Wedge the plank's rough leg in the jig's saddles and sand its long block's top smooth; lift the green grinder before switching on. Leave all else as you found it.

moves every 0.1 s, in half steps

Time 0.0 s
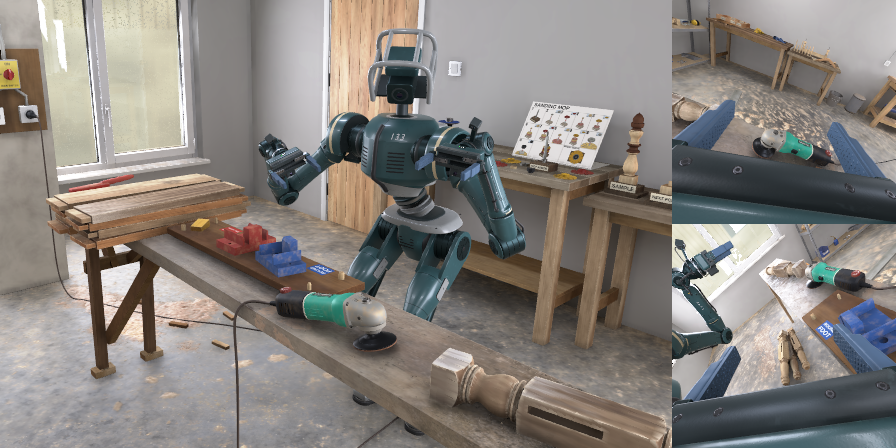C518 R473606706553525419417536457110e451643804 L560578608442517420419493558110e619637661

hold
L517506497503492501500
L543516490507482503500
L566524485512474504500
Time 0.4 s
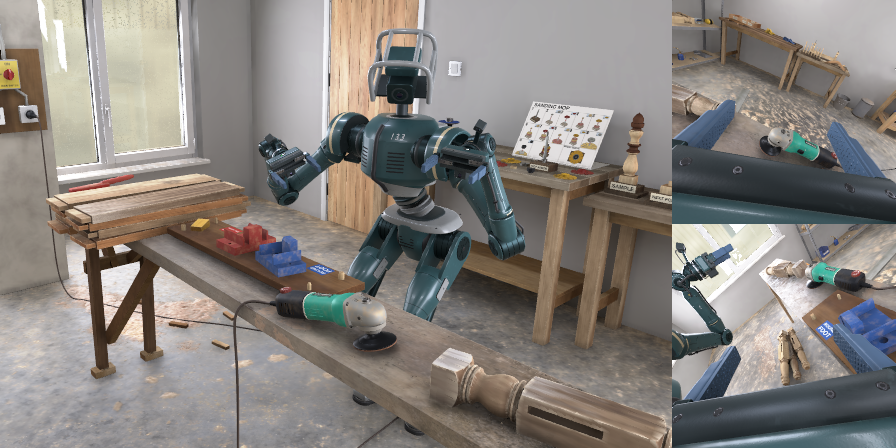C518 R473606706553525419417536457110e451643804 L566580607449519416414490550110e620639663

L577530484515468505500
L584532484515466505500
L592534481513464506500
L592534481514464503500
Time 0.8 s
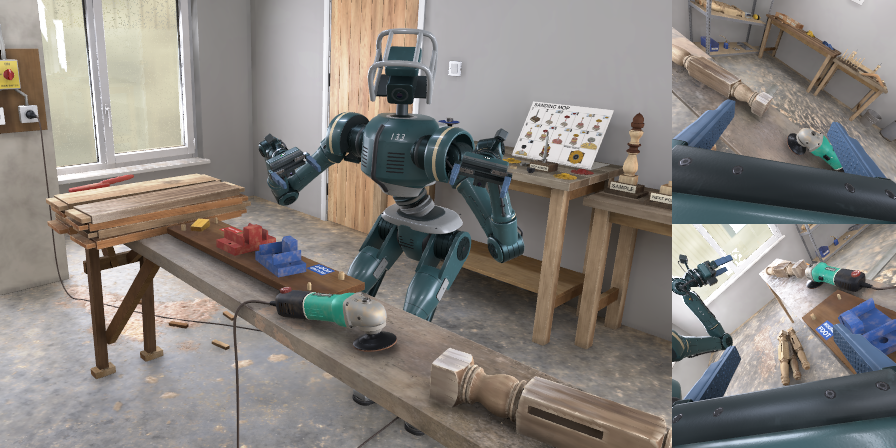C518 R473606706553525419417536457110e451643804 L585587603471526408405482525110e621643668

L584532484514466503500
L576528486515466505500
L573528488515466505500e528494516
L571528489515466505500e551484523
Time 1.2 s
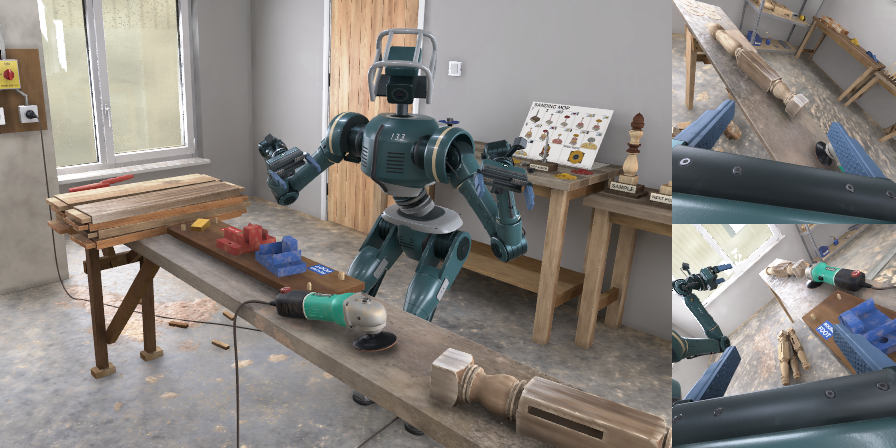C518 R473606706553525419417536457110e451643804 L601594600493536407403478499110e624643671

L574528490515466505500e558478526
L577530488514466503500e555476525
L578530490514466503500e552474527
L578532490513466506500e551470525
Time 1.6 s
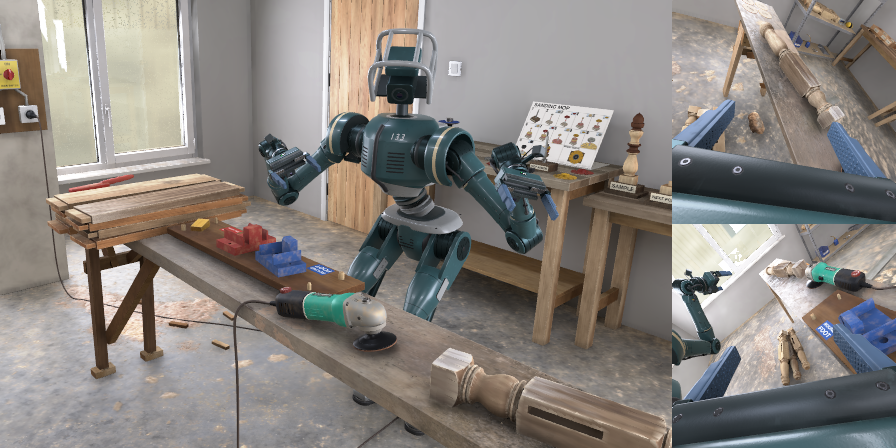C518 R473606706553525419417536457110e451643804 L618600598515545412407476472110e636638676

L580530489513466506500e547466523
L578532490515466505500e542464519
L579532491515466505500e540460515
L579532491514466503500e539458514
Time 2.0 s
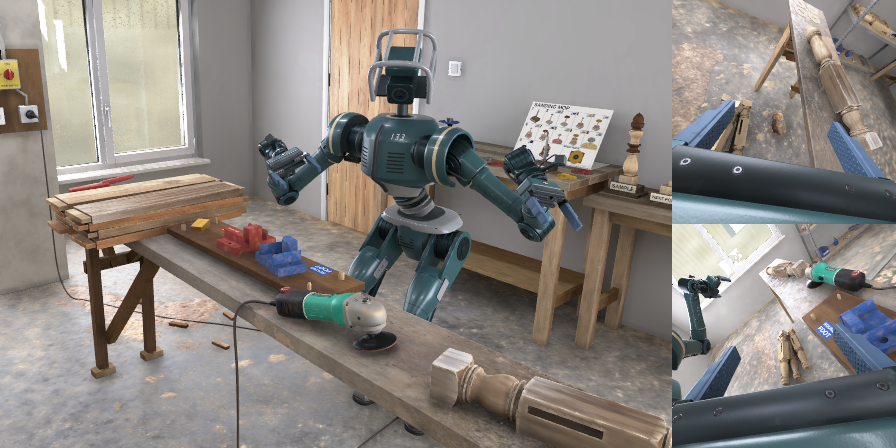C518 R473606706553525419417536457110e451643804 L634606596532554422417477450110e645630681

L577530493514466503500e534456510
L576530494515466505500e529454506
L571530494515466505500e527452502
L570528495515466505500e524448497
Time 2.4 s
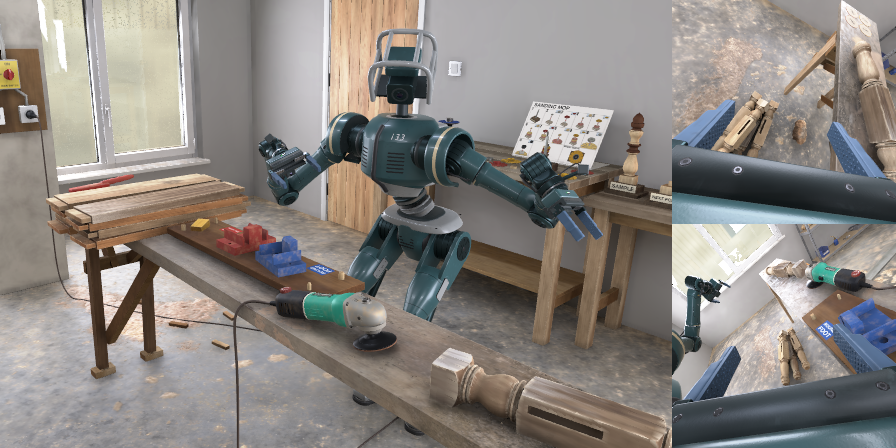C518 R473606706553525419417536457110e451643804 L652613595550564441436482426110e652621682

L566526497514466503500e516454492
L570526495512466504500e505468485
L576530494513466506500e498476478
L582532492515466505500
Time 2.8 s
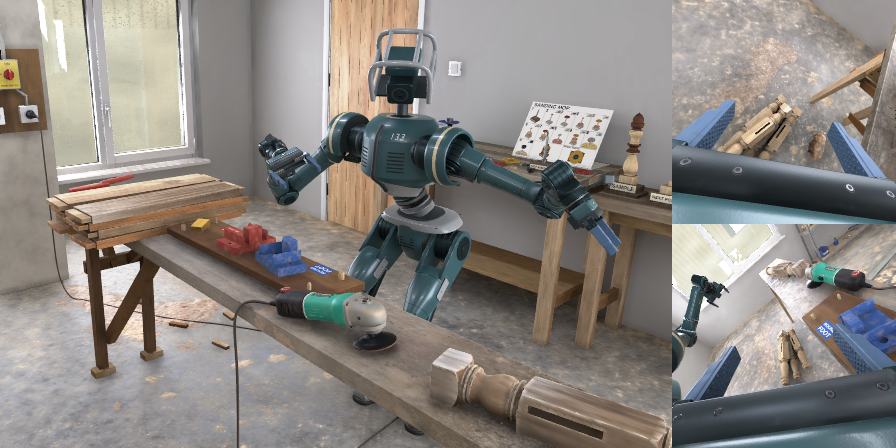C518 R473606706553525419417536457110e451643804 L668619593560571462458488410110e654613680

L585534493514466503500
L580532493514466503500
L576528494512468504500
L562522495511472503500
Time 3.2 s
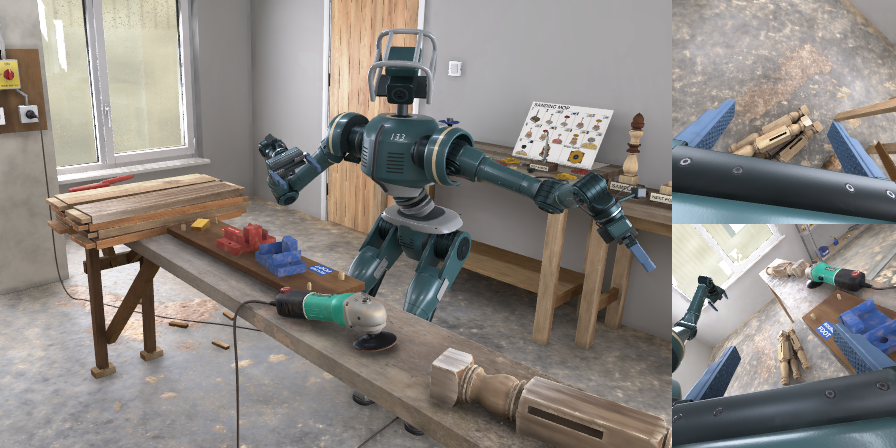C518 R473606706553525419417536457110e451643804 L685626592564576485482496402110e652607673

L550518498509478504500
L529512498505486501500
hold
L502500499
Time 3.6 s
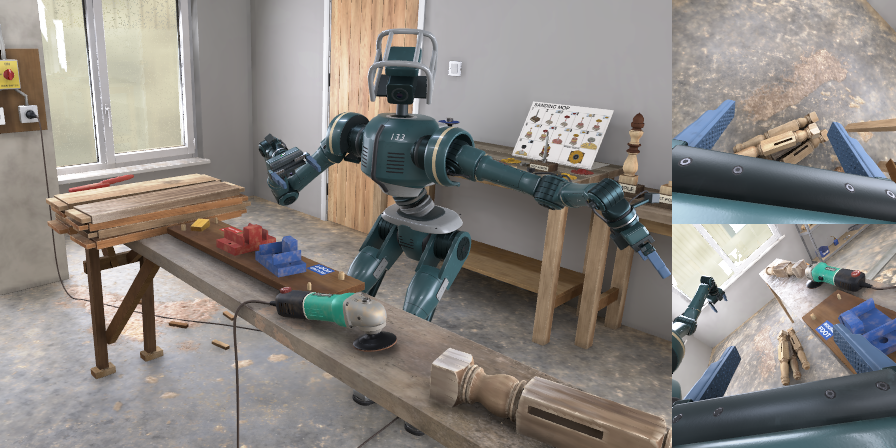C518 R473606706553525419417536457110e451643804 L690628592564576494490500400110e650603668

hold
hold
B500501499
B501504495
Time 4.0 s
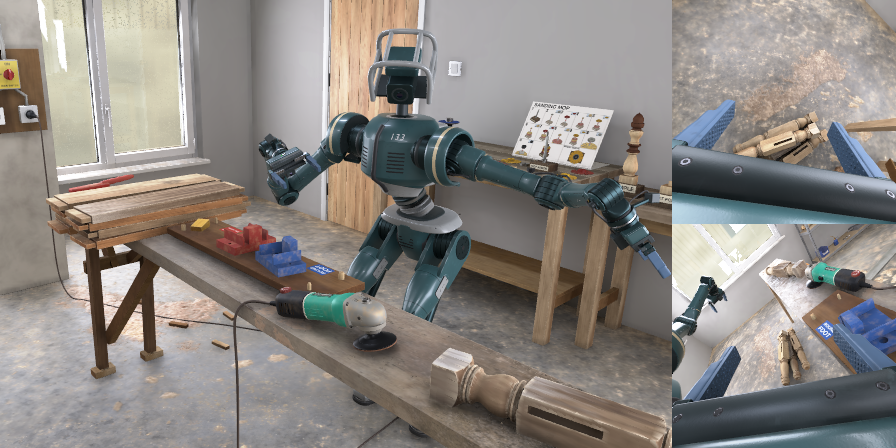C518 R473606706553525419417536457110e451643804 L690628592564576493490500401110e650603668

B503509491
B505514486
B506518482
B507522478
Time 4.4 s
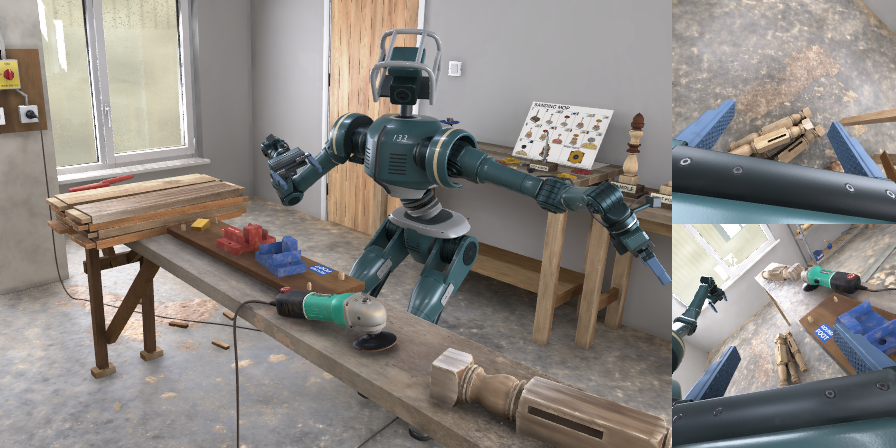C518 R474606703549525417415536461110e455643803 L685628580564576490485500401110e649603659

B508525474
B510528470
B511531467
B511533465
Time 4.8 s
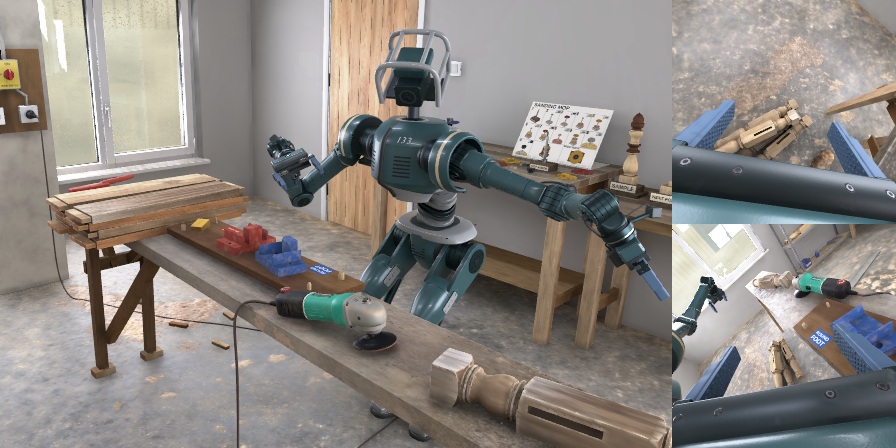C518 R475606699541525413412536469110e465643801 L674628556563576485476500403110e645603640

B512535464
B513536462
B513537461
B513538460
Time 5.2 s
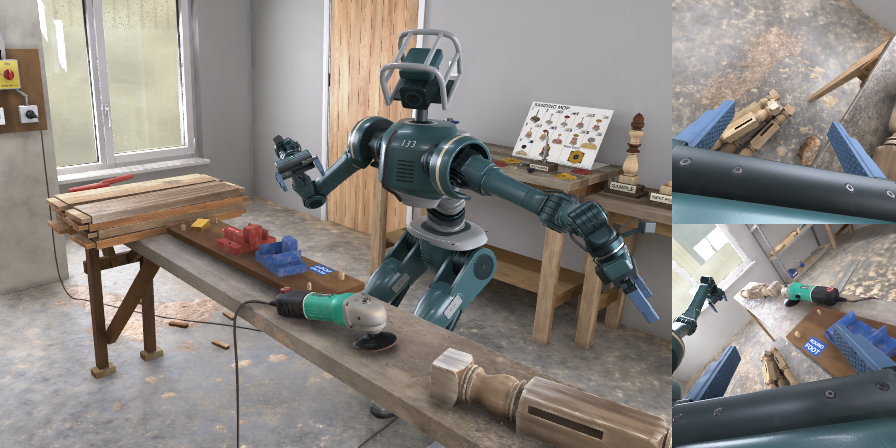C518 R475606694531525408409536479110e477643796 L657628529561576478465500406110e638603616

B513538461
B512537462
B512535463
B512533465
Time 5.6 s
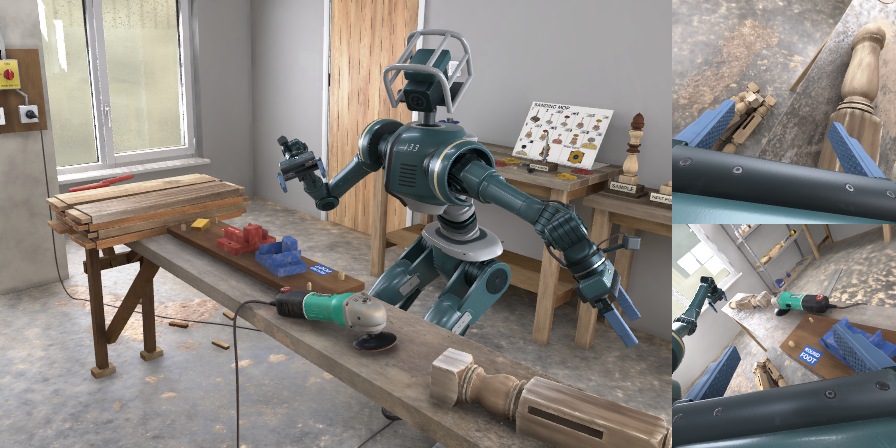C518 R476606689520525405407536490110e489643789 L637628504557576471455500411110e628603592

B511531467
B509528470
B508525474
B507522478
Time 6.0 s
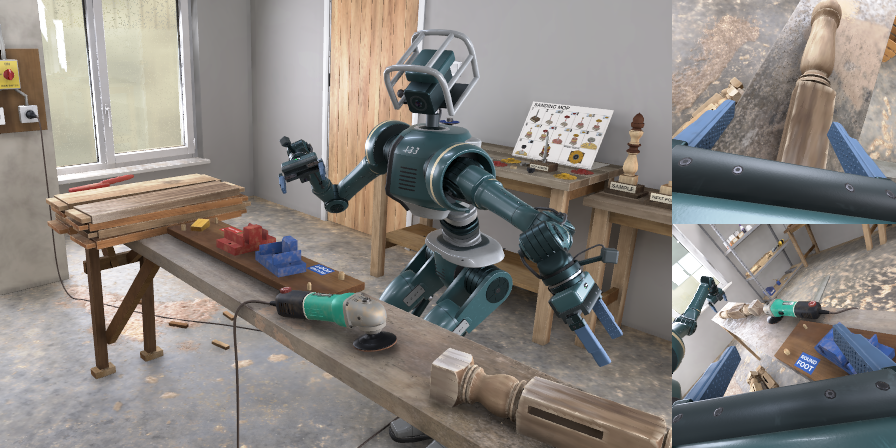C518 R475606685513526404407536497110e498643784 L622628488555576466448500415110e618603575

B506518481
B505514485
B503509490
B501505495
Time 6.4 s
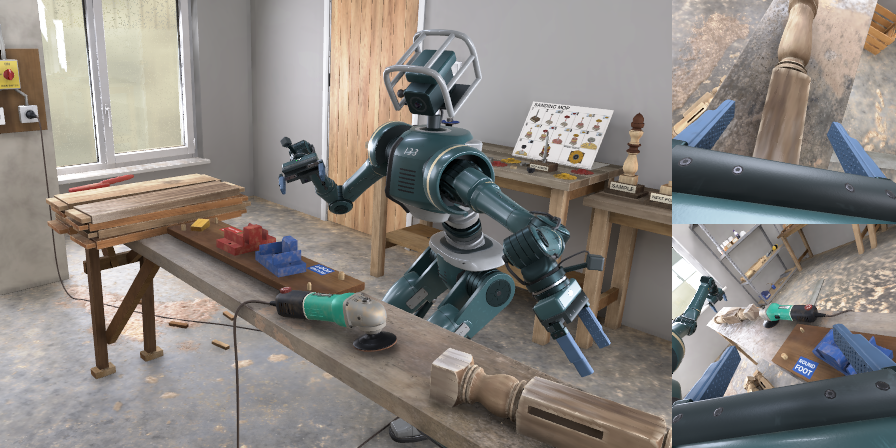C518 R475606683508526404407536501110e502643780 L611628479553576464444500417110e612603566

hold
hold
hold
hold
L502526496
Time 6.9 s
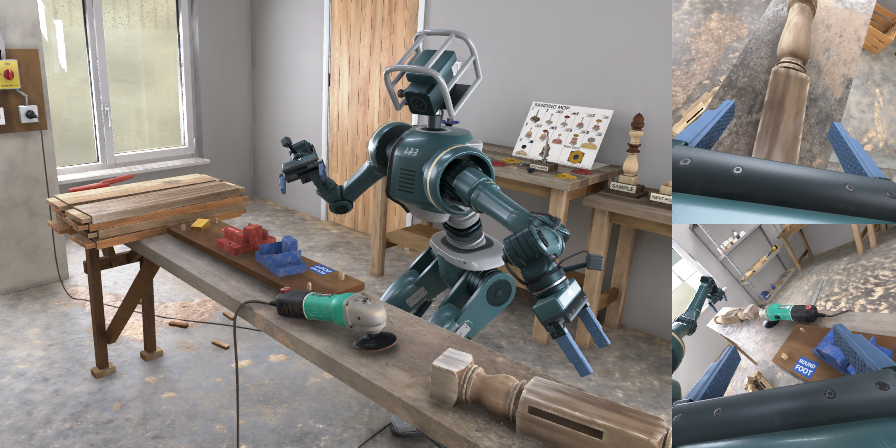C518 R475606683508525404407536501110e502643780 L611628479553576464444500417110e612603566

L504552491
L505568490
L504568488
L509566488
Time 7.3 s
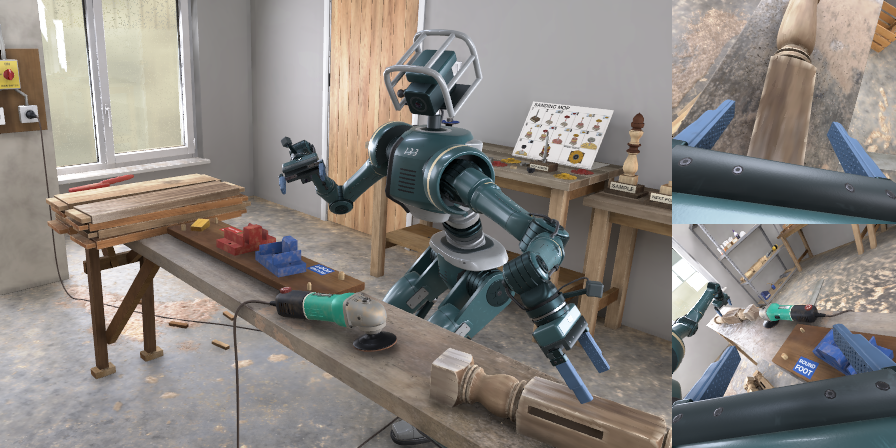C518 R475606683508525404407536501110e502643780 L613641477554576464444500417110e612605566

L511562487
L514552484
L518542484
L519536486
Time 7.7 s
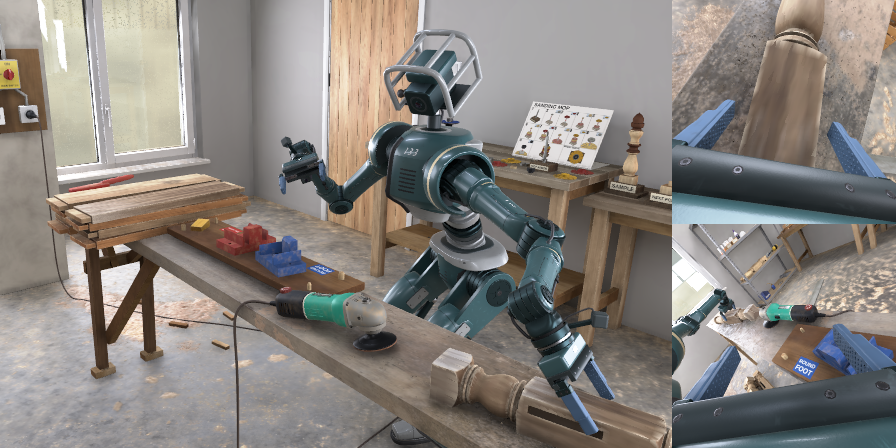C518 R475606683508525404407536501110e502643780 L616653474554576464444500417110e610605565

L519530486
L511516491
L503504498
hold
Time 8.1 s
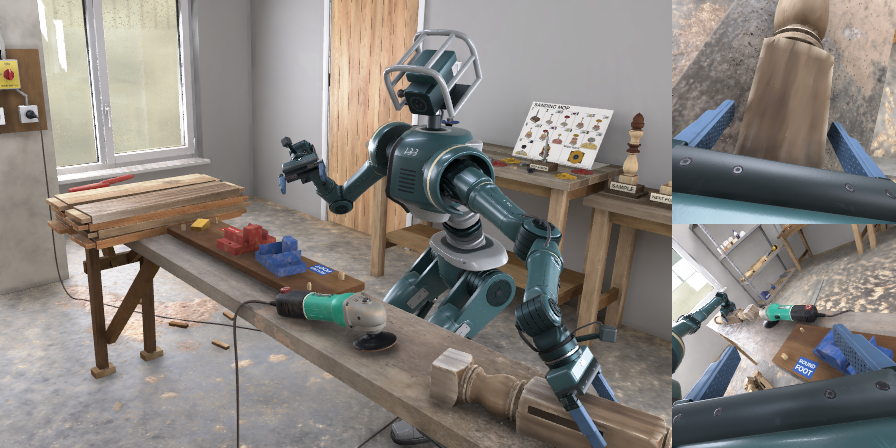C518 R475606683508525404407536501110e502643780 L618657472553576464444500417110e608605564

L500500500500500500460
L500500500500500500460
L500500500500500500460
L500500500500500500466
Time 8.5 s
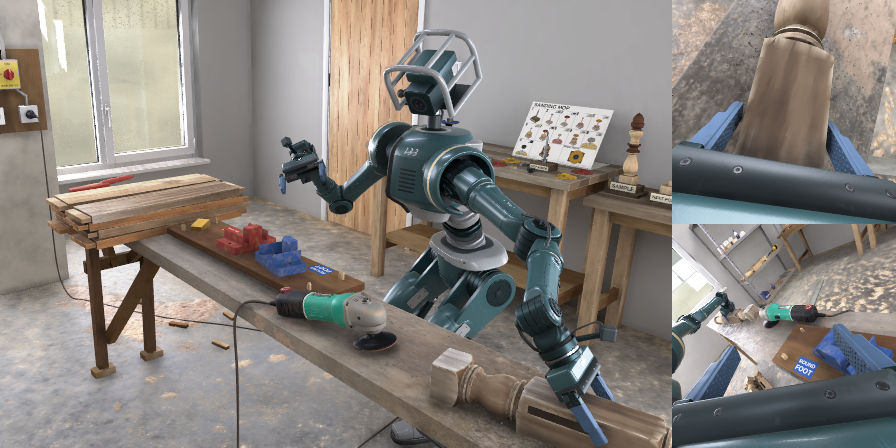C518 R475606683508525404407536501110e502643780 L618657472553576464444500417087e608605564

hold
hold
hold
hold
R500496500 L500496500
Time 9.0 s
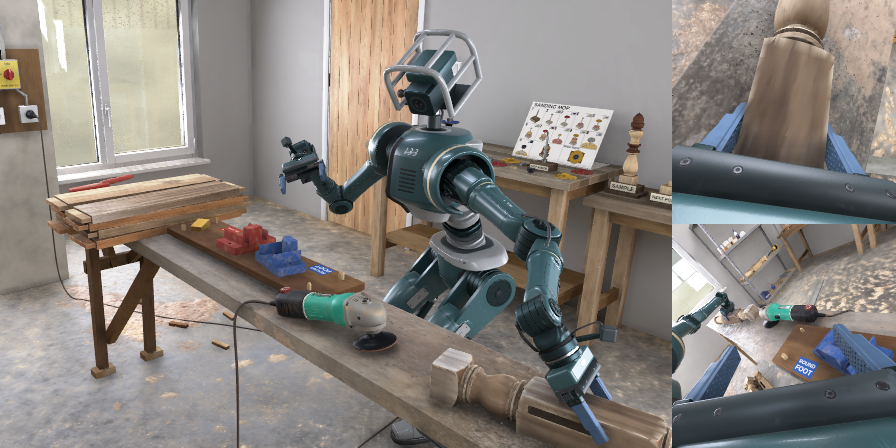C518 R475606683508525404407536501110e502643780 L618657472553576464444500417079e608605564

R500486500e500486500 L500486500e500486500
R500472500e503470501 L500468500e499468498
R499458503e500458500 L500448500e499454498
R499448505e495452499 L495426499e499450498
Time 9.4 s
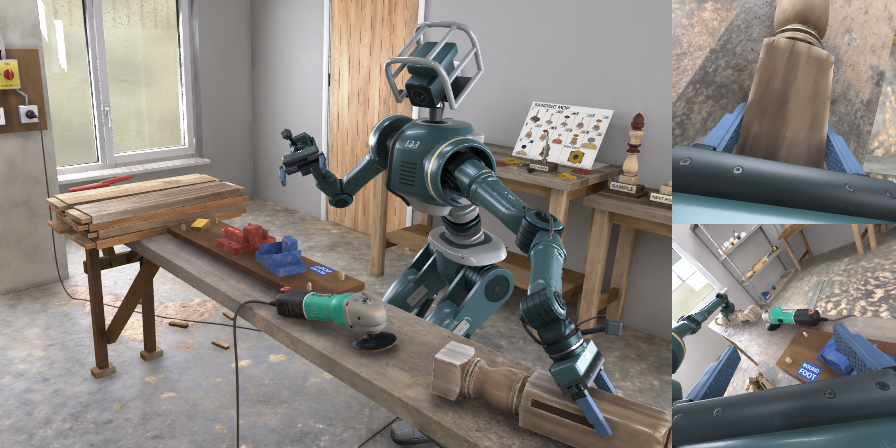C518 R475598682508526404407536501110e502637780 L619652472553577465444500417079e608600564

R499446505e493452500 L491414501e504448500
R499454503e497456499 L494428501e503452501
R499462503e503460501 L497442502e500456500
R499462503e503460501 L497448502e499456498
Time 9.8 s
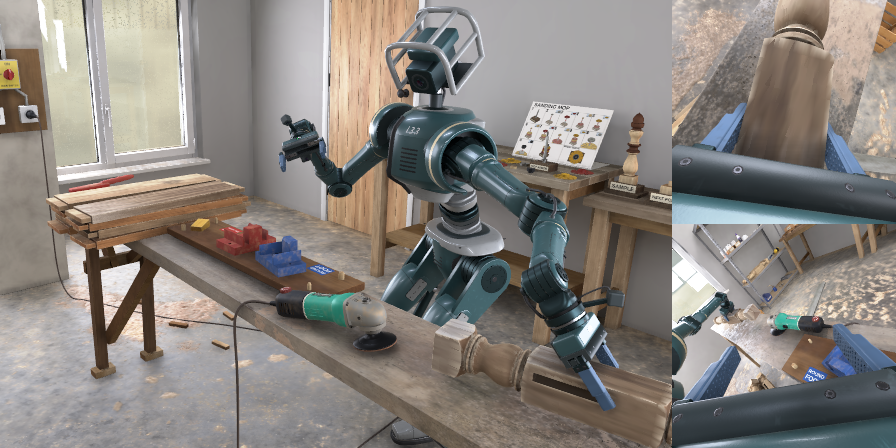C518 R475588682508526404407536502110e501627780 L619640472553577464444500417079e609590564

R500460504e501458502 L496444500e499456498
R500460504e501460502 L496444500e499458498
R499460503e500460500 L497446502e500458500
R499464503e504462500 L498452504e500458500
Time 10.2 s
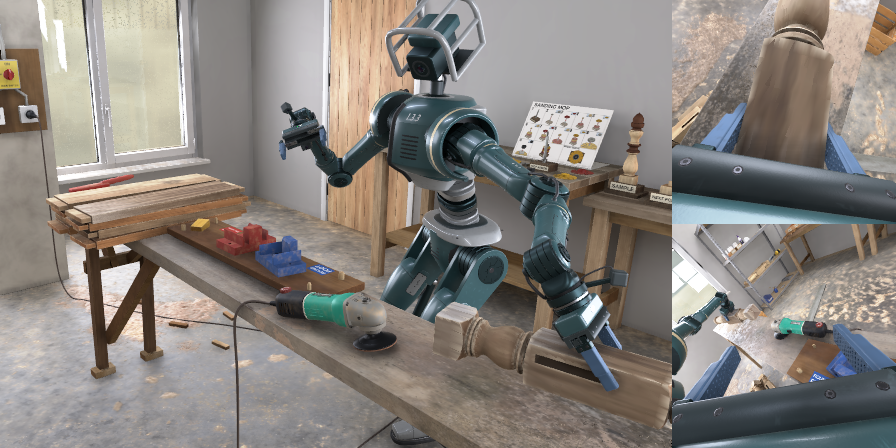C518 R475579682508526404407536502110e501618780 L618631472553577464444500417079e609581564

R499474505e510466501 L497462502e497460499
R499488505e508482502 L497476502
L497484502
hold
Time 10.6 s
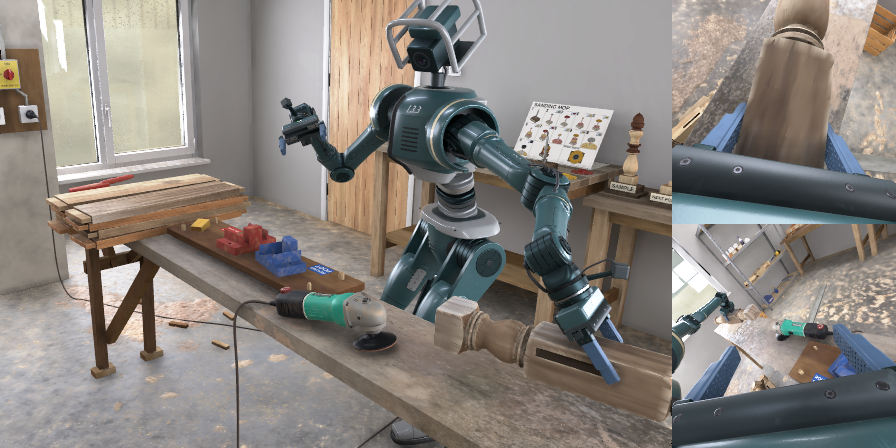C518 R475577682508526404407536502110e502614780 L618629472553577464444500417079e608576564

hold
hold
R494512509504500502500 L469474500496504498500
R486526516508500505500 L441462499495510499500
R479538520510500505500 L414452497493516500500
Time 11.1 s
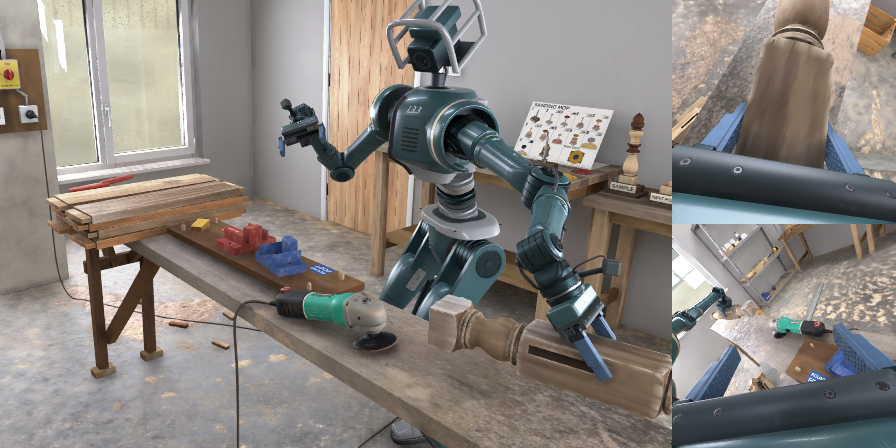C518 R474579683508529405406534503110e503613781 L613627472552576461441499419079e608575564

R477544524510500505500 L403450498493518500500
R473548526510500505500 L398454502494518501500
R473550526513500506500 L394454504494518501500
R473548526514500508500 L396458510496518500500
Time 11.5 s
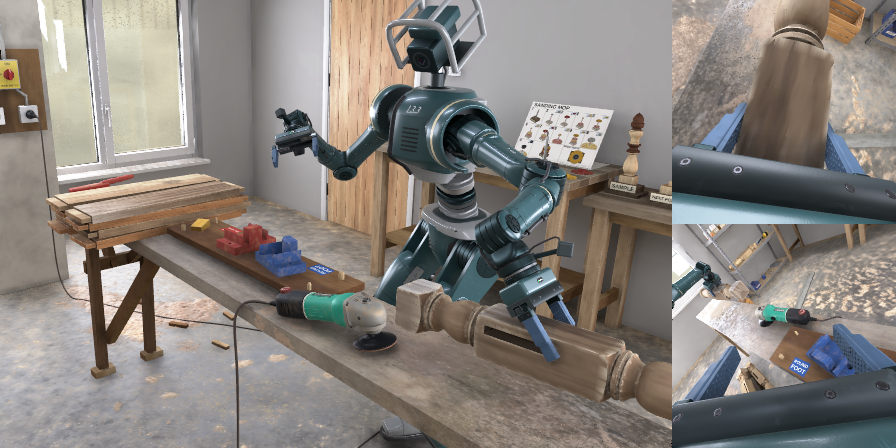C518 R469588687507536407405530505110e505613785 L595620471547575453433496426079e605571562

R475546525517498508500 L395460513496518500500
R475548525518498510500 L394466518497518502500
R475548525518500510500 L392468519497518502500
R474550527517500508500 L395472524497518499500
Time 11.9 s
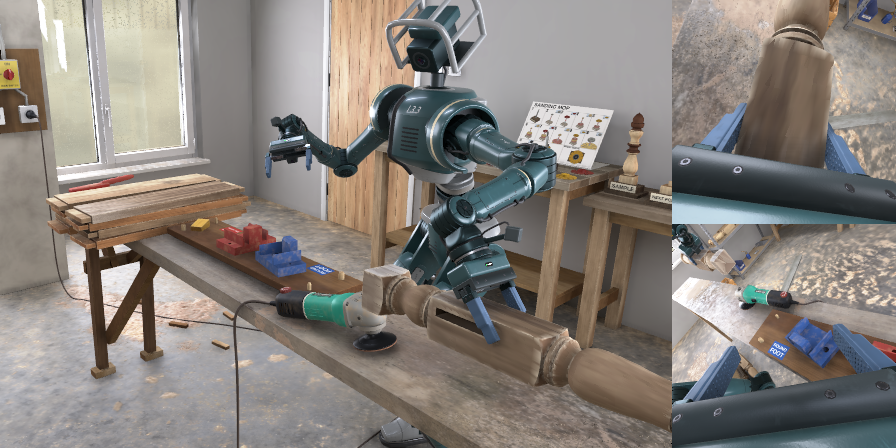C518 R463600692504549413403522508110e505611787 L570615474539574445423494437079e598561559

R473552528517500508500 L396474526497518499500
R472552527518500510500 L397480530497516499500
R473550526520500509500e499496503 L396482533499516498500
R474548527520500509500e498498501 L397486539501516497500
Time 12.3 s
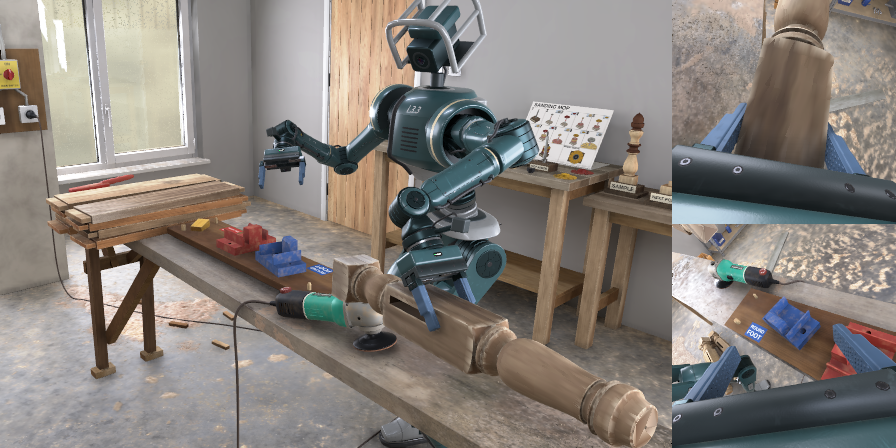C518 R457611697501561421401514510110e505609789 L548614480533574441416494446079e585549558

R475544525518500510500 L398490541502518499500
R475544525515500509500 L402494546500518500500
R477544524511500507500 L404494547499516498500
R477544524510500505500 L406498550501516497500
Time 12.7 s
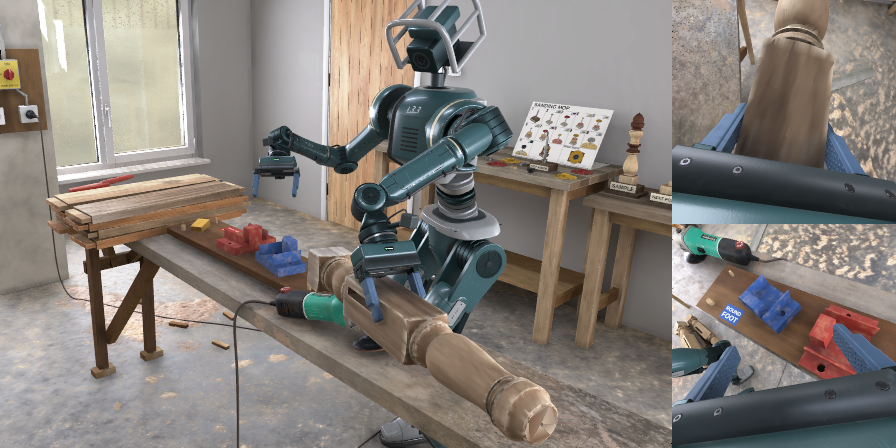C518 R452621702497570428401507511110e505609790 L527616489526575439410496457079e571544559

R479542522510500505500 L407502552503516498500
R482534520510500505500 L419502552503514498500e435484516
R484530517510500505500 L430502547502512496500e440488518
R488522515508500505500 L446498538501508497500e453494515
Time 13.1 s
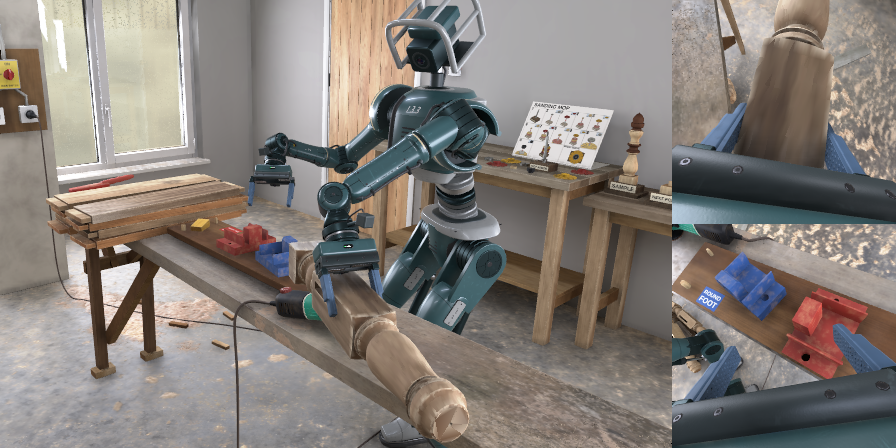C518 R447629706494575434401502511110e505608790 L509619499521576439406499466079e557542562

R490516511505500504500 L461496528499506498500e470500509
R495508508 L482490516e487496506
R500502504 Le498496501
R502498503500500500500 L502486503500500500500
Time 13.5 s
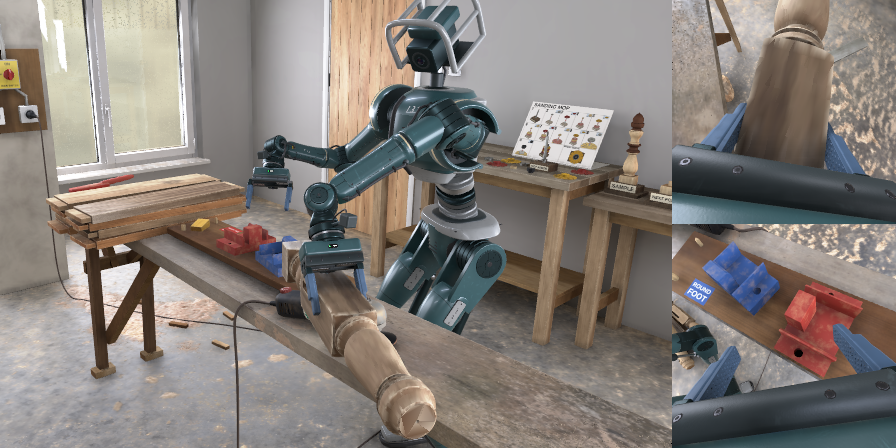C518 R446631707493576436401500511110e505608790 L503620503520577439405500469079e553542564

hold
R501500502
hold
hold
L500484504
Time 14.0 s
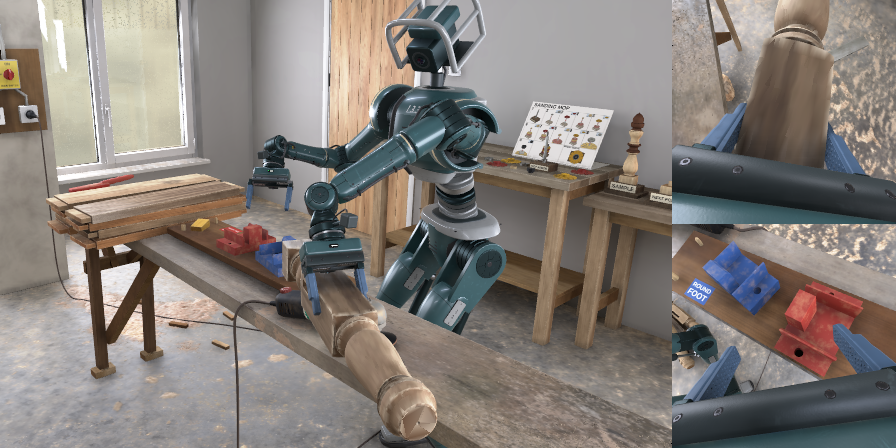C518 R446631707493577436401500511110e505608790 L504620502520577439405500469079e553542563

R502498503 L500482504
hold
hold
R500500504
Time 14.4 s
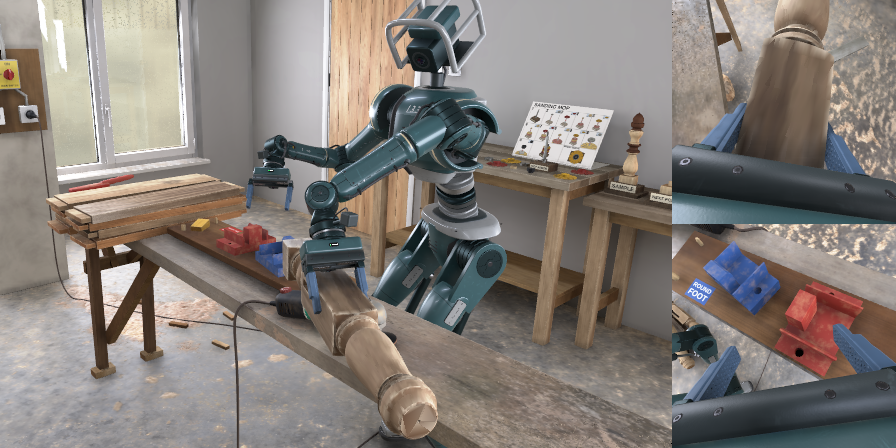C518 R446631707493577436401500511110e505608790 L504620502520577439405500469079e554542563

hold
B500499501
L499486505 B498497508
B496492519
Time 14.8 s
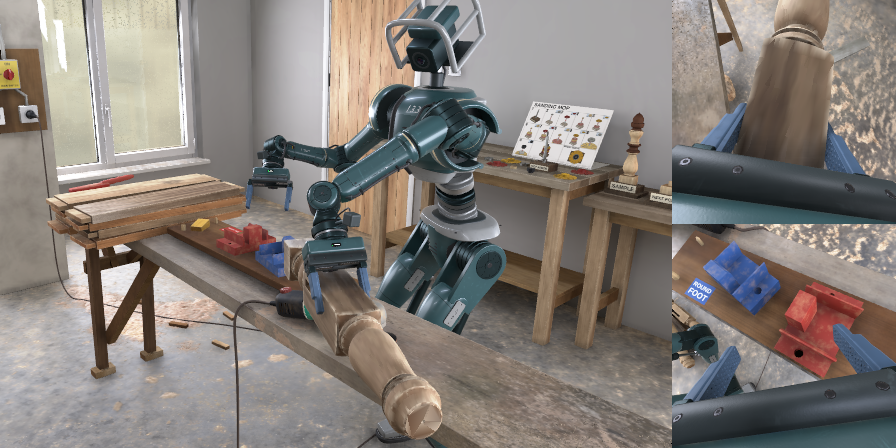C518 R446631706494577436400500509110e504608790 L506620502521577440405500468079e555542564

L503486505 B494486532
B492480544
B491475555
B489471564
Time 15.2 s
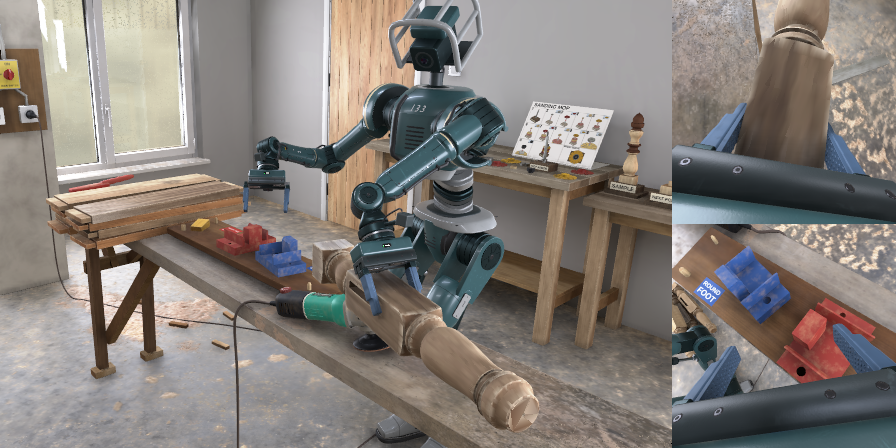C518 R446631698503577436400500495110e493608789 L535620505529577443411500455079e572542571

B488469570
B488467574
L499486505497500499500 B488466576
B488466576
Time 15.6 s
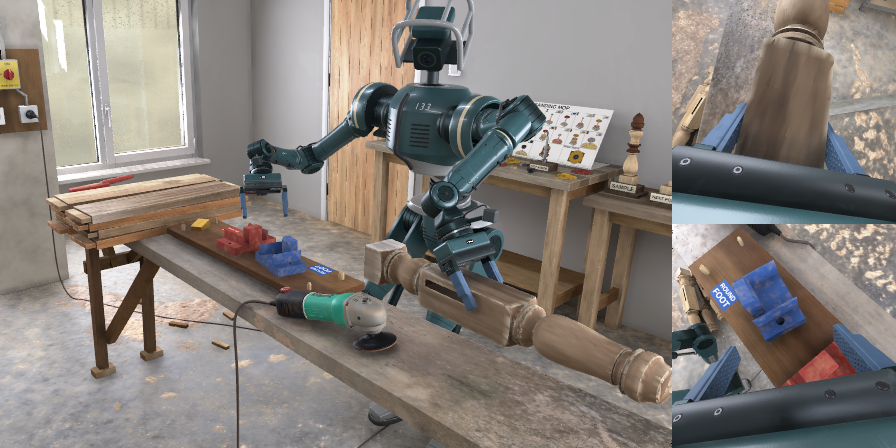C518 R448631684518577438404500473110e474608784 L578620516541577451423500436079e598542588

B488467573
B488469568
B490473561
L495486503497500499500 B491477553
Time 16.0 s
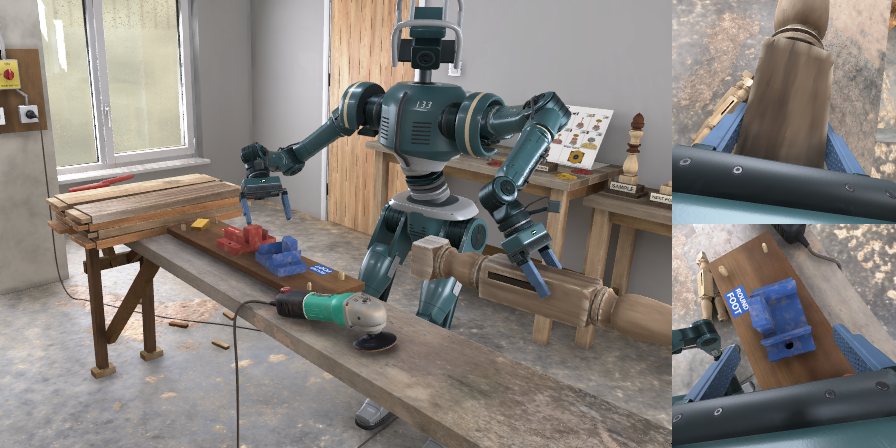C518 R452631673529577443411500454110e458608776 L613619534550577460438500422079e620542610

B493482542
B495487530
B497492517
hold
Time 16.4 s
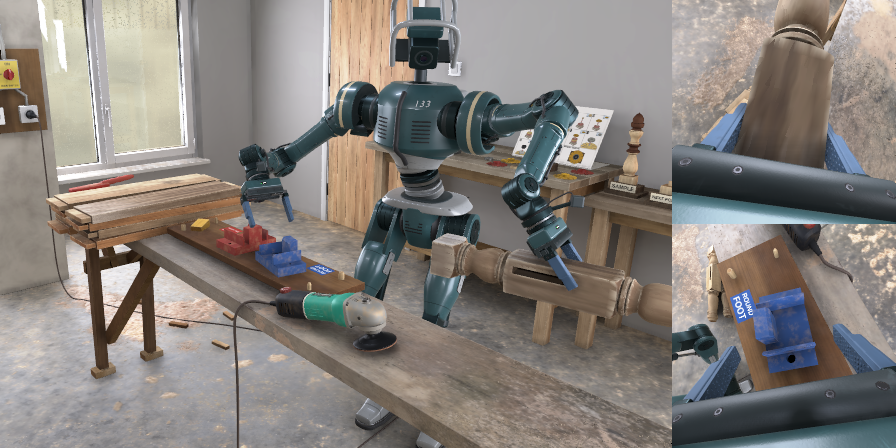C518 R454631669534577445415500447110e450608771 L626620543553577464444500417079e628542622

hold
L497488502
hold
hold
hold
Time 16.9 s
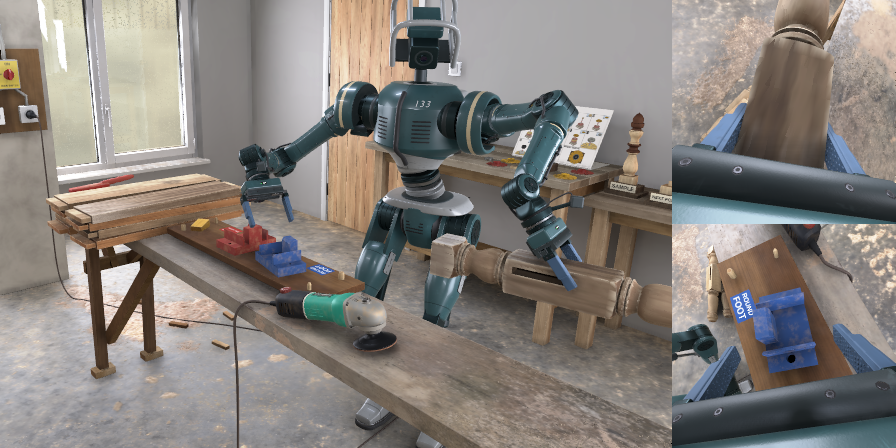C518 R454631669534577445415500448110e450608771 L625620543553577464444500417079e628542622

hold
R504522495
R510546489
R514560484
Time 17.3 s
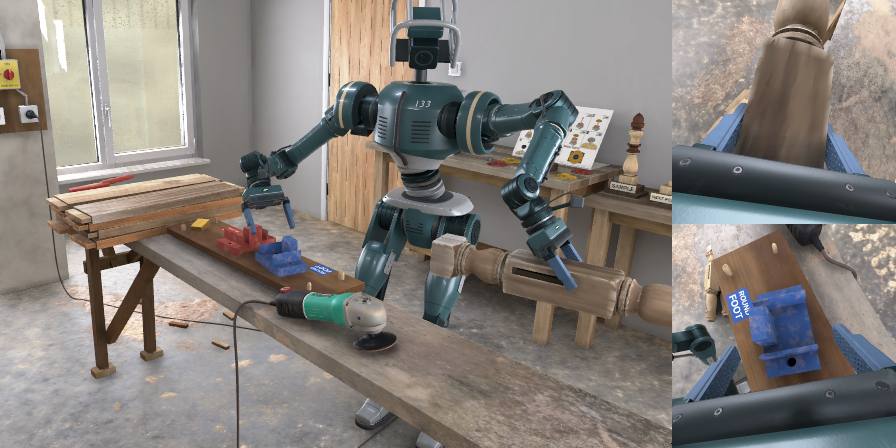C518 R456638667534577445415500448110e452610770 L625620543553577464444500417079e628542622

R513562483
R512558481
R512552481
R514544480
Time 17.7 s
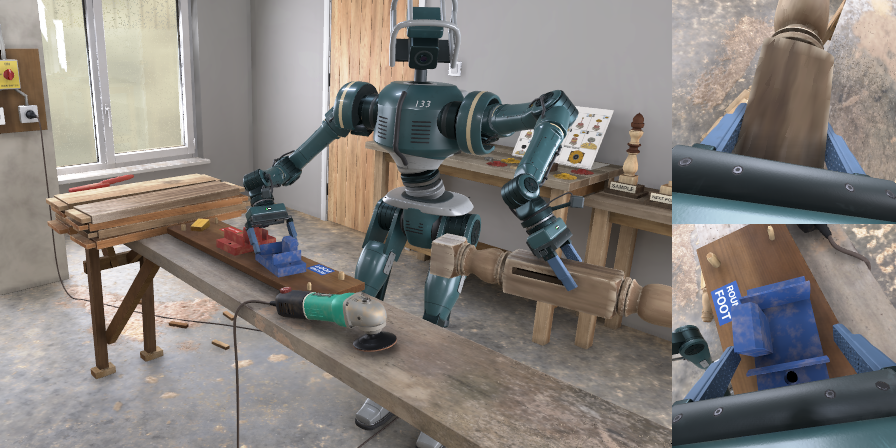C518 R459650663534577445415500448110e455615767 L625620543553577464444500417079e628542622

R514538480
R514532480
R511526484
R506516491
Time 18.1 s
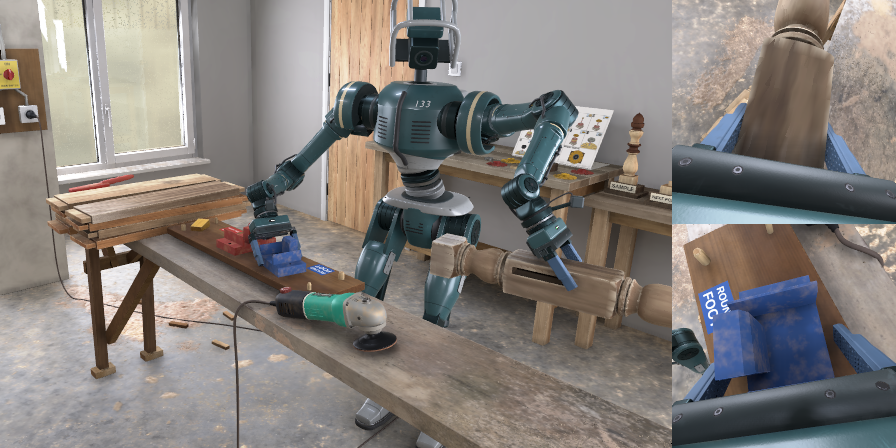C518 R461657659534577445415500448110e458618762 L625620543553577464444500417079e628542622

hold
hold
R499498503500500500460
R499498503
hold
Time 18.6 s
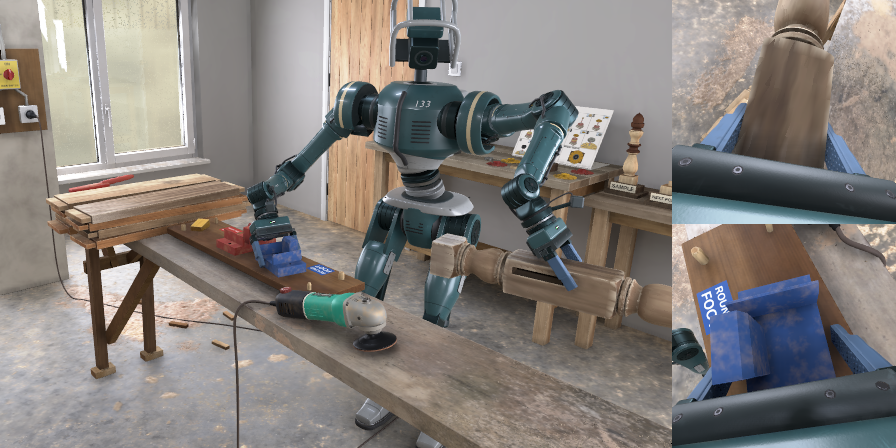C518 R462657658534577445415500448100e458618762 L625620543553577464444500417079e628542622

hold
hold
hold
hold
hold
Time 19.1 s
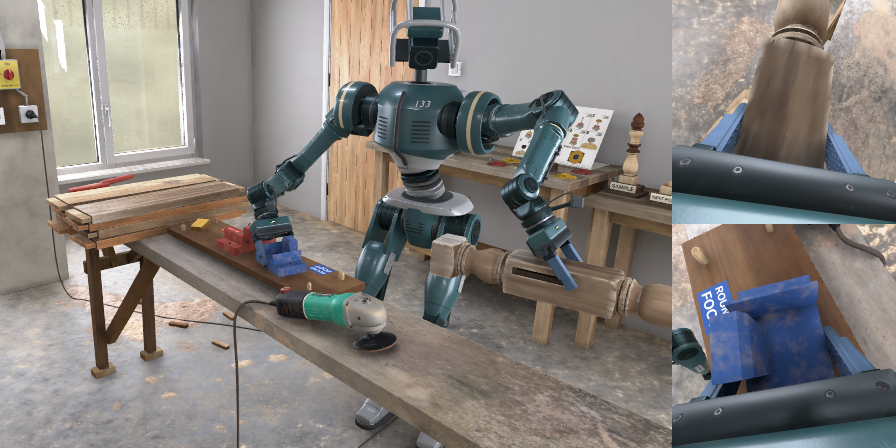C518 R461657658534577445415500448086e458618762 L625620543553577464444500417079e628542622

R499474503
R501450502500502500500
R506440499501508502500e492494495
R516446495507514503500
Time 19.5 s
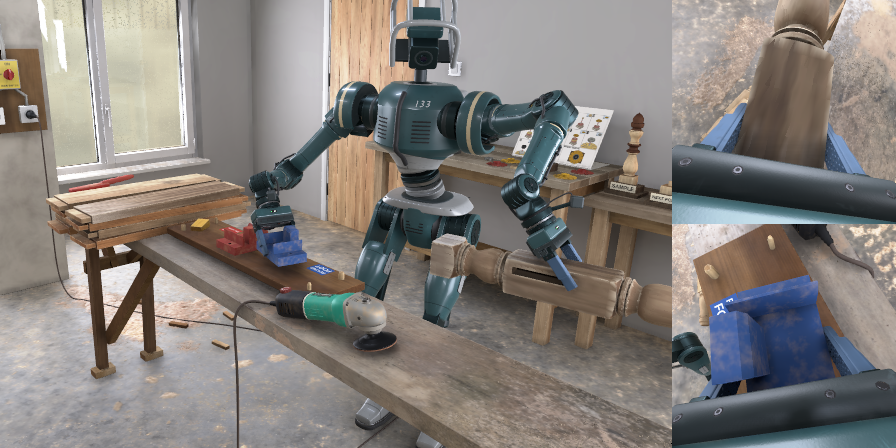C518 R462648658531578445413500451086e457617762 L625620543553577464444500417079e628542622

R526458493510522505500
R533466492513530506500
R540474489513532506500
R545482489512534504500
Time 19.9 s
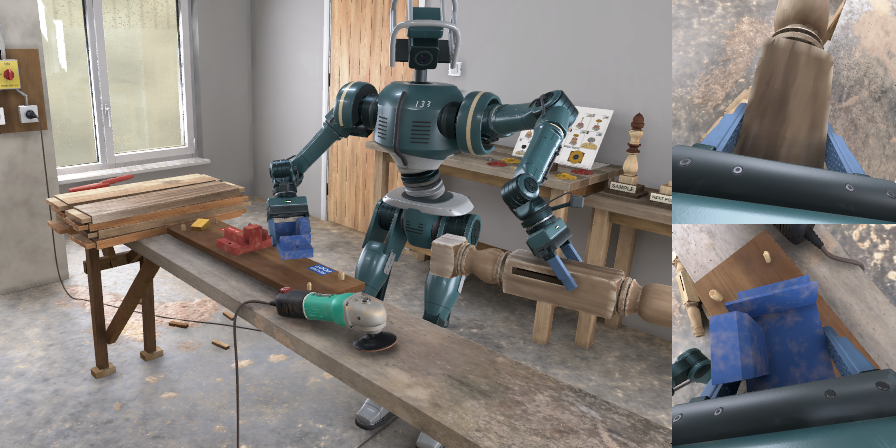C518 R470641656515585449404500471086e458617757 L625620543553577464444500417079e628542622

R540488489505536501500
R534492491502536499500
R533494492499536498500
R534496491499536498500
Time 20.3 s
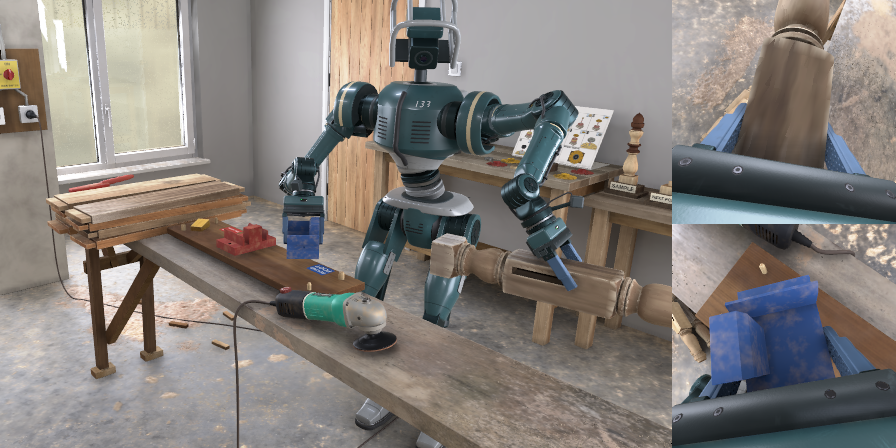C518 R477640653503585448400500495086e463622750 L625620543553577464444500417079e628542622

R536496490500536500500
R539496490500538500500
R537498491498538501500e520504464
R535500493497536499500e499490463
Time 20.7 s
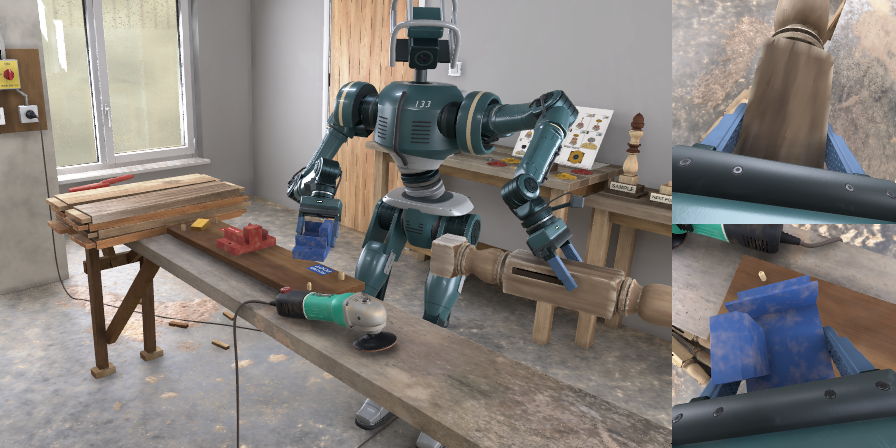C518 R486640650486585450403499526086e470625743 L625620543553577464444500417079e628542622

R533500492499536498500e477472455
R534502494499536498500e466456444
R535504493498536501500e462444434
R540508492495536503500e472442428
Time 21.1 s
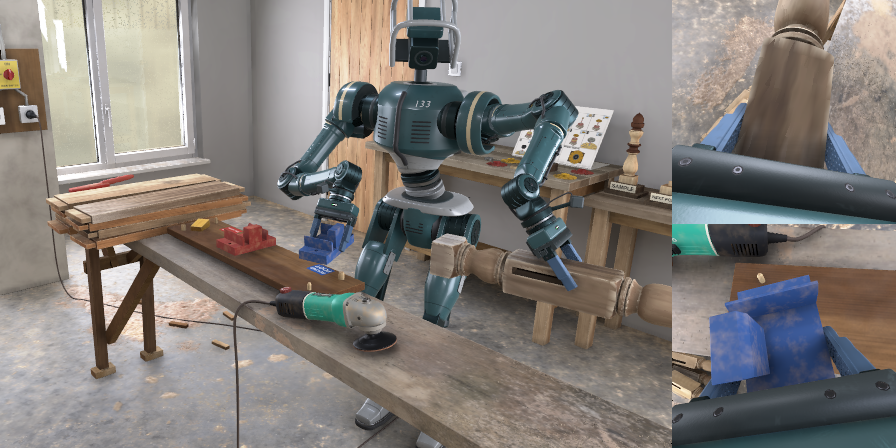C518 R494641648472585455414499551086e464617732 L625620543553577464444500417079e628542622

R542514488490534506500e485440422
R540522489486532508500e499444421
R533524492486530508500e513454429
R526520496488526507500e523468442
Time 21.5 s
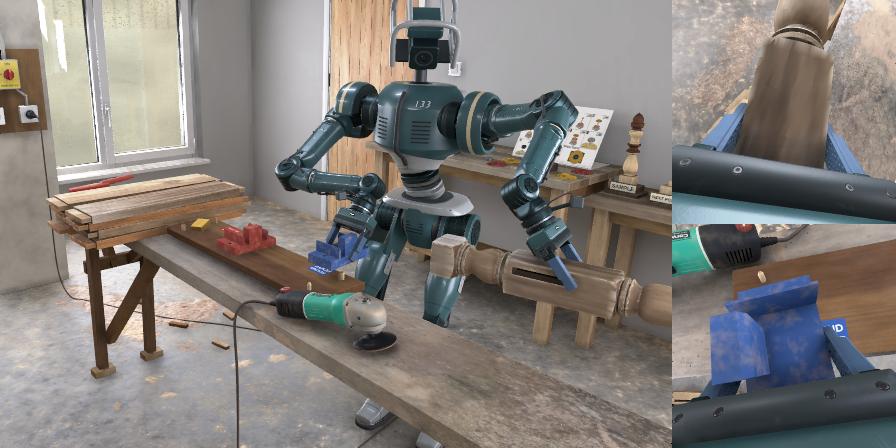C518 R502646645456578456428499570086e464605715 L625620543553577464444500417079e628542622

R516510500490514504500e518482468
R505502501
R501498502499500498500
L496488505
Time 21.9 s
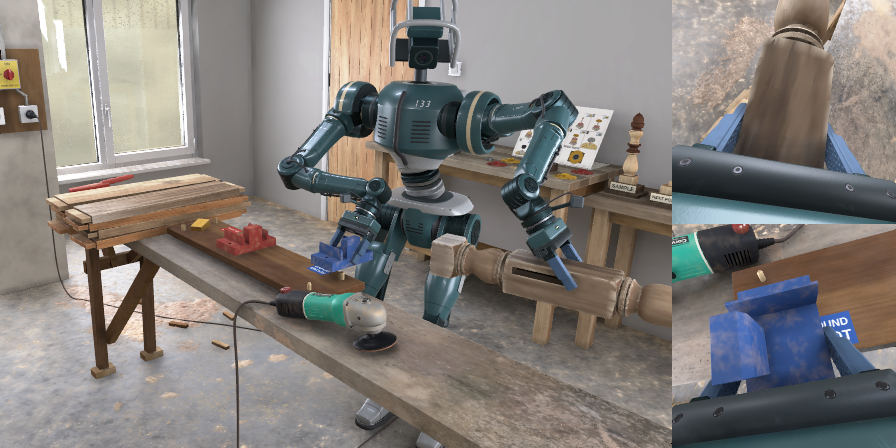C518 R503647645453577456431500573086e466603711 L625620543553577464444500417079e628542622

R497498499
R486498481e495476484
R472498458e488452470
R462496441e490442464
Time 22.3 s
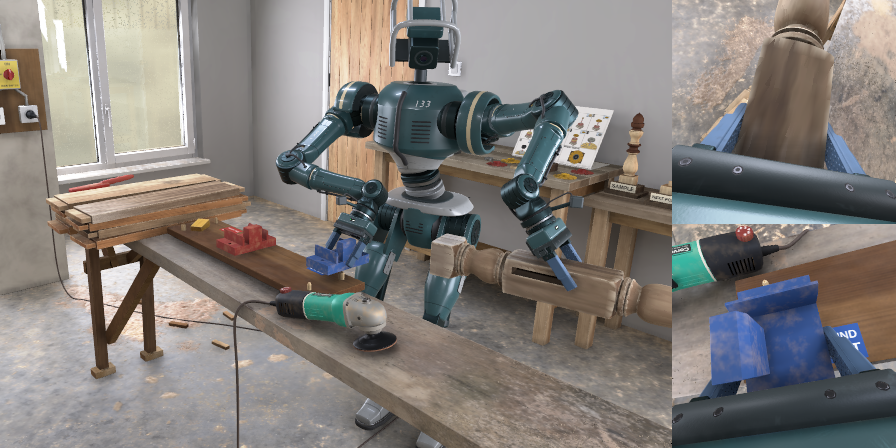C518 R499648639453577456431500573086e465598708 L625620543553577464444500417079e628542622

R460498438e495442465
R463498447499502498500e499450472
R474502462e504464479
R486510481e504486488
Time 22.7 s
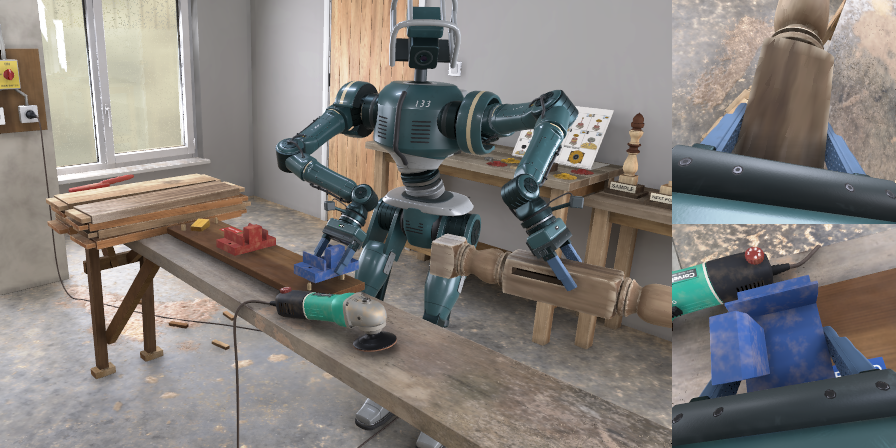C518 R493649629453577456432500573086e464588702 L625620543553577464444500417079e628542622

R494518494
R498516501
R499514503
R499514503
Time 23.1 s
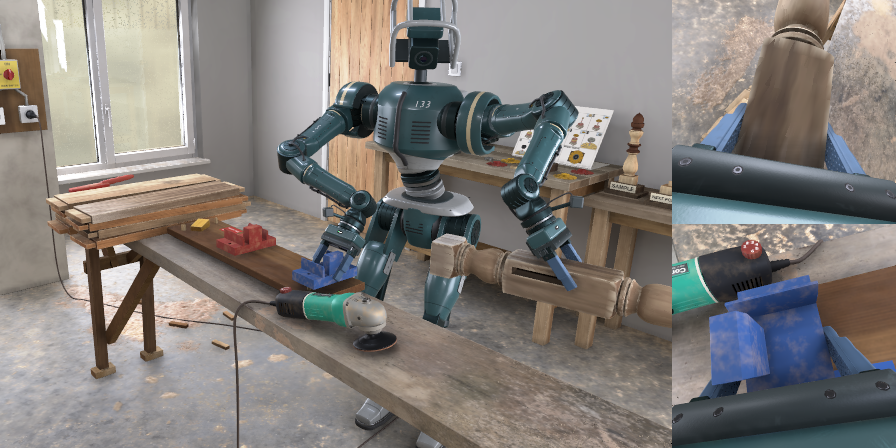C518 R492653627454577456432500573086e465589702 L625620543553577464444500417079e628542622

R500512504
R499508503
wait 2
R498496504500500500500
hold
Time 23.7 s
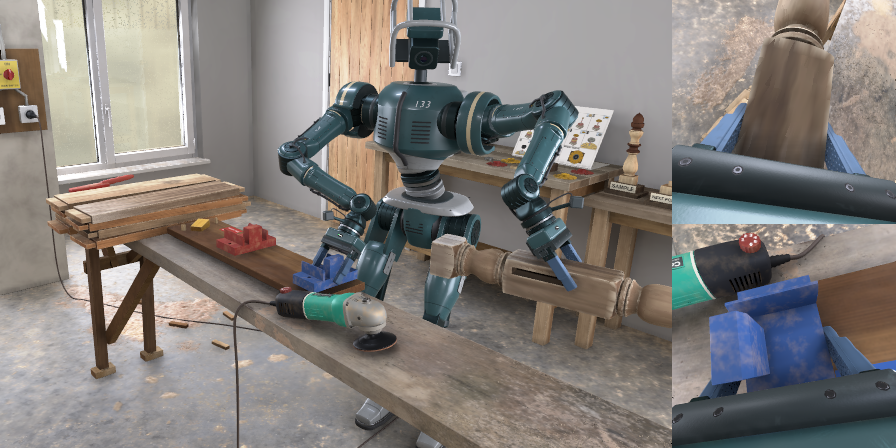C518 R492655627454577456432500573086e466590702 L625620543553577464444500417079e628542622

R499502503
R499508503
R499512503e505500497
R498512504500500500524e504494495
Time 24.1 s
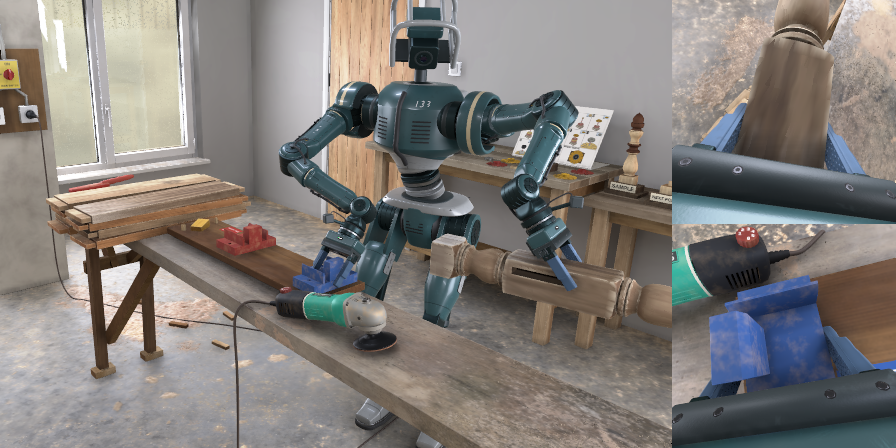C518 R492657627454577456432500573086e466591702 L625620543553577464444500417079e628542622

Re502496496
hold
R501500502
hold
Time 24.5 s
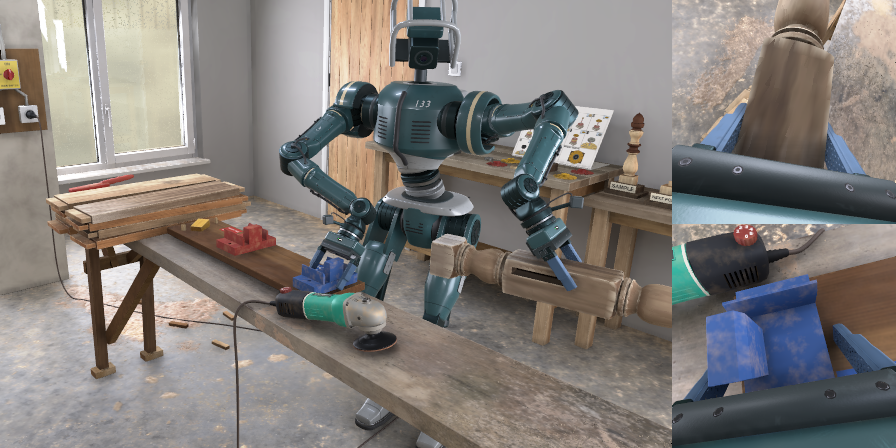C518 R492658627454577457432500573110e467590701 L625620543553577464444500417079e628542622

hold
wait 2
R510472513
R519444524
R516426530
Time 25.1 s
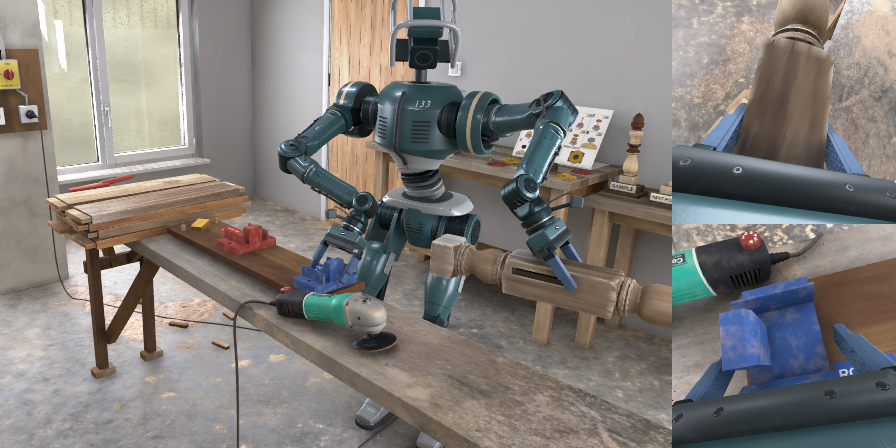C518 R494652630454577456431500573110e465588701 L625620543553577464444500417079e628542622

R509420534502500499500
R490414541506498494500e457450517
R470412547509494492500
R456412550512494493500
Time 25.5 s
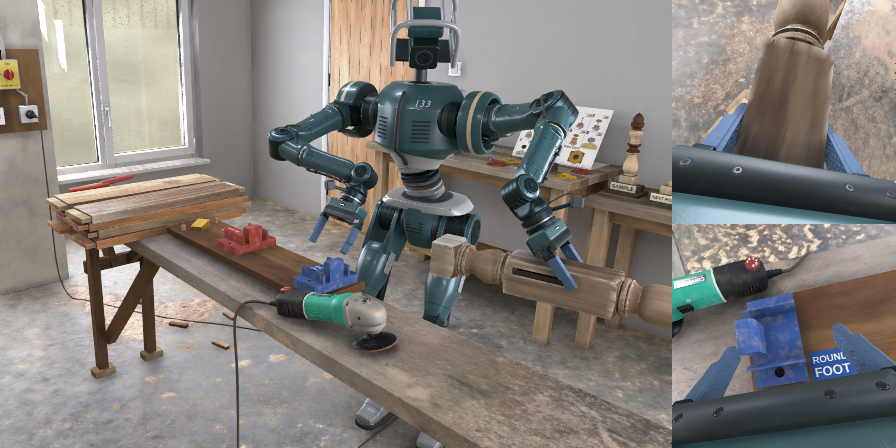C518 R493634638457580458430500571110e456578705 L625620543553577464444500417079e628542622

R452414553513492490500
R450416552513492490500
R445422555513492490500
R440430560513492490500
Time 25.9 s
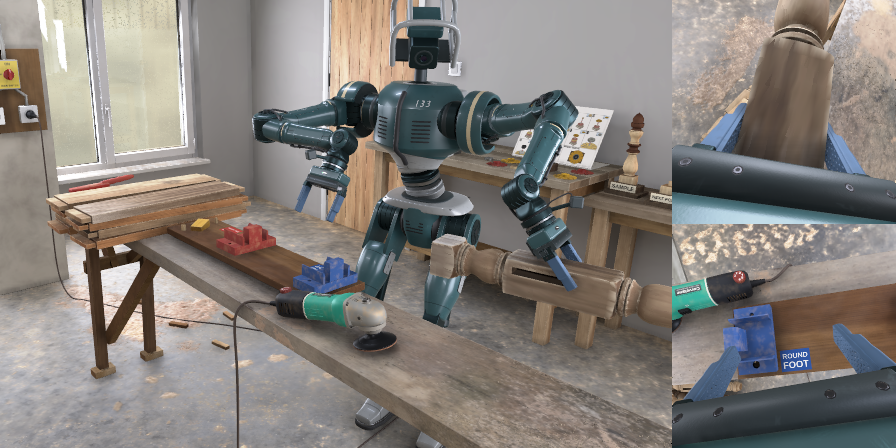C518 R482616649465586463425499567110e444568718 L625620543553577464444500417079e628542622

R435438566513492490493
R430450569512492493500
R425464574510490494491
R422476576509488495500
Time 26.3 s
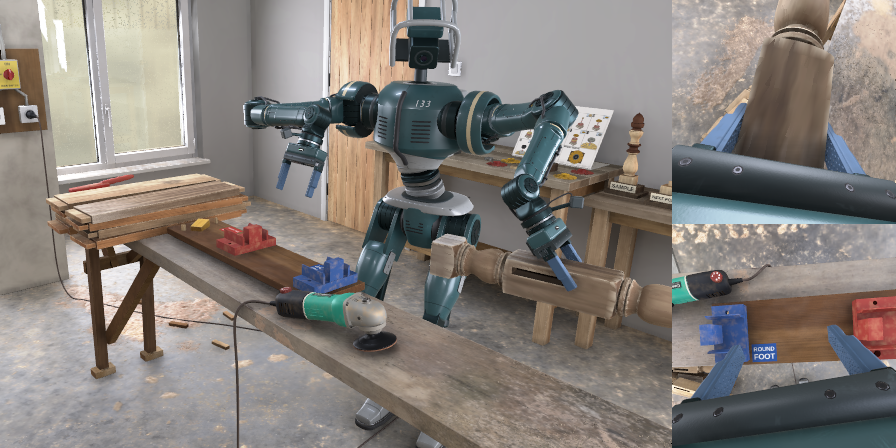C518 R467606663473591469421498561097e435562739 L625620543553577464444500417079e628542622

R420486577507488496493e479484616
R420494577507488496500
R420500577510488496494
R419502578510488496500
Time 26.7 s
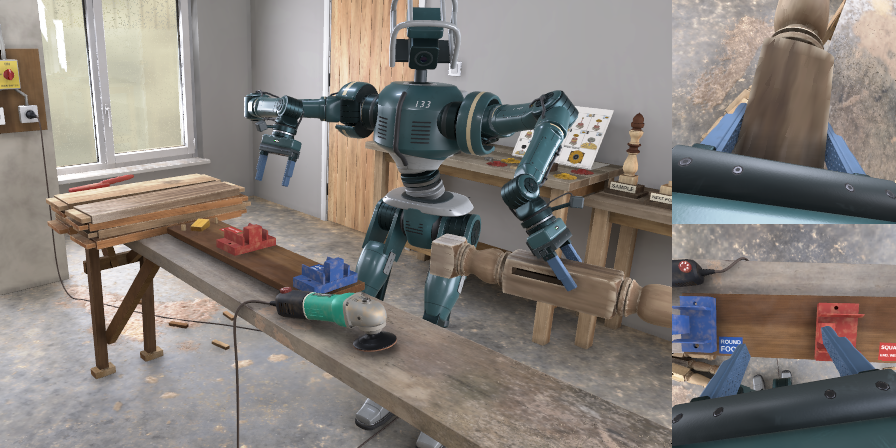C518 R451604679479594472415497553084e432560763 L625620543553577464444500417079e628542622

R419502578507488496494
R420500580507488496500
R420500580507488496493
R420502580508488498500
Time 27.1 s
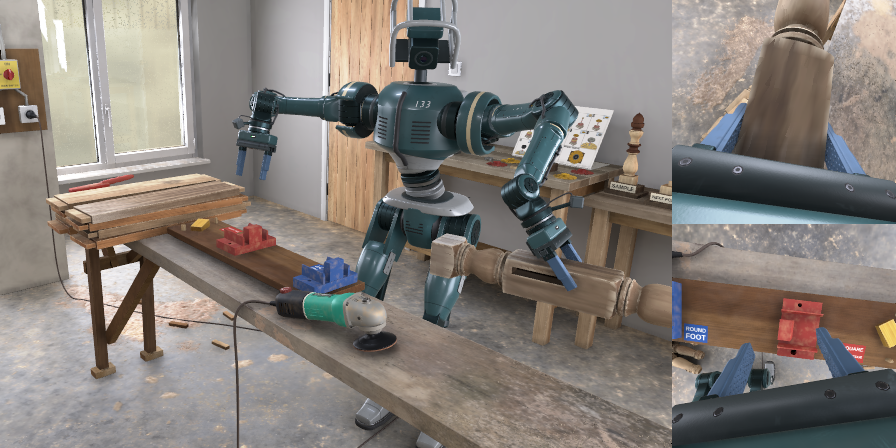C518 R433604695485596475411497545071e437560784 L625620543553577464444500417079e628542622

R419504578508488498493
R420506577509488495500
R420514577509488495496
R423524577508486498500
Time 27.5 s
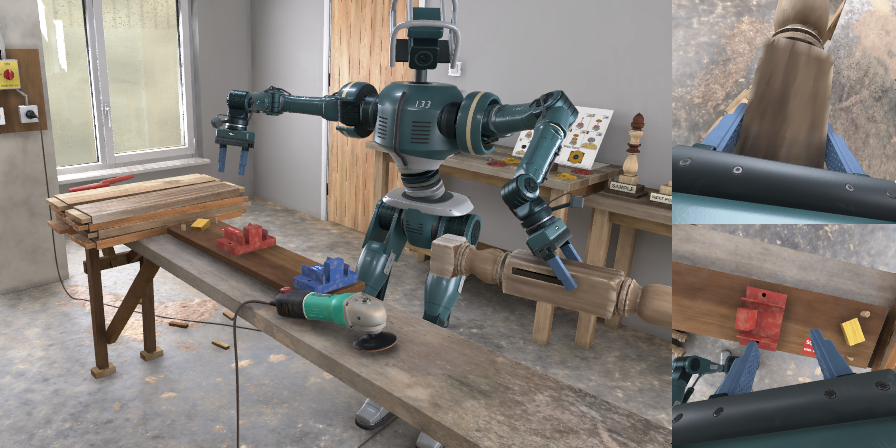C518 R416606711490597480407498537060e441560795 L625620543553577464444500417079e628542622

R424534575508488498500
R426546571505490497500
R431558568503490498500
R435566563503490498500
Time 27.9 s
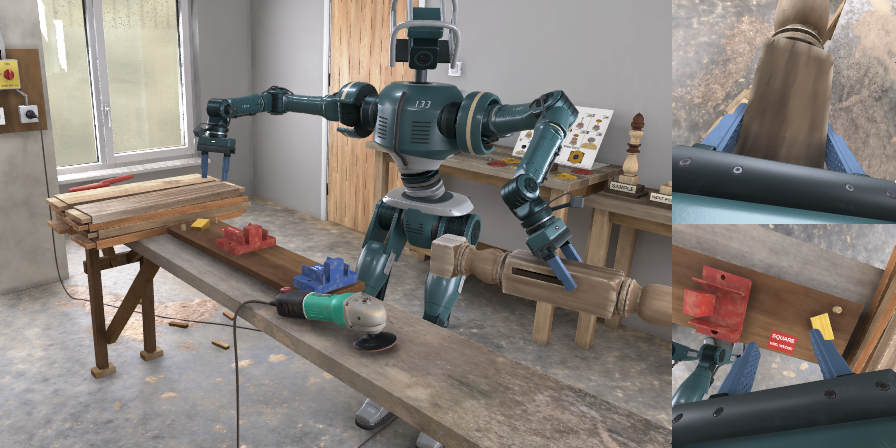C518 R402613725494598483405499530060e444560799 L625620543553577464444500417079e628542622

R440570560503492498500
R445570552503492498500
R452564548502492499500
R462550537502494499500
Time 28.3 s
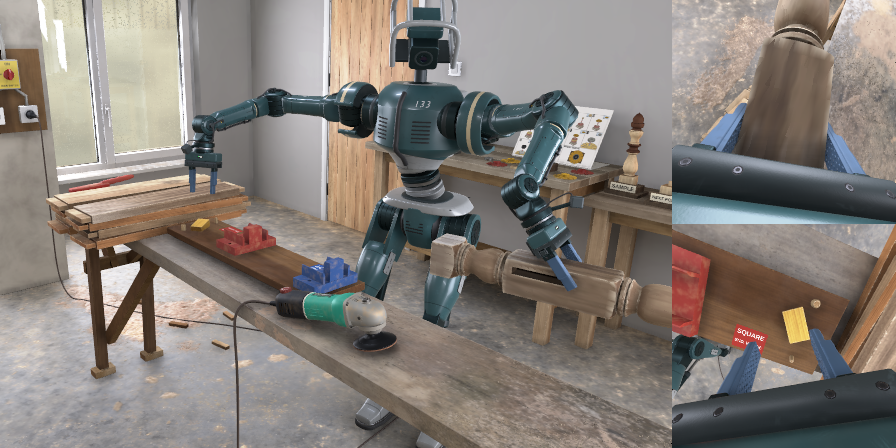C518 R389630738497599485403500523060e443561798 L625620543553577464444500417079e628542622

R473534526
R485518514501498502500
hold
hold
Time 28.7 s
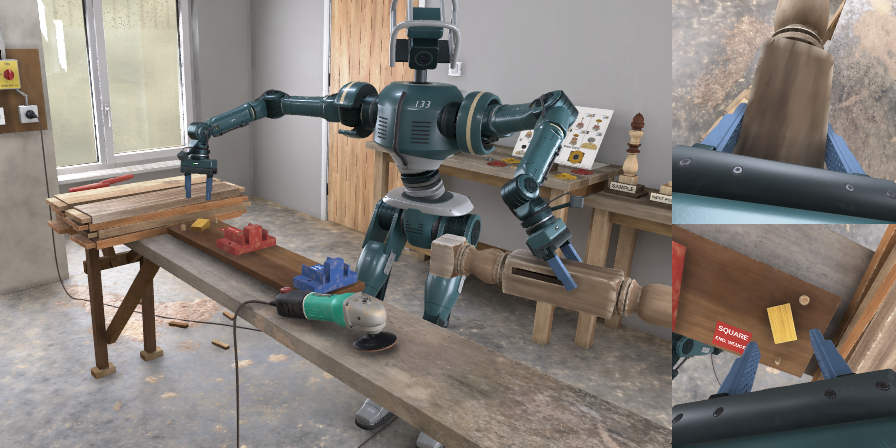C518 R385634741497599486402500521060e442562796 L625620543553577464444500417079e628542622

hold
R502528503
R504556502
R505570501499502498500
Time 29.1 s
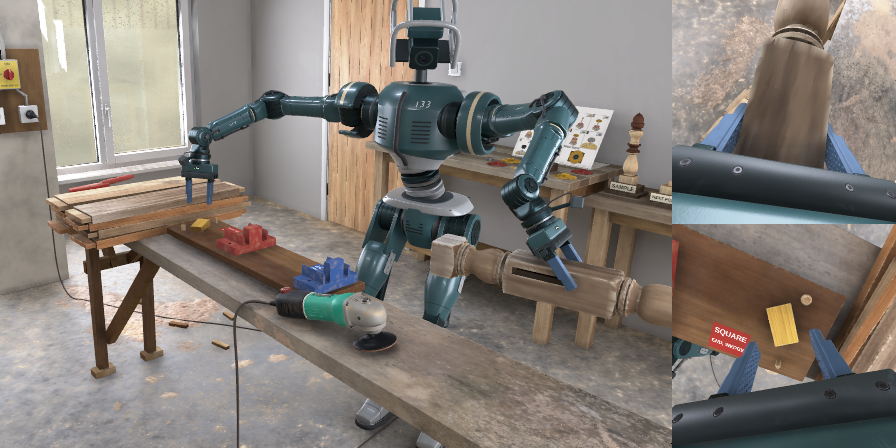C518 R386640741497599486402500521060e442563795 L625620543553577464444500417079e628542622

R503568501
R503562501e489508481
R500556500
R498546497
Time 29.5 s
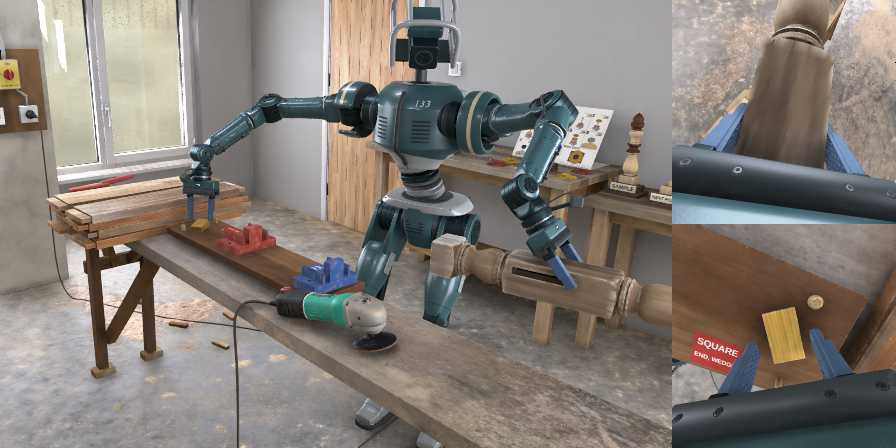C518 R387652741497599486402500522060e440565791 L625620543553577464444500417079e628542622

R499542498
R499524498
hold
hold
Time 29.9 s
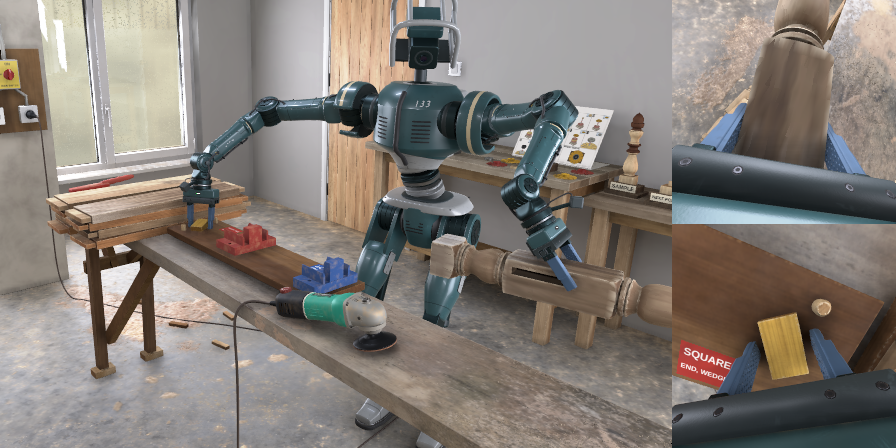C518 R386659740497599486402500522060e439567789 L625620543553577464444500417079e628542622

R498500501500500500463
hold
hold
hold
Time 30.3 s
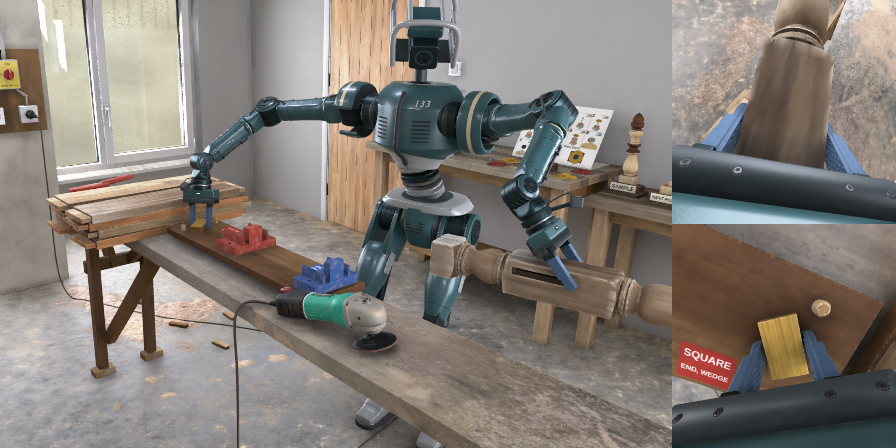C518 R386659740497599486402500522040e439567788 L625620543553577464444500417079e628542622

hold
hold
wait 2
R501476502
R503450498500498500500
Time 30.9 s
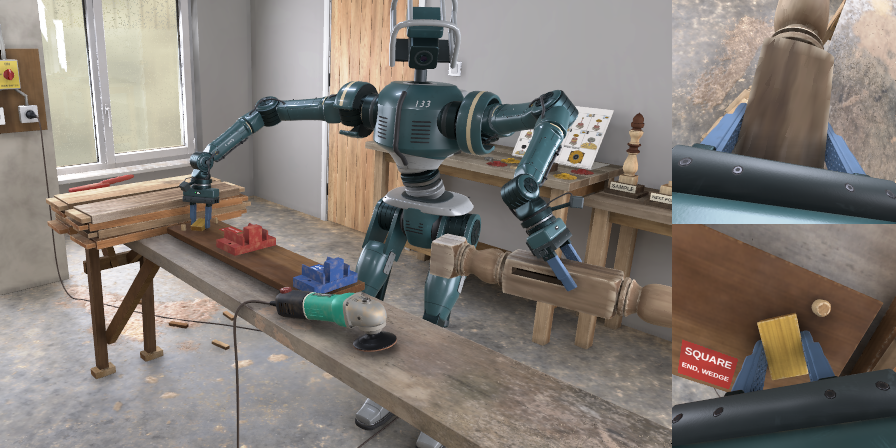C518 R386657740497599486402500522039e439567789 L625620543553577464444500417079e628542622

R518440484500492500500
R534444467500484500500
R550450448500476500500
R564458433499470498500
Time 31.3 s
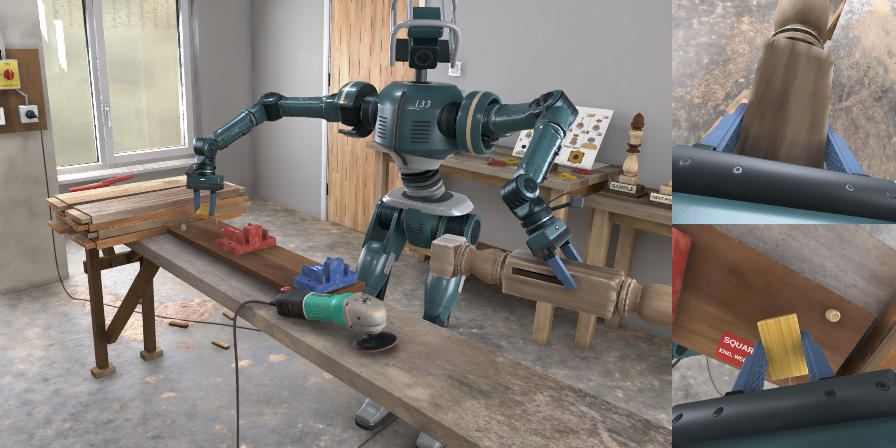C518 R393645733498599486401500511039e441564793 L625620543553577464444500417079e628542622

R570462427499468498500
R572464426499468498500
R573468425500468500500
R573474425500466500500
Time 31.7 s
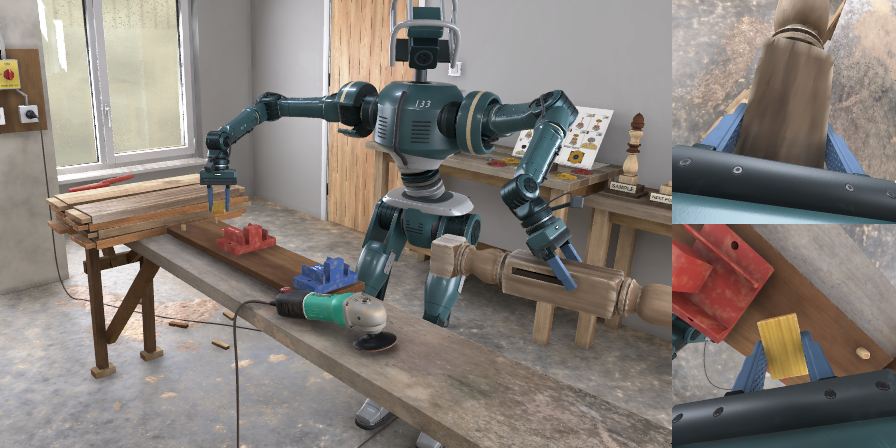C518 R409637716502599487401500487039e439564790 L625620543553577464444500417079e628542622

R575482424499466498500e482504455
R574486422499466498500e481504446
R574492422500464500500e481506439
R575498424500464500500e484510435
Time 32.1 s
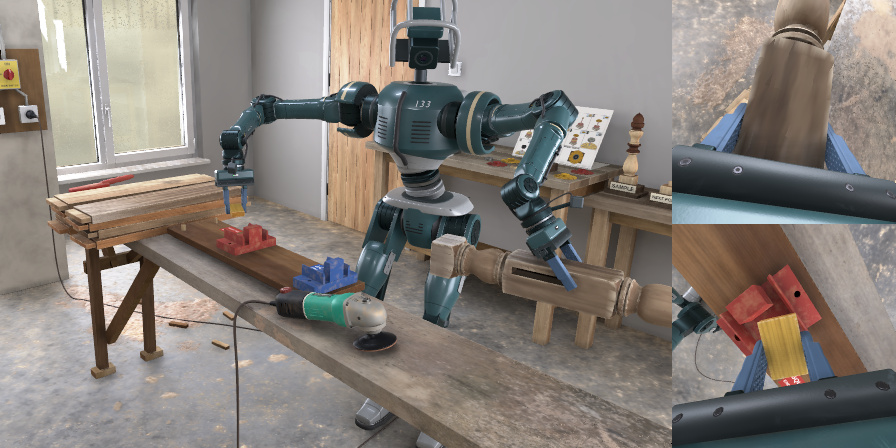C518 R423634701505599487406500465039e435565779 L625620543553577464444500417079e628542622

R577500423497466499500e486508431
R576502425499466498500
R569508429500464500500
R560522437500466500500
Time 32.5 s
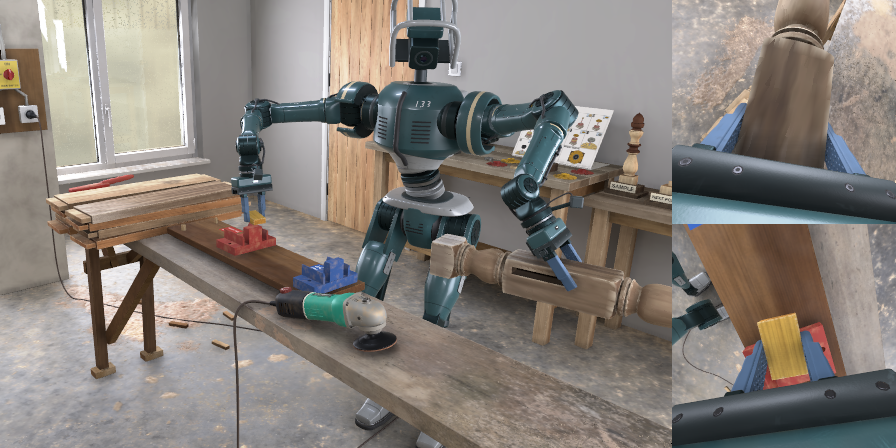C518 R441634682508599490421500439039e433567762 L625620543553577464444500417079e628542622

R544550457497478499500
R527574474
R511576491
R503562498
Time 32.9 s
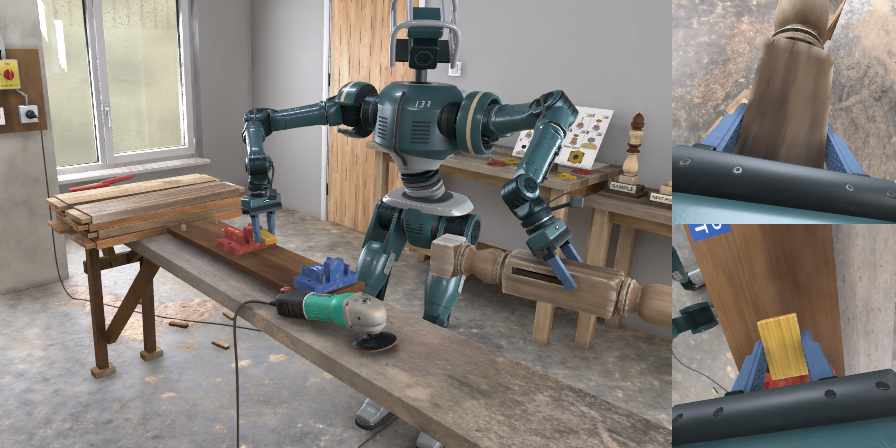C518 R448648675510599490428500431039e434574753 L625620543553577464444500417079e628542622

R498548501
R498540504
R498534504500500500500
R499530503
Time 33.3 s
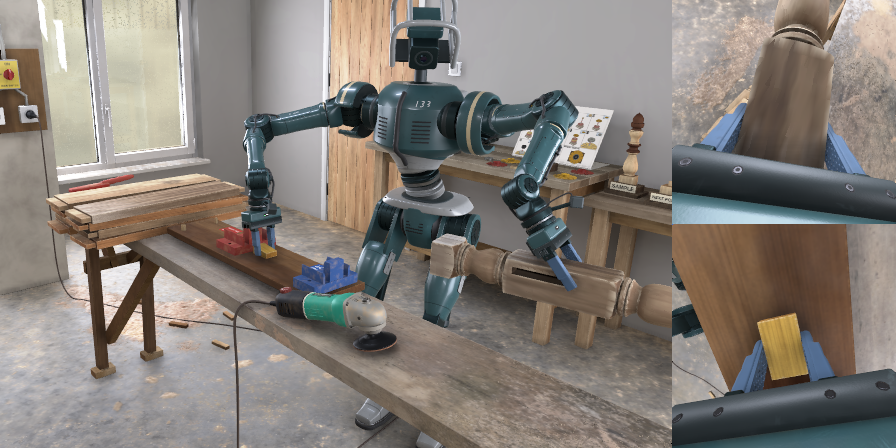C518 R448657675510599490427500431039e435577751 L625620543553577464444500417079e628542622

R499520503
hold
R499506503
hold
R498500501
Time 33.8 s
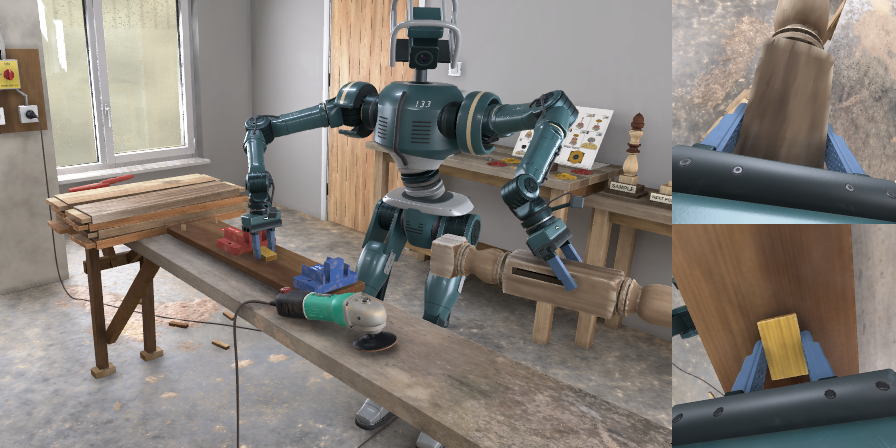C518 R448659675510599490427500431039e435578751 L625620543553577464444500417079e628542622

hold
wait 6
R499500503500500500521
hold
hold
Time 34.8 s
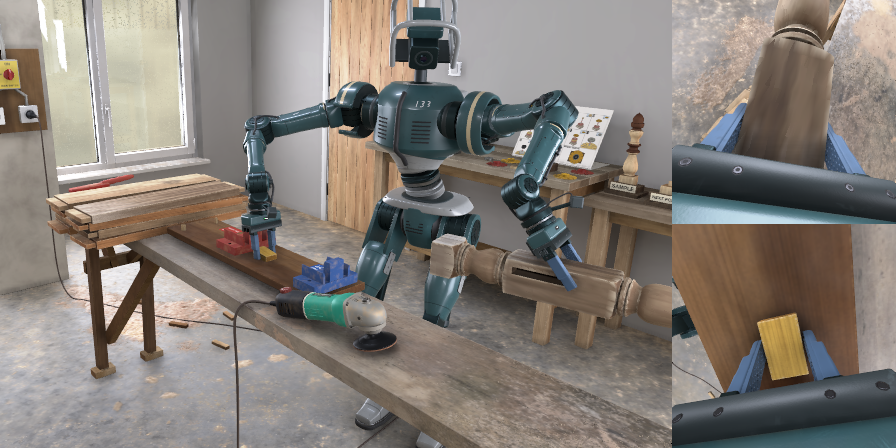C518 R448659675510599490427500431045e435578751 L625620543553577464444500417079e628542622

hold
hold
hold
R498476504
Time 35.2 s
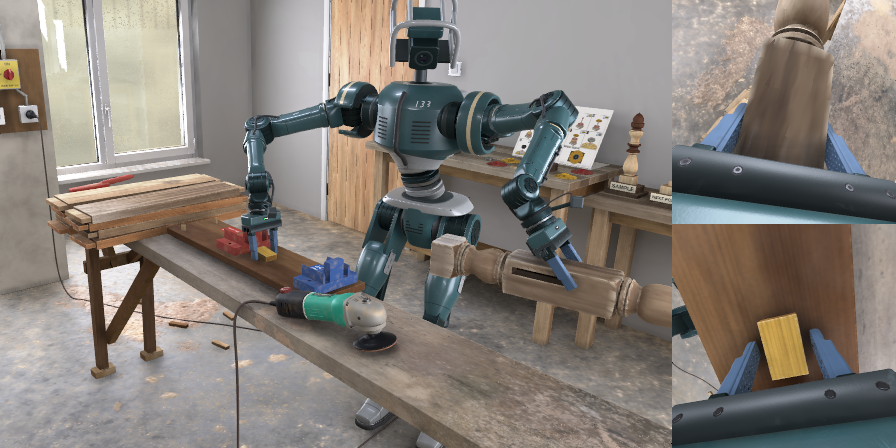C518 R448659675510599490427500431060e435578751 L625620543553577464444500417079e628542622

R497450507
R495430510
R491420515
R481416523494500494500
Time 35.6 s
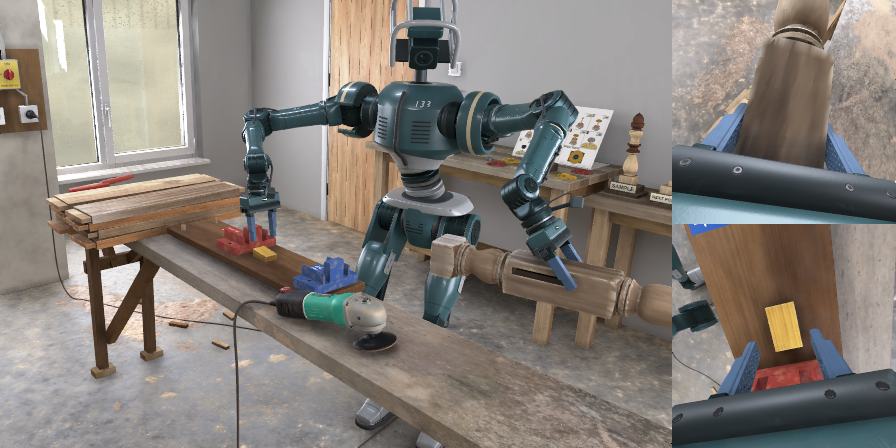C518 R446643677510599490427500431060e433573755 L625620543553577464444500417079e628542622

R474420535488500488510
R469440545484500486500
R465462550483500484522
R463480551482500483500
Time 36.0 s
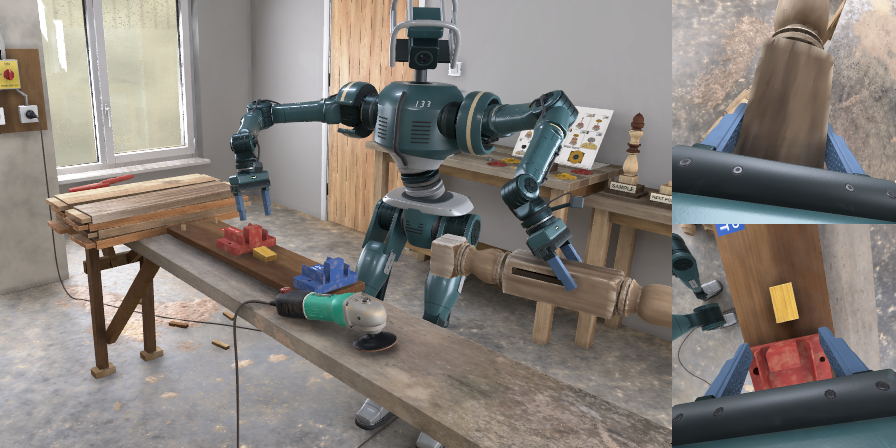C518 R439631686520595478427500431083e434568771 L625620543553577464444500417079e628542622

R463490551481500481525
R465496550480500482500
R465498550480500482514
R465498550482500483500
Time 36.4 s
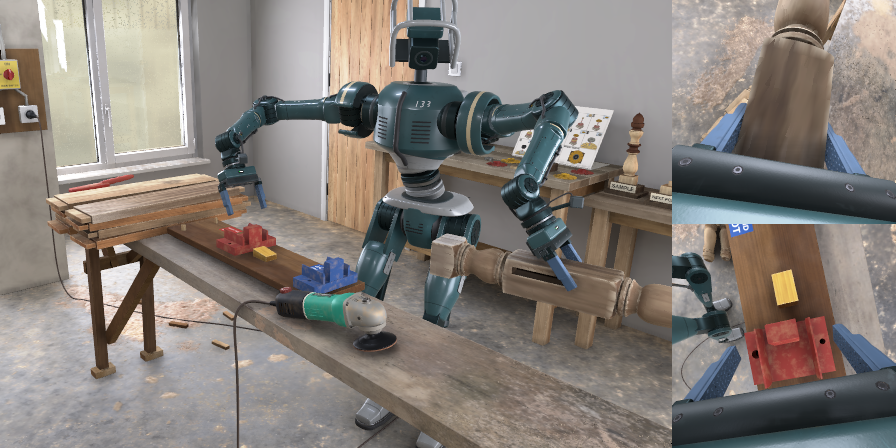C518 R432630696533588465427500431110e437566784 L625620543553577464444500417079e628542622

R463498551484498486500
R469498545487498489500
R475498536489500490500
R486500520493500493500
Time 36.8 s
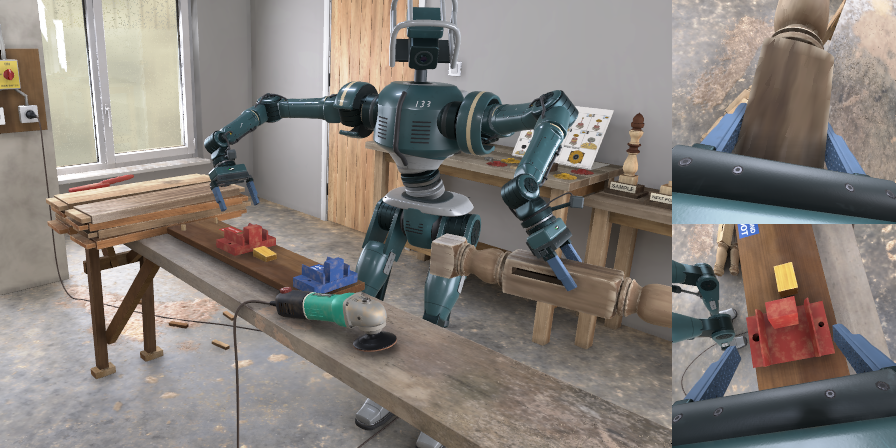C518 R426630705540581457427500431110e440565791 L625620543553577464444500417079e628542622

R495500508
R499500503
hold
R501504502
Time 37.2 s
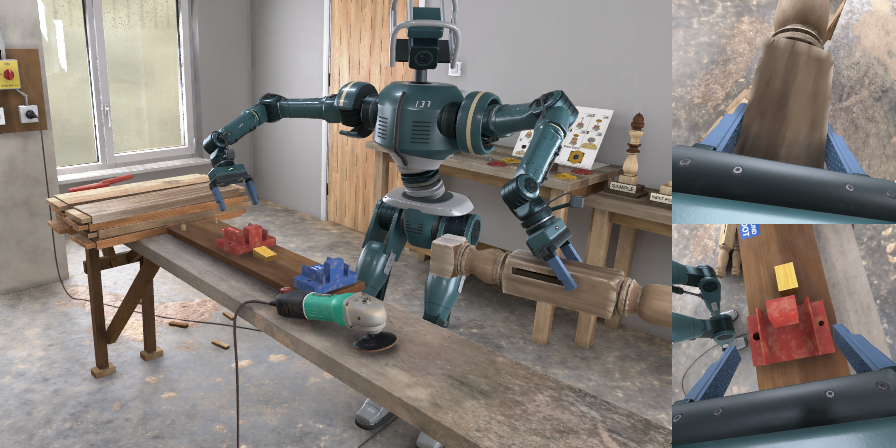C518 R426630705541581457428500431110e440565791 L625620543553577464444500417079e628542622

R505526497
R511548491
R512558485501502502500
R516558483
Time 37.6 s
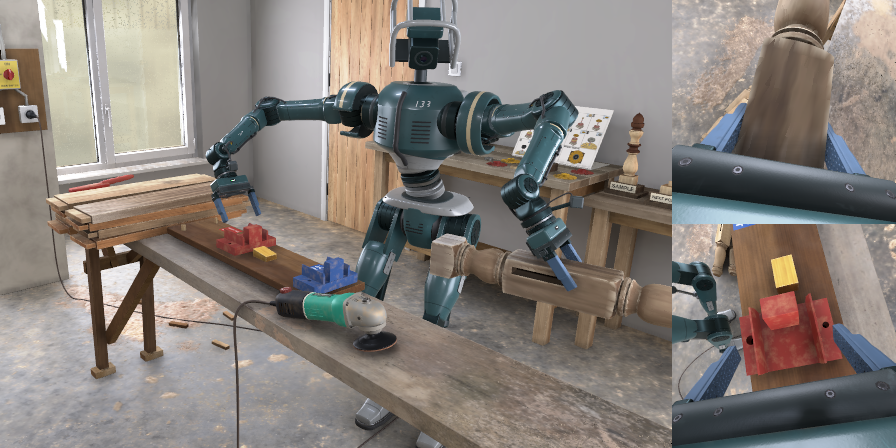C518 R428640702540581457427500432110e439567789 L625620543553577464444500417079e628542622

R517552482
R516546483500500500500
R517538485
R515530486e494508478
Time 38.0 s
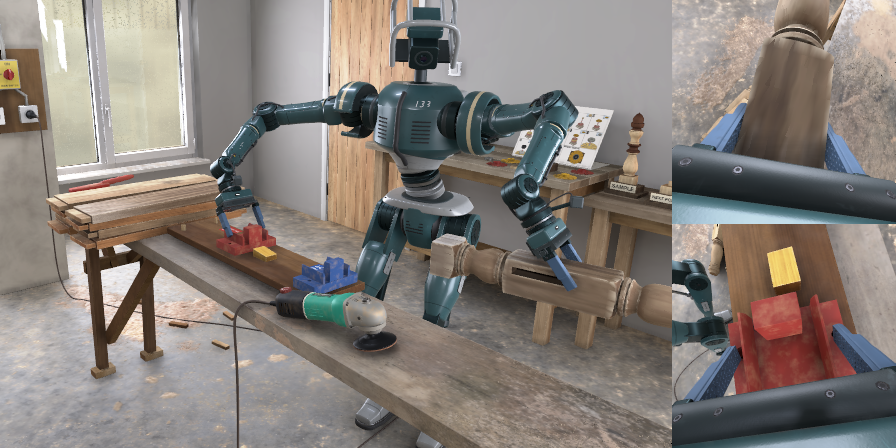C518 R432648699540581458427500432110e438571784 L625620543553577464444500417079e628542622

R507518493
R502506499
hold
R499500503499500498467
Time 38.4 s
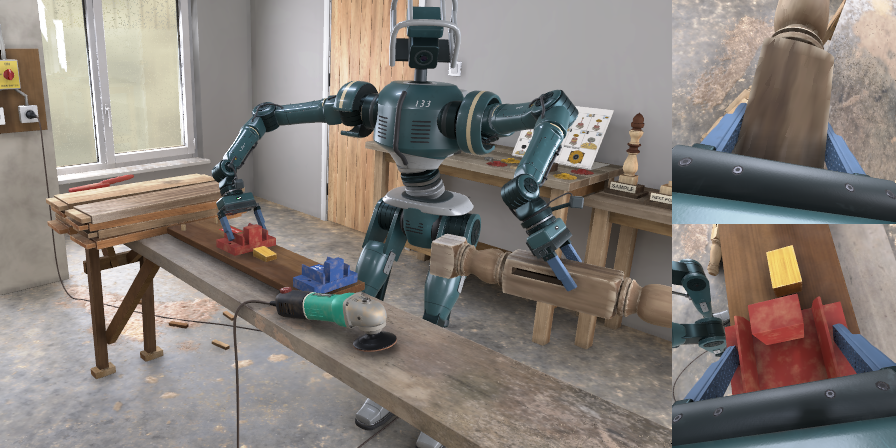C518 R433651697540581457427500432109e437571782 L625620543553577464444500417079e628542622

hold
R499498503500500500500
hold
hold
hold
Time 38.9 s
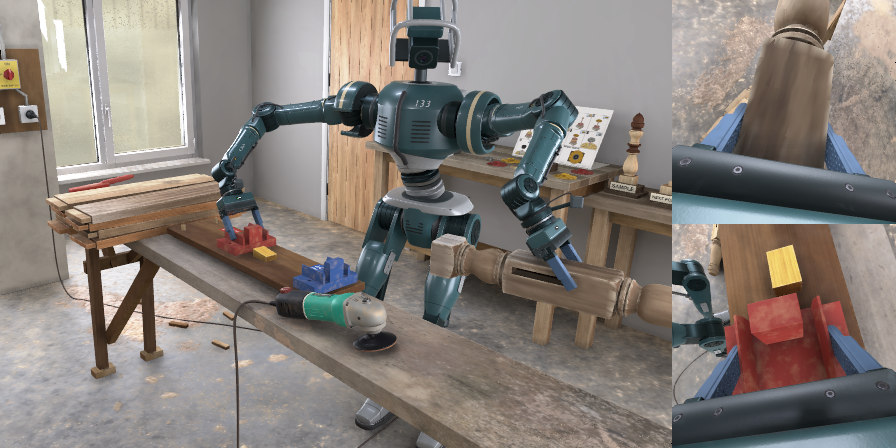C518 R433651697540581457427500432094e437571782 L625620543553577464444500417079e628542622

R499474503
R498450504
R491450505498510501500
R486464511497522499500
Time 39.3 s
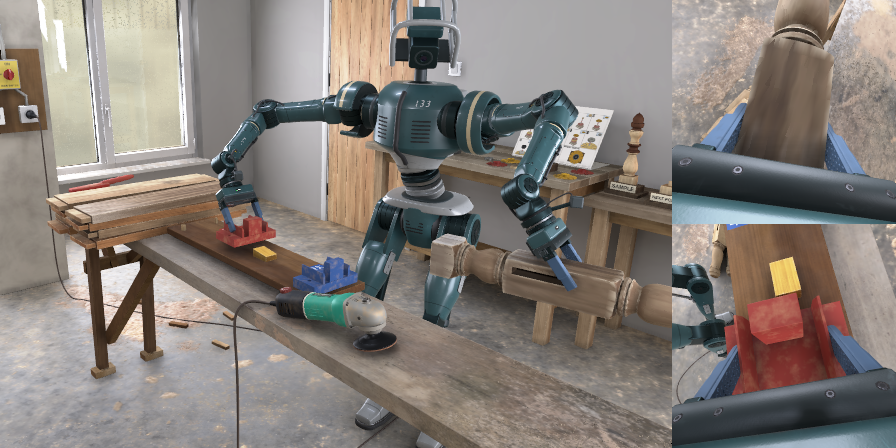C518 R432643698538581456425500434094e438569786 L625620543553577464444500417079e628542622

R484478512499532498500
R483488510499536498500
R481496511500538500500
R479498515500538500500
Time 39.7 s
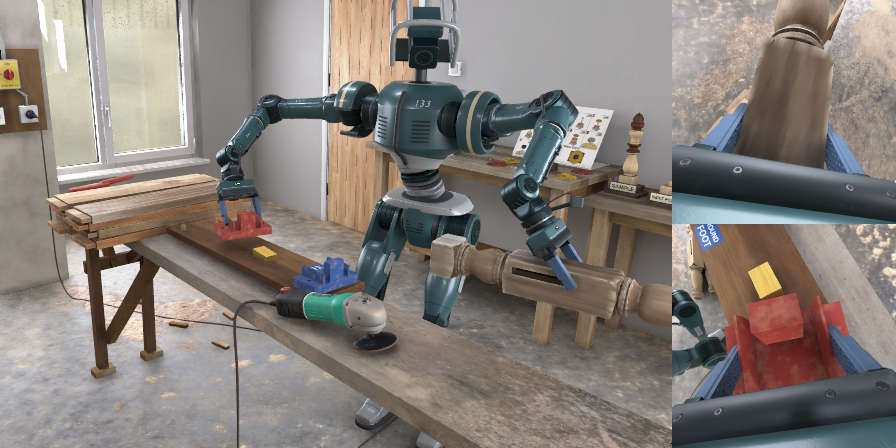C518 R429641700526581448411500455094e440565792 L625620543553577464444500417079e628542622

R476498519497538499500
R473498521497538499500
R473498521500538500500
R473500521500538500500
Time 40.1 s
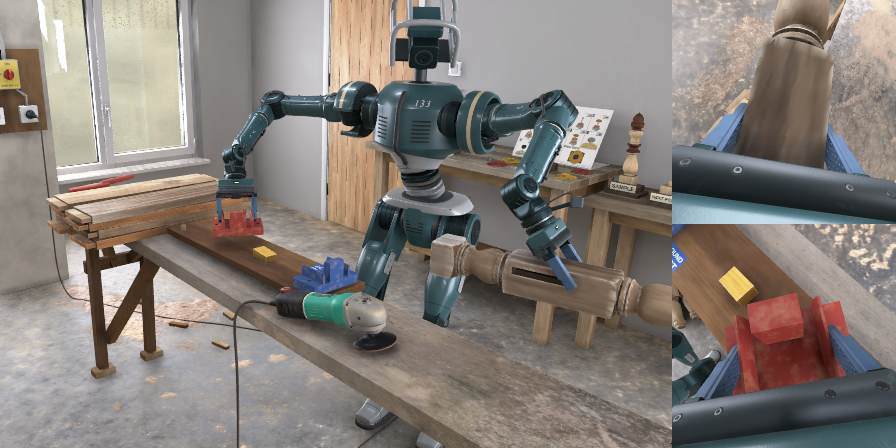C518 R424640703512581443402500479094e443562798 L625620543553577464444500417079e628542622

R478500518500538500500
R482498516499538498500
R482496513497538499500
R483498515498538501500
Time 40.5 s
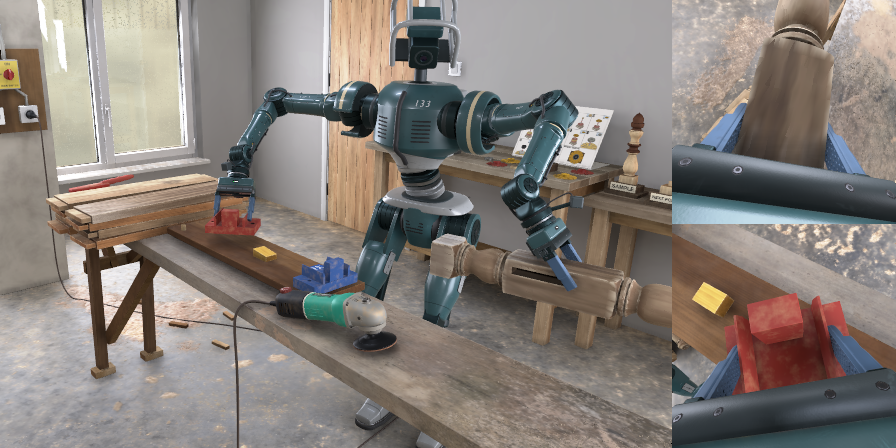C518 R419641706493581442401500511094e445560801 L625620543553577464444500417079e628542622

R483498515500538500500
R482498516499538498500
R482498516499540498500
R483500518500540500500
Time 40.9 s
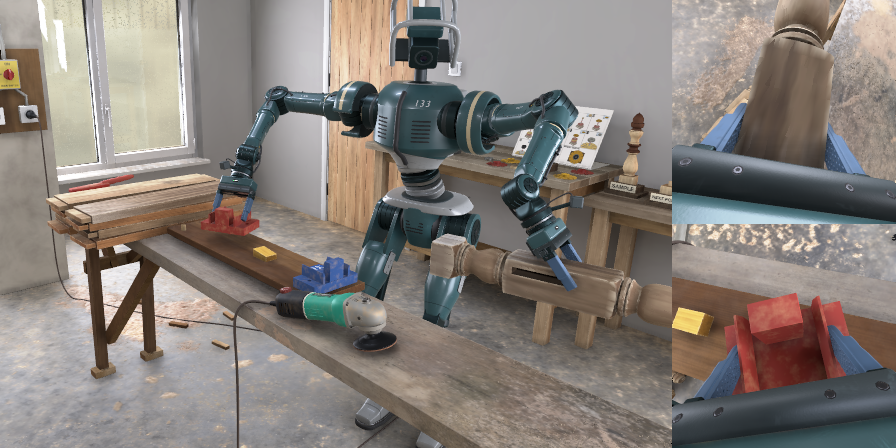C518 R415640709477581446408500539094e446559802 L625620543553577464444500417079e628542622

R481500519498538501500
R481498519497538499500
R481498519499540498500
R481498519500540500500
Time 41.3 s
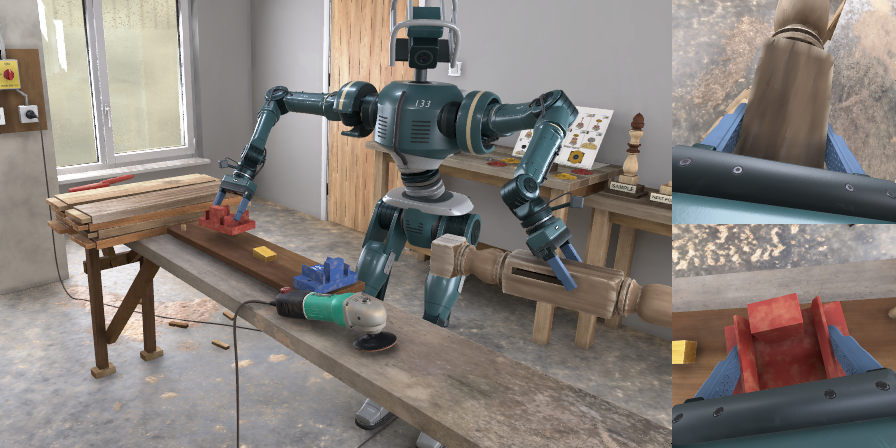C518 R411641713463581455423500564094e446560802 L625620543553577464444500417079e628542622

R482500520498538501500
R482498520498538501500
R482498520499538498500
R482498520499538498500
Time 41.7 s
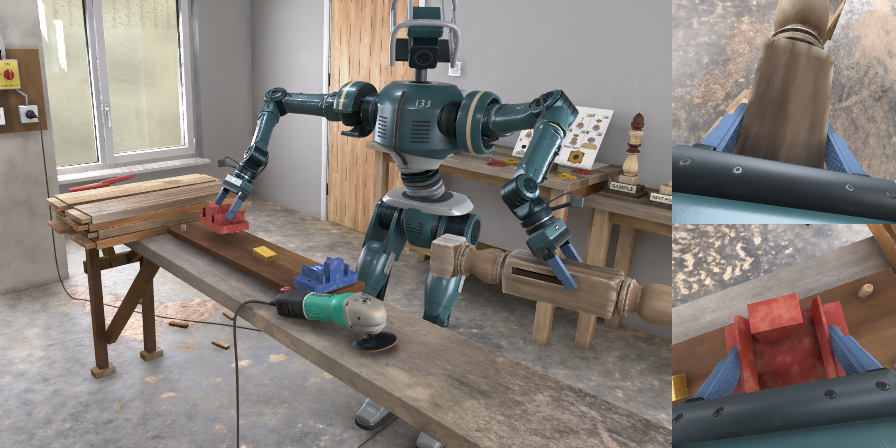C518 R407640717451581467444500583094e445561800 L625620543553577464444500417079e628542622

R485500521500538500500
R485500521498538501500
R485498521498538501500
R486498520500538500500
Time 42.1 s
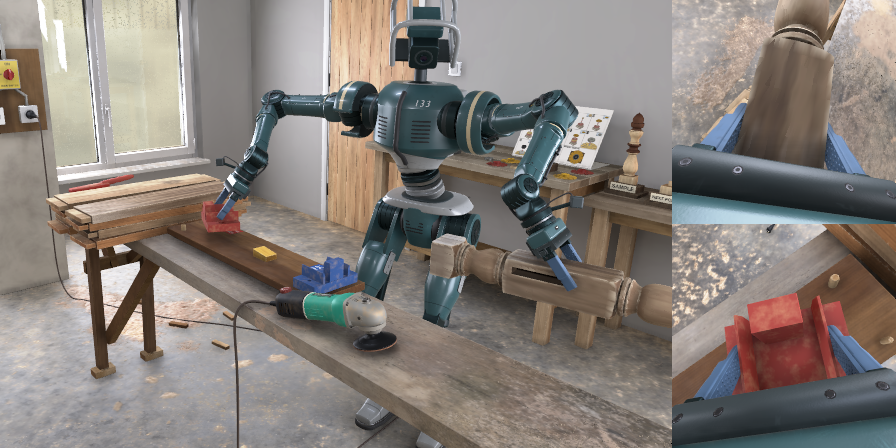C518 R404641721444581482470500595094e443563798 L625620543553577464444500417079e628542622

R487498517500538500500
R487500517500538500500
R488500519500538500500
R488498519498538501500
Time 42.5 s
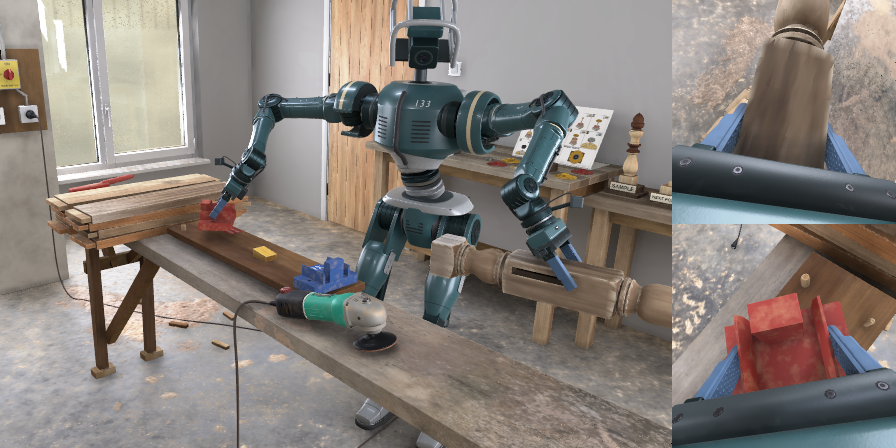C518 R401641724441581500498499600094e441566793 L625620543553577464444500417079e628542622

R487498522498538501500
R486500523500538500500e489504478
R483500527500538500500e491502482
R480498529498538501500e493502485
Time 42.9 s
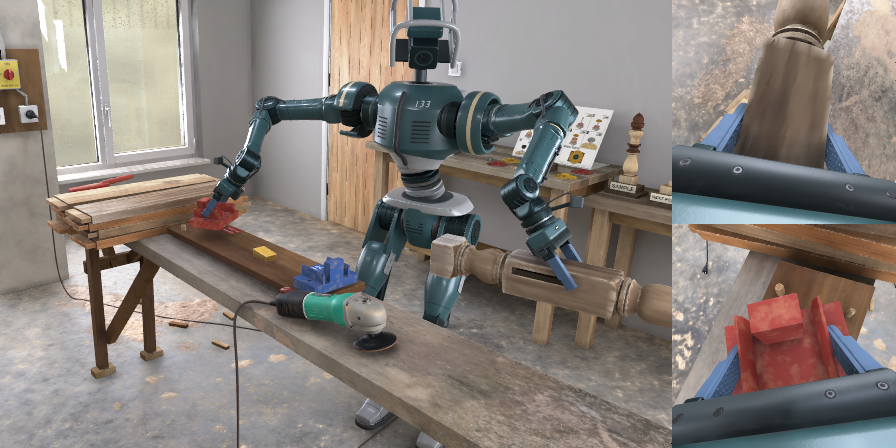C518 R398640729443581516527500596094e439567789 L625620543553577464444500417079e628542622

R483500529500538500500
R482498525500538500500
R486498523500538500500
R489500521498538501500
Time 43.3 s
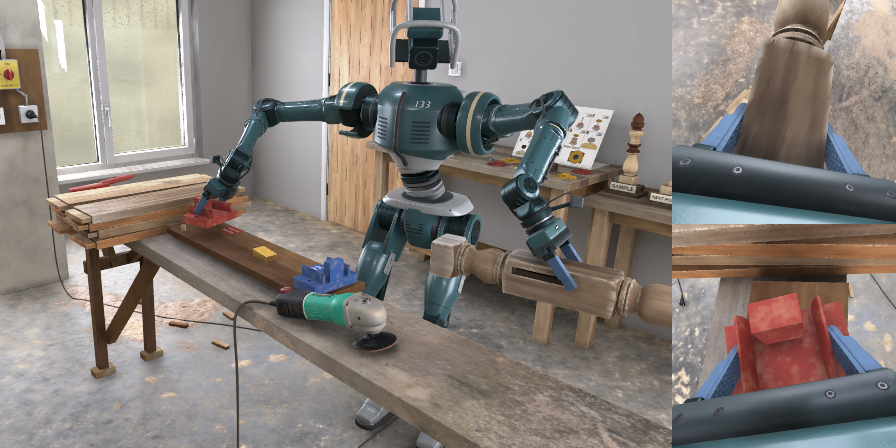C518 R395640733449581530551500586094e437568785 L625620543553577464444500417079e628542622

R489500521498538501500
R491500520500534500500
R494498513500522500500
hold
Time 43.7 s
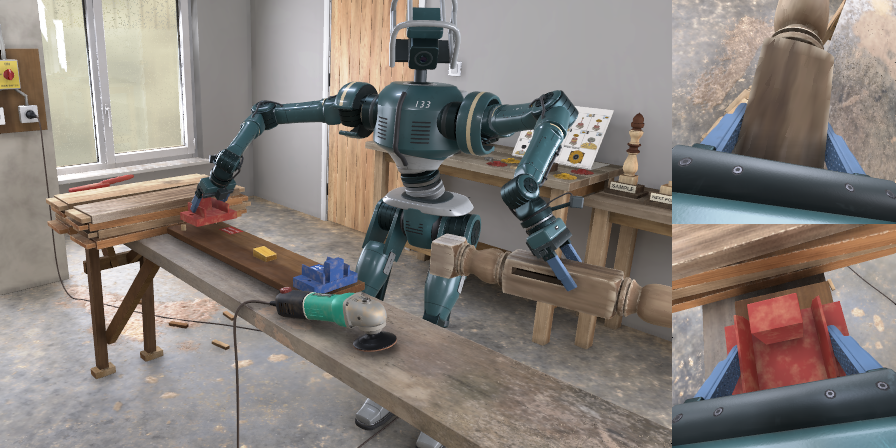C518 R393641737459580543572500569094e436570781 L625620543553577464444500417079e628542622

hold
hold
R480502521
R462504542499500498500
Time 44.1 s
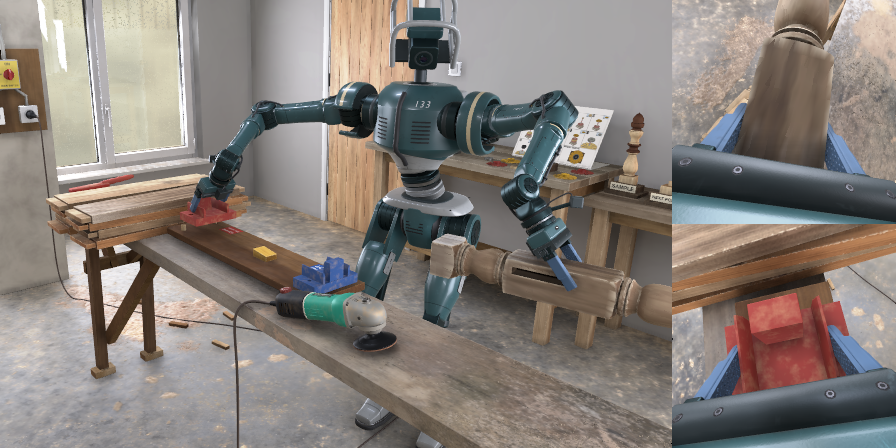C518 R391641739459580543572500569094e436570782 L625620543553577464444500417079e628542622

R458506549497502499500
R464508541
R477514524
R492520510
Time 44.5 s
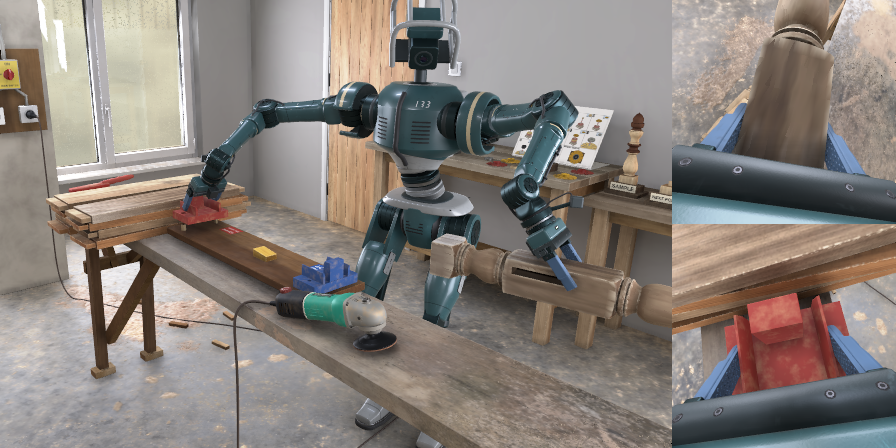C518 R384643747460581542573500568094e438569785 L625620543553577464444500417079e628542622

R499522503
R499518503
R499516503
R499516503
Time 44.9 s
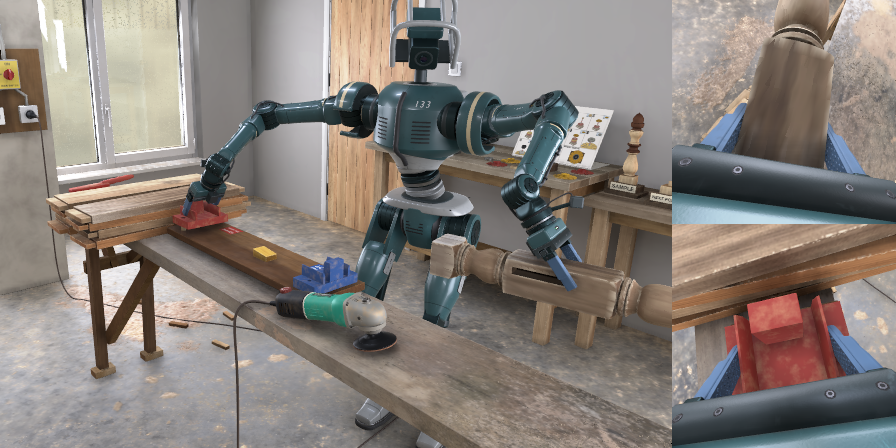C518 R384647746460581542573500568094e437570784 L625620543553577464444500417079e628542622

hold
hold
hold
R499506505
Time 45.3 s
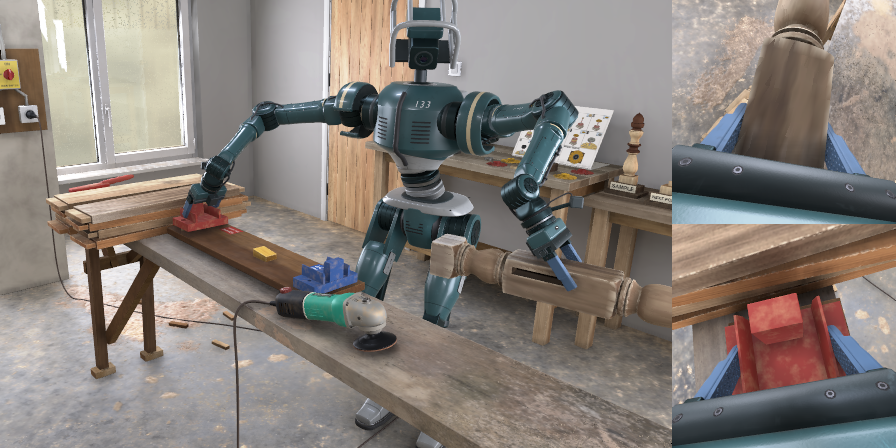C518 R384648746460581542573501568094e437571783 L625620543553577464444500417079e628542622

R499512505
R499514505
R499514505500500500516
R499510505
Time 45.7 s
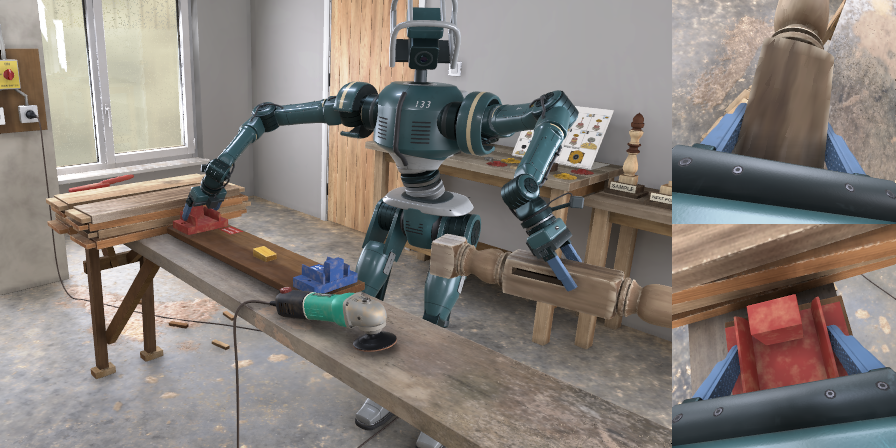C518 R384651747460581543573500568101e437572783 L625620543553577464444500417079e628542622

hold
R500504500
hold
hold
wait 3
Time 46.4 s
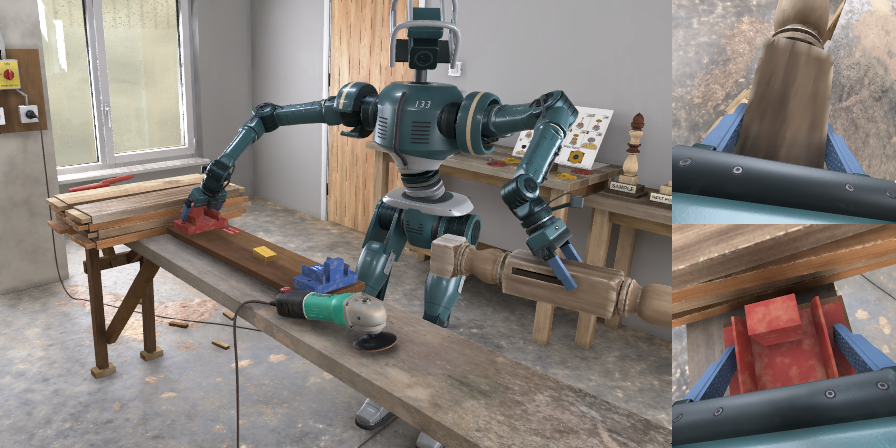C518 R384652747460581542573501568110e437572782 L625620543553577464444500417079e628542622

hold
R500502500
hold
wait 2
R507474493
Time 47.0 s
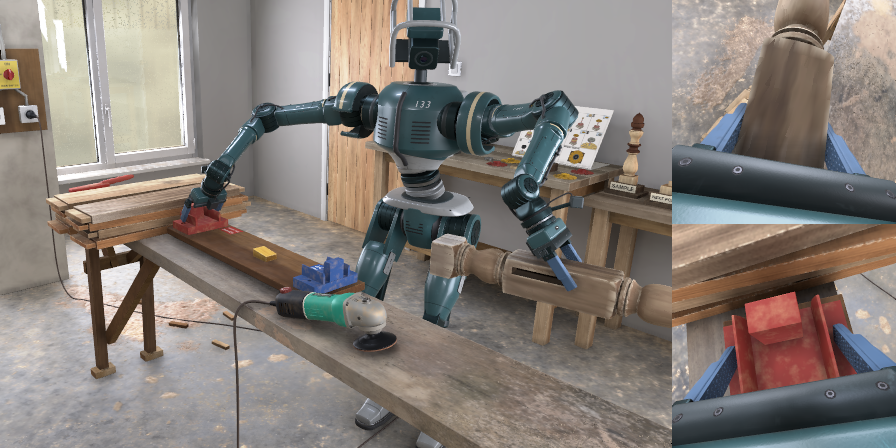C518 R384652747460581542573501568110e437572782 L625620543553577464444500417079e628542622

R517448482
R530436472499500498500
R538442463498500497500
R554460446492498491500
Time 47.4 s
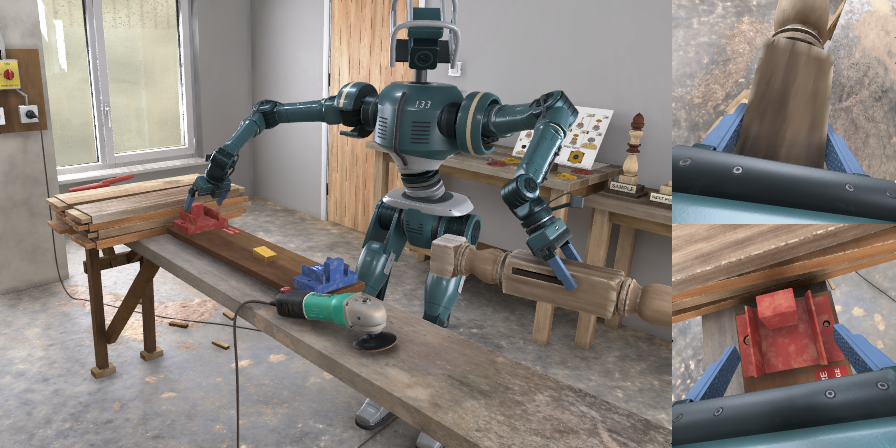C518 R390639740460582542573500568110e437569784 L625620543553577464444500417079e628542622

R569480429485496483500e493494481
R578494424483496480500e492496475
R577500423483498480500
R579502421486498481500
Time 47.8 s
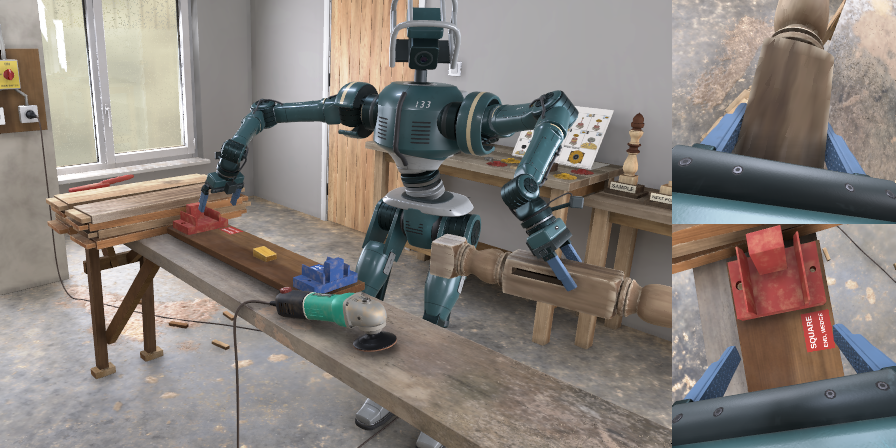C518 R406637724471590531571499570110e436569779 L625620543553577464444500417079e628542622

R579502421484496482493
R580502423483496480500
R578500424482496478492
R579500421482496478500
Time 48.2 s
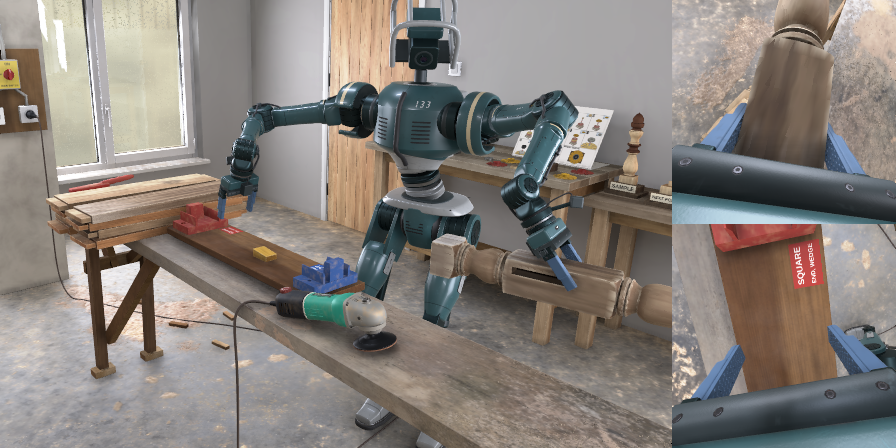C518 R423637707484597519569497573097e434572770 L625620543553577464444500417079e628542622

R579500421483498480494
R579500421483498480500
R579498421481496481494e500512451
R579498421481496481500e502510450
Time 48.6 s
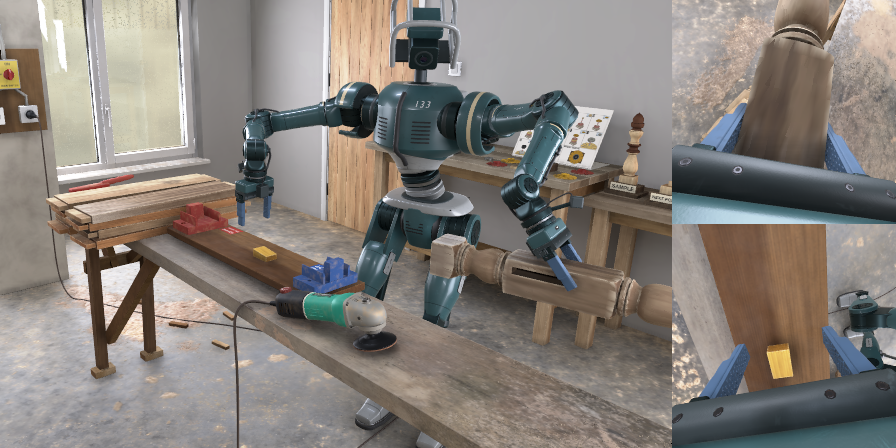C518 R440637689498600507567496575085e434575760 L625620543553577464444500417079e628542622

R579496421483496480494e504514449
R579498421483496480500e507518446
R579496421483496480495
R580496423483496480500
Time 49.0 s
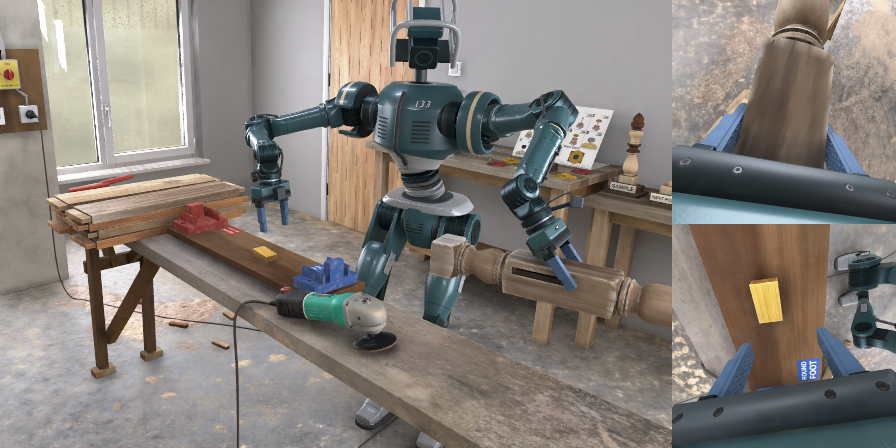C518 R457636671512599495564496577074e435578748 L625620543553577464444500417079e628542622

R580496423483498480494
R580496423481498481500
R580496423481496481493
R580494423480496479500
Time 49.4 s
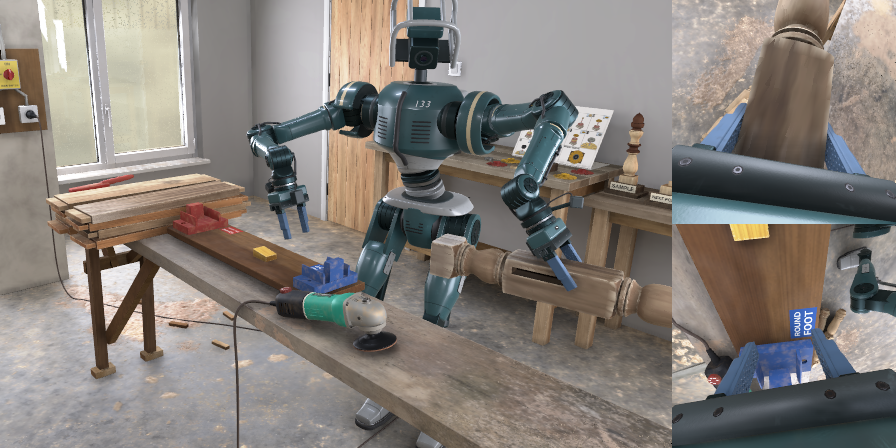C518 R475635654527595483561497579061e439584736 L625620543553577464444500417079e628542622

R577494423480496479500
R577494423483496480500
R578494424484496482500
R578494424484498482500
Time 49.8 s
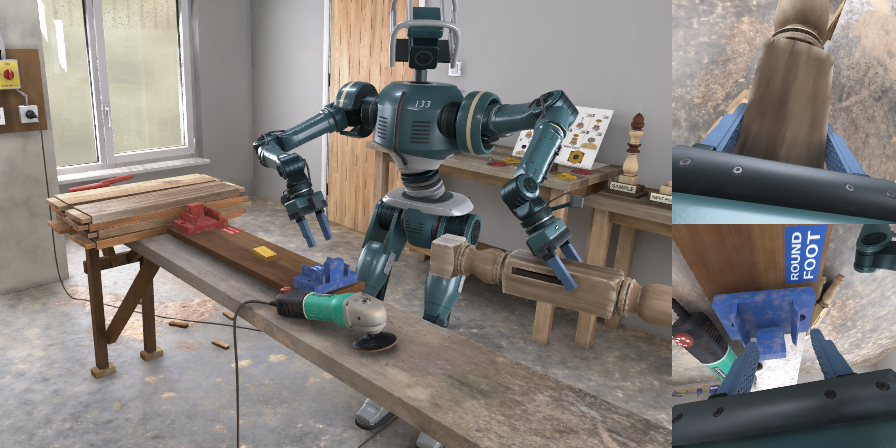C518 R492634637541587473559497581061e447589724 L625620543553577464444500417079e628542622

R578492424482498483500
R572492430483498484500
R565492437486498485500
R550494451488498488500
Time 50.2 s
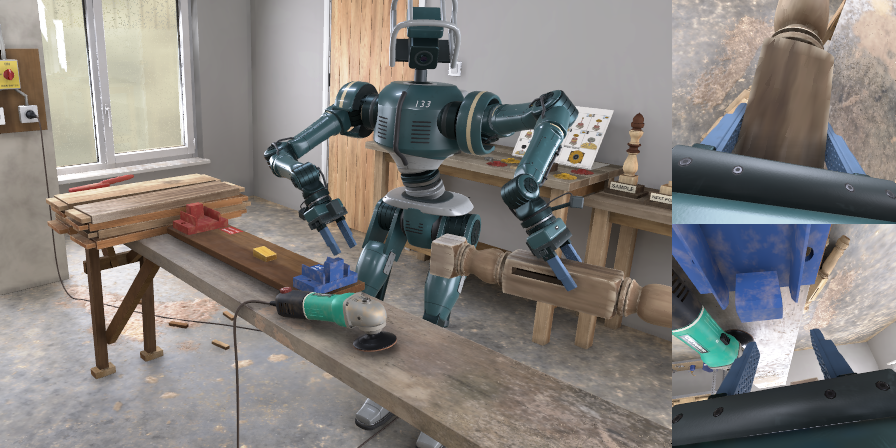C518 R508633621552578465557499582061e457593712 L625620543553577464444500417079e628542622

R534496467490498492500
R517496485494500494500
hold
hold
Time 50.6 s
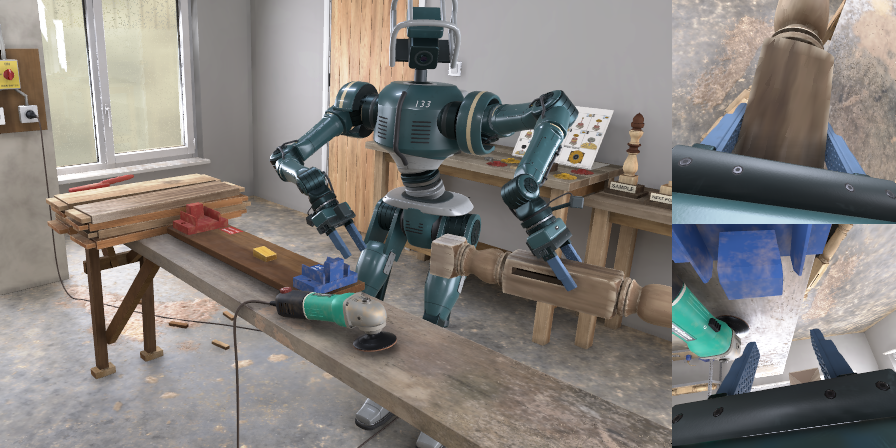C518 R513633616555574462557500582061e461594709 L625620543553577464444500417079e628542622

hold
hold
hold
R498496504
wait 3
B500499500
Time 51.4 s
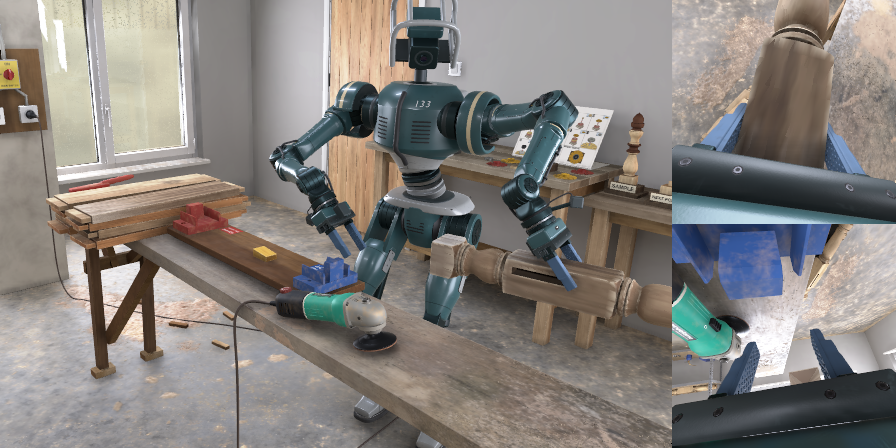C518 R513632616555574462557500582061e460594709 L625620543553577464444500417079e628542622

B500496498
B499492497
B498488495
B498484493
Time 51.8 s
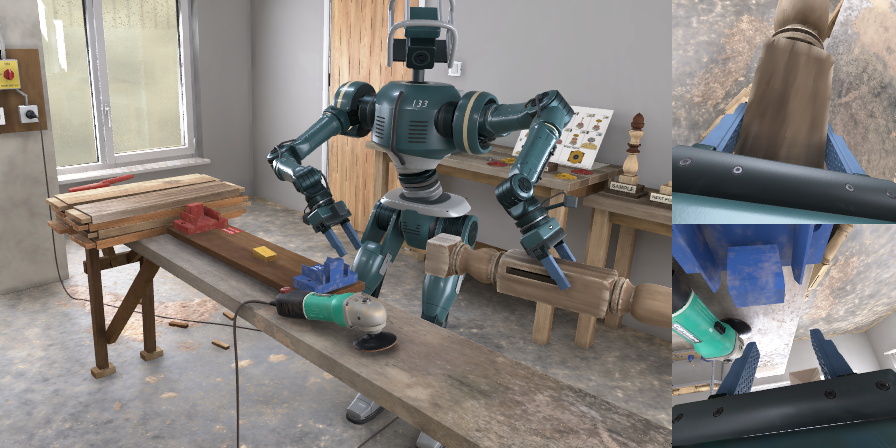C518 R509633619555574462557500582061e458594712 L621620544553577463443500418079e624542623

B497480491
B497476490
B496473489
B496470488
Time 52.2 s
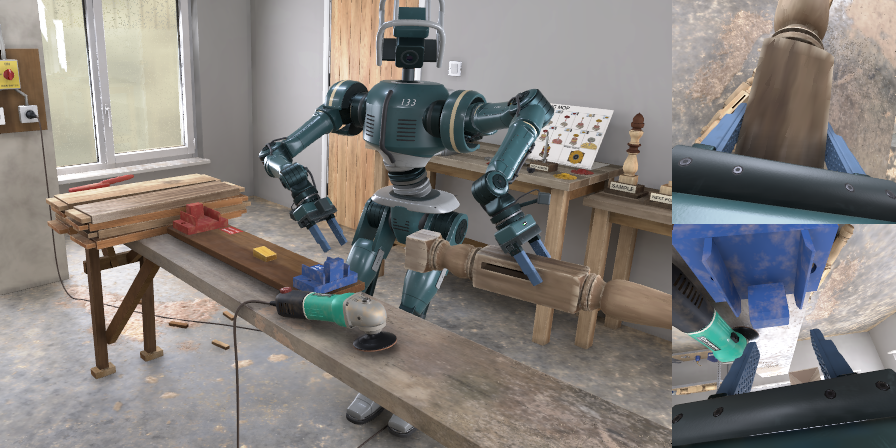C518 R498632627554574460560500580061e450594722 L608620550551577462441500420079e614542628

B496468487
B496466486
B495464485
B495463484
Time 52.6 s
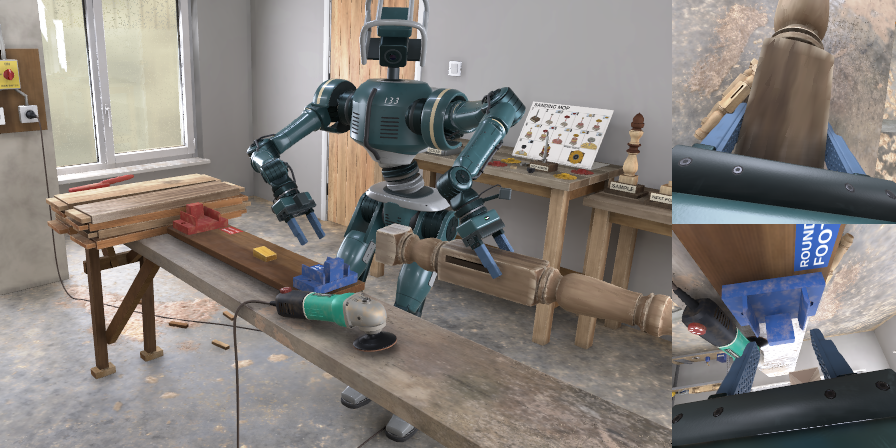C518 R483633640552574458563500578061e438594737 L589620558550577460437500422079e598542636

B495462484
B495462484
B494462484
B494463485
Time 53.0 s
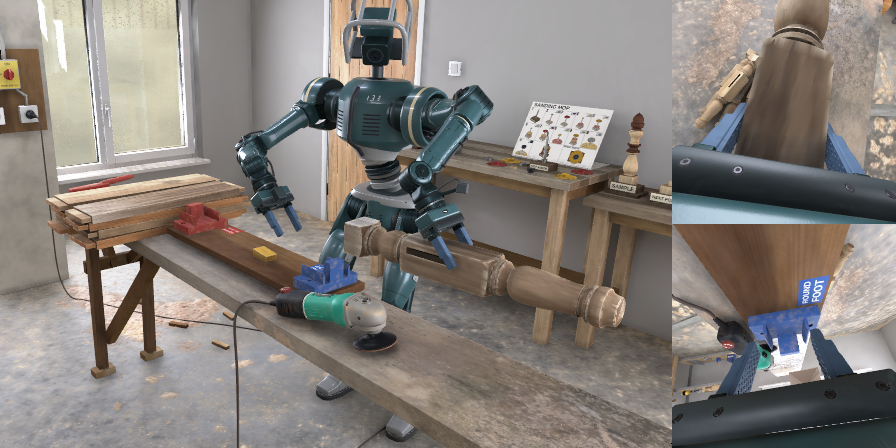C518 R466633656550574455567500574061e426594755 L568620568548577457434500425079e581542646

B495464485
B496465486
B496467486
B496470487
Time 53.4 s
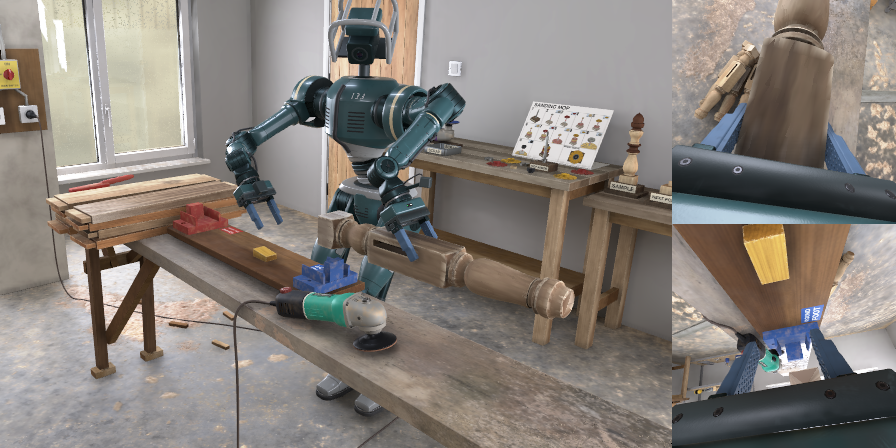C518 R451633670548574453570500571061e416594771 L550620579546577455430500428079e566542656

B496473489
B497476490
B497479491
B498483493
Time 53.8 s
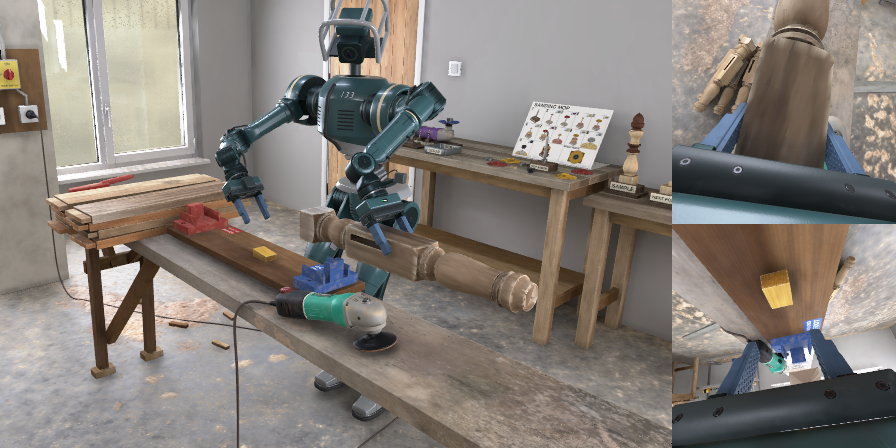C518 R441632681546574452572500569061e409594783 L537620586544577454428500430079e555542663

B498487495
B499491496
hold
hold
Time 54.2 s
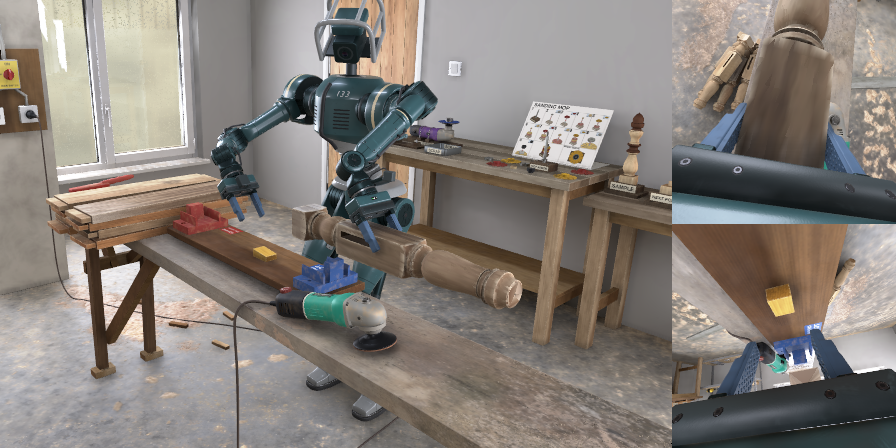C518 R438632686546574451573500568061e407594788 L532620590544577453427500431079e551542666

hold
hold
hold
hold
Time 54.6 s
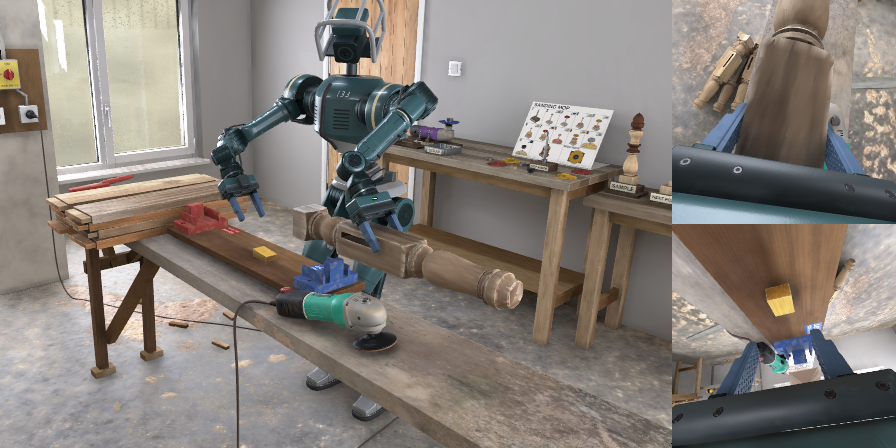C518 R438632685546574451573500568061e407594787 L532620589544577453427500431079e552542666

hold
R505520497
R509544492
R514558489500498500500 L498488504
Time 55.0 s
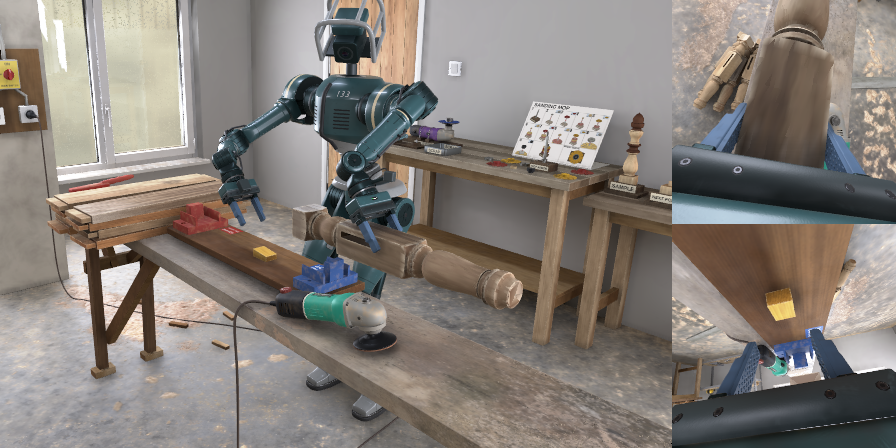C518 R439637684546574451573500568061e409596786 L532620589544577453427500431079e552542666

R516560488
R518556487
R515550486
R516542483
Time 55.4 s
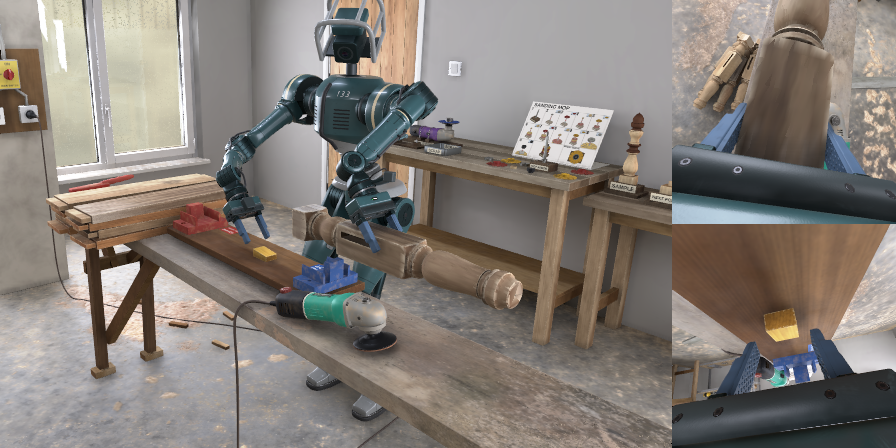C518 R442649681546574452572500569061e415600782 L532620589544577453427500431079e551542666

R518536484
R518528484
R515524486
R509514492
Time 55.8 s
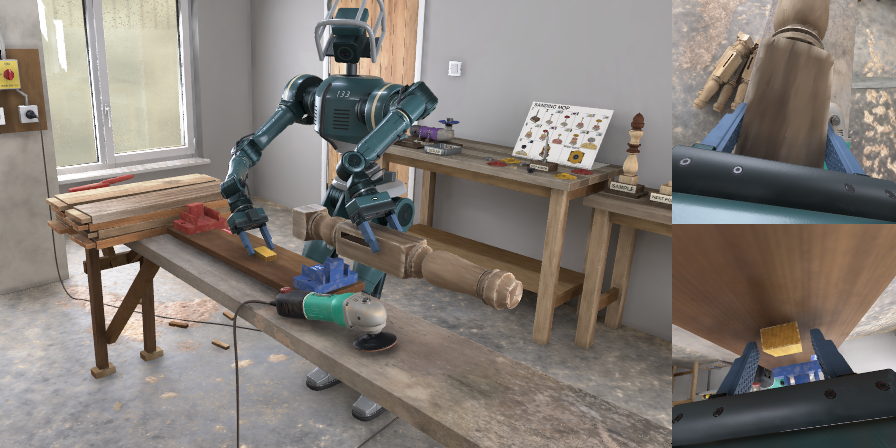C518 R446657677546574452572500569061e420602778 L532620589544577453427500431079e551542666

hold
hold
R499496503500500500462
R499498503
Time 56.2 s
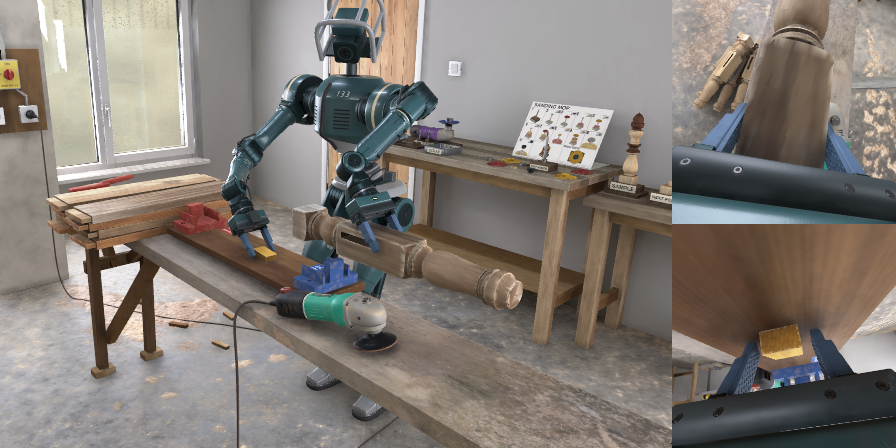C518 R447657676546574452572500569057e421602777 L532620589544577453427500431079e551542666

hold
hold
hold
hold
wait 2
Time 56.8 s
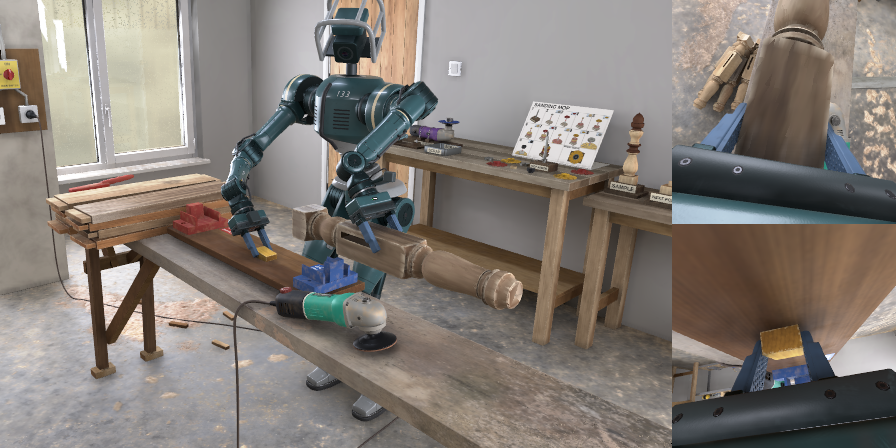C518 R447657677546574452572500569039e421602777 L532620589544577453427500431079e551542666

R499466503
R497436507498498501500
R489434516500490504500
R482452525504482507500
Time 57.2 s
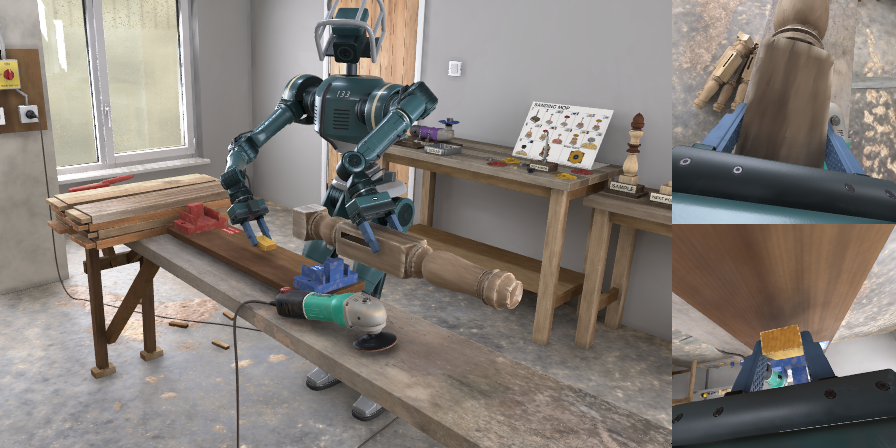C518 R446648678546575453570501571039e417599779 L532620589544577453427500431079e551542666

R485472518503486505500 Le509506499
hold
Le511514498
R496496509502494503500 L503486512500502500500e519504500
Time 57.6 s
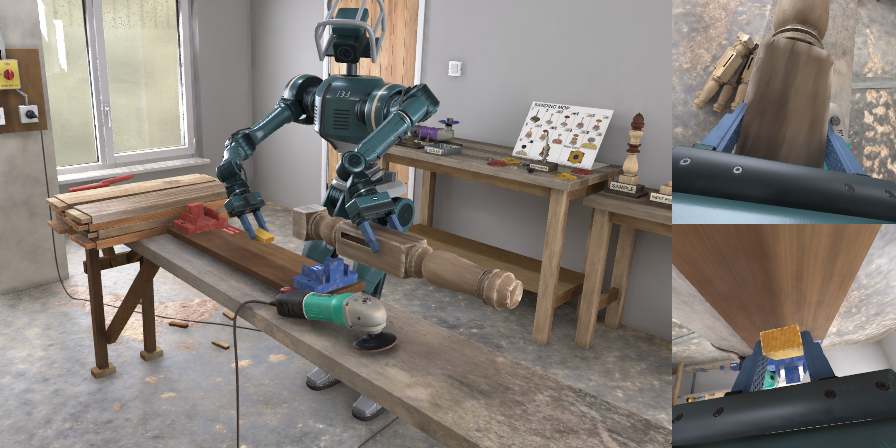C518 R444645680547577457566501575039e415596779 L532620589544577453427500431079e553543666

R487492522504480510500 L515484524499504498500e534494505
R479488531507468515500 L527482537497508499500e548476513
R474488535509464515500 L536480548498510501500e564474520
R472486538509466515500 L542482557500510500500
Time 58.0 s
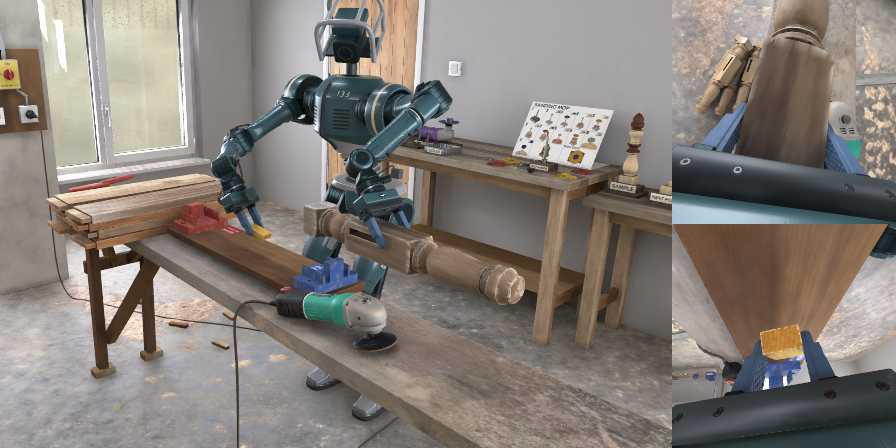C518 R440643685547583471549502587039e414592776 L537619596541576450423499436079e564540668

R469486542508466516500 L545480559500510500500
R464488545508466516500 L545480559499510498500
R459488548508466514500 L543480558500510500500e606572543
R462486545506470513500 L537480553500510500500e605626553
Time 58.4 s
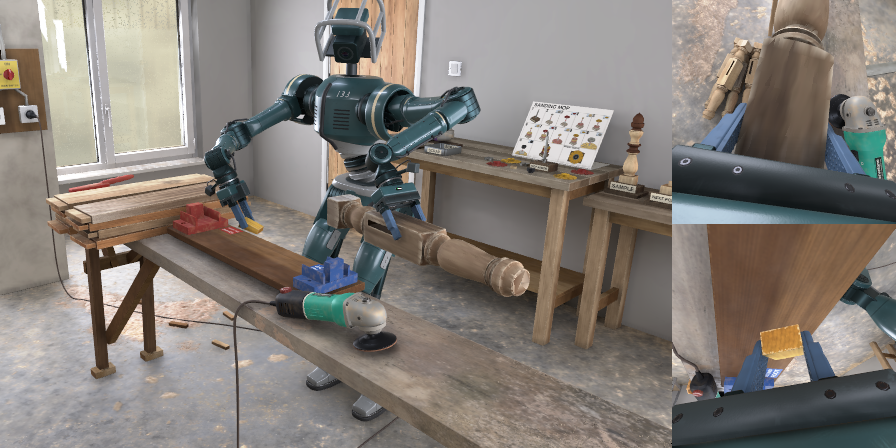C518 R432641694543590488525501597039e411587776 L547618608537576447417500444079e586548677

R475490532500476512500 L519482547500510500500e573658551
R482494520495478510500 L507484542498510501500e538642547
R483496518492480510500 L506482544498508501500e522602543
R480492521490476511500 L503480555e515556533
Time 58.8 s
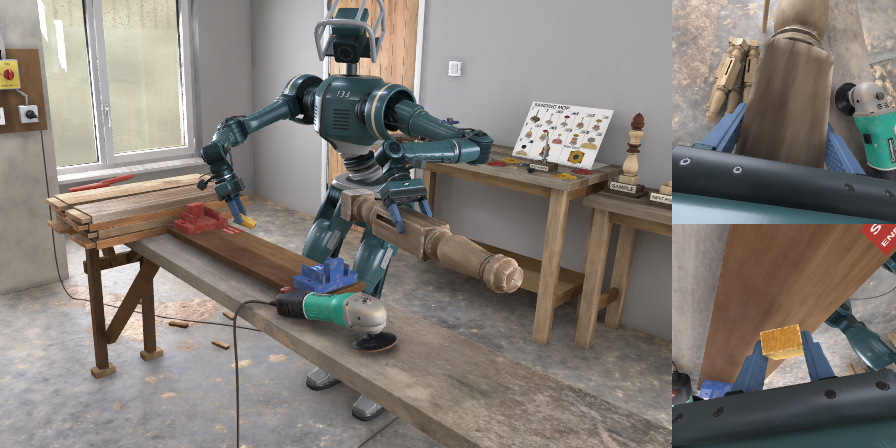C518 R428639700537593492508505600039e408585779 L551617618531577444413500451079e597578688

R476490526487470513500 L486482565497500499500e508522516
R472490527485468514500 L462482561e495488491
R473492526485468514500 L446484549500500500500
R479492520488474512500 L451486535500500500500
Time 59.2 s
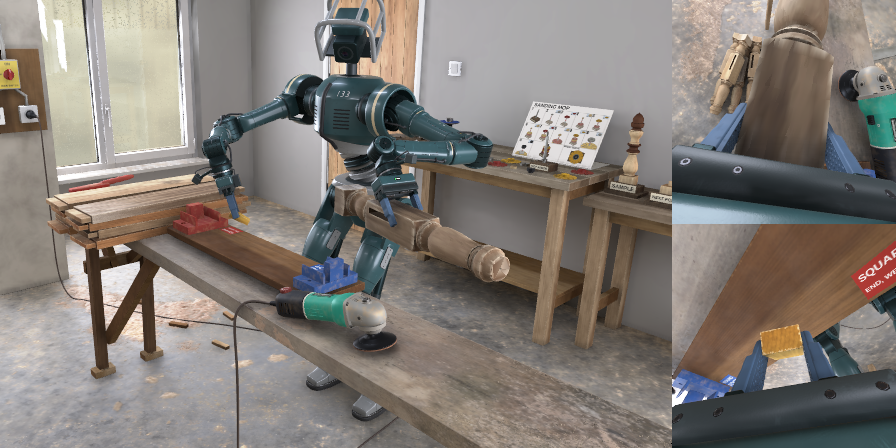C518 R422637705529595490484515598039e403583785 L544617630533577445414500449079e597577687

R484494517494482509500 L462486523497500499500e480456470
R486494516495484508500 L468486517497500499500
R486494516493484507500 L469486519
R481492519489478509500 L459488525498498501500e467556488
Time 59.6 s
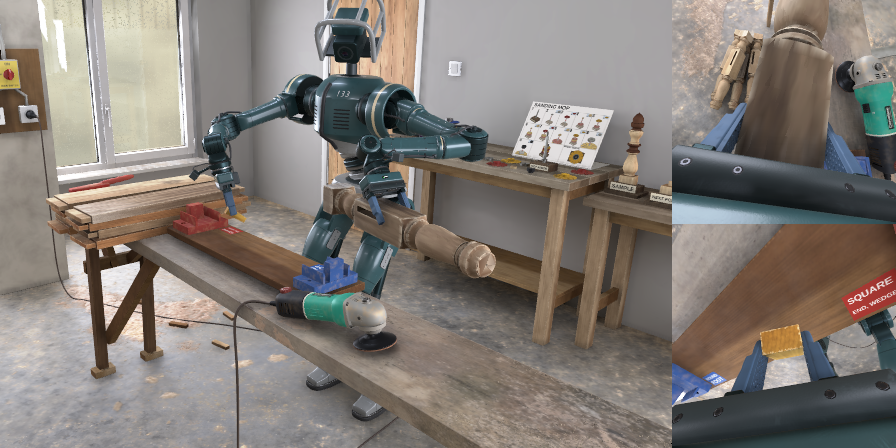C518 R419636708524596489470518594039e400582789 L537617634533576445414500448079e592574682

R473490526487472513500 L443490533498496501500e446572481
R473490526487472513500 L437488531e442544474
R477492524490476511500 L444486527499498503500e455494469
R480492521492478510500 L456488524e466460467
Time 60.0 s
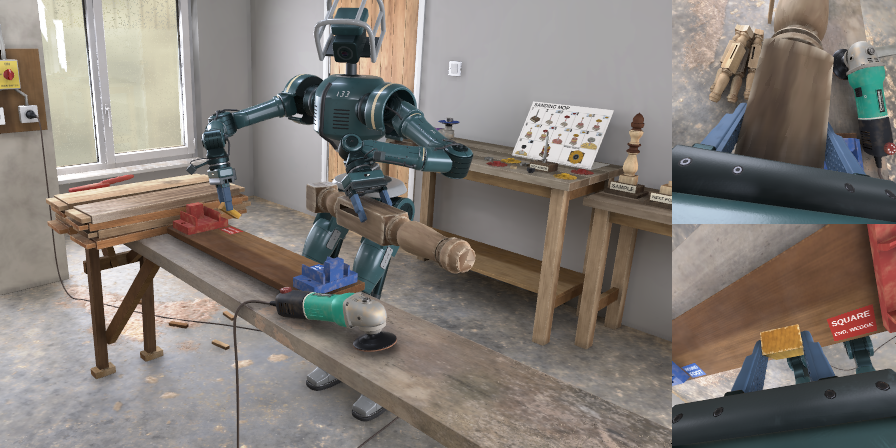C518 R414635713518597485450523584039e396581796 L525617640535576446416500446079e581583677

R480492521492478510500 L461490524500498500500e467452466
R479492522490478511500 L458490523500498500500e461454467
R479490522489478509500 L455488525498498501500e456458471
R477488524488476512500 L448488530498498501500e445458471
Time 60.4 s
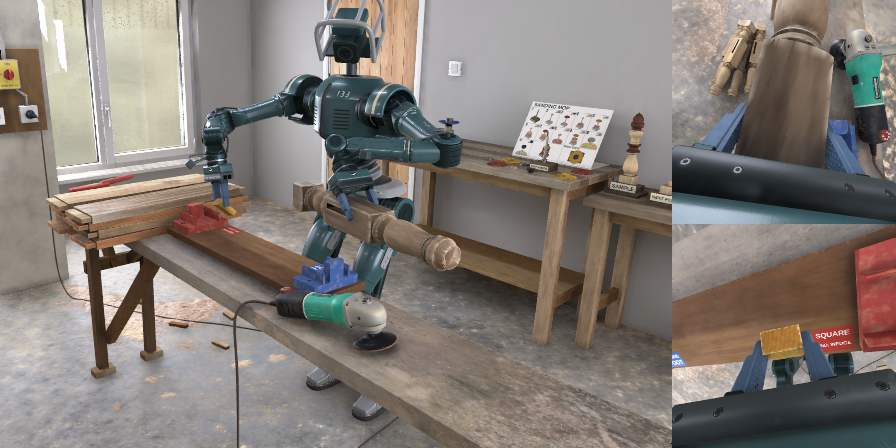C518 R409633717514597480436524573039e394580803 L516618645536576447417500444079e572574670

R472488527487472513500 L438488533498498501500e430458470
R469490530485468514500 L432488535499498503500e423462474
R469488530486466516500 L430486536498498501500e419464479
R471486529486468516500 L431486537498498501500e418466485
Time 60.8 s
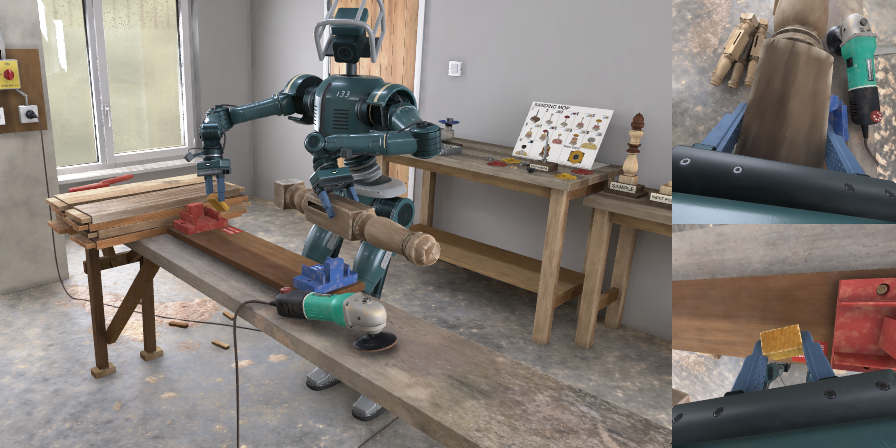C518 R403631723509596473418523553039e391578813 L503618652538577448419500441079e556567664

R473488528486468516500 L433488536497498499500e421472490
R473488528485468514500 L431490537498500501500e421482497
R473488528485468514500 L431490537498500501500e423482500
R474488527486466516500 L431490537500498500500e419472505
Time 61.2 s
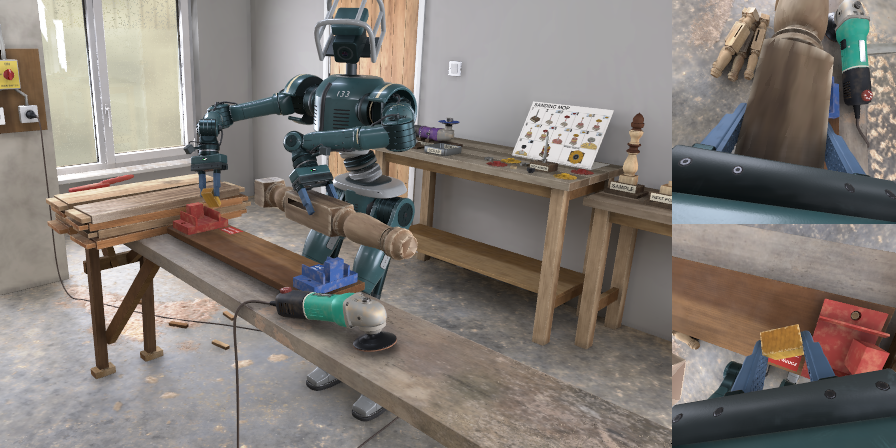C518 R397628729506593464406517530039e390577823 L489619660539576449421500439079e538563664

R475488525486466516500e500496523 L433488536e418468512
R475488525486468516500 L433490536498498501500e417464518
R478490525485468514500 L433492536498498501500e422460522
R480488524485468514500 L433490536498498501500e417464529
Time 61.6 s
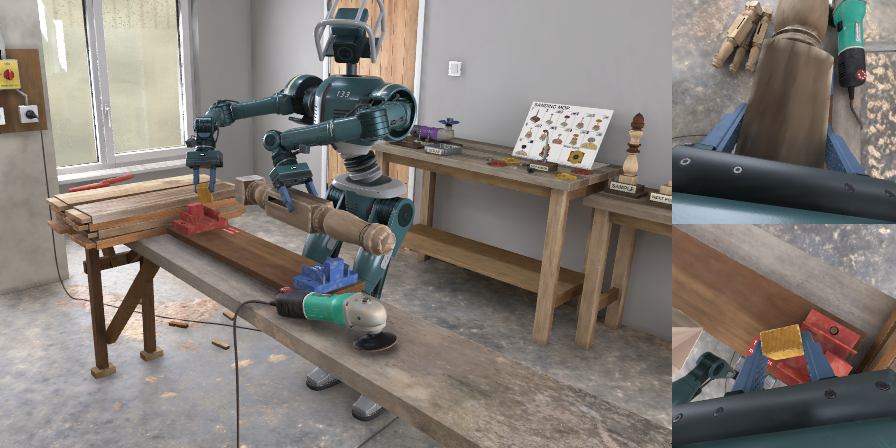C518 R392626734505590456400508504039e390576833 L475619667541577451423500436079e520557667

R480488524485468514500 L433488536497498499500e419462536
R476486529485466509500 L433490536497498499500e422462541
R469484538484466500500 L434490538500498500500e425466546
R468482540484466493500 L432490539500498500500e430470550
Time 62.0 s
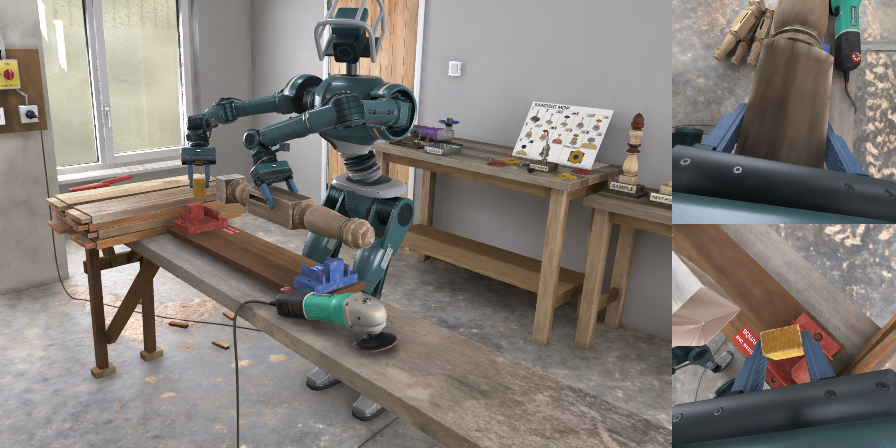C518 R386623740512585448402501479039e392575843 L461619675543576452425501434079e503550676

R473484540484464493500 L433490536498498501500e438488548
R475484536484464493500 L438490533e443504544
R478484532484466493500 L443492530498500501500e452508541
R479484531484466493500 L451492527500498500500e460498541
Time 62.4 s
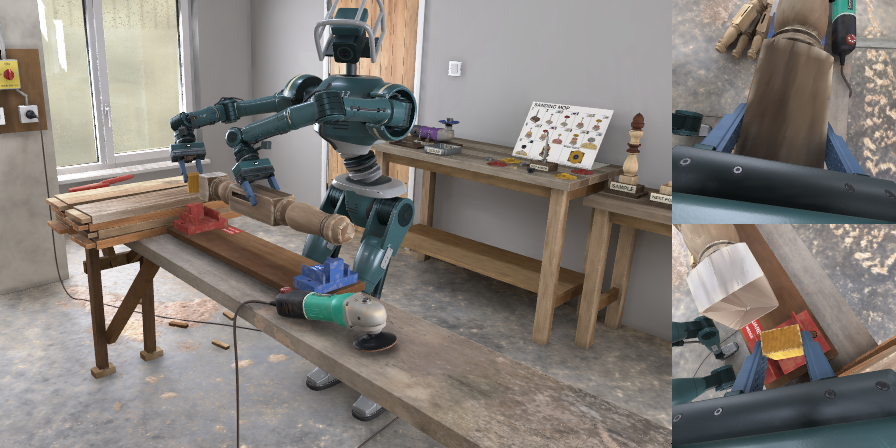C518 R381620746529578444410503457039e393575847 L449620681544576452426500432079e491550685

R479486531484464493500 L462490523e463492539
R481486530484466493500 L472488515e474492530
R483488529485468495500 L481490511497500499500e483494522
R491492520491478496500 L489490509e491500512
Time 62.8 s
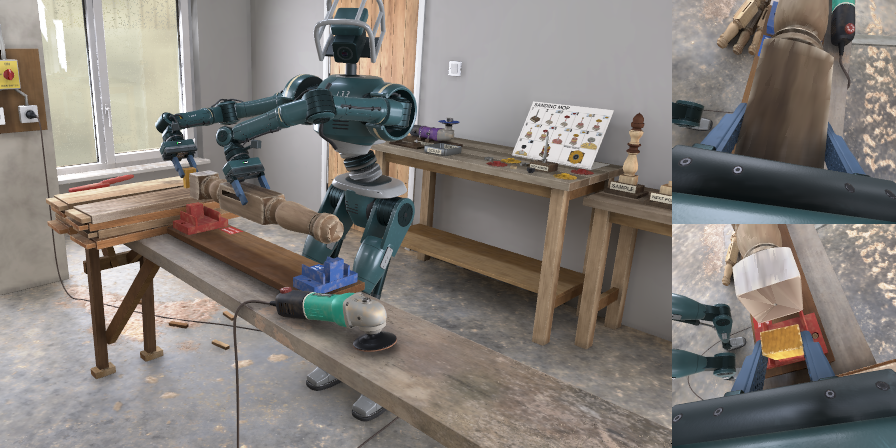C518 R376617754548568445425500434039e393577845 L441620686544576453427500431079e485550692

R498496508 Le497496507
hold
hold
hold
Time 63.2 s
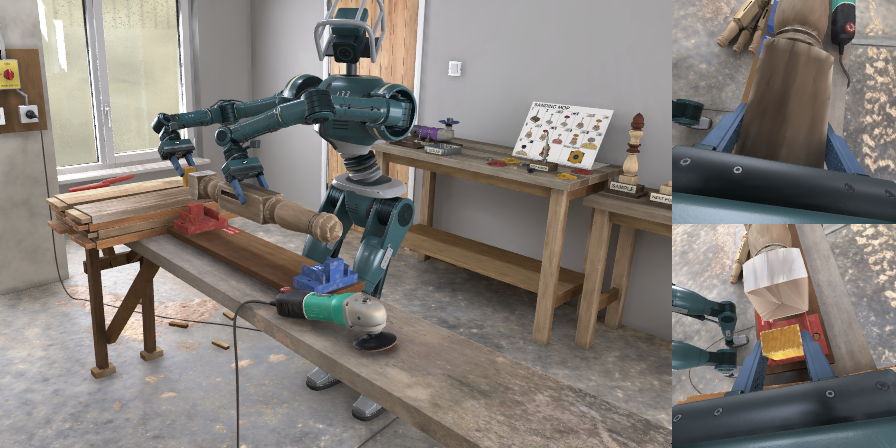C518 R376617755551567446428500431039e393577844 L440620686544577453427500431079e484550692

hold
L500490500
R503498501 L500492500
hold
hold
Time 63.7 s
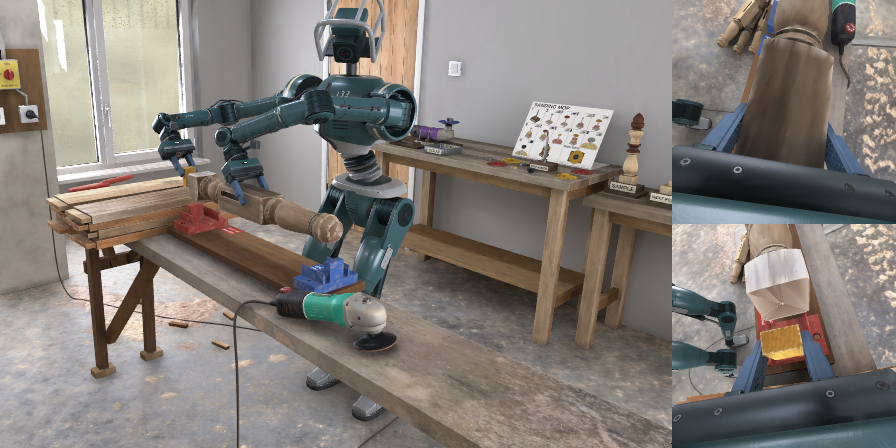C518 R376617754551567446428500431039e393577844 L440620685545576453428500431079e484550692

R501500502
hold
L499494505
L495512508
L491528512497502499500
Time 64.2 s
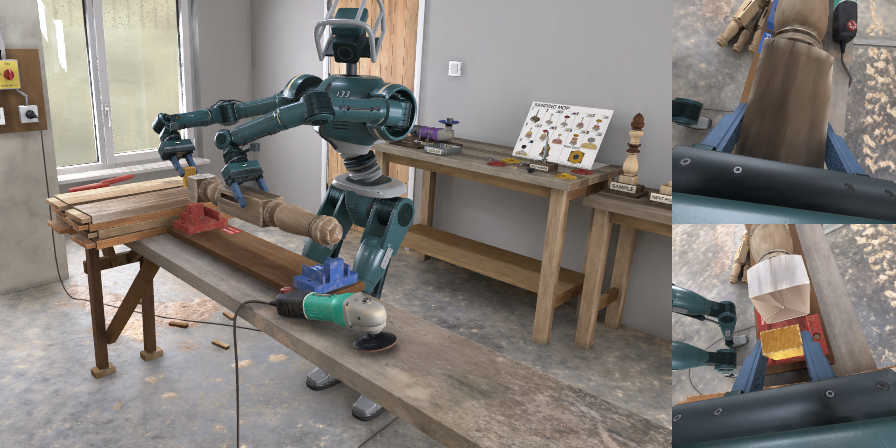C518 R376617754551567446427500431039e393577844 L440623686545576453428500431079e483552693

L489536516
L489532516500504500500
L495524508
L500518500
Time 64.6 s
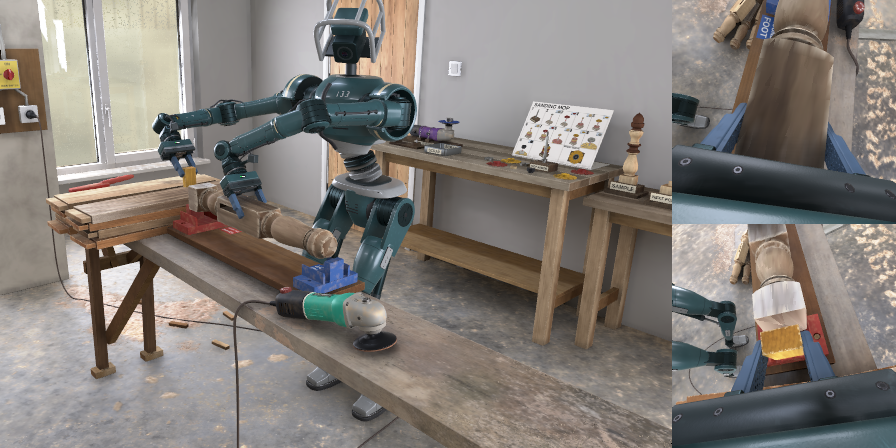C518 R376617754551567446427500431039e393577844 L438632688543577452426500433079e481557696

L507514496
L507512496
L503514498
L502518499
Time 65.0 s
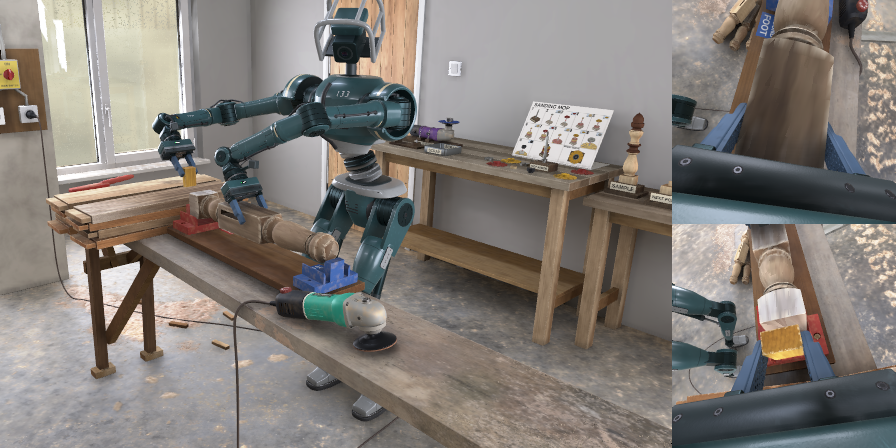C518 R376617755551567446427500431039e393577844 L439635687544576452426500432079e481560696

L502528499
L502540499
L503540498
L503532498496500498500
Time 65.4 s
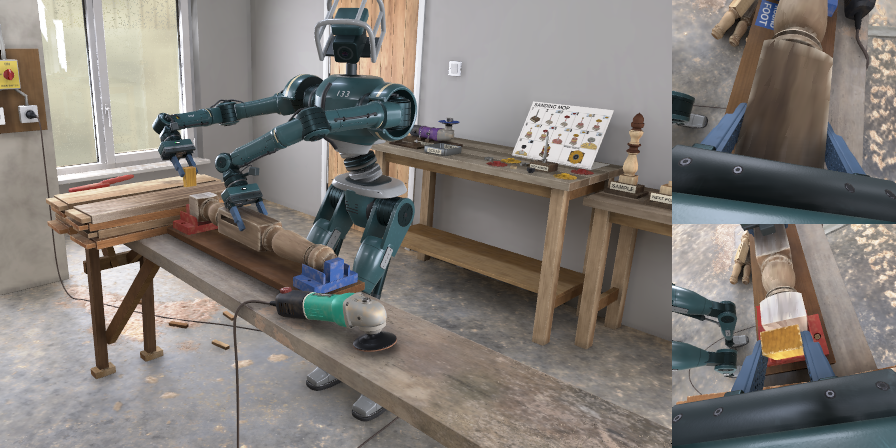C518 R376617755551567446428500431039e393577844 L439641687543577452426500432079e480564696

L503542498
L505544497
L503540498
L503532498
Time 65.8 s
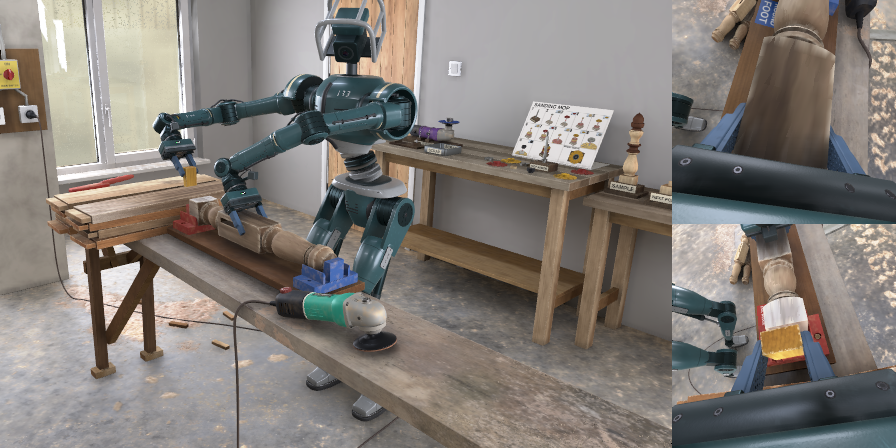C518 R376617755551567446427500431039e393577844 L439644687544576452426501432079e479567699

R498500497 L503514501
L503502501
hold
L501500502
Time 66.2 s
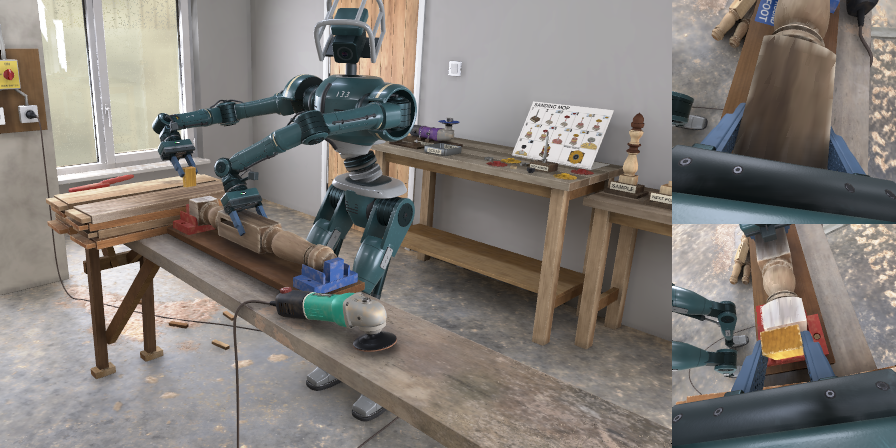C518 R376617754551567446428500431039e393578844 L439644687544576452426501432079e480566698

hold
hold
R512512488
R523528476
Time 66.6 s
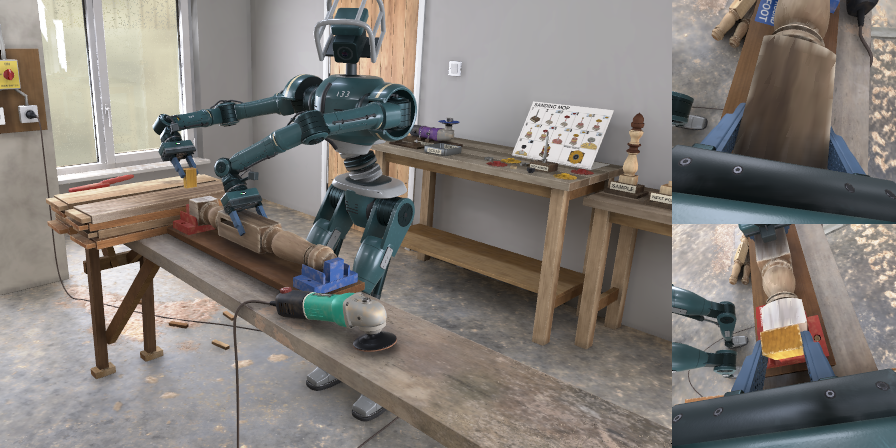C518 R377619753551567446428500431039e393578844 L439644687544576452426501432079e480566698

R530534472499500498500
R527532474
R521528478
R517524482
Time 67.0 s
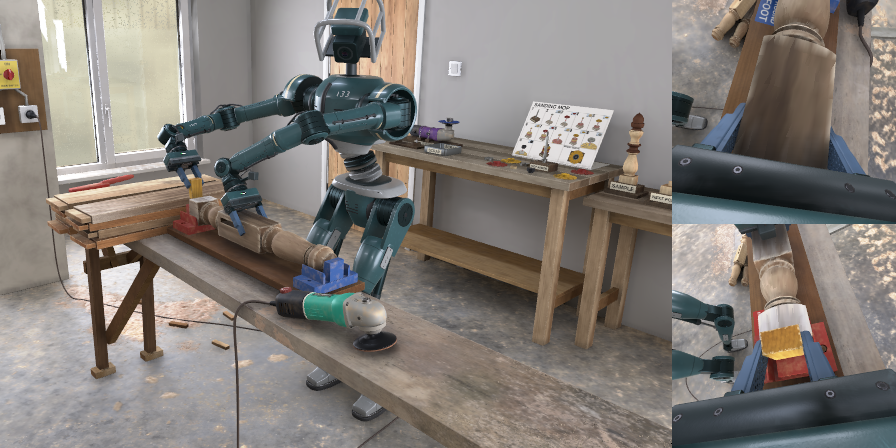C518 R382625747551567446427500431039e393581841 L439644687544576452426501432079e480566698

R512520488
R509518492
R507522496
R503526498
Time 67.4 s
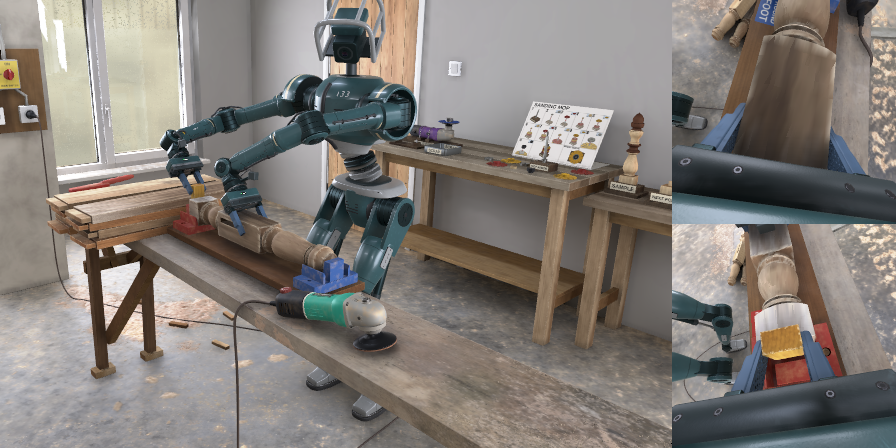C518 R384630746551567446427500431039e393583840 L439644687544576452426501432079e480566698

R500528500
R500530500
R500530500
R500526500
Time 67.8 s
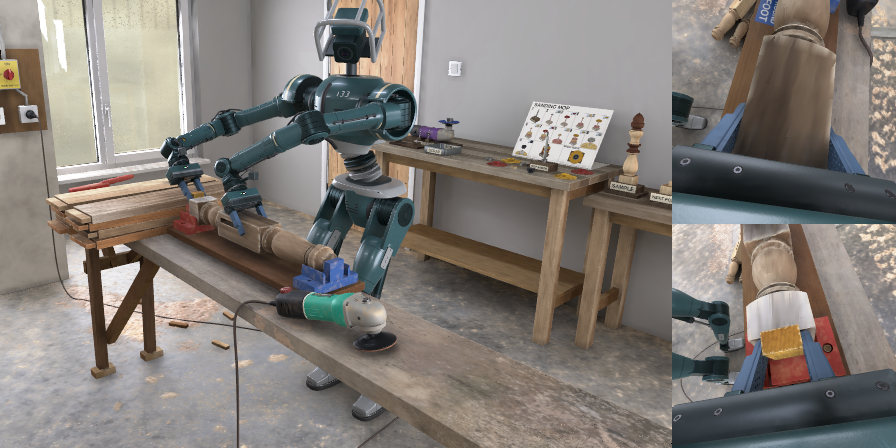C518 R384636746551567446427500431039e394586839 L439644687544576452426501432079e480566698

R501516502
hold
hold
R500498500
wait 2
R500500500500500500513
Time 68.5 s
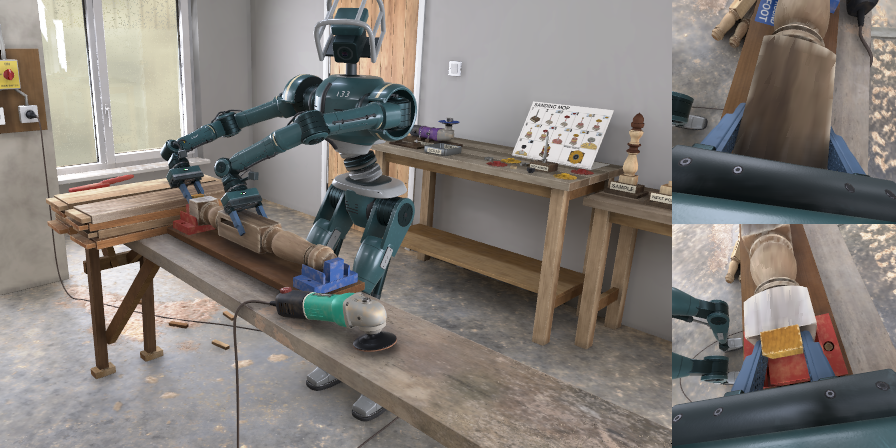C518 R384638746551567446427500431039e394587838 L439644687544576452426501432079e480566698

hold
hold
hold
R500488500
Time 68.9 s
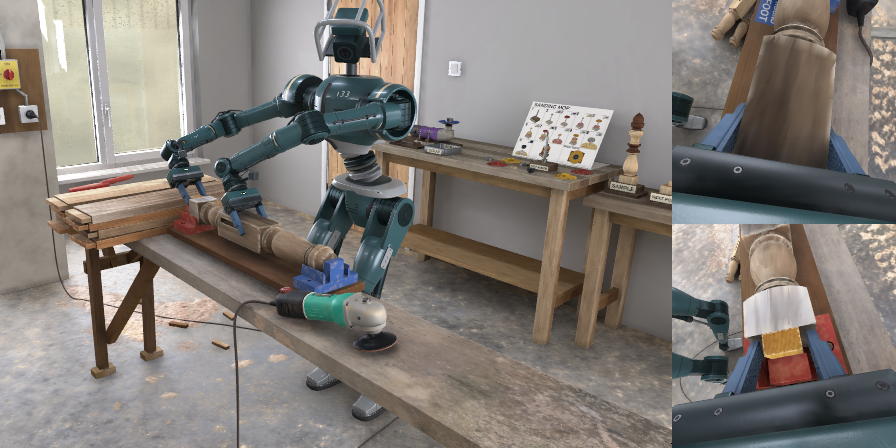C518 R384638746551567446427500431052e394587838 L439644687544576452426501432079e480566698

R500472500
R500462500
R503460501
R503468498500500500484
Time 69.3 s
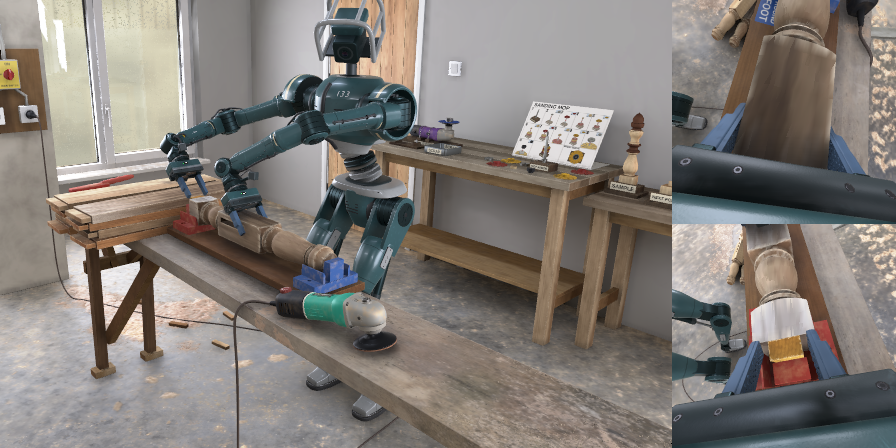C518 R384631746551567446427500431052e394584840 L439644687544576452426501432079e480566698

R503484498
R502498499500500500466
R500502500
R500510500
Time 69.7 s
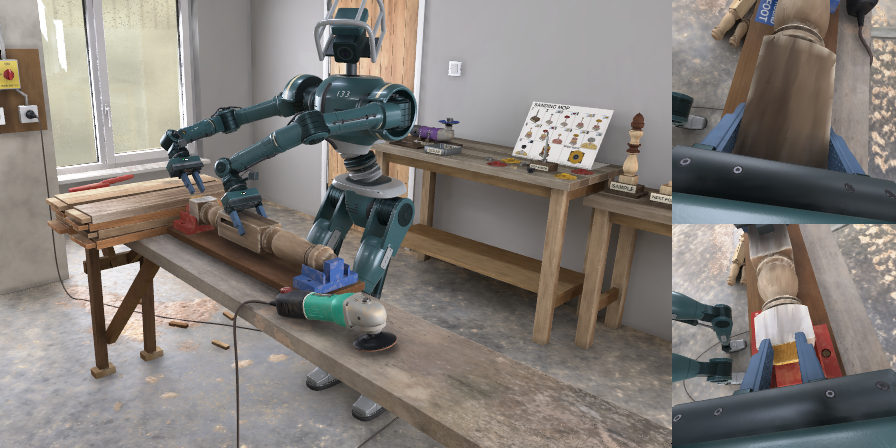C518 R385629745551567446427500431027e393584840 L439644687544576452426501432079e480566698

R500520500
R502526499
R503528501
R503528501
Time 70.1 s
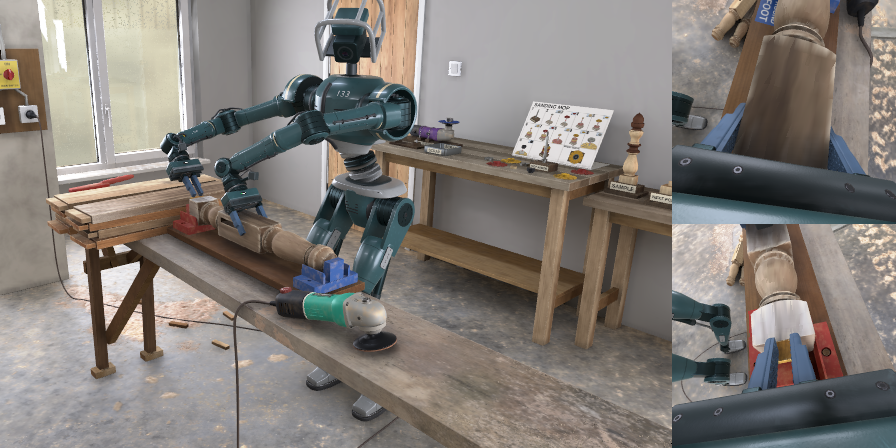C518 R384632745551566445427499431016e394585839 L439644687544576452426501432079e480566698

R503528501
hold
hold
R503530501
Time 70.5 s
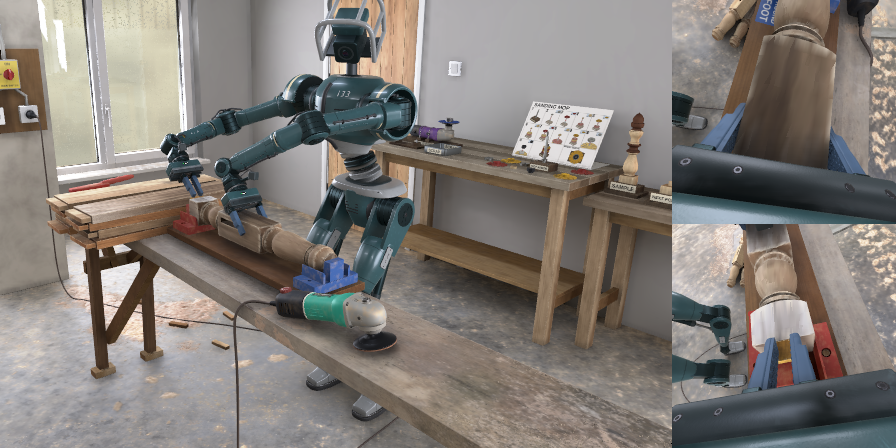C518 R384632745552565445427499431016e394585839 L439644687544576452426501432079e479567698

R503536501
R504540502504500502500
R506544506
R505548509
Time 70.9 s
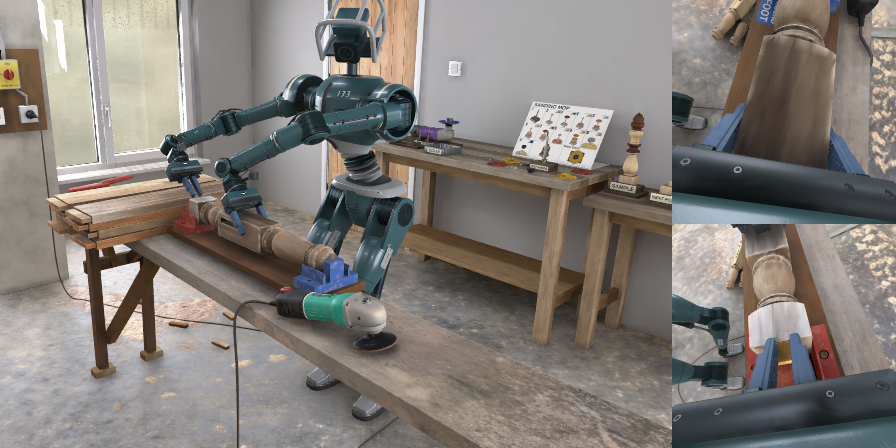C518 R384632744552564443427498432016e394586839 L439644687544576452426501432079e479567698

hold
R507550507
hold
R507552507
hold
R507552507
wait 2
R507554507
R507558507
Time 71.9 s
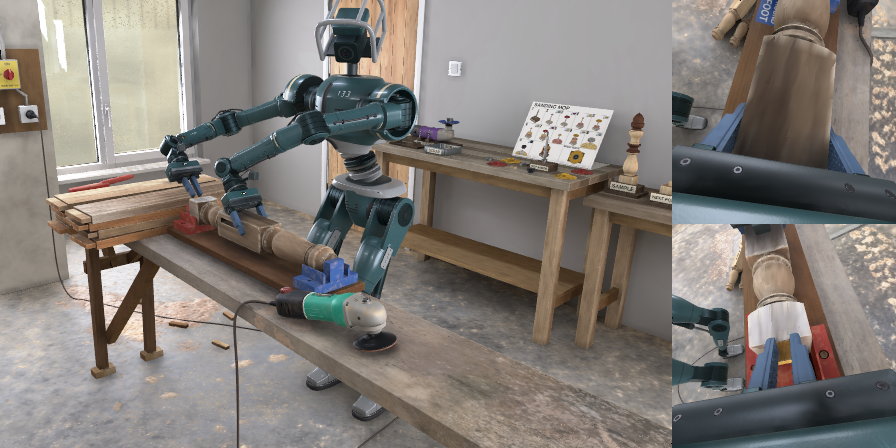C518 R384632744552563443427498432016e394586839 L439644687544576452426501432079e479567698

R507560507
R508562509
R510564508
hold
hold
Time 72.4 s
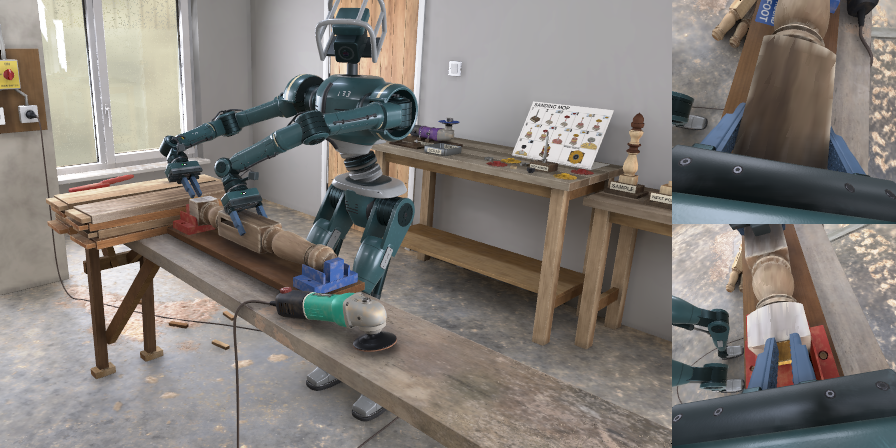C518 R384632744552563442427498432016e394587838 L439644687544576452426501432079e479567698

hold
R508542509
R508522509
R508500505
R507482503 L502510499499500503521
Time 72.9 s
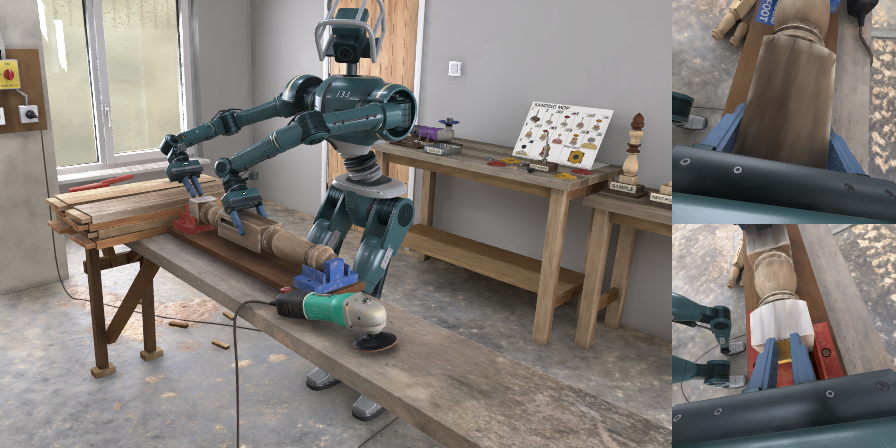C518 R384633745552565445427500432016e394586839 L439644687544576452426501432079e480566698

R503478501
L503508498
hold
R499500498 L502502499
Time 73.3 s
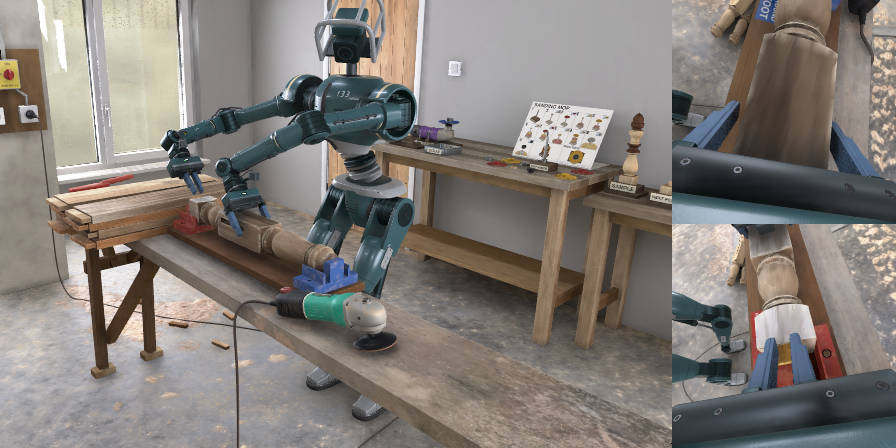C518 R385630745551566445427500431016e394584840 L439644687543577453426500432100e480566697

R499490498 L494480509
R500480500 L485452518
R500472500 L481430523
R503468493 L485426518500504500500
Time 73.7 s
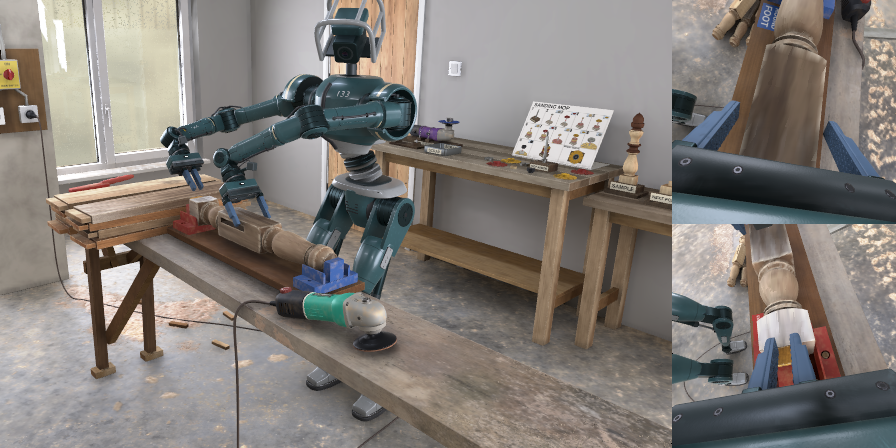C518 R385627745551567446427500432016e393583840 L437637690543576452426500432100e479561698

R509472480 L494444509500516504500
R516484469503500501500 L502466496500528507500
R520494460 L511478487501534509500
R521498457501502502504 L517482482502536508500
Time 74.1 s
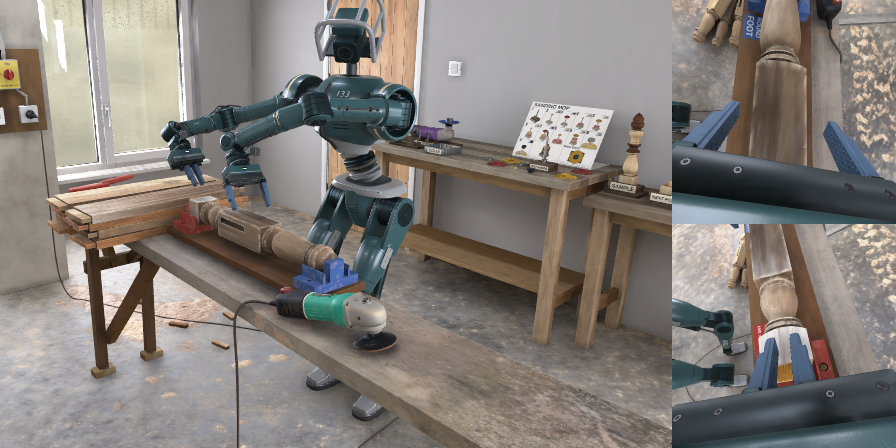C518 R388622739551567446427500432016e392582836 L437626690530578445415496447100e483551693

R518502461501502502500 L524480478502538508500
R517502466501500502509 L528478476501536509494e556452457
R514502473503500501500 L524482478501536509500e554456462
R510502478503500501508 L518486484502536508487
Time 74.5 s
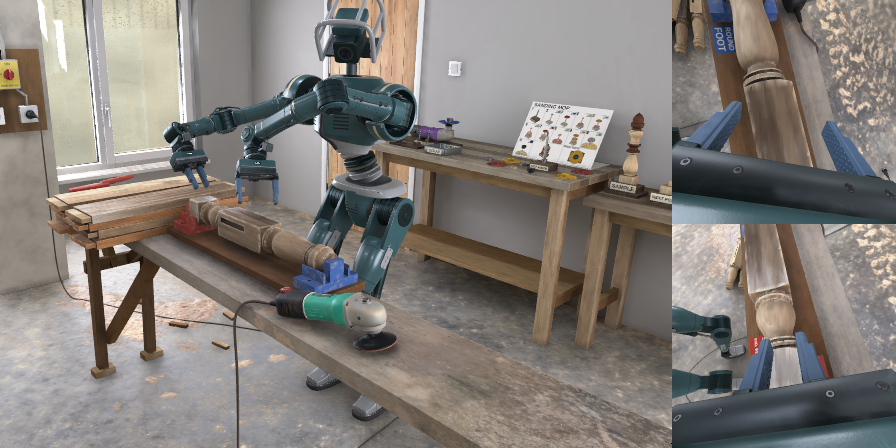C518 R391622732550569447427500432028e392583831 L442621685509580441405490472094e495542684

R510502478 L513488487502536508500
R510504478501502502508 L512488488501536509492
R511502477 L512488488501536509500
R513500476501500502508 L513488487501536509493
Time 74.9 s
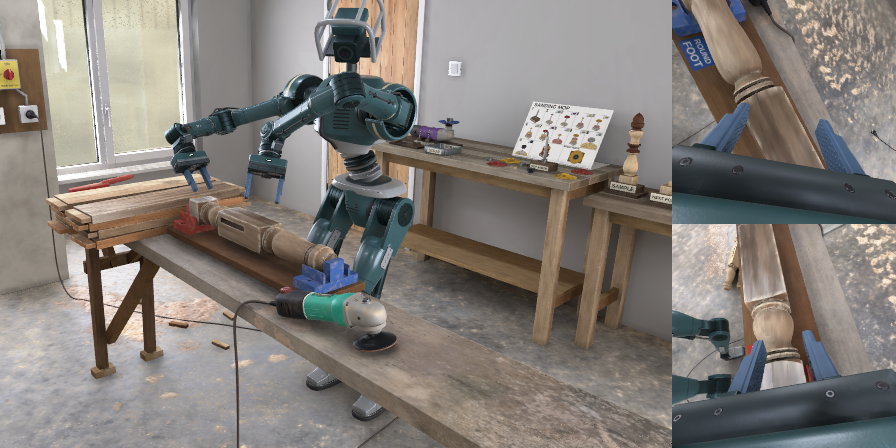C518 R393622727549570447426501433044e392583827 L444618683487581442401483499079e506537677

R512502474 L515488486501536509500
R512502474503502501508 L516486488504536510493
R512502474 L516484488504536510500e575488477
R514500473501500502508 L516484488501536509492e578494478
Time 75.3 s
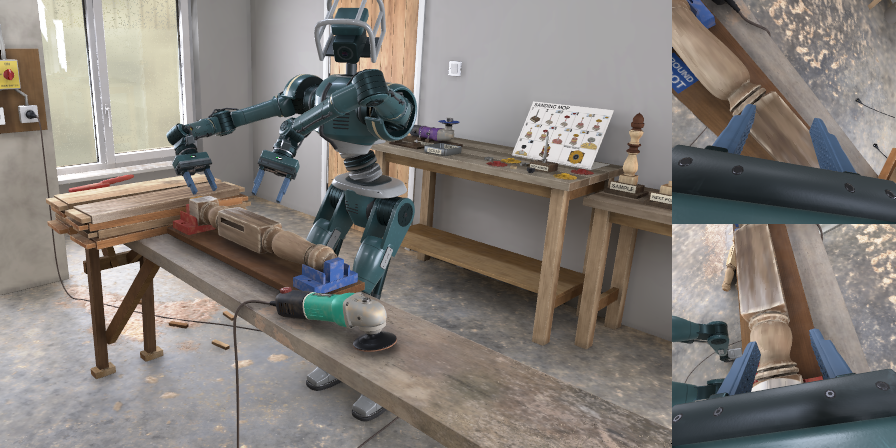C518 R396622721548571448426501433060e392583821 L448615680466580450406476525065e522534671

R512502474501500502500 L517486490501536509500e588516475
R511502472501500502508 L517486490501536509493e597530474
R512502474 L517486490501536509500e600538479
R513500476501502502508 L515484491501536509492e593536488
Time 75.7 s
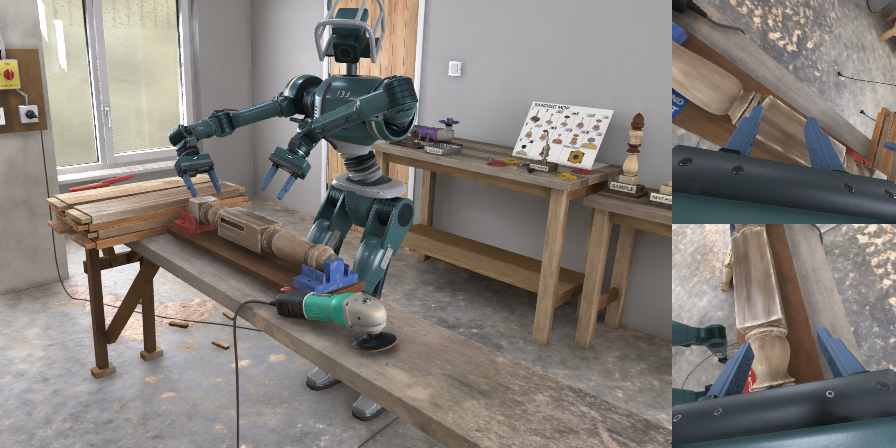C518 R399623715548572449426501433075e392584816 L451612677449577462418470549050e542540666

R510502478503502501500 L516486492502536511500e589530497
R510500478503500501507 L516486492502536511493e588532502
R510502478 L515486493501536509500e577528507
R511500477501500502500 L516488495502538508495e570522511
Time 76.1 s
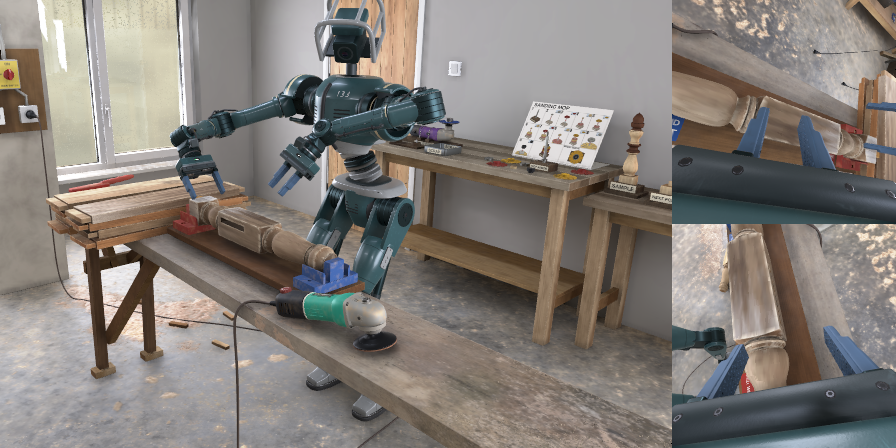C518 R401623710547573450426502433090e393583811 L455608676435573479437464568035e560546666

R513502471501502502500 L517486494501538509500e565520514
R519502465 L522484489501536509500e562524516
R519502465 L527480486501538509500e561524519
R513500468501500502500 L531476486501538509500e555526520
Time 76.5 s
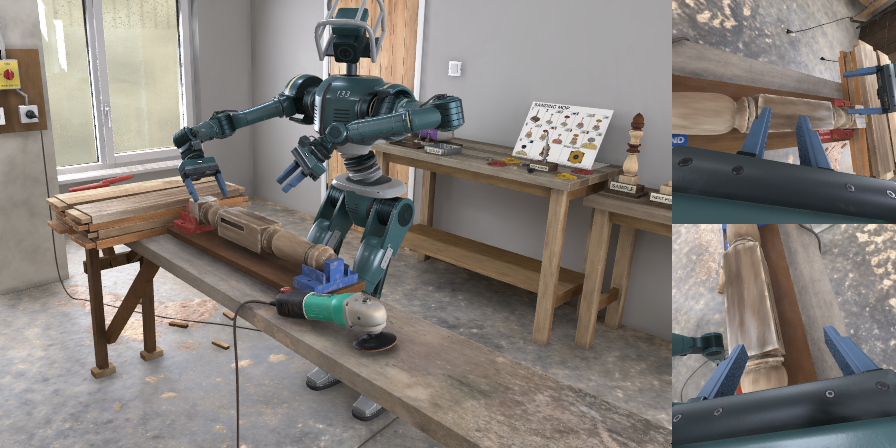C518 R405623704546573450425501434090e394583805 L460605673427568499460459582030e574551670

R512500474 L530476488501538509500e544526518
R510500478503502501500 L527480491501538509500
R508502483 L525482492501538509500
R506502487 L522484494501534509500
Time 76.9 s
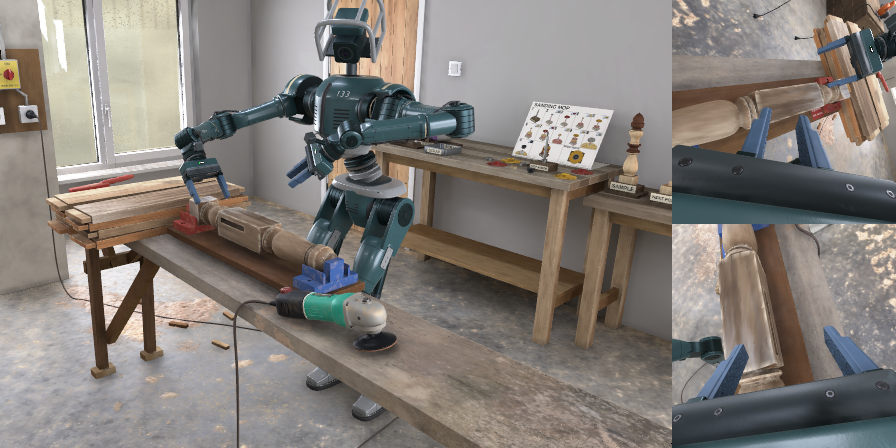C518 R407623699545574451425502434090e396582799 L466600670425563519486457589030e581556673

R503502493 L512490497500522507500
L503496501
hold
hold
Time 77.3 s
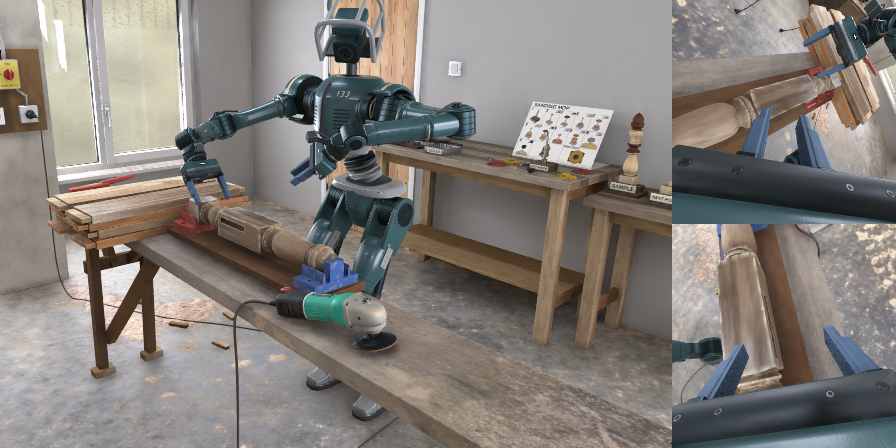C518 R407624698545574451425502434090e396582799 L467598670425561526496457590030e582556673

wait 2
L500502500
R499500498
L500502500
hold
R500500500
hold
B500501500
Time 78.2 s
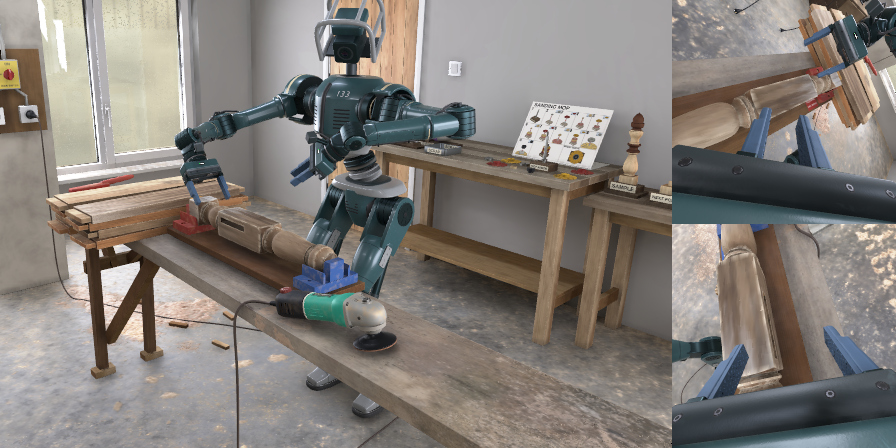C518 R407624697545574451425502434090e396582798 L467599670425561526496457590030e582556673

B501503501
B502506502
B503510503
B504514504
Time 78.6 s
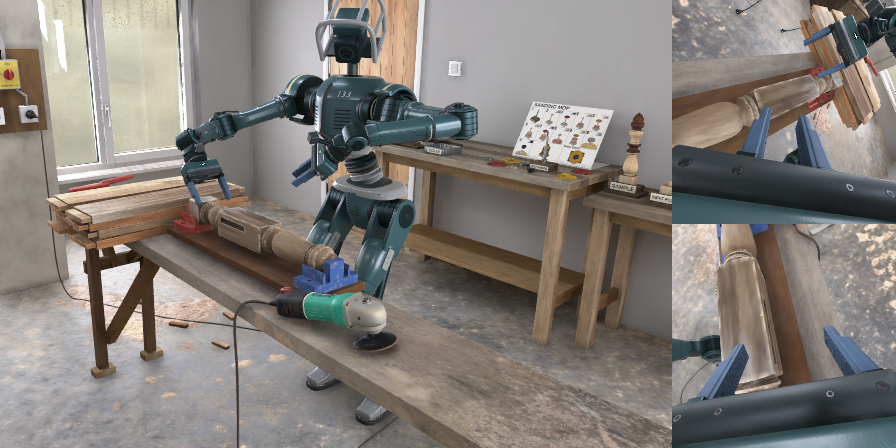C518 R409624695545574451425502434090e397582796 L469599668425561526496457590030e583556671

B505517505
B506519506
B507522507
B508525508
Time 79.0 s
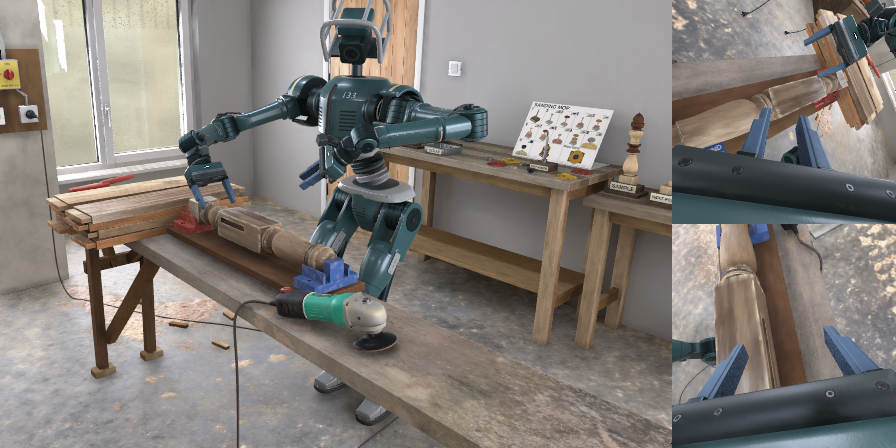C518 R414624685546574452426502433090e401582786 L475599659425561525494457590030e589556665

B509527509
B509530509
B510532510
L500500500 B510534510
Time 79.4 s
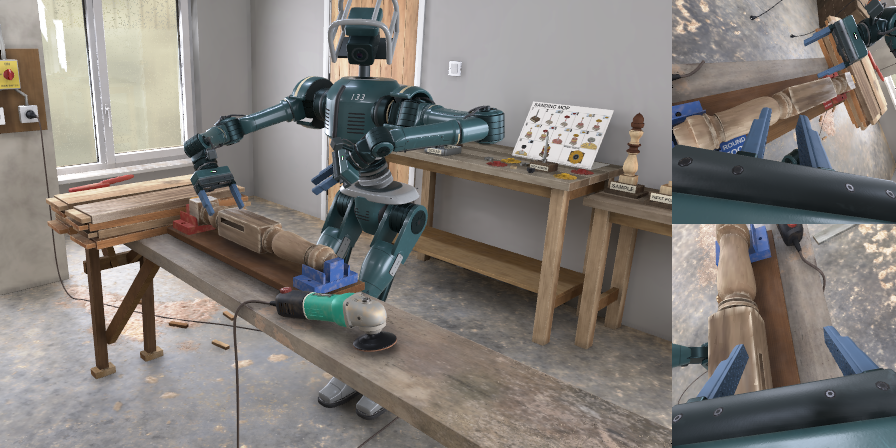C518 R423624670548574453428502431090e407582771 L485599646424561522492457590030e599556655

B511535511
B511537511
B511538512
B512539512
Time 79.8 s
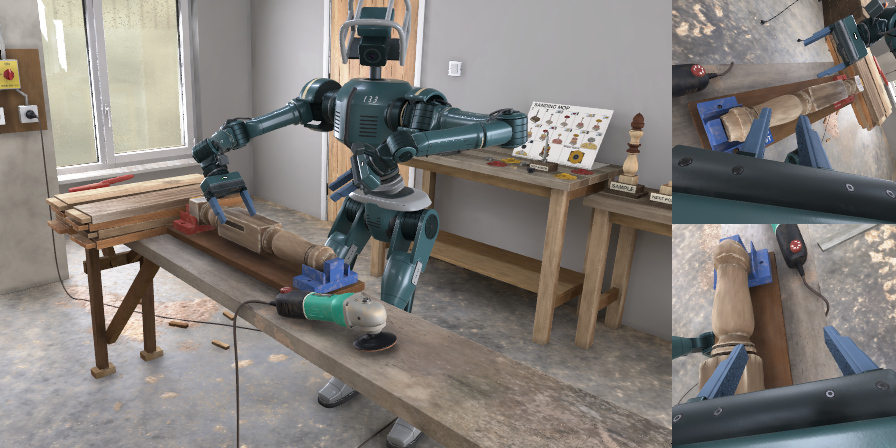C518 R435624653549574455430502428090e415582752 L497599630423561520489457589030e611556643

B512539512
B512539512
B512539512
B512539512
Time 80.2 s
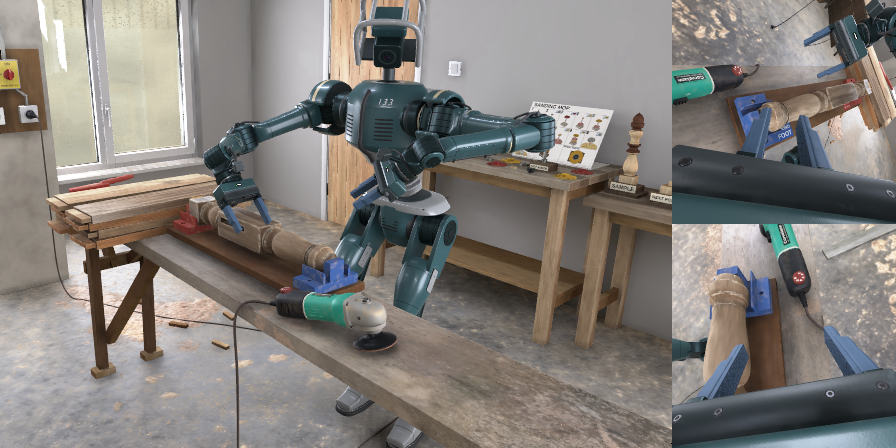C518 R448624634551574456433502426090e425582733 L511599614423561517485457589030e624556631

B512539512
B511538512
B511536511
B510535511
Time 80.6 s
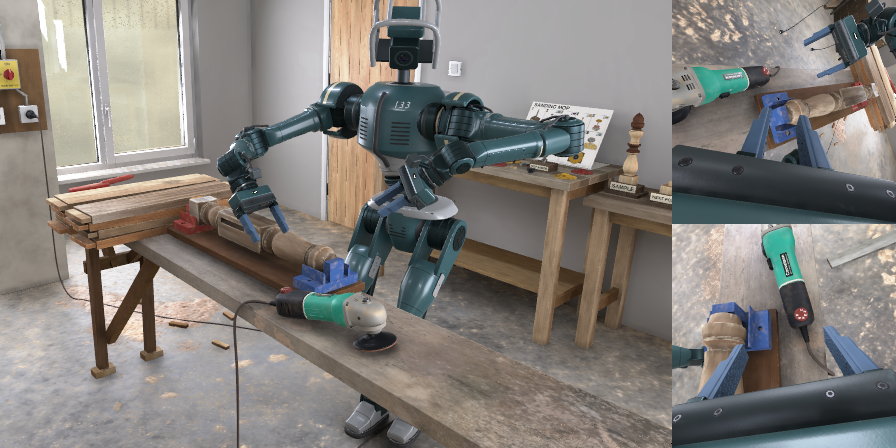C518 R461624616552574458436502423090e434582714 L525599598422561514482457588030e637556619

B510533510
B509531510
B509528509
B508526508
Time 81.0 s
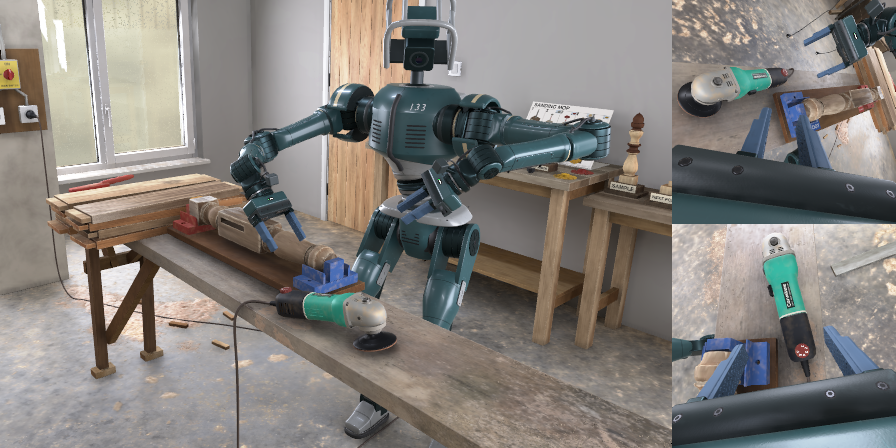C518 R473624602553574460438502421090e443582699 L537599586422561512480457588030e649556610

B508524507
B507521506
B505518506
B504514505
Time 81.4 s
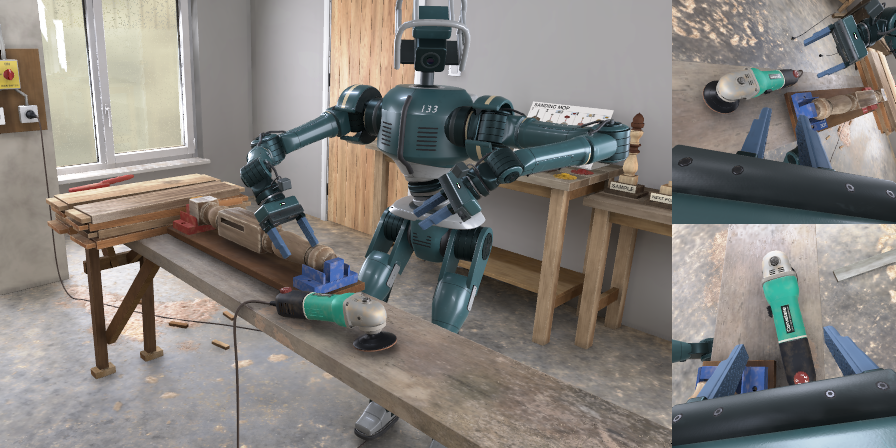C518 R481624592554574461440502420090e449582689 L545599578421561510478456587030e656556604

B503511504
B503508502
B502505501
hold
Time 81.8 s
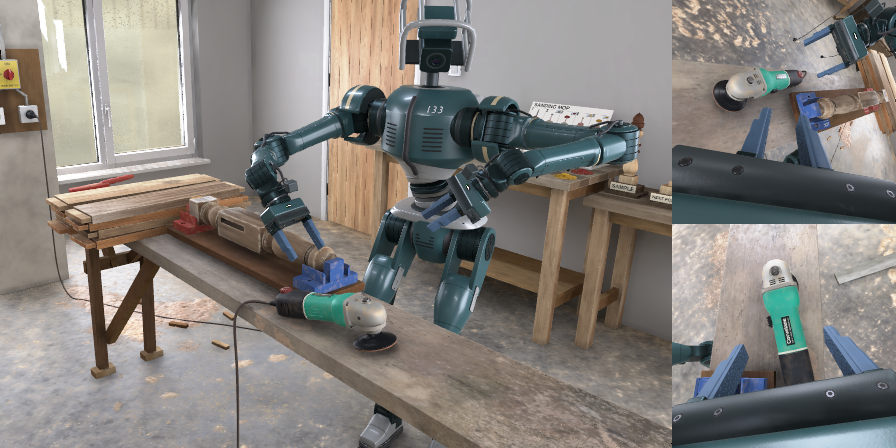C518 R484624589554574461440502420090e452582685 L549599575421561510477457587030e660556602

hold
R502520499497500499500
R502542496496500498500
R503554493496498498500
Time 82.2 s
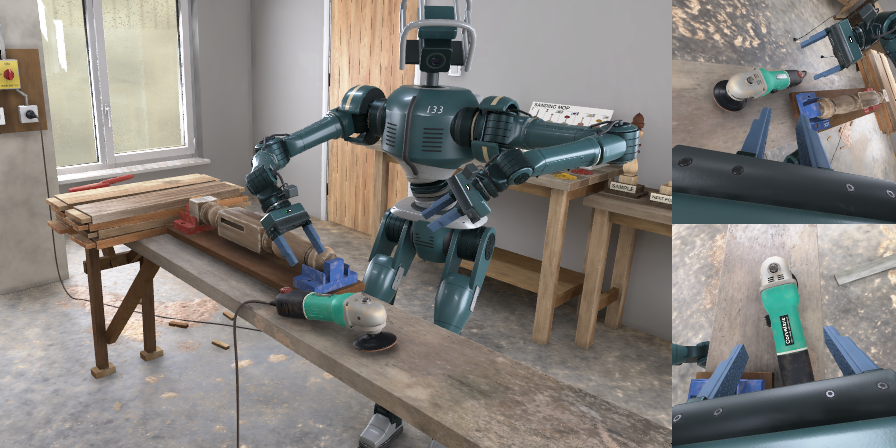C518 R484628588555573460440501420090e453585685 L549599575421561510477457587030e660556602

R503552493495498496500
R504546495496500498500
R502534496496500498500
R501516497
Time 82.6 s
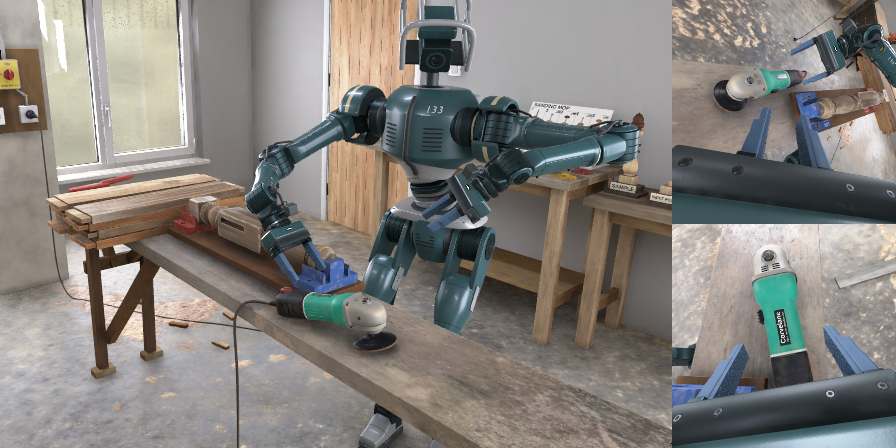C518 R485637587557571459441500419090e455590684 L549599575421561510477457587030e660556602

hold
hold
R500500500
R500504500
R507524496
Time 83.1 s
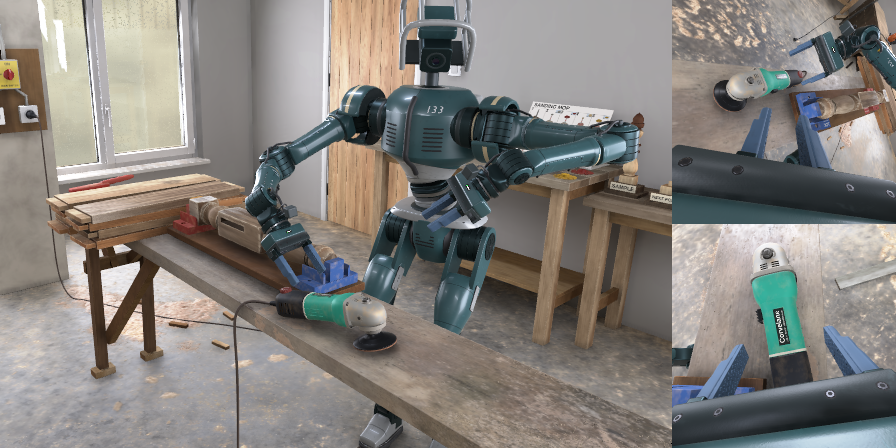C518 R485638587557571458441500419090e456591684 L549599575421561510477457587030e660556602

R516546492
R523558488501500502500
R525558487
R527550486
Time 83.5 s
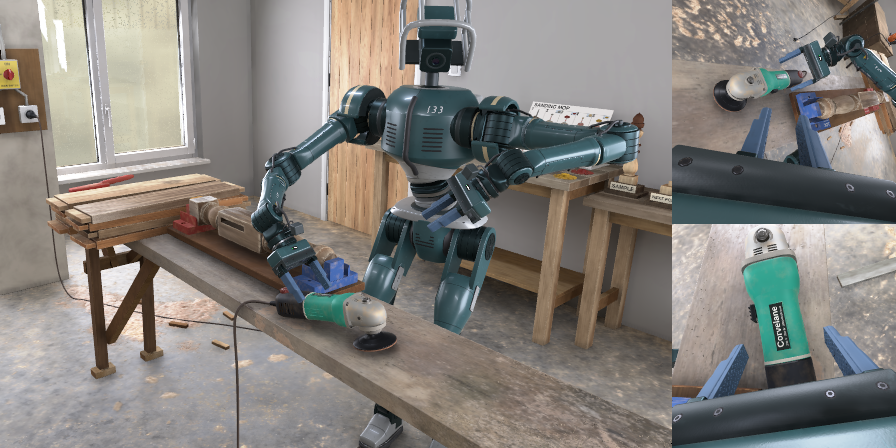C518 R489649585557571459441500419090e461595681 L549599575421561510477457587030e660556602

R527544483
R525534483
R521528485
R513516490
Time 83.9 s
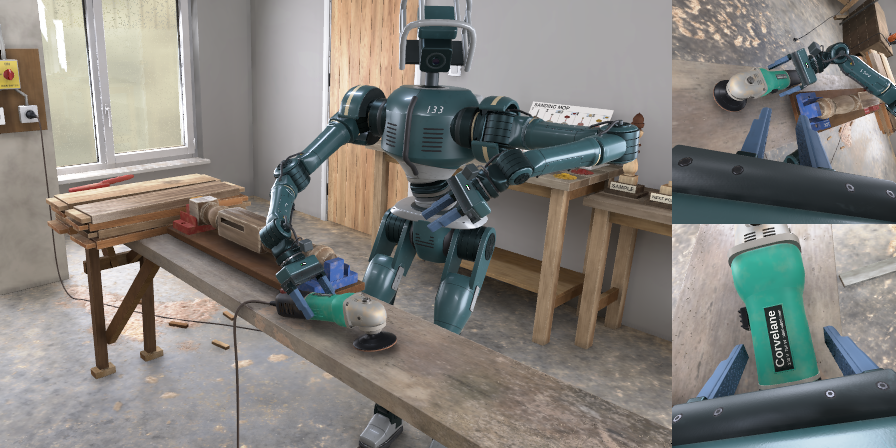C518 R495657581557571459441500419090e468598676 L549599575421561510477457587030e660556602

hold
hold
R498498501500500500460
R500500500500498500460
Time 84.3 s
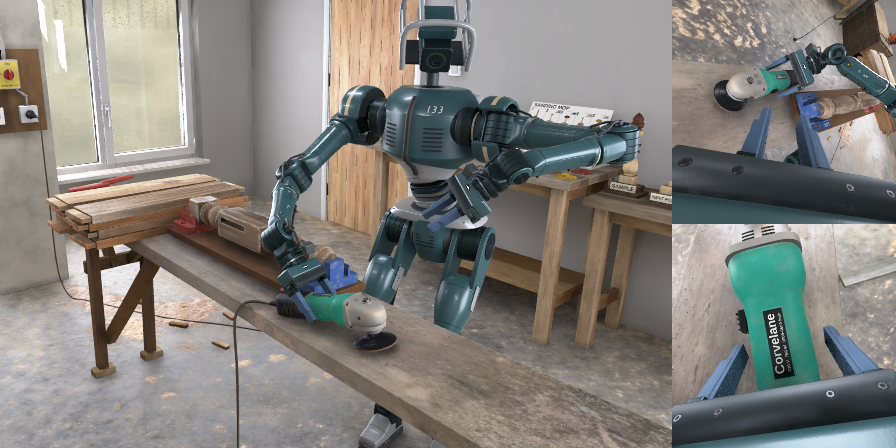C518 R495658581557571459441500419090e468598676 L549599575421561510477457587030e660556602

R500500500500500500460
R500500500500500500467
hold
R500500500
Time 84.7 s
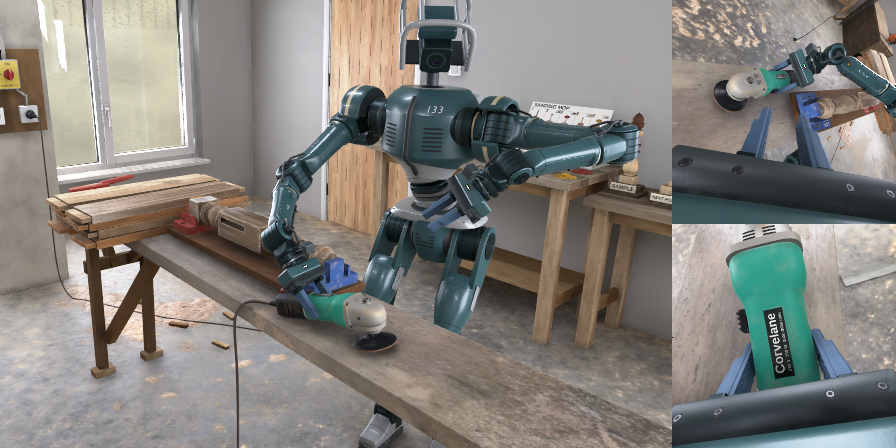C518 R495658581557571459441500419061e469598676 L549599575421561510477457587030e660556602

hold
hold
R500474500 L481490514511494503500
R500444500 L460480531521488504500
R498406497 L449472543526484505500
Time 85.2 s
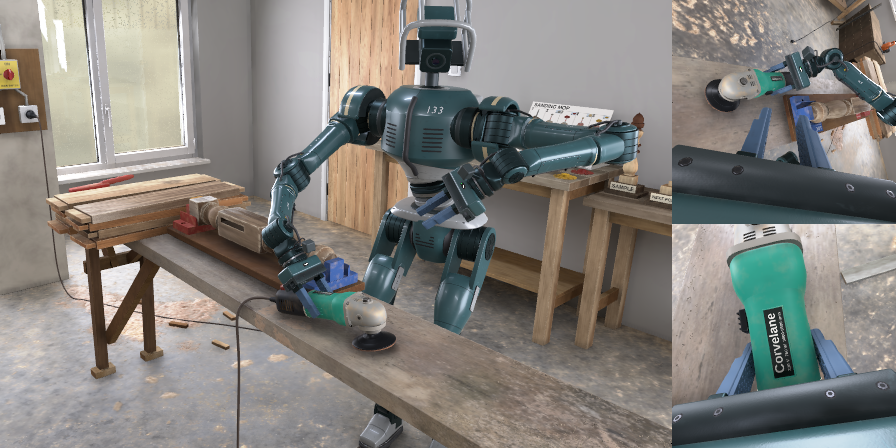C518 R495655581556573461442501419061e466597676 L544597577420559511474450582030e658556601

R501384497495502496500 L445468548529482506500
R492374510496506490500 L443468549530482507500
R480388521503510489500 L442470547530482507500
R466406537508516486500 L442470547530480507500e464472480
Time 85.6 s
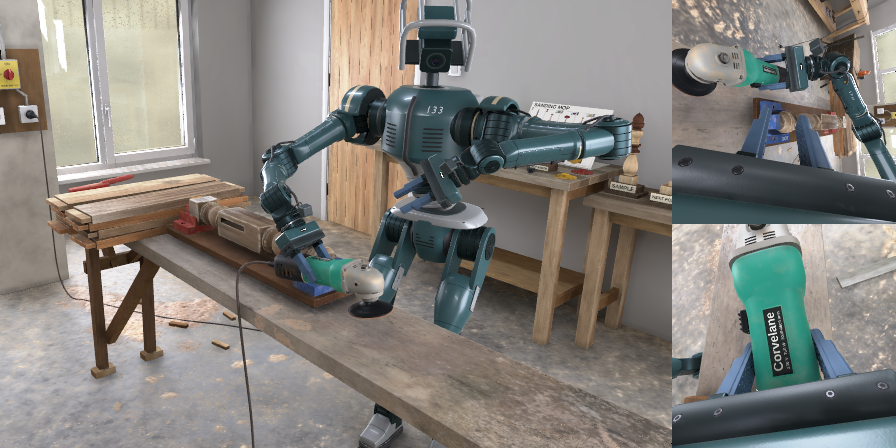C518 R493633583556572459438503422061e457588681 L532591587416553513467432565030e652552596

R460426550511520484500 L442470547532480506500e460460480
R456440550511524484500 L443470549532482506500e454452482
R462446545513524483500 L442468547530480507500
R465448542513524483500 L442468547530480507500
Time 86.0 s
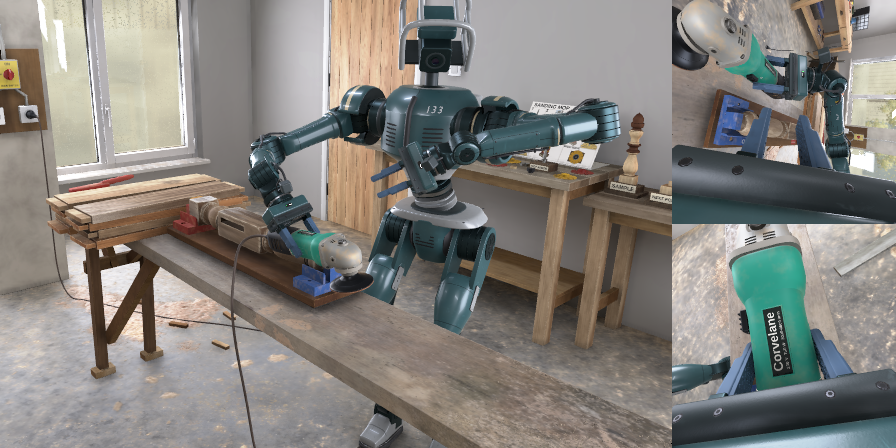C518 R484622594556571458427518434061e448583692 L519584597412546512462418542030e641541592

R465448542512526481500 L443468549533482508500
R460446546512526481500 L444468546533482508500e398368532
R459446548515526482500 L443468542532480506500e403396536
R463446546515526482500 L444472539532480506500e414434529
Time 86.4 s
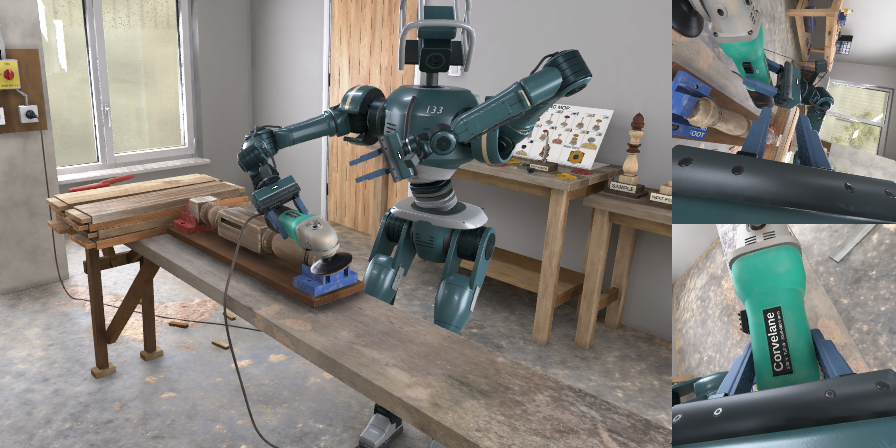C518 R476613603556570455419534453061e442579703 L506578607408539510463409516030e621516598

R466450544515526482500 L444476539530480507500e425460520
R463450544513524483500 L440482537525484506500e424474518
R462448545512524485500 L435490532521486504500e419480517
R461446547512522485500 L427502523514492503500e414494513
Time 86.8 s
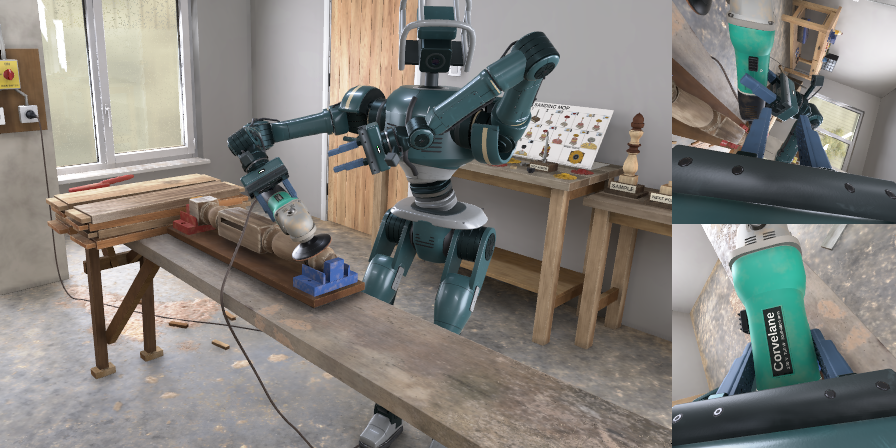C518 R469605612555569453417548473061e439575713 L493574615406534505465406493030e604509602

R462446549512520485500 L426514513e414506508
R467452541510518489500 L439516507e430514505
R476462529506514491500 L456512506
R491476515501508495500 L480506503
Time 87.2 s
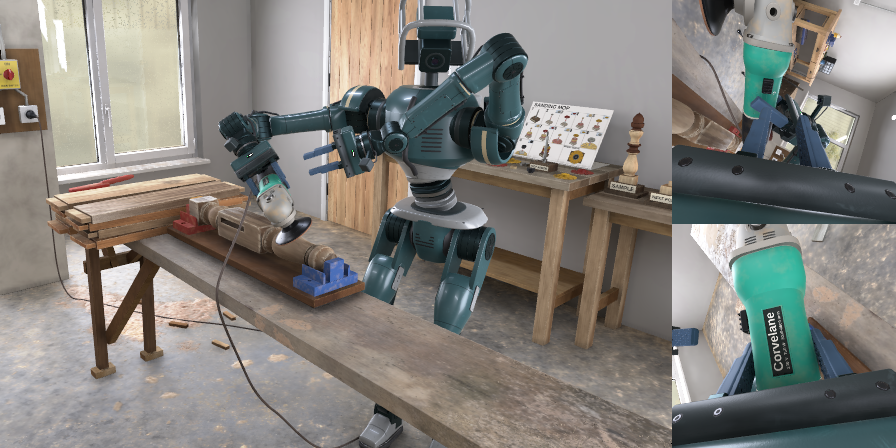C518 R462597621554569453418556488061e437571721 L479577617406533505466406490030e589511603

R499484505 L496502500
R501488502
hold
hold
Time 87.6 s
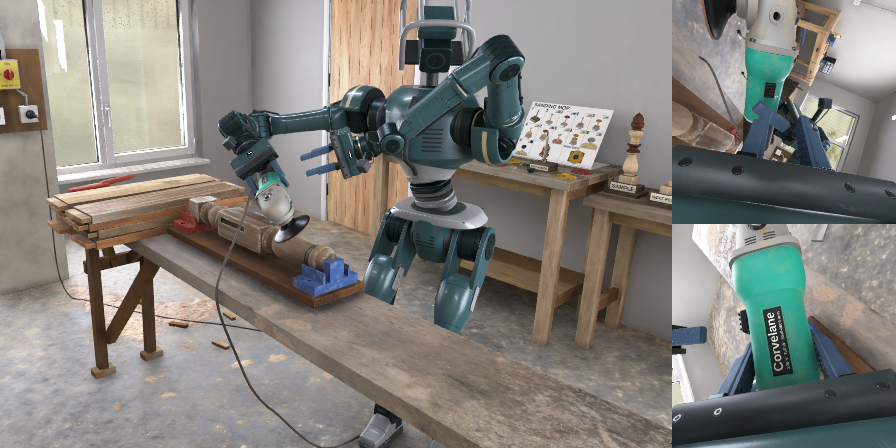C518 R461597621555569453418557489061e437571721 L478578617406533505466406490030e588511603

hold
R501486502 L505496501
hold
R502486503
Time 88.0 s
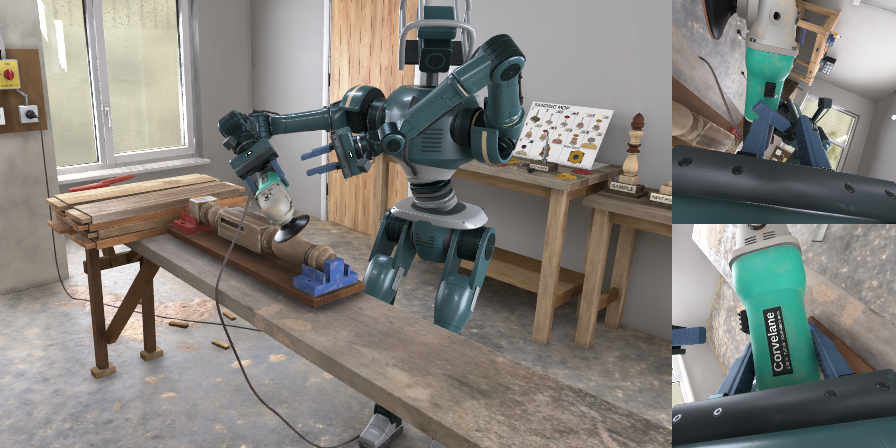C518 R461596621554569452418557489061e437571721 L479578617406533505466406491030e589511603

hold
R499488503
hold
L494506501499496494500
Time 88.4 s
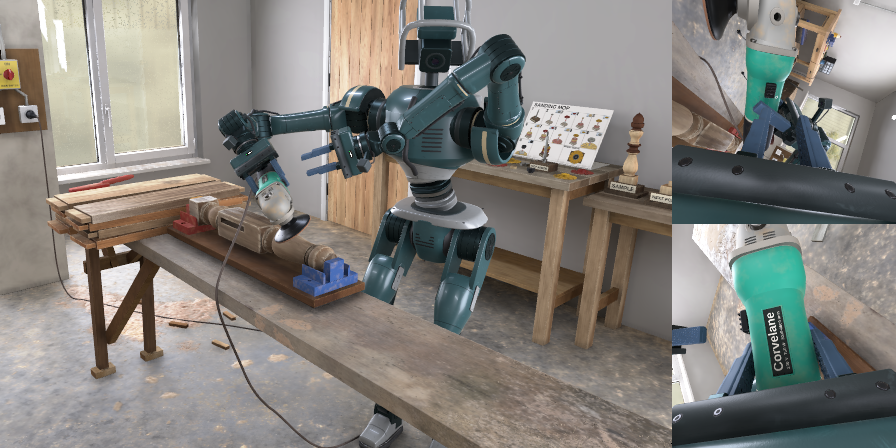C518 R461596621554569452418557489061e437571721 L478578617406534505466406490030e589511603

L479518501496490482500
L468526501495484473500
L463530501496480470500
L467528499496482474500
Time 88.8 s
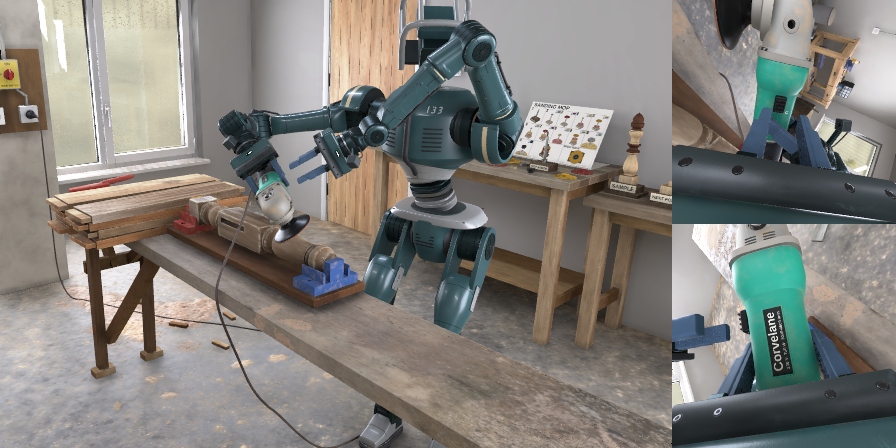C518 R461596621554569452418557489061e437571721 L471584617415552493449415488030e575504618

L471522499498488482500
L474520500498494489500
L477518500
L482514502
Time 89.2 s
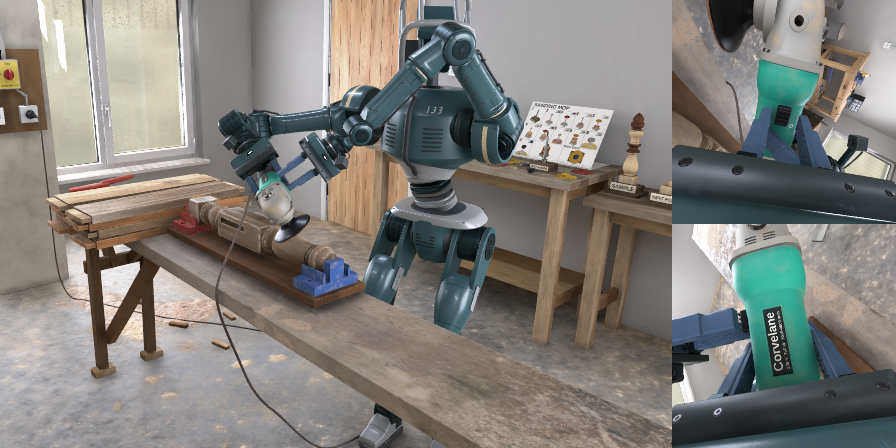C518 R461596621554569452418557489061e437571721 L465589616419557489444418487030e566504627

L489508505
L494502506
hold
hold
L498496501499500503469
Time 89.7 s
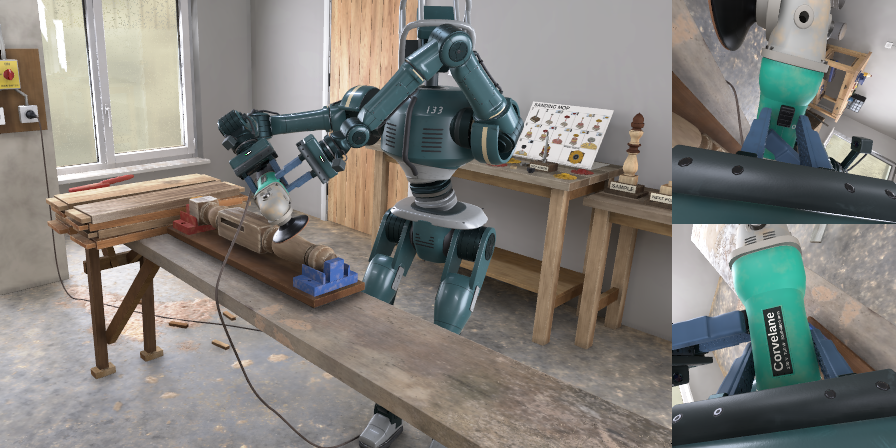C518 R461596621554569452418557490061e437571722 L464590617419558489444418487030e564505628

hold
L498498501
hold
L498498501500500500500
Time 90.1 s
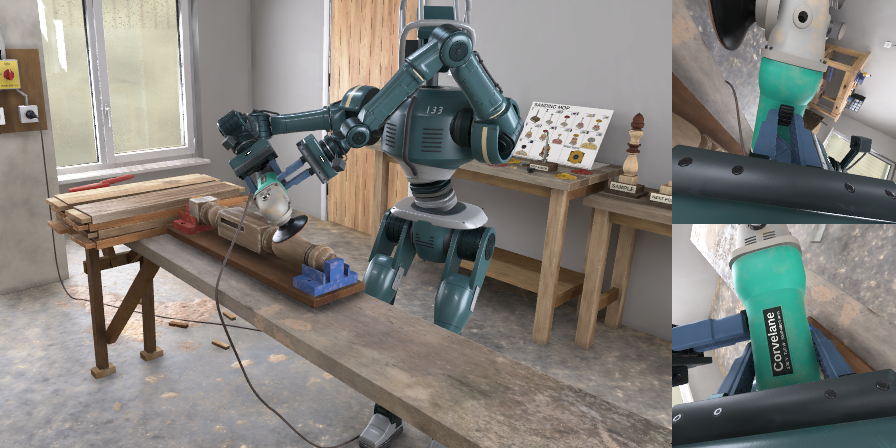C518 R461597621554569452418557490061e437571722 L464590617419557489444418487015e564505628

L498498501
hold
hold
L501500490
L503500477
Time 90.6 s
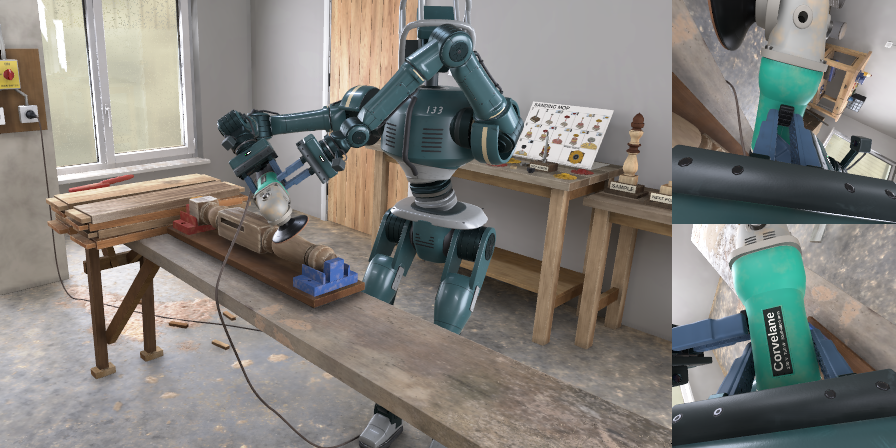C518 R461597621554569452418557491061e437571722 L464590617419558490444418487015e564506627

L505500466
L506500464
L503500477
L502498480
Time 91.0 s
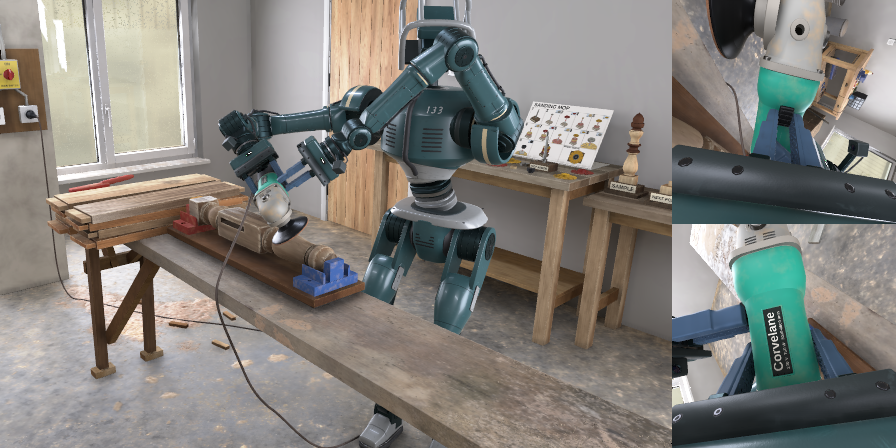C518 R461597620553570452418557492061e437571721 L465590613419557492444418488015e566507622

hold
hold
hold
L499498498498494501515
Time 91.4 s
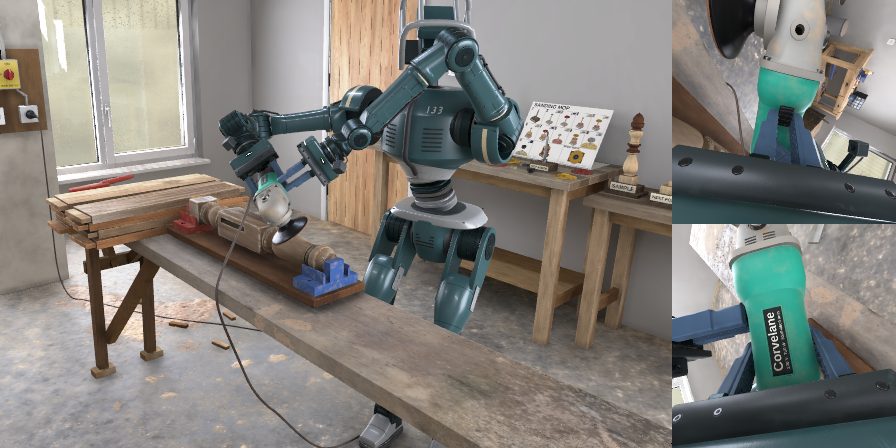C518 R461597620553570452418557492061e437571721 L465590613419558492444418488015e567507622

L500494512
L514484515
L534476514498500501500
L540468508501504509500
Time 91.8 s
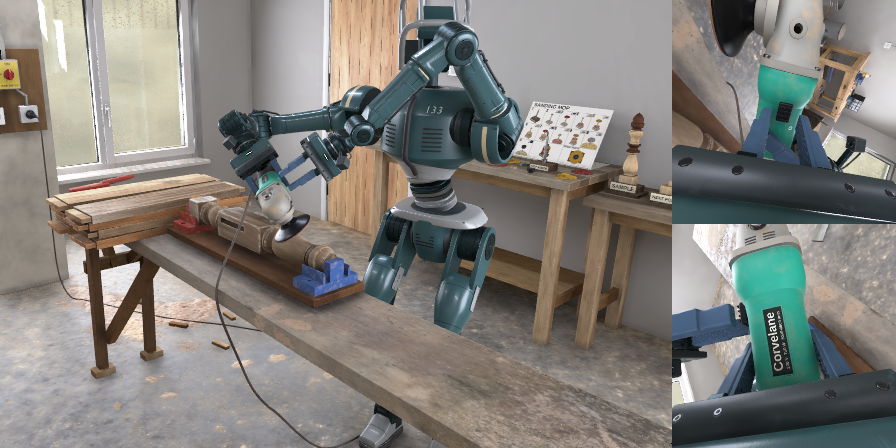C518 R461596621555569452419557489061e437571721 L468587616419557489444418487030e568503626

R499488505 L536470506500508516500
R490490525497498502500 L534472505502514522500e558512434
R479492550494492509500 L532472506502516527500
R467494576492488514500 L530470507502516527500
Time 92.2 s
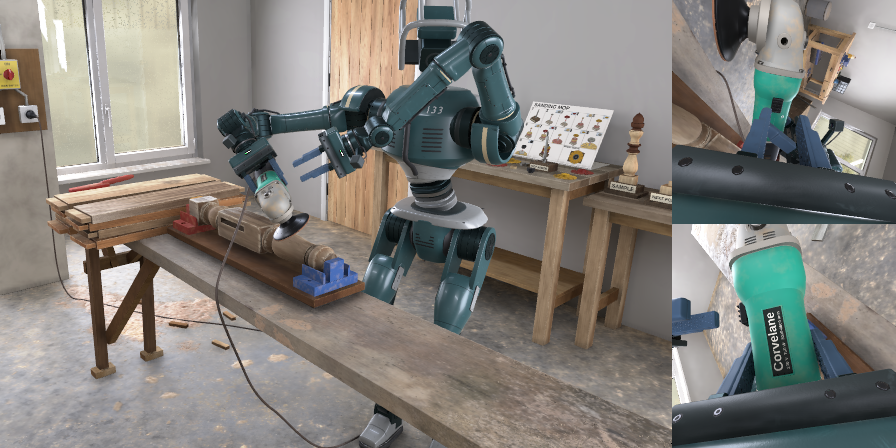C518 R459597626554570453417554485061e437570726 L475581616410544498456411490030e581505613

R459494591491486515500 L527474507503514524500
R456494597491486515500 L516484504502510515500
R456494597492486517500
R456496597492484517500 L501498502
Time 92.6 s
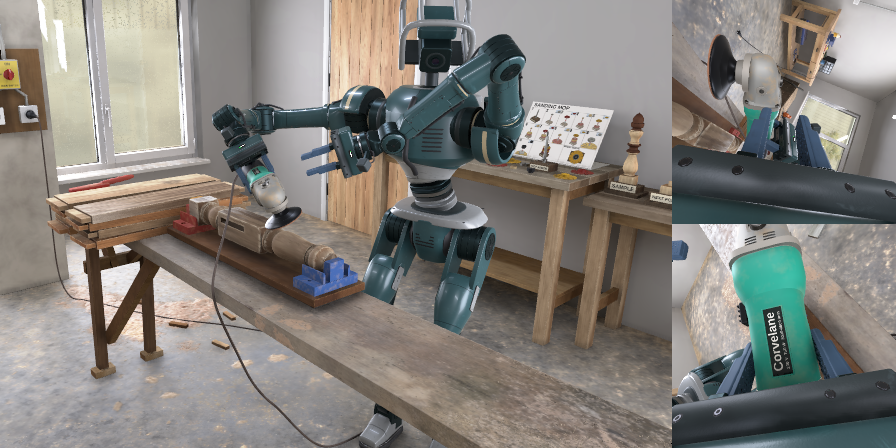C518 R450598646551573455414542472061e439568744 L478578617406533505466406491030e589511603

R456496597490484518500
R458496596490484518500
R458494596490486518500
R456496597492486517500
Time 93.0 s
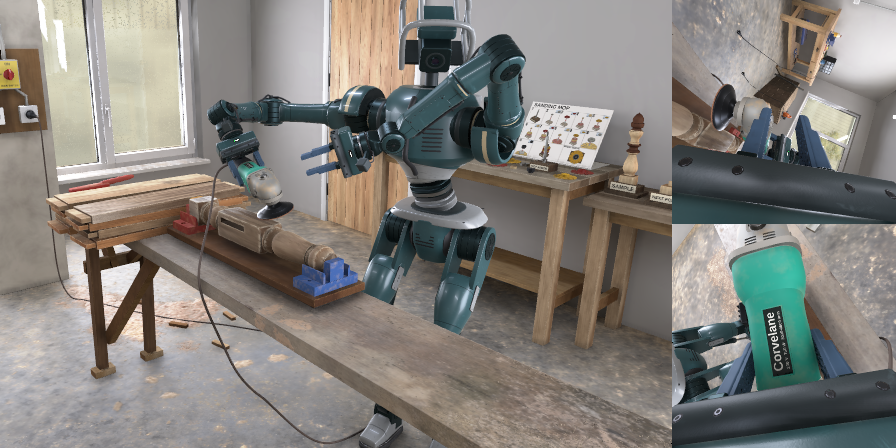C518 R441599667547577457414528457061e445562760 L478577617406533505466406491030e589511603

R456496597492484517500
R458496596492484517500
R457496594490486518500
R459496593490486518500e536478548
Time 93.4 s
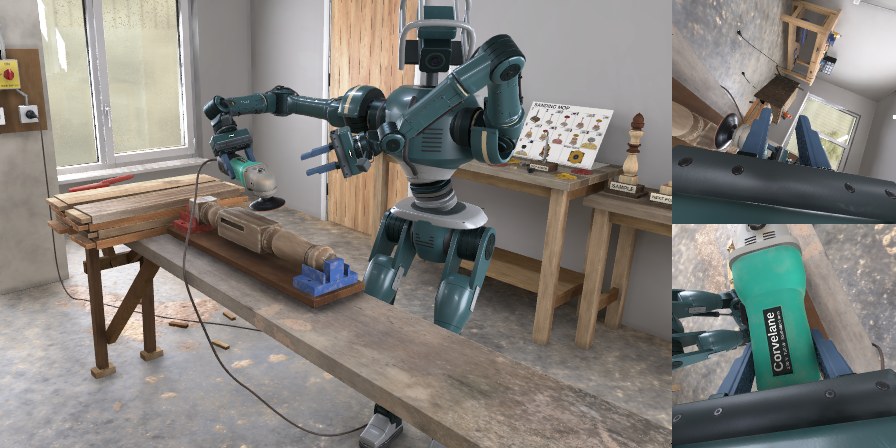C518 R433600684543580458417516446061e452556772 L478577617406534505466406491030e589511603

R461498590490484518500
R467506572492488514500
R477516554494492509500
R487526532496496505500
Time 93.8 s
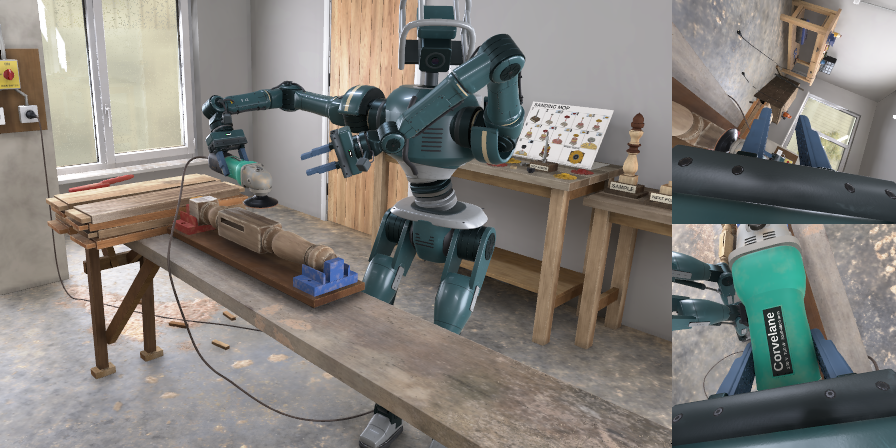C518 R425604703537583458423502436061e458553778 L478577617406534505466406492030e589511603

R494534518
R498534508
R499528503
R501512502
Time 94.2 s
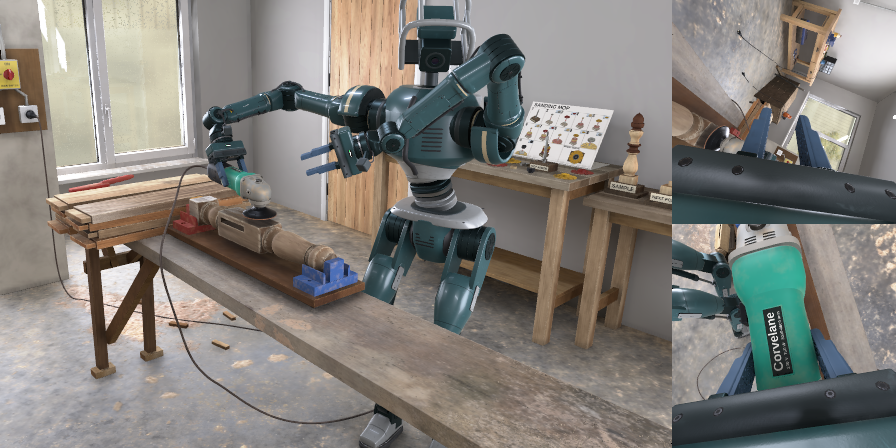C518 R424613705536583458424501435061e458553778 L478577617406534505466406492030e589511603

hold
hold
hold
R502488499496500498500
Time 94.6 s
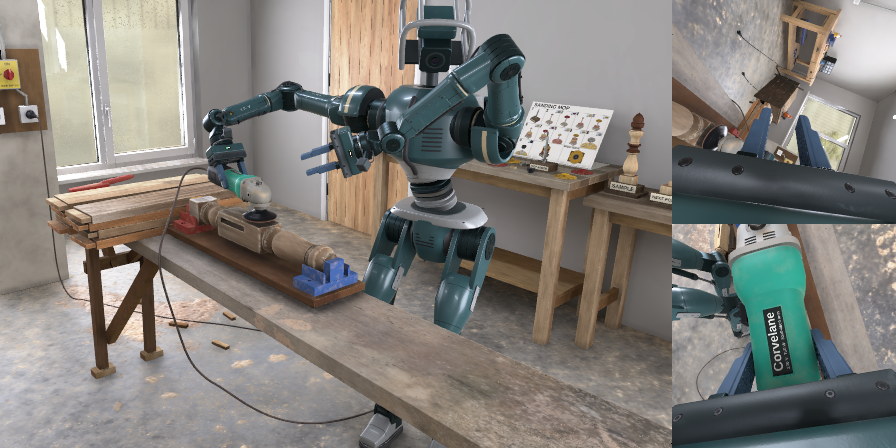C518 R424614705536583458424501436061e458553778 L478577617406534505466406492030e589511603

hold
R501494502
R501504502
R501510502
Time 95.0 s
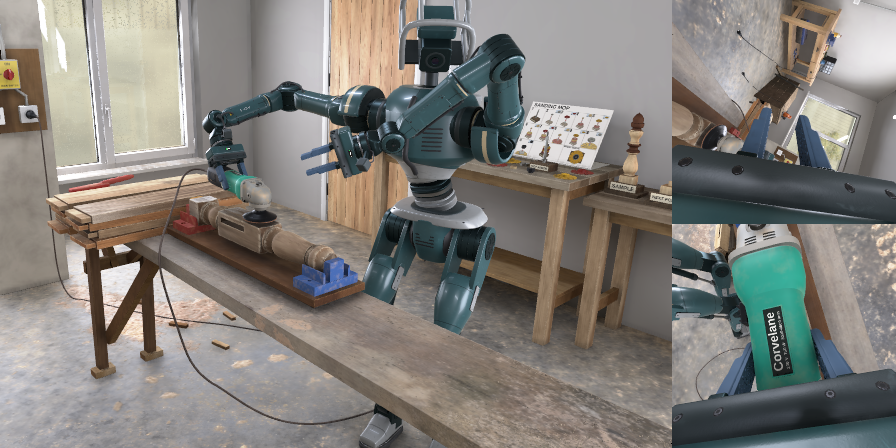C518 R424615705537583458424501435061e458553778 L478577617406534505466406492030e589511603

R501510502
R499504505
R493498511
R485494518
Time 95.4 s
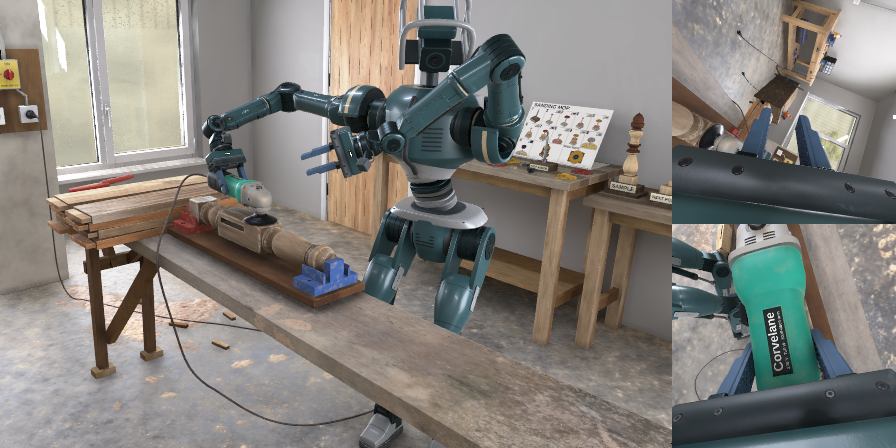C518 R423618706538582457424501435061e457553777 L478577617406534505466406492030e589511603

R480492521
R478492525
R476492526
R474492527
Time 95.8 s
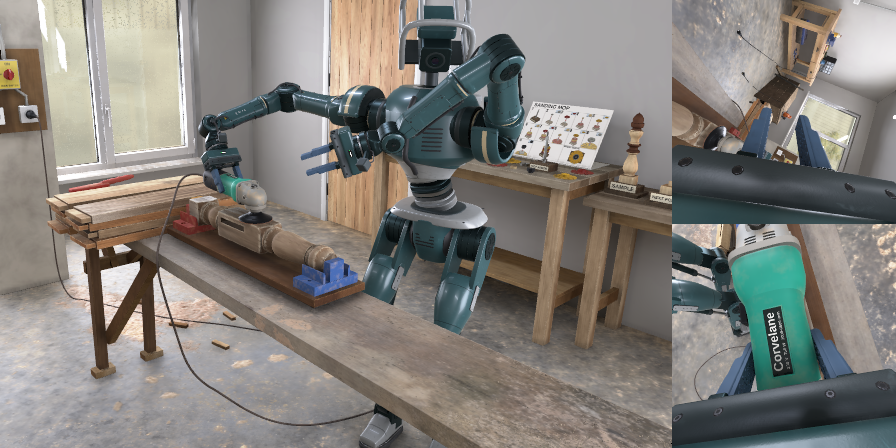C518 R419618711538582457424501435061e457554777 L478577617406534505466406492030e589511603

R473494528
R472492531
R471492534
R470490535
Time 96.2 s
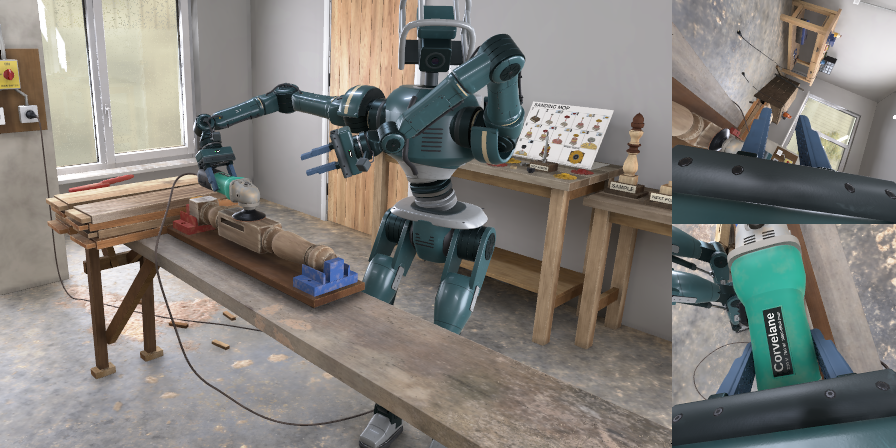C518 R413619717538582457424501435061e456554776 L478577617406534505466406492030e589511603

R470492532
R470492532
R472492531
R474492530
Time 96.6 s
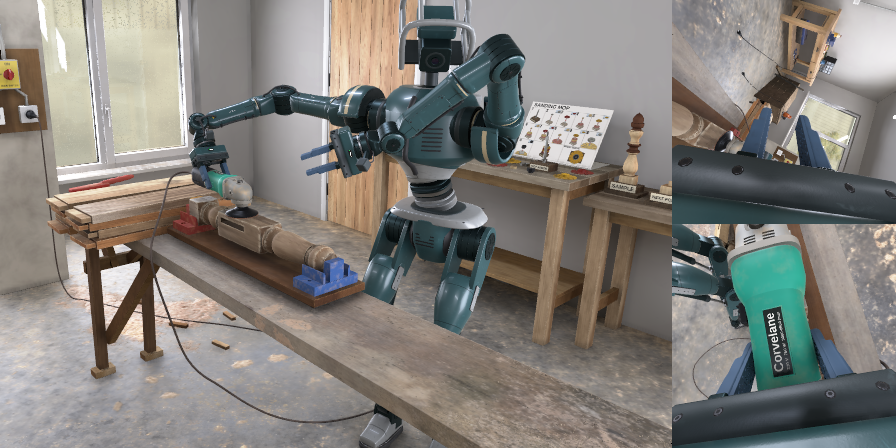C518 R406619724538582457424501435061e454556774 L478577617406534505466406492030e589511603

R476492529
R477492528
R480492524
R484492519
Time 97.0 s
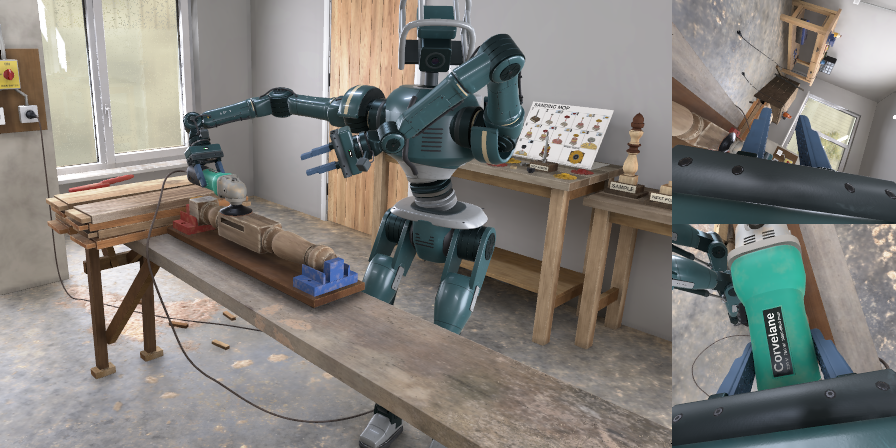C518 R401619729538582456424500435061e452557771 L478577617406534505466406492030e589511603

R487492517
R495492508
R507492496
R517492485
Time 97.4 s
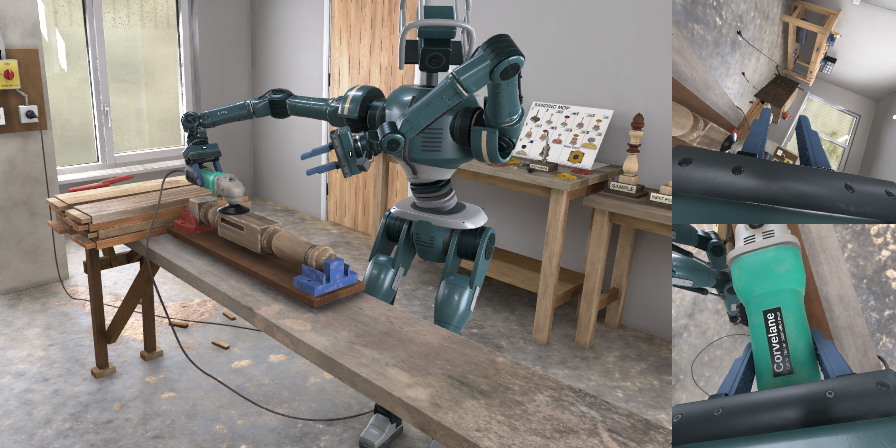C518 R400619730537582456424500435061e451558771 L478577617406534505466406492030e589511603

R522492482
R524492478
R526492477
R530492472
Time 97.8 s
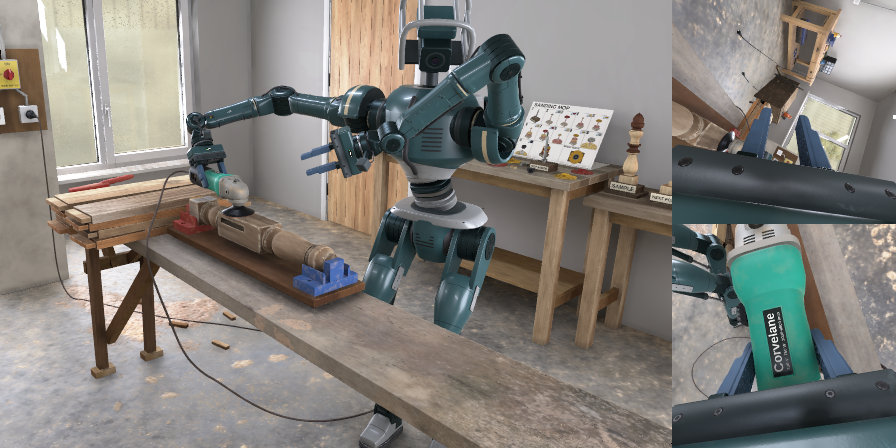C518 R405619725537582456423500436061e453556773 L478577617406534505466406492030e589511603

R532492471
R532492469
R533492466
R535492465
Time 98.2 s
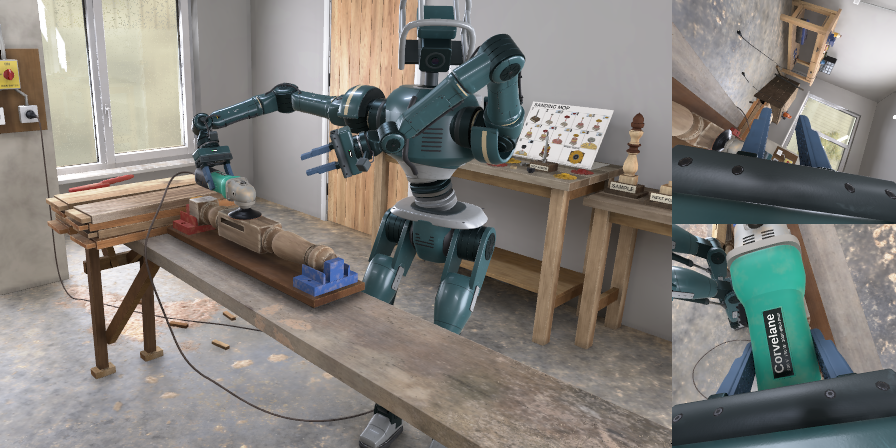C518 R411619720537583458424501435061e456554776 L478577617406534505466406492030e588511603

R542492451
R548494440
R537488461
R534490467
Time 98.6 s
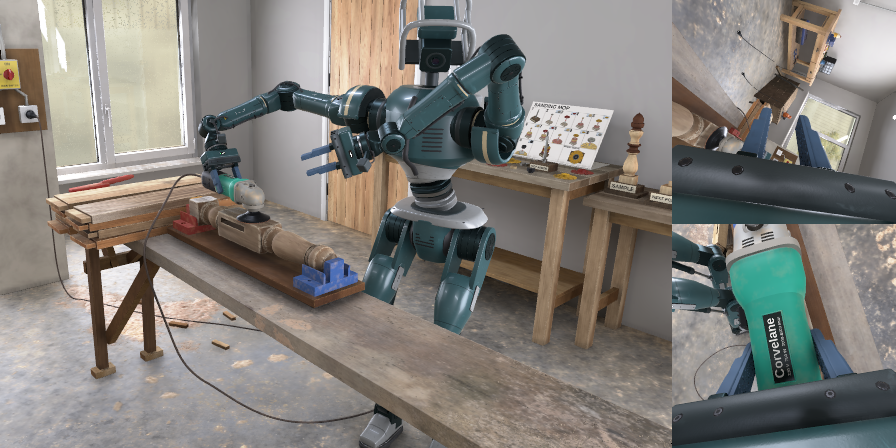C518 R419619710537583458424501436061e457553777 L479577617406534505466406491030e589511603

R534490463
R534490463
R533490466
R531492470
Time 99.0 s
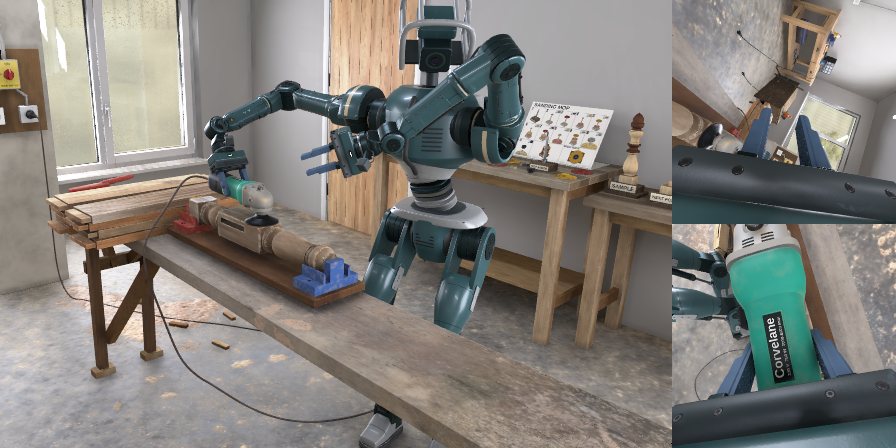C518 R426619703537583457423501436061e457552777 L478577617406534505466406491030e589511603

R529492471
R525492475
R524492478
R521492480
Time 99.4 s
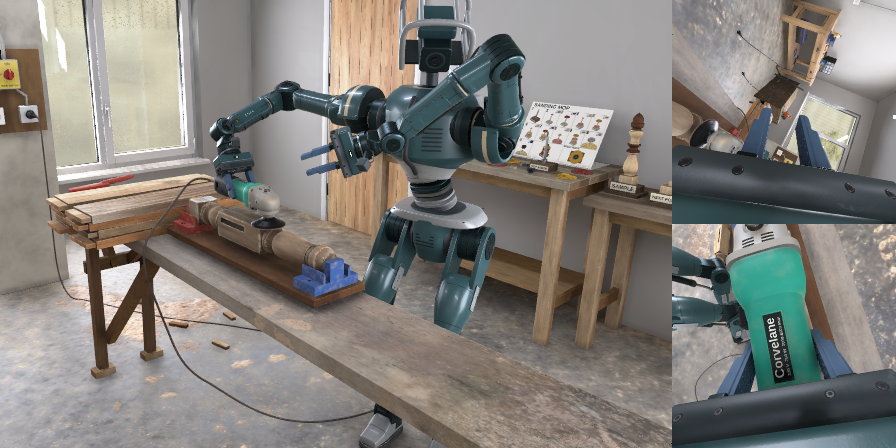C518 R431619697537582457423501436061e457552777 L478577617406534505466406492030e589511603

R517492482
R506492494
R496492509
R486492520
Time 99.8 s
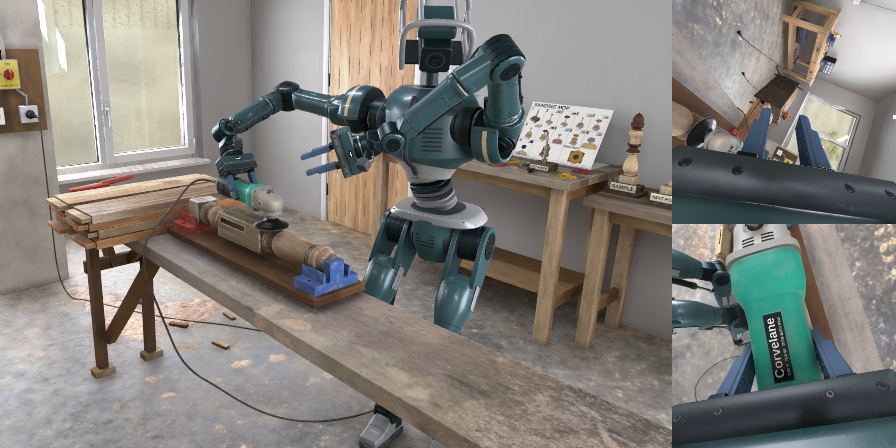C518 R433619695537582457424501435061e456553776 L478577617406534505466406491030e589511603

R481492523
R478492525
R477492528
R474492530
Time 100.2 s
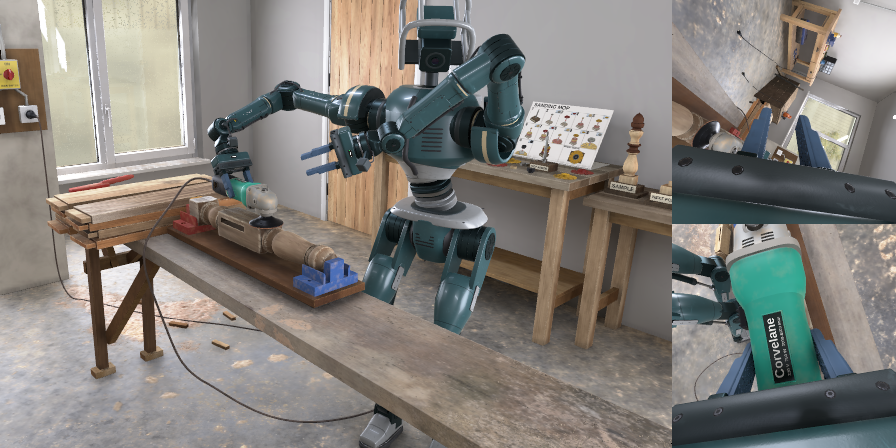C518 R428619701537582457424501435061e457552777 L478577617406534505466406492030e589511603

R470492532
R468492536
R469492538
R467492539
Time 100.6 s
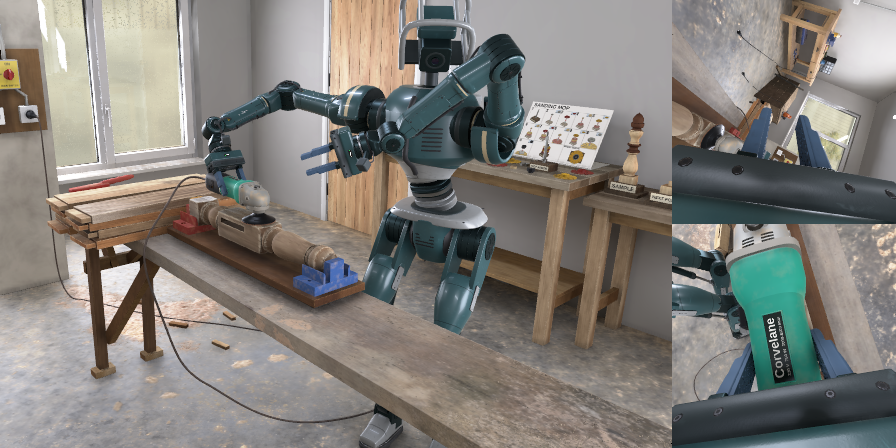C518 R421619708537582457424501435061e457552777 L478577617406534505466406492030e589511603

R466492537
R466492537
R467492539
R467492539
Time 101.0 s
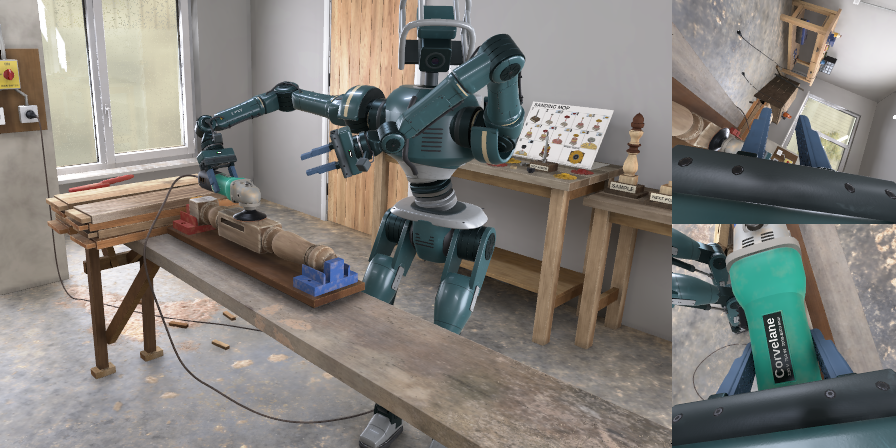C518 R414619716538582457424501435061e456553776 L478577617406534505466406492030e589511603

R467492539
R468492536
R470492535
R471492534
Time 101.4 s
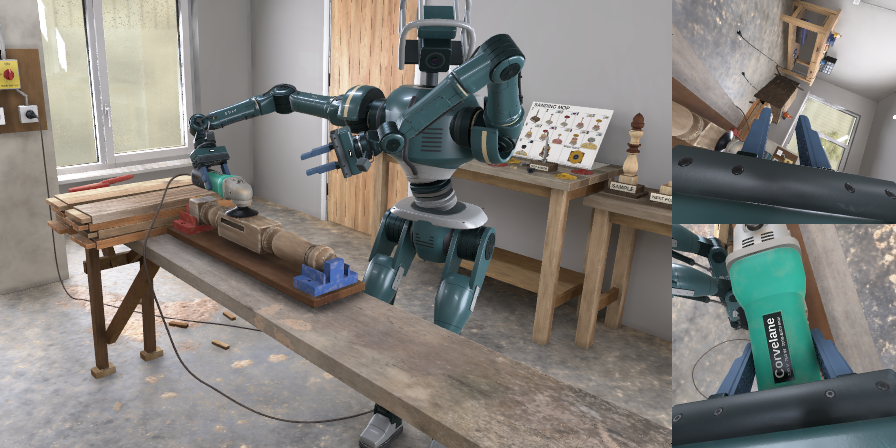C518 R407619723538582457424501435061e454555774 L478577617406534505466406492030e589511603

R475492532
R477492528
R479492527
R481492523
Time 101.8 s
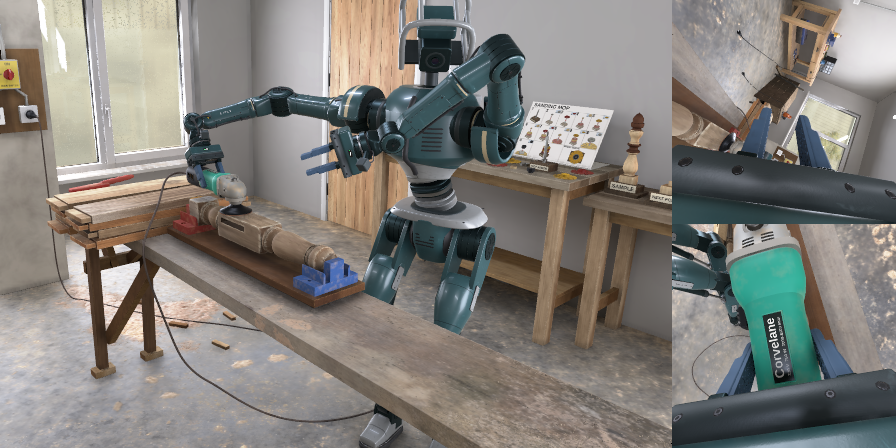C518 R402619728538582456424501435061e452557771 L478577617406534505466406492030e589511603

R485492521
R491492512
hold
hold
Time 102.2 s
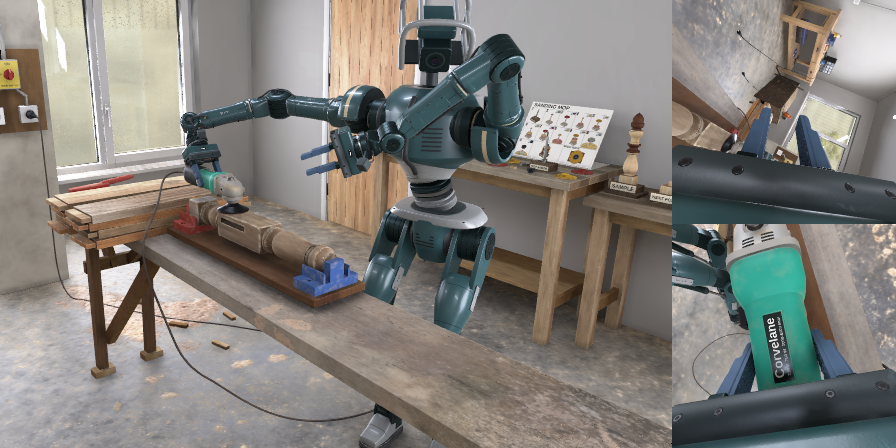C518 R399620732538582457424501435061e450558769 L478577617406534505466406492030e589511603

hold
hold
hold
hold
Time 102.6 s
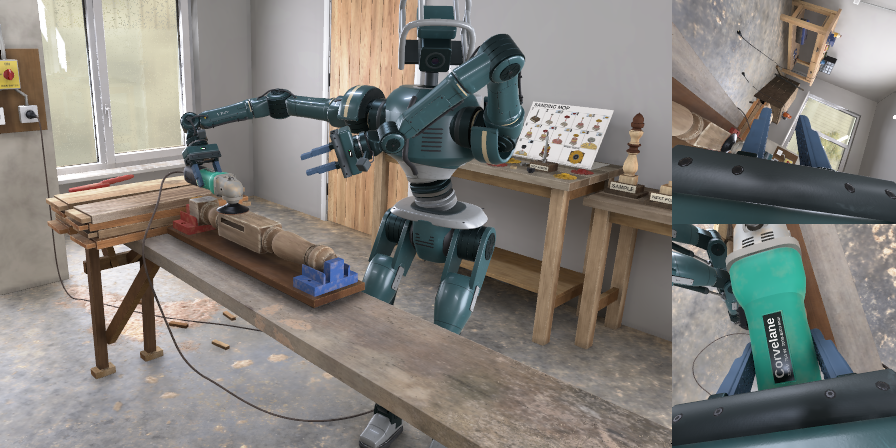C518 R399620732538582457424501435061e450558769 L478577617406534505466406492030e589511603

hold
R504490500
R509490492501502502500
R517488485502502503500
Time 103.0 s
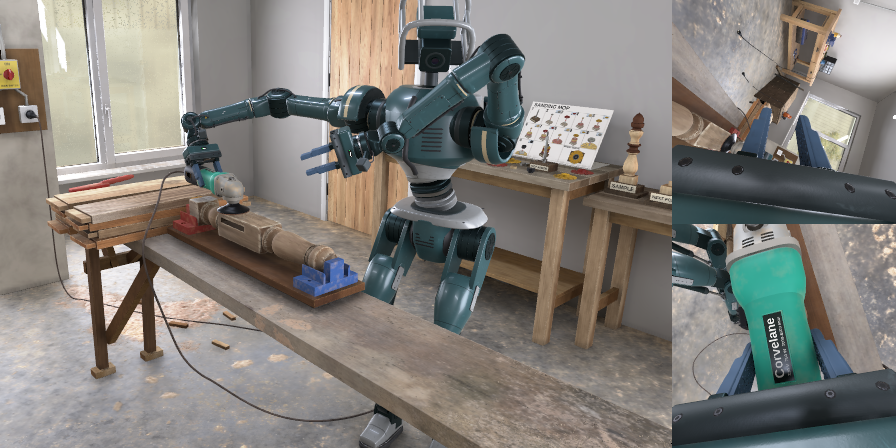C518 R400619731537582457424501435061e451557770 L478577617406534505466406492030e589511603

R521488480503500505500
R523490476505500504500
R524490471
R524488471503502505500
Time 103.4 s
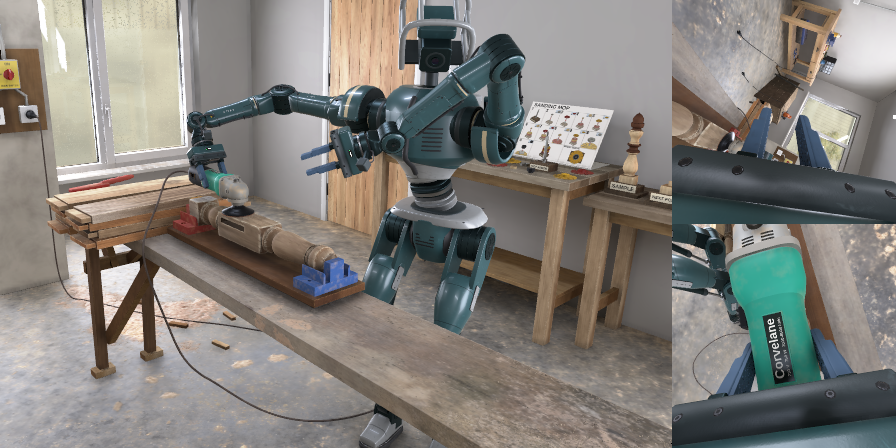C518 R404619726536584459424501435061e454555773 L478577617406534505466406492030e589511603

R529488471
R530490468
R531492467
R533492466
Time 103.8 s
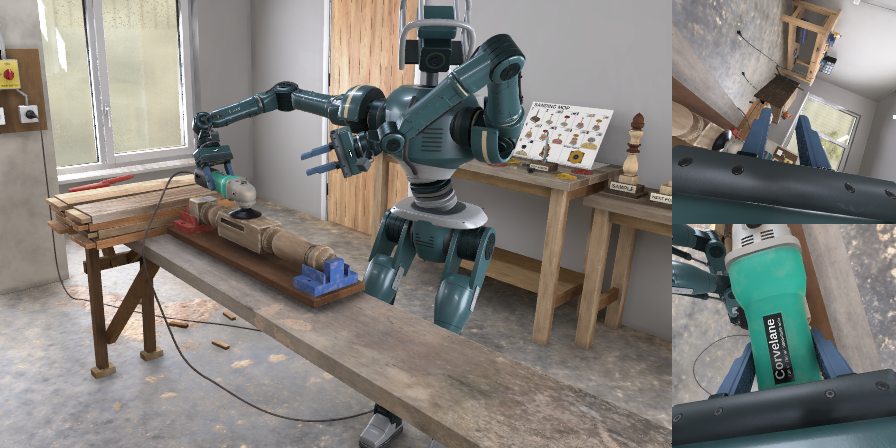C518 R411619719535585460424501435061e456552776 L478577617406534505466406492030e589511603

R534492460
R534492463
R534492463
R535494465
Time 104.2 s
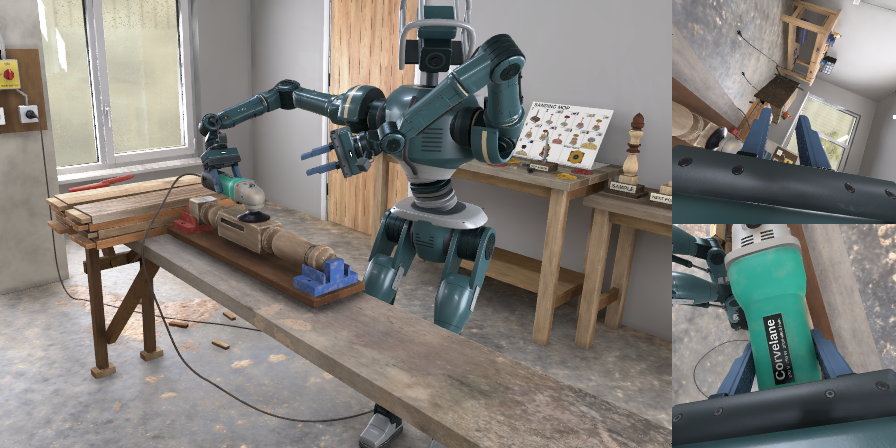C518 R419619710535585460424501435061e457551777 L478577617406534505466406492030e589511603

R533492466500502500500
R533494466
R534494467
R531494470
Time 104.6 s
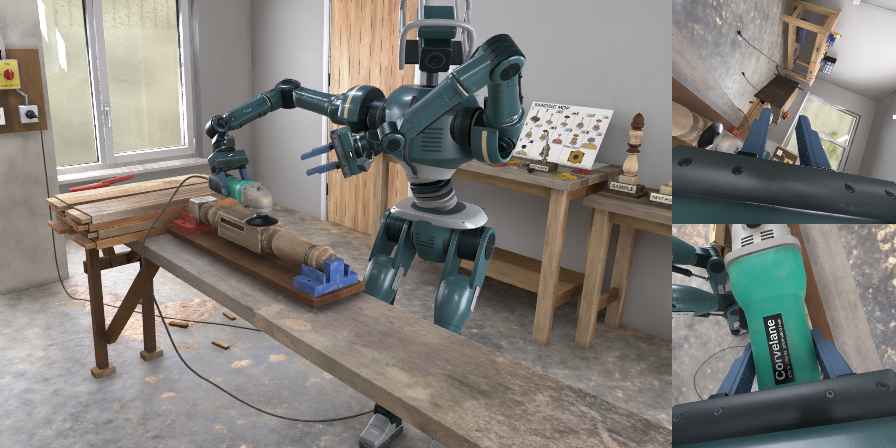C518 R425619704535585459423501436061e457551777 L478577617406534505466406492030e589511603

R530494472
R528494473
R524494478
R522492479
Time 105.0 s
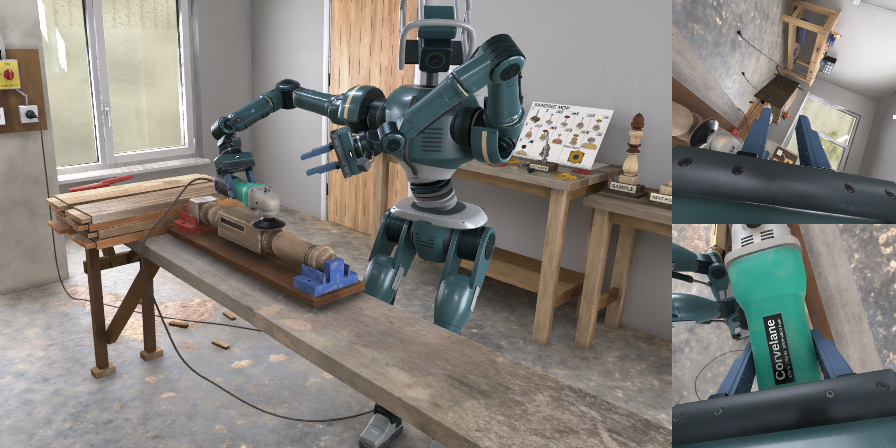C518 R431619697535585459423501436061e456551776 L478577617406534505466406492030e589511603

R520492483
R514492489
R499492503
R486492516
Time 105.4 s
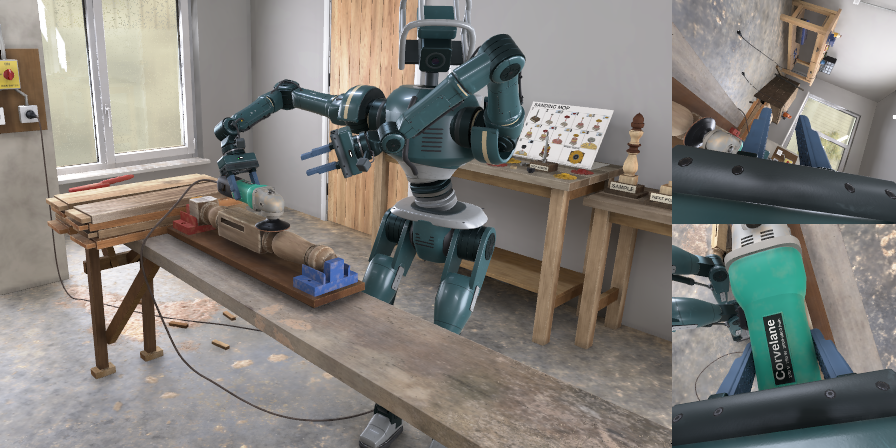C518 R434619694535585460424501435061e456551776 L478577617406534505466406491030e589511603

R481492523
R481492526
R477492528
R474492530
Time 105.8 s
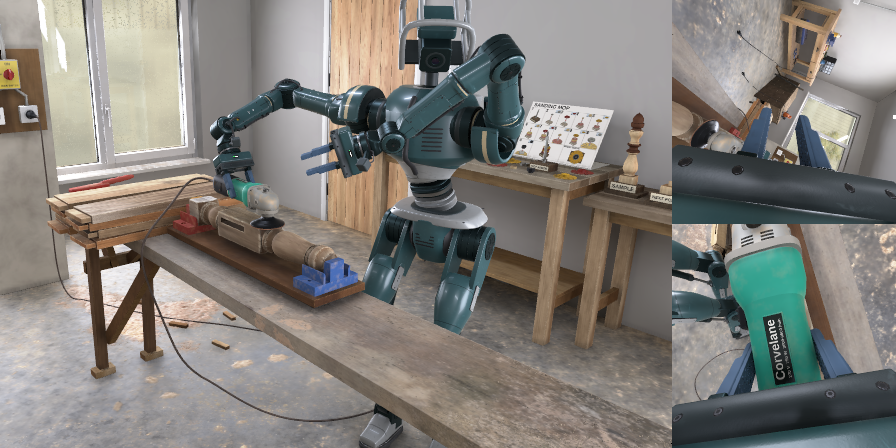C518 R429619699535585460424501435061e457551776 L478577617406534505466406492030e589511603

R472492531
R471492534
R466490537
R466492537
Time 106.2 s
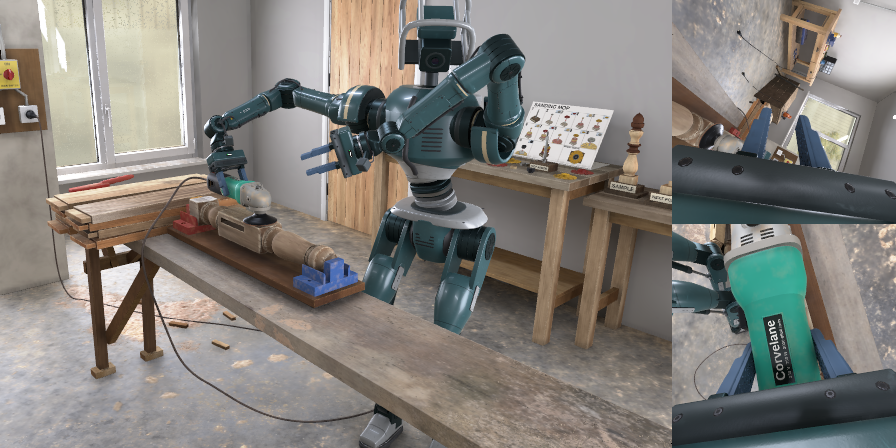C518 R423619706535585460424501435061e457550777 L478577617406534505466406492030e589511603

R466490537
R467492539
R467492539
R467492539
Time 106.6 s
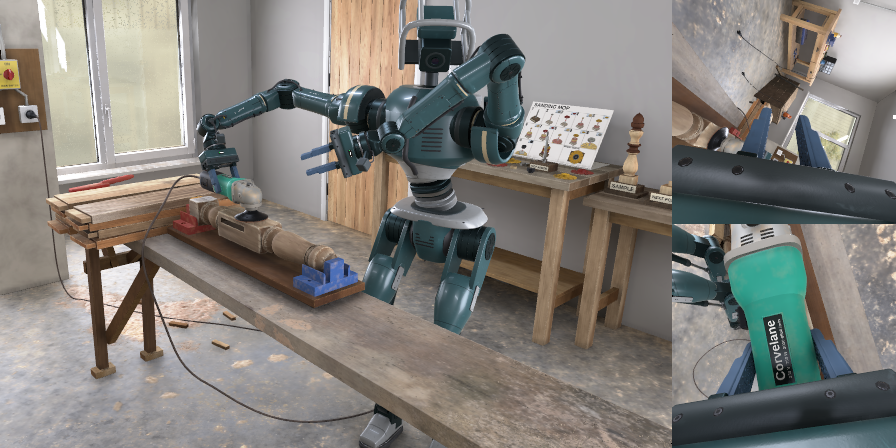C518 R415620714535585460424501435061e456551776 L478577617406534505466406492030e589511603

R466494537
R468494536
R471494537
R473494536
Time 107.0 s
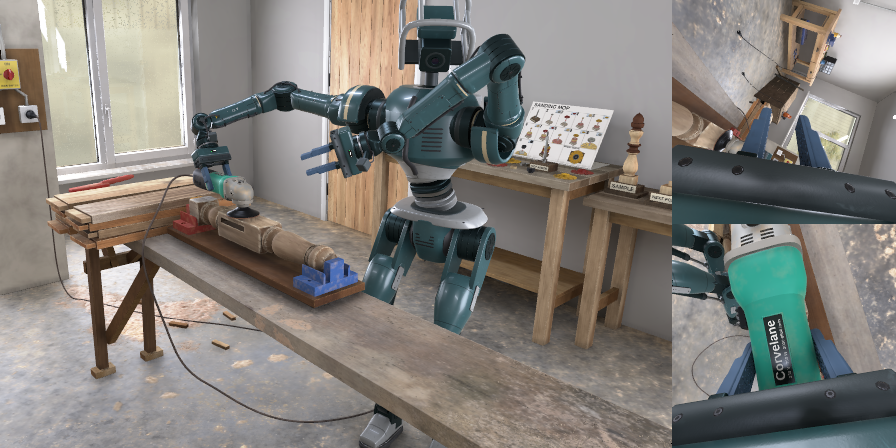C518 R408620722535584459424500435061e455553774 L478577617406534505466406492030e589511603

R473494533
R477492531
R476490529
R481490523
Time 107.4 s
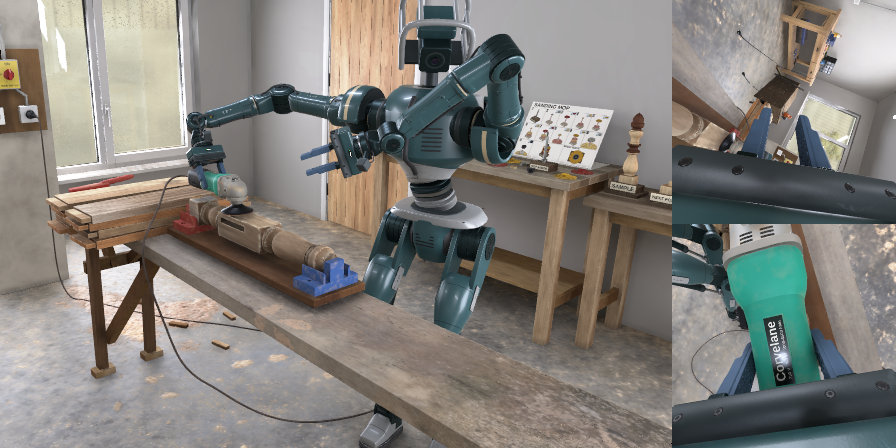C518 R402620728535585460424501435061e453555772 L478577617406534505466406492030e589511603

R484490519
R489490513
R501490502
R513490490
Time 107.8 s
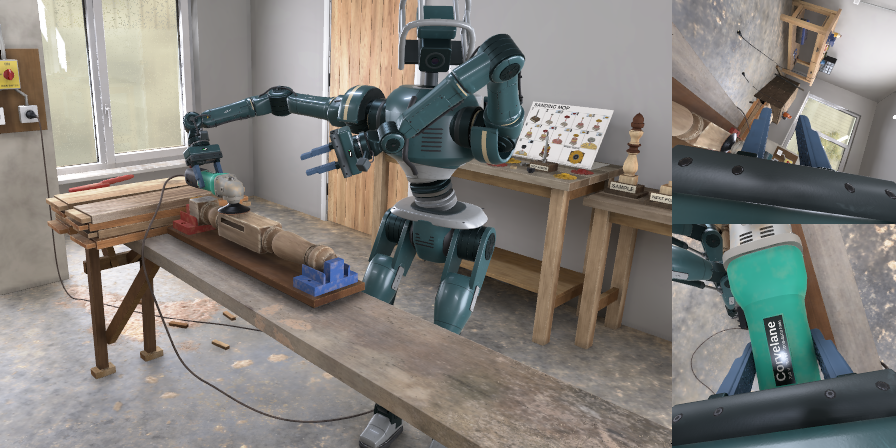C518 R400620730535585460424501435061e452556771 L478577617406534505466406492030e589511603

R520492483
R524494478
R528494476
R529494475
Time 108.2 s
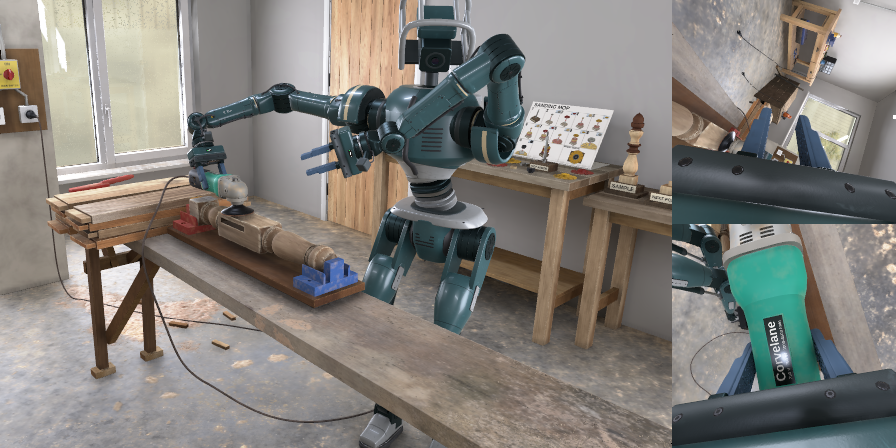C518 R404620725534585459423500436061e454553773 L478577617406534505466406492030e589511603

R530494472
R533494470
R536494466
R537494465
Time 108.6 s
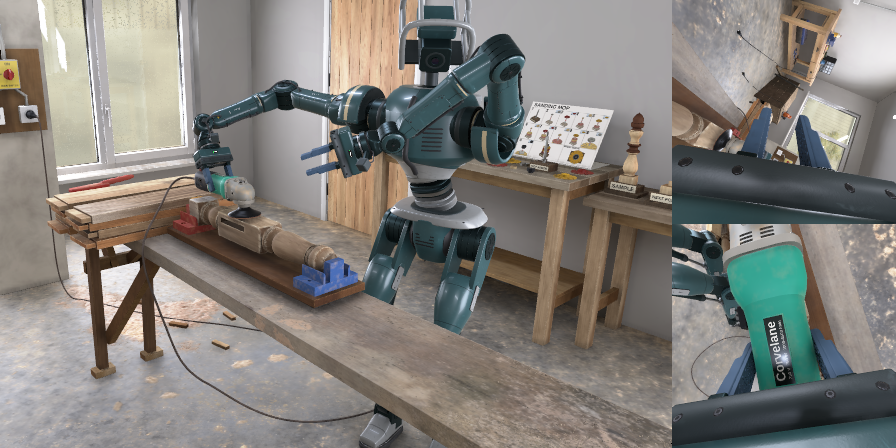C518 R411620718534585459423500436061e455551775 L478577617406534505466406492030e589511603

R537494465
R537494465
R536494464
R538494463
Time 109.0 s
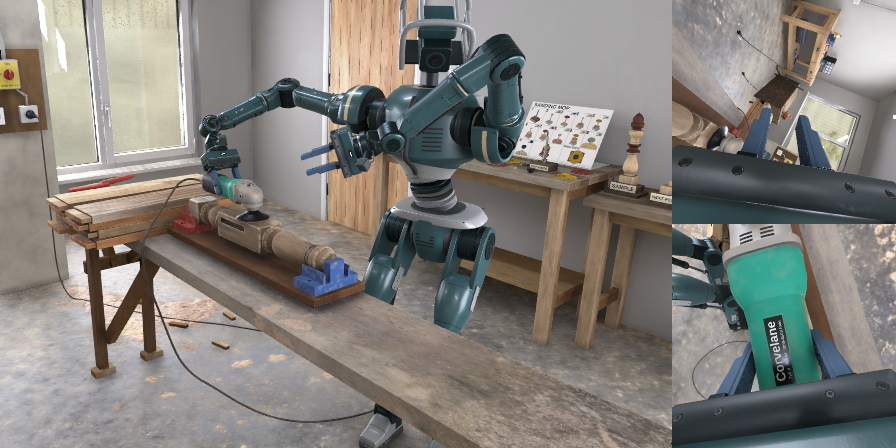C518 R418620711534585459423500436061e457550776 L478577617406534505466406492030e589511603

R538494463
R536494466
R534494467
R532494469
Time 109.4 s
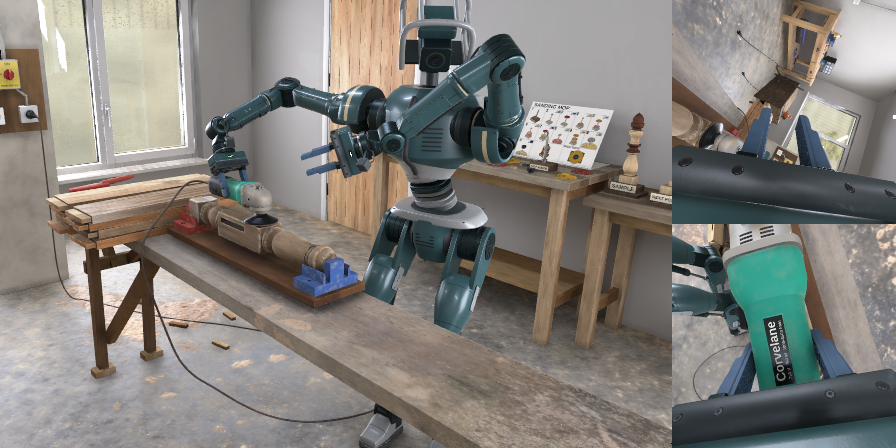C518 R426620703534585459423500436061e457549776 L478577617406534505466406492030e589511603

R531494470
R528492473
R528494476
R525494480
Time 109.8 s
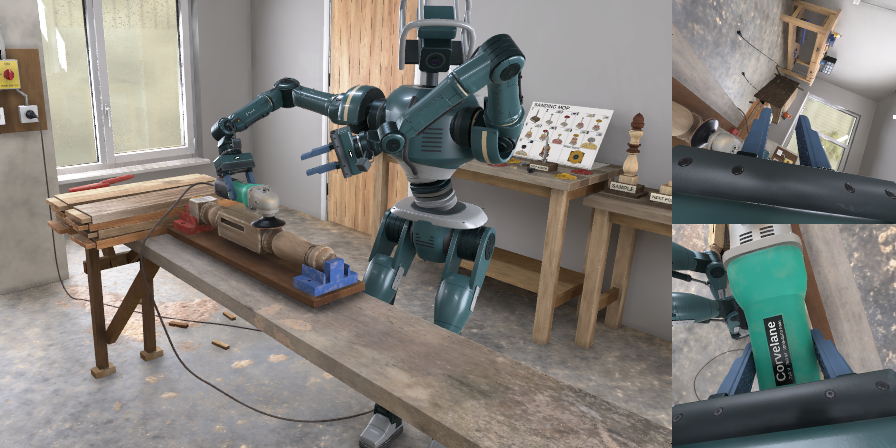C518 R431620697534585460423500436061e456550776 L478577617406534505466406492030e589511603

R520492483
R515492486
hold
hold
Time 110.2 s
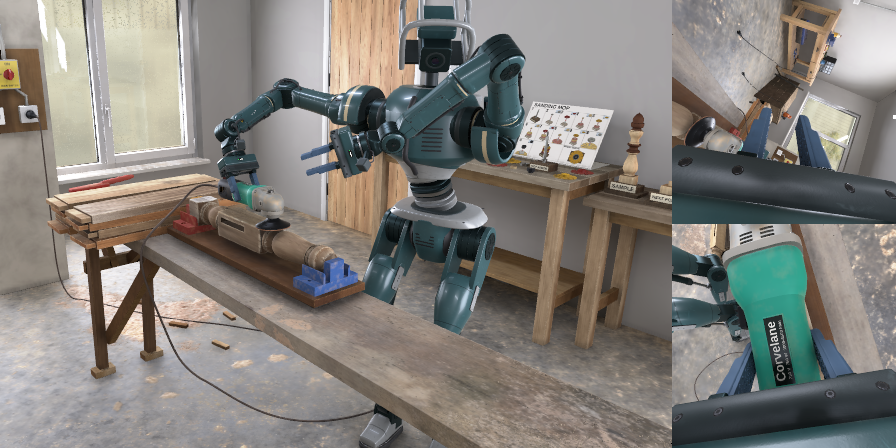C518 R434620694534585460423501436061e456550775 L478577617406534505466406492030e589511603

hold
hold
hold
R503492501
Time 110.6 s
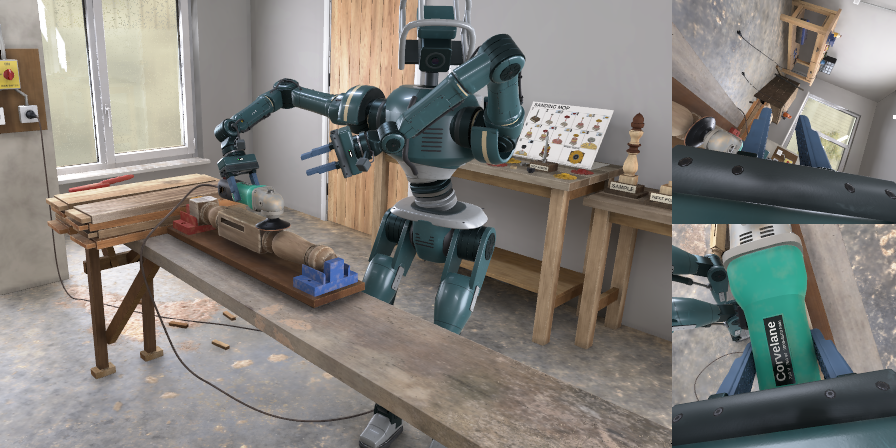C518 R434620694534585460423500436061e456550775 L478577617406534505466406492030e589511603

hold
R502492503
R496490509503500501500
R488490515504500502500
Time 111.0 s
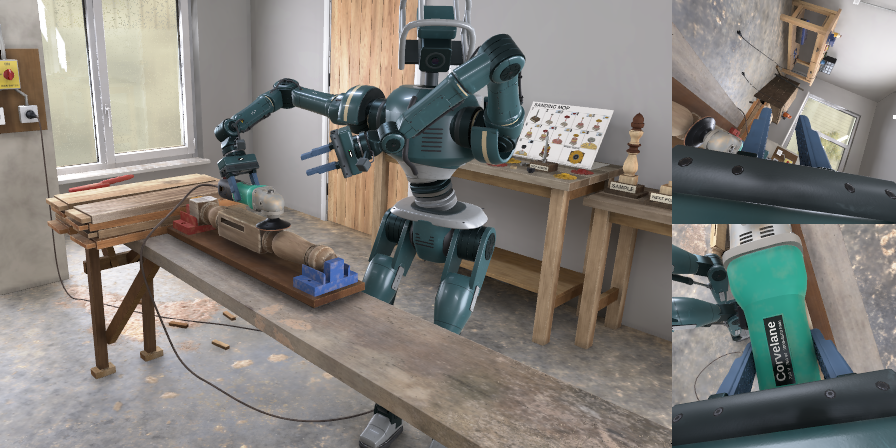C518 R434620694534585460424501436061e456550775 L478577617406534505466406491030e589511603

R484488519505500504500
R483488522505500504500
R480490524505500504500
R477490528505500504500
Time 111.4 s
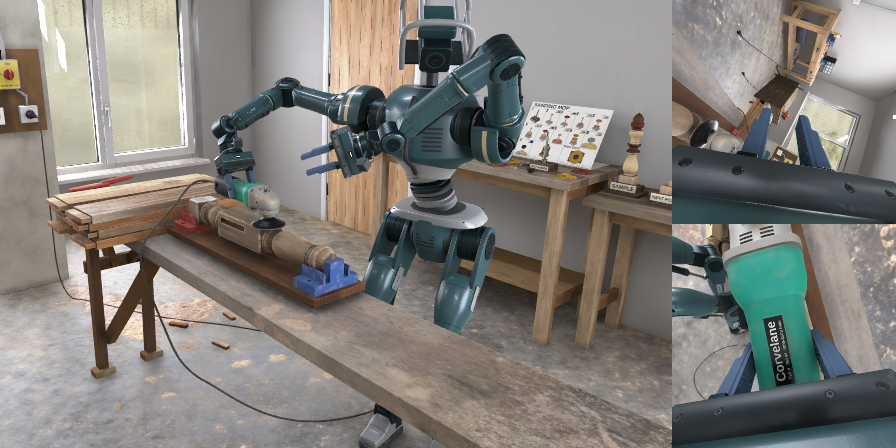C518 R430619698532587463424500435061e456549776 L478577617406534505466406492030e589511603

R473490533
R471492534
R466494537
R466490537
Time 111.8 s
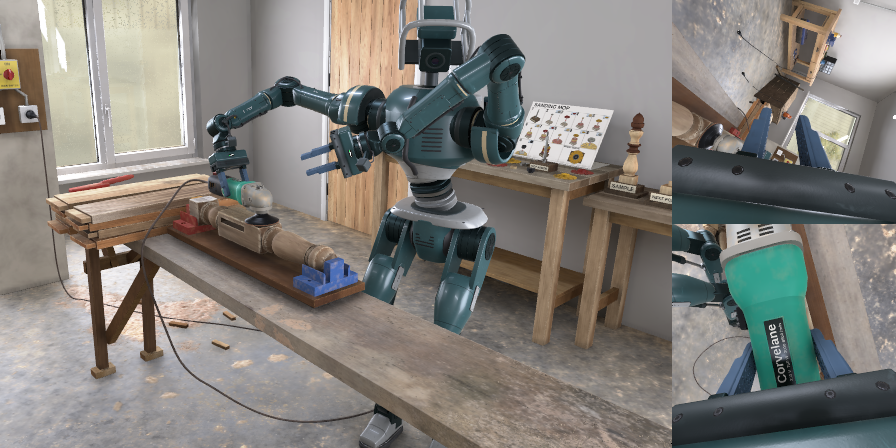C518 R424620705531589465424501435061e457549776 L478577617406534505466406492030e589511603

R466488537
R466490537499502498500
R466494537
R466494537
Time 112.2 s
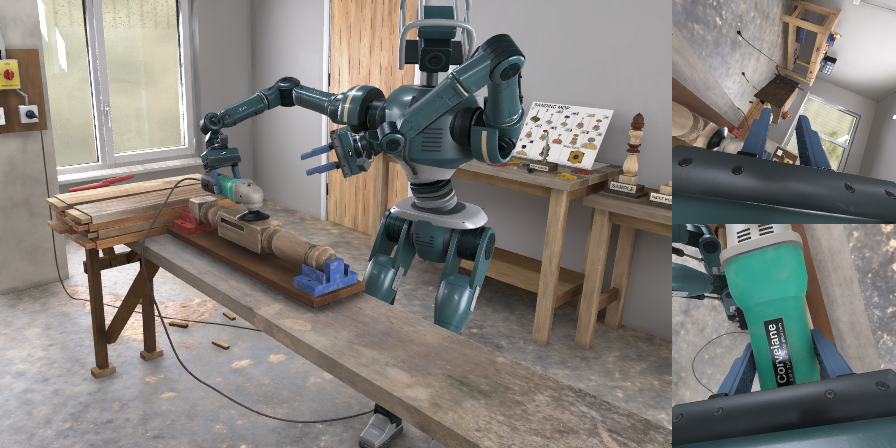C518 R416620713531588464424501435061e456549776 L478577617406534505466406492030e589511603

R467496539
R469496538
R471498537
R473498536
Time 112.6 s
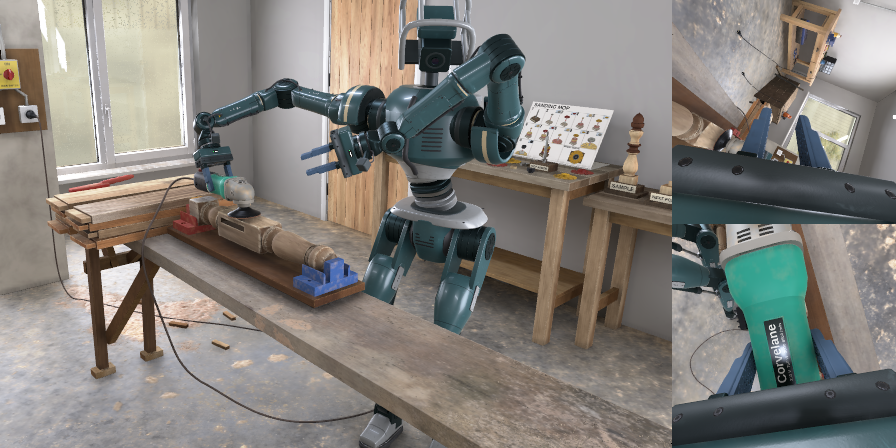C518 R409620721531587463424500436061e455550775 L478577617406534505466406492030e589511603

R474498535
R476498533
R481496530
R479490527
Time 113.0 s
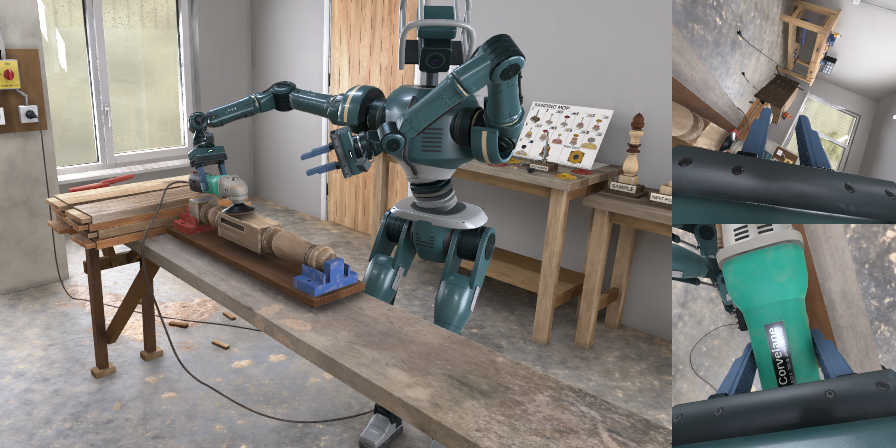C518 R403621727531588464424501435061e454552773 L478578617406534505466406492030e589511603

R483488522
R488492515
R501490502
R513490490
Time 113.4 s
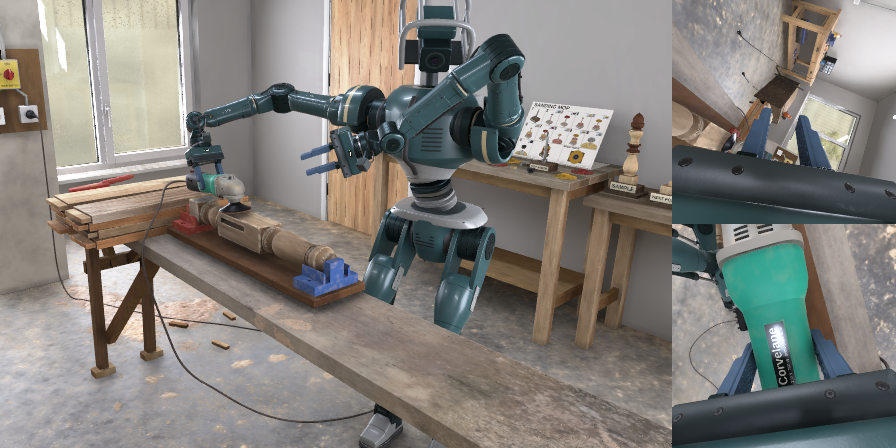C518 R400621730531588465424501435061e453553772 L478577617406534505466406492030e589511603

R519492481
R522494479
R526496477
R528496476
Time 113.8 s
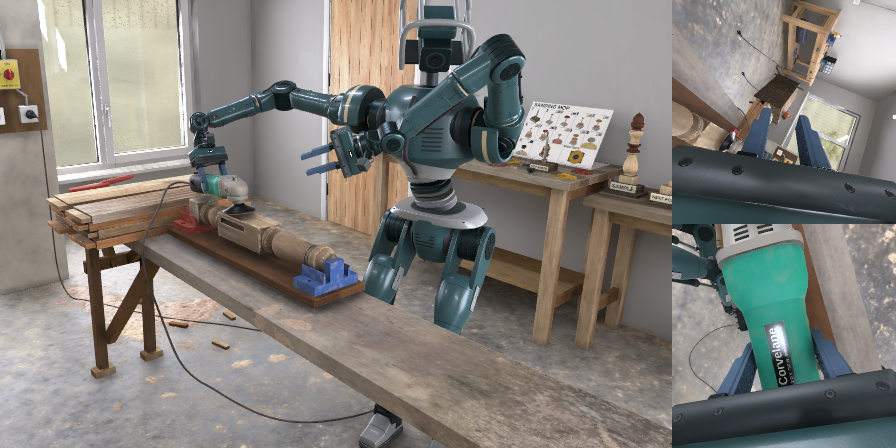C518 R405621725531588464423500436061e454551774 L478577617406534505466406492030e589511603

R530496472
R531498470
R534494467
R536492466
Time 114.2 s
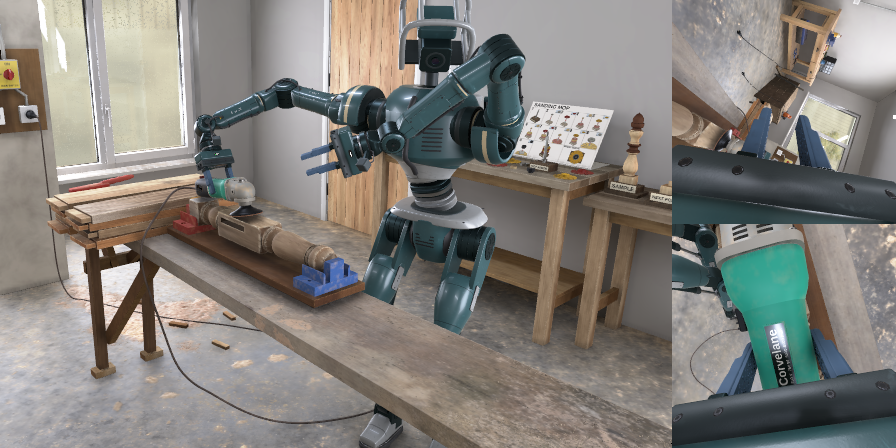C518 R411622718531588464423501436061e456550775 L478577617406534505466406492030e589511603

R535490465
R535492465
R535492465
R536492464
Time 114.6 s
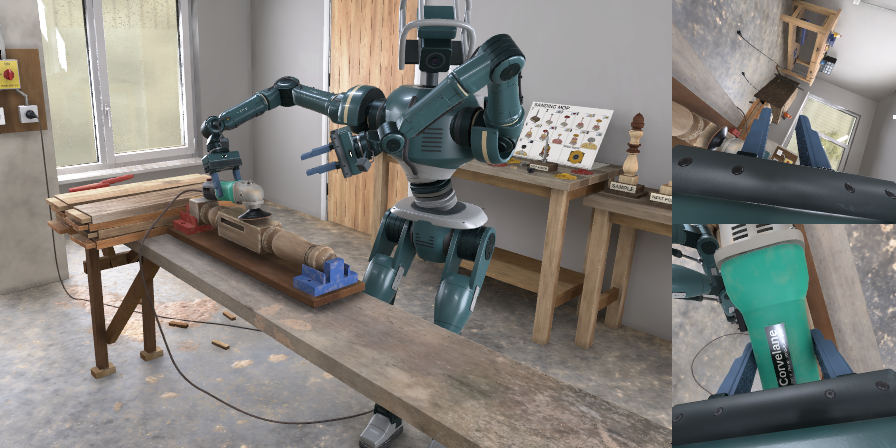C518 R419622710531588464423501436061e456548776 L478577617406534505466406492030e589511603

R535492462
R535492465
R531492467
R531494470
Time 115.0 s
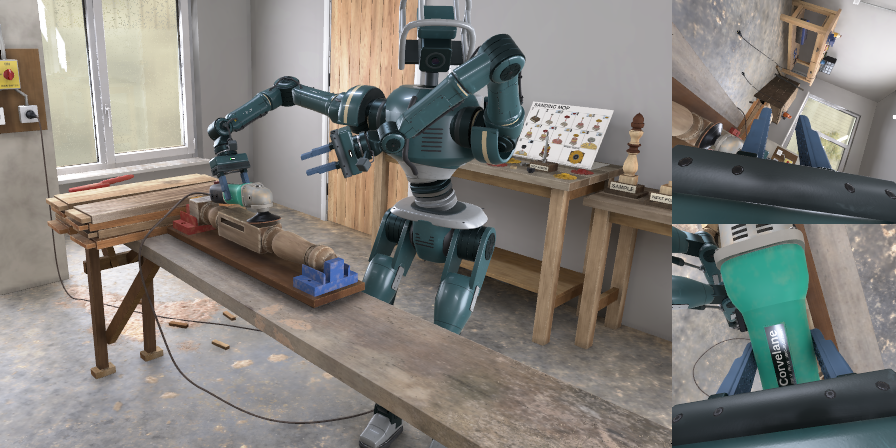C518 R426622702531588464423501436061e456548775 L478577617406534505466406492030e589511603

R529494471
R528494473
R525494475
R524494478
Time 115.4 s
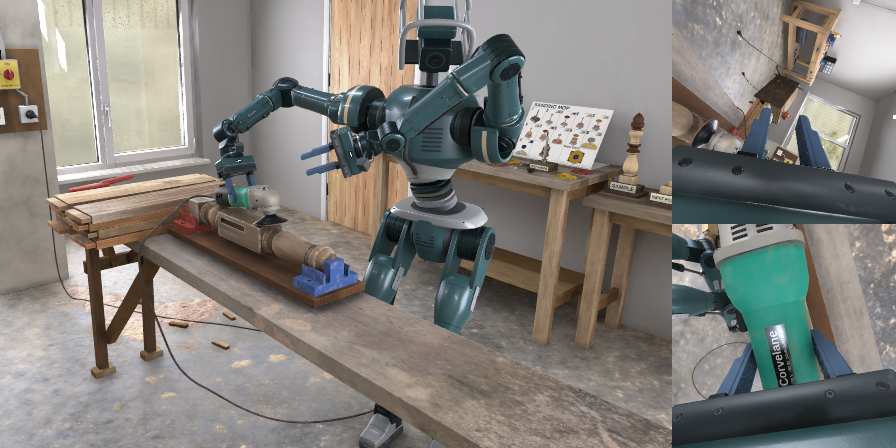C518 R431623697531588464424500435061e455549775 L478577617406534505466406492030e589511603

R522494482
R518494487
R504494500
R489494513
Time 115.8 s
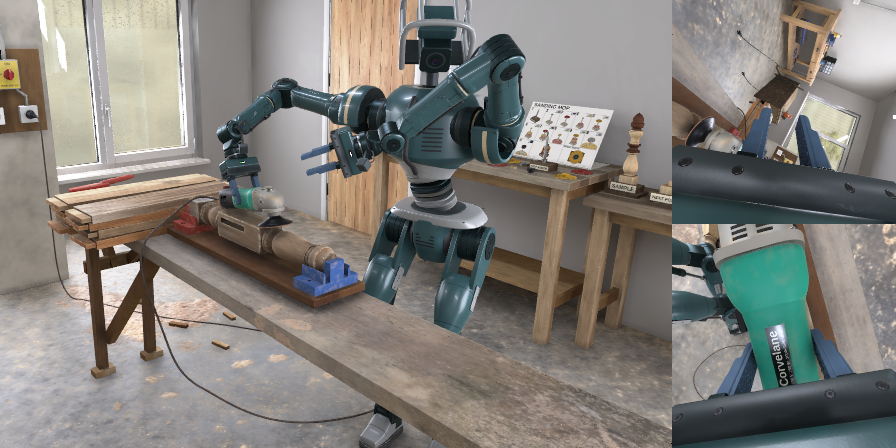C518 R435623693531588464424501435061e455550774 L478577617406534505466406491030e589511603

R481494523
R481494526
R477494528
R476494529
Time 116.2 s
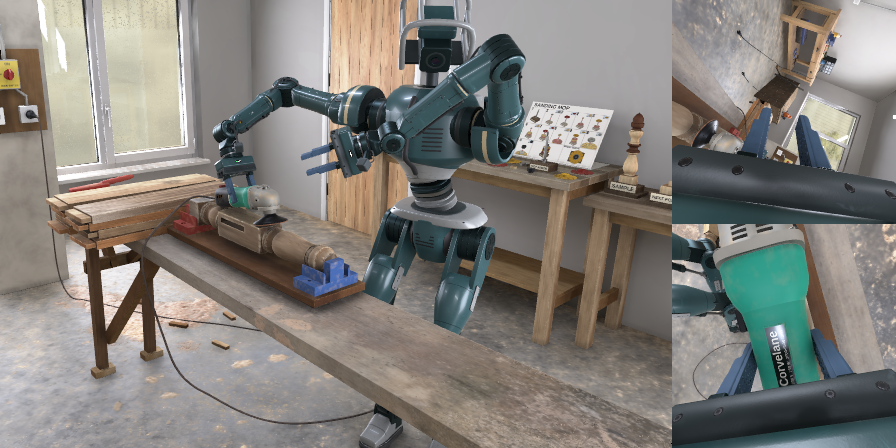C518 R430623698531588464424501435061e455549775 L478577617406534505466406492030e589511603

R472494531
R471494534
R468492536
R469494538
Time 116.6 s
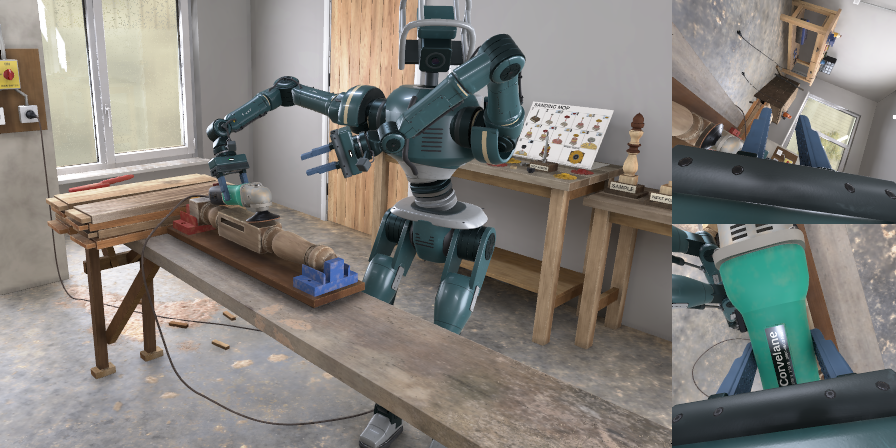C518 R424623705532588464424501435061e456548775 L478577617406534505466406492030e589511603

R466494537
R466492540
R466492540
R464494541
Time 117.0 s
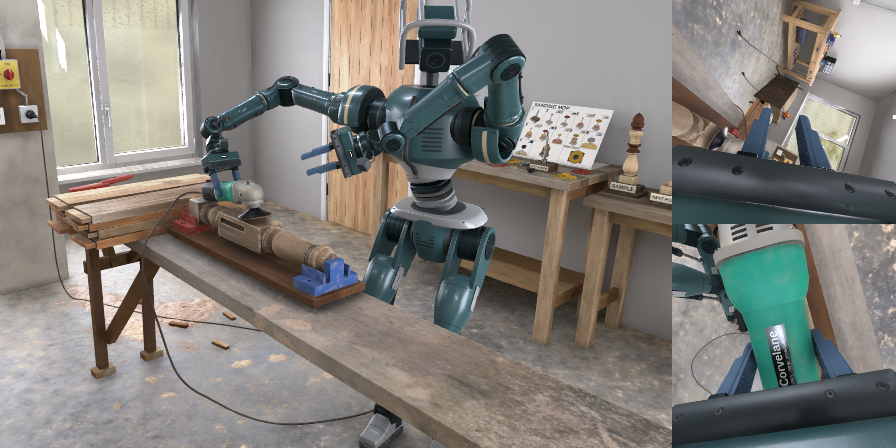C518 R416623713531588464424501435061e456548775 L479577617406533505466406491030e589511603

R466496540
R468494536
R470494535
R470494532
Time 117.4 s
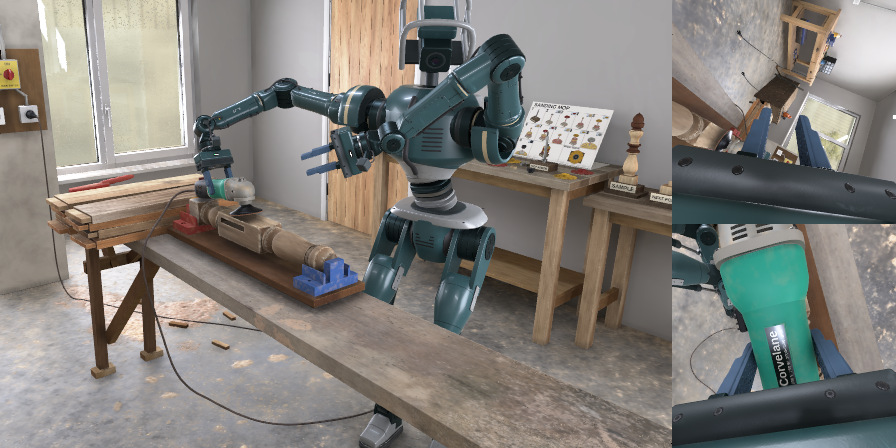C518 R409623721531588464424501435061e455550774 L478577617406534505466406491030e589511603

R472494531
R474492530
R477492528
R480492524
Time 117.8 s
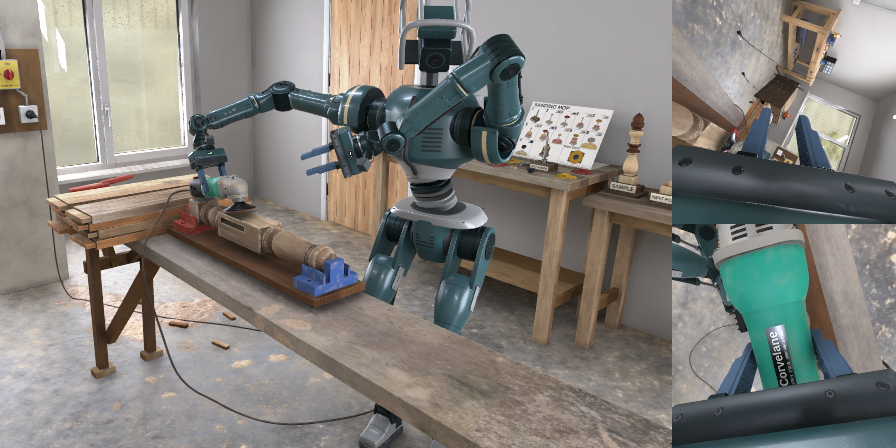C518 R403623727532588464424501435061e453552773 L478577617406534505466406492030e589511603

R480492524
R485492518
R492492510
R499488503
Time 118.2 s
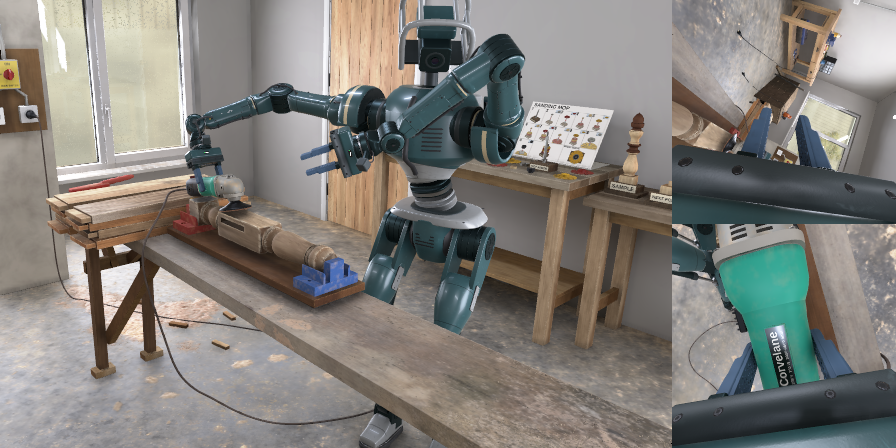C518 R400623730531588464424501435061e452554771 L478577617406534505466406492030e589511603

hold
R501488502
hold
R501488502
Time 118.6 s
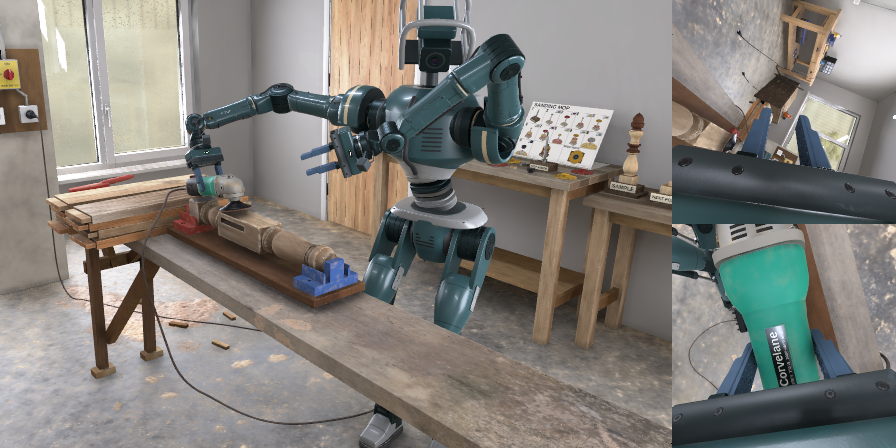C518 R400623730531588465424501435061e452554771 L478577617406534505466406492030e589511603

hold
hold
hold
R507486493501502502500
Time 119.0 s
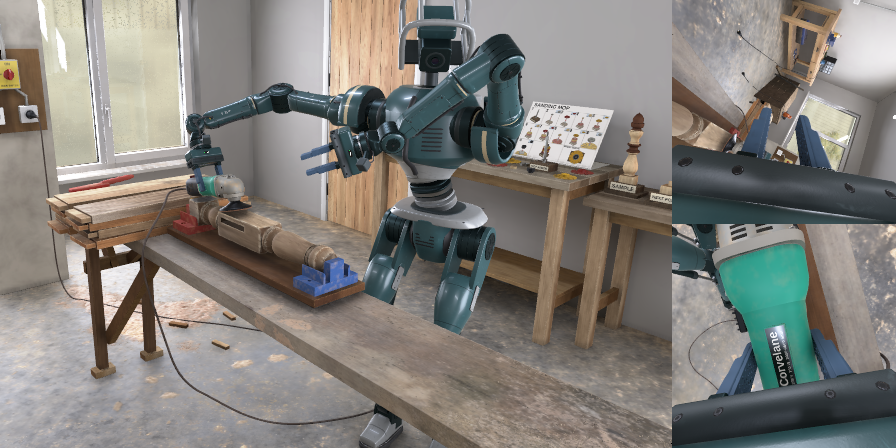C518 R400623730531588465424501435061e452554772 L478577617406534505466406492030e589511603

R515486486505502504500
R522486479508502505500
R526486477509500506500
R527486474510500508500
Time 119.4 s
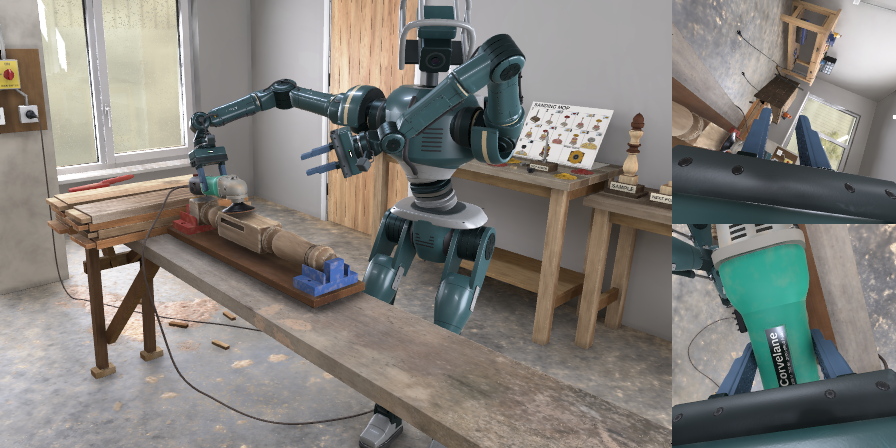C518 R404622726527591469424500435061e454550774 L478577617406534505466406492030e589511603

R530486472509500506500
R532490469
R532492469503502501500
R532494469
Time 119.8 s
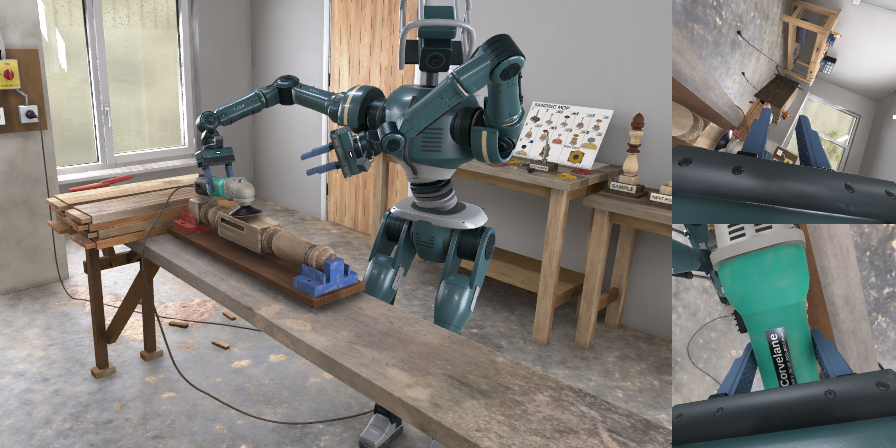C518 R410621719524593472423500436061e456547775 L478577617406534505466406492030e589511603

R534494467
R535494465
R536494464
R536494464
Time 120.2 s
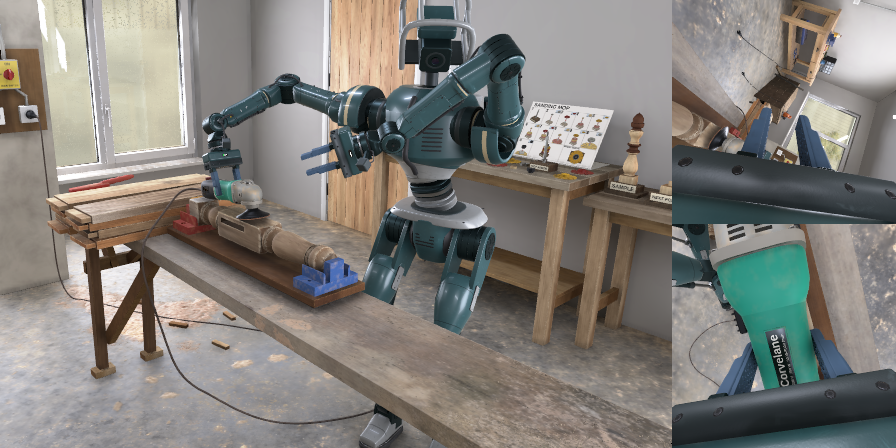C518 R418622711524593472423501436061e457546775 L478577617406534505466406492030e589511603

R536492464500498500500
R536492464
R535492465
R533492466
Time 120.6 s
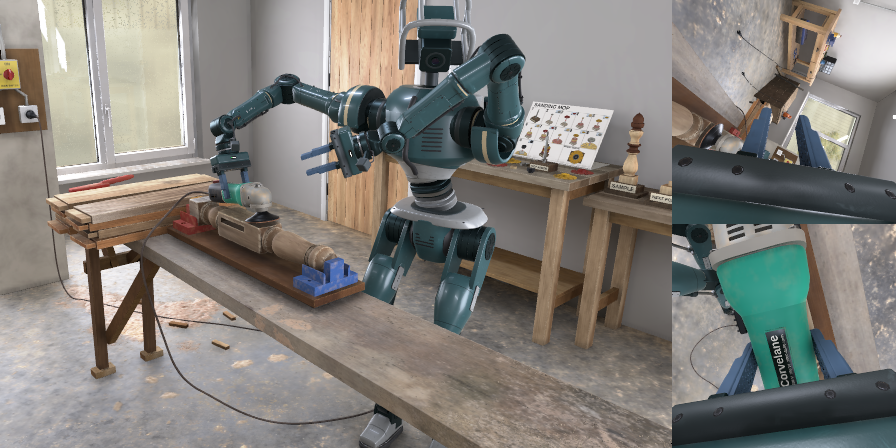C518 R425622704524593472423500436061e456547775 L478577617406534505466406492030e589511603

R531492467
R531492470
R527492472
R525492475
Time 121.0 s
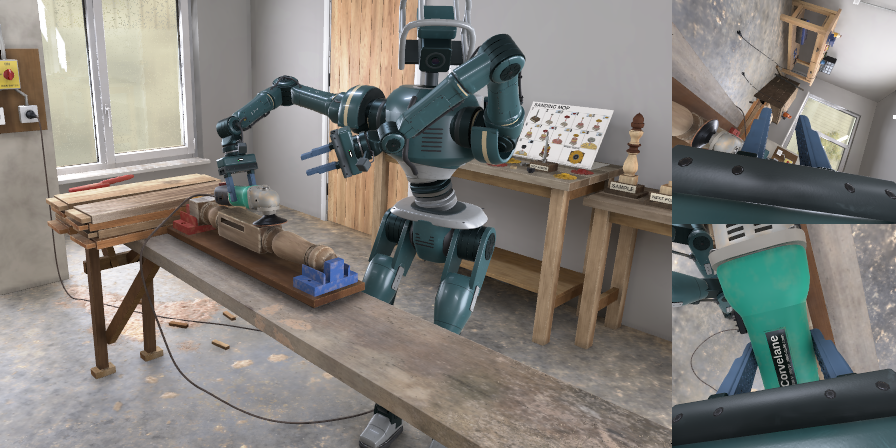C518 R431622697523593472424500435061e455548774 L478577617406534505466406492030e589511603

R526492477
R522492482
R517492485
R509492492
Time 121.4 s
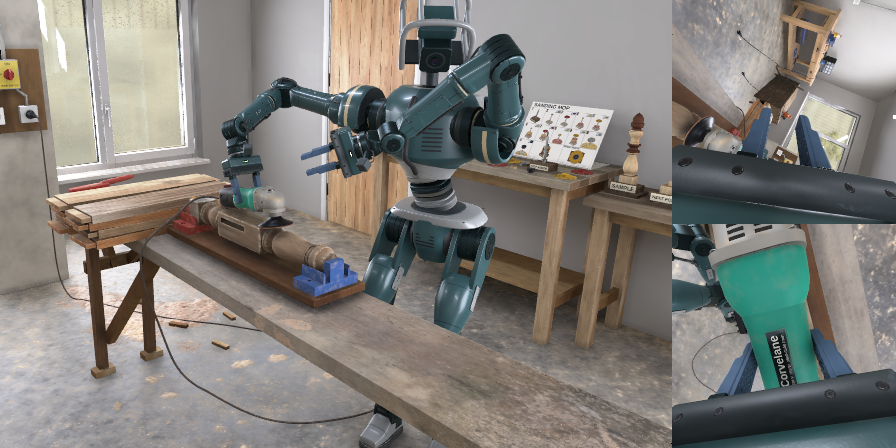C518 R435622692524593472424500435061e454550773 L478577617406534505466406492030e589511603

R505492497
hold
hold
hold
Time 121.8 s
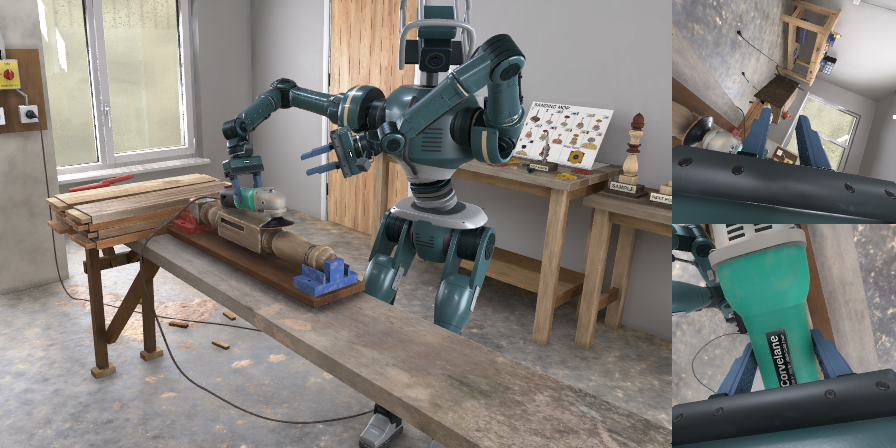C518 R436622692524593472424500435061e453550772 L478577617406534505466406492030e589511603

hold
R501462502
R502432499
R507410484
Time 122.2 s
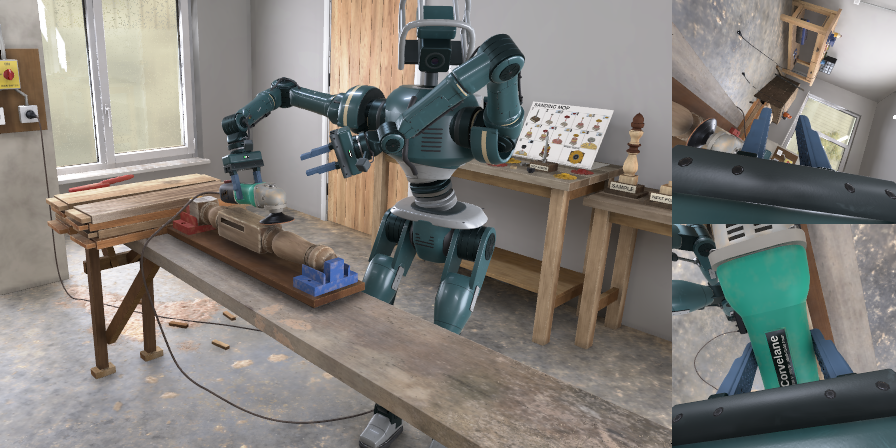C518 R436617692524594474424501435061e454549773 L478578617406534505466406492030e589511603

R513410471499506494500
R520430448498514485500
R528452427500522477500
R535468408499526472500
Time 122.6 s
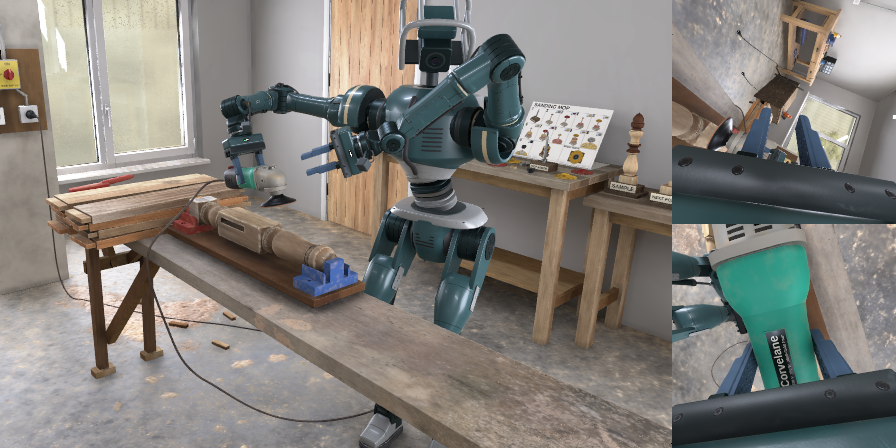C518 R440604682529592473419509442061e449557767 L478577617406534505466406492030e589511603

R538472397498528471500
R541476395498526471500
R540476396498526471500
R540476396498526471500e481546411
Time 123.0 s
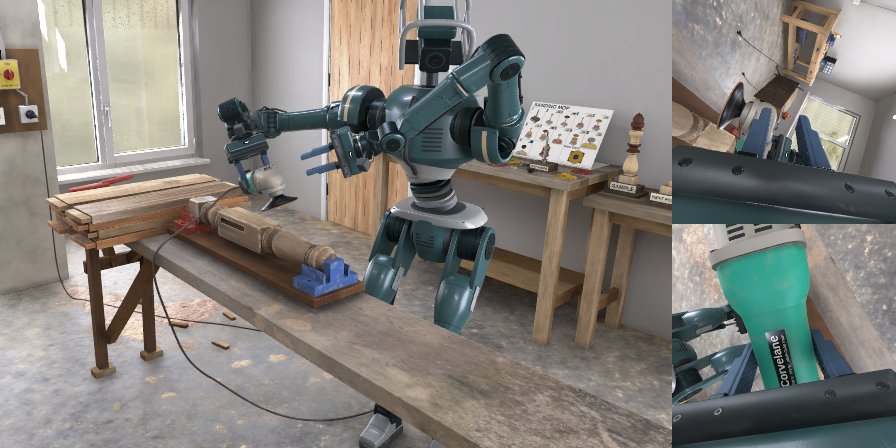C518 R448601660541585467412527460061e441574748 L478577617406534505466406491030e589511603

R540476396498526471500e487536414
R540474396498526471500e493530415
R538474397498526471500e498524417
R535476404498524473500e502520426
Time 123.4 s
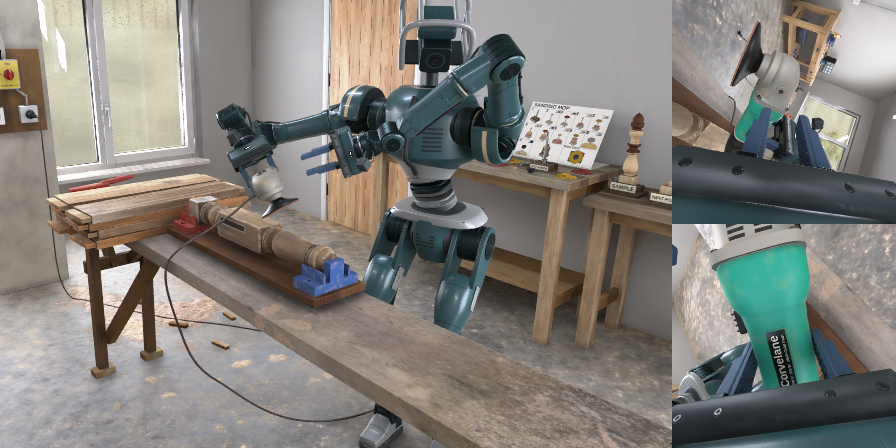C518 R456598637551577461414546478061e440581729 L478577617406534505466406491030e589511603

R529478414497522476500e505516439
R524480436496518482500e505510455
R515480456494514487500e504504472
R508484479495508491500e503504489
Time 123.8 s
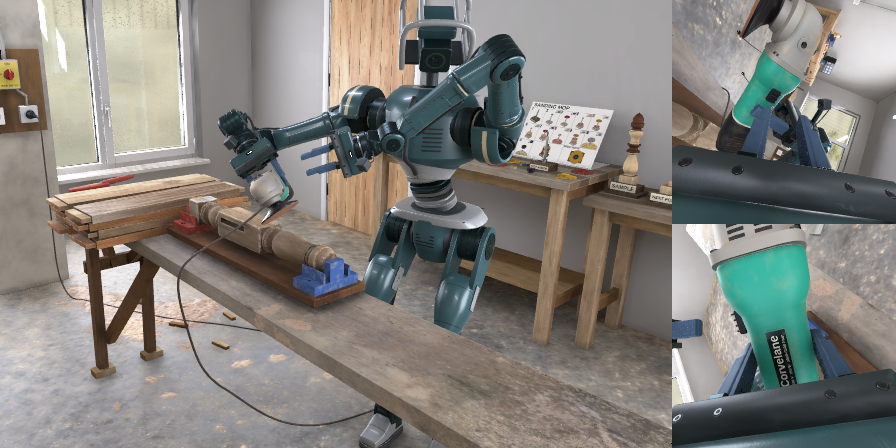C518 R461597622554571455418557490061e441584717 L478577617406534505466406491030e589511603

hold
hold
hold
hold
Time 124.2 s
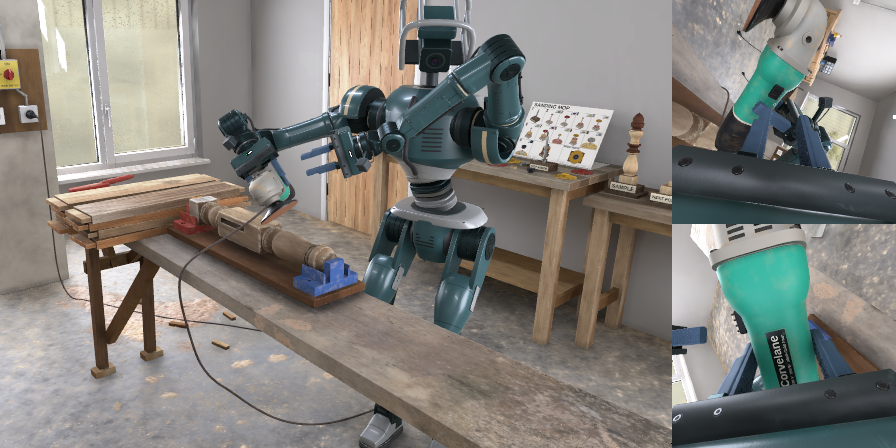C518 R462596622555570454419558490061e441584717 L478577617406534505466406491030e589511603

R501488502495500499500
hold
hold
R498490501496502498500
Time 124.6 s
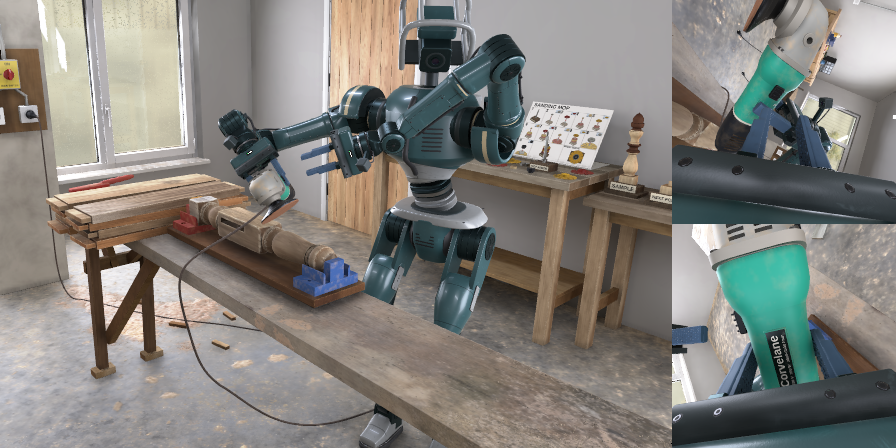C518 R462596622555569453419557490061e441584717 L478577617406534505466406491030e589511603

hold
hold
hold
R501490502496500498500
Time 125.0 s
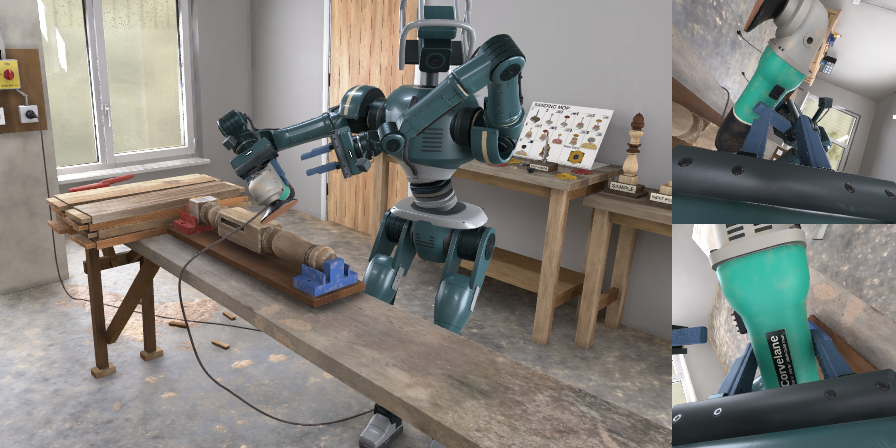C518 R461596622555569453419558490061e441584717 L478577617406534505466406491030e589511603

hold
hold
hold
hold
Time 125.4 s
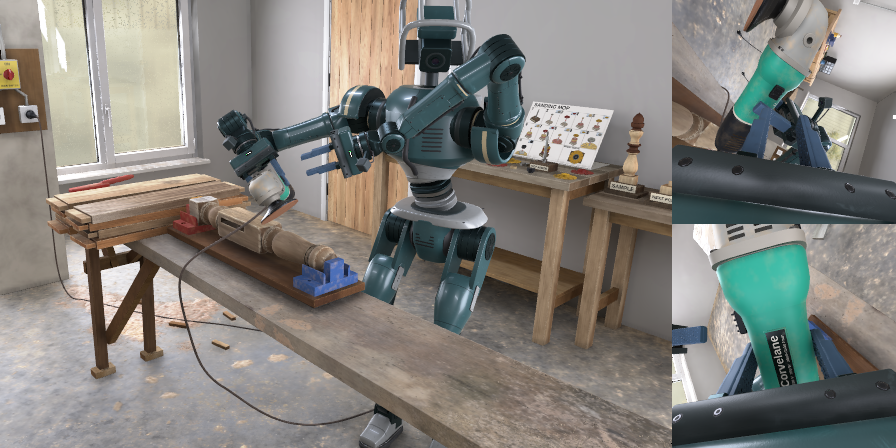C518 R462596621555569453419558489061e441584717 L478577617406534505466406491030e589511603

hold
hold
hold
hold
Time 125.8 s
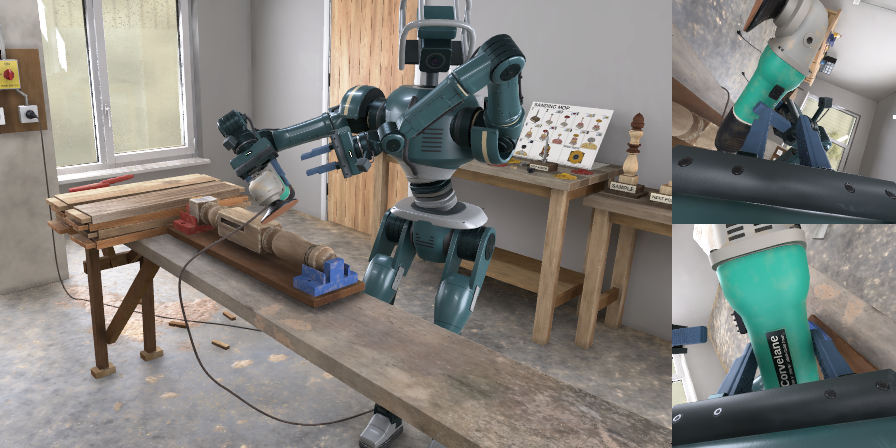C518 R462596621555569453419558489061e441584717 L478577617406534505466406491030e589511603

hold
hold
hold
hold
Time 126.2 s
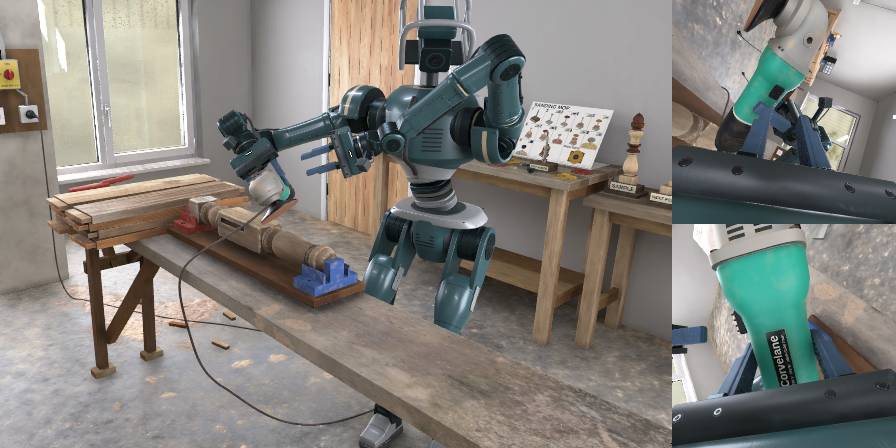C518 R462596621555569453419558489061e441584717 L478577617406534505466406491030e589511603

hold
hold
hold
hold
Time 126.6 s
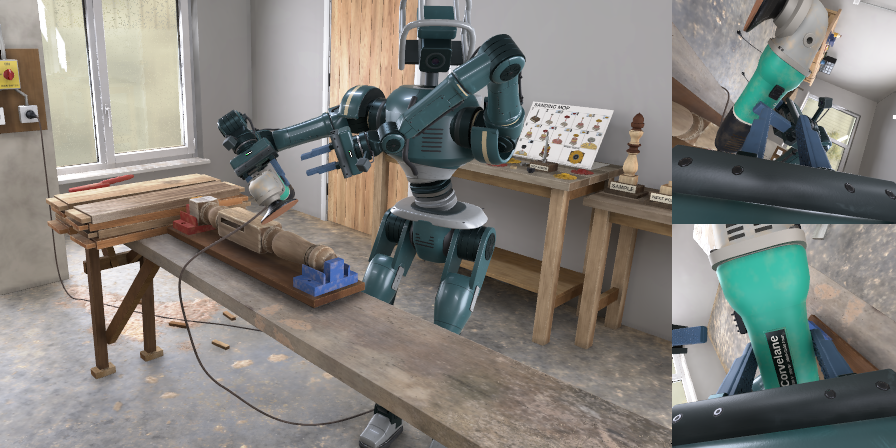C518 R462596621555569453419558489061e441584717 L478577617406534505466406491030e589511603

hold
hold
hold
hold
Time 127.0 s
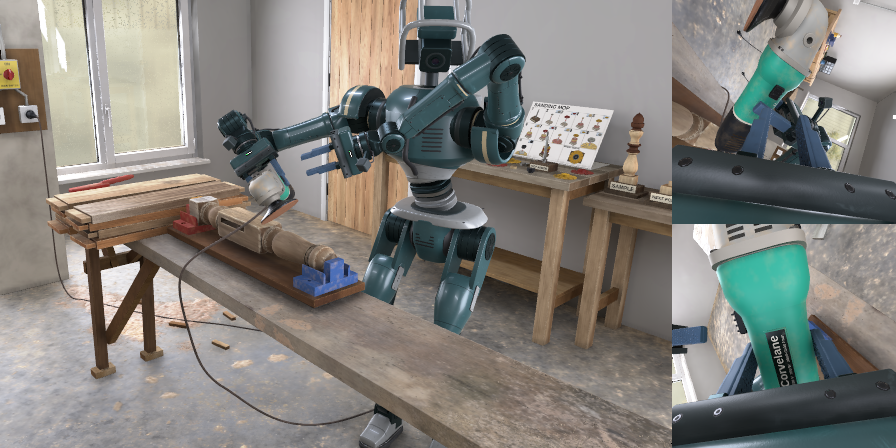C518 R462596621555569453419558489061e441584717 L478577617406534505466406491030e589511603

hold
hold
R500488500509492499500
R500488500522484501500
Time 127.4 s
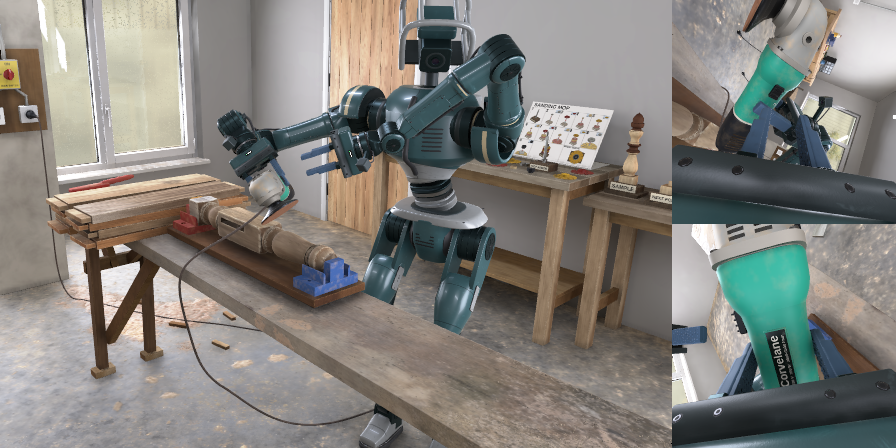C518 R461596622556571457419558490061e441583715 L478577617406534505466406492030e589511603

R501486497525480503500
R499488498525480503500
R497486499525480503500
R497486499525482503500e513460436
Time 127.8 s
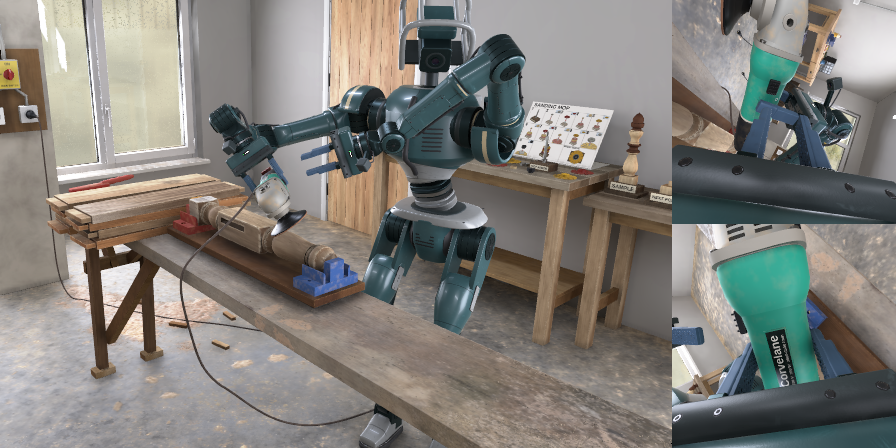C518 R461596621559579483419558489061e443577700 L478577617406534505466406491030e589511603

R500486500514490501500e507470461
R501488502504498500500e501486490
Re498496501
hold
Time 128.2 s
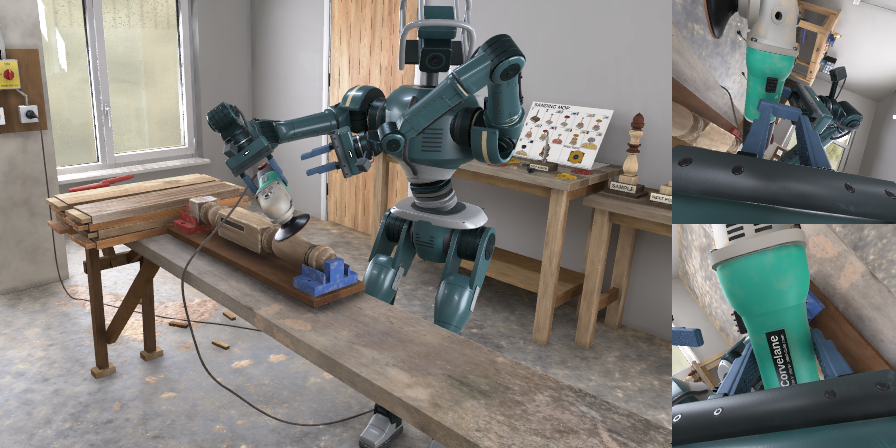C518 R461595621558581492419557489061e444573695 L478577617406534505466406492030e589511603

hold
hold
L486512499497492488500
L470526497496486474500
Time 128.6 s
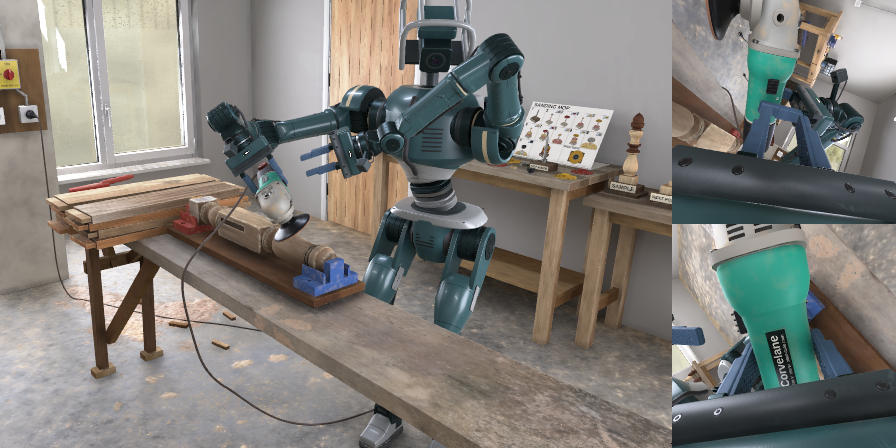C518 R461595621558581492419557489061e444573695 L477579616407537503463407491030e586509606

L464530499495482468500
L467528496493482469500
L470524497495486477500
L473520498497492488500
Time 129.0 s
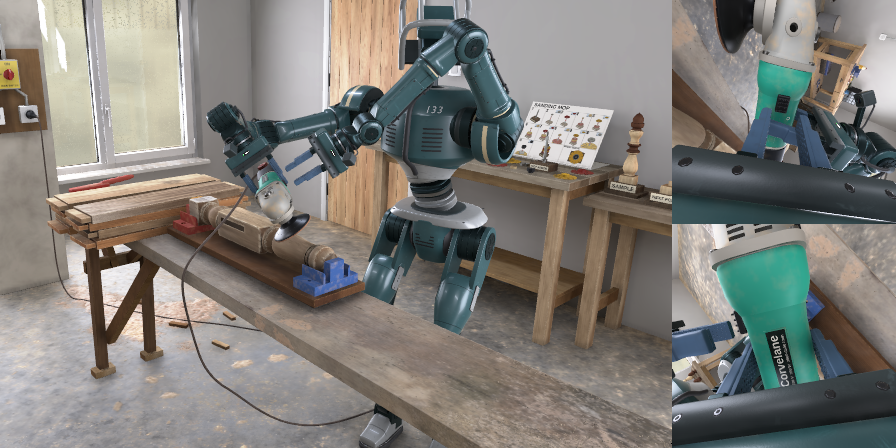C518 R461595621558581492419557489061e444573695 L470585616416554491447416490030e571503624

R500488500 L477518497
L482514497499500498500
L489510493
L495504491
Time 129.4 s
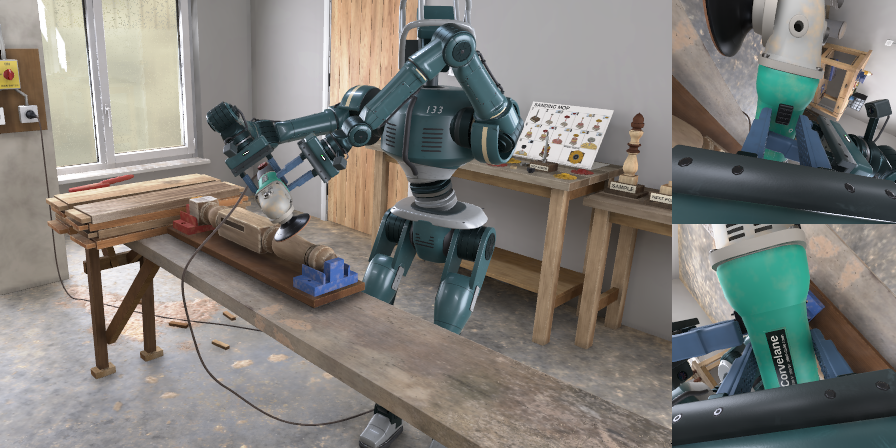C518 R461595621558581492419557489061e444573695 L465589615419558489443418489030e565505626

R501488502 L499500494
hold
hold
L499498498501500502470
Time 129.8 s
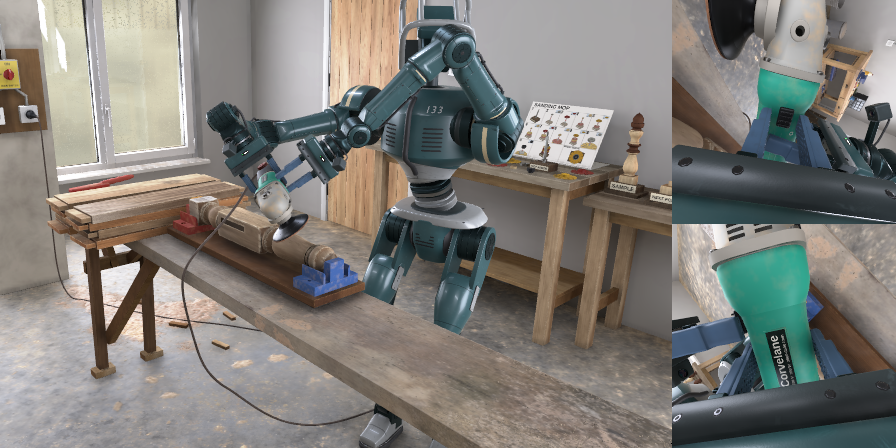C518 R460595621558581492418557490061e444573695 L465589614419558489443419489030e565506625

hold
hold
hold
L500498500498500501500
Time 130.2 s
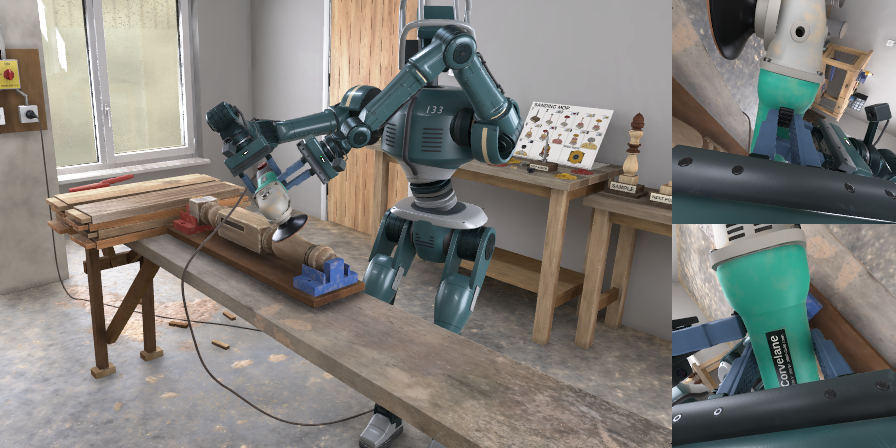C518 R460596621557582492418557490061e444573695 L465589614419558490443419489015e566506624

hold
hold
R504488502500498496500
hold
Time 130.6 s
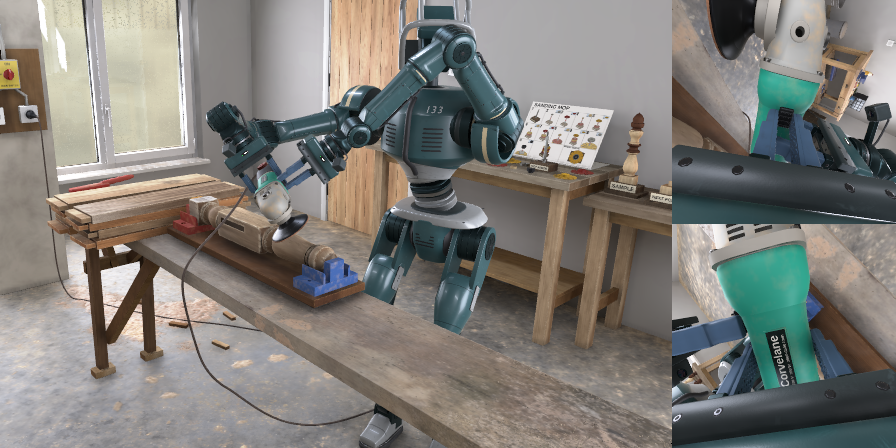C518 R460596621558581492418557490061e444573695 L465589614419558490443419489015e566506625

hold
hold
L497496511
L496496524
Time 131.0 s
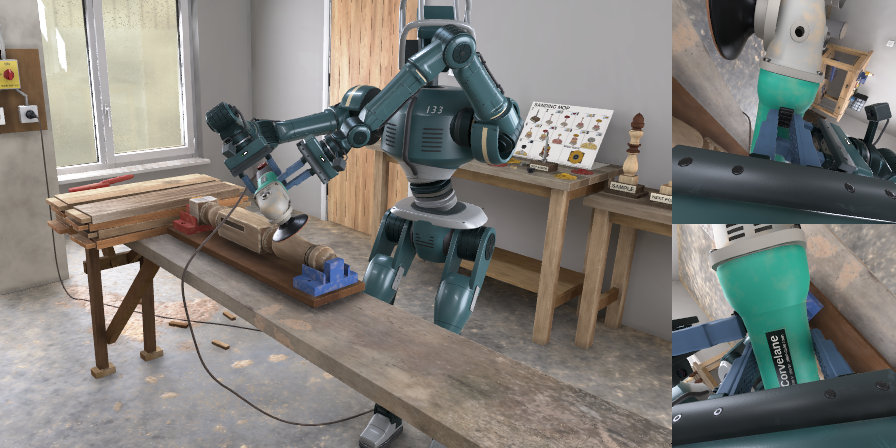C518 R460596621558581492419557490061e444573695 L465589614419558489443419489015e565506625

R505486501 L493496535
L493498535
L496498524
hold
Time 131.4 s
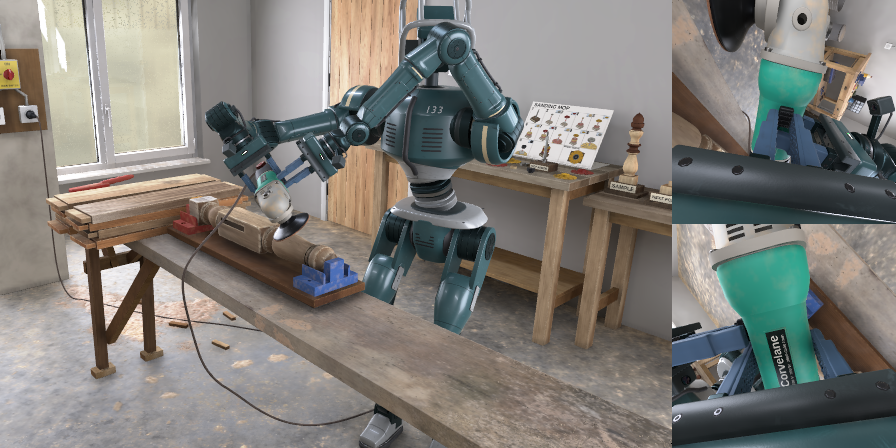C518 R460595622558581494419557488061e444573695 L464589618419558488443419488015e563504630

hold
hold
hold
hold
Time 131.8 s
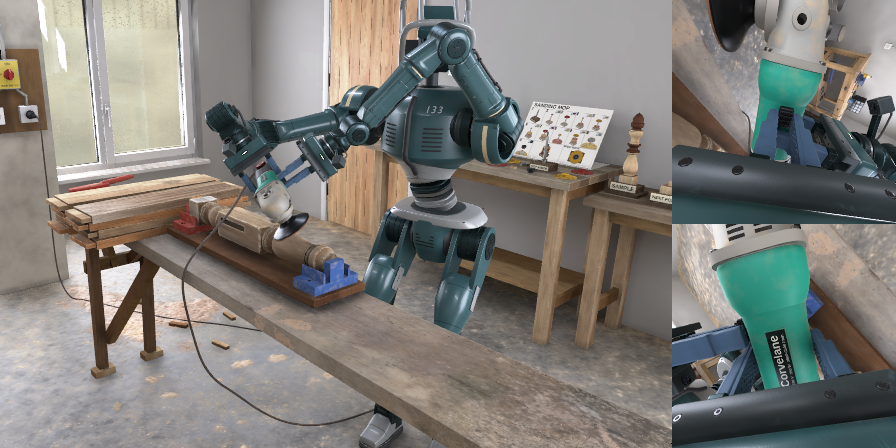C518 R460595622558581494419557488061e444573695 L464589618419558488443419488015e563504630

hold
hold
hold
hold
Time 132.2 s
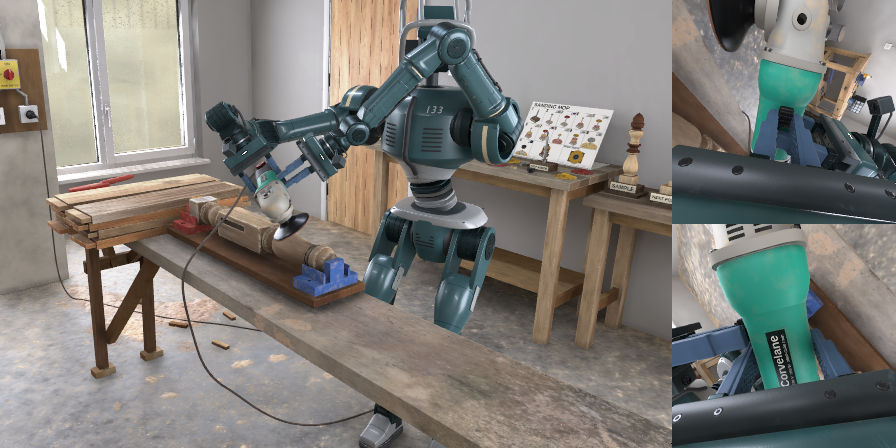C518 R460595622558581494419557488061e444573695 L464589618419558488443419488015e563504630

hold
hold
hold
hold
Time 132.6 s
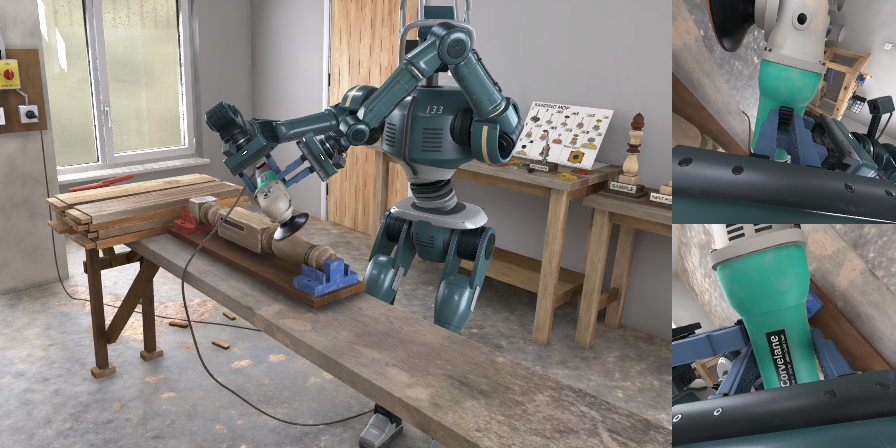C518 R460595622558581494419557488061e444573695 L464589618419558488443419488015e563504630

hold
hold
hold
hold
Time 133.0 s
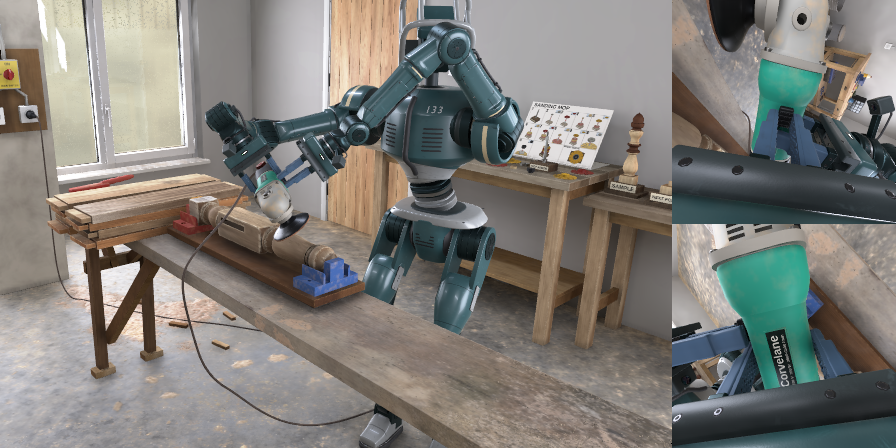C518 R460595622558581494419557488061e444573695 L464589618419558488443419488015e563504630

hold
hold
hold
hold
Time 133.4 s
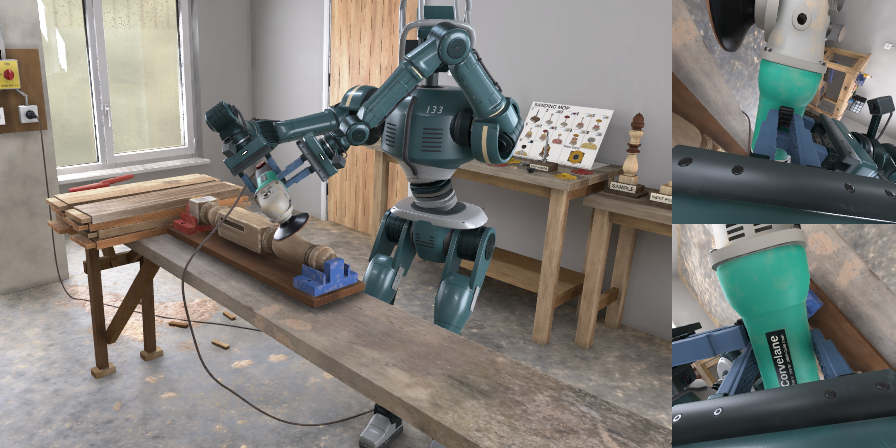C518 R460595622558581494419557488061e444573695 L464589618419558488443419488015e563504630

hold
hold
hold
hold
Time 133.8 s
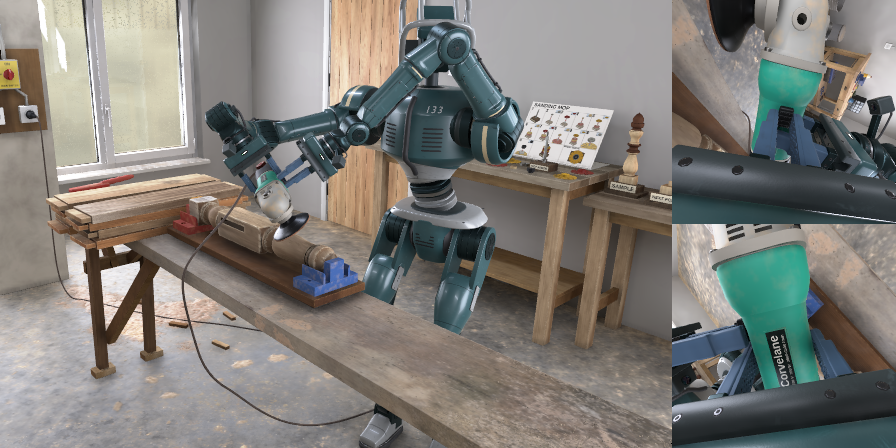C518 R460595622558581494419557489061e444573695 L464589618419558488443419488015e563504630

hold
hold
hold
L499500503501504502515
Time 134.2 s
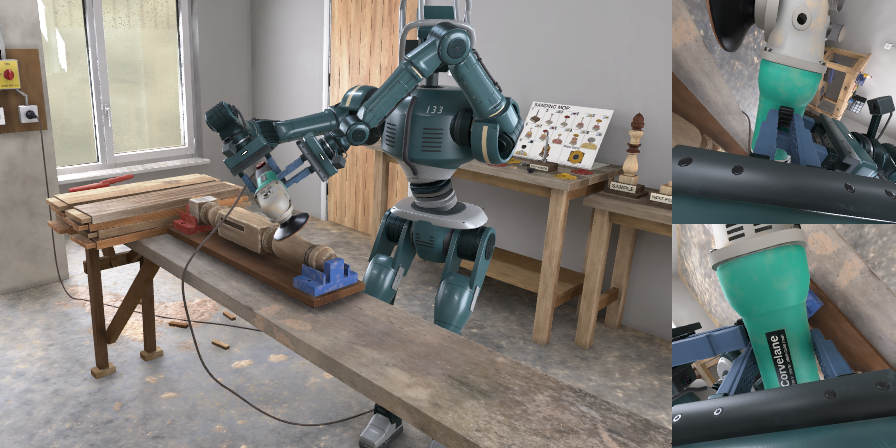C518 R460595622558581494419557489061e444573695 L464589618419558488443419488015e563504630

L505498490
L527484491
L552468501
L573450509
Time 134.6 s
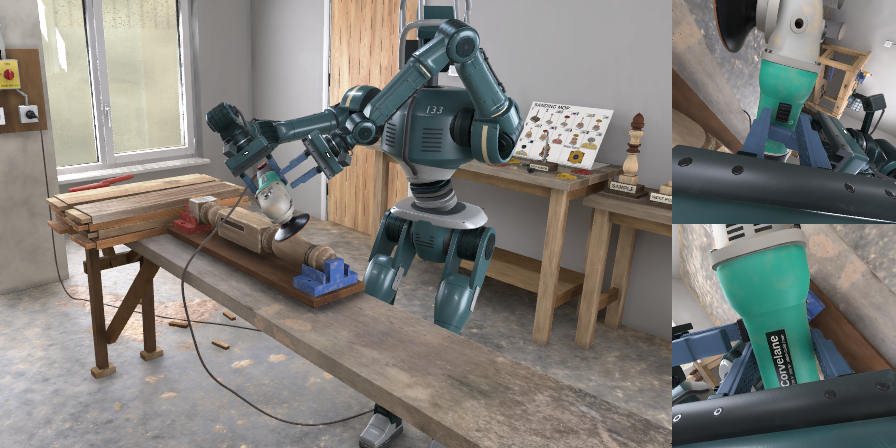C518 R461595621559581493419558489061e444573695 L469586616419558489443418489030e569501627

R503492501497500499500 L589450504500500500508
R514506484491492505500 L598466487
R530524468486484508500 L602486471500502500513e595484468
R544536452485480509500 L597504455e597506443
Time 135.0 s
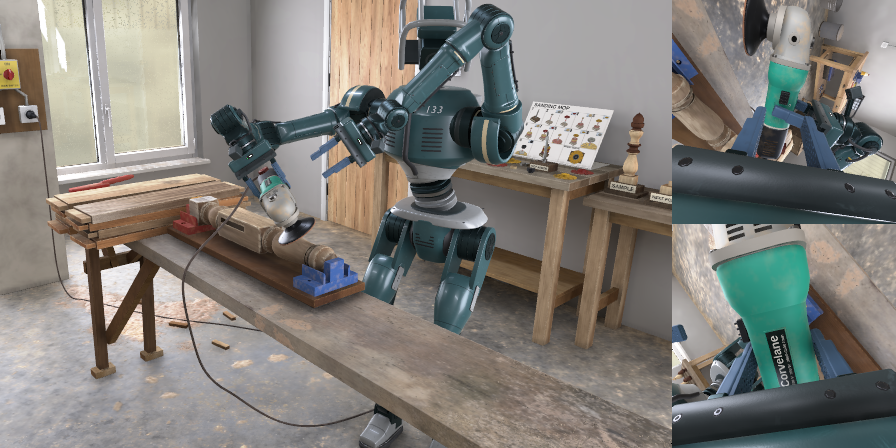C518 R463597619556582492418555484061e445574693 L486578615419558489443418489042e589494624

R548542447483480510500 L591516446500500500515e604532418
R542534451481480511500 L586526445e611556406
R534528460480478513500 L581528448500500500514e614570414
R530522465481480511500 L572526453500502500500e608574434
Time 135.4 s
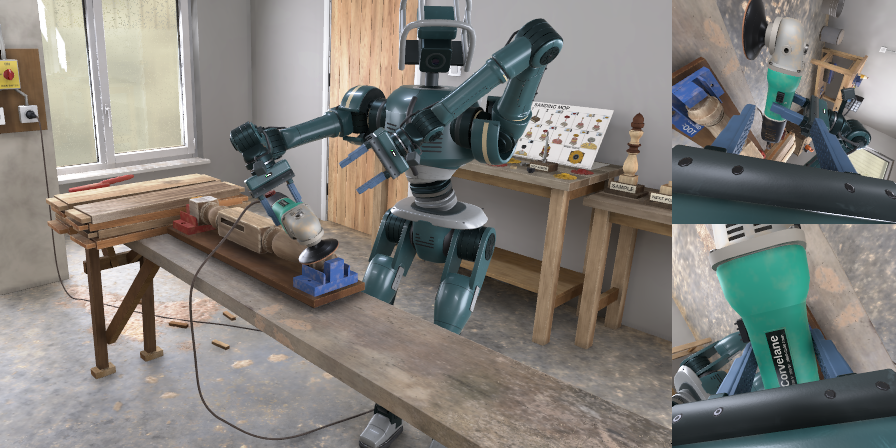C518 R473609607549587491418542462061e450578685 L508583601419557489444418488070e613505606

R530522468483482510500 L564522456e597572452
R530522468484482508500 L560520456498500501512e591570468
R529520466484482508500 L561520458e588570479
R530520468485482509500 L562520460e585570490
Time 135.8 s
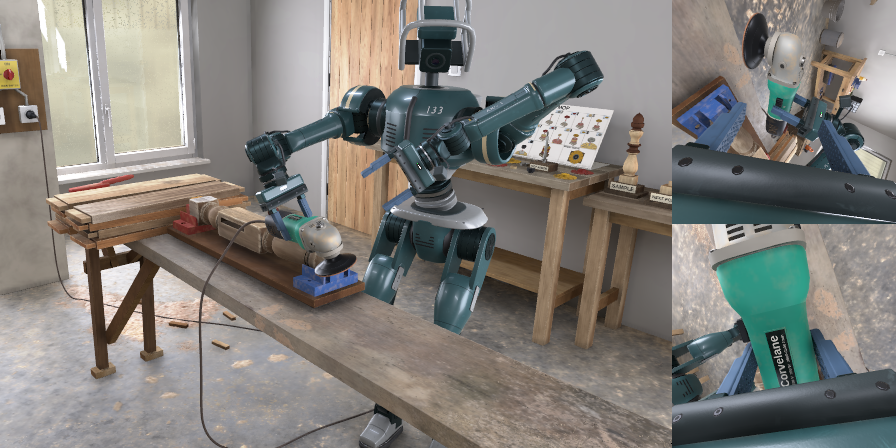C518 R479616600543589488422530446061e454580680 L521588591419557489444418488085e633520598

R530518468485482509500 L561520458499502498511e583570498
R528520469484482508500 L563522457e579574506
R526518470482482509500 L564522456497500499511e578582513
R534524463483482510500 L564520456e575588520
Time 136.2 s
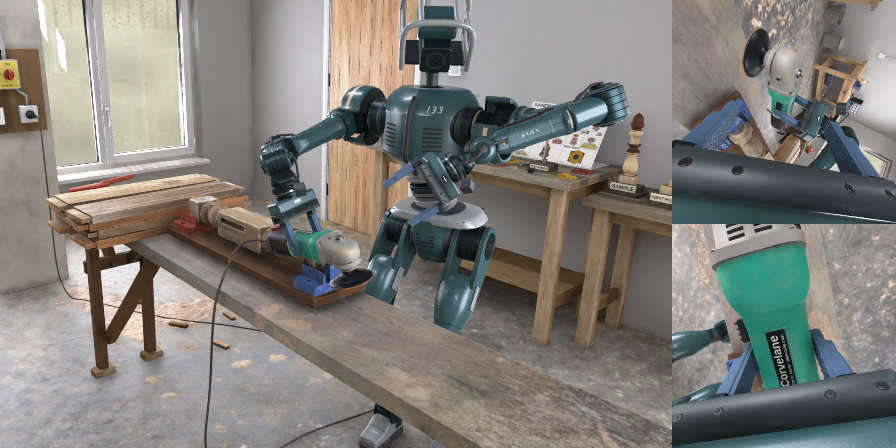C518 R485623592537591484429517432061e459582676 L535592582419557489444418488105e651537599

R545534451483480510500 L566522455500502500505e564588524
R547546450483480510500 L558520460500502500500e551572525
R536554459482482509500 L543514471e534548521
R520560476487488506500 L524506485
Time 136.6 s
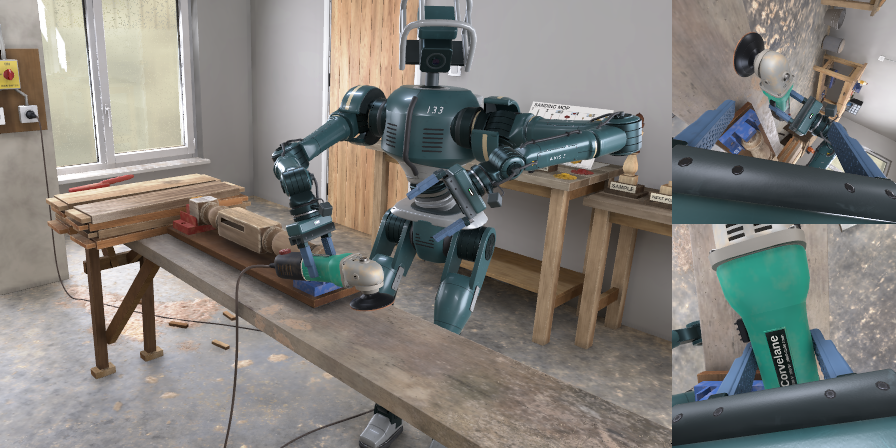C518 R495635582532592479439503421061e467586669 L547597573419557490444418489110e662552604

R508564490
R502558496 L503498501
R500544500
R501526502
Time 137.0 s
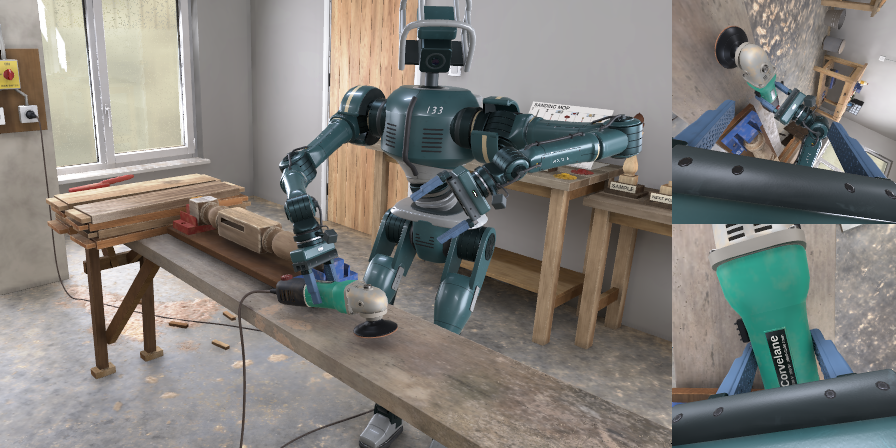C518 R496650581531592478441501419061e472591668 L548597572419557490444418489110e663553605

R499514503
R498510501
R498508501
R501508502
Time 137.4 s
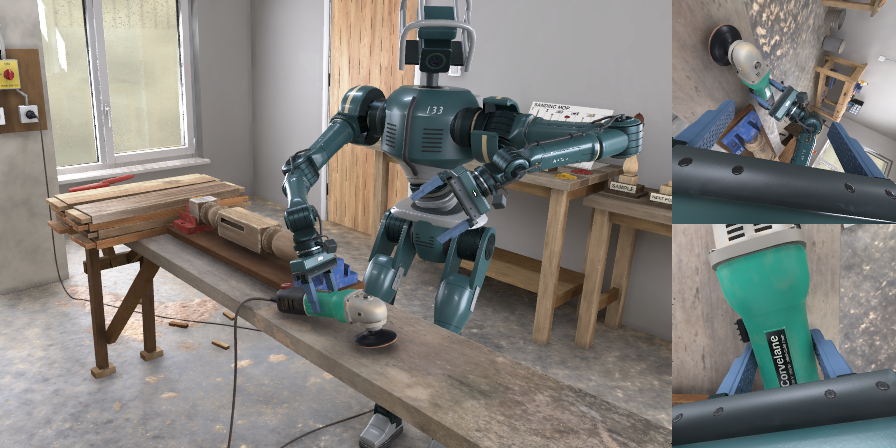C518 R496654581531592478441501419061e474593667 L548597572419557490444418489110e662553605

R501508502
R501504502
hold
R501498502
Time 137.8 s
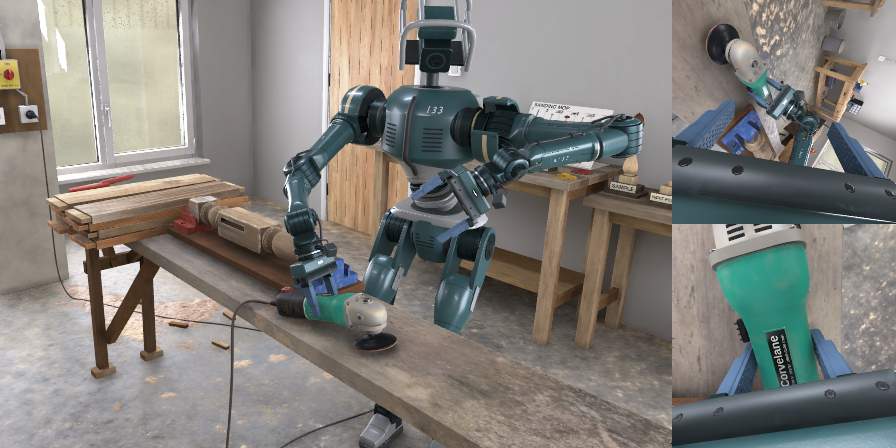C518 R496657581531592477441500419061e475594667 L548597572419557489444418489110e662553605

hold
hold
hold
L500500500
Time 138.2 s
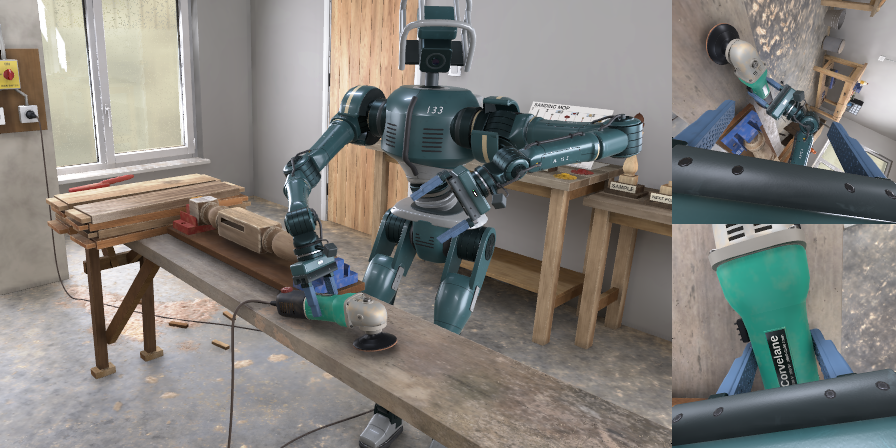C518 R496657581531592477441500419061e475594667 L548597572419557489444418489110e662553605

hold
R500498500499500498500 L499500498
hold
hold
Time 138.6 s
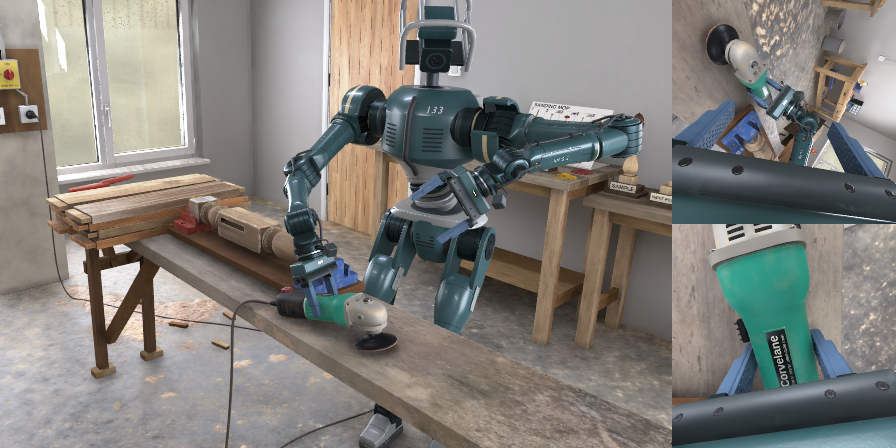C518 R496657581531592477441500419061e475594667 L548597572419557489444418489110e662553605

hold
hold
hold
hold
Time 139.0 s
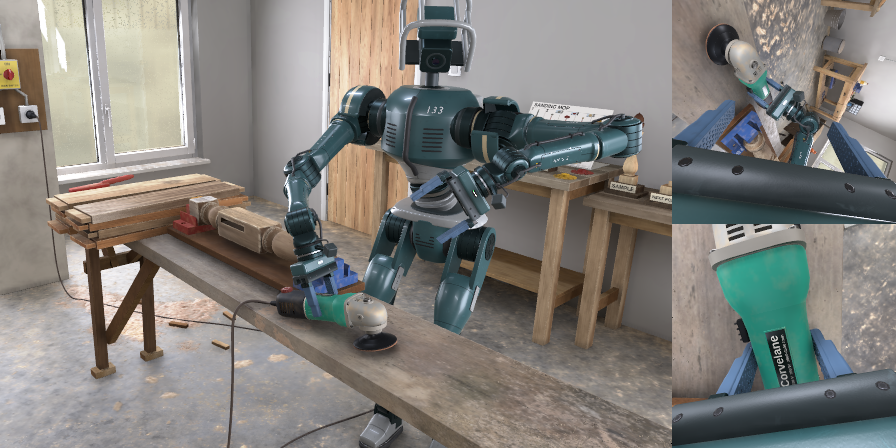C518 R496657581531592477441500419061e475594667 L548597572419557489444418489110e662553605

R498490501
hold
hold
hold
R499490503
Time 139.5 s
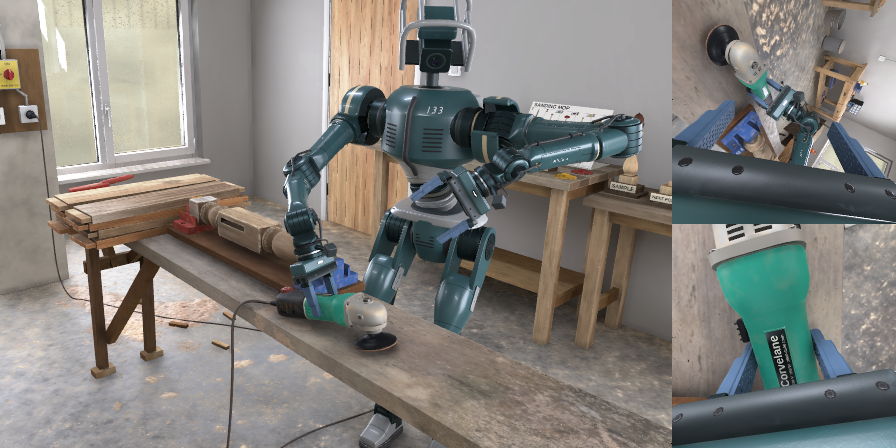C518 R496657581531592477441500419061e475594667 L548597572419557490444418489110e662553605

hold
hold
hold
R502498499500500500525
hold
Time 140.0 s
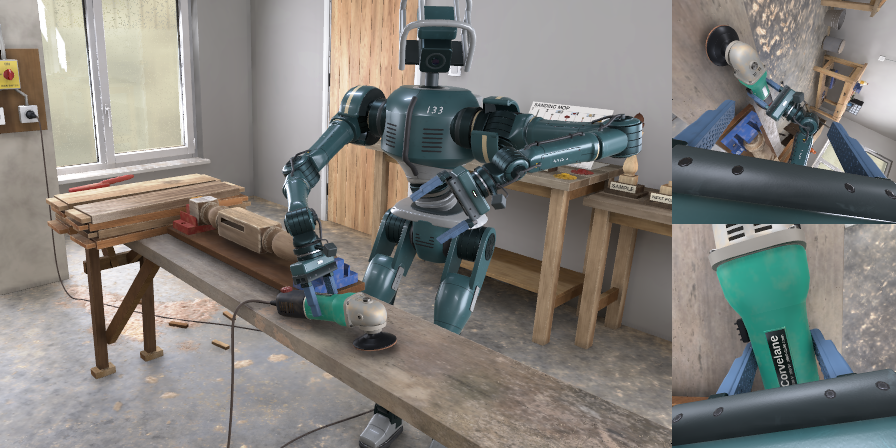C518 R496657581531592477441500419063e474594668 L548597572419557490444418489110e662553605

L501500502
R497506502
hold
R501502502
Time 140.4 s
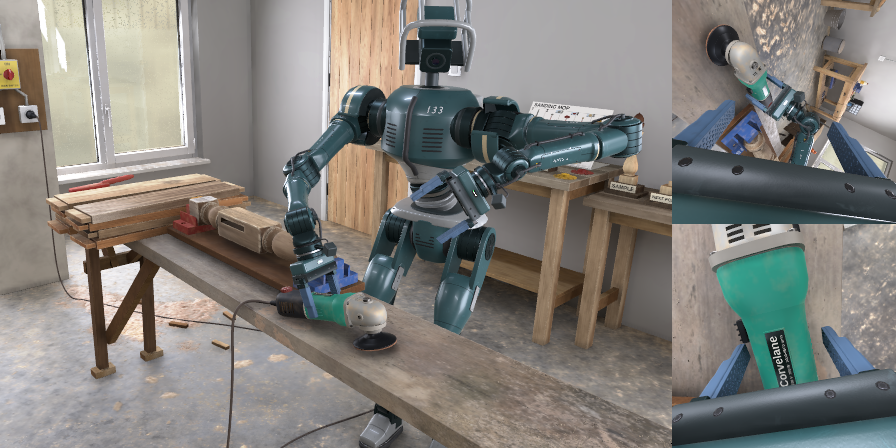C518 R496656581531592477441500419086e475594667 L548597572419557489444418489110e662553605

R501500502
R491482505
R483458510500498500503
R475434525500500500500
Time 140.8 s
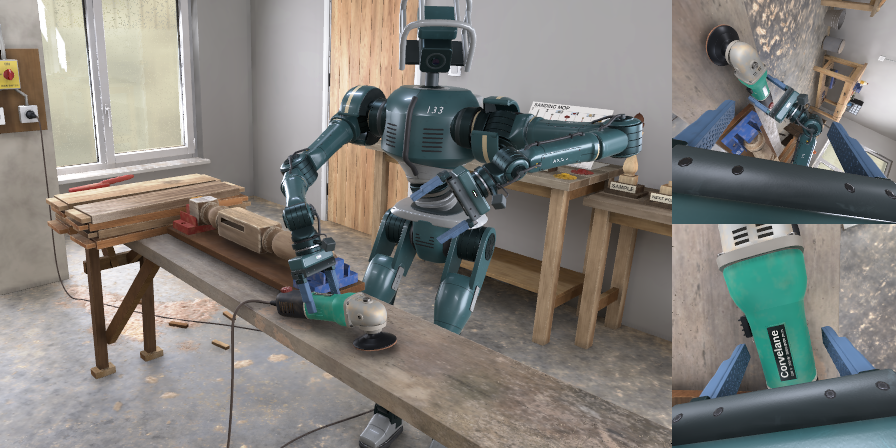C518 R494652582531592477441500419086e472592669 L548597572419557490444418489110e662553605

R470420539499502498509
R465418554498504497500
R465424561497504495506
R466428568496504493500
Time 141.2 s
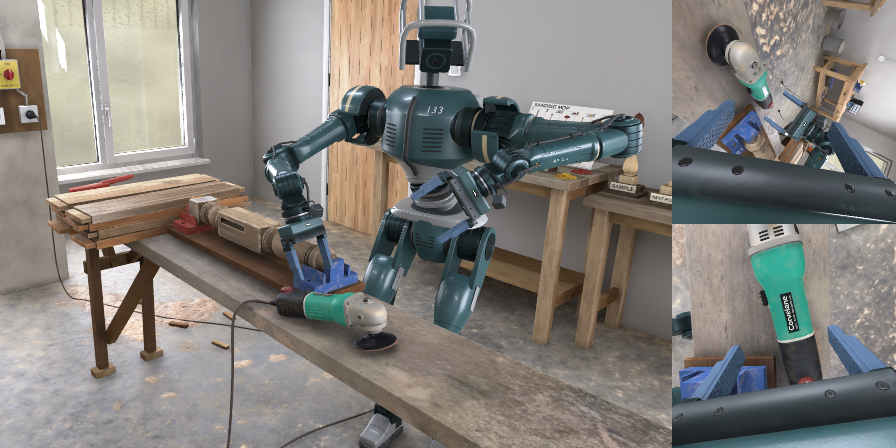C518 R488637591532591475440500420099e457588681 L548597572419557490444418489110e662553605

R466430570496504493506
R463434574496504493500
R460442576496504493504
R456450581497504495500
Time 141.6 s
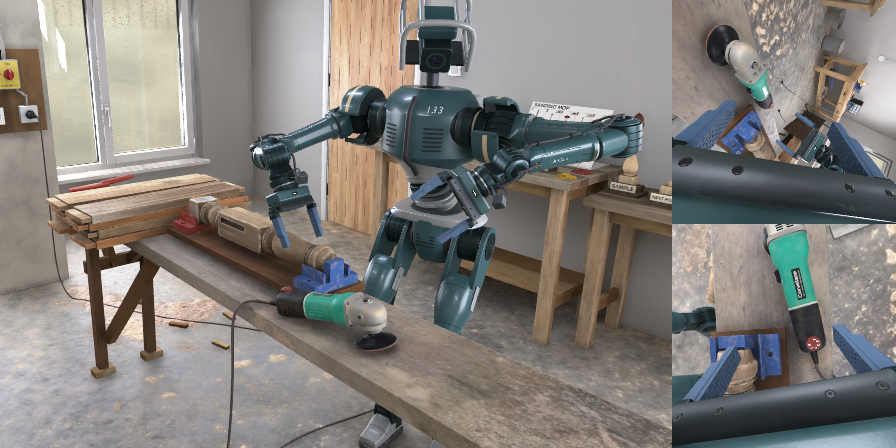C518 R479621609535589470437499422110e446585698 L548597572419557490444418489110e662553605

R453458585497504495500
R452466586496504493500
R450474587496502493500
R448482588497502495500
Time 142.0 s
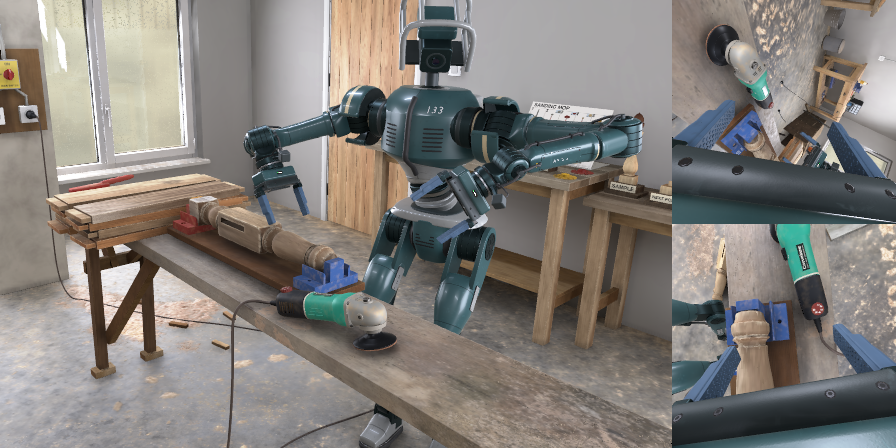C518 R469613627538586466435499424110e440582719 L548597572419557490444418489110e662553605

R448488591497504495500
R448490591497504495500
R448492591497504495500
R447494589497504495500
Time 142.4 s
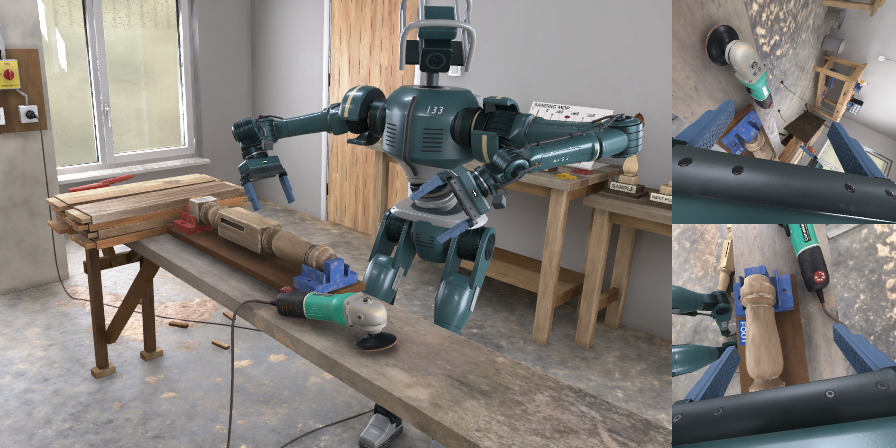C518 R457611647540584463432499426110e440576741 L548597572419557490444418489110e662553605

R447496589497504495500
R448496591497502495500
R448494591495502496500
R448494591495504496500
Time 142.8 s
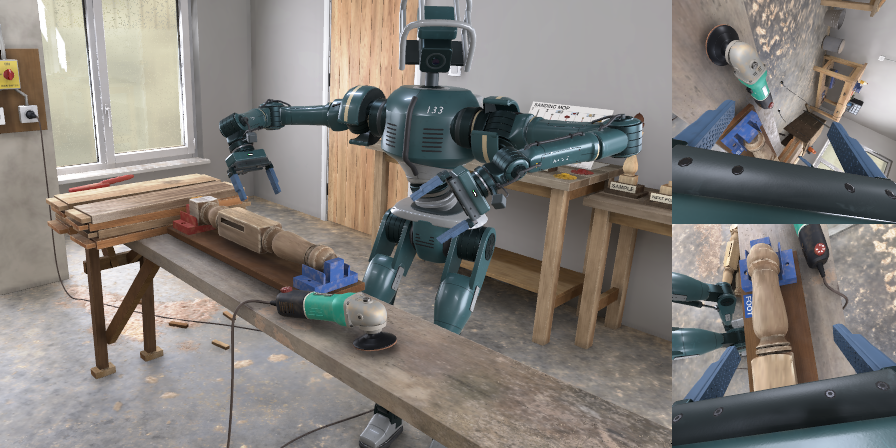C518 R446610666542581459431499428110e445565761 L548597572419557490444418489110e662553605

R445494590497504495500
R447494589497504495500
R447494589
R452494583498502497500
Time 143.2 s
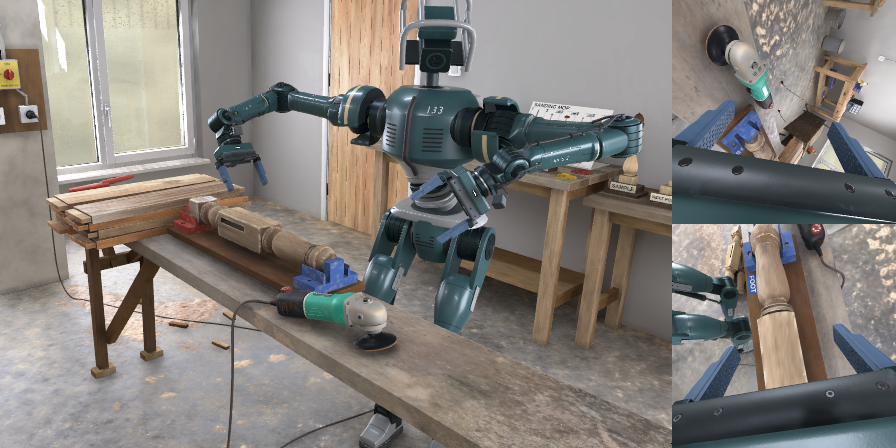C518 R434608686543579455428499430110e452552772 L548597572419557490444418489110e662553605

R459496574498502497500
R469498557498502497500
R476498538
R486500520
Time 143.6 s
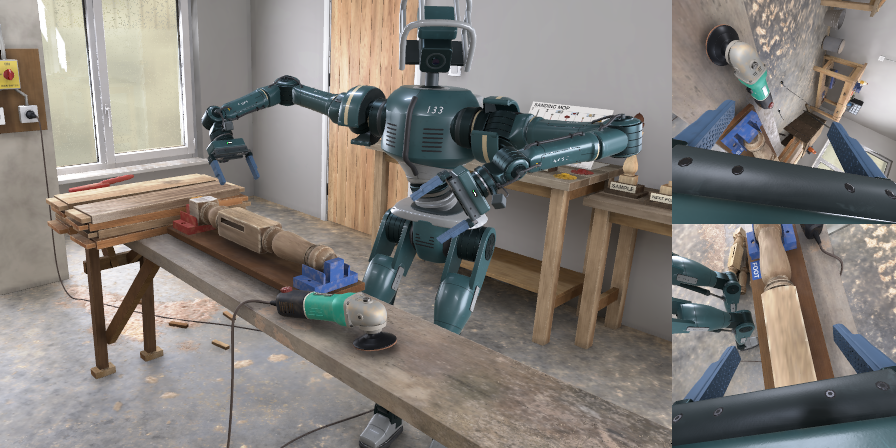C518 R427607698544577453427500431110e456548775 L548597572419557489444418489110e662553605

R495500508
hold
hold
hold
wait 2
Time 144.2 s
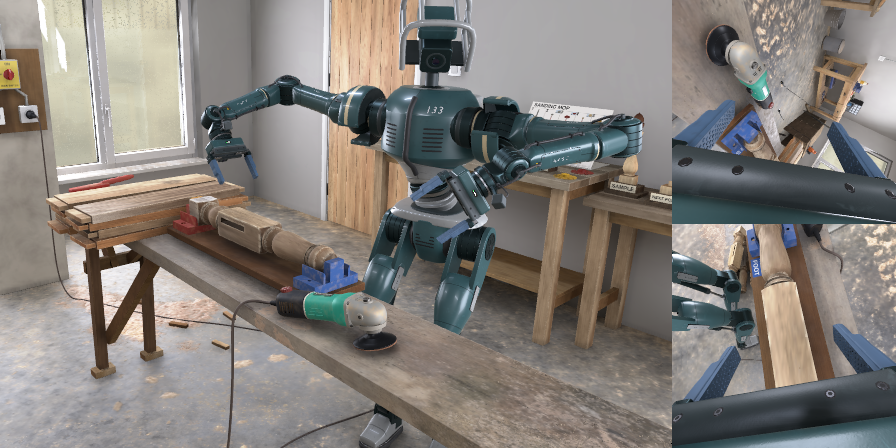C518 R427607699544577454427500431110e456548775 L548597572419557489444418489110e662553605

R499504498
hold
hold
hold
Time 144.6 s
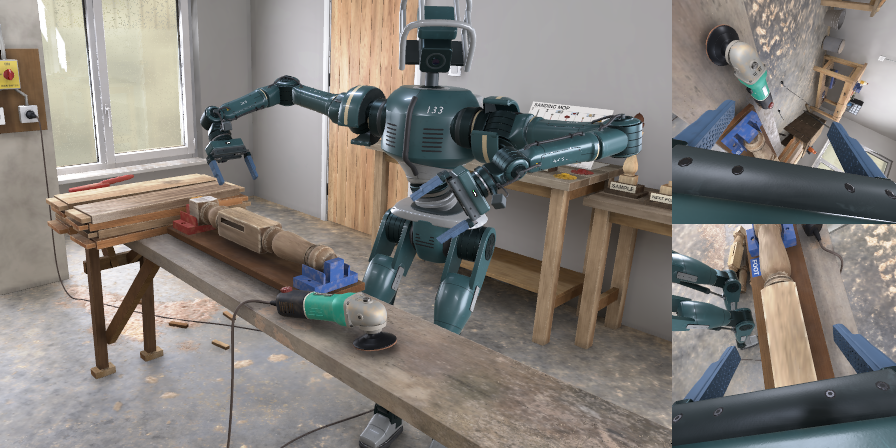C518 R426608699544577454427500431110e456548775 L548597572419557489444418489110e662553605

R514500473499500498500
R529500445499498498500
R542500423499496498500
R547498412497496499500
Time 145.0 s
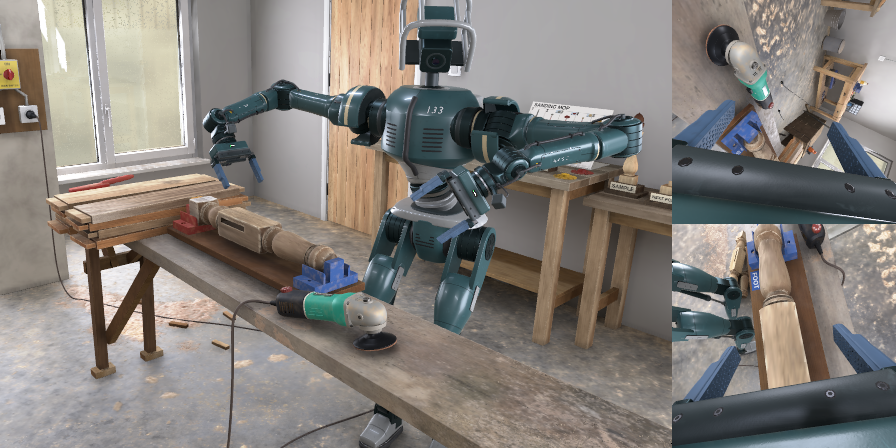C518 R433608687546576454429500430110e453552772 L548597572419557489444418489110e662553605

R549498407497496499500
R549498404499496498495
R549500404499496498500
R549500404497496499496
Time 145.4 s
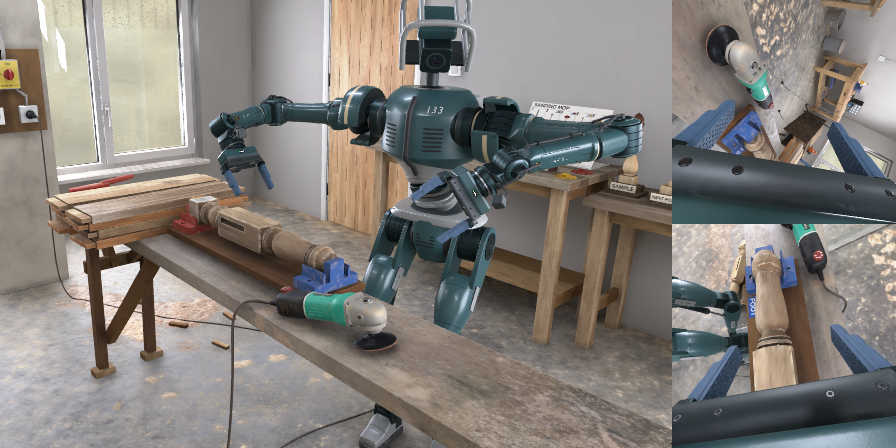C518 R444608666548575455431500428103e446564762 L548597572419557489444418489110e662553605

R550498406497496499500e473552432
R550498406498496497497
R550498406498496497500
R550500406499496498497
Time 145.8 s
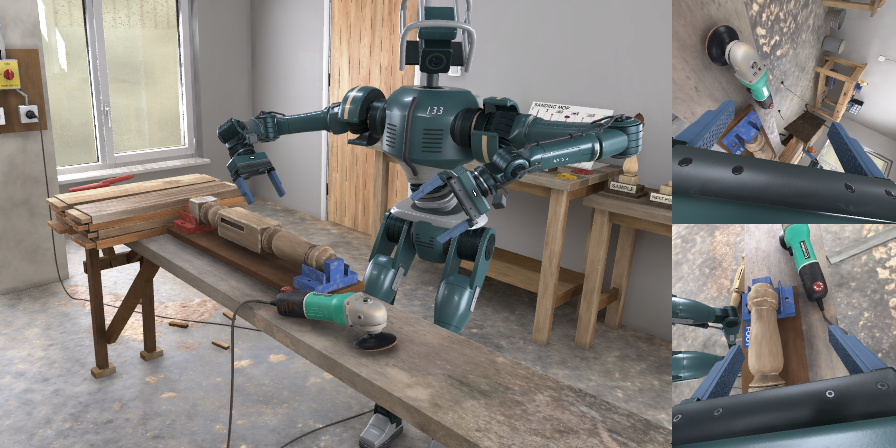C518 R455608646551574455433501425097e441575746 L548597572419557489444418489110e662553605

R550500406497496499500
R550502406497494499496
R549504407
R549510407499496498500
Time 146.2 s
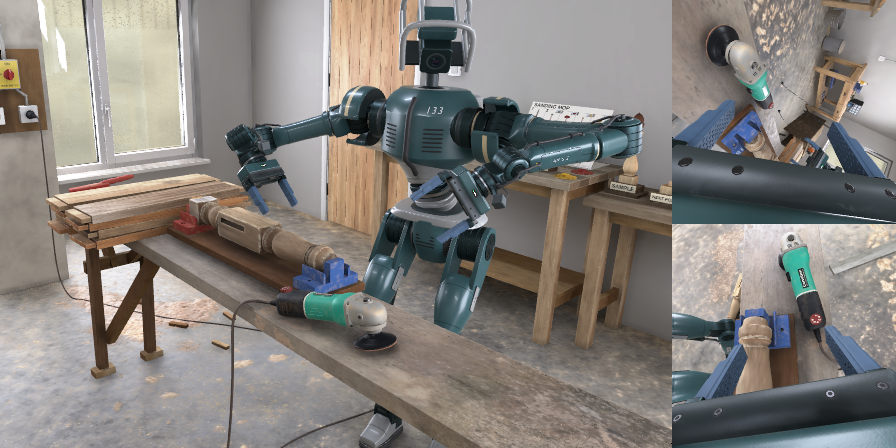C518 R465608625553573457436500423093e440582725 L548597572419557489444418489110e662553605

R550520409496496498500
R549530411496496498500
R545542416497496499500
R541554421500496500497
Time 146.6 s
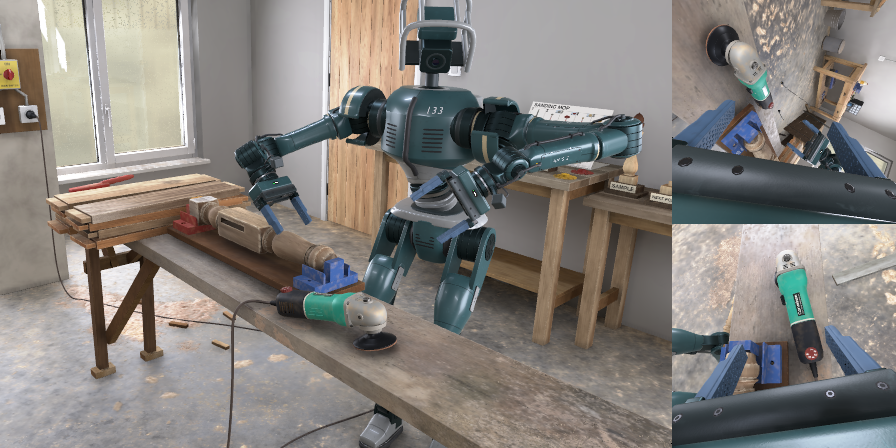C518 R476616606555572458439500421093e444587706 L548597572419557489444418489110e662553605

R536568429500498500500
R533576435497498499500
R529576445
R525568452497498499500
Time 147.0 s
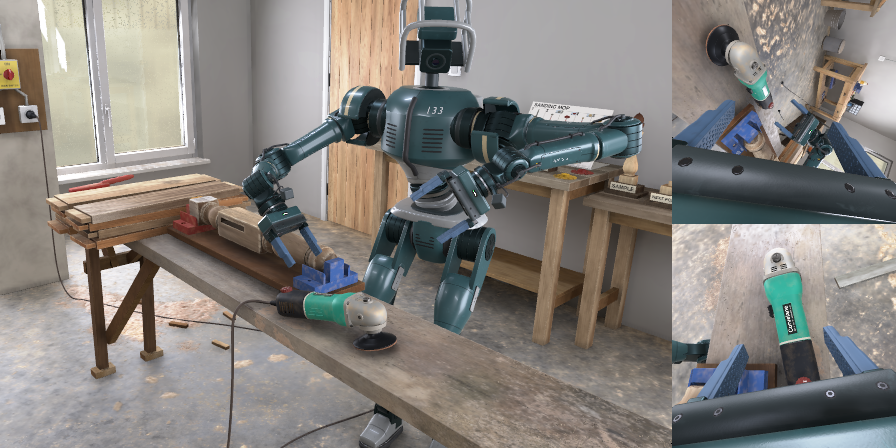C518 R483631593557571458441500419090e452593692 L548597572419557489444418489110e662553605

R519552462
R513538476
R506520487
hold
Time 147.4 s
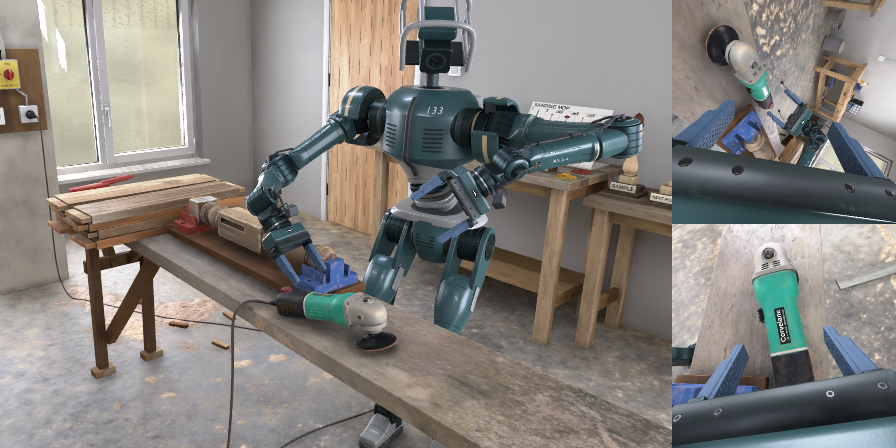C518 R485638588557570458441500419090e457596686 L548597572419557489444418489110e662553605

hold
hold
hold
R509524495
R517548490502498499500
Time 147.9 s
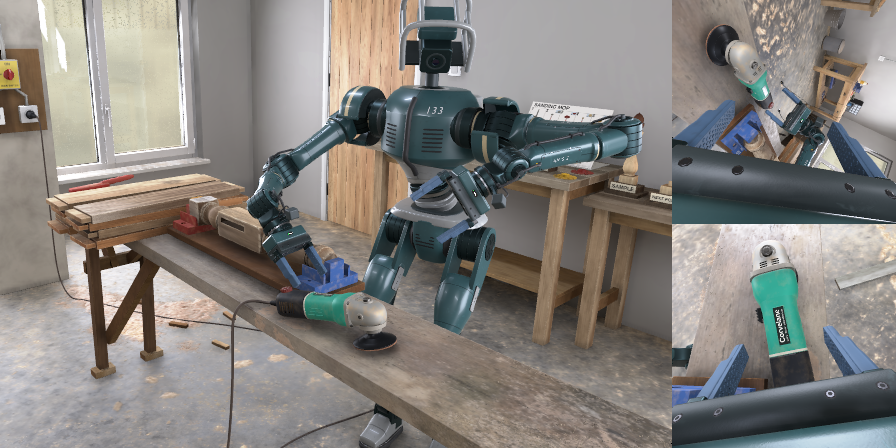C518 R487641587557570458441500419090e458597686 L548597572419557489444418489110e662553605

R523560488503498501500
R524556485
R526552484
R525542483
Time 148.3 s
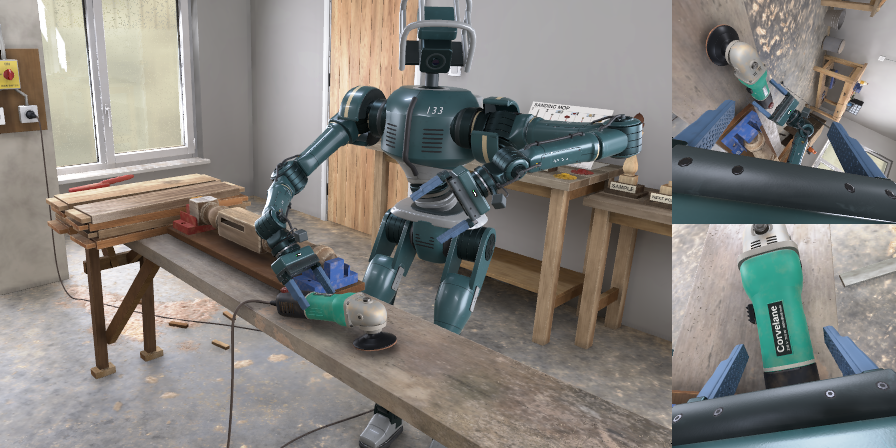C518 R492653584557571459442500419090e465601681 L548597572419557489444418489110e662553605

R525534483
R521528485
R513516490
R505506497
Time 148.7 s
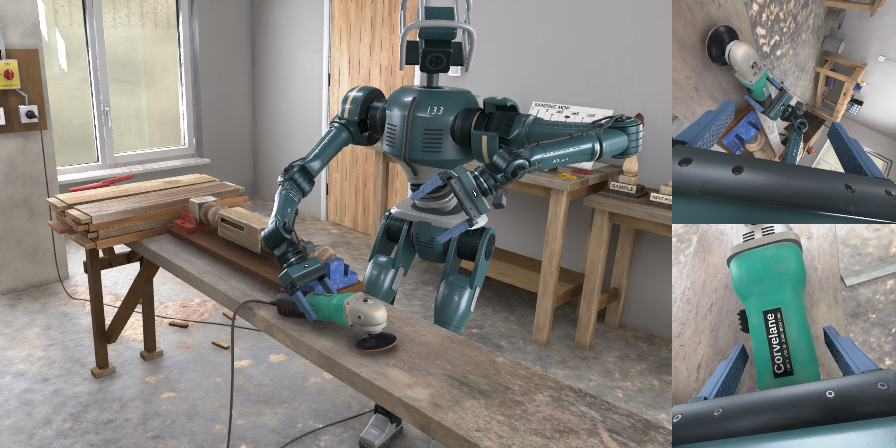C518 R495658581557571459442500419090e470602677 L548597572419557489444418489110e662553605

hold
R500500500500500500460
R500498500500500500460
R500498500500500500461
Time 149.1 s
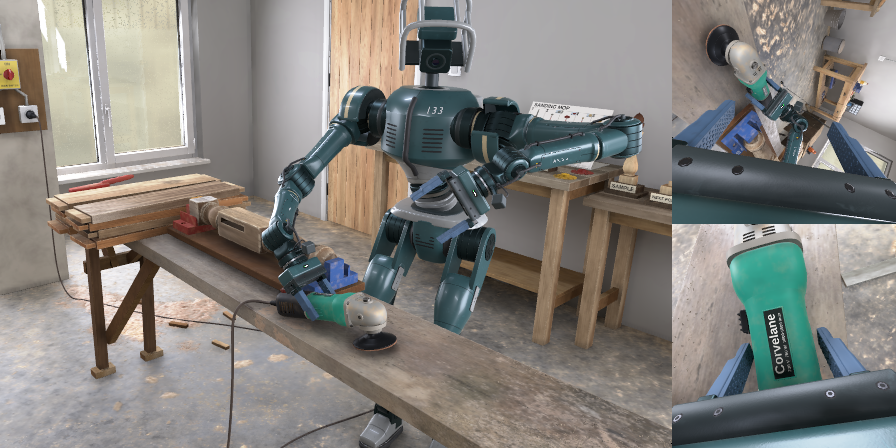C518 R496658581557571459442500419071e470602677 L548597572419557489444418489110e662553605

hold
hold
hold
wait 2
R500470500 L482492513499500503494
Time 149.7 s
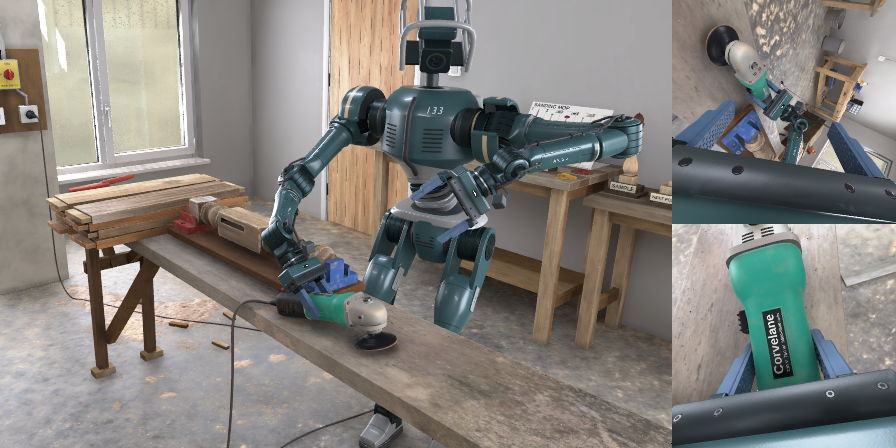C518 R496658581557571459442500419061e470602677 L548597572419557489444418489110e662553605

R498436501 L464484529500502504482
R498396497 L447474544501504506500e474494476
R497364499494502494500 L440466555501506509486e467494473
R488370515501508490500 L435466559502506511500e461484470
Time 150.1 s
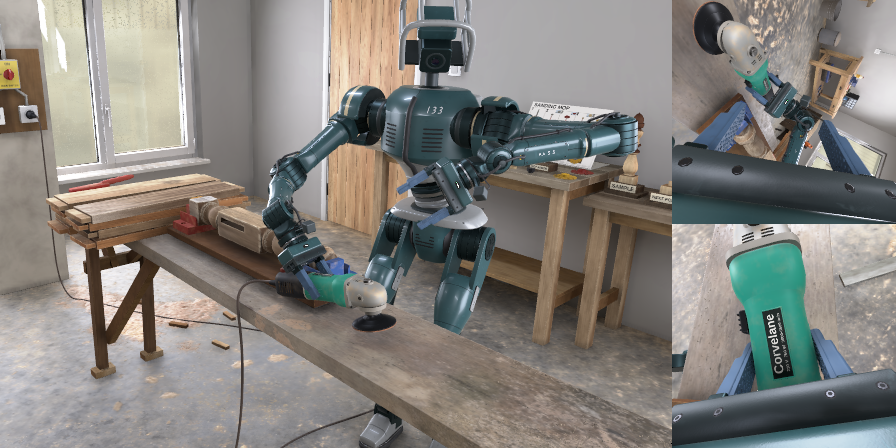C518 R495642582556573460441501419061e463596679 L537592581416554492447416490083e657551600

R474392530506516487500 L432464558502506511487e451472469
R460412546508522483500 L431466559502506511500e445474468
R453424554512524481500 L432466558502506511486e443482469
R454436551514526480500 L433468560502506511500e443492469
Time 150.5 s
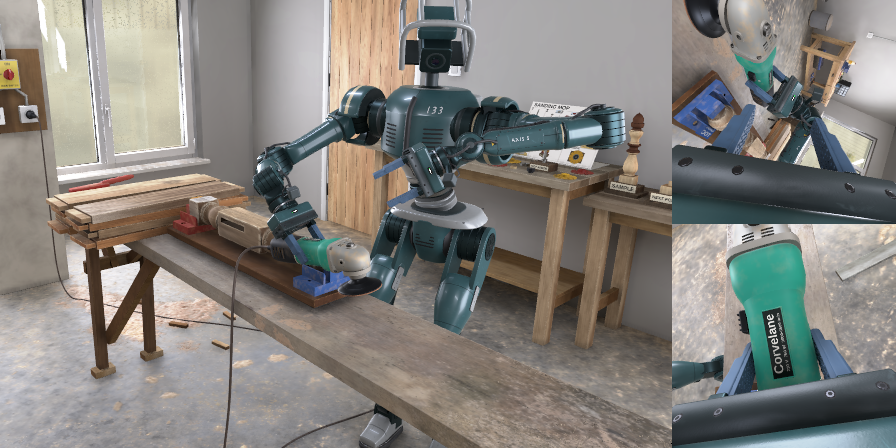C518 R487625591556572458430514430061e453591689 L522585593412547497453412491061e645546593

R460444546514526480500 L435468559502504511486e437500470
R460442546514528480500 L434466557502504511500
R458440549516528481500 L434466557502504511485
R458440549516528481500 L431468556503506512500
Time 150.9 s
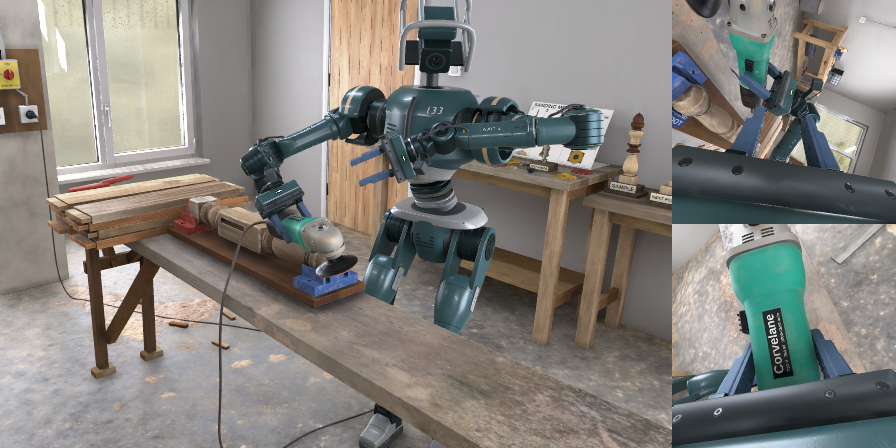C518 R478615601556571456420532449061e446587700 L507578605408540500460409491038e631547587

R459444548514528480500 L429472553503506512491
R461448547514528480500 L425482546501504509500
R460448546515528482500 L421494536499502505500
R458444549514526484500 L426508522499502503500
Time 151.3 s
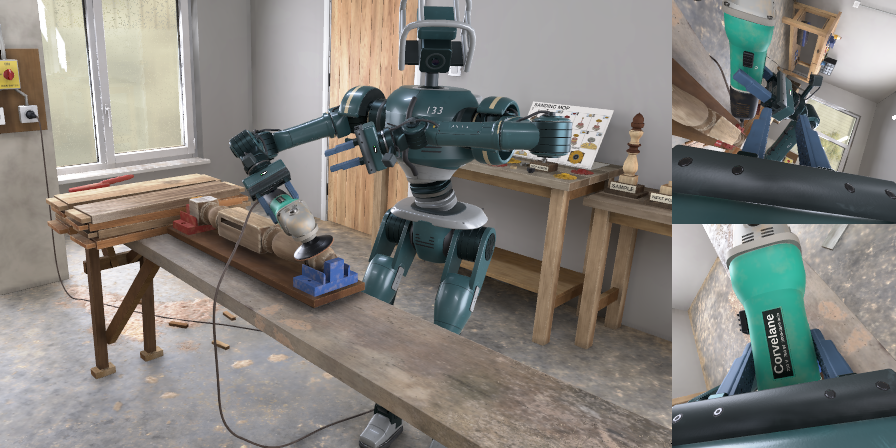C518 R470606612555570454417547472061e442583710 L491574615406534504465407491029e612551583

R455440553509522485500 L436516511
R461446547508518486500 L451514504
R473460536507514489500 L464510503
R487474517503510493500 L484506500
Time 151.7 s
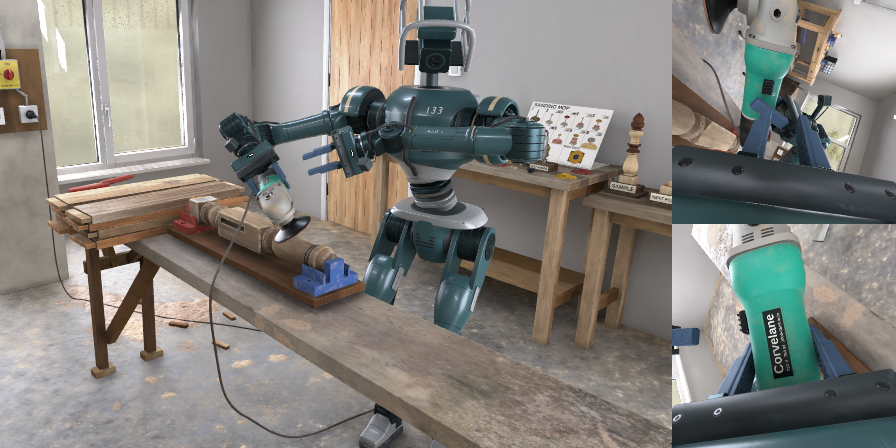C518 R462597621555569453418557488061e439578719 L479577617406534505466406491029e600554583

hold
hold
hold
hold
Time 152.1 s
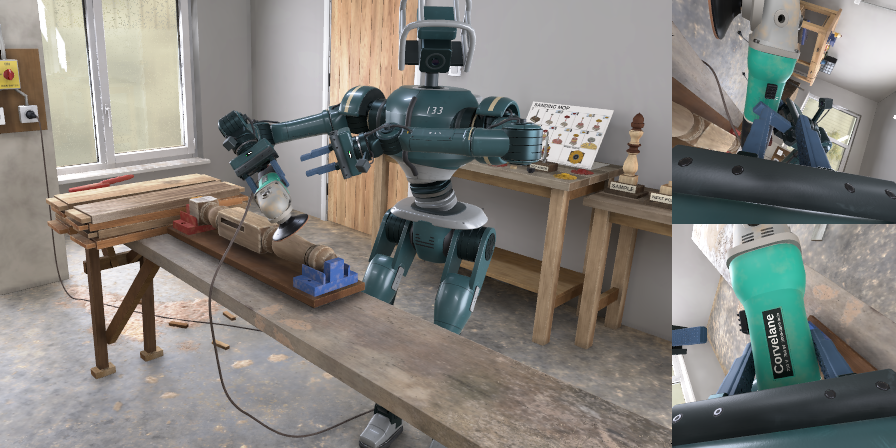C518 R461597622554569453419557490061e439578720 L478578617406534505466406491029e599554583

R499490503495500499500
hold
R501488502496502498500 L504498502
hold
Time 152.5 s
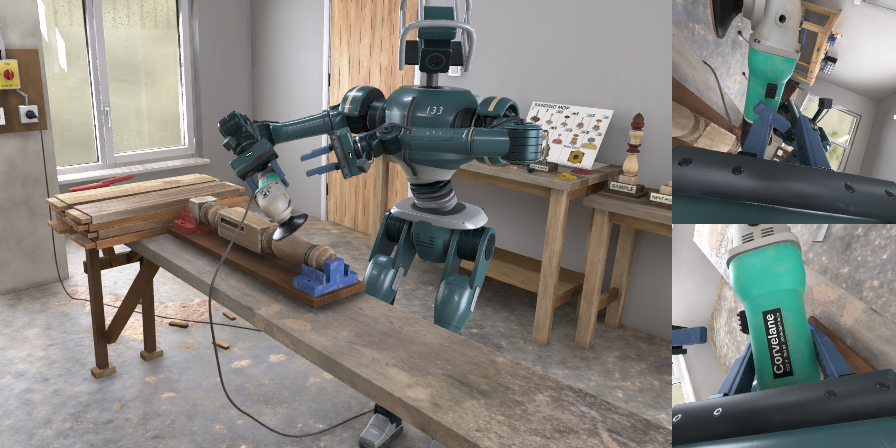C518 R461597621555568452419558490061e439578720 L478578617406534505466406491029e599554583

hold
L501498502
hold
L492506502499496494500
L478518502496492482500
L465526500492488472500
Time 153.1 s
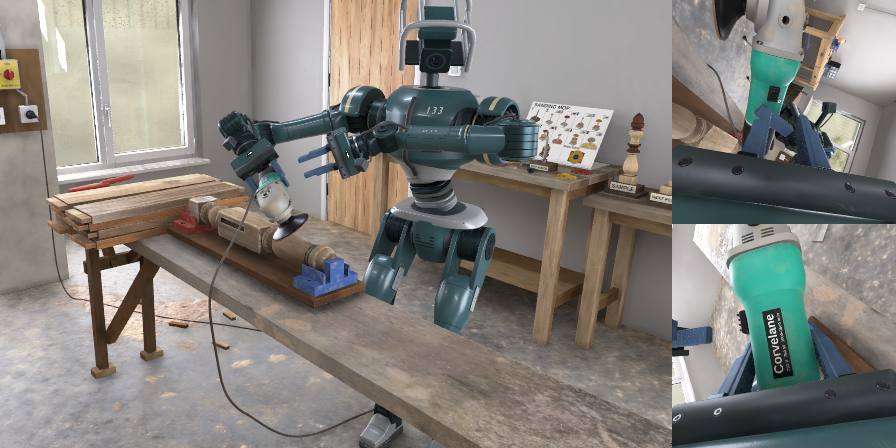C518 R462597621555569452419557490061e439578720 L476580617408540501460409491029e595552584

L462530500490486469500e430438527
L467528499493488474500
L472522501496492482500
L474520500496496490500
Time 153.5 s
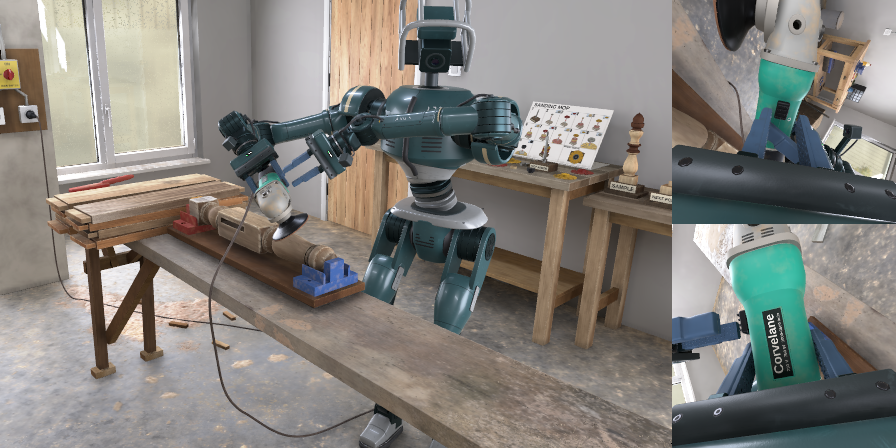C518 R461597621555569452419558490061e439578720 L468586617418556492444417492029e582542590

L477516500
L482514502
L489508505500500500500
R501488502 L493504507
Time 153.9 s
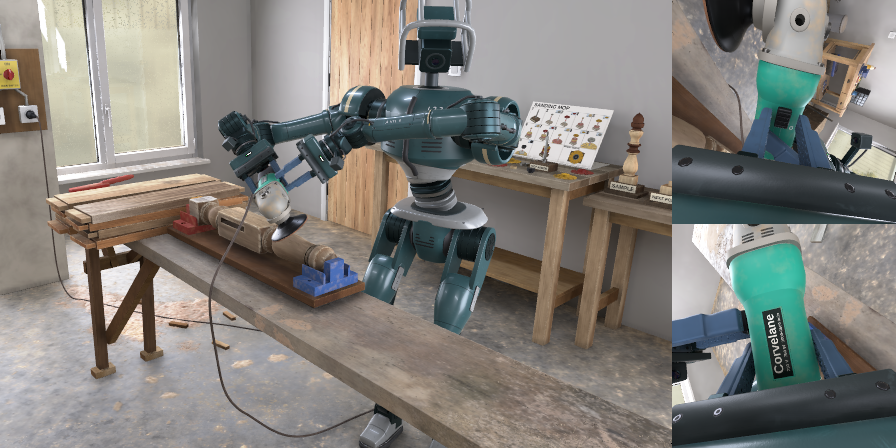C518 R461597622554569452418557491061e439578720 L464589616419558491443418492029e577544591

hold
L499500505
L499500505501500502470
hold
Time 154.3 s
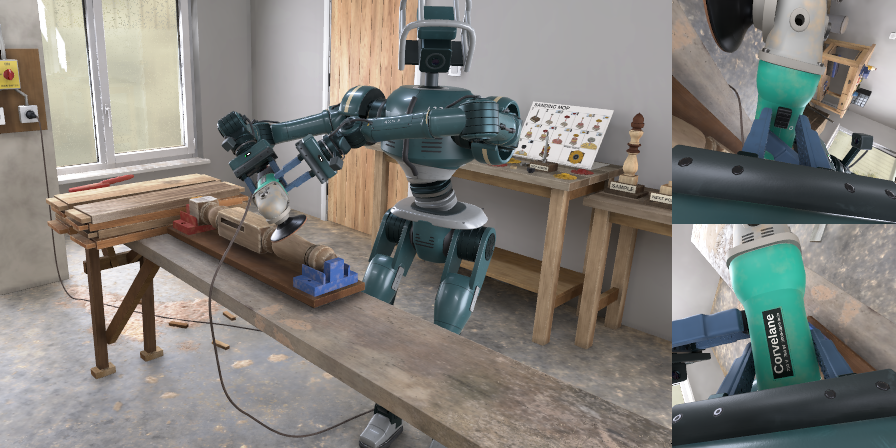C518 R460597622554569452418557491061e439578720 L464589617419558490442419492025e577544591

hold
hold
hold
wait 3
L500498493
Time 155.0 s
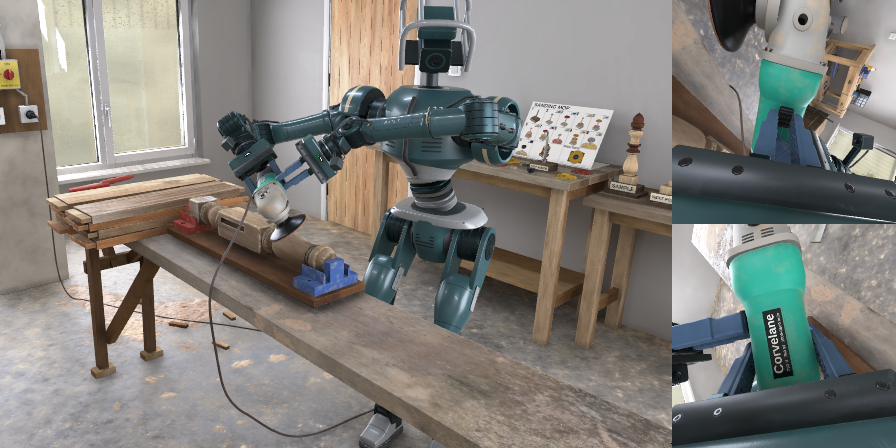C518 R460597622554569452419557491061e439578720 L464589617419558491442419492015e577544591

L502498480
L503498470
L503498463
hold
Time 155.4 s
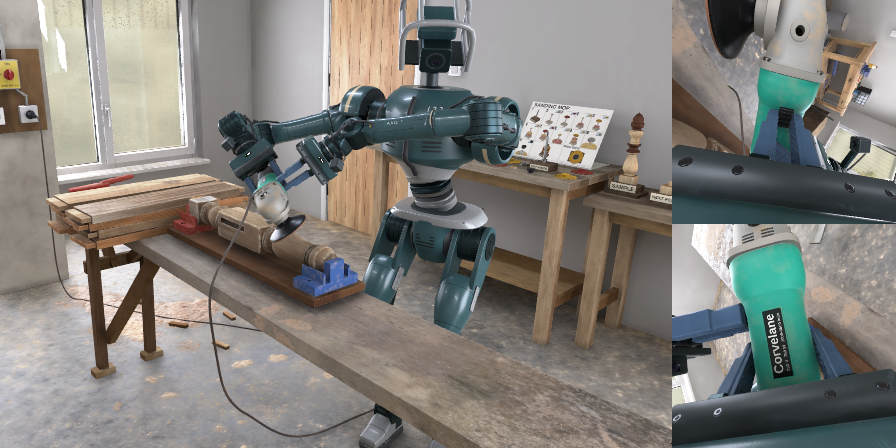C518 R461597621553569451418557492061e439578720 L464589614419558493443418493015e579544591

L502498480
hold
hold
hold
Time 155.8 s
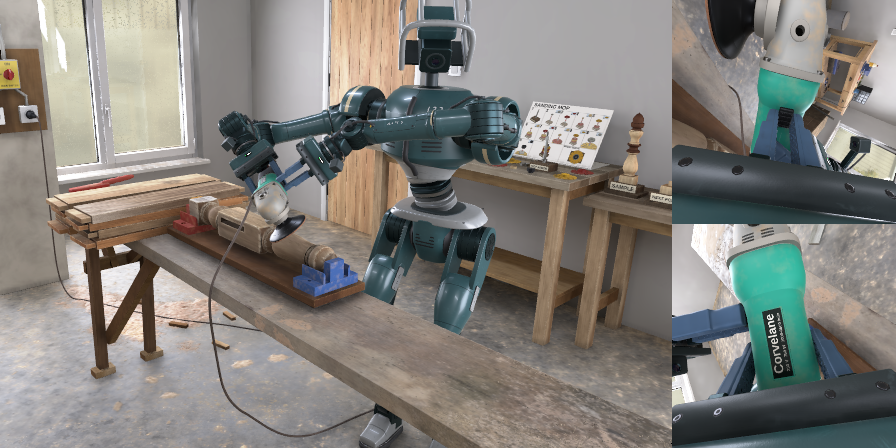C518 R461597620553569451418557493061e439578720 L464589613419558493443418493015e579544590

L499498498498496501515
L499496510
L516488514
L533478512
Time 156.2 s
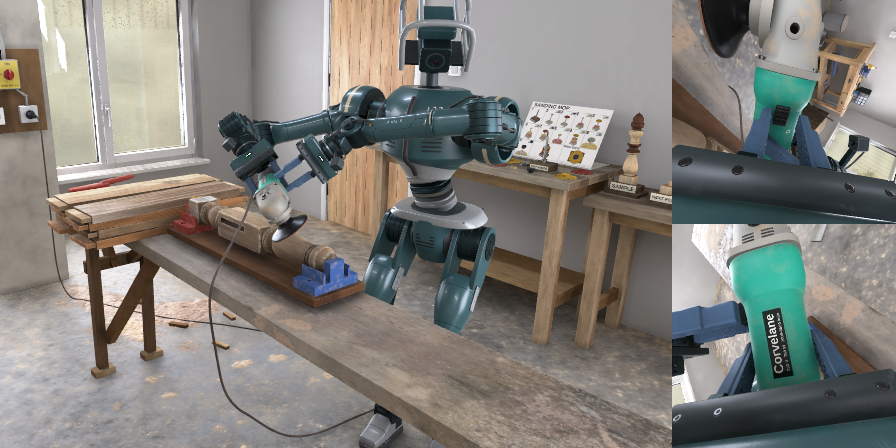C518 R461597621555569452419558490061e439578720 L465589615419558492443418493030e579543590

L542468507501502509500
R497490507496500500500 L539468507504506518500
R488490526495496503500 L535472507507510524500
R479490550494492509500 L532472506507512526500
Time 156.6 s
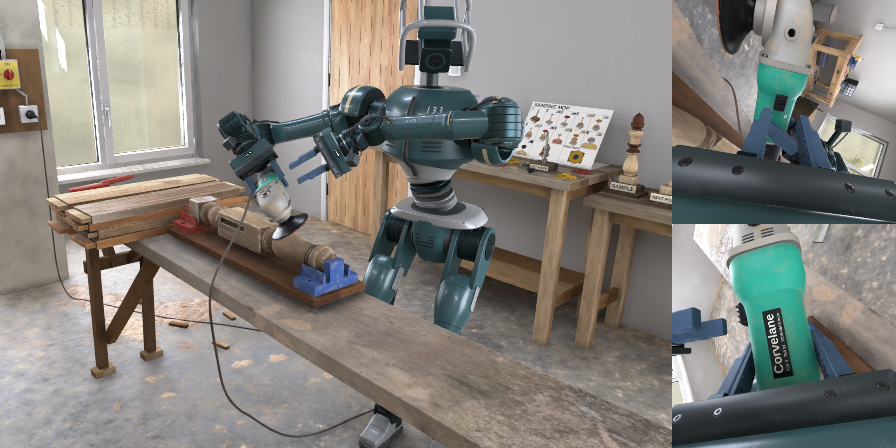C518 R460597623555569452418556488061e439578722 L473582616413549496452413492030e589546586

R469492575491488512500 L530472507507512526500
R461494590491484515500 L527476507506510525500
R456496597493484519500 L518486506503506517500
R456494597493484519500
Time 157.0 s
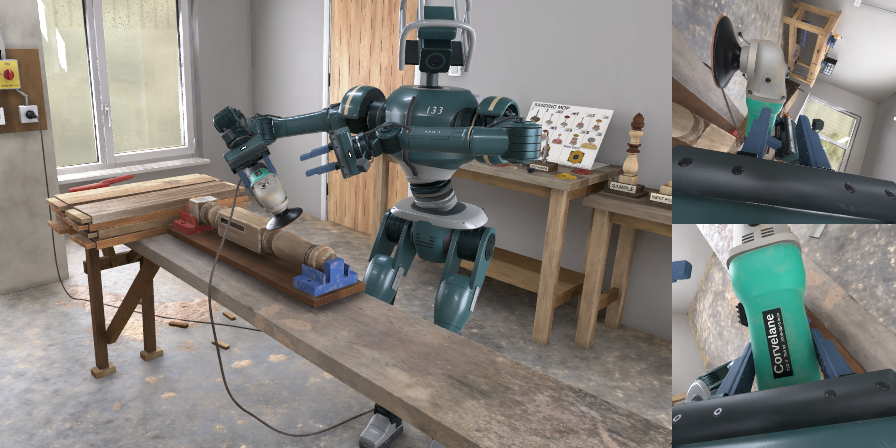C518 R453598641552573455414545475061e439575738 L478578617406533504466406491030e599554583

R457494599492484517500
R456494597490484518500
R456494597491484520500
R458494596493484519500 L503498501
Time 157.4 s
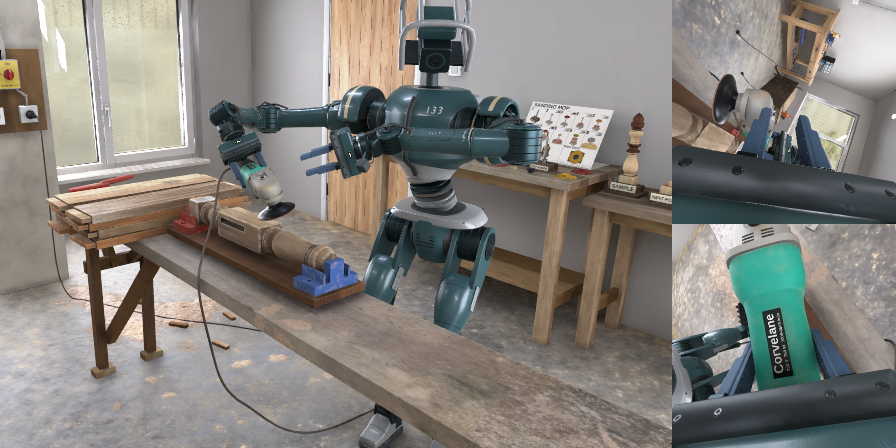C518 R443599662547577457413531461061e443568755 L478578617406533504467406491030e599555583

R458494596493482519500
R456494597493482519500
R456494597491484520500
R458494596490486518500
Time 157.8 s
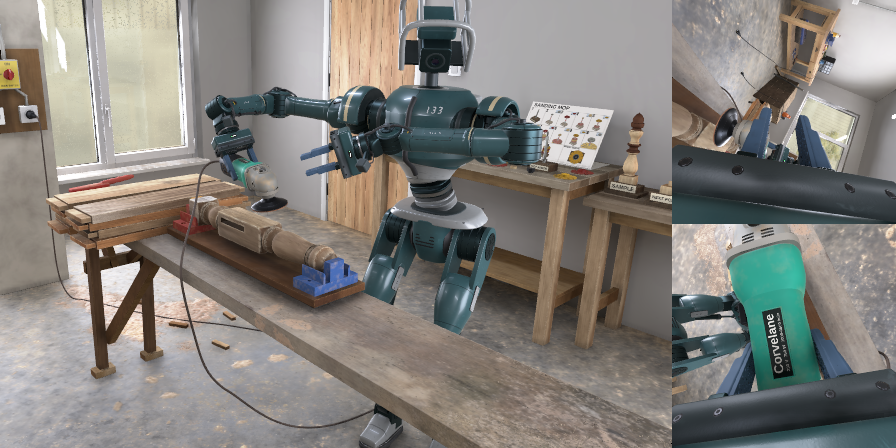C518 R434600682542582460417516447061e450556769 L478577617406533504467406491030e599555583

R459496593492484517500e540458546
R460498588493484519500e534472536
R467506572493488516500e529476529
R477512554495492510500
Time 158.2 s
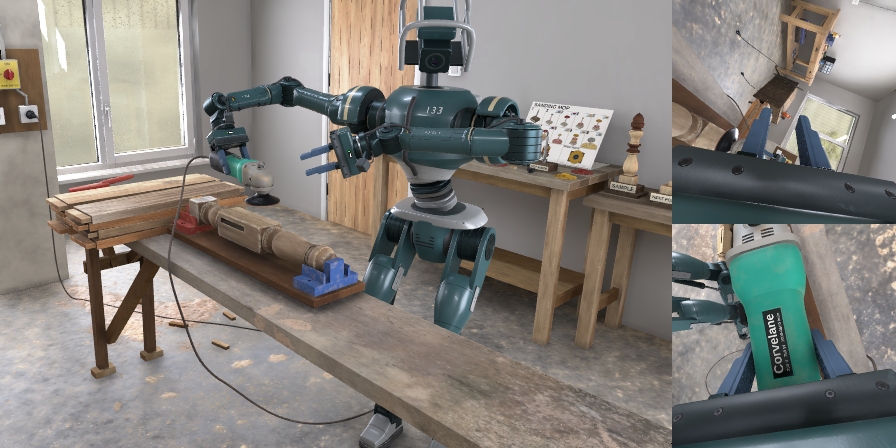C518 R426602701535585460423502436061e458548777 L478577617406533504467406491030e599555583

R488524533496496505500
R493532519
R498534508499500498500
R501528502
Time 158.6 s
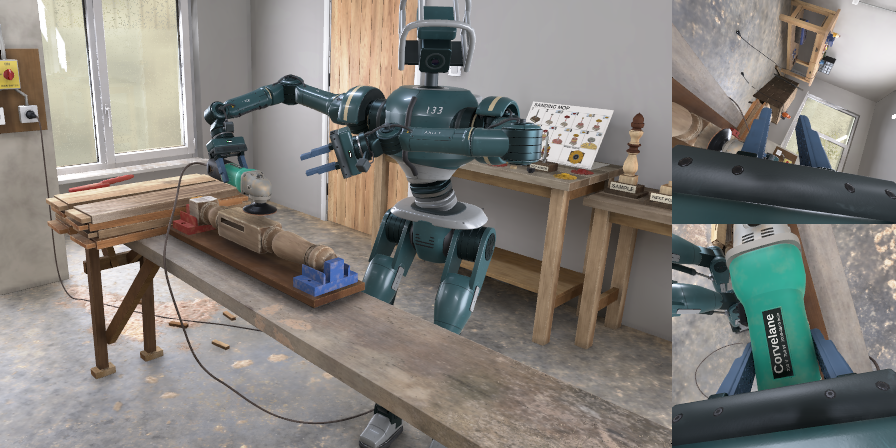C518 R423610706534585461424500435061e459548778 L478577617406533504467406491030e599555583

R502512499
hold
R501488502
hold
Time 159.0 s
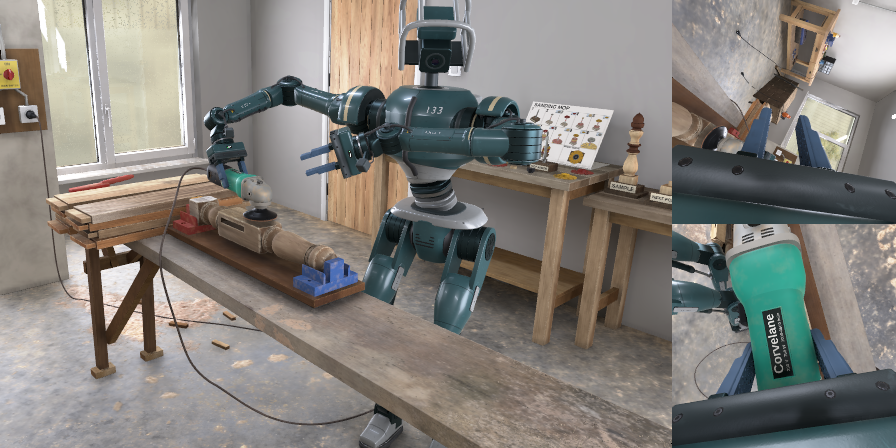C518 R424613705534586461425500434061e458548777 L478577617406533504467406491030e599555583

hold
hold
R503486501
R503484501
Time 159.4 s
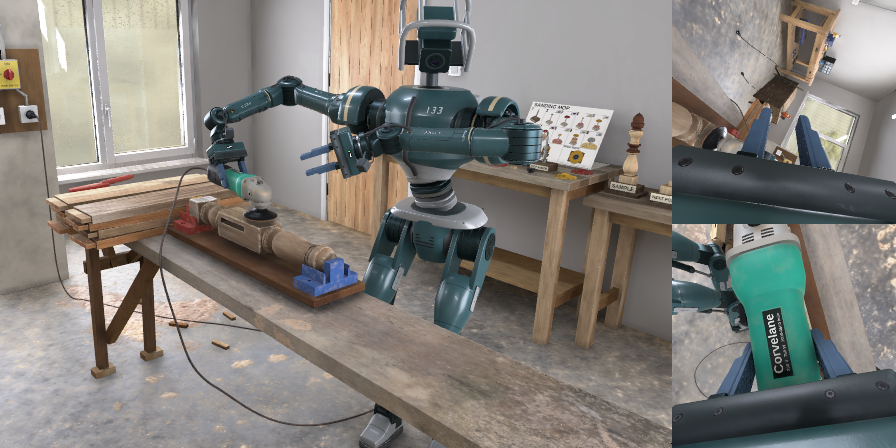C518 R424613705534586461424500434061e458548777 L478577617406533504467406491030e599555583

hold
hold
hold
hold
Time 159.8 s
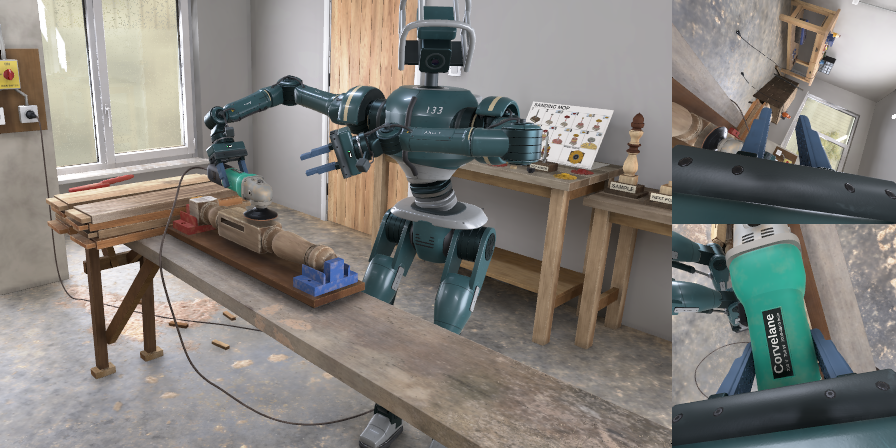C518 R424613705534586461425500434061e458548778 L478577617406533504467406491030e599555583

R503492501
R502500499
R500508500
R498512501
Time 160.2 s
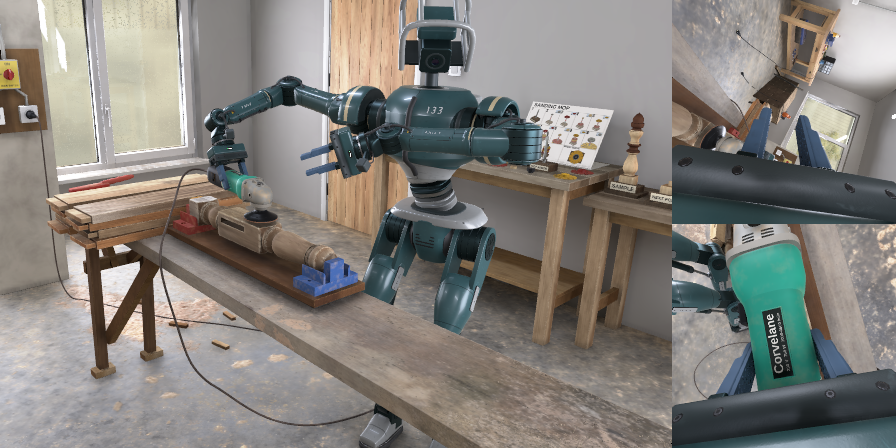C518 R424615705534586461424500434061e458548777 L478577617406533504467406491030e599555583

R500510504
R504502510
R503496520
R496492528
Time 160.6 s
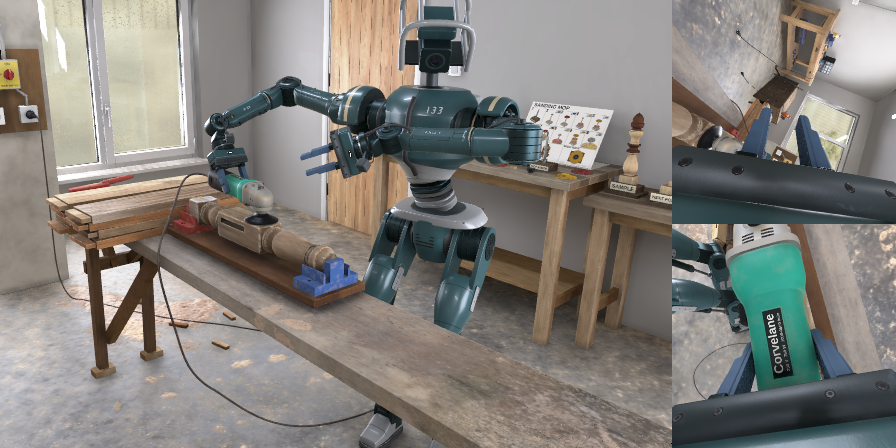C518 R424618707535585460425500434061e458548777 L478577617406533504467406491030e599555583

R488492533
R480492536
R475494539
R470492539
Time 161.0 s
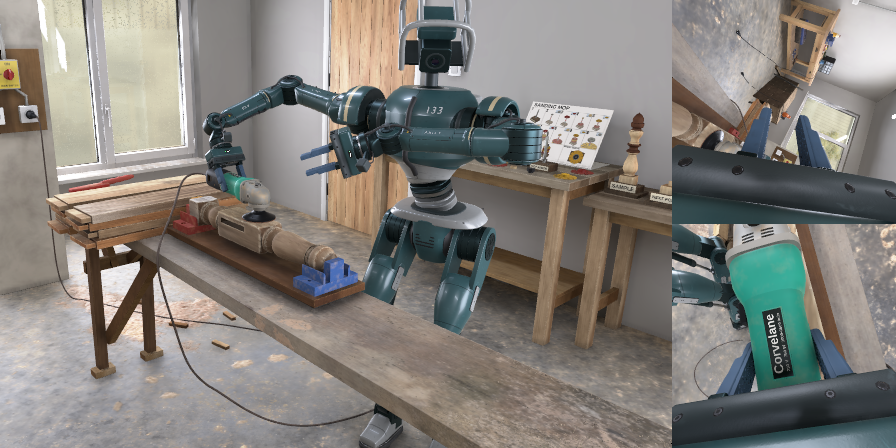C518 R420618715536584460425500434061e459548778 L478577617406533504467406491030e599555583

R466492537
R463492532
R464492529
R464492522
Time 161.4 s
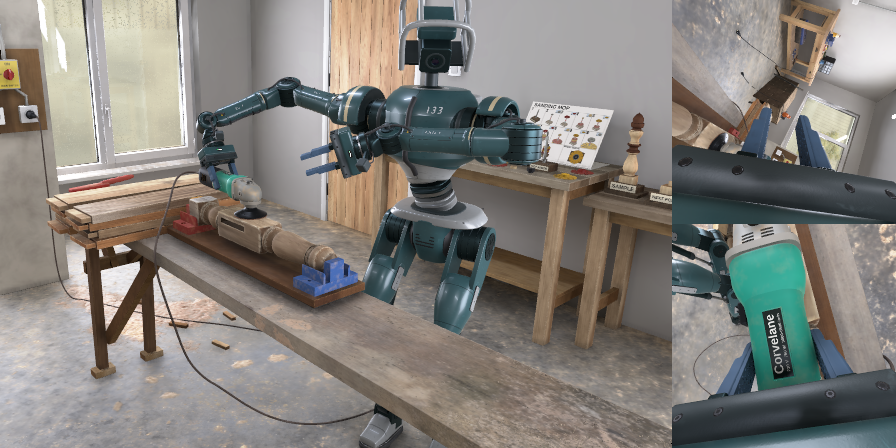C518 R413619722536584460425500434061e457549777 L478577617406533504467406491030e599555583

R469492514
R475492506
R482492497
R488492488
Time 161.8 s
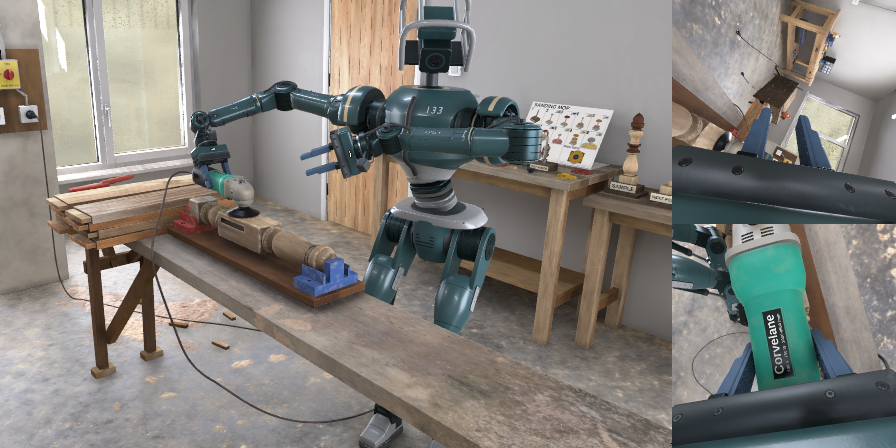C518 R407619723536585460425500434061e454552774 L478577617406533504467406491030e599555583

R496490482
R504490476
R512492469
R520492464
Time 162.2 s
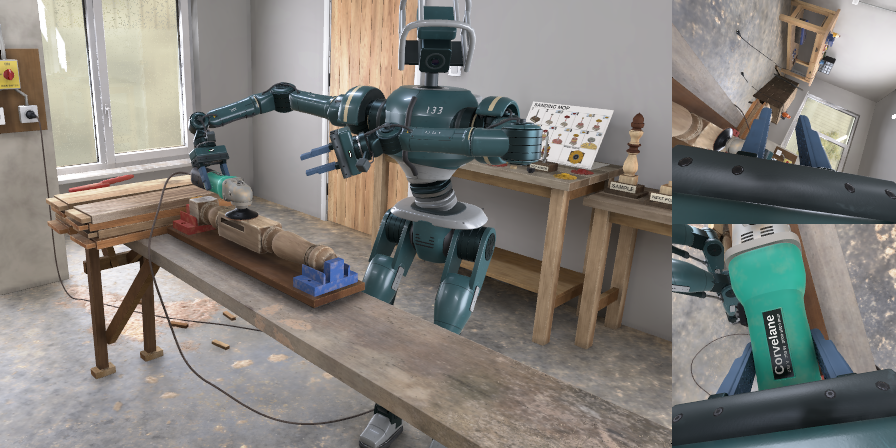C518 R408619718535585460425500434061e453553773 L478577617406533504467406491030e599555583

R526492463
R536494452
R535490465
R538492470
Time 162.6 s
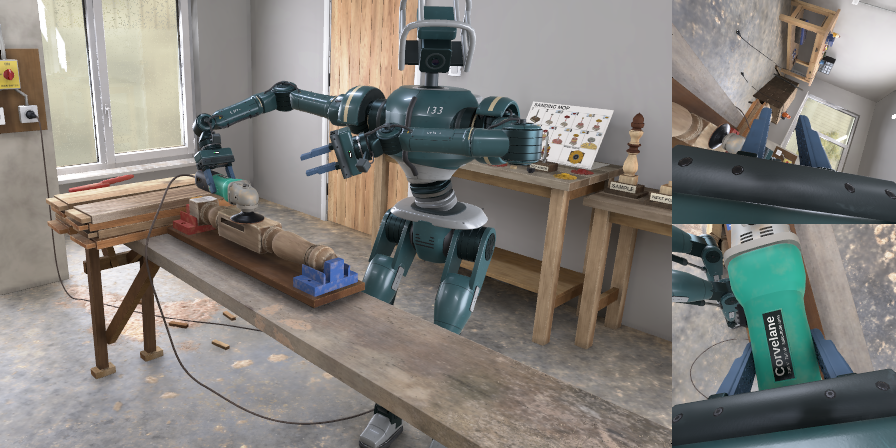C518 R414619710534585460424500435061e454552774 L478577617406533504467406491030e599555583

R538492474
R536492478
R532492487
R526492496
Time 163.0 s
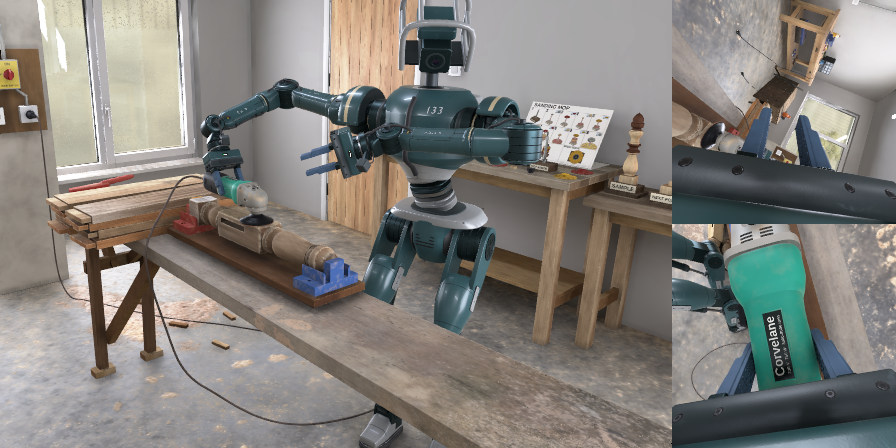C518 R421619705534585460424500435061e456550775 L478577617406533504467406491030e599555583

R521492504
R513492513
R505492520
R496492528
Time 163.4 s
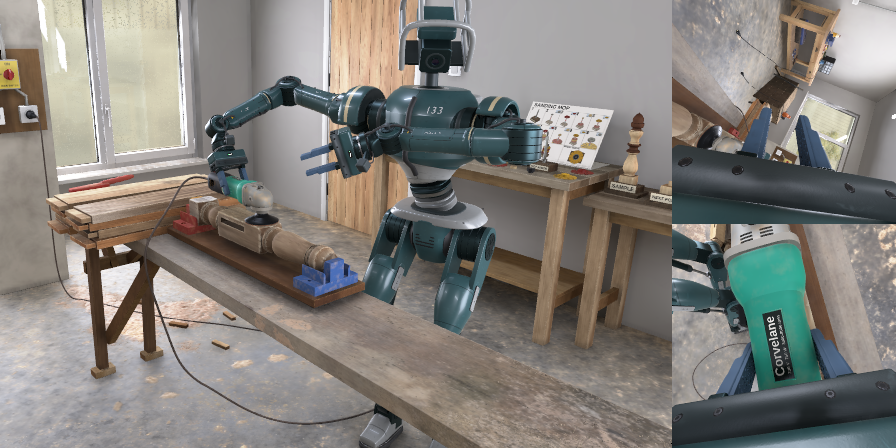C518 R424619707535585460424500434061e458548777 L478577617406533504467406491030e599555583

R489492532
R481492538
R475492539
R470492539
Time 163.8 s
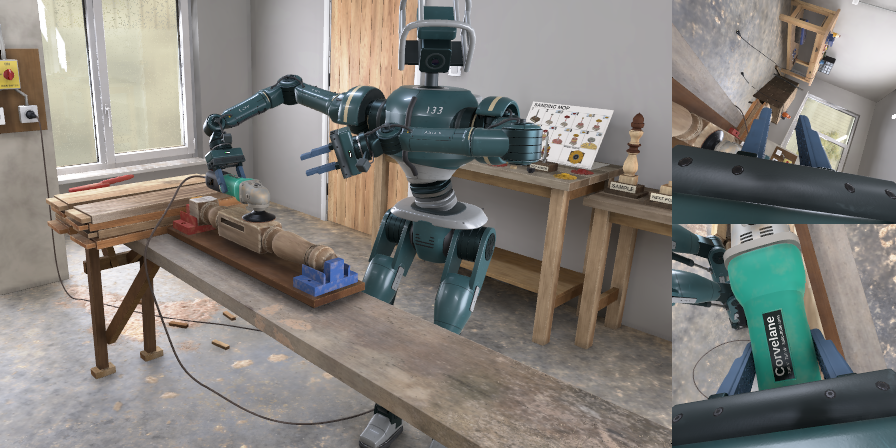C518 R420619714535585460425500434061e459547778 L478577617406533504467406491030e599555583

R467492539
R465492535
R465492531
R467492523
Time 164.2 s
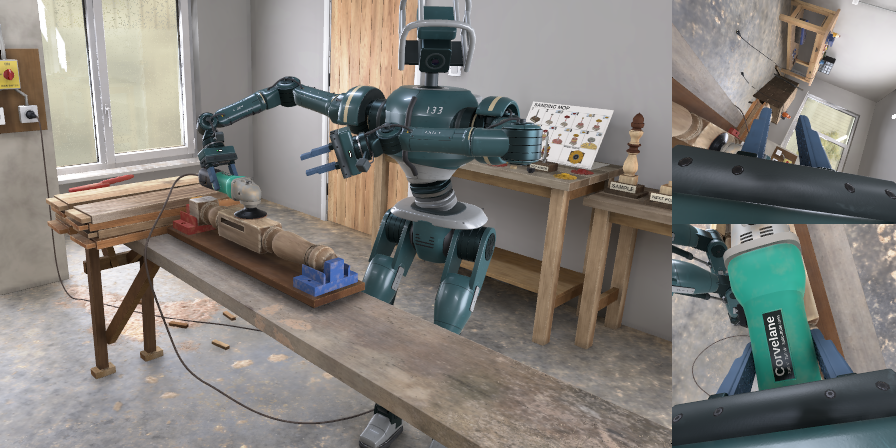C518 R413619722535584460425500434061e457549776 L478577617406533504467406491030e599555583

R472492515
R476492507
R481492500
R489492490
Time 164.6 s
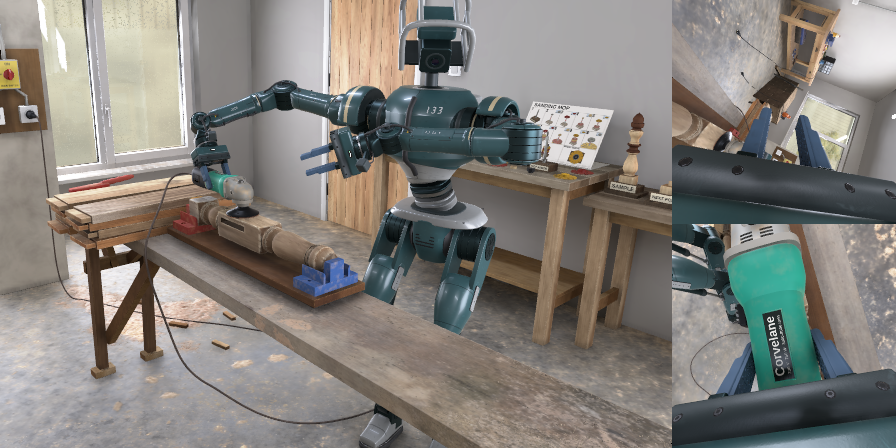C518 R407619723535585460424500434061e454552774 L478577617406533504467406491030e599555583

R498494482
R508492474
R515492470
R521492466
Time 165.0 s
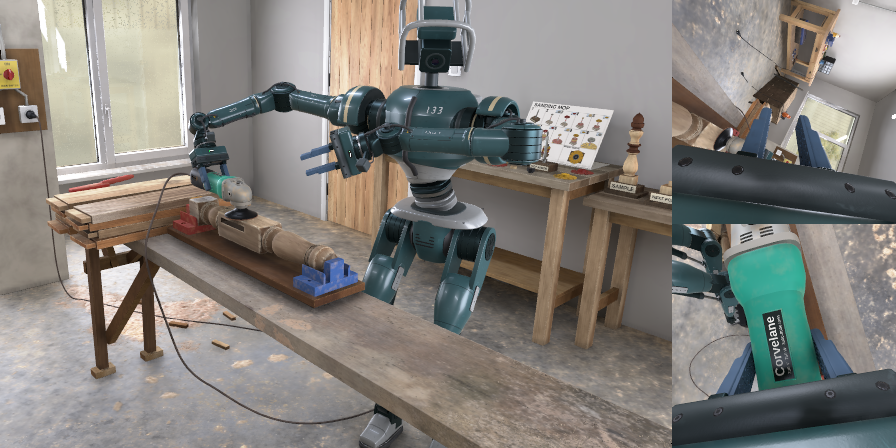C518 R407619718534585460424500435061e454553773 L478577617406533504467406491030e599555583

R528494462
R534494463
R537492465
R540492469
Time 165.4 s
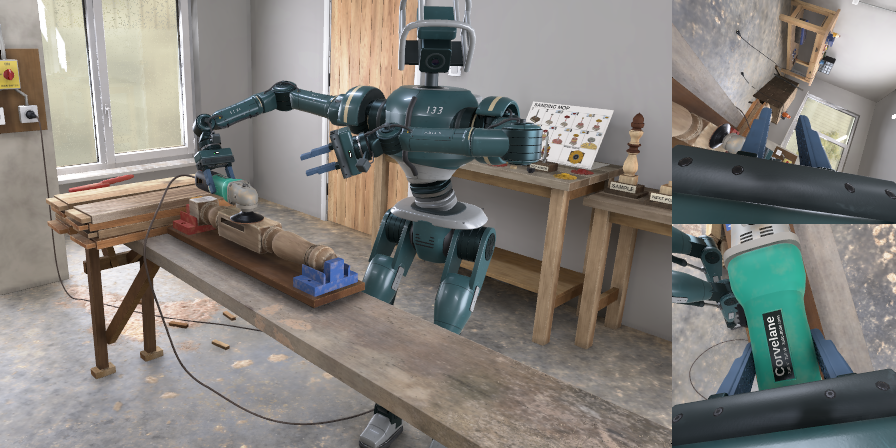C518 R414619710534585460424500435061e454552774 L478577617406533504467406491030e599555583

R539492472
R536492478
R532492487
R527492495
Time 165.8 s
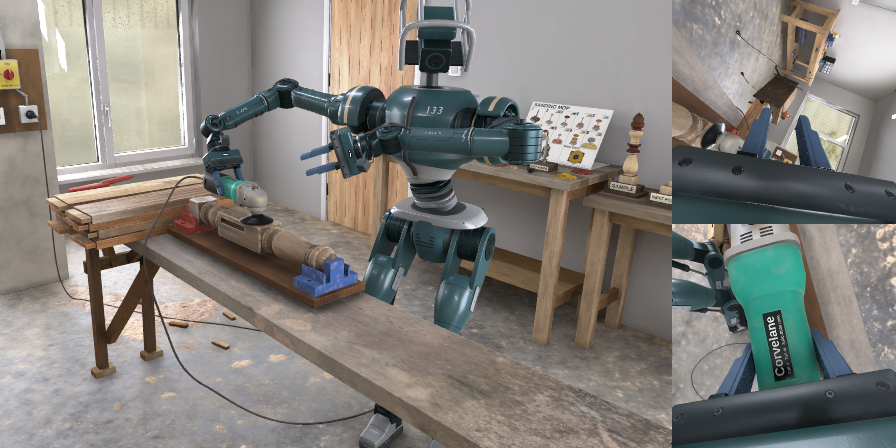C518 R421619705534585460424500435061e456550775 L478577617406533504467406491030e599555583

R520492502
R511492503
hold
hold
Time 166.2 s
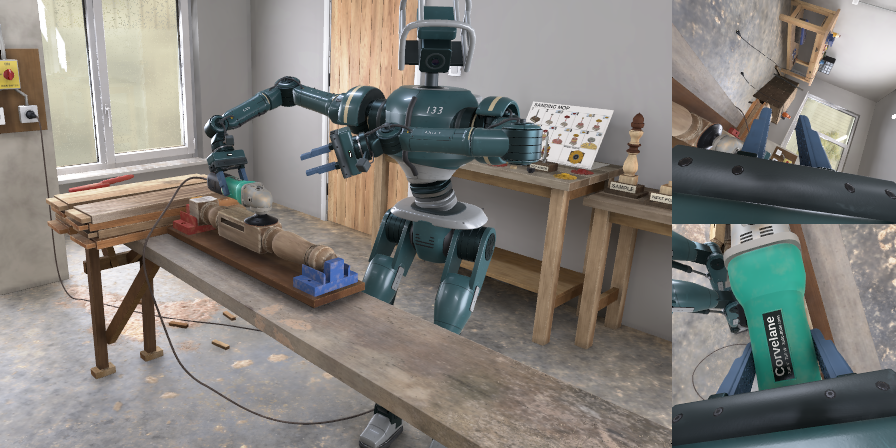C518 R424619705535585460424500435061e457549776 L478577617406533504467406491030e599555583

hold
hold
R501464502
R503436501
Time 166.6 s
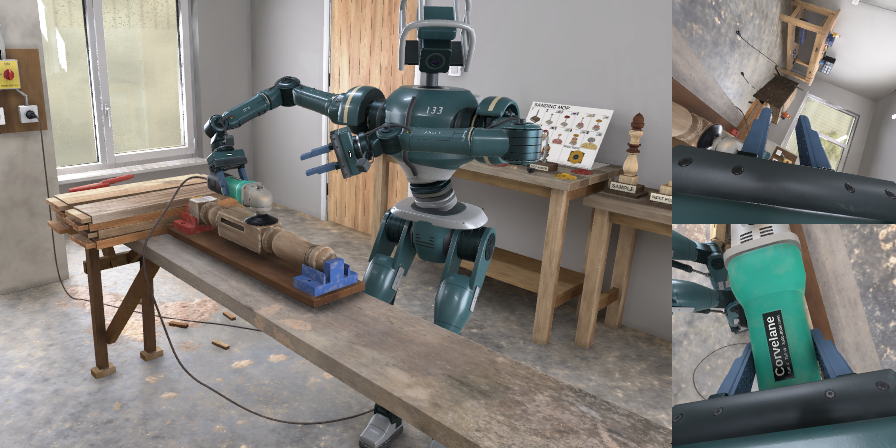C518 R424618705535585461425501434061e457548776 L478578617406533504467406491030e599555583

R504414488
R511410477498504497500
R522428451501510490500
R534450425503518482500
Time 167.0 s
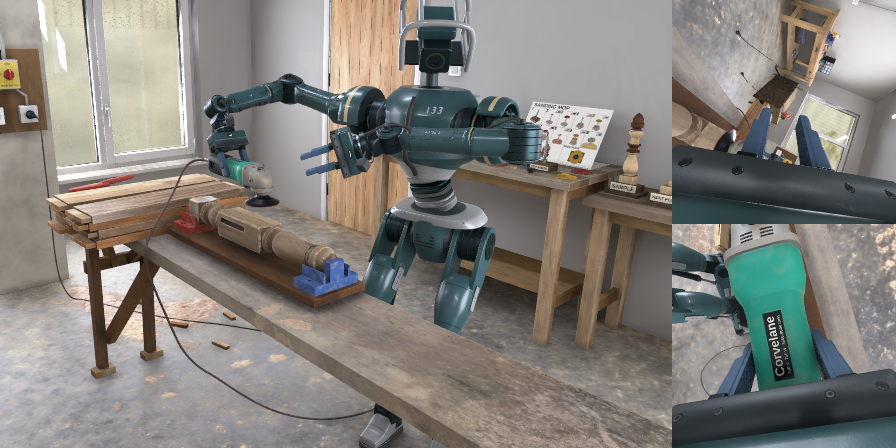C518 R426603700535585461423503437061e457547777 L478577617406533504467406491030e599555583

R544470410505520478500
R543478406505520478500
R543482406504518479500
R543480406504518479500
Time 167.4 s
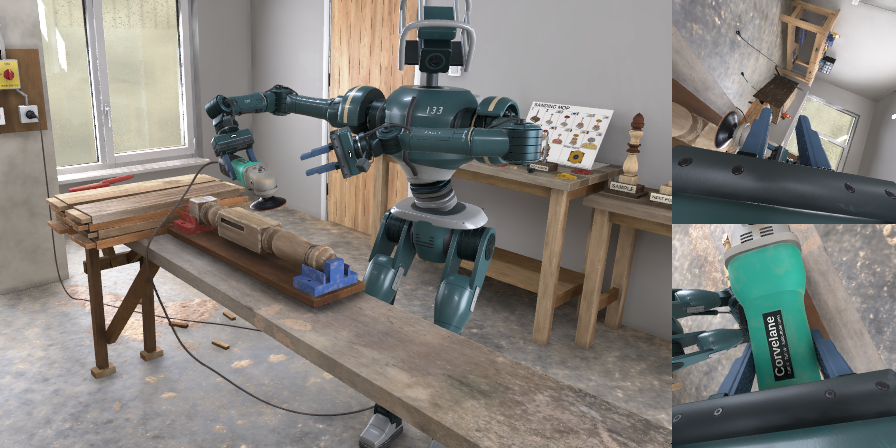C518 R435600680541582461416518450061e449557768 L478577617406533504467406491030e599555583

R545480405504518479500
R545480405502518480500
R543480406502518480500e473548425
R543480406503518477500e477540420
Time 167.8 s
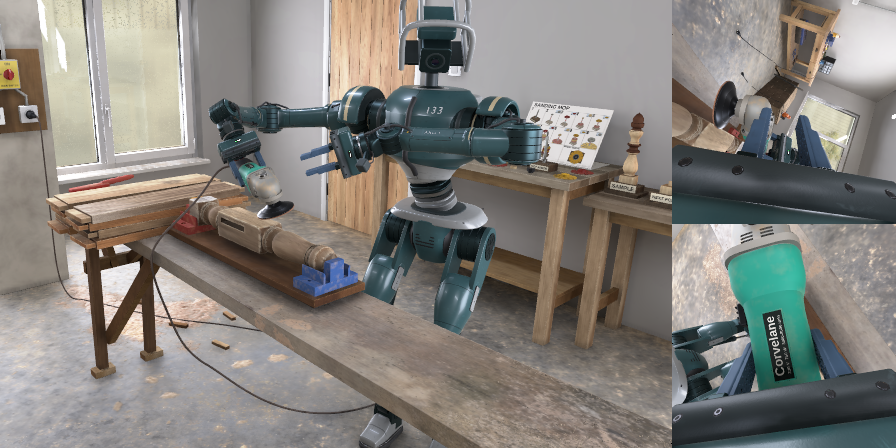C518 R443599663546579460413531461061e442570752 L478577617406533504467406491030e599555583

R543480406503518477500e481536415
R543482406504518479500e487532417
R543480406502518480500e491524416
R543480406502518480500e495518419
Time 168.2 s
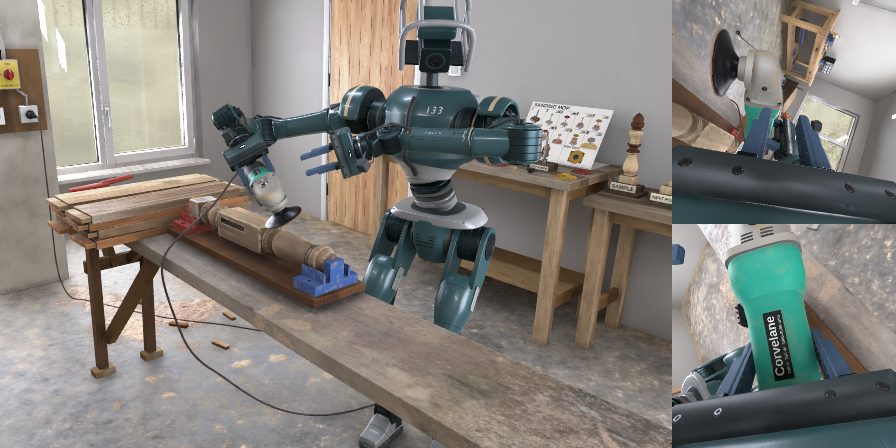C518 R453597640552574458415547477061e439577734 L478577617406533504467406491030e599555583

R539480415500518481500e499514426
R533482428500514484500e502510438
R523482446497512488500e502504454
R515484463498508492500e502500468
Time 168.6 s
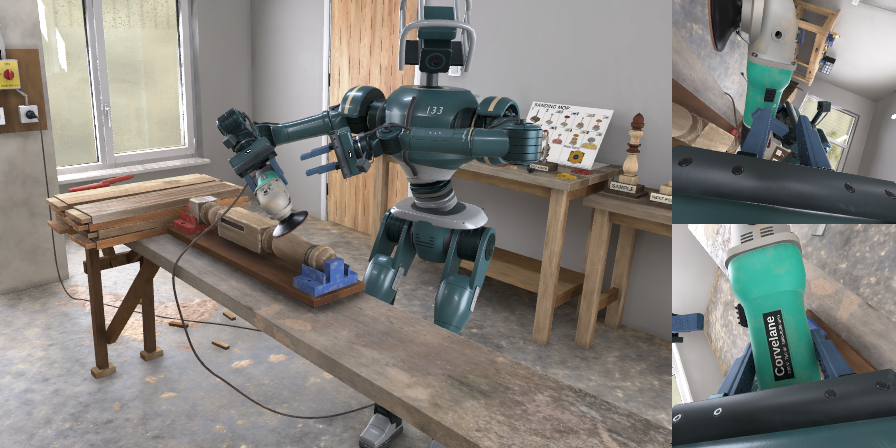C518 R460596625555571455418556487061e439580720 L478577617406533504467406491030e599555583

R507486481497504495500
hold
hold
hold
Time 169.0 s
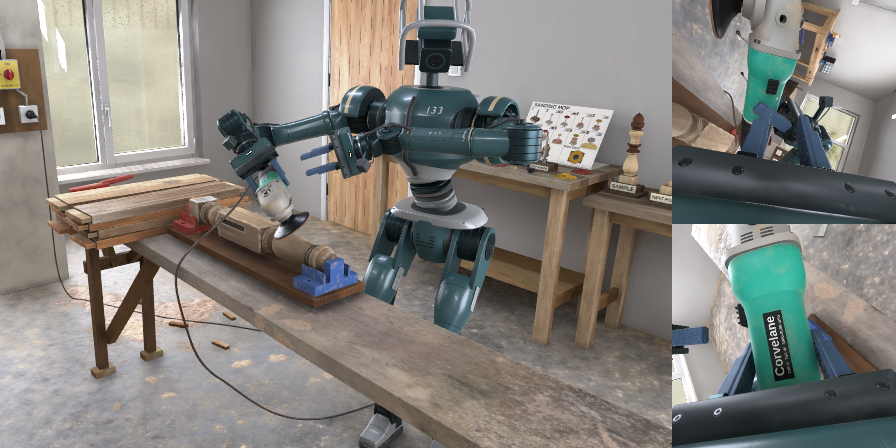C518 R462596622556569454419558489061e440580718 L478577617406533504467406491030e599555583

hold
hold
hold
hold
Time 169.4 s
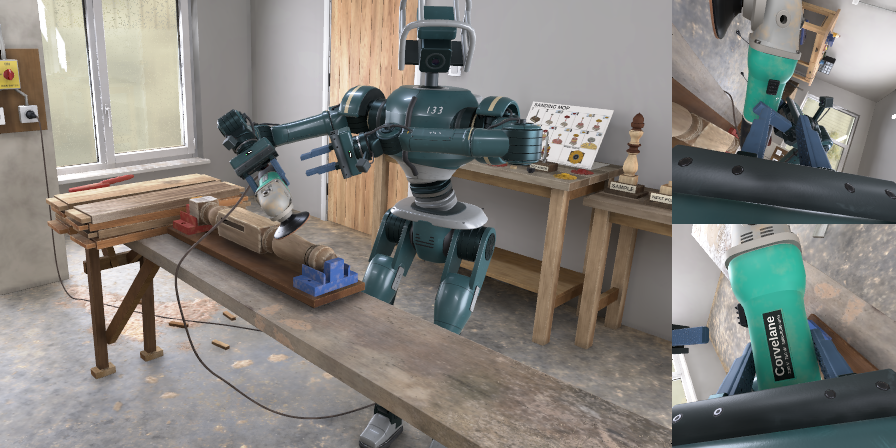C518 R462596622556569454419558489061e439580718 L478577617406533504467406491030e599555583

hold
hold
hold
hold
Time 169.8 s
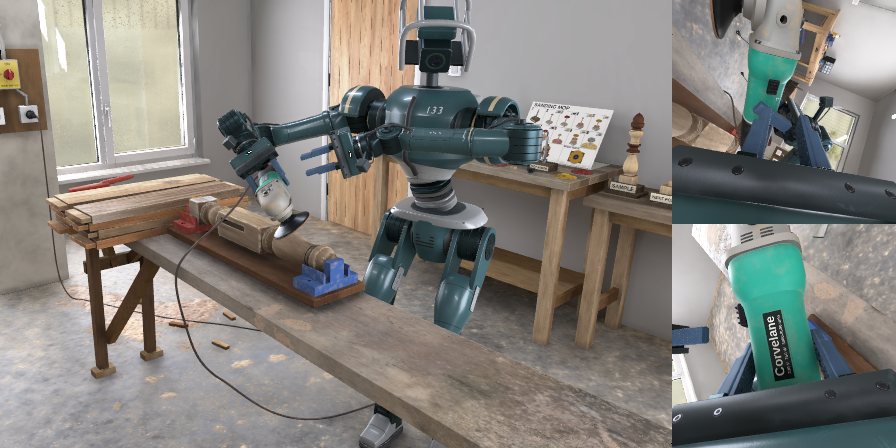C518 R462596622555569454419557489061e439580718 L478577617406533504467406491030e599555583

hold
hold
hold
L485510502496494486500
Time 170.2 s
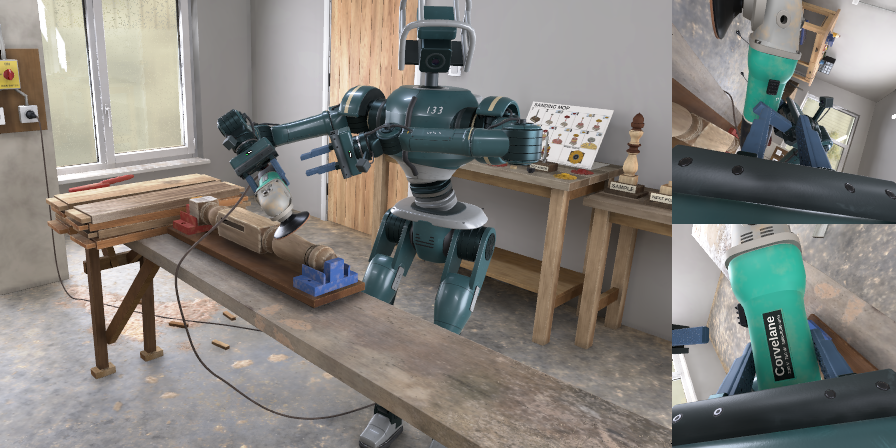C518 R462596622555569454419557489061e439580718 L478577617406533504467406491030e599555583

L469524500492488472500
R499488503496502498500 L463528501492486467500e430430527
L468528501492486467500e430440531
L469522500493488476500e440464528
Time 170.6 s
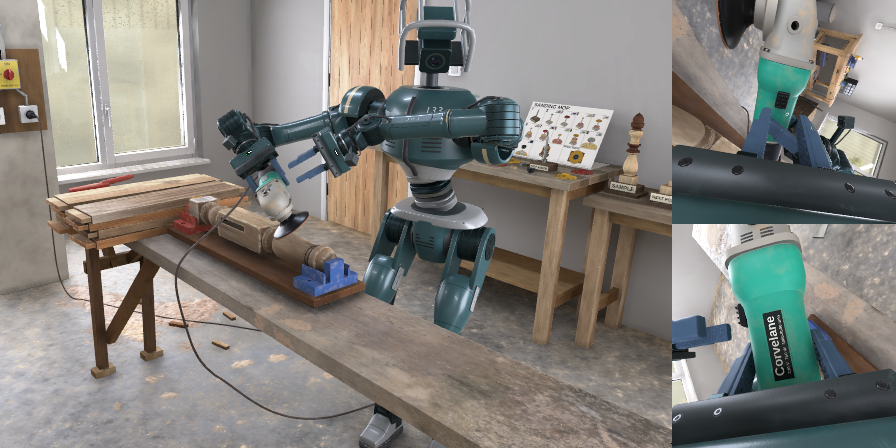C518 R462596622555569454419558489061e439580718 L471583617415553494448415492030e585542588

L472520501496492486500
L477518497
L481514495499500498500
L487510494
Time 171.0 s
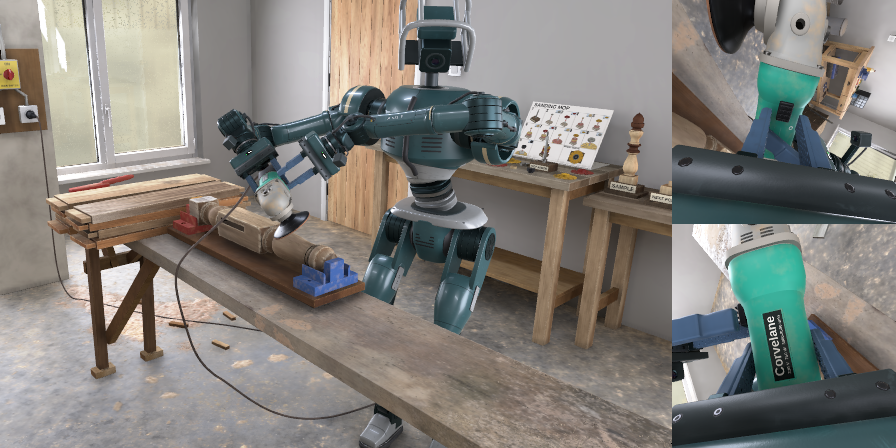C518 R462596621555569454419558489061e440580718 L465588616419558490442419492030e578542591

L493504493
L499502494
hold
hold
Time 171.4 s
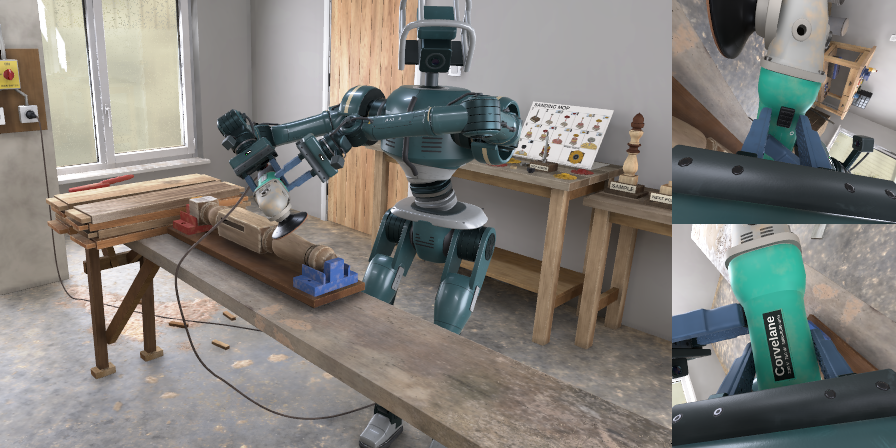C518 R461596622555570453419557490061e439580718 L465589615420559490442419492030e577542591

L498498501499500503469
hold
hold
hold
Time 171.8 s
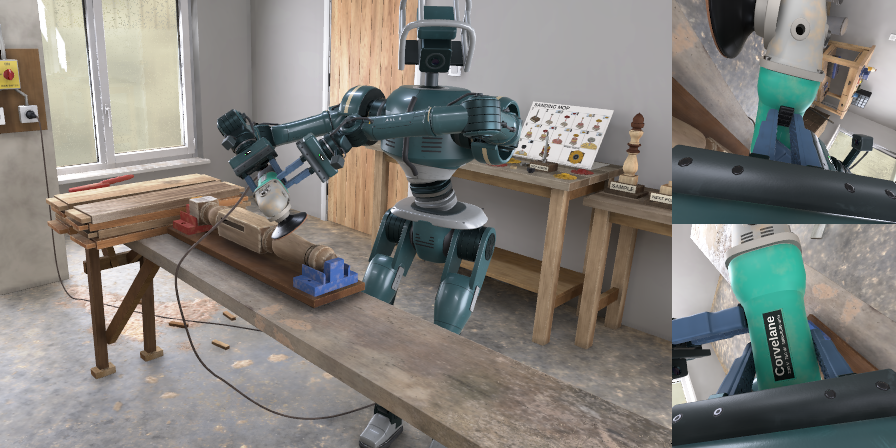C518 R461596622555570454419557490061e439580718 L464588615419558490442419492015e578542591

hold
hold
hold
hold
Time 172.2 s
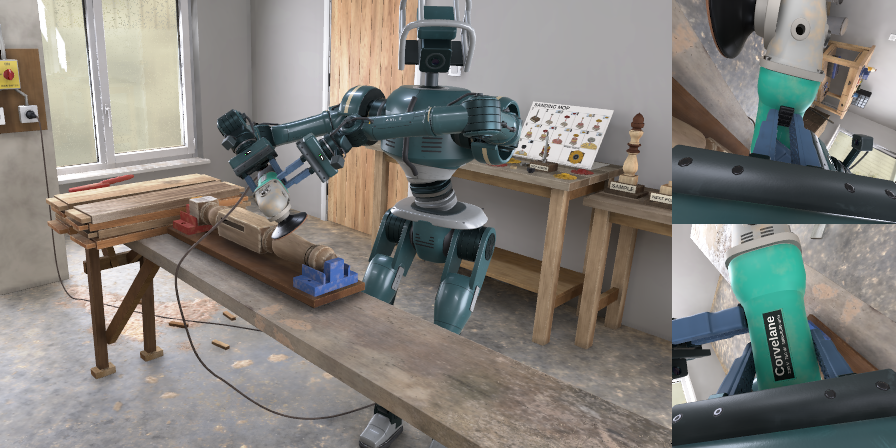C518 R461596622555570454419557490061e439580718 L464588615419558490442419492015e578542591

L497500511
L496500524
L493500535
L492500540
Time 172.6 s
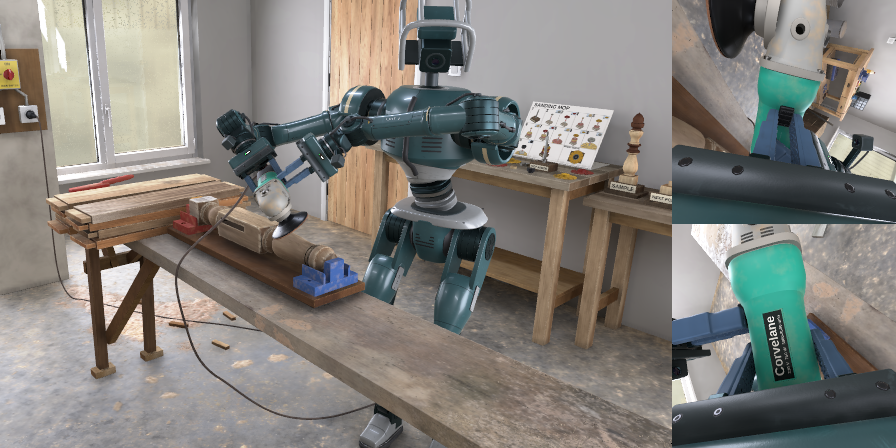C518 R461596623555570454419557489061e439580719 L464588616420558488442419492015e576542592

R509486492 L492500537
L495500534
hold
hold
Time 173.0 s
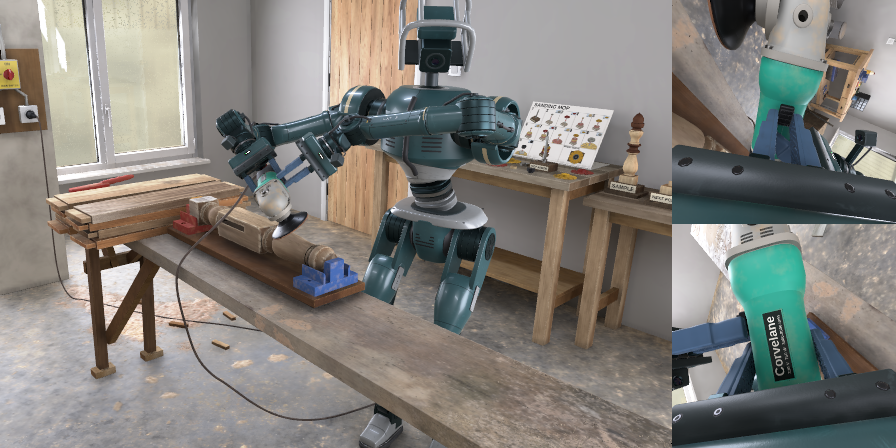C518 R460596623555570455419557489061e439580719 L464588619420558487442419492015e575542592

hold
hold
hold
L496498516503504501515
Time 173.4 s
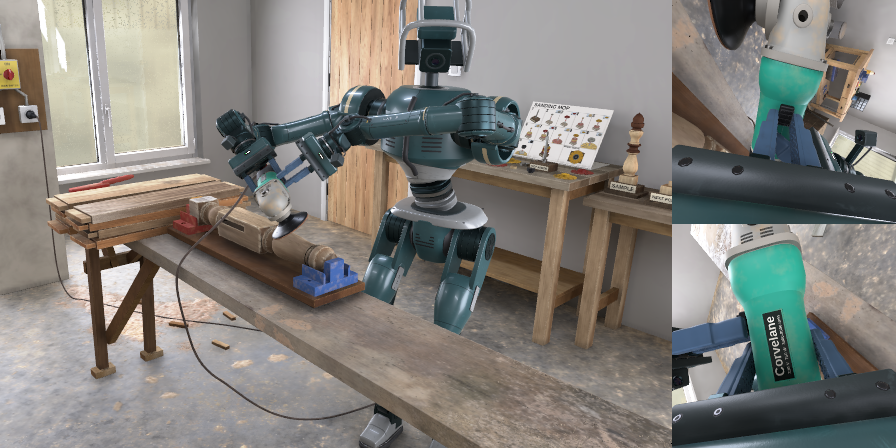C518 R460596623555570455419557489061e439580719 L464588619420558487442419492015e575542592

L498498504
R509486495495502499500 L505498490
L528486492
L554468500
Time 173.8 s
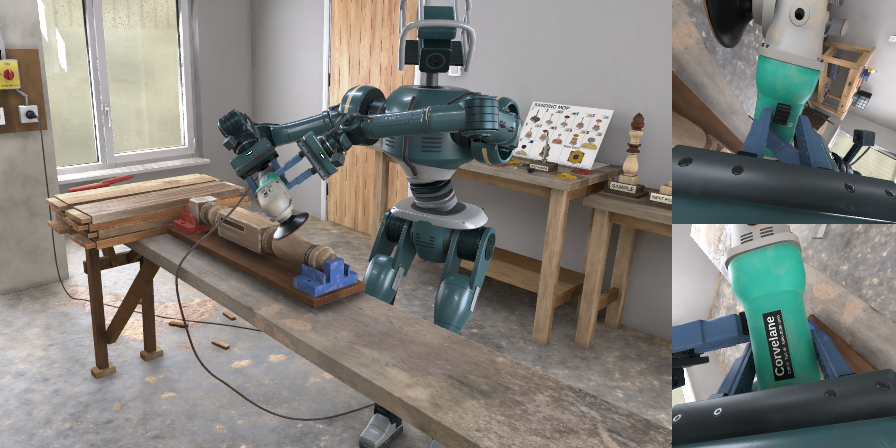C518 R462596621555569454419557489061e439580718 L466587617420559489442419492030e578541591

R499488503 L577450507e568466484
R502492499497500499500 L591450503501500502508e585462486
R514506484491492505500 L598464487
R530522468485484509500 L601486469500500500519
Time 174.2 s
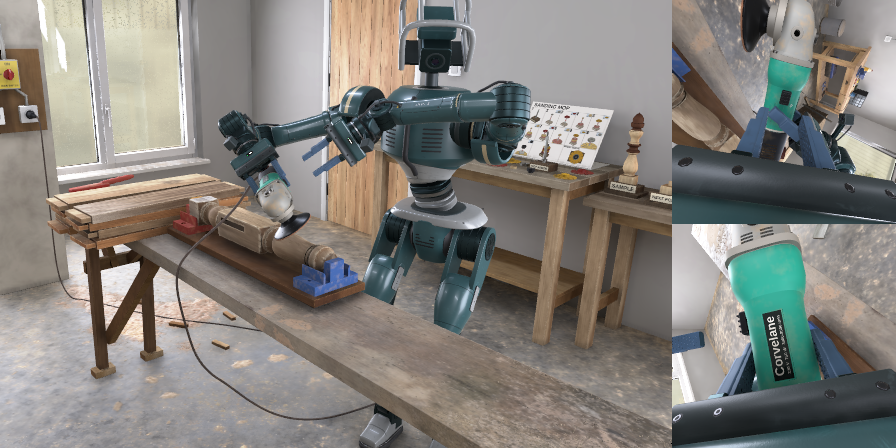C518 R463597620555570454418556486061e440581717 L484578617419558489443419492038e595535588

R544536452484480512500 L597506452
R547542446484478512500 L593520445500502500516
R542540451482476513500 L591526442
R538534458479476515500 L587528440500500500514
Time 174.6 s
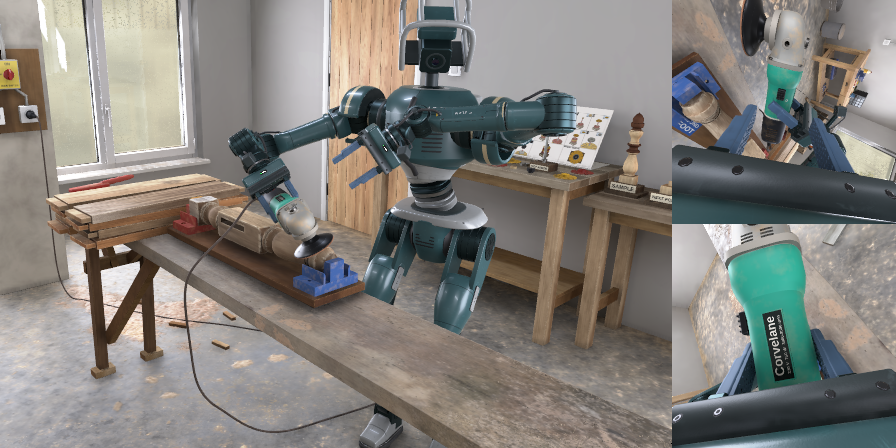C518 R472608609556571457417545466061e443586706 L504581605419558490443418492063e620540586

R538532458479476515500 L586528441e603524519
R539534457479474515500 L586530441500500500514
R540536454480474517500 L585528439
R540536454480474517500 L585530439500500500515
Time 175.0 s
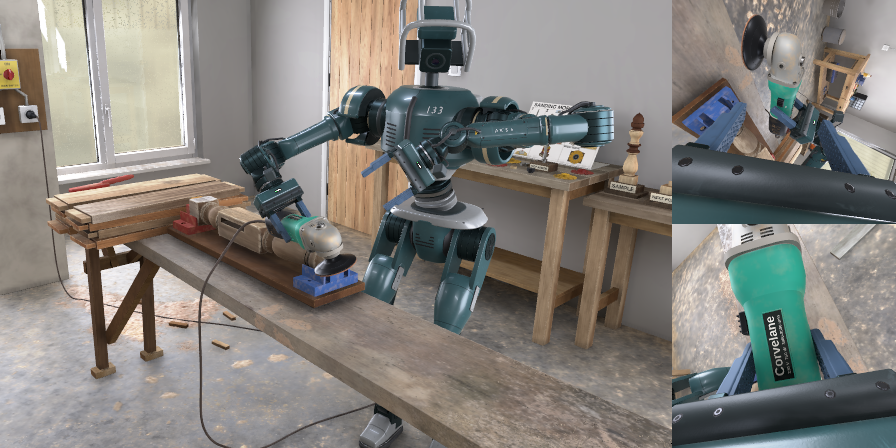C518 R480618600555572459421528445061e448590697 L522588591419558490443418492085e642546591

R538530458481474514500 L585528439
R536528459481476514500 L584528442499500498511
R539534453481478514500 L577526446
R546544449482478513500 L567524452500500500505
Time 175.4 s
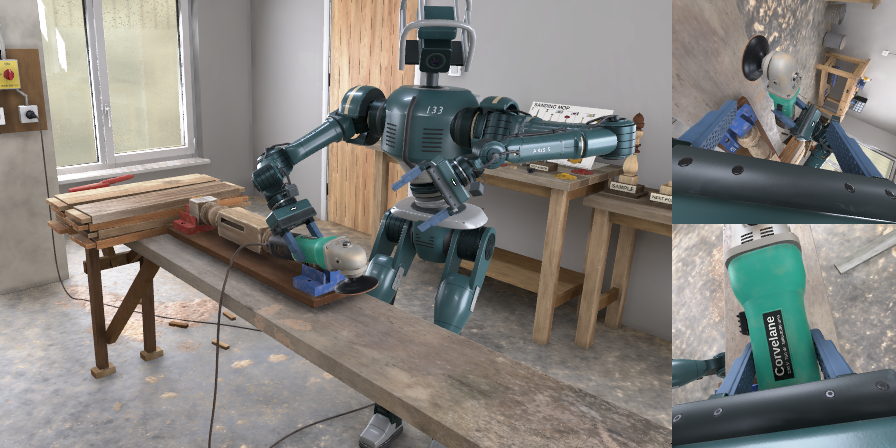C518 R488627590554574460431511428061e455592686 L540594579419558490442419492105e658554600

R542554453485480509500 L553518463
R531558467486482508500 L537512475
R516564483490490504500 L519504489
R506566494
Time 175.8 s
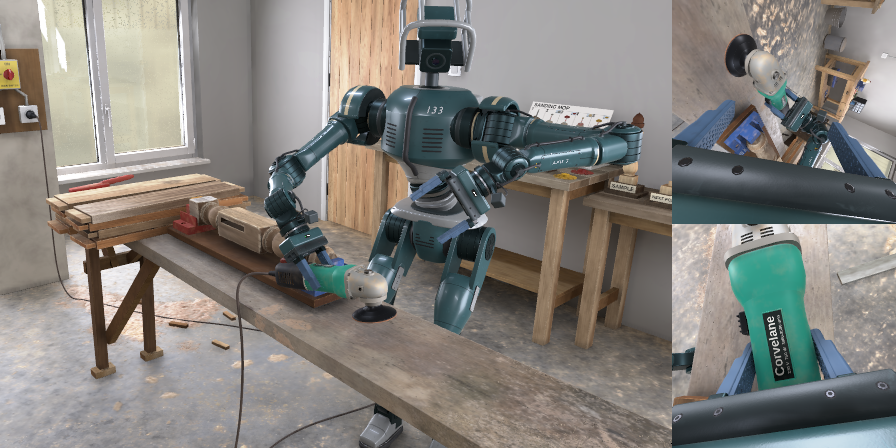C518 R495642581553575461441500419061e464596678 L548597572419558490443418492110e663557605

R500554500497500499500
R501538502
R501520502
R500514504
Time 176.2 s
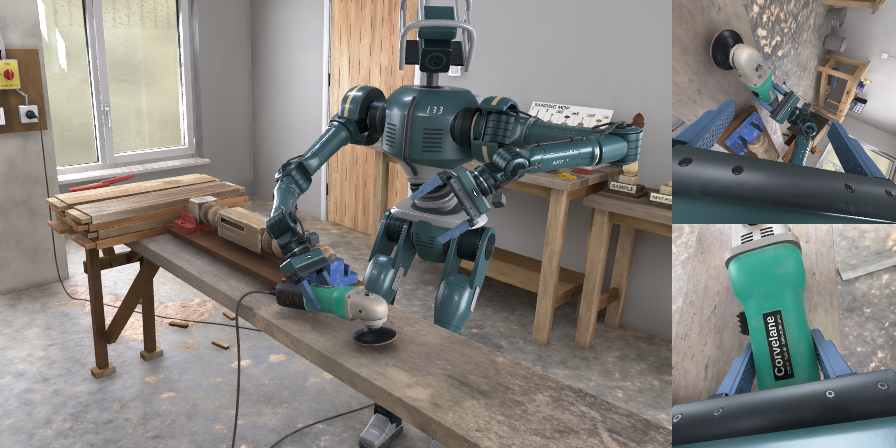C518 R496653581553576461441499419061e468600677 L548597572419558490443419492110e663557605

R499510503
R501510502
R499510503
R499510503
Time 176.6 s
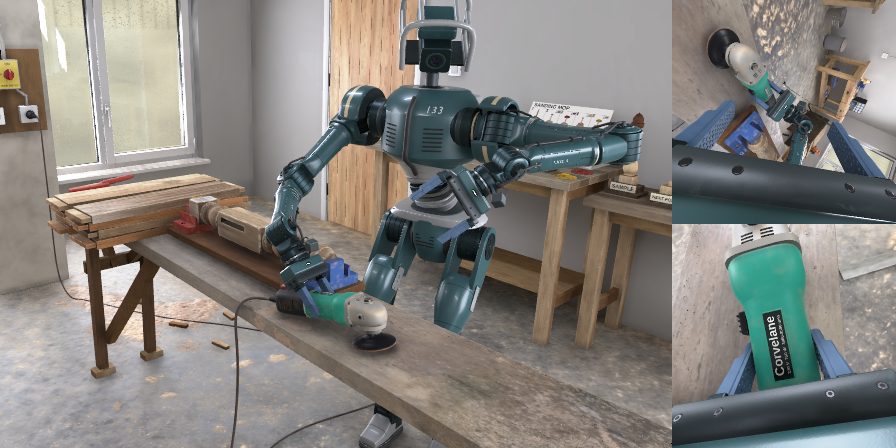C518 R496657581554574460441499419061e470602677 L548597572419558490442419492110e663557605

R499510503 L501500502
hold
hold
hold
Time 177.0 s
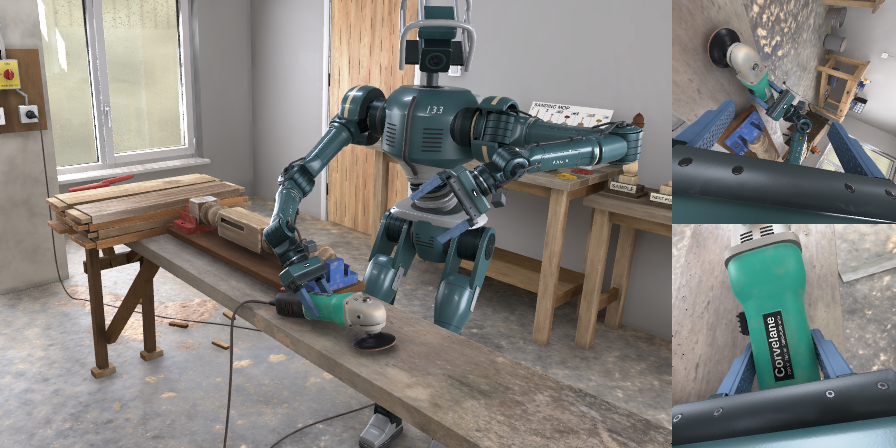C518 R495658581554574460441499419061e470602677 L548597573419558490443419492110e663557605

hold
hold
hold
L499500498
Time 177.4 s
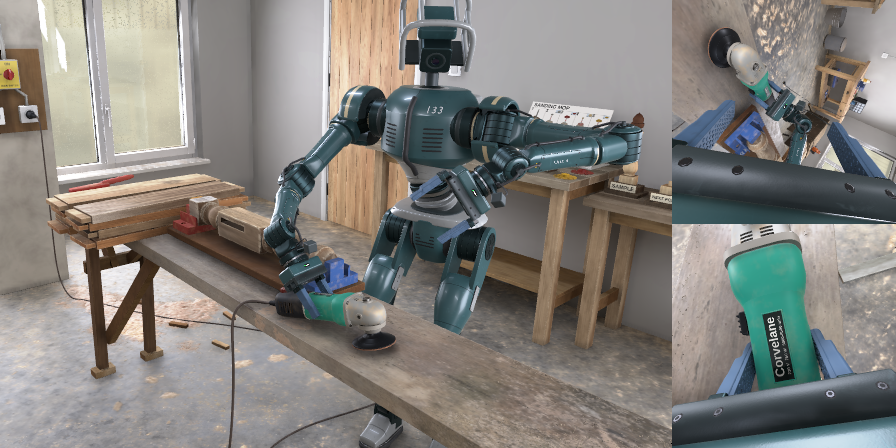C518 R495657581554574460441499419061e470602677 L548597573419558490442419492110e663557605

hold
hold
hold
hold
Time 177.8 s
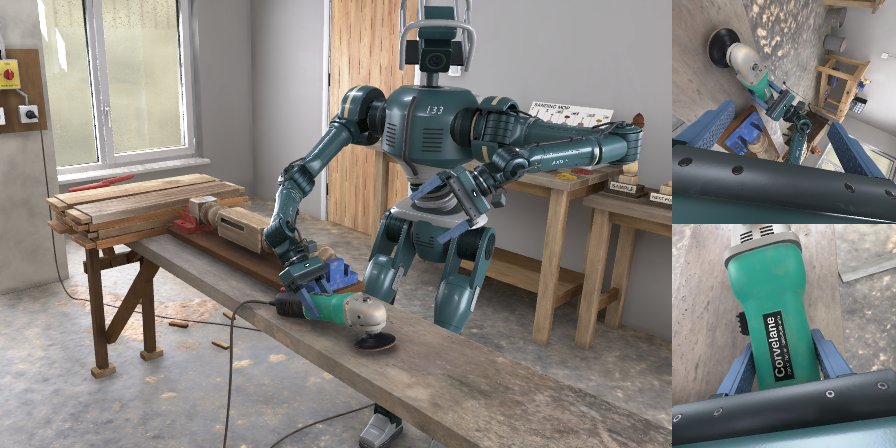C518 R495657581554574460441499419061e470602677 L548597572419558490443419492110e663557605

R498492501497502499500
hold
hold
hold
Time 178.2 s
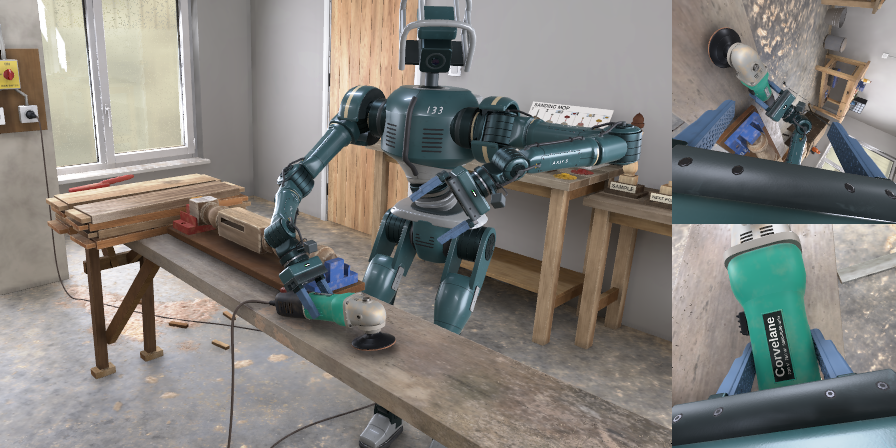C518 R495657581554574459441498419061e470602677 L548597572419558490442419492110e663557605

R499490503
hold
hold
R498492501496502498500
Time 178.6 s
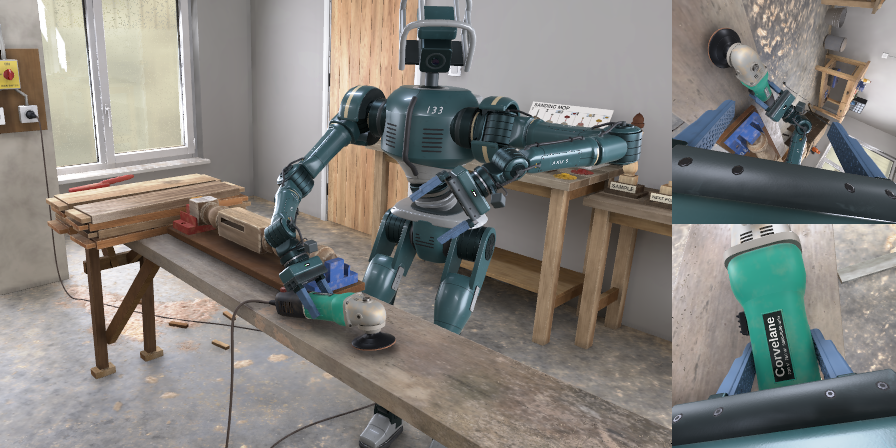C518 R495657581553574459441498419061e470602677 L548597572419558490443419492110e663557605

hold
R499490503
R499490503499500498500
hold
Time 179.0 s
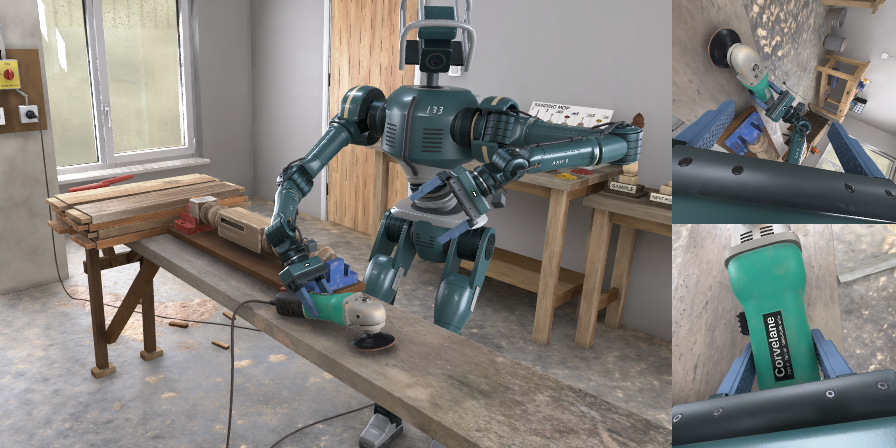C518 R495657581553574458441497420061e469602678 L548597572419558490443419492110e663557605

hold
R502498499500500500525
hold
hold
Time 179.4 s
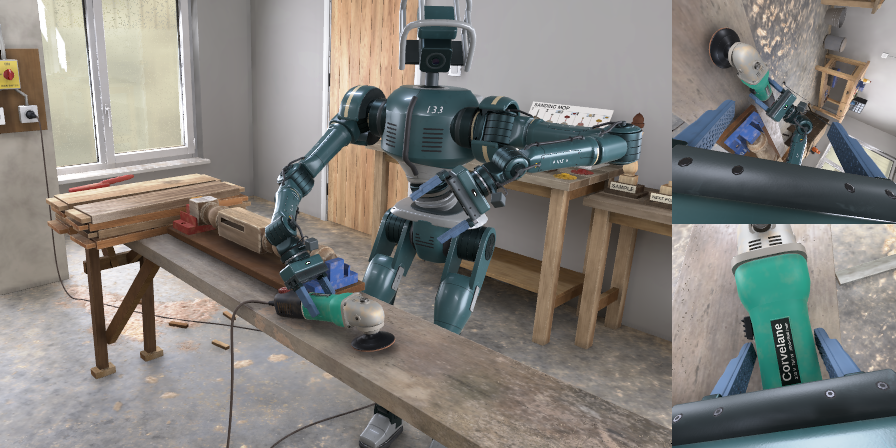C518 R495656581553574458441497420074e470602677 L548597572419558490443418492110e663557605

hold
hold
hold
R496500505503498501500
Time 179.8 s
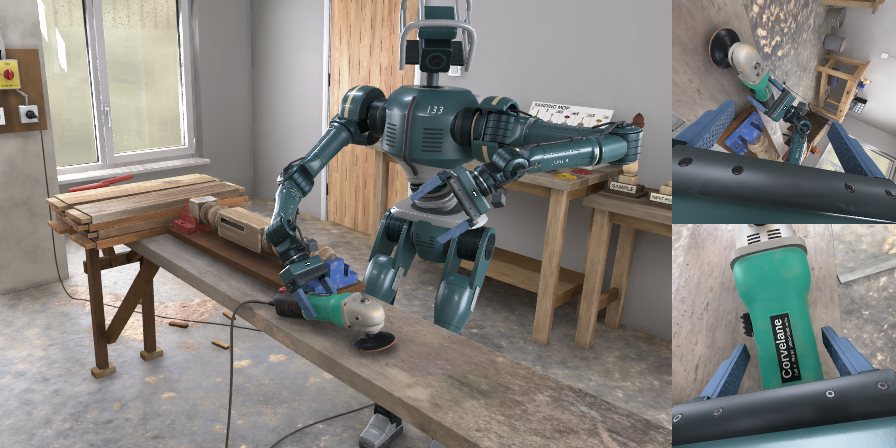C518 R495657581553574458441497420086e470602678 L548597572419558490443419492110e663557605

R485490514507498500500
R476472522
R469446526503500501503
R466426525500500500510
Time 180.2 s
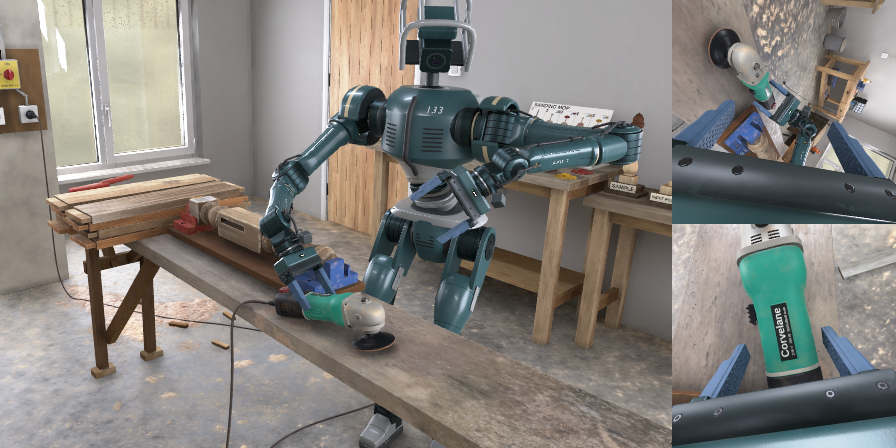C518 R491651585553575461441500419088e464600681 L548597572419558490443419492110e663557605

R472414519
R480412517500500500507
R483410515
R482414513500500500505
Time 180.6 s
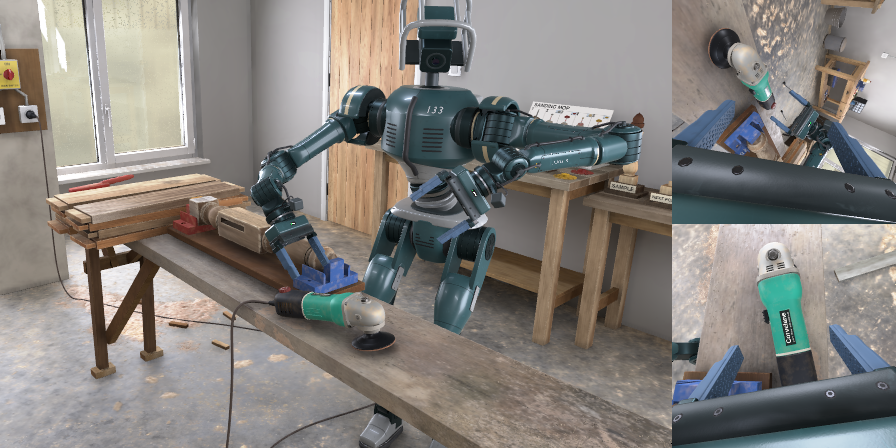C518 R486632589553575461441499419103e456593686 L548597572419558490443419492110e663557605

R486422511
R487434510502498499503
R490450506
R493468504
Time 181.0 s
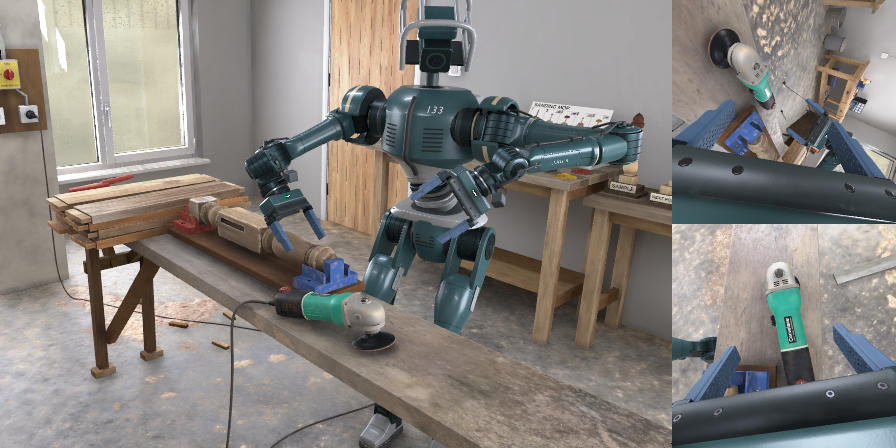C518 R483618591553575462442500419110e452587687 L548597572419558490443419492110e663557605

R497484502
R500496500
hold
hold
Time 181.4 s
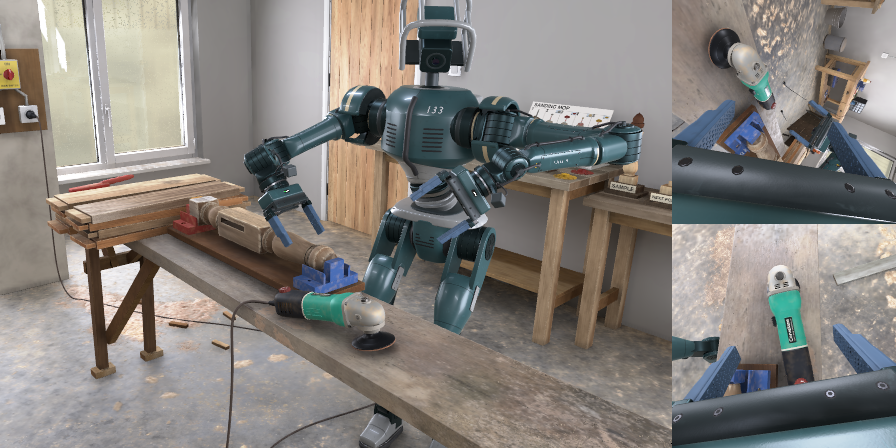C518 R482616591553575462442500419110e452586687 L548597572419558490443419492110e663557605

hold
hold
R498502501
R498504501
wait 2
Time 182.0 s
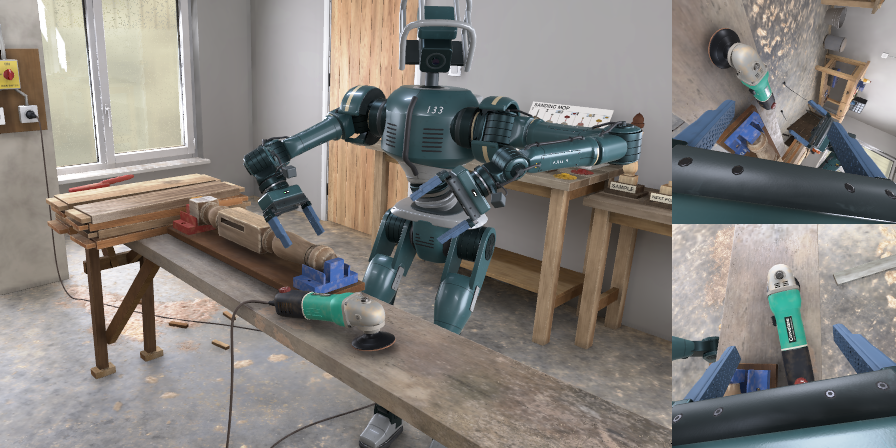C518 R482616592553575462442500419110e452586687 L548597572419558490443419492110e663557605

hold
hold
hold
hold
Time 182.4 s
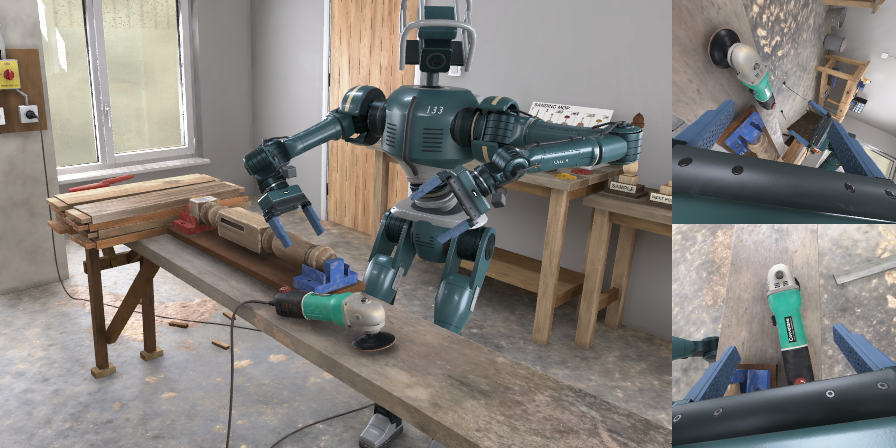C518 R482616592553575462442500419110e452586687 L548597572419558490443419492110e663557605

hold
hold
hold
hold
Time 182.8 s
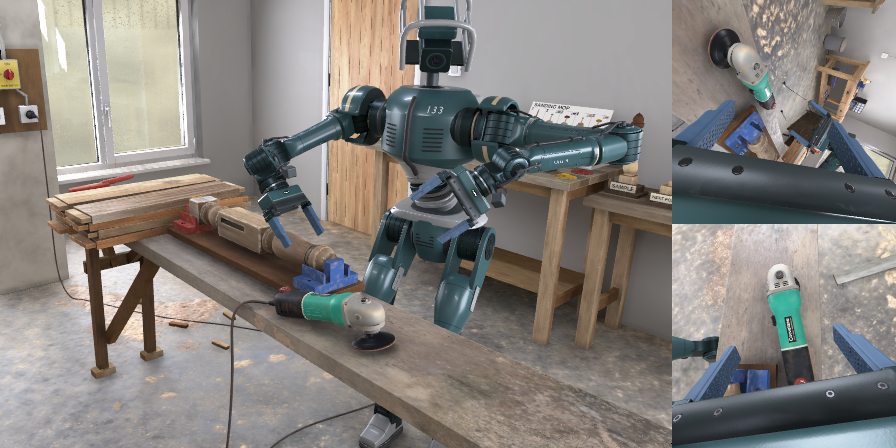C518 R482616592553575462442500419110e452586687 L548597572419558490443419492110e663557605

done
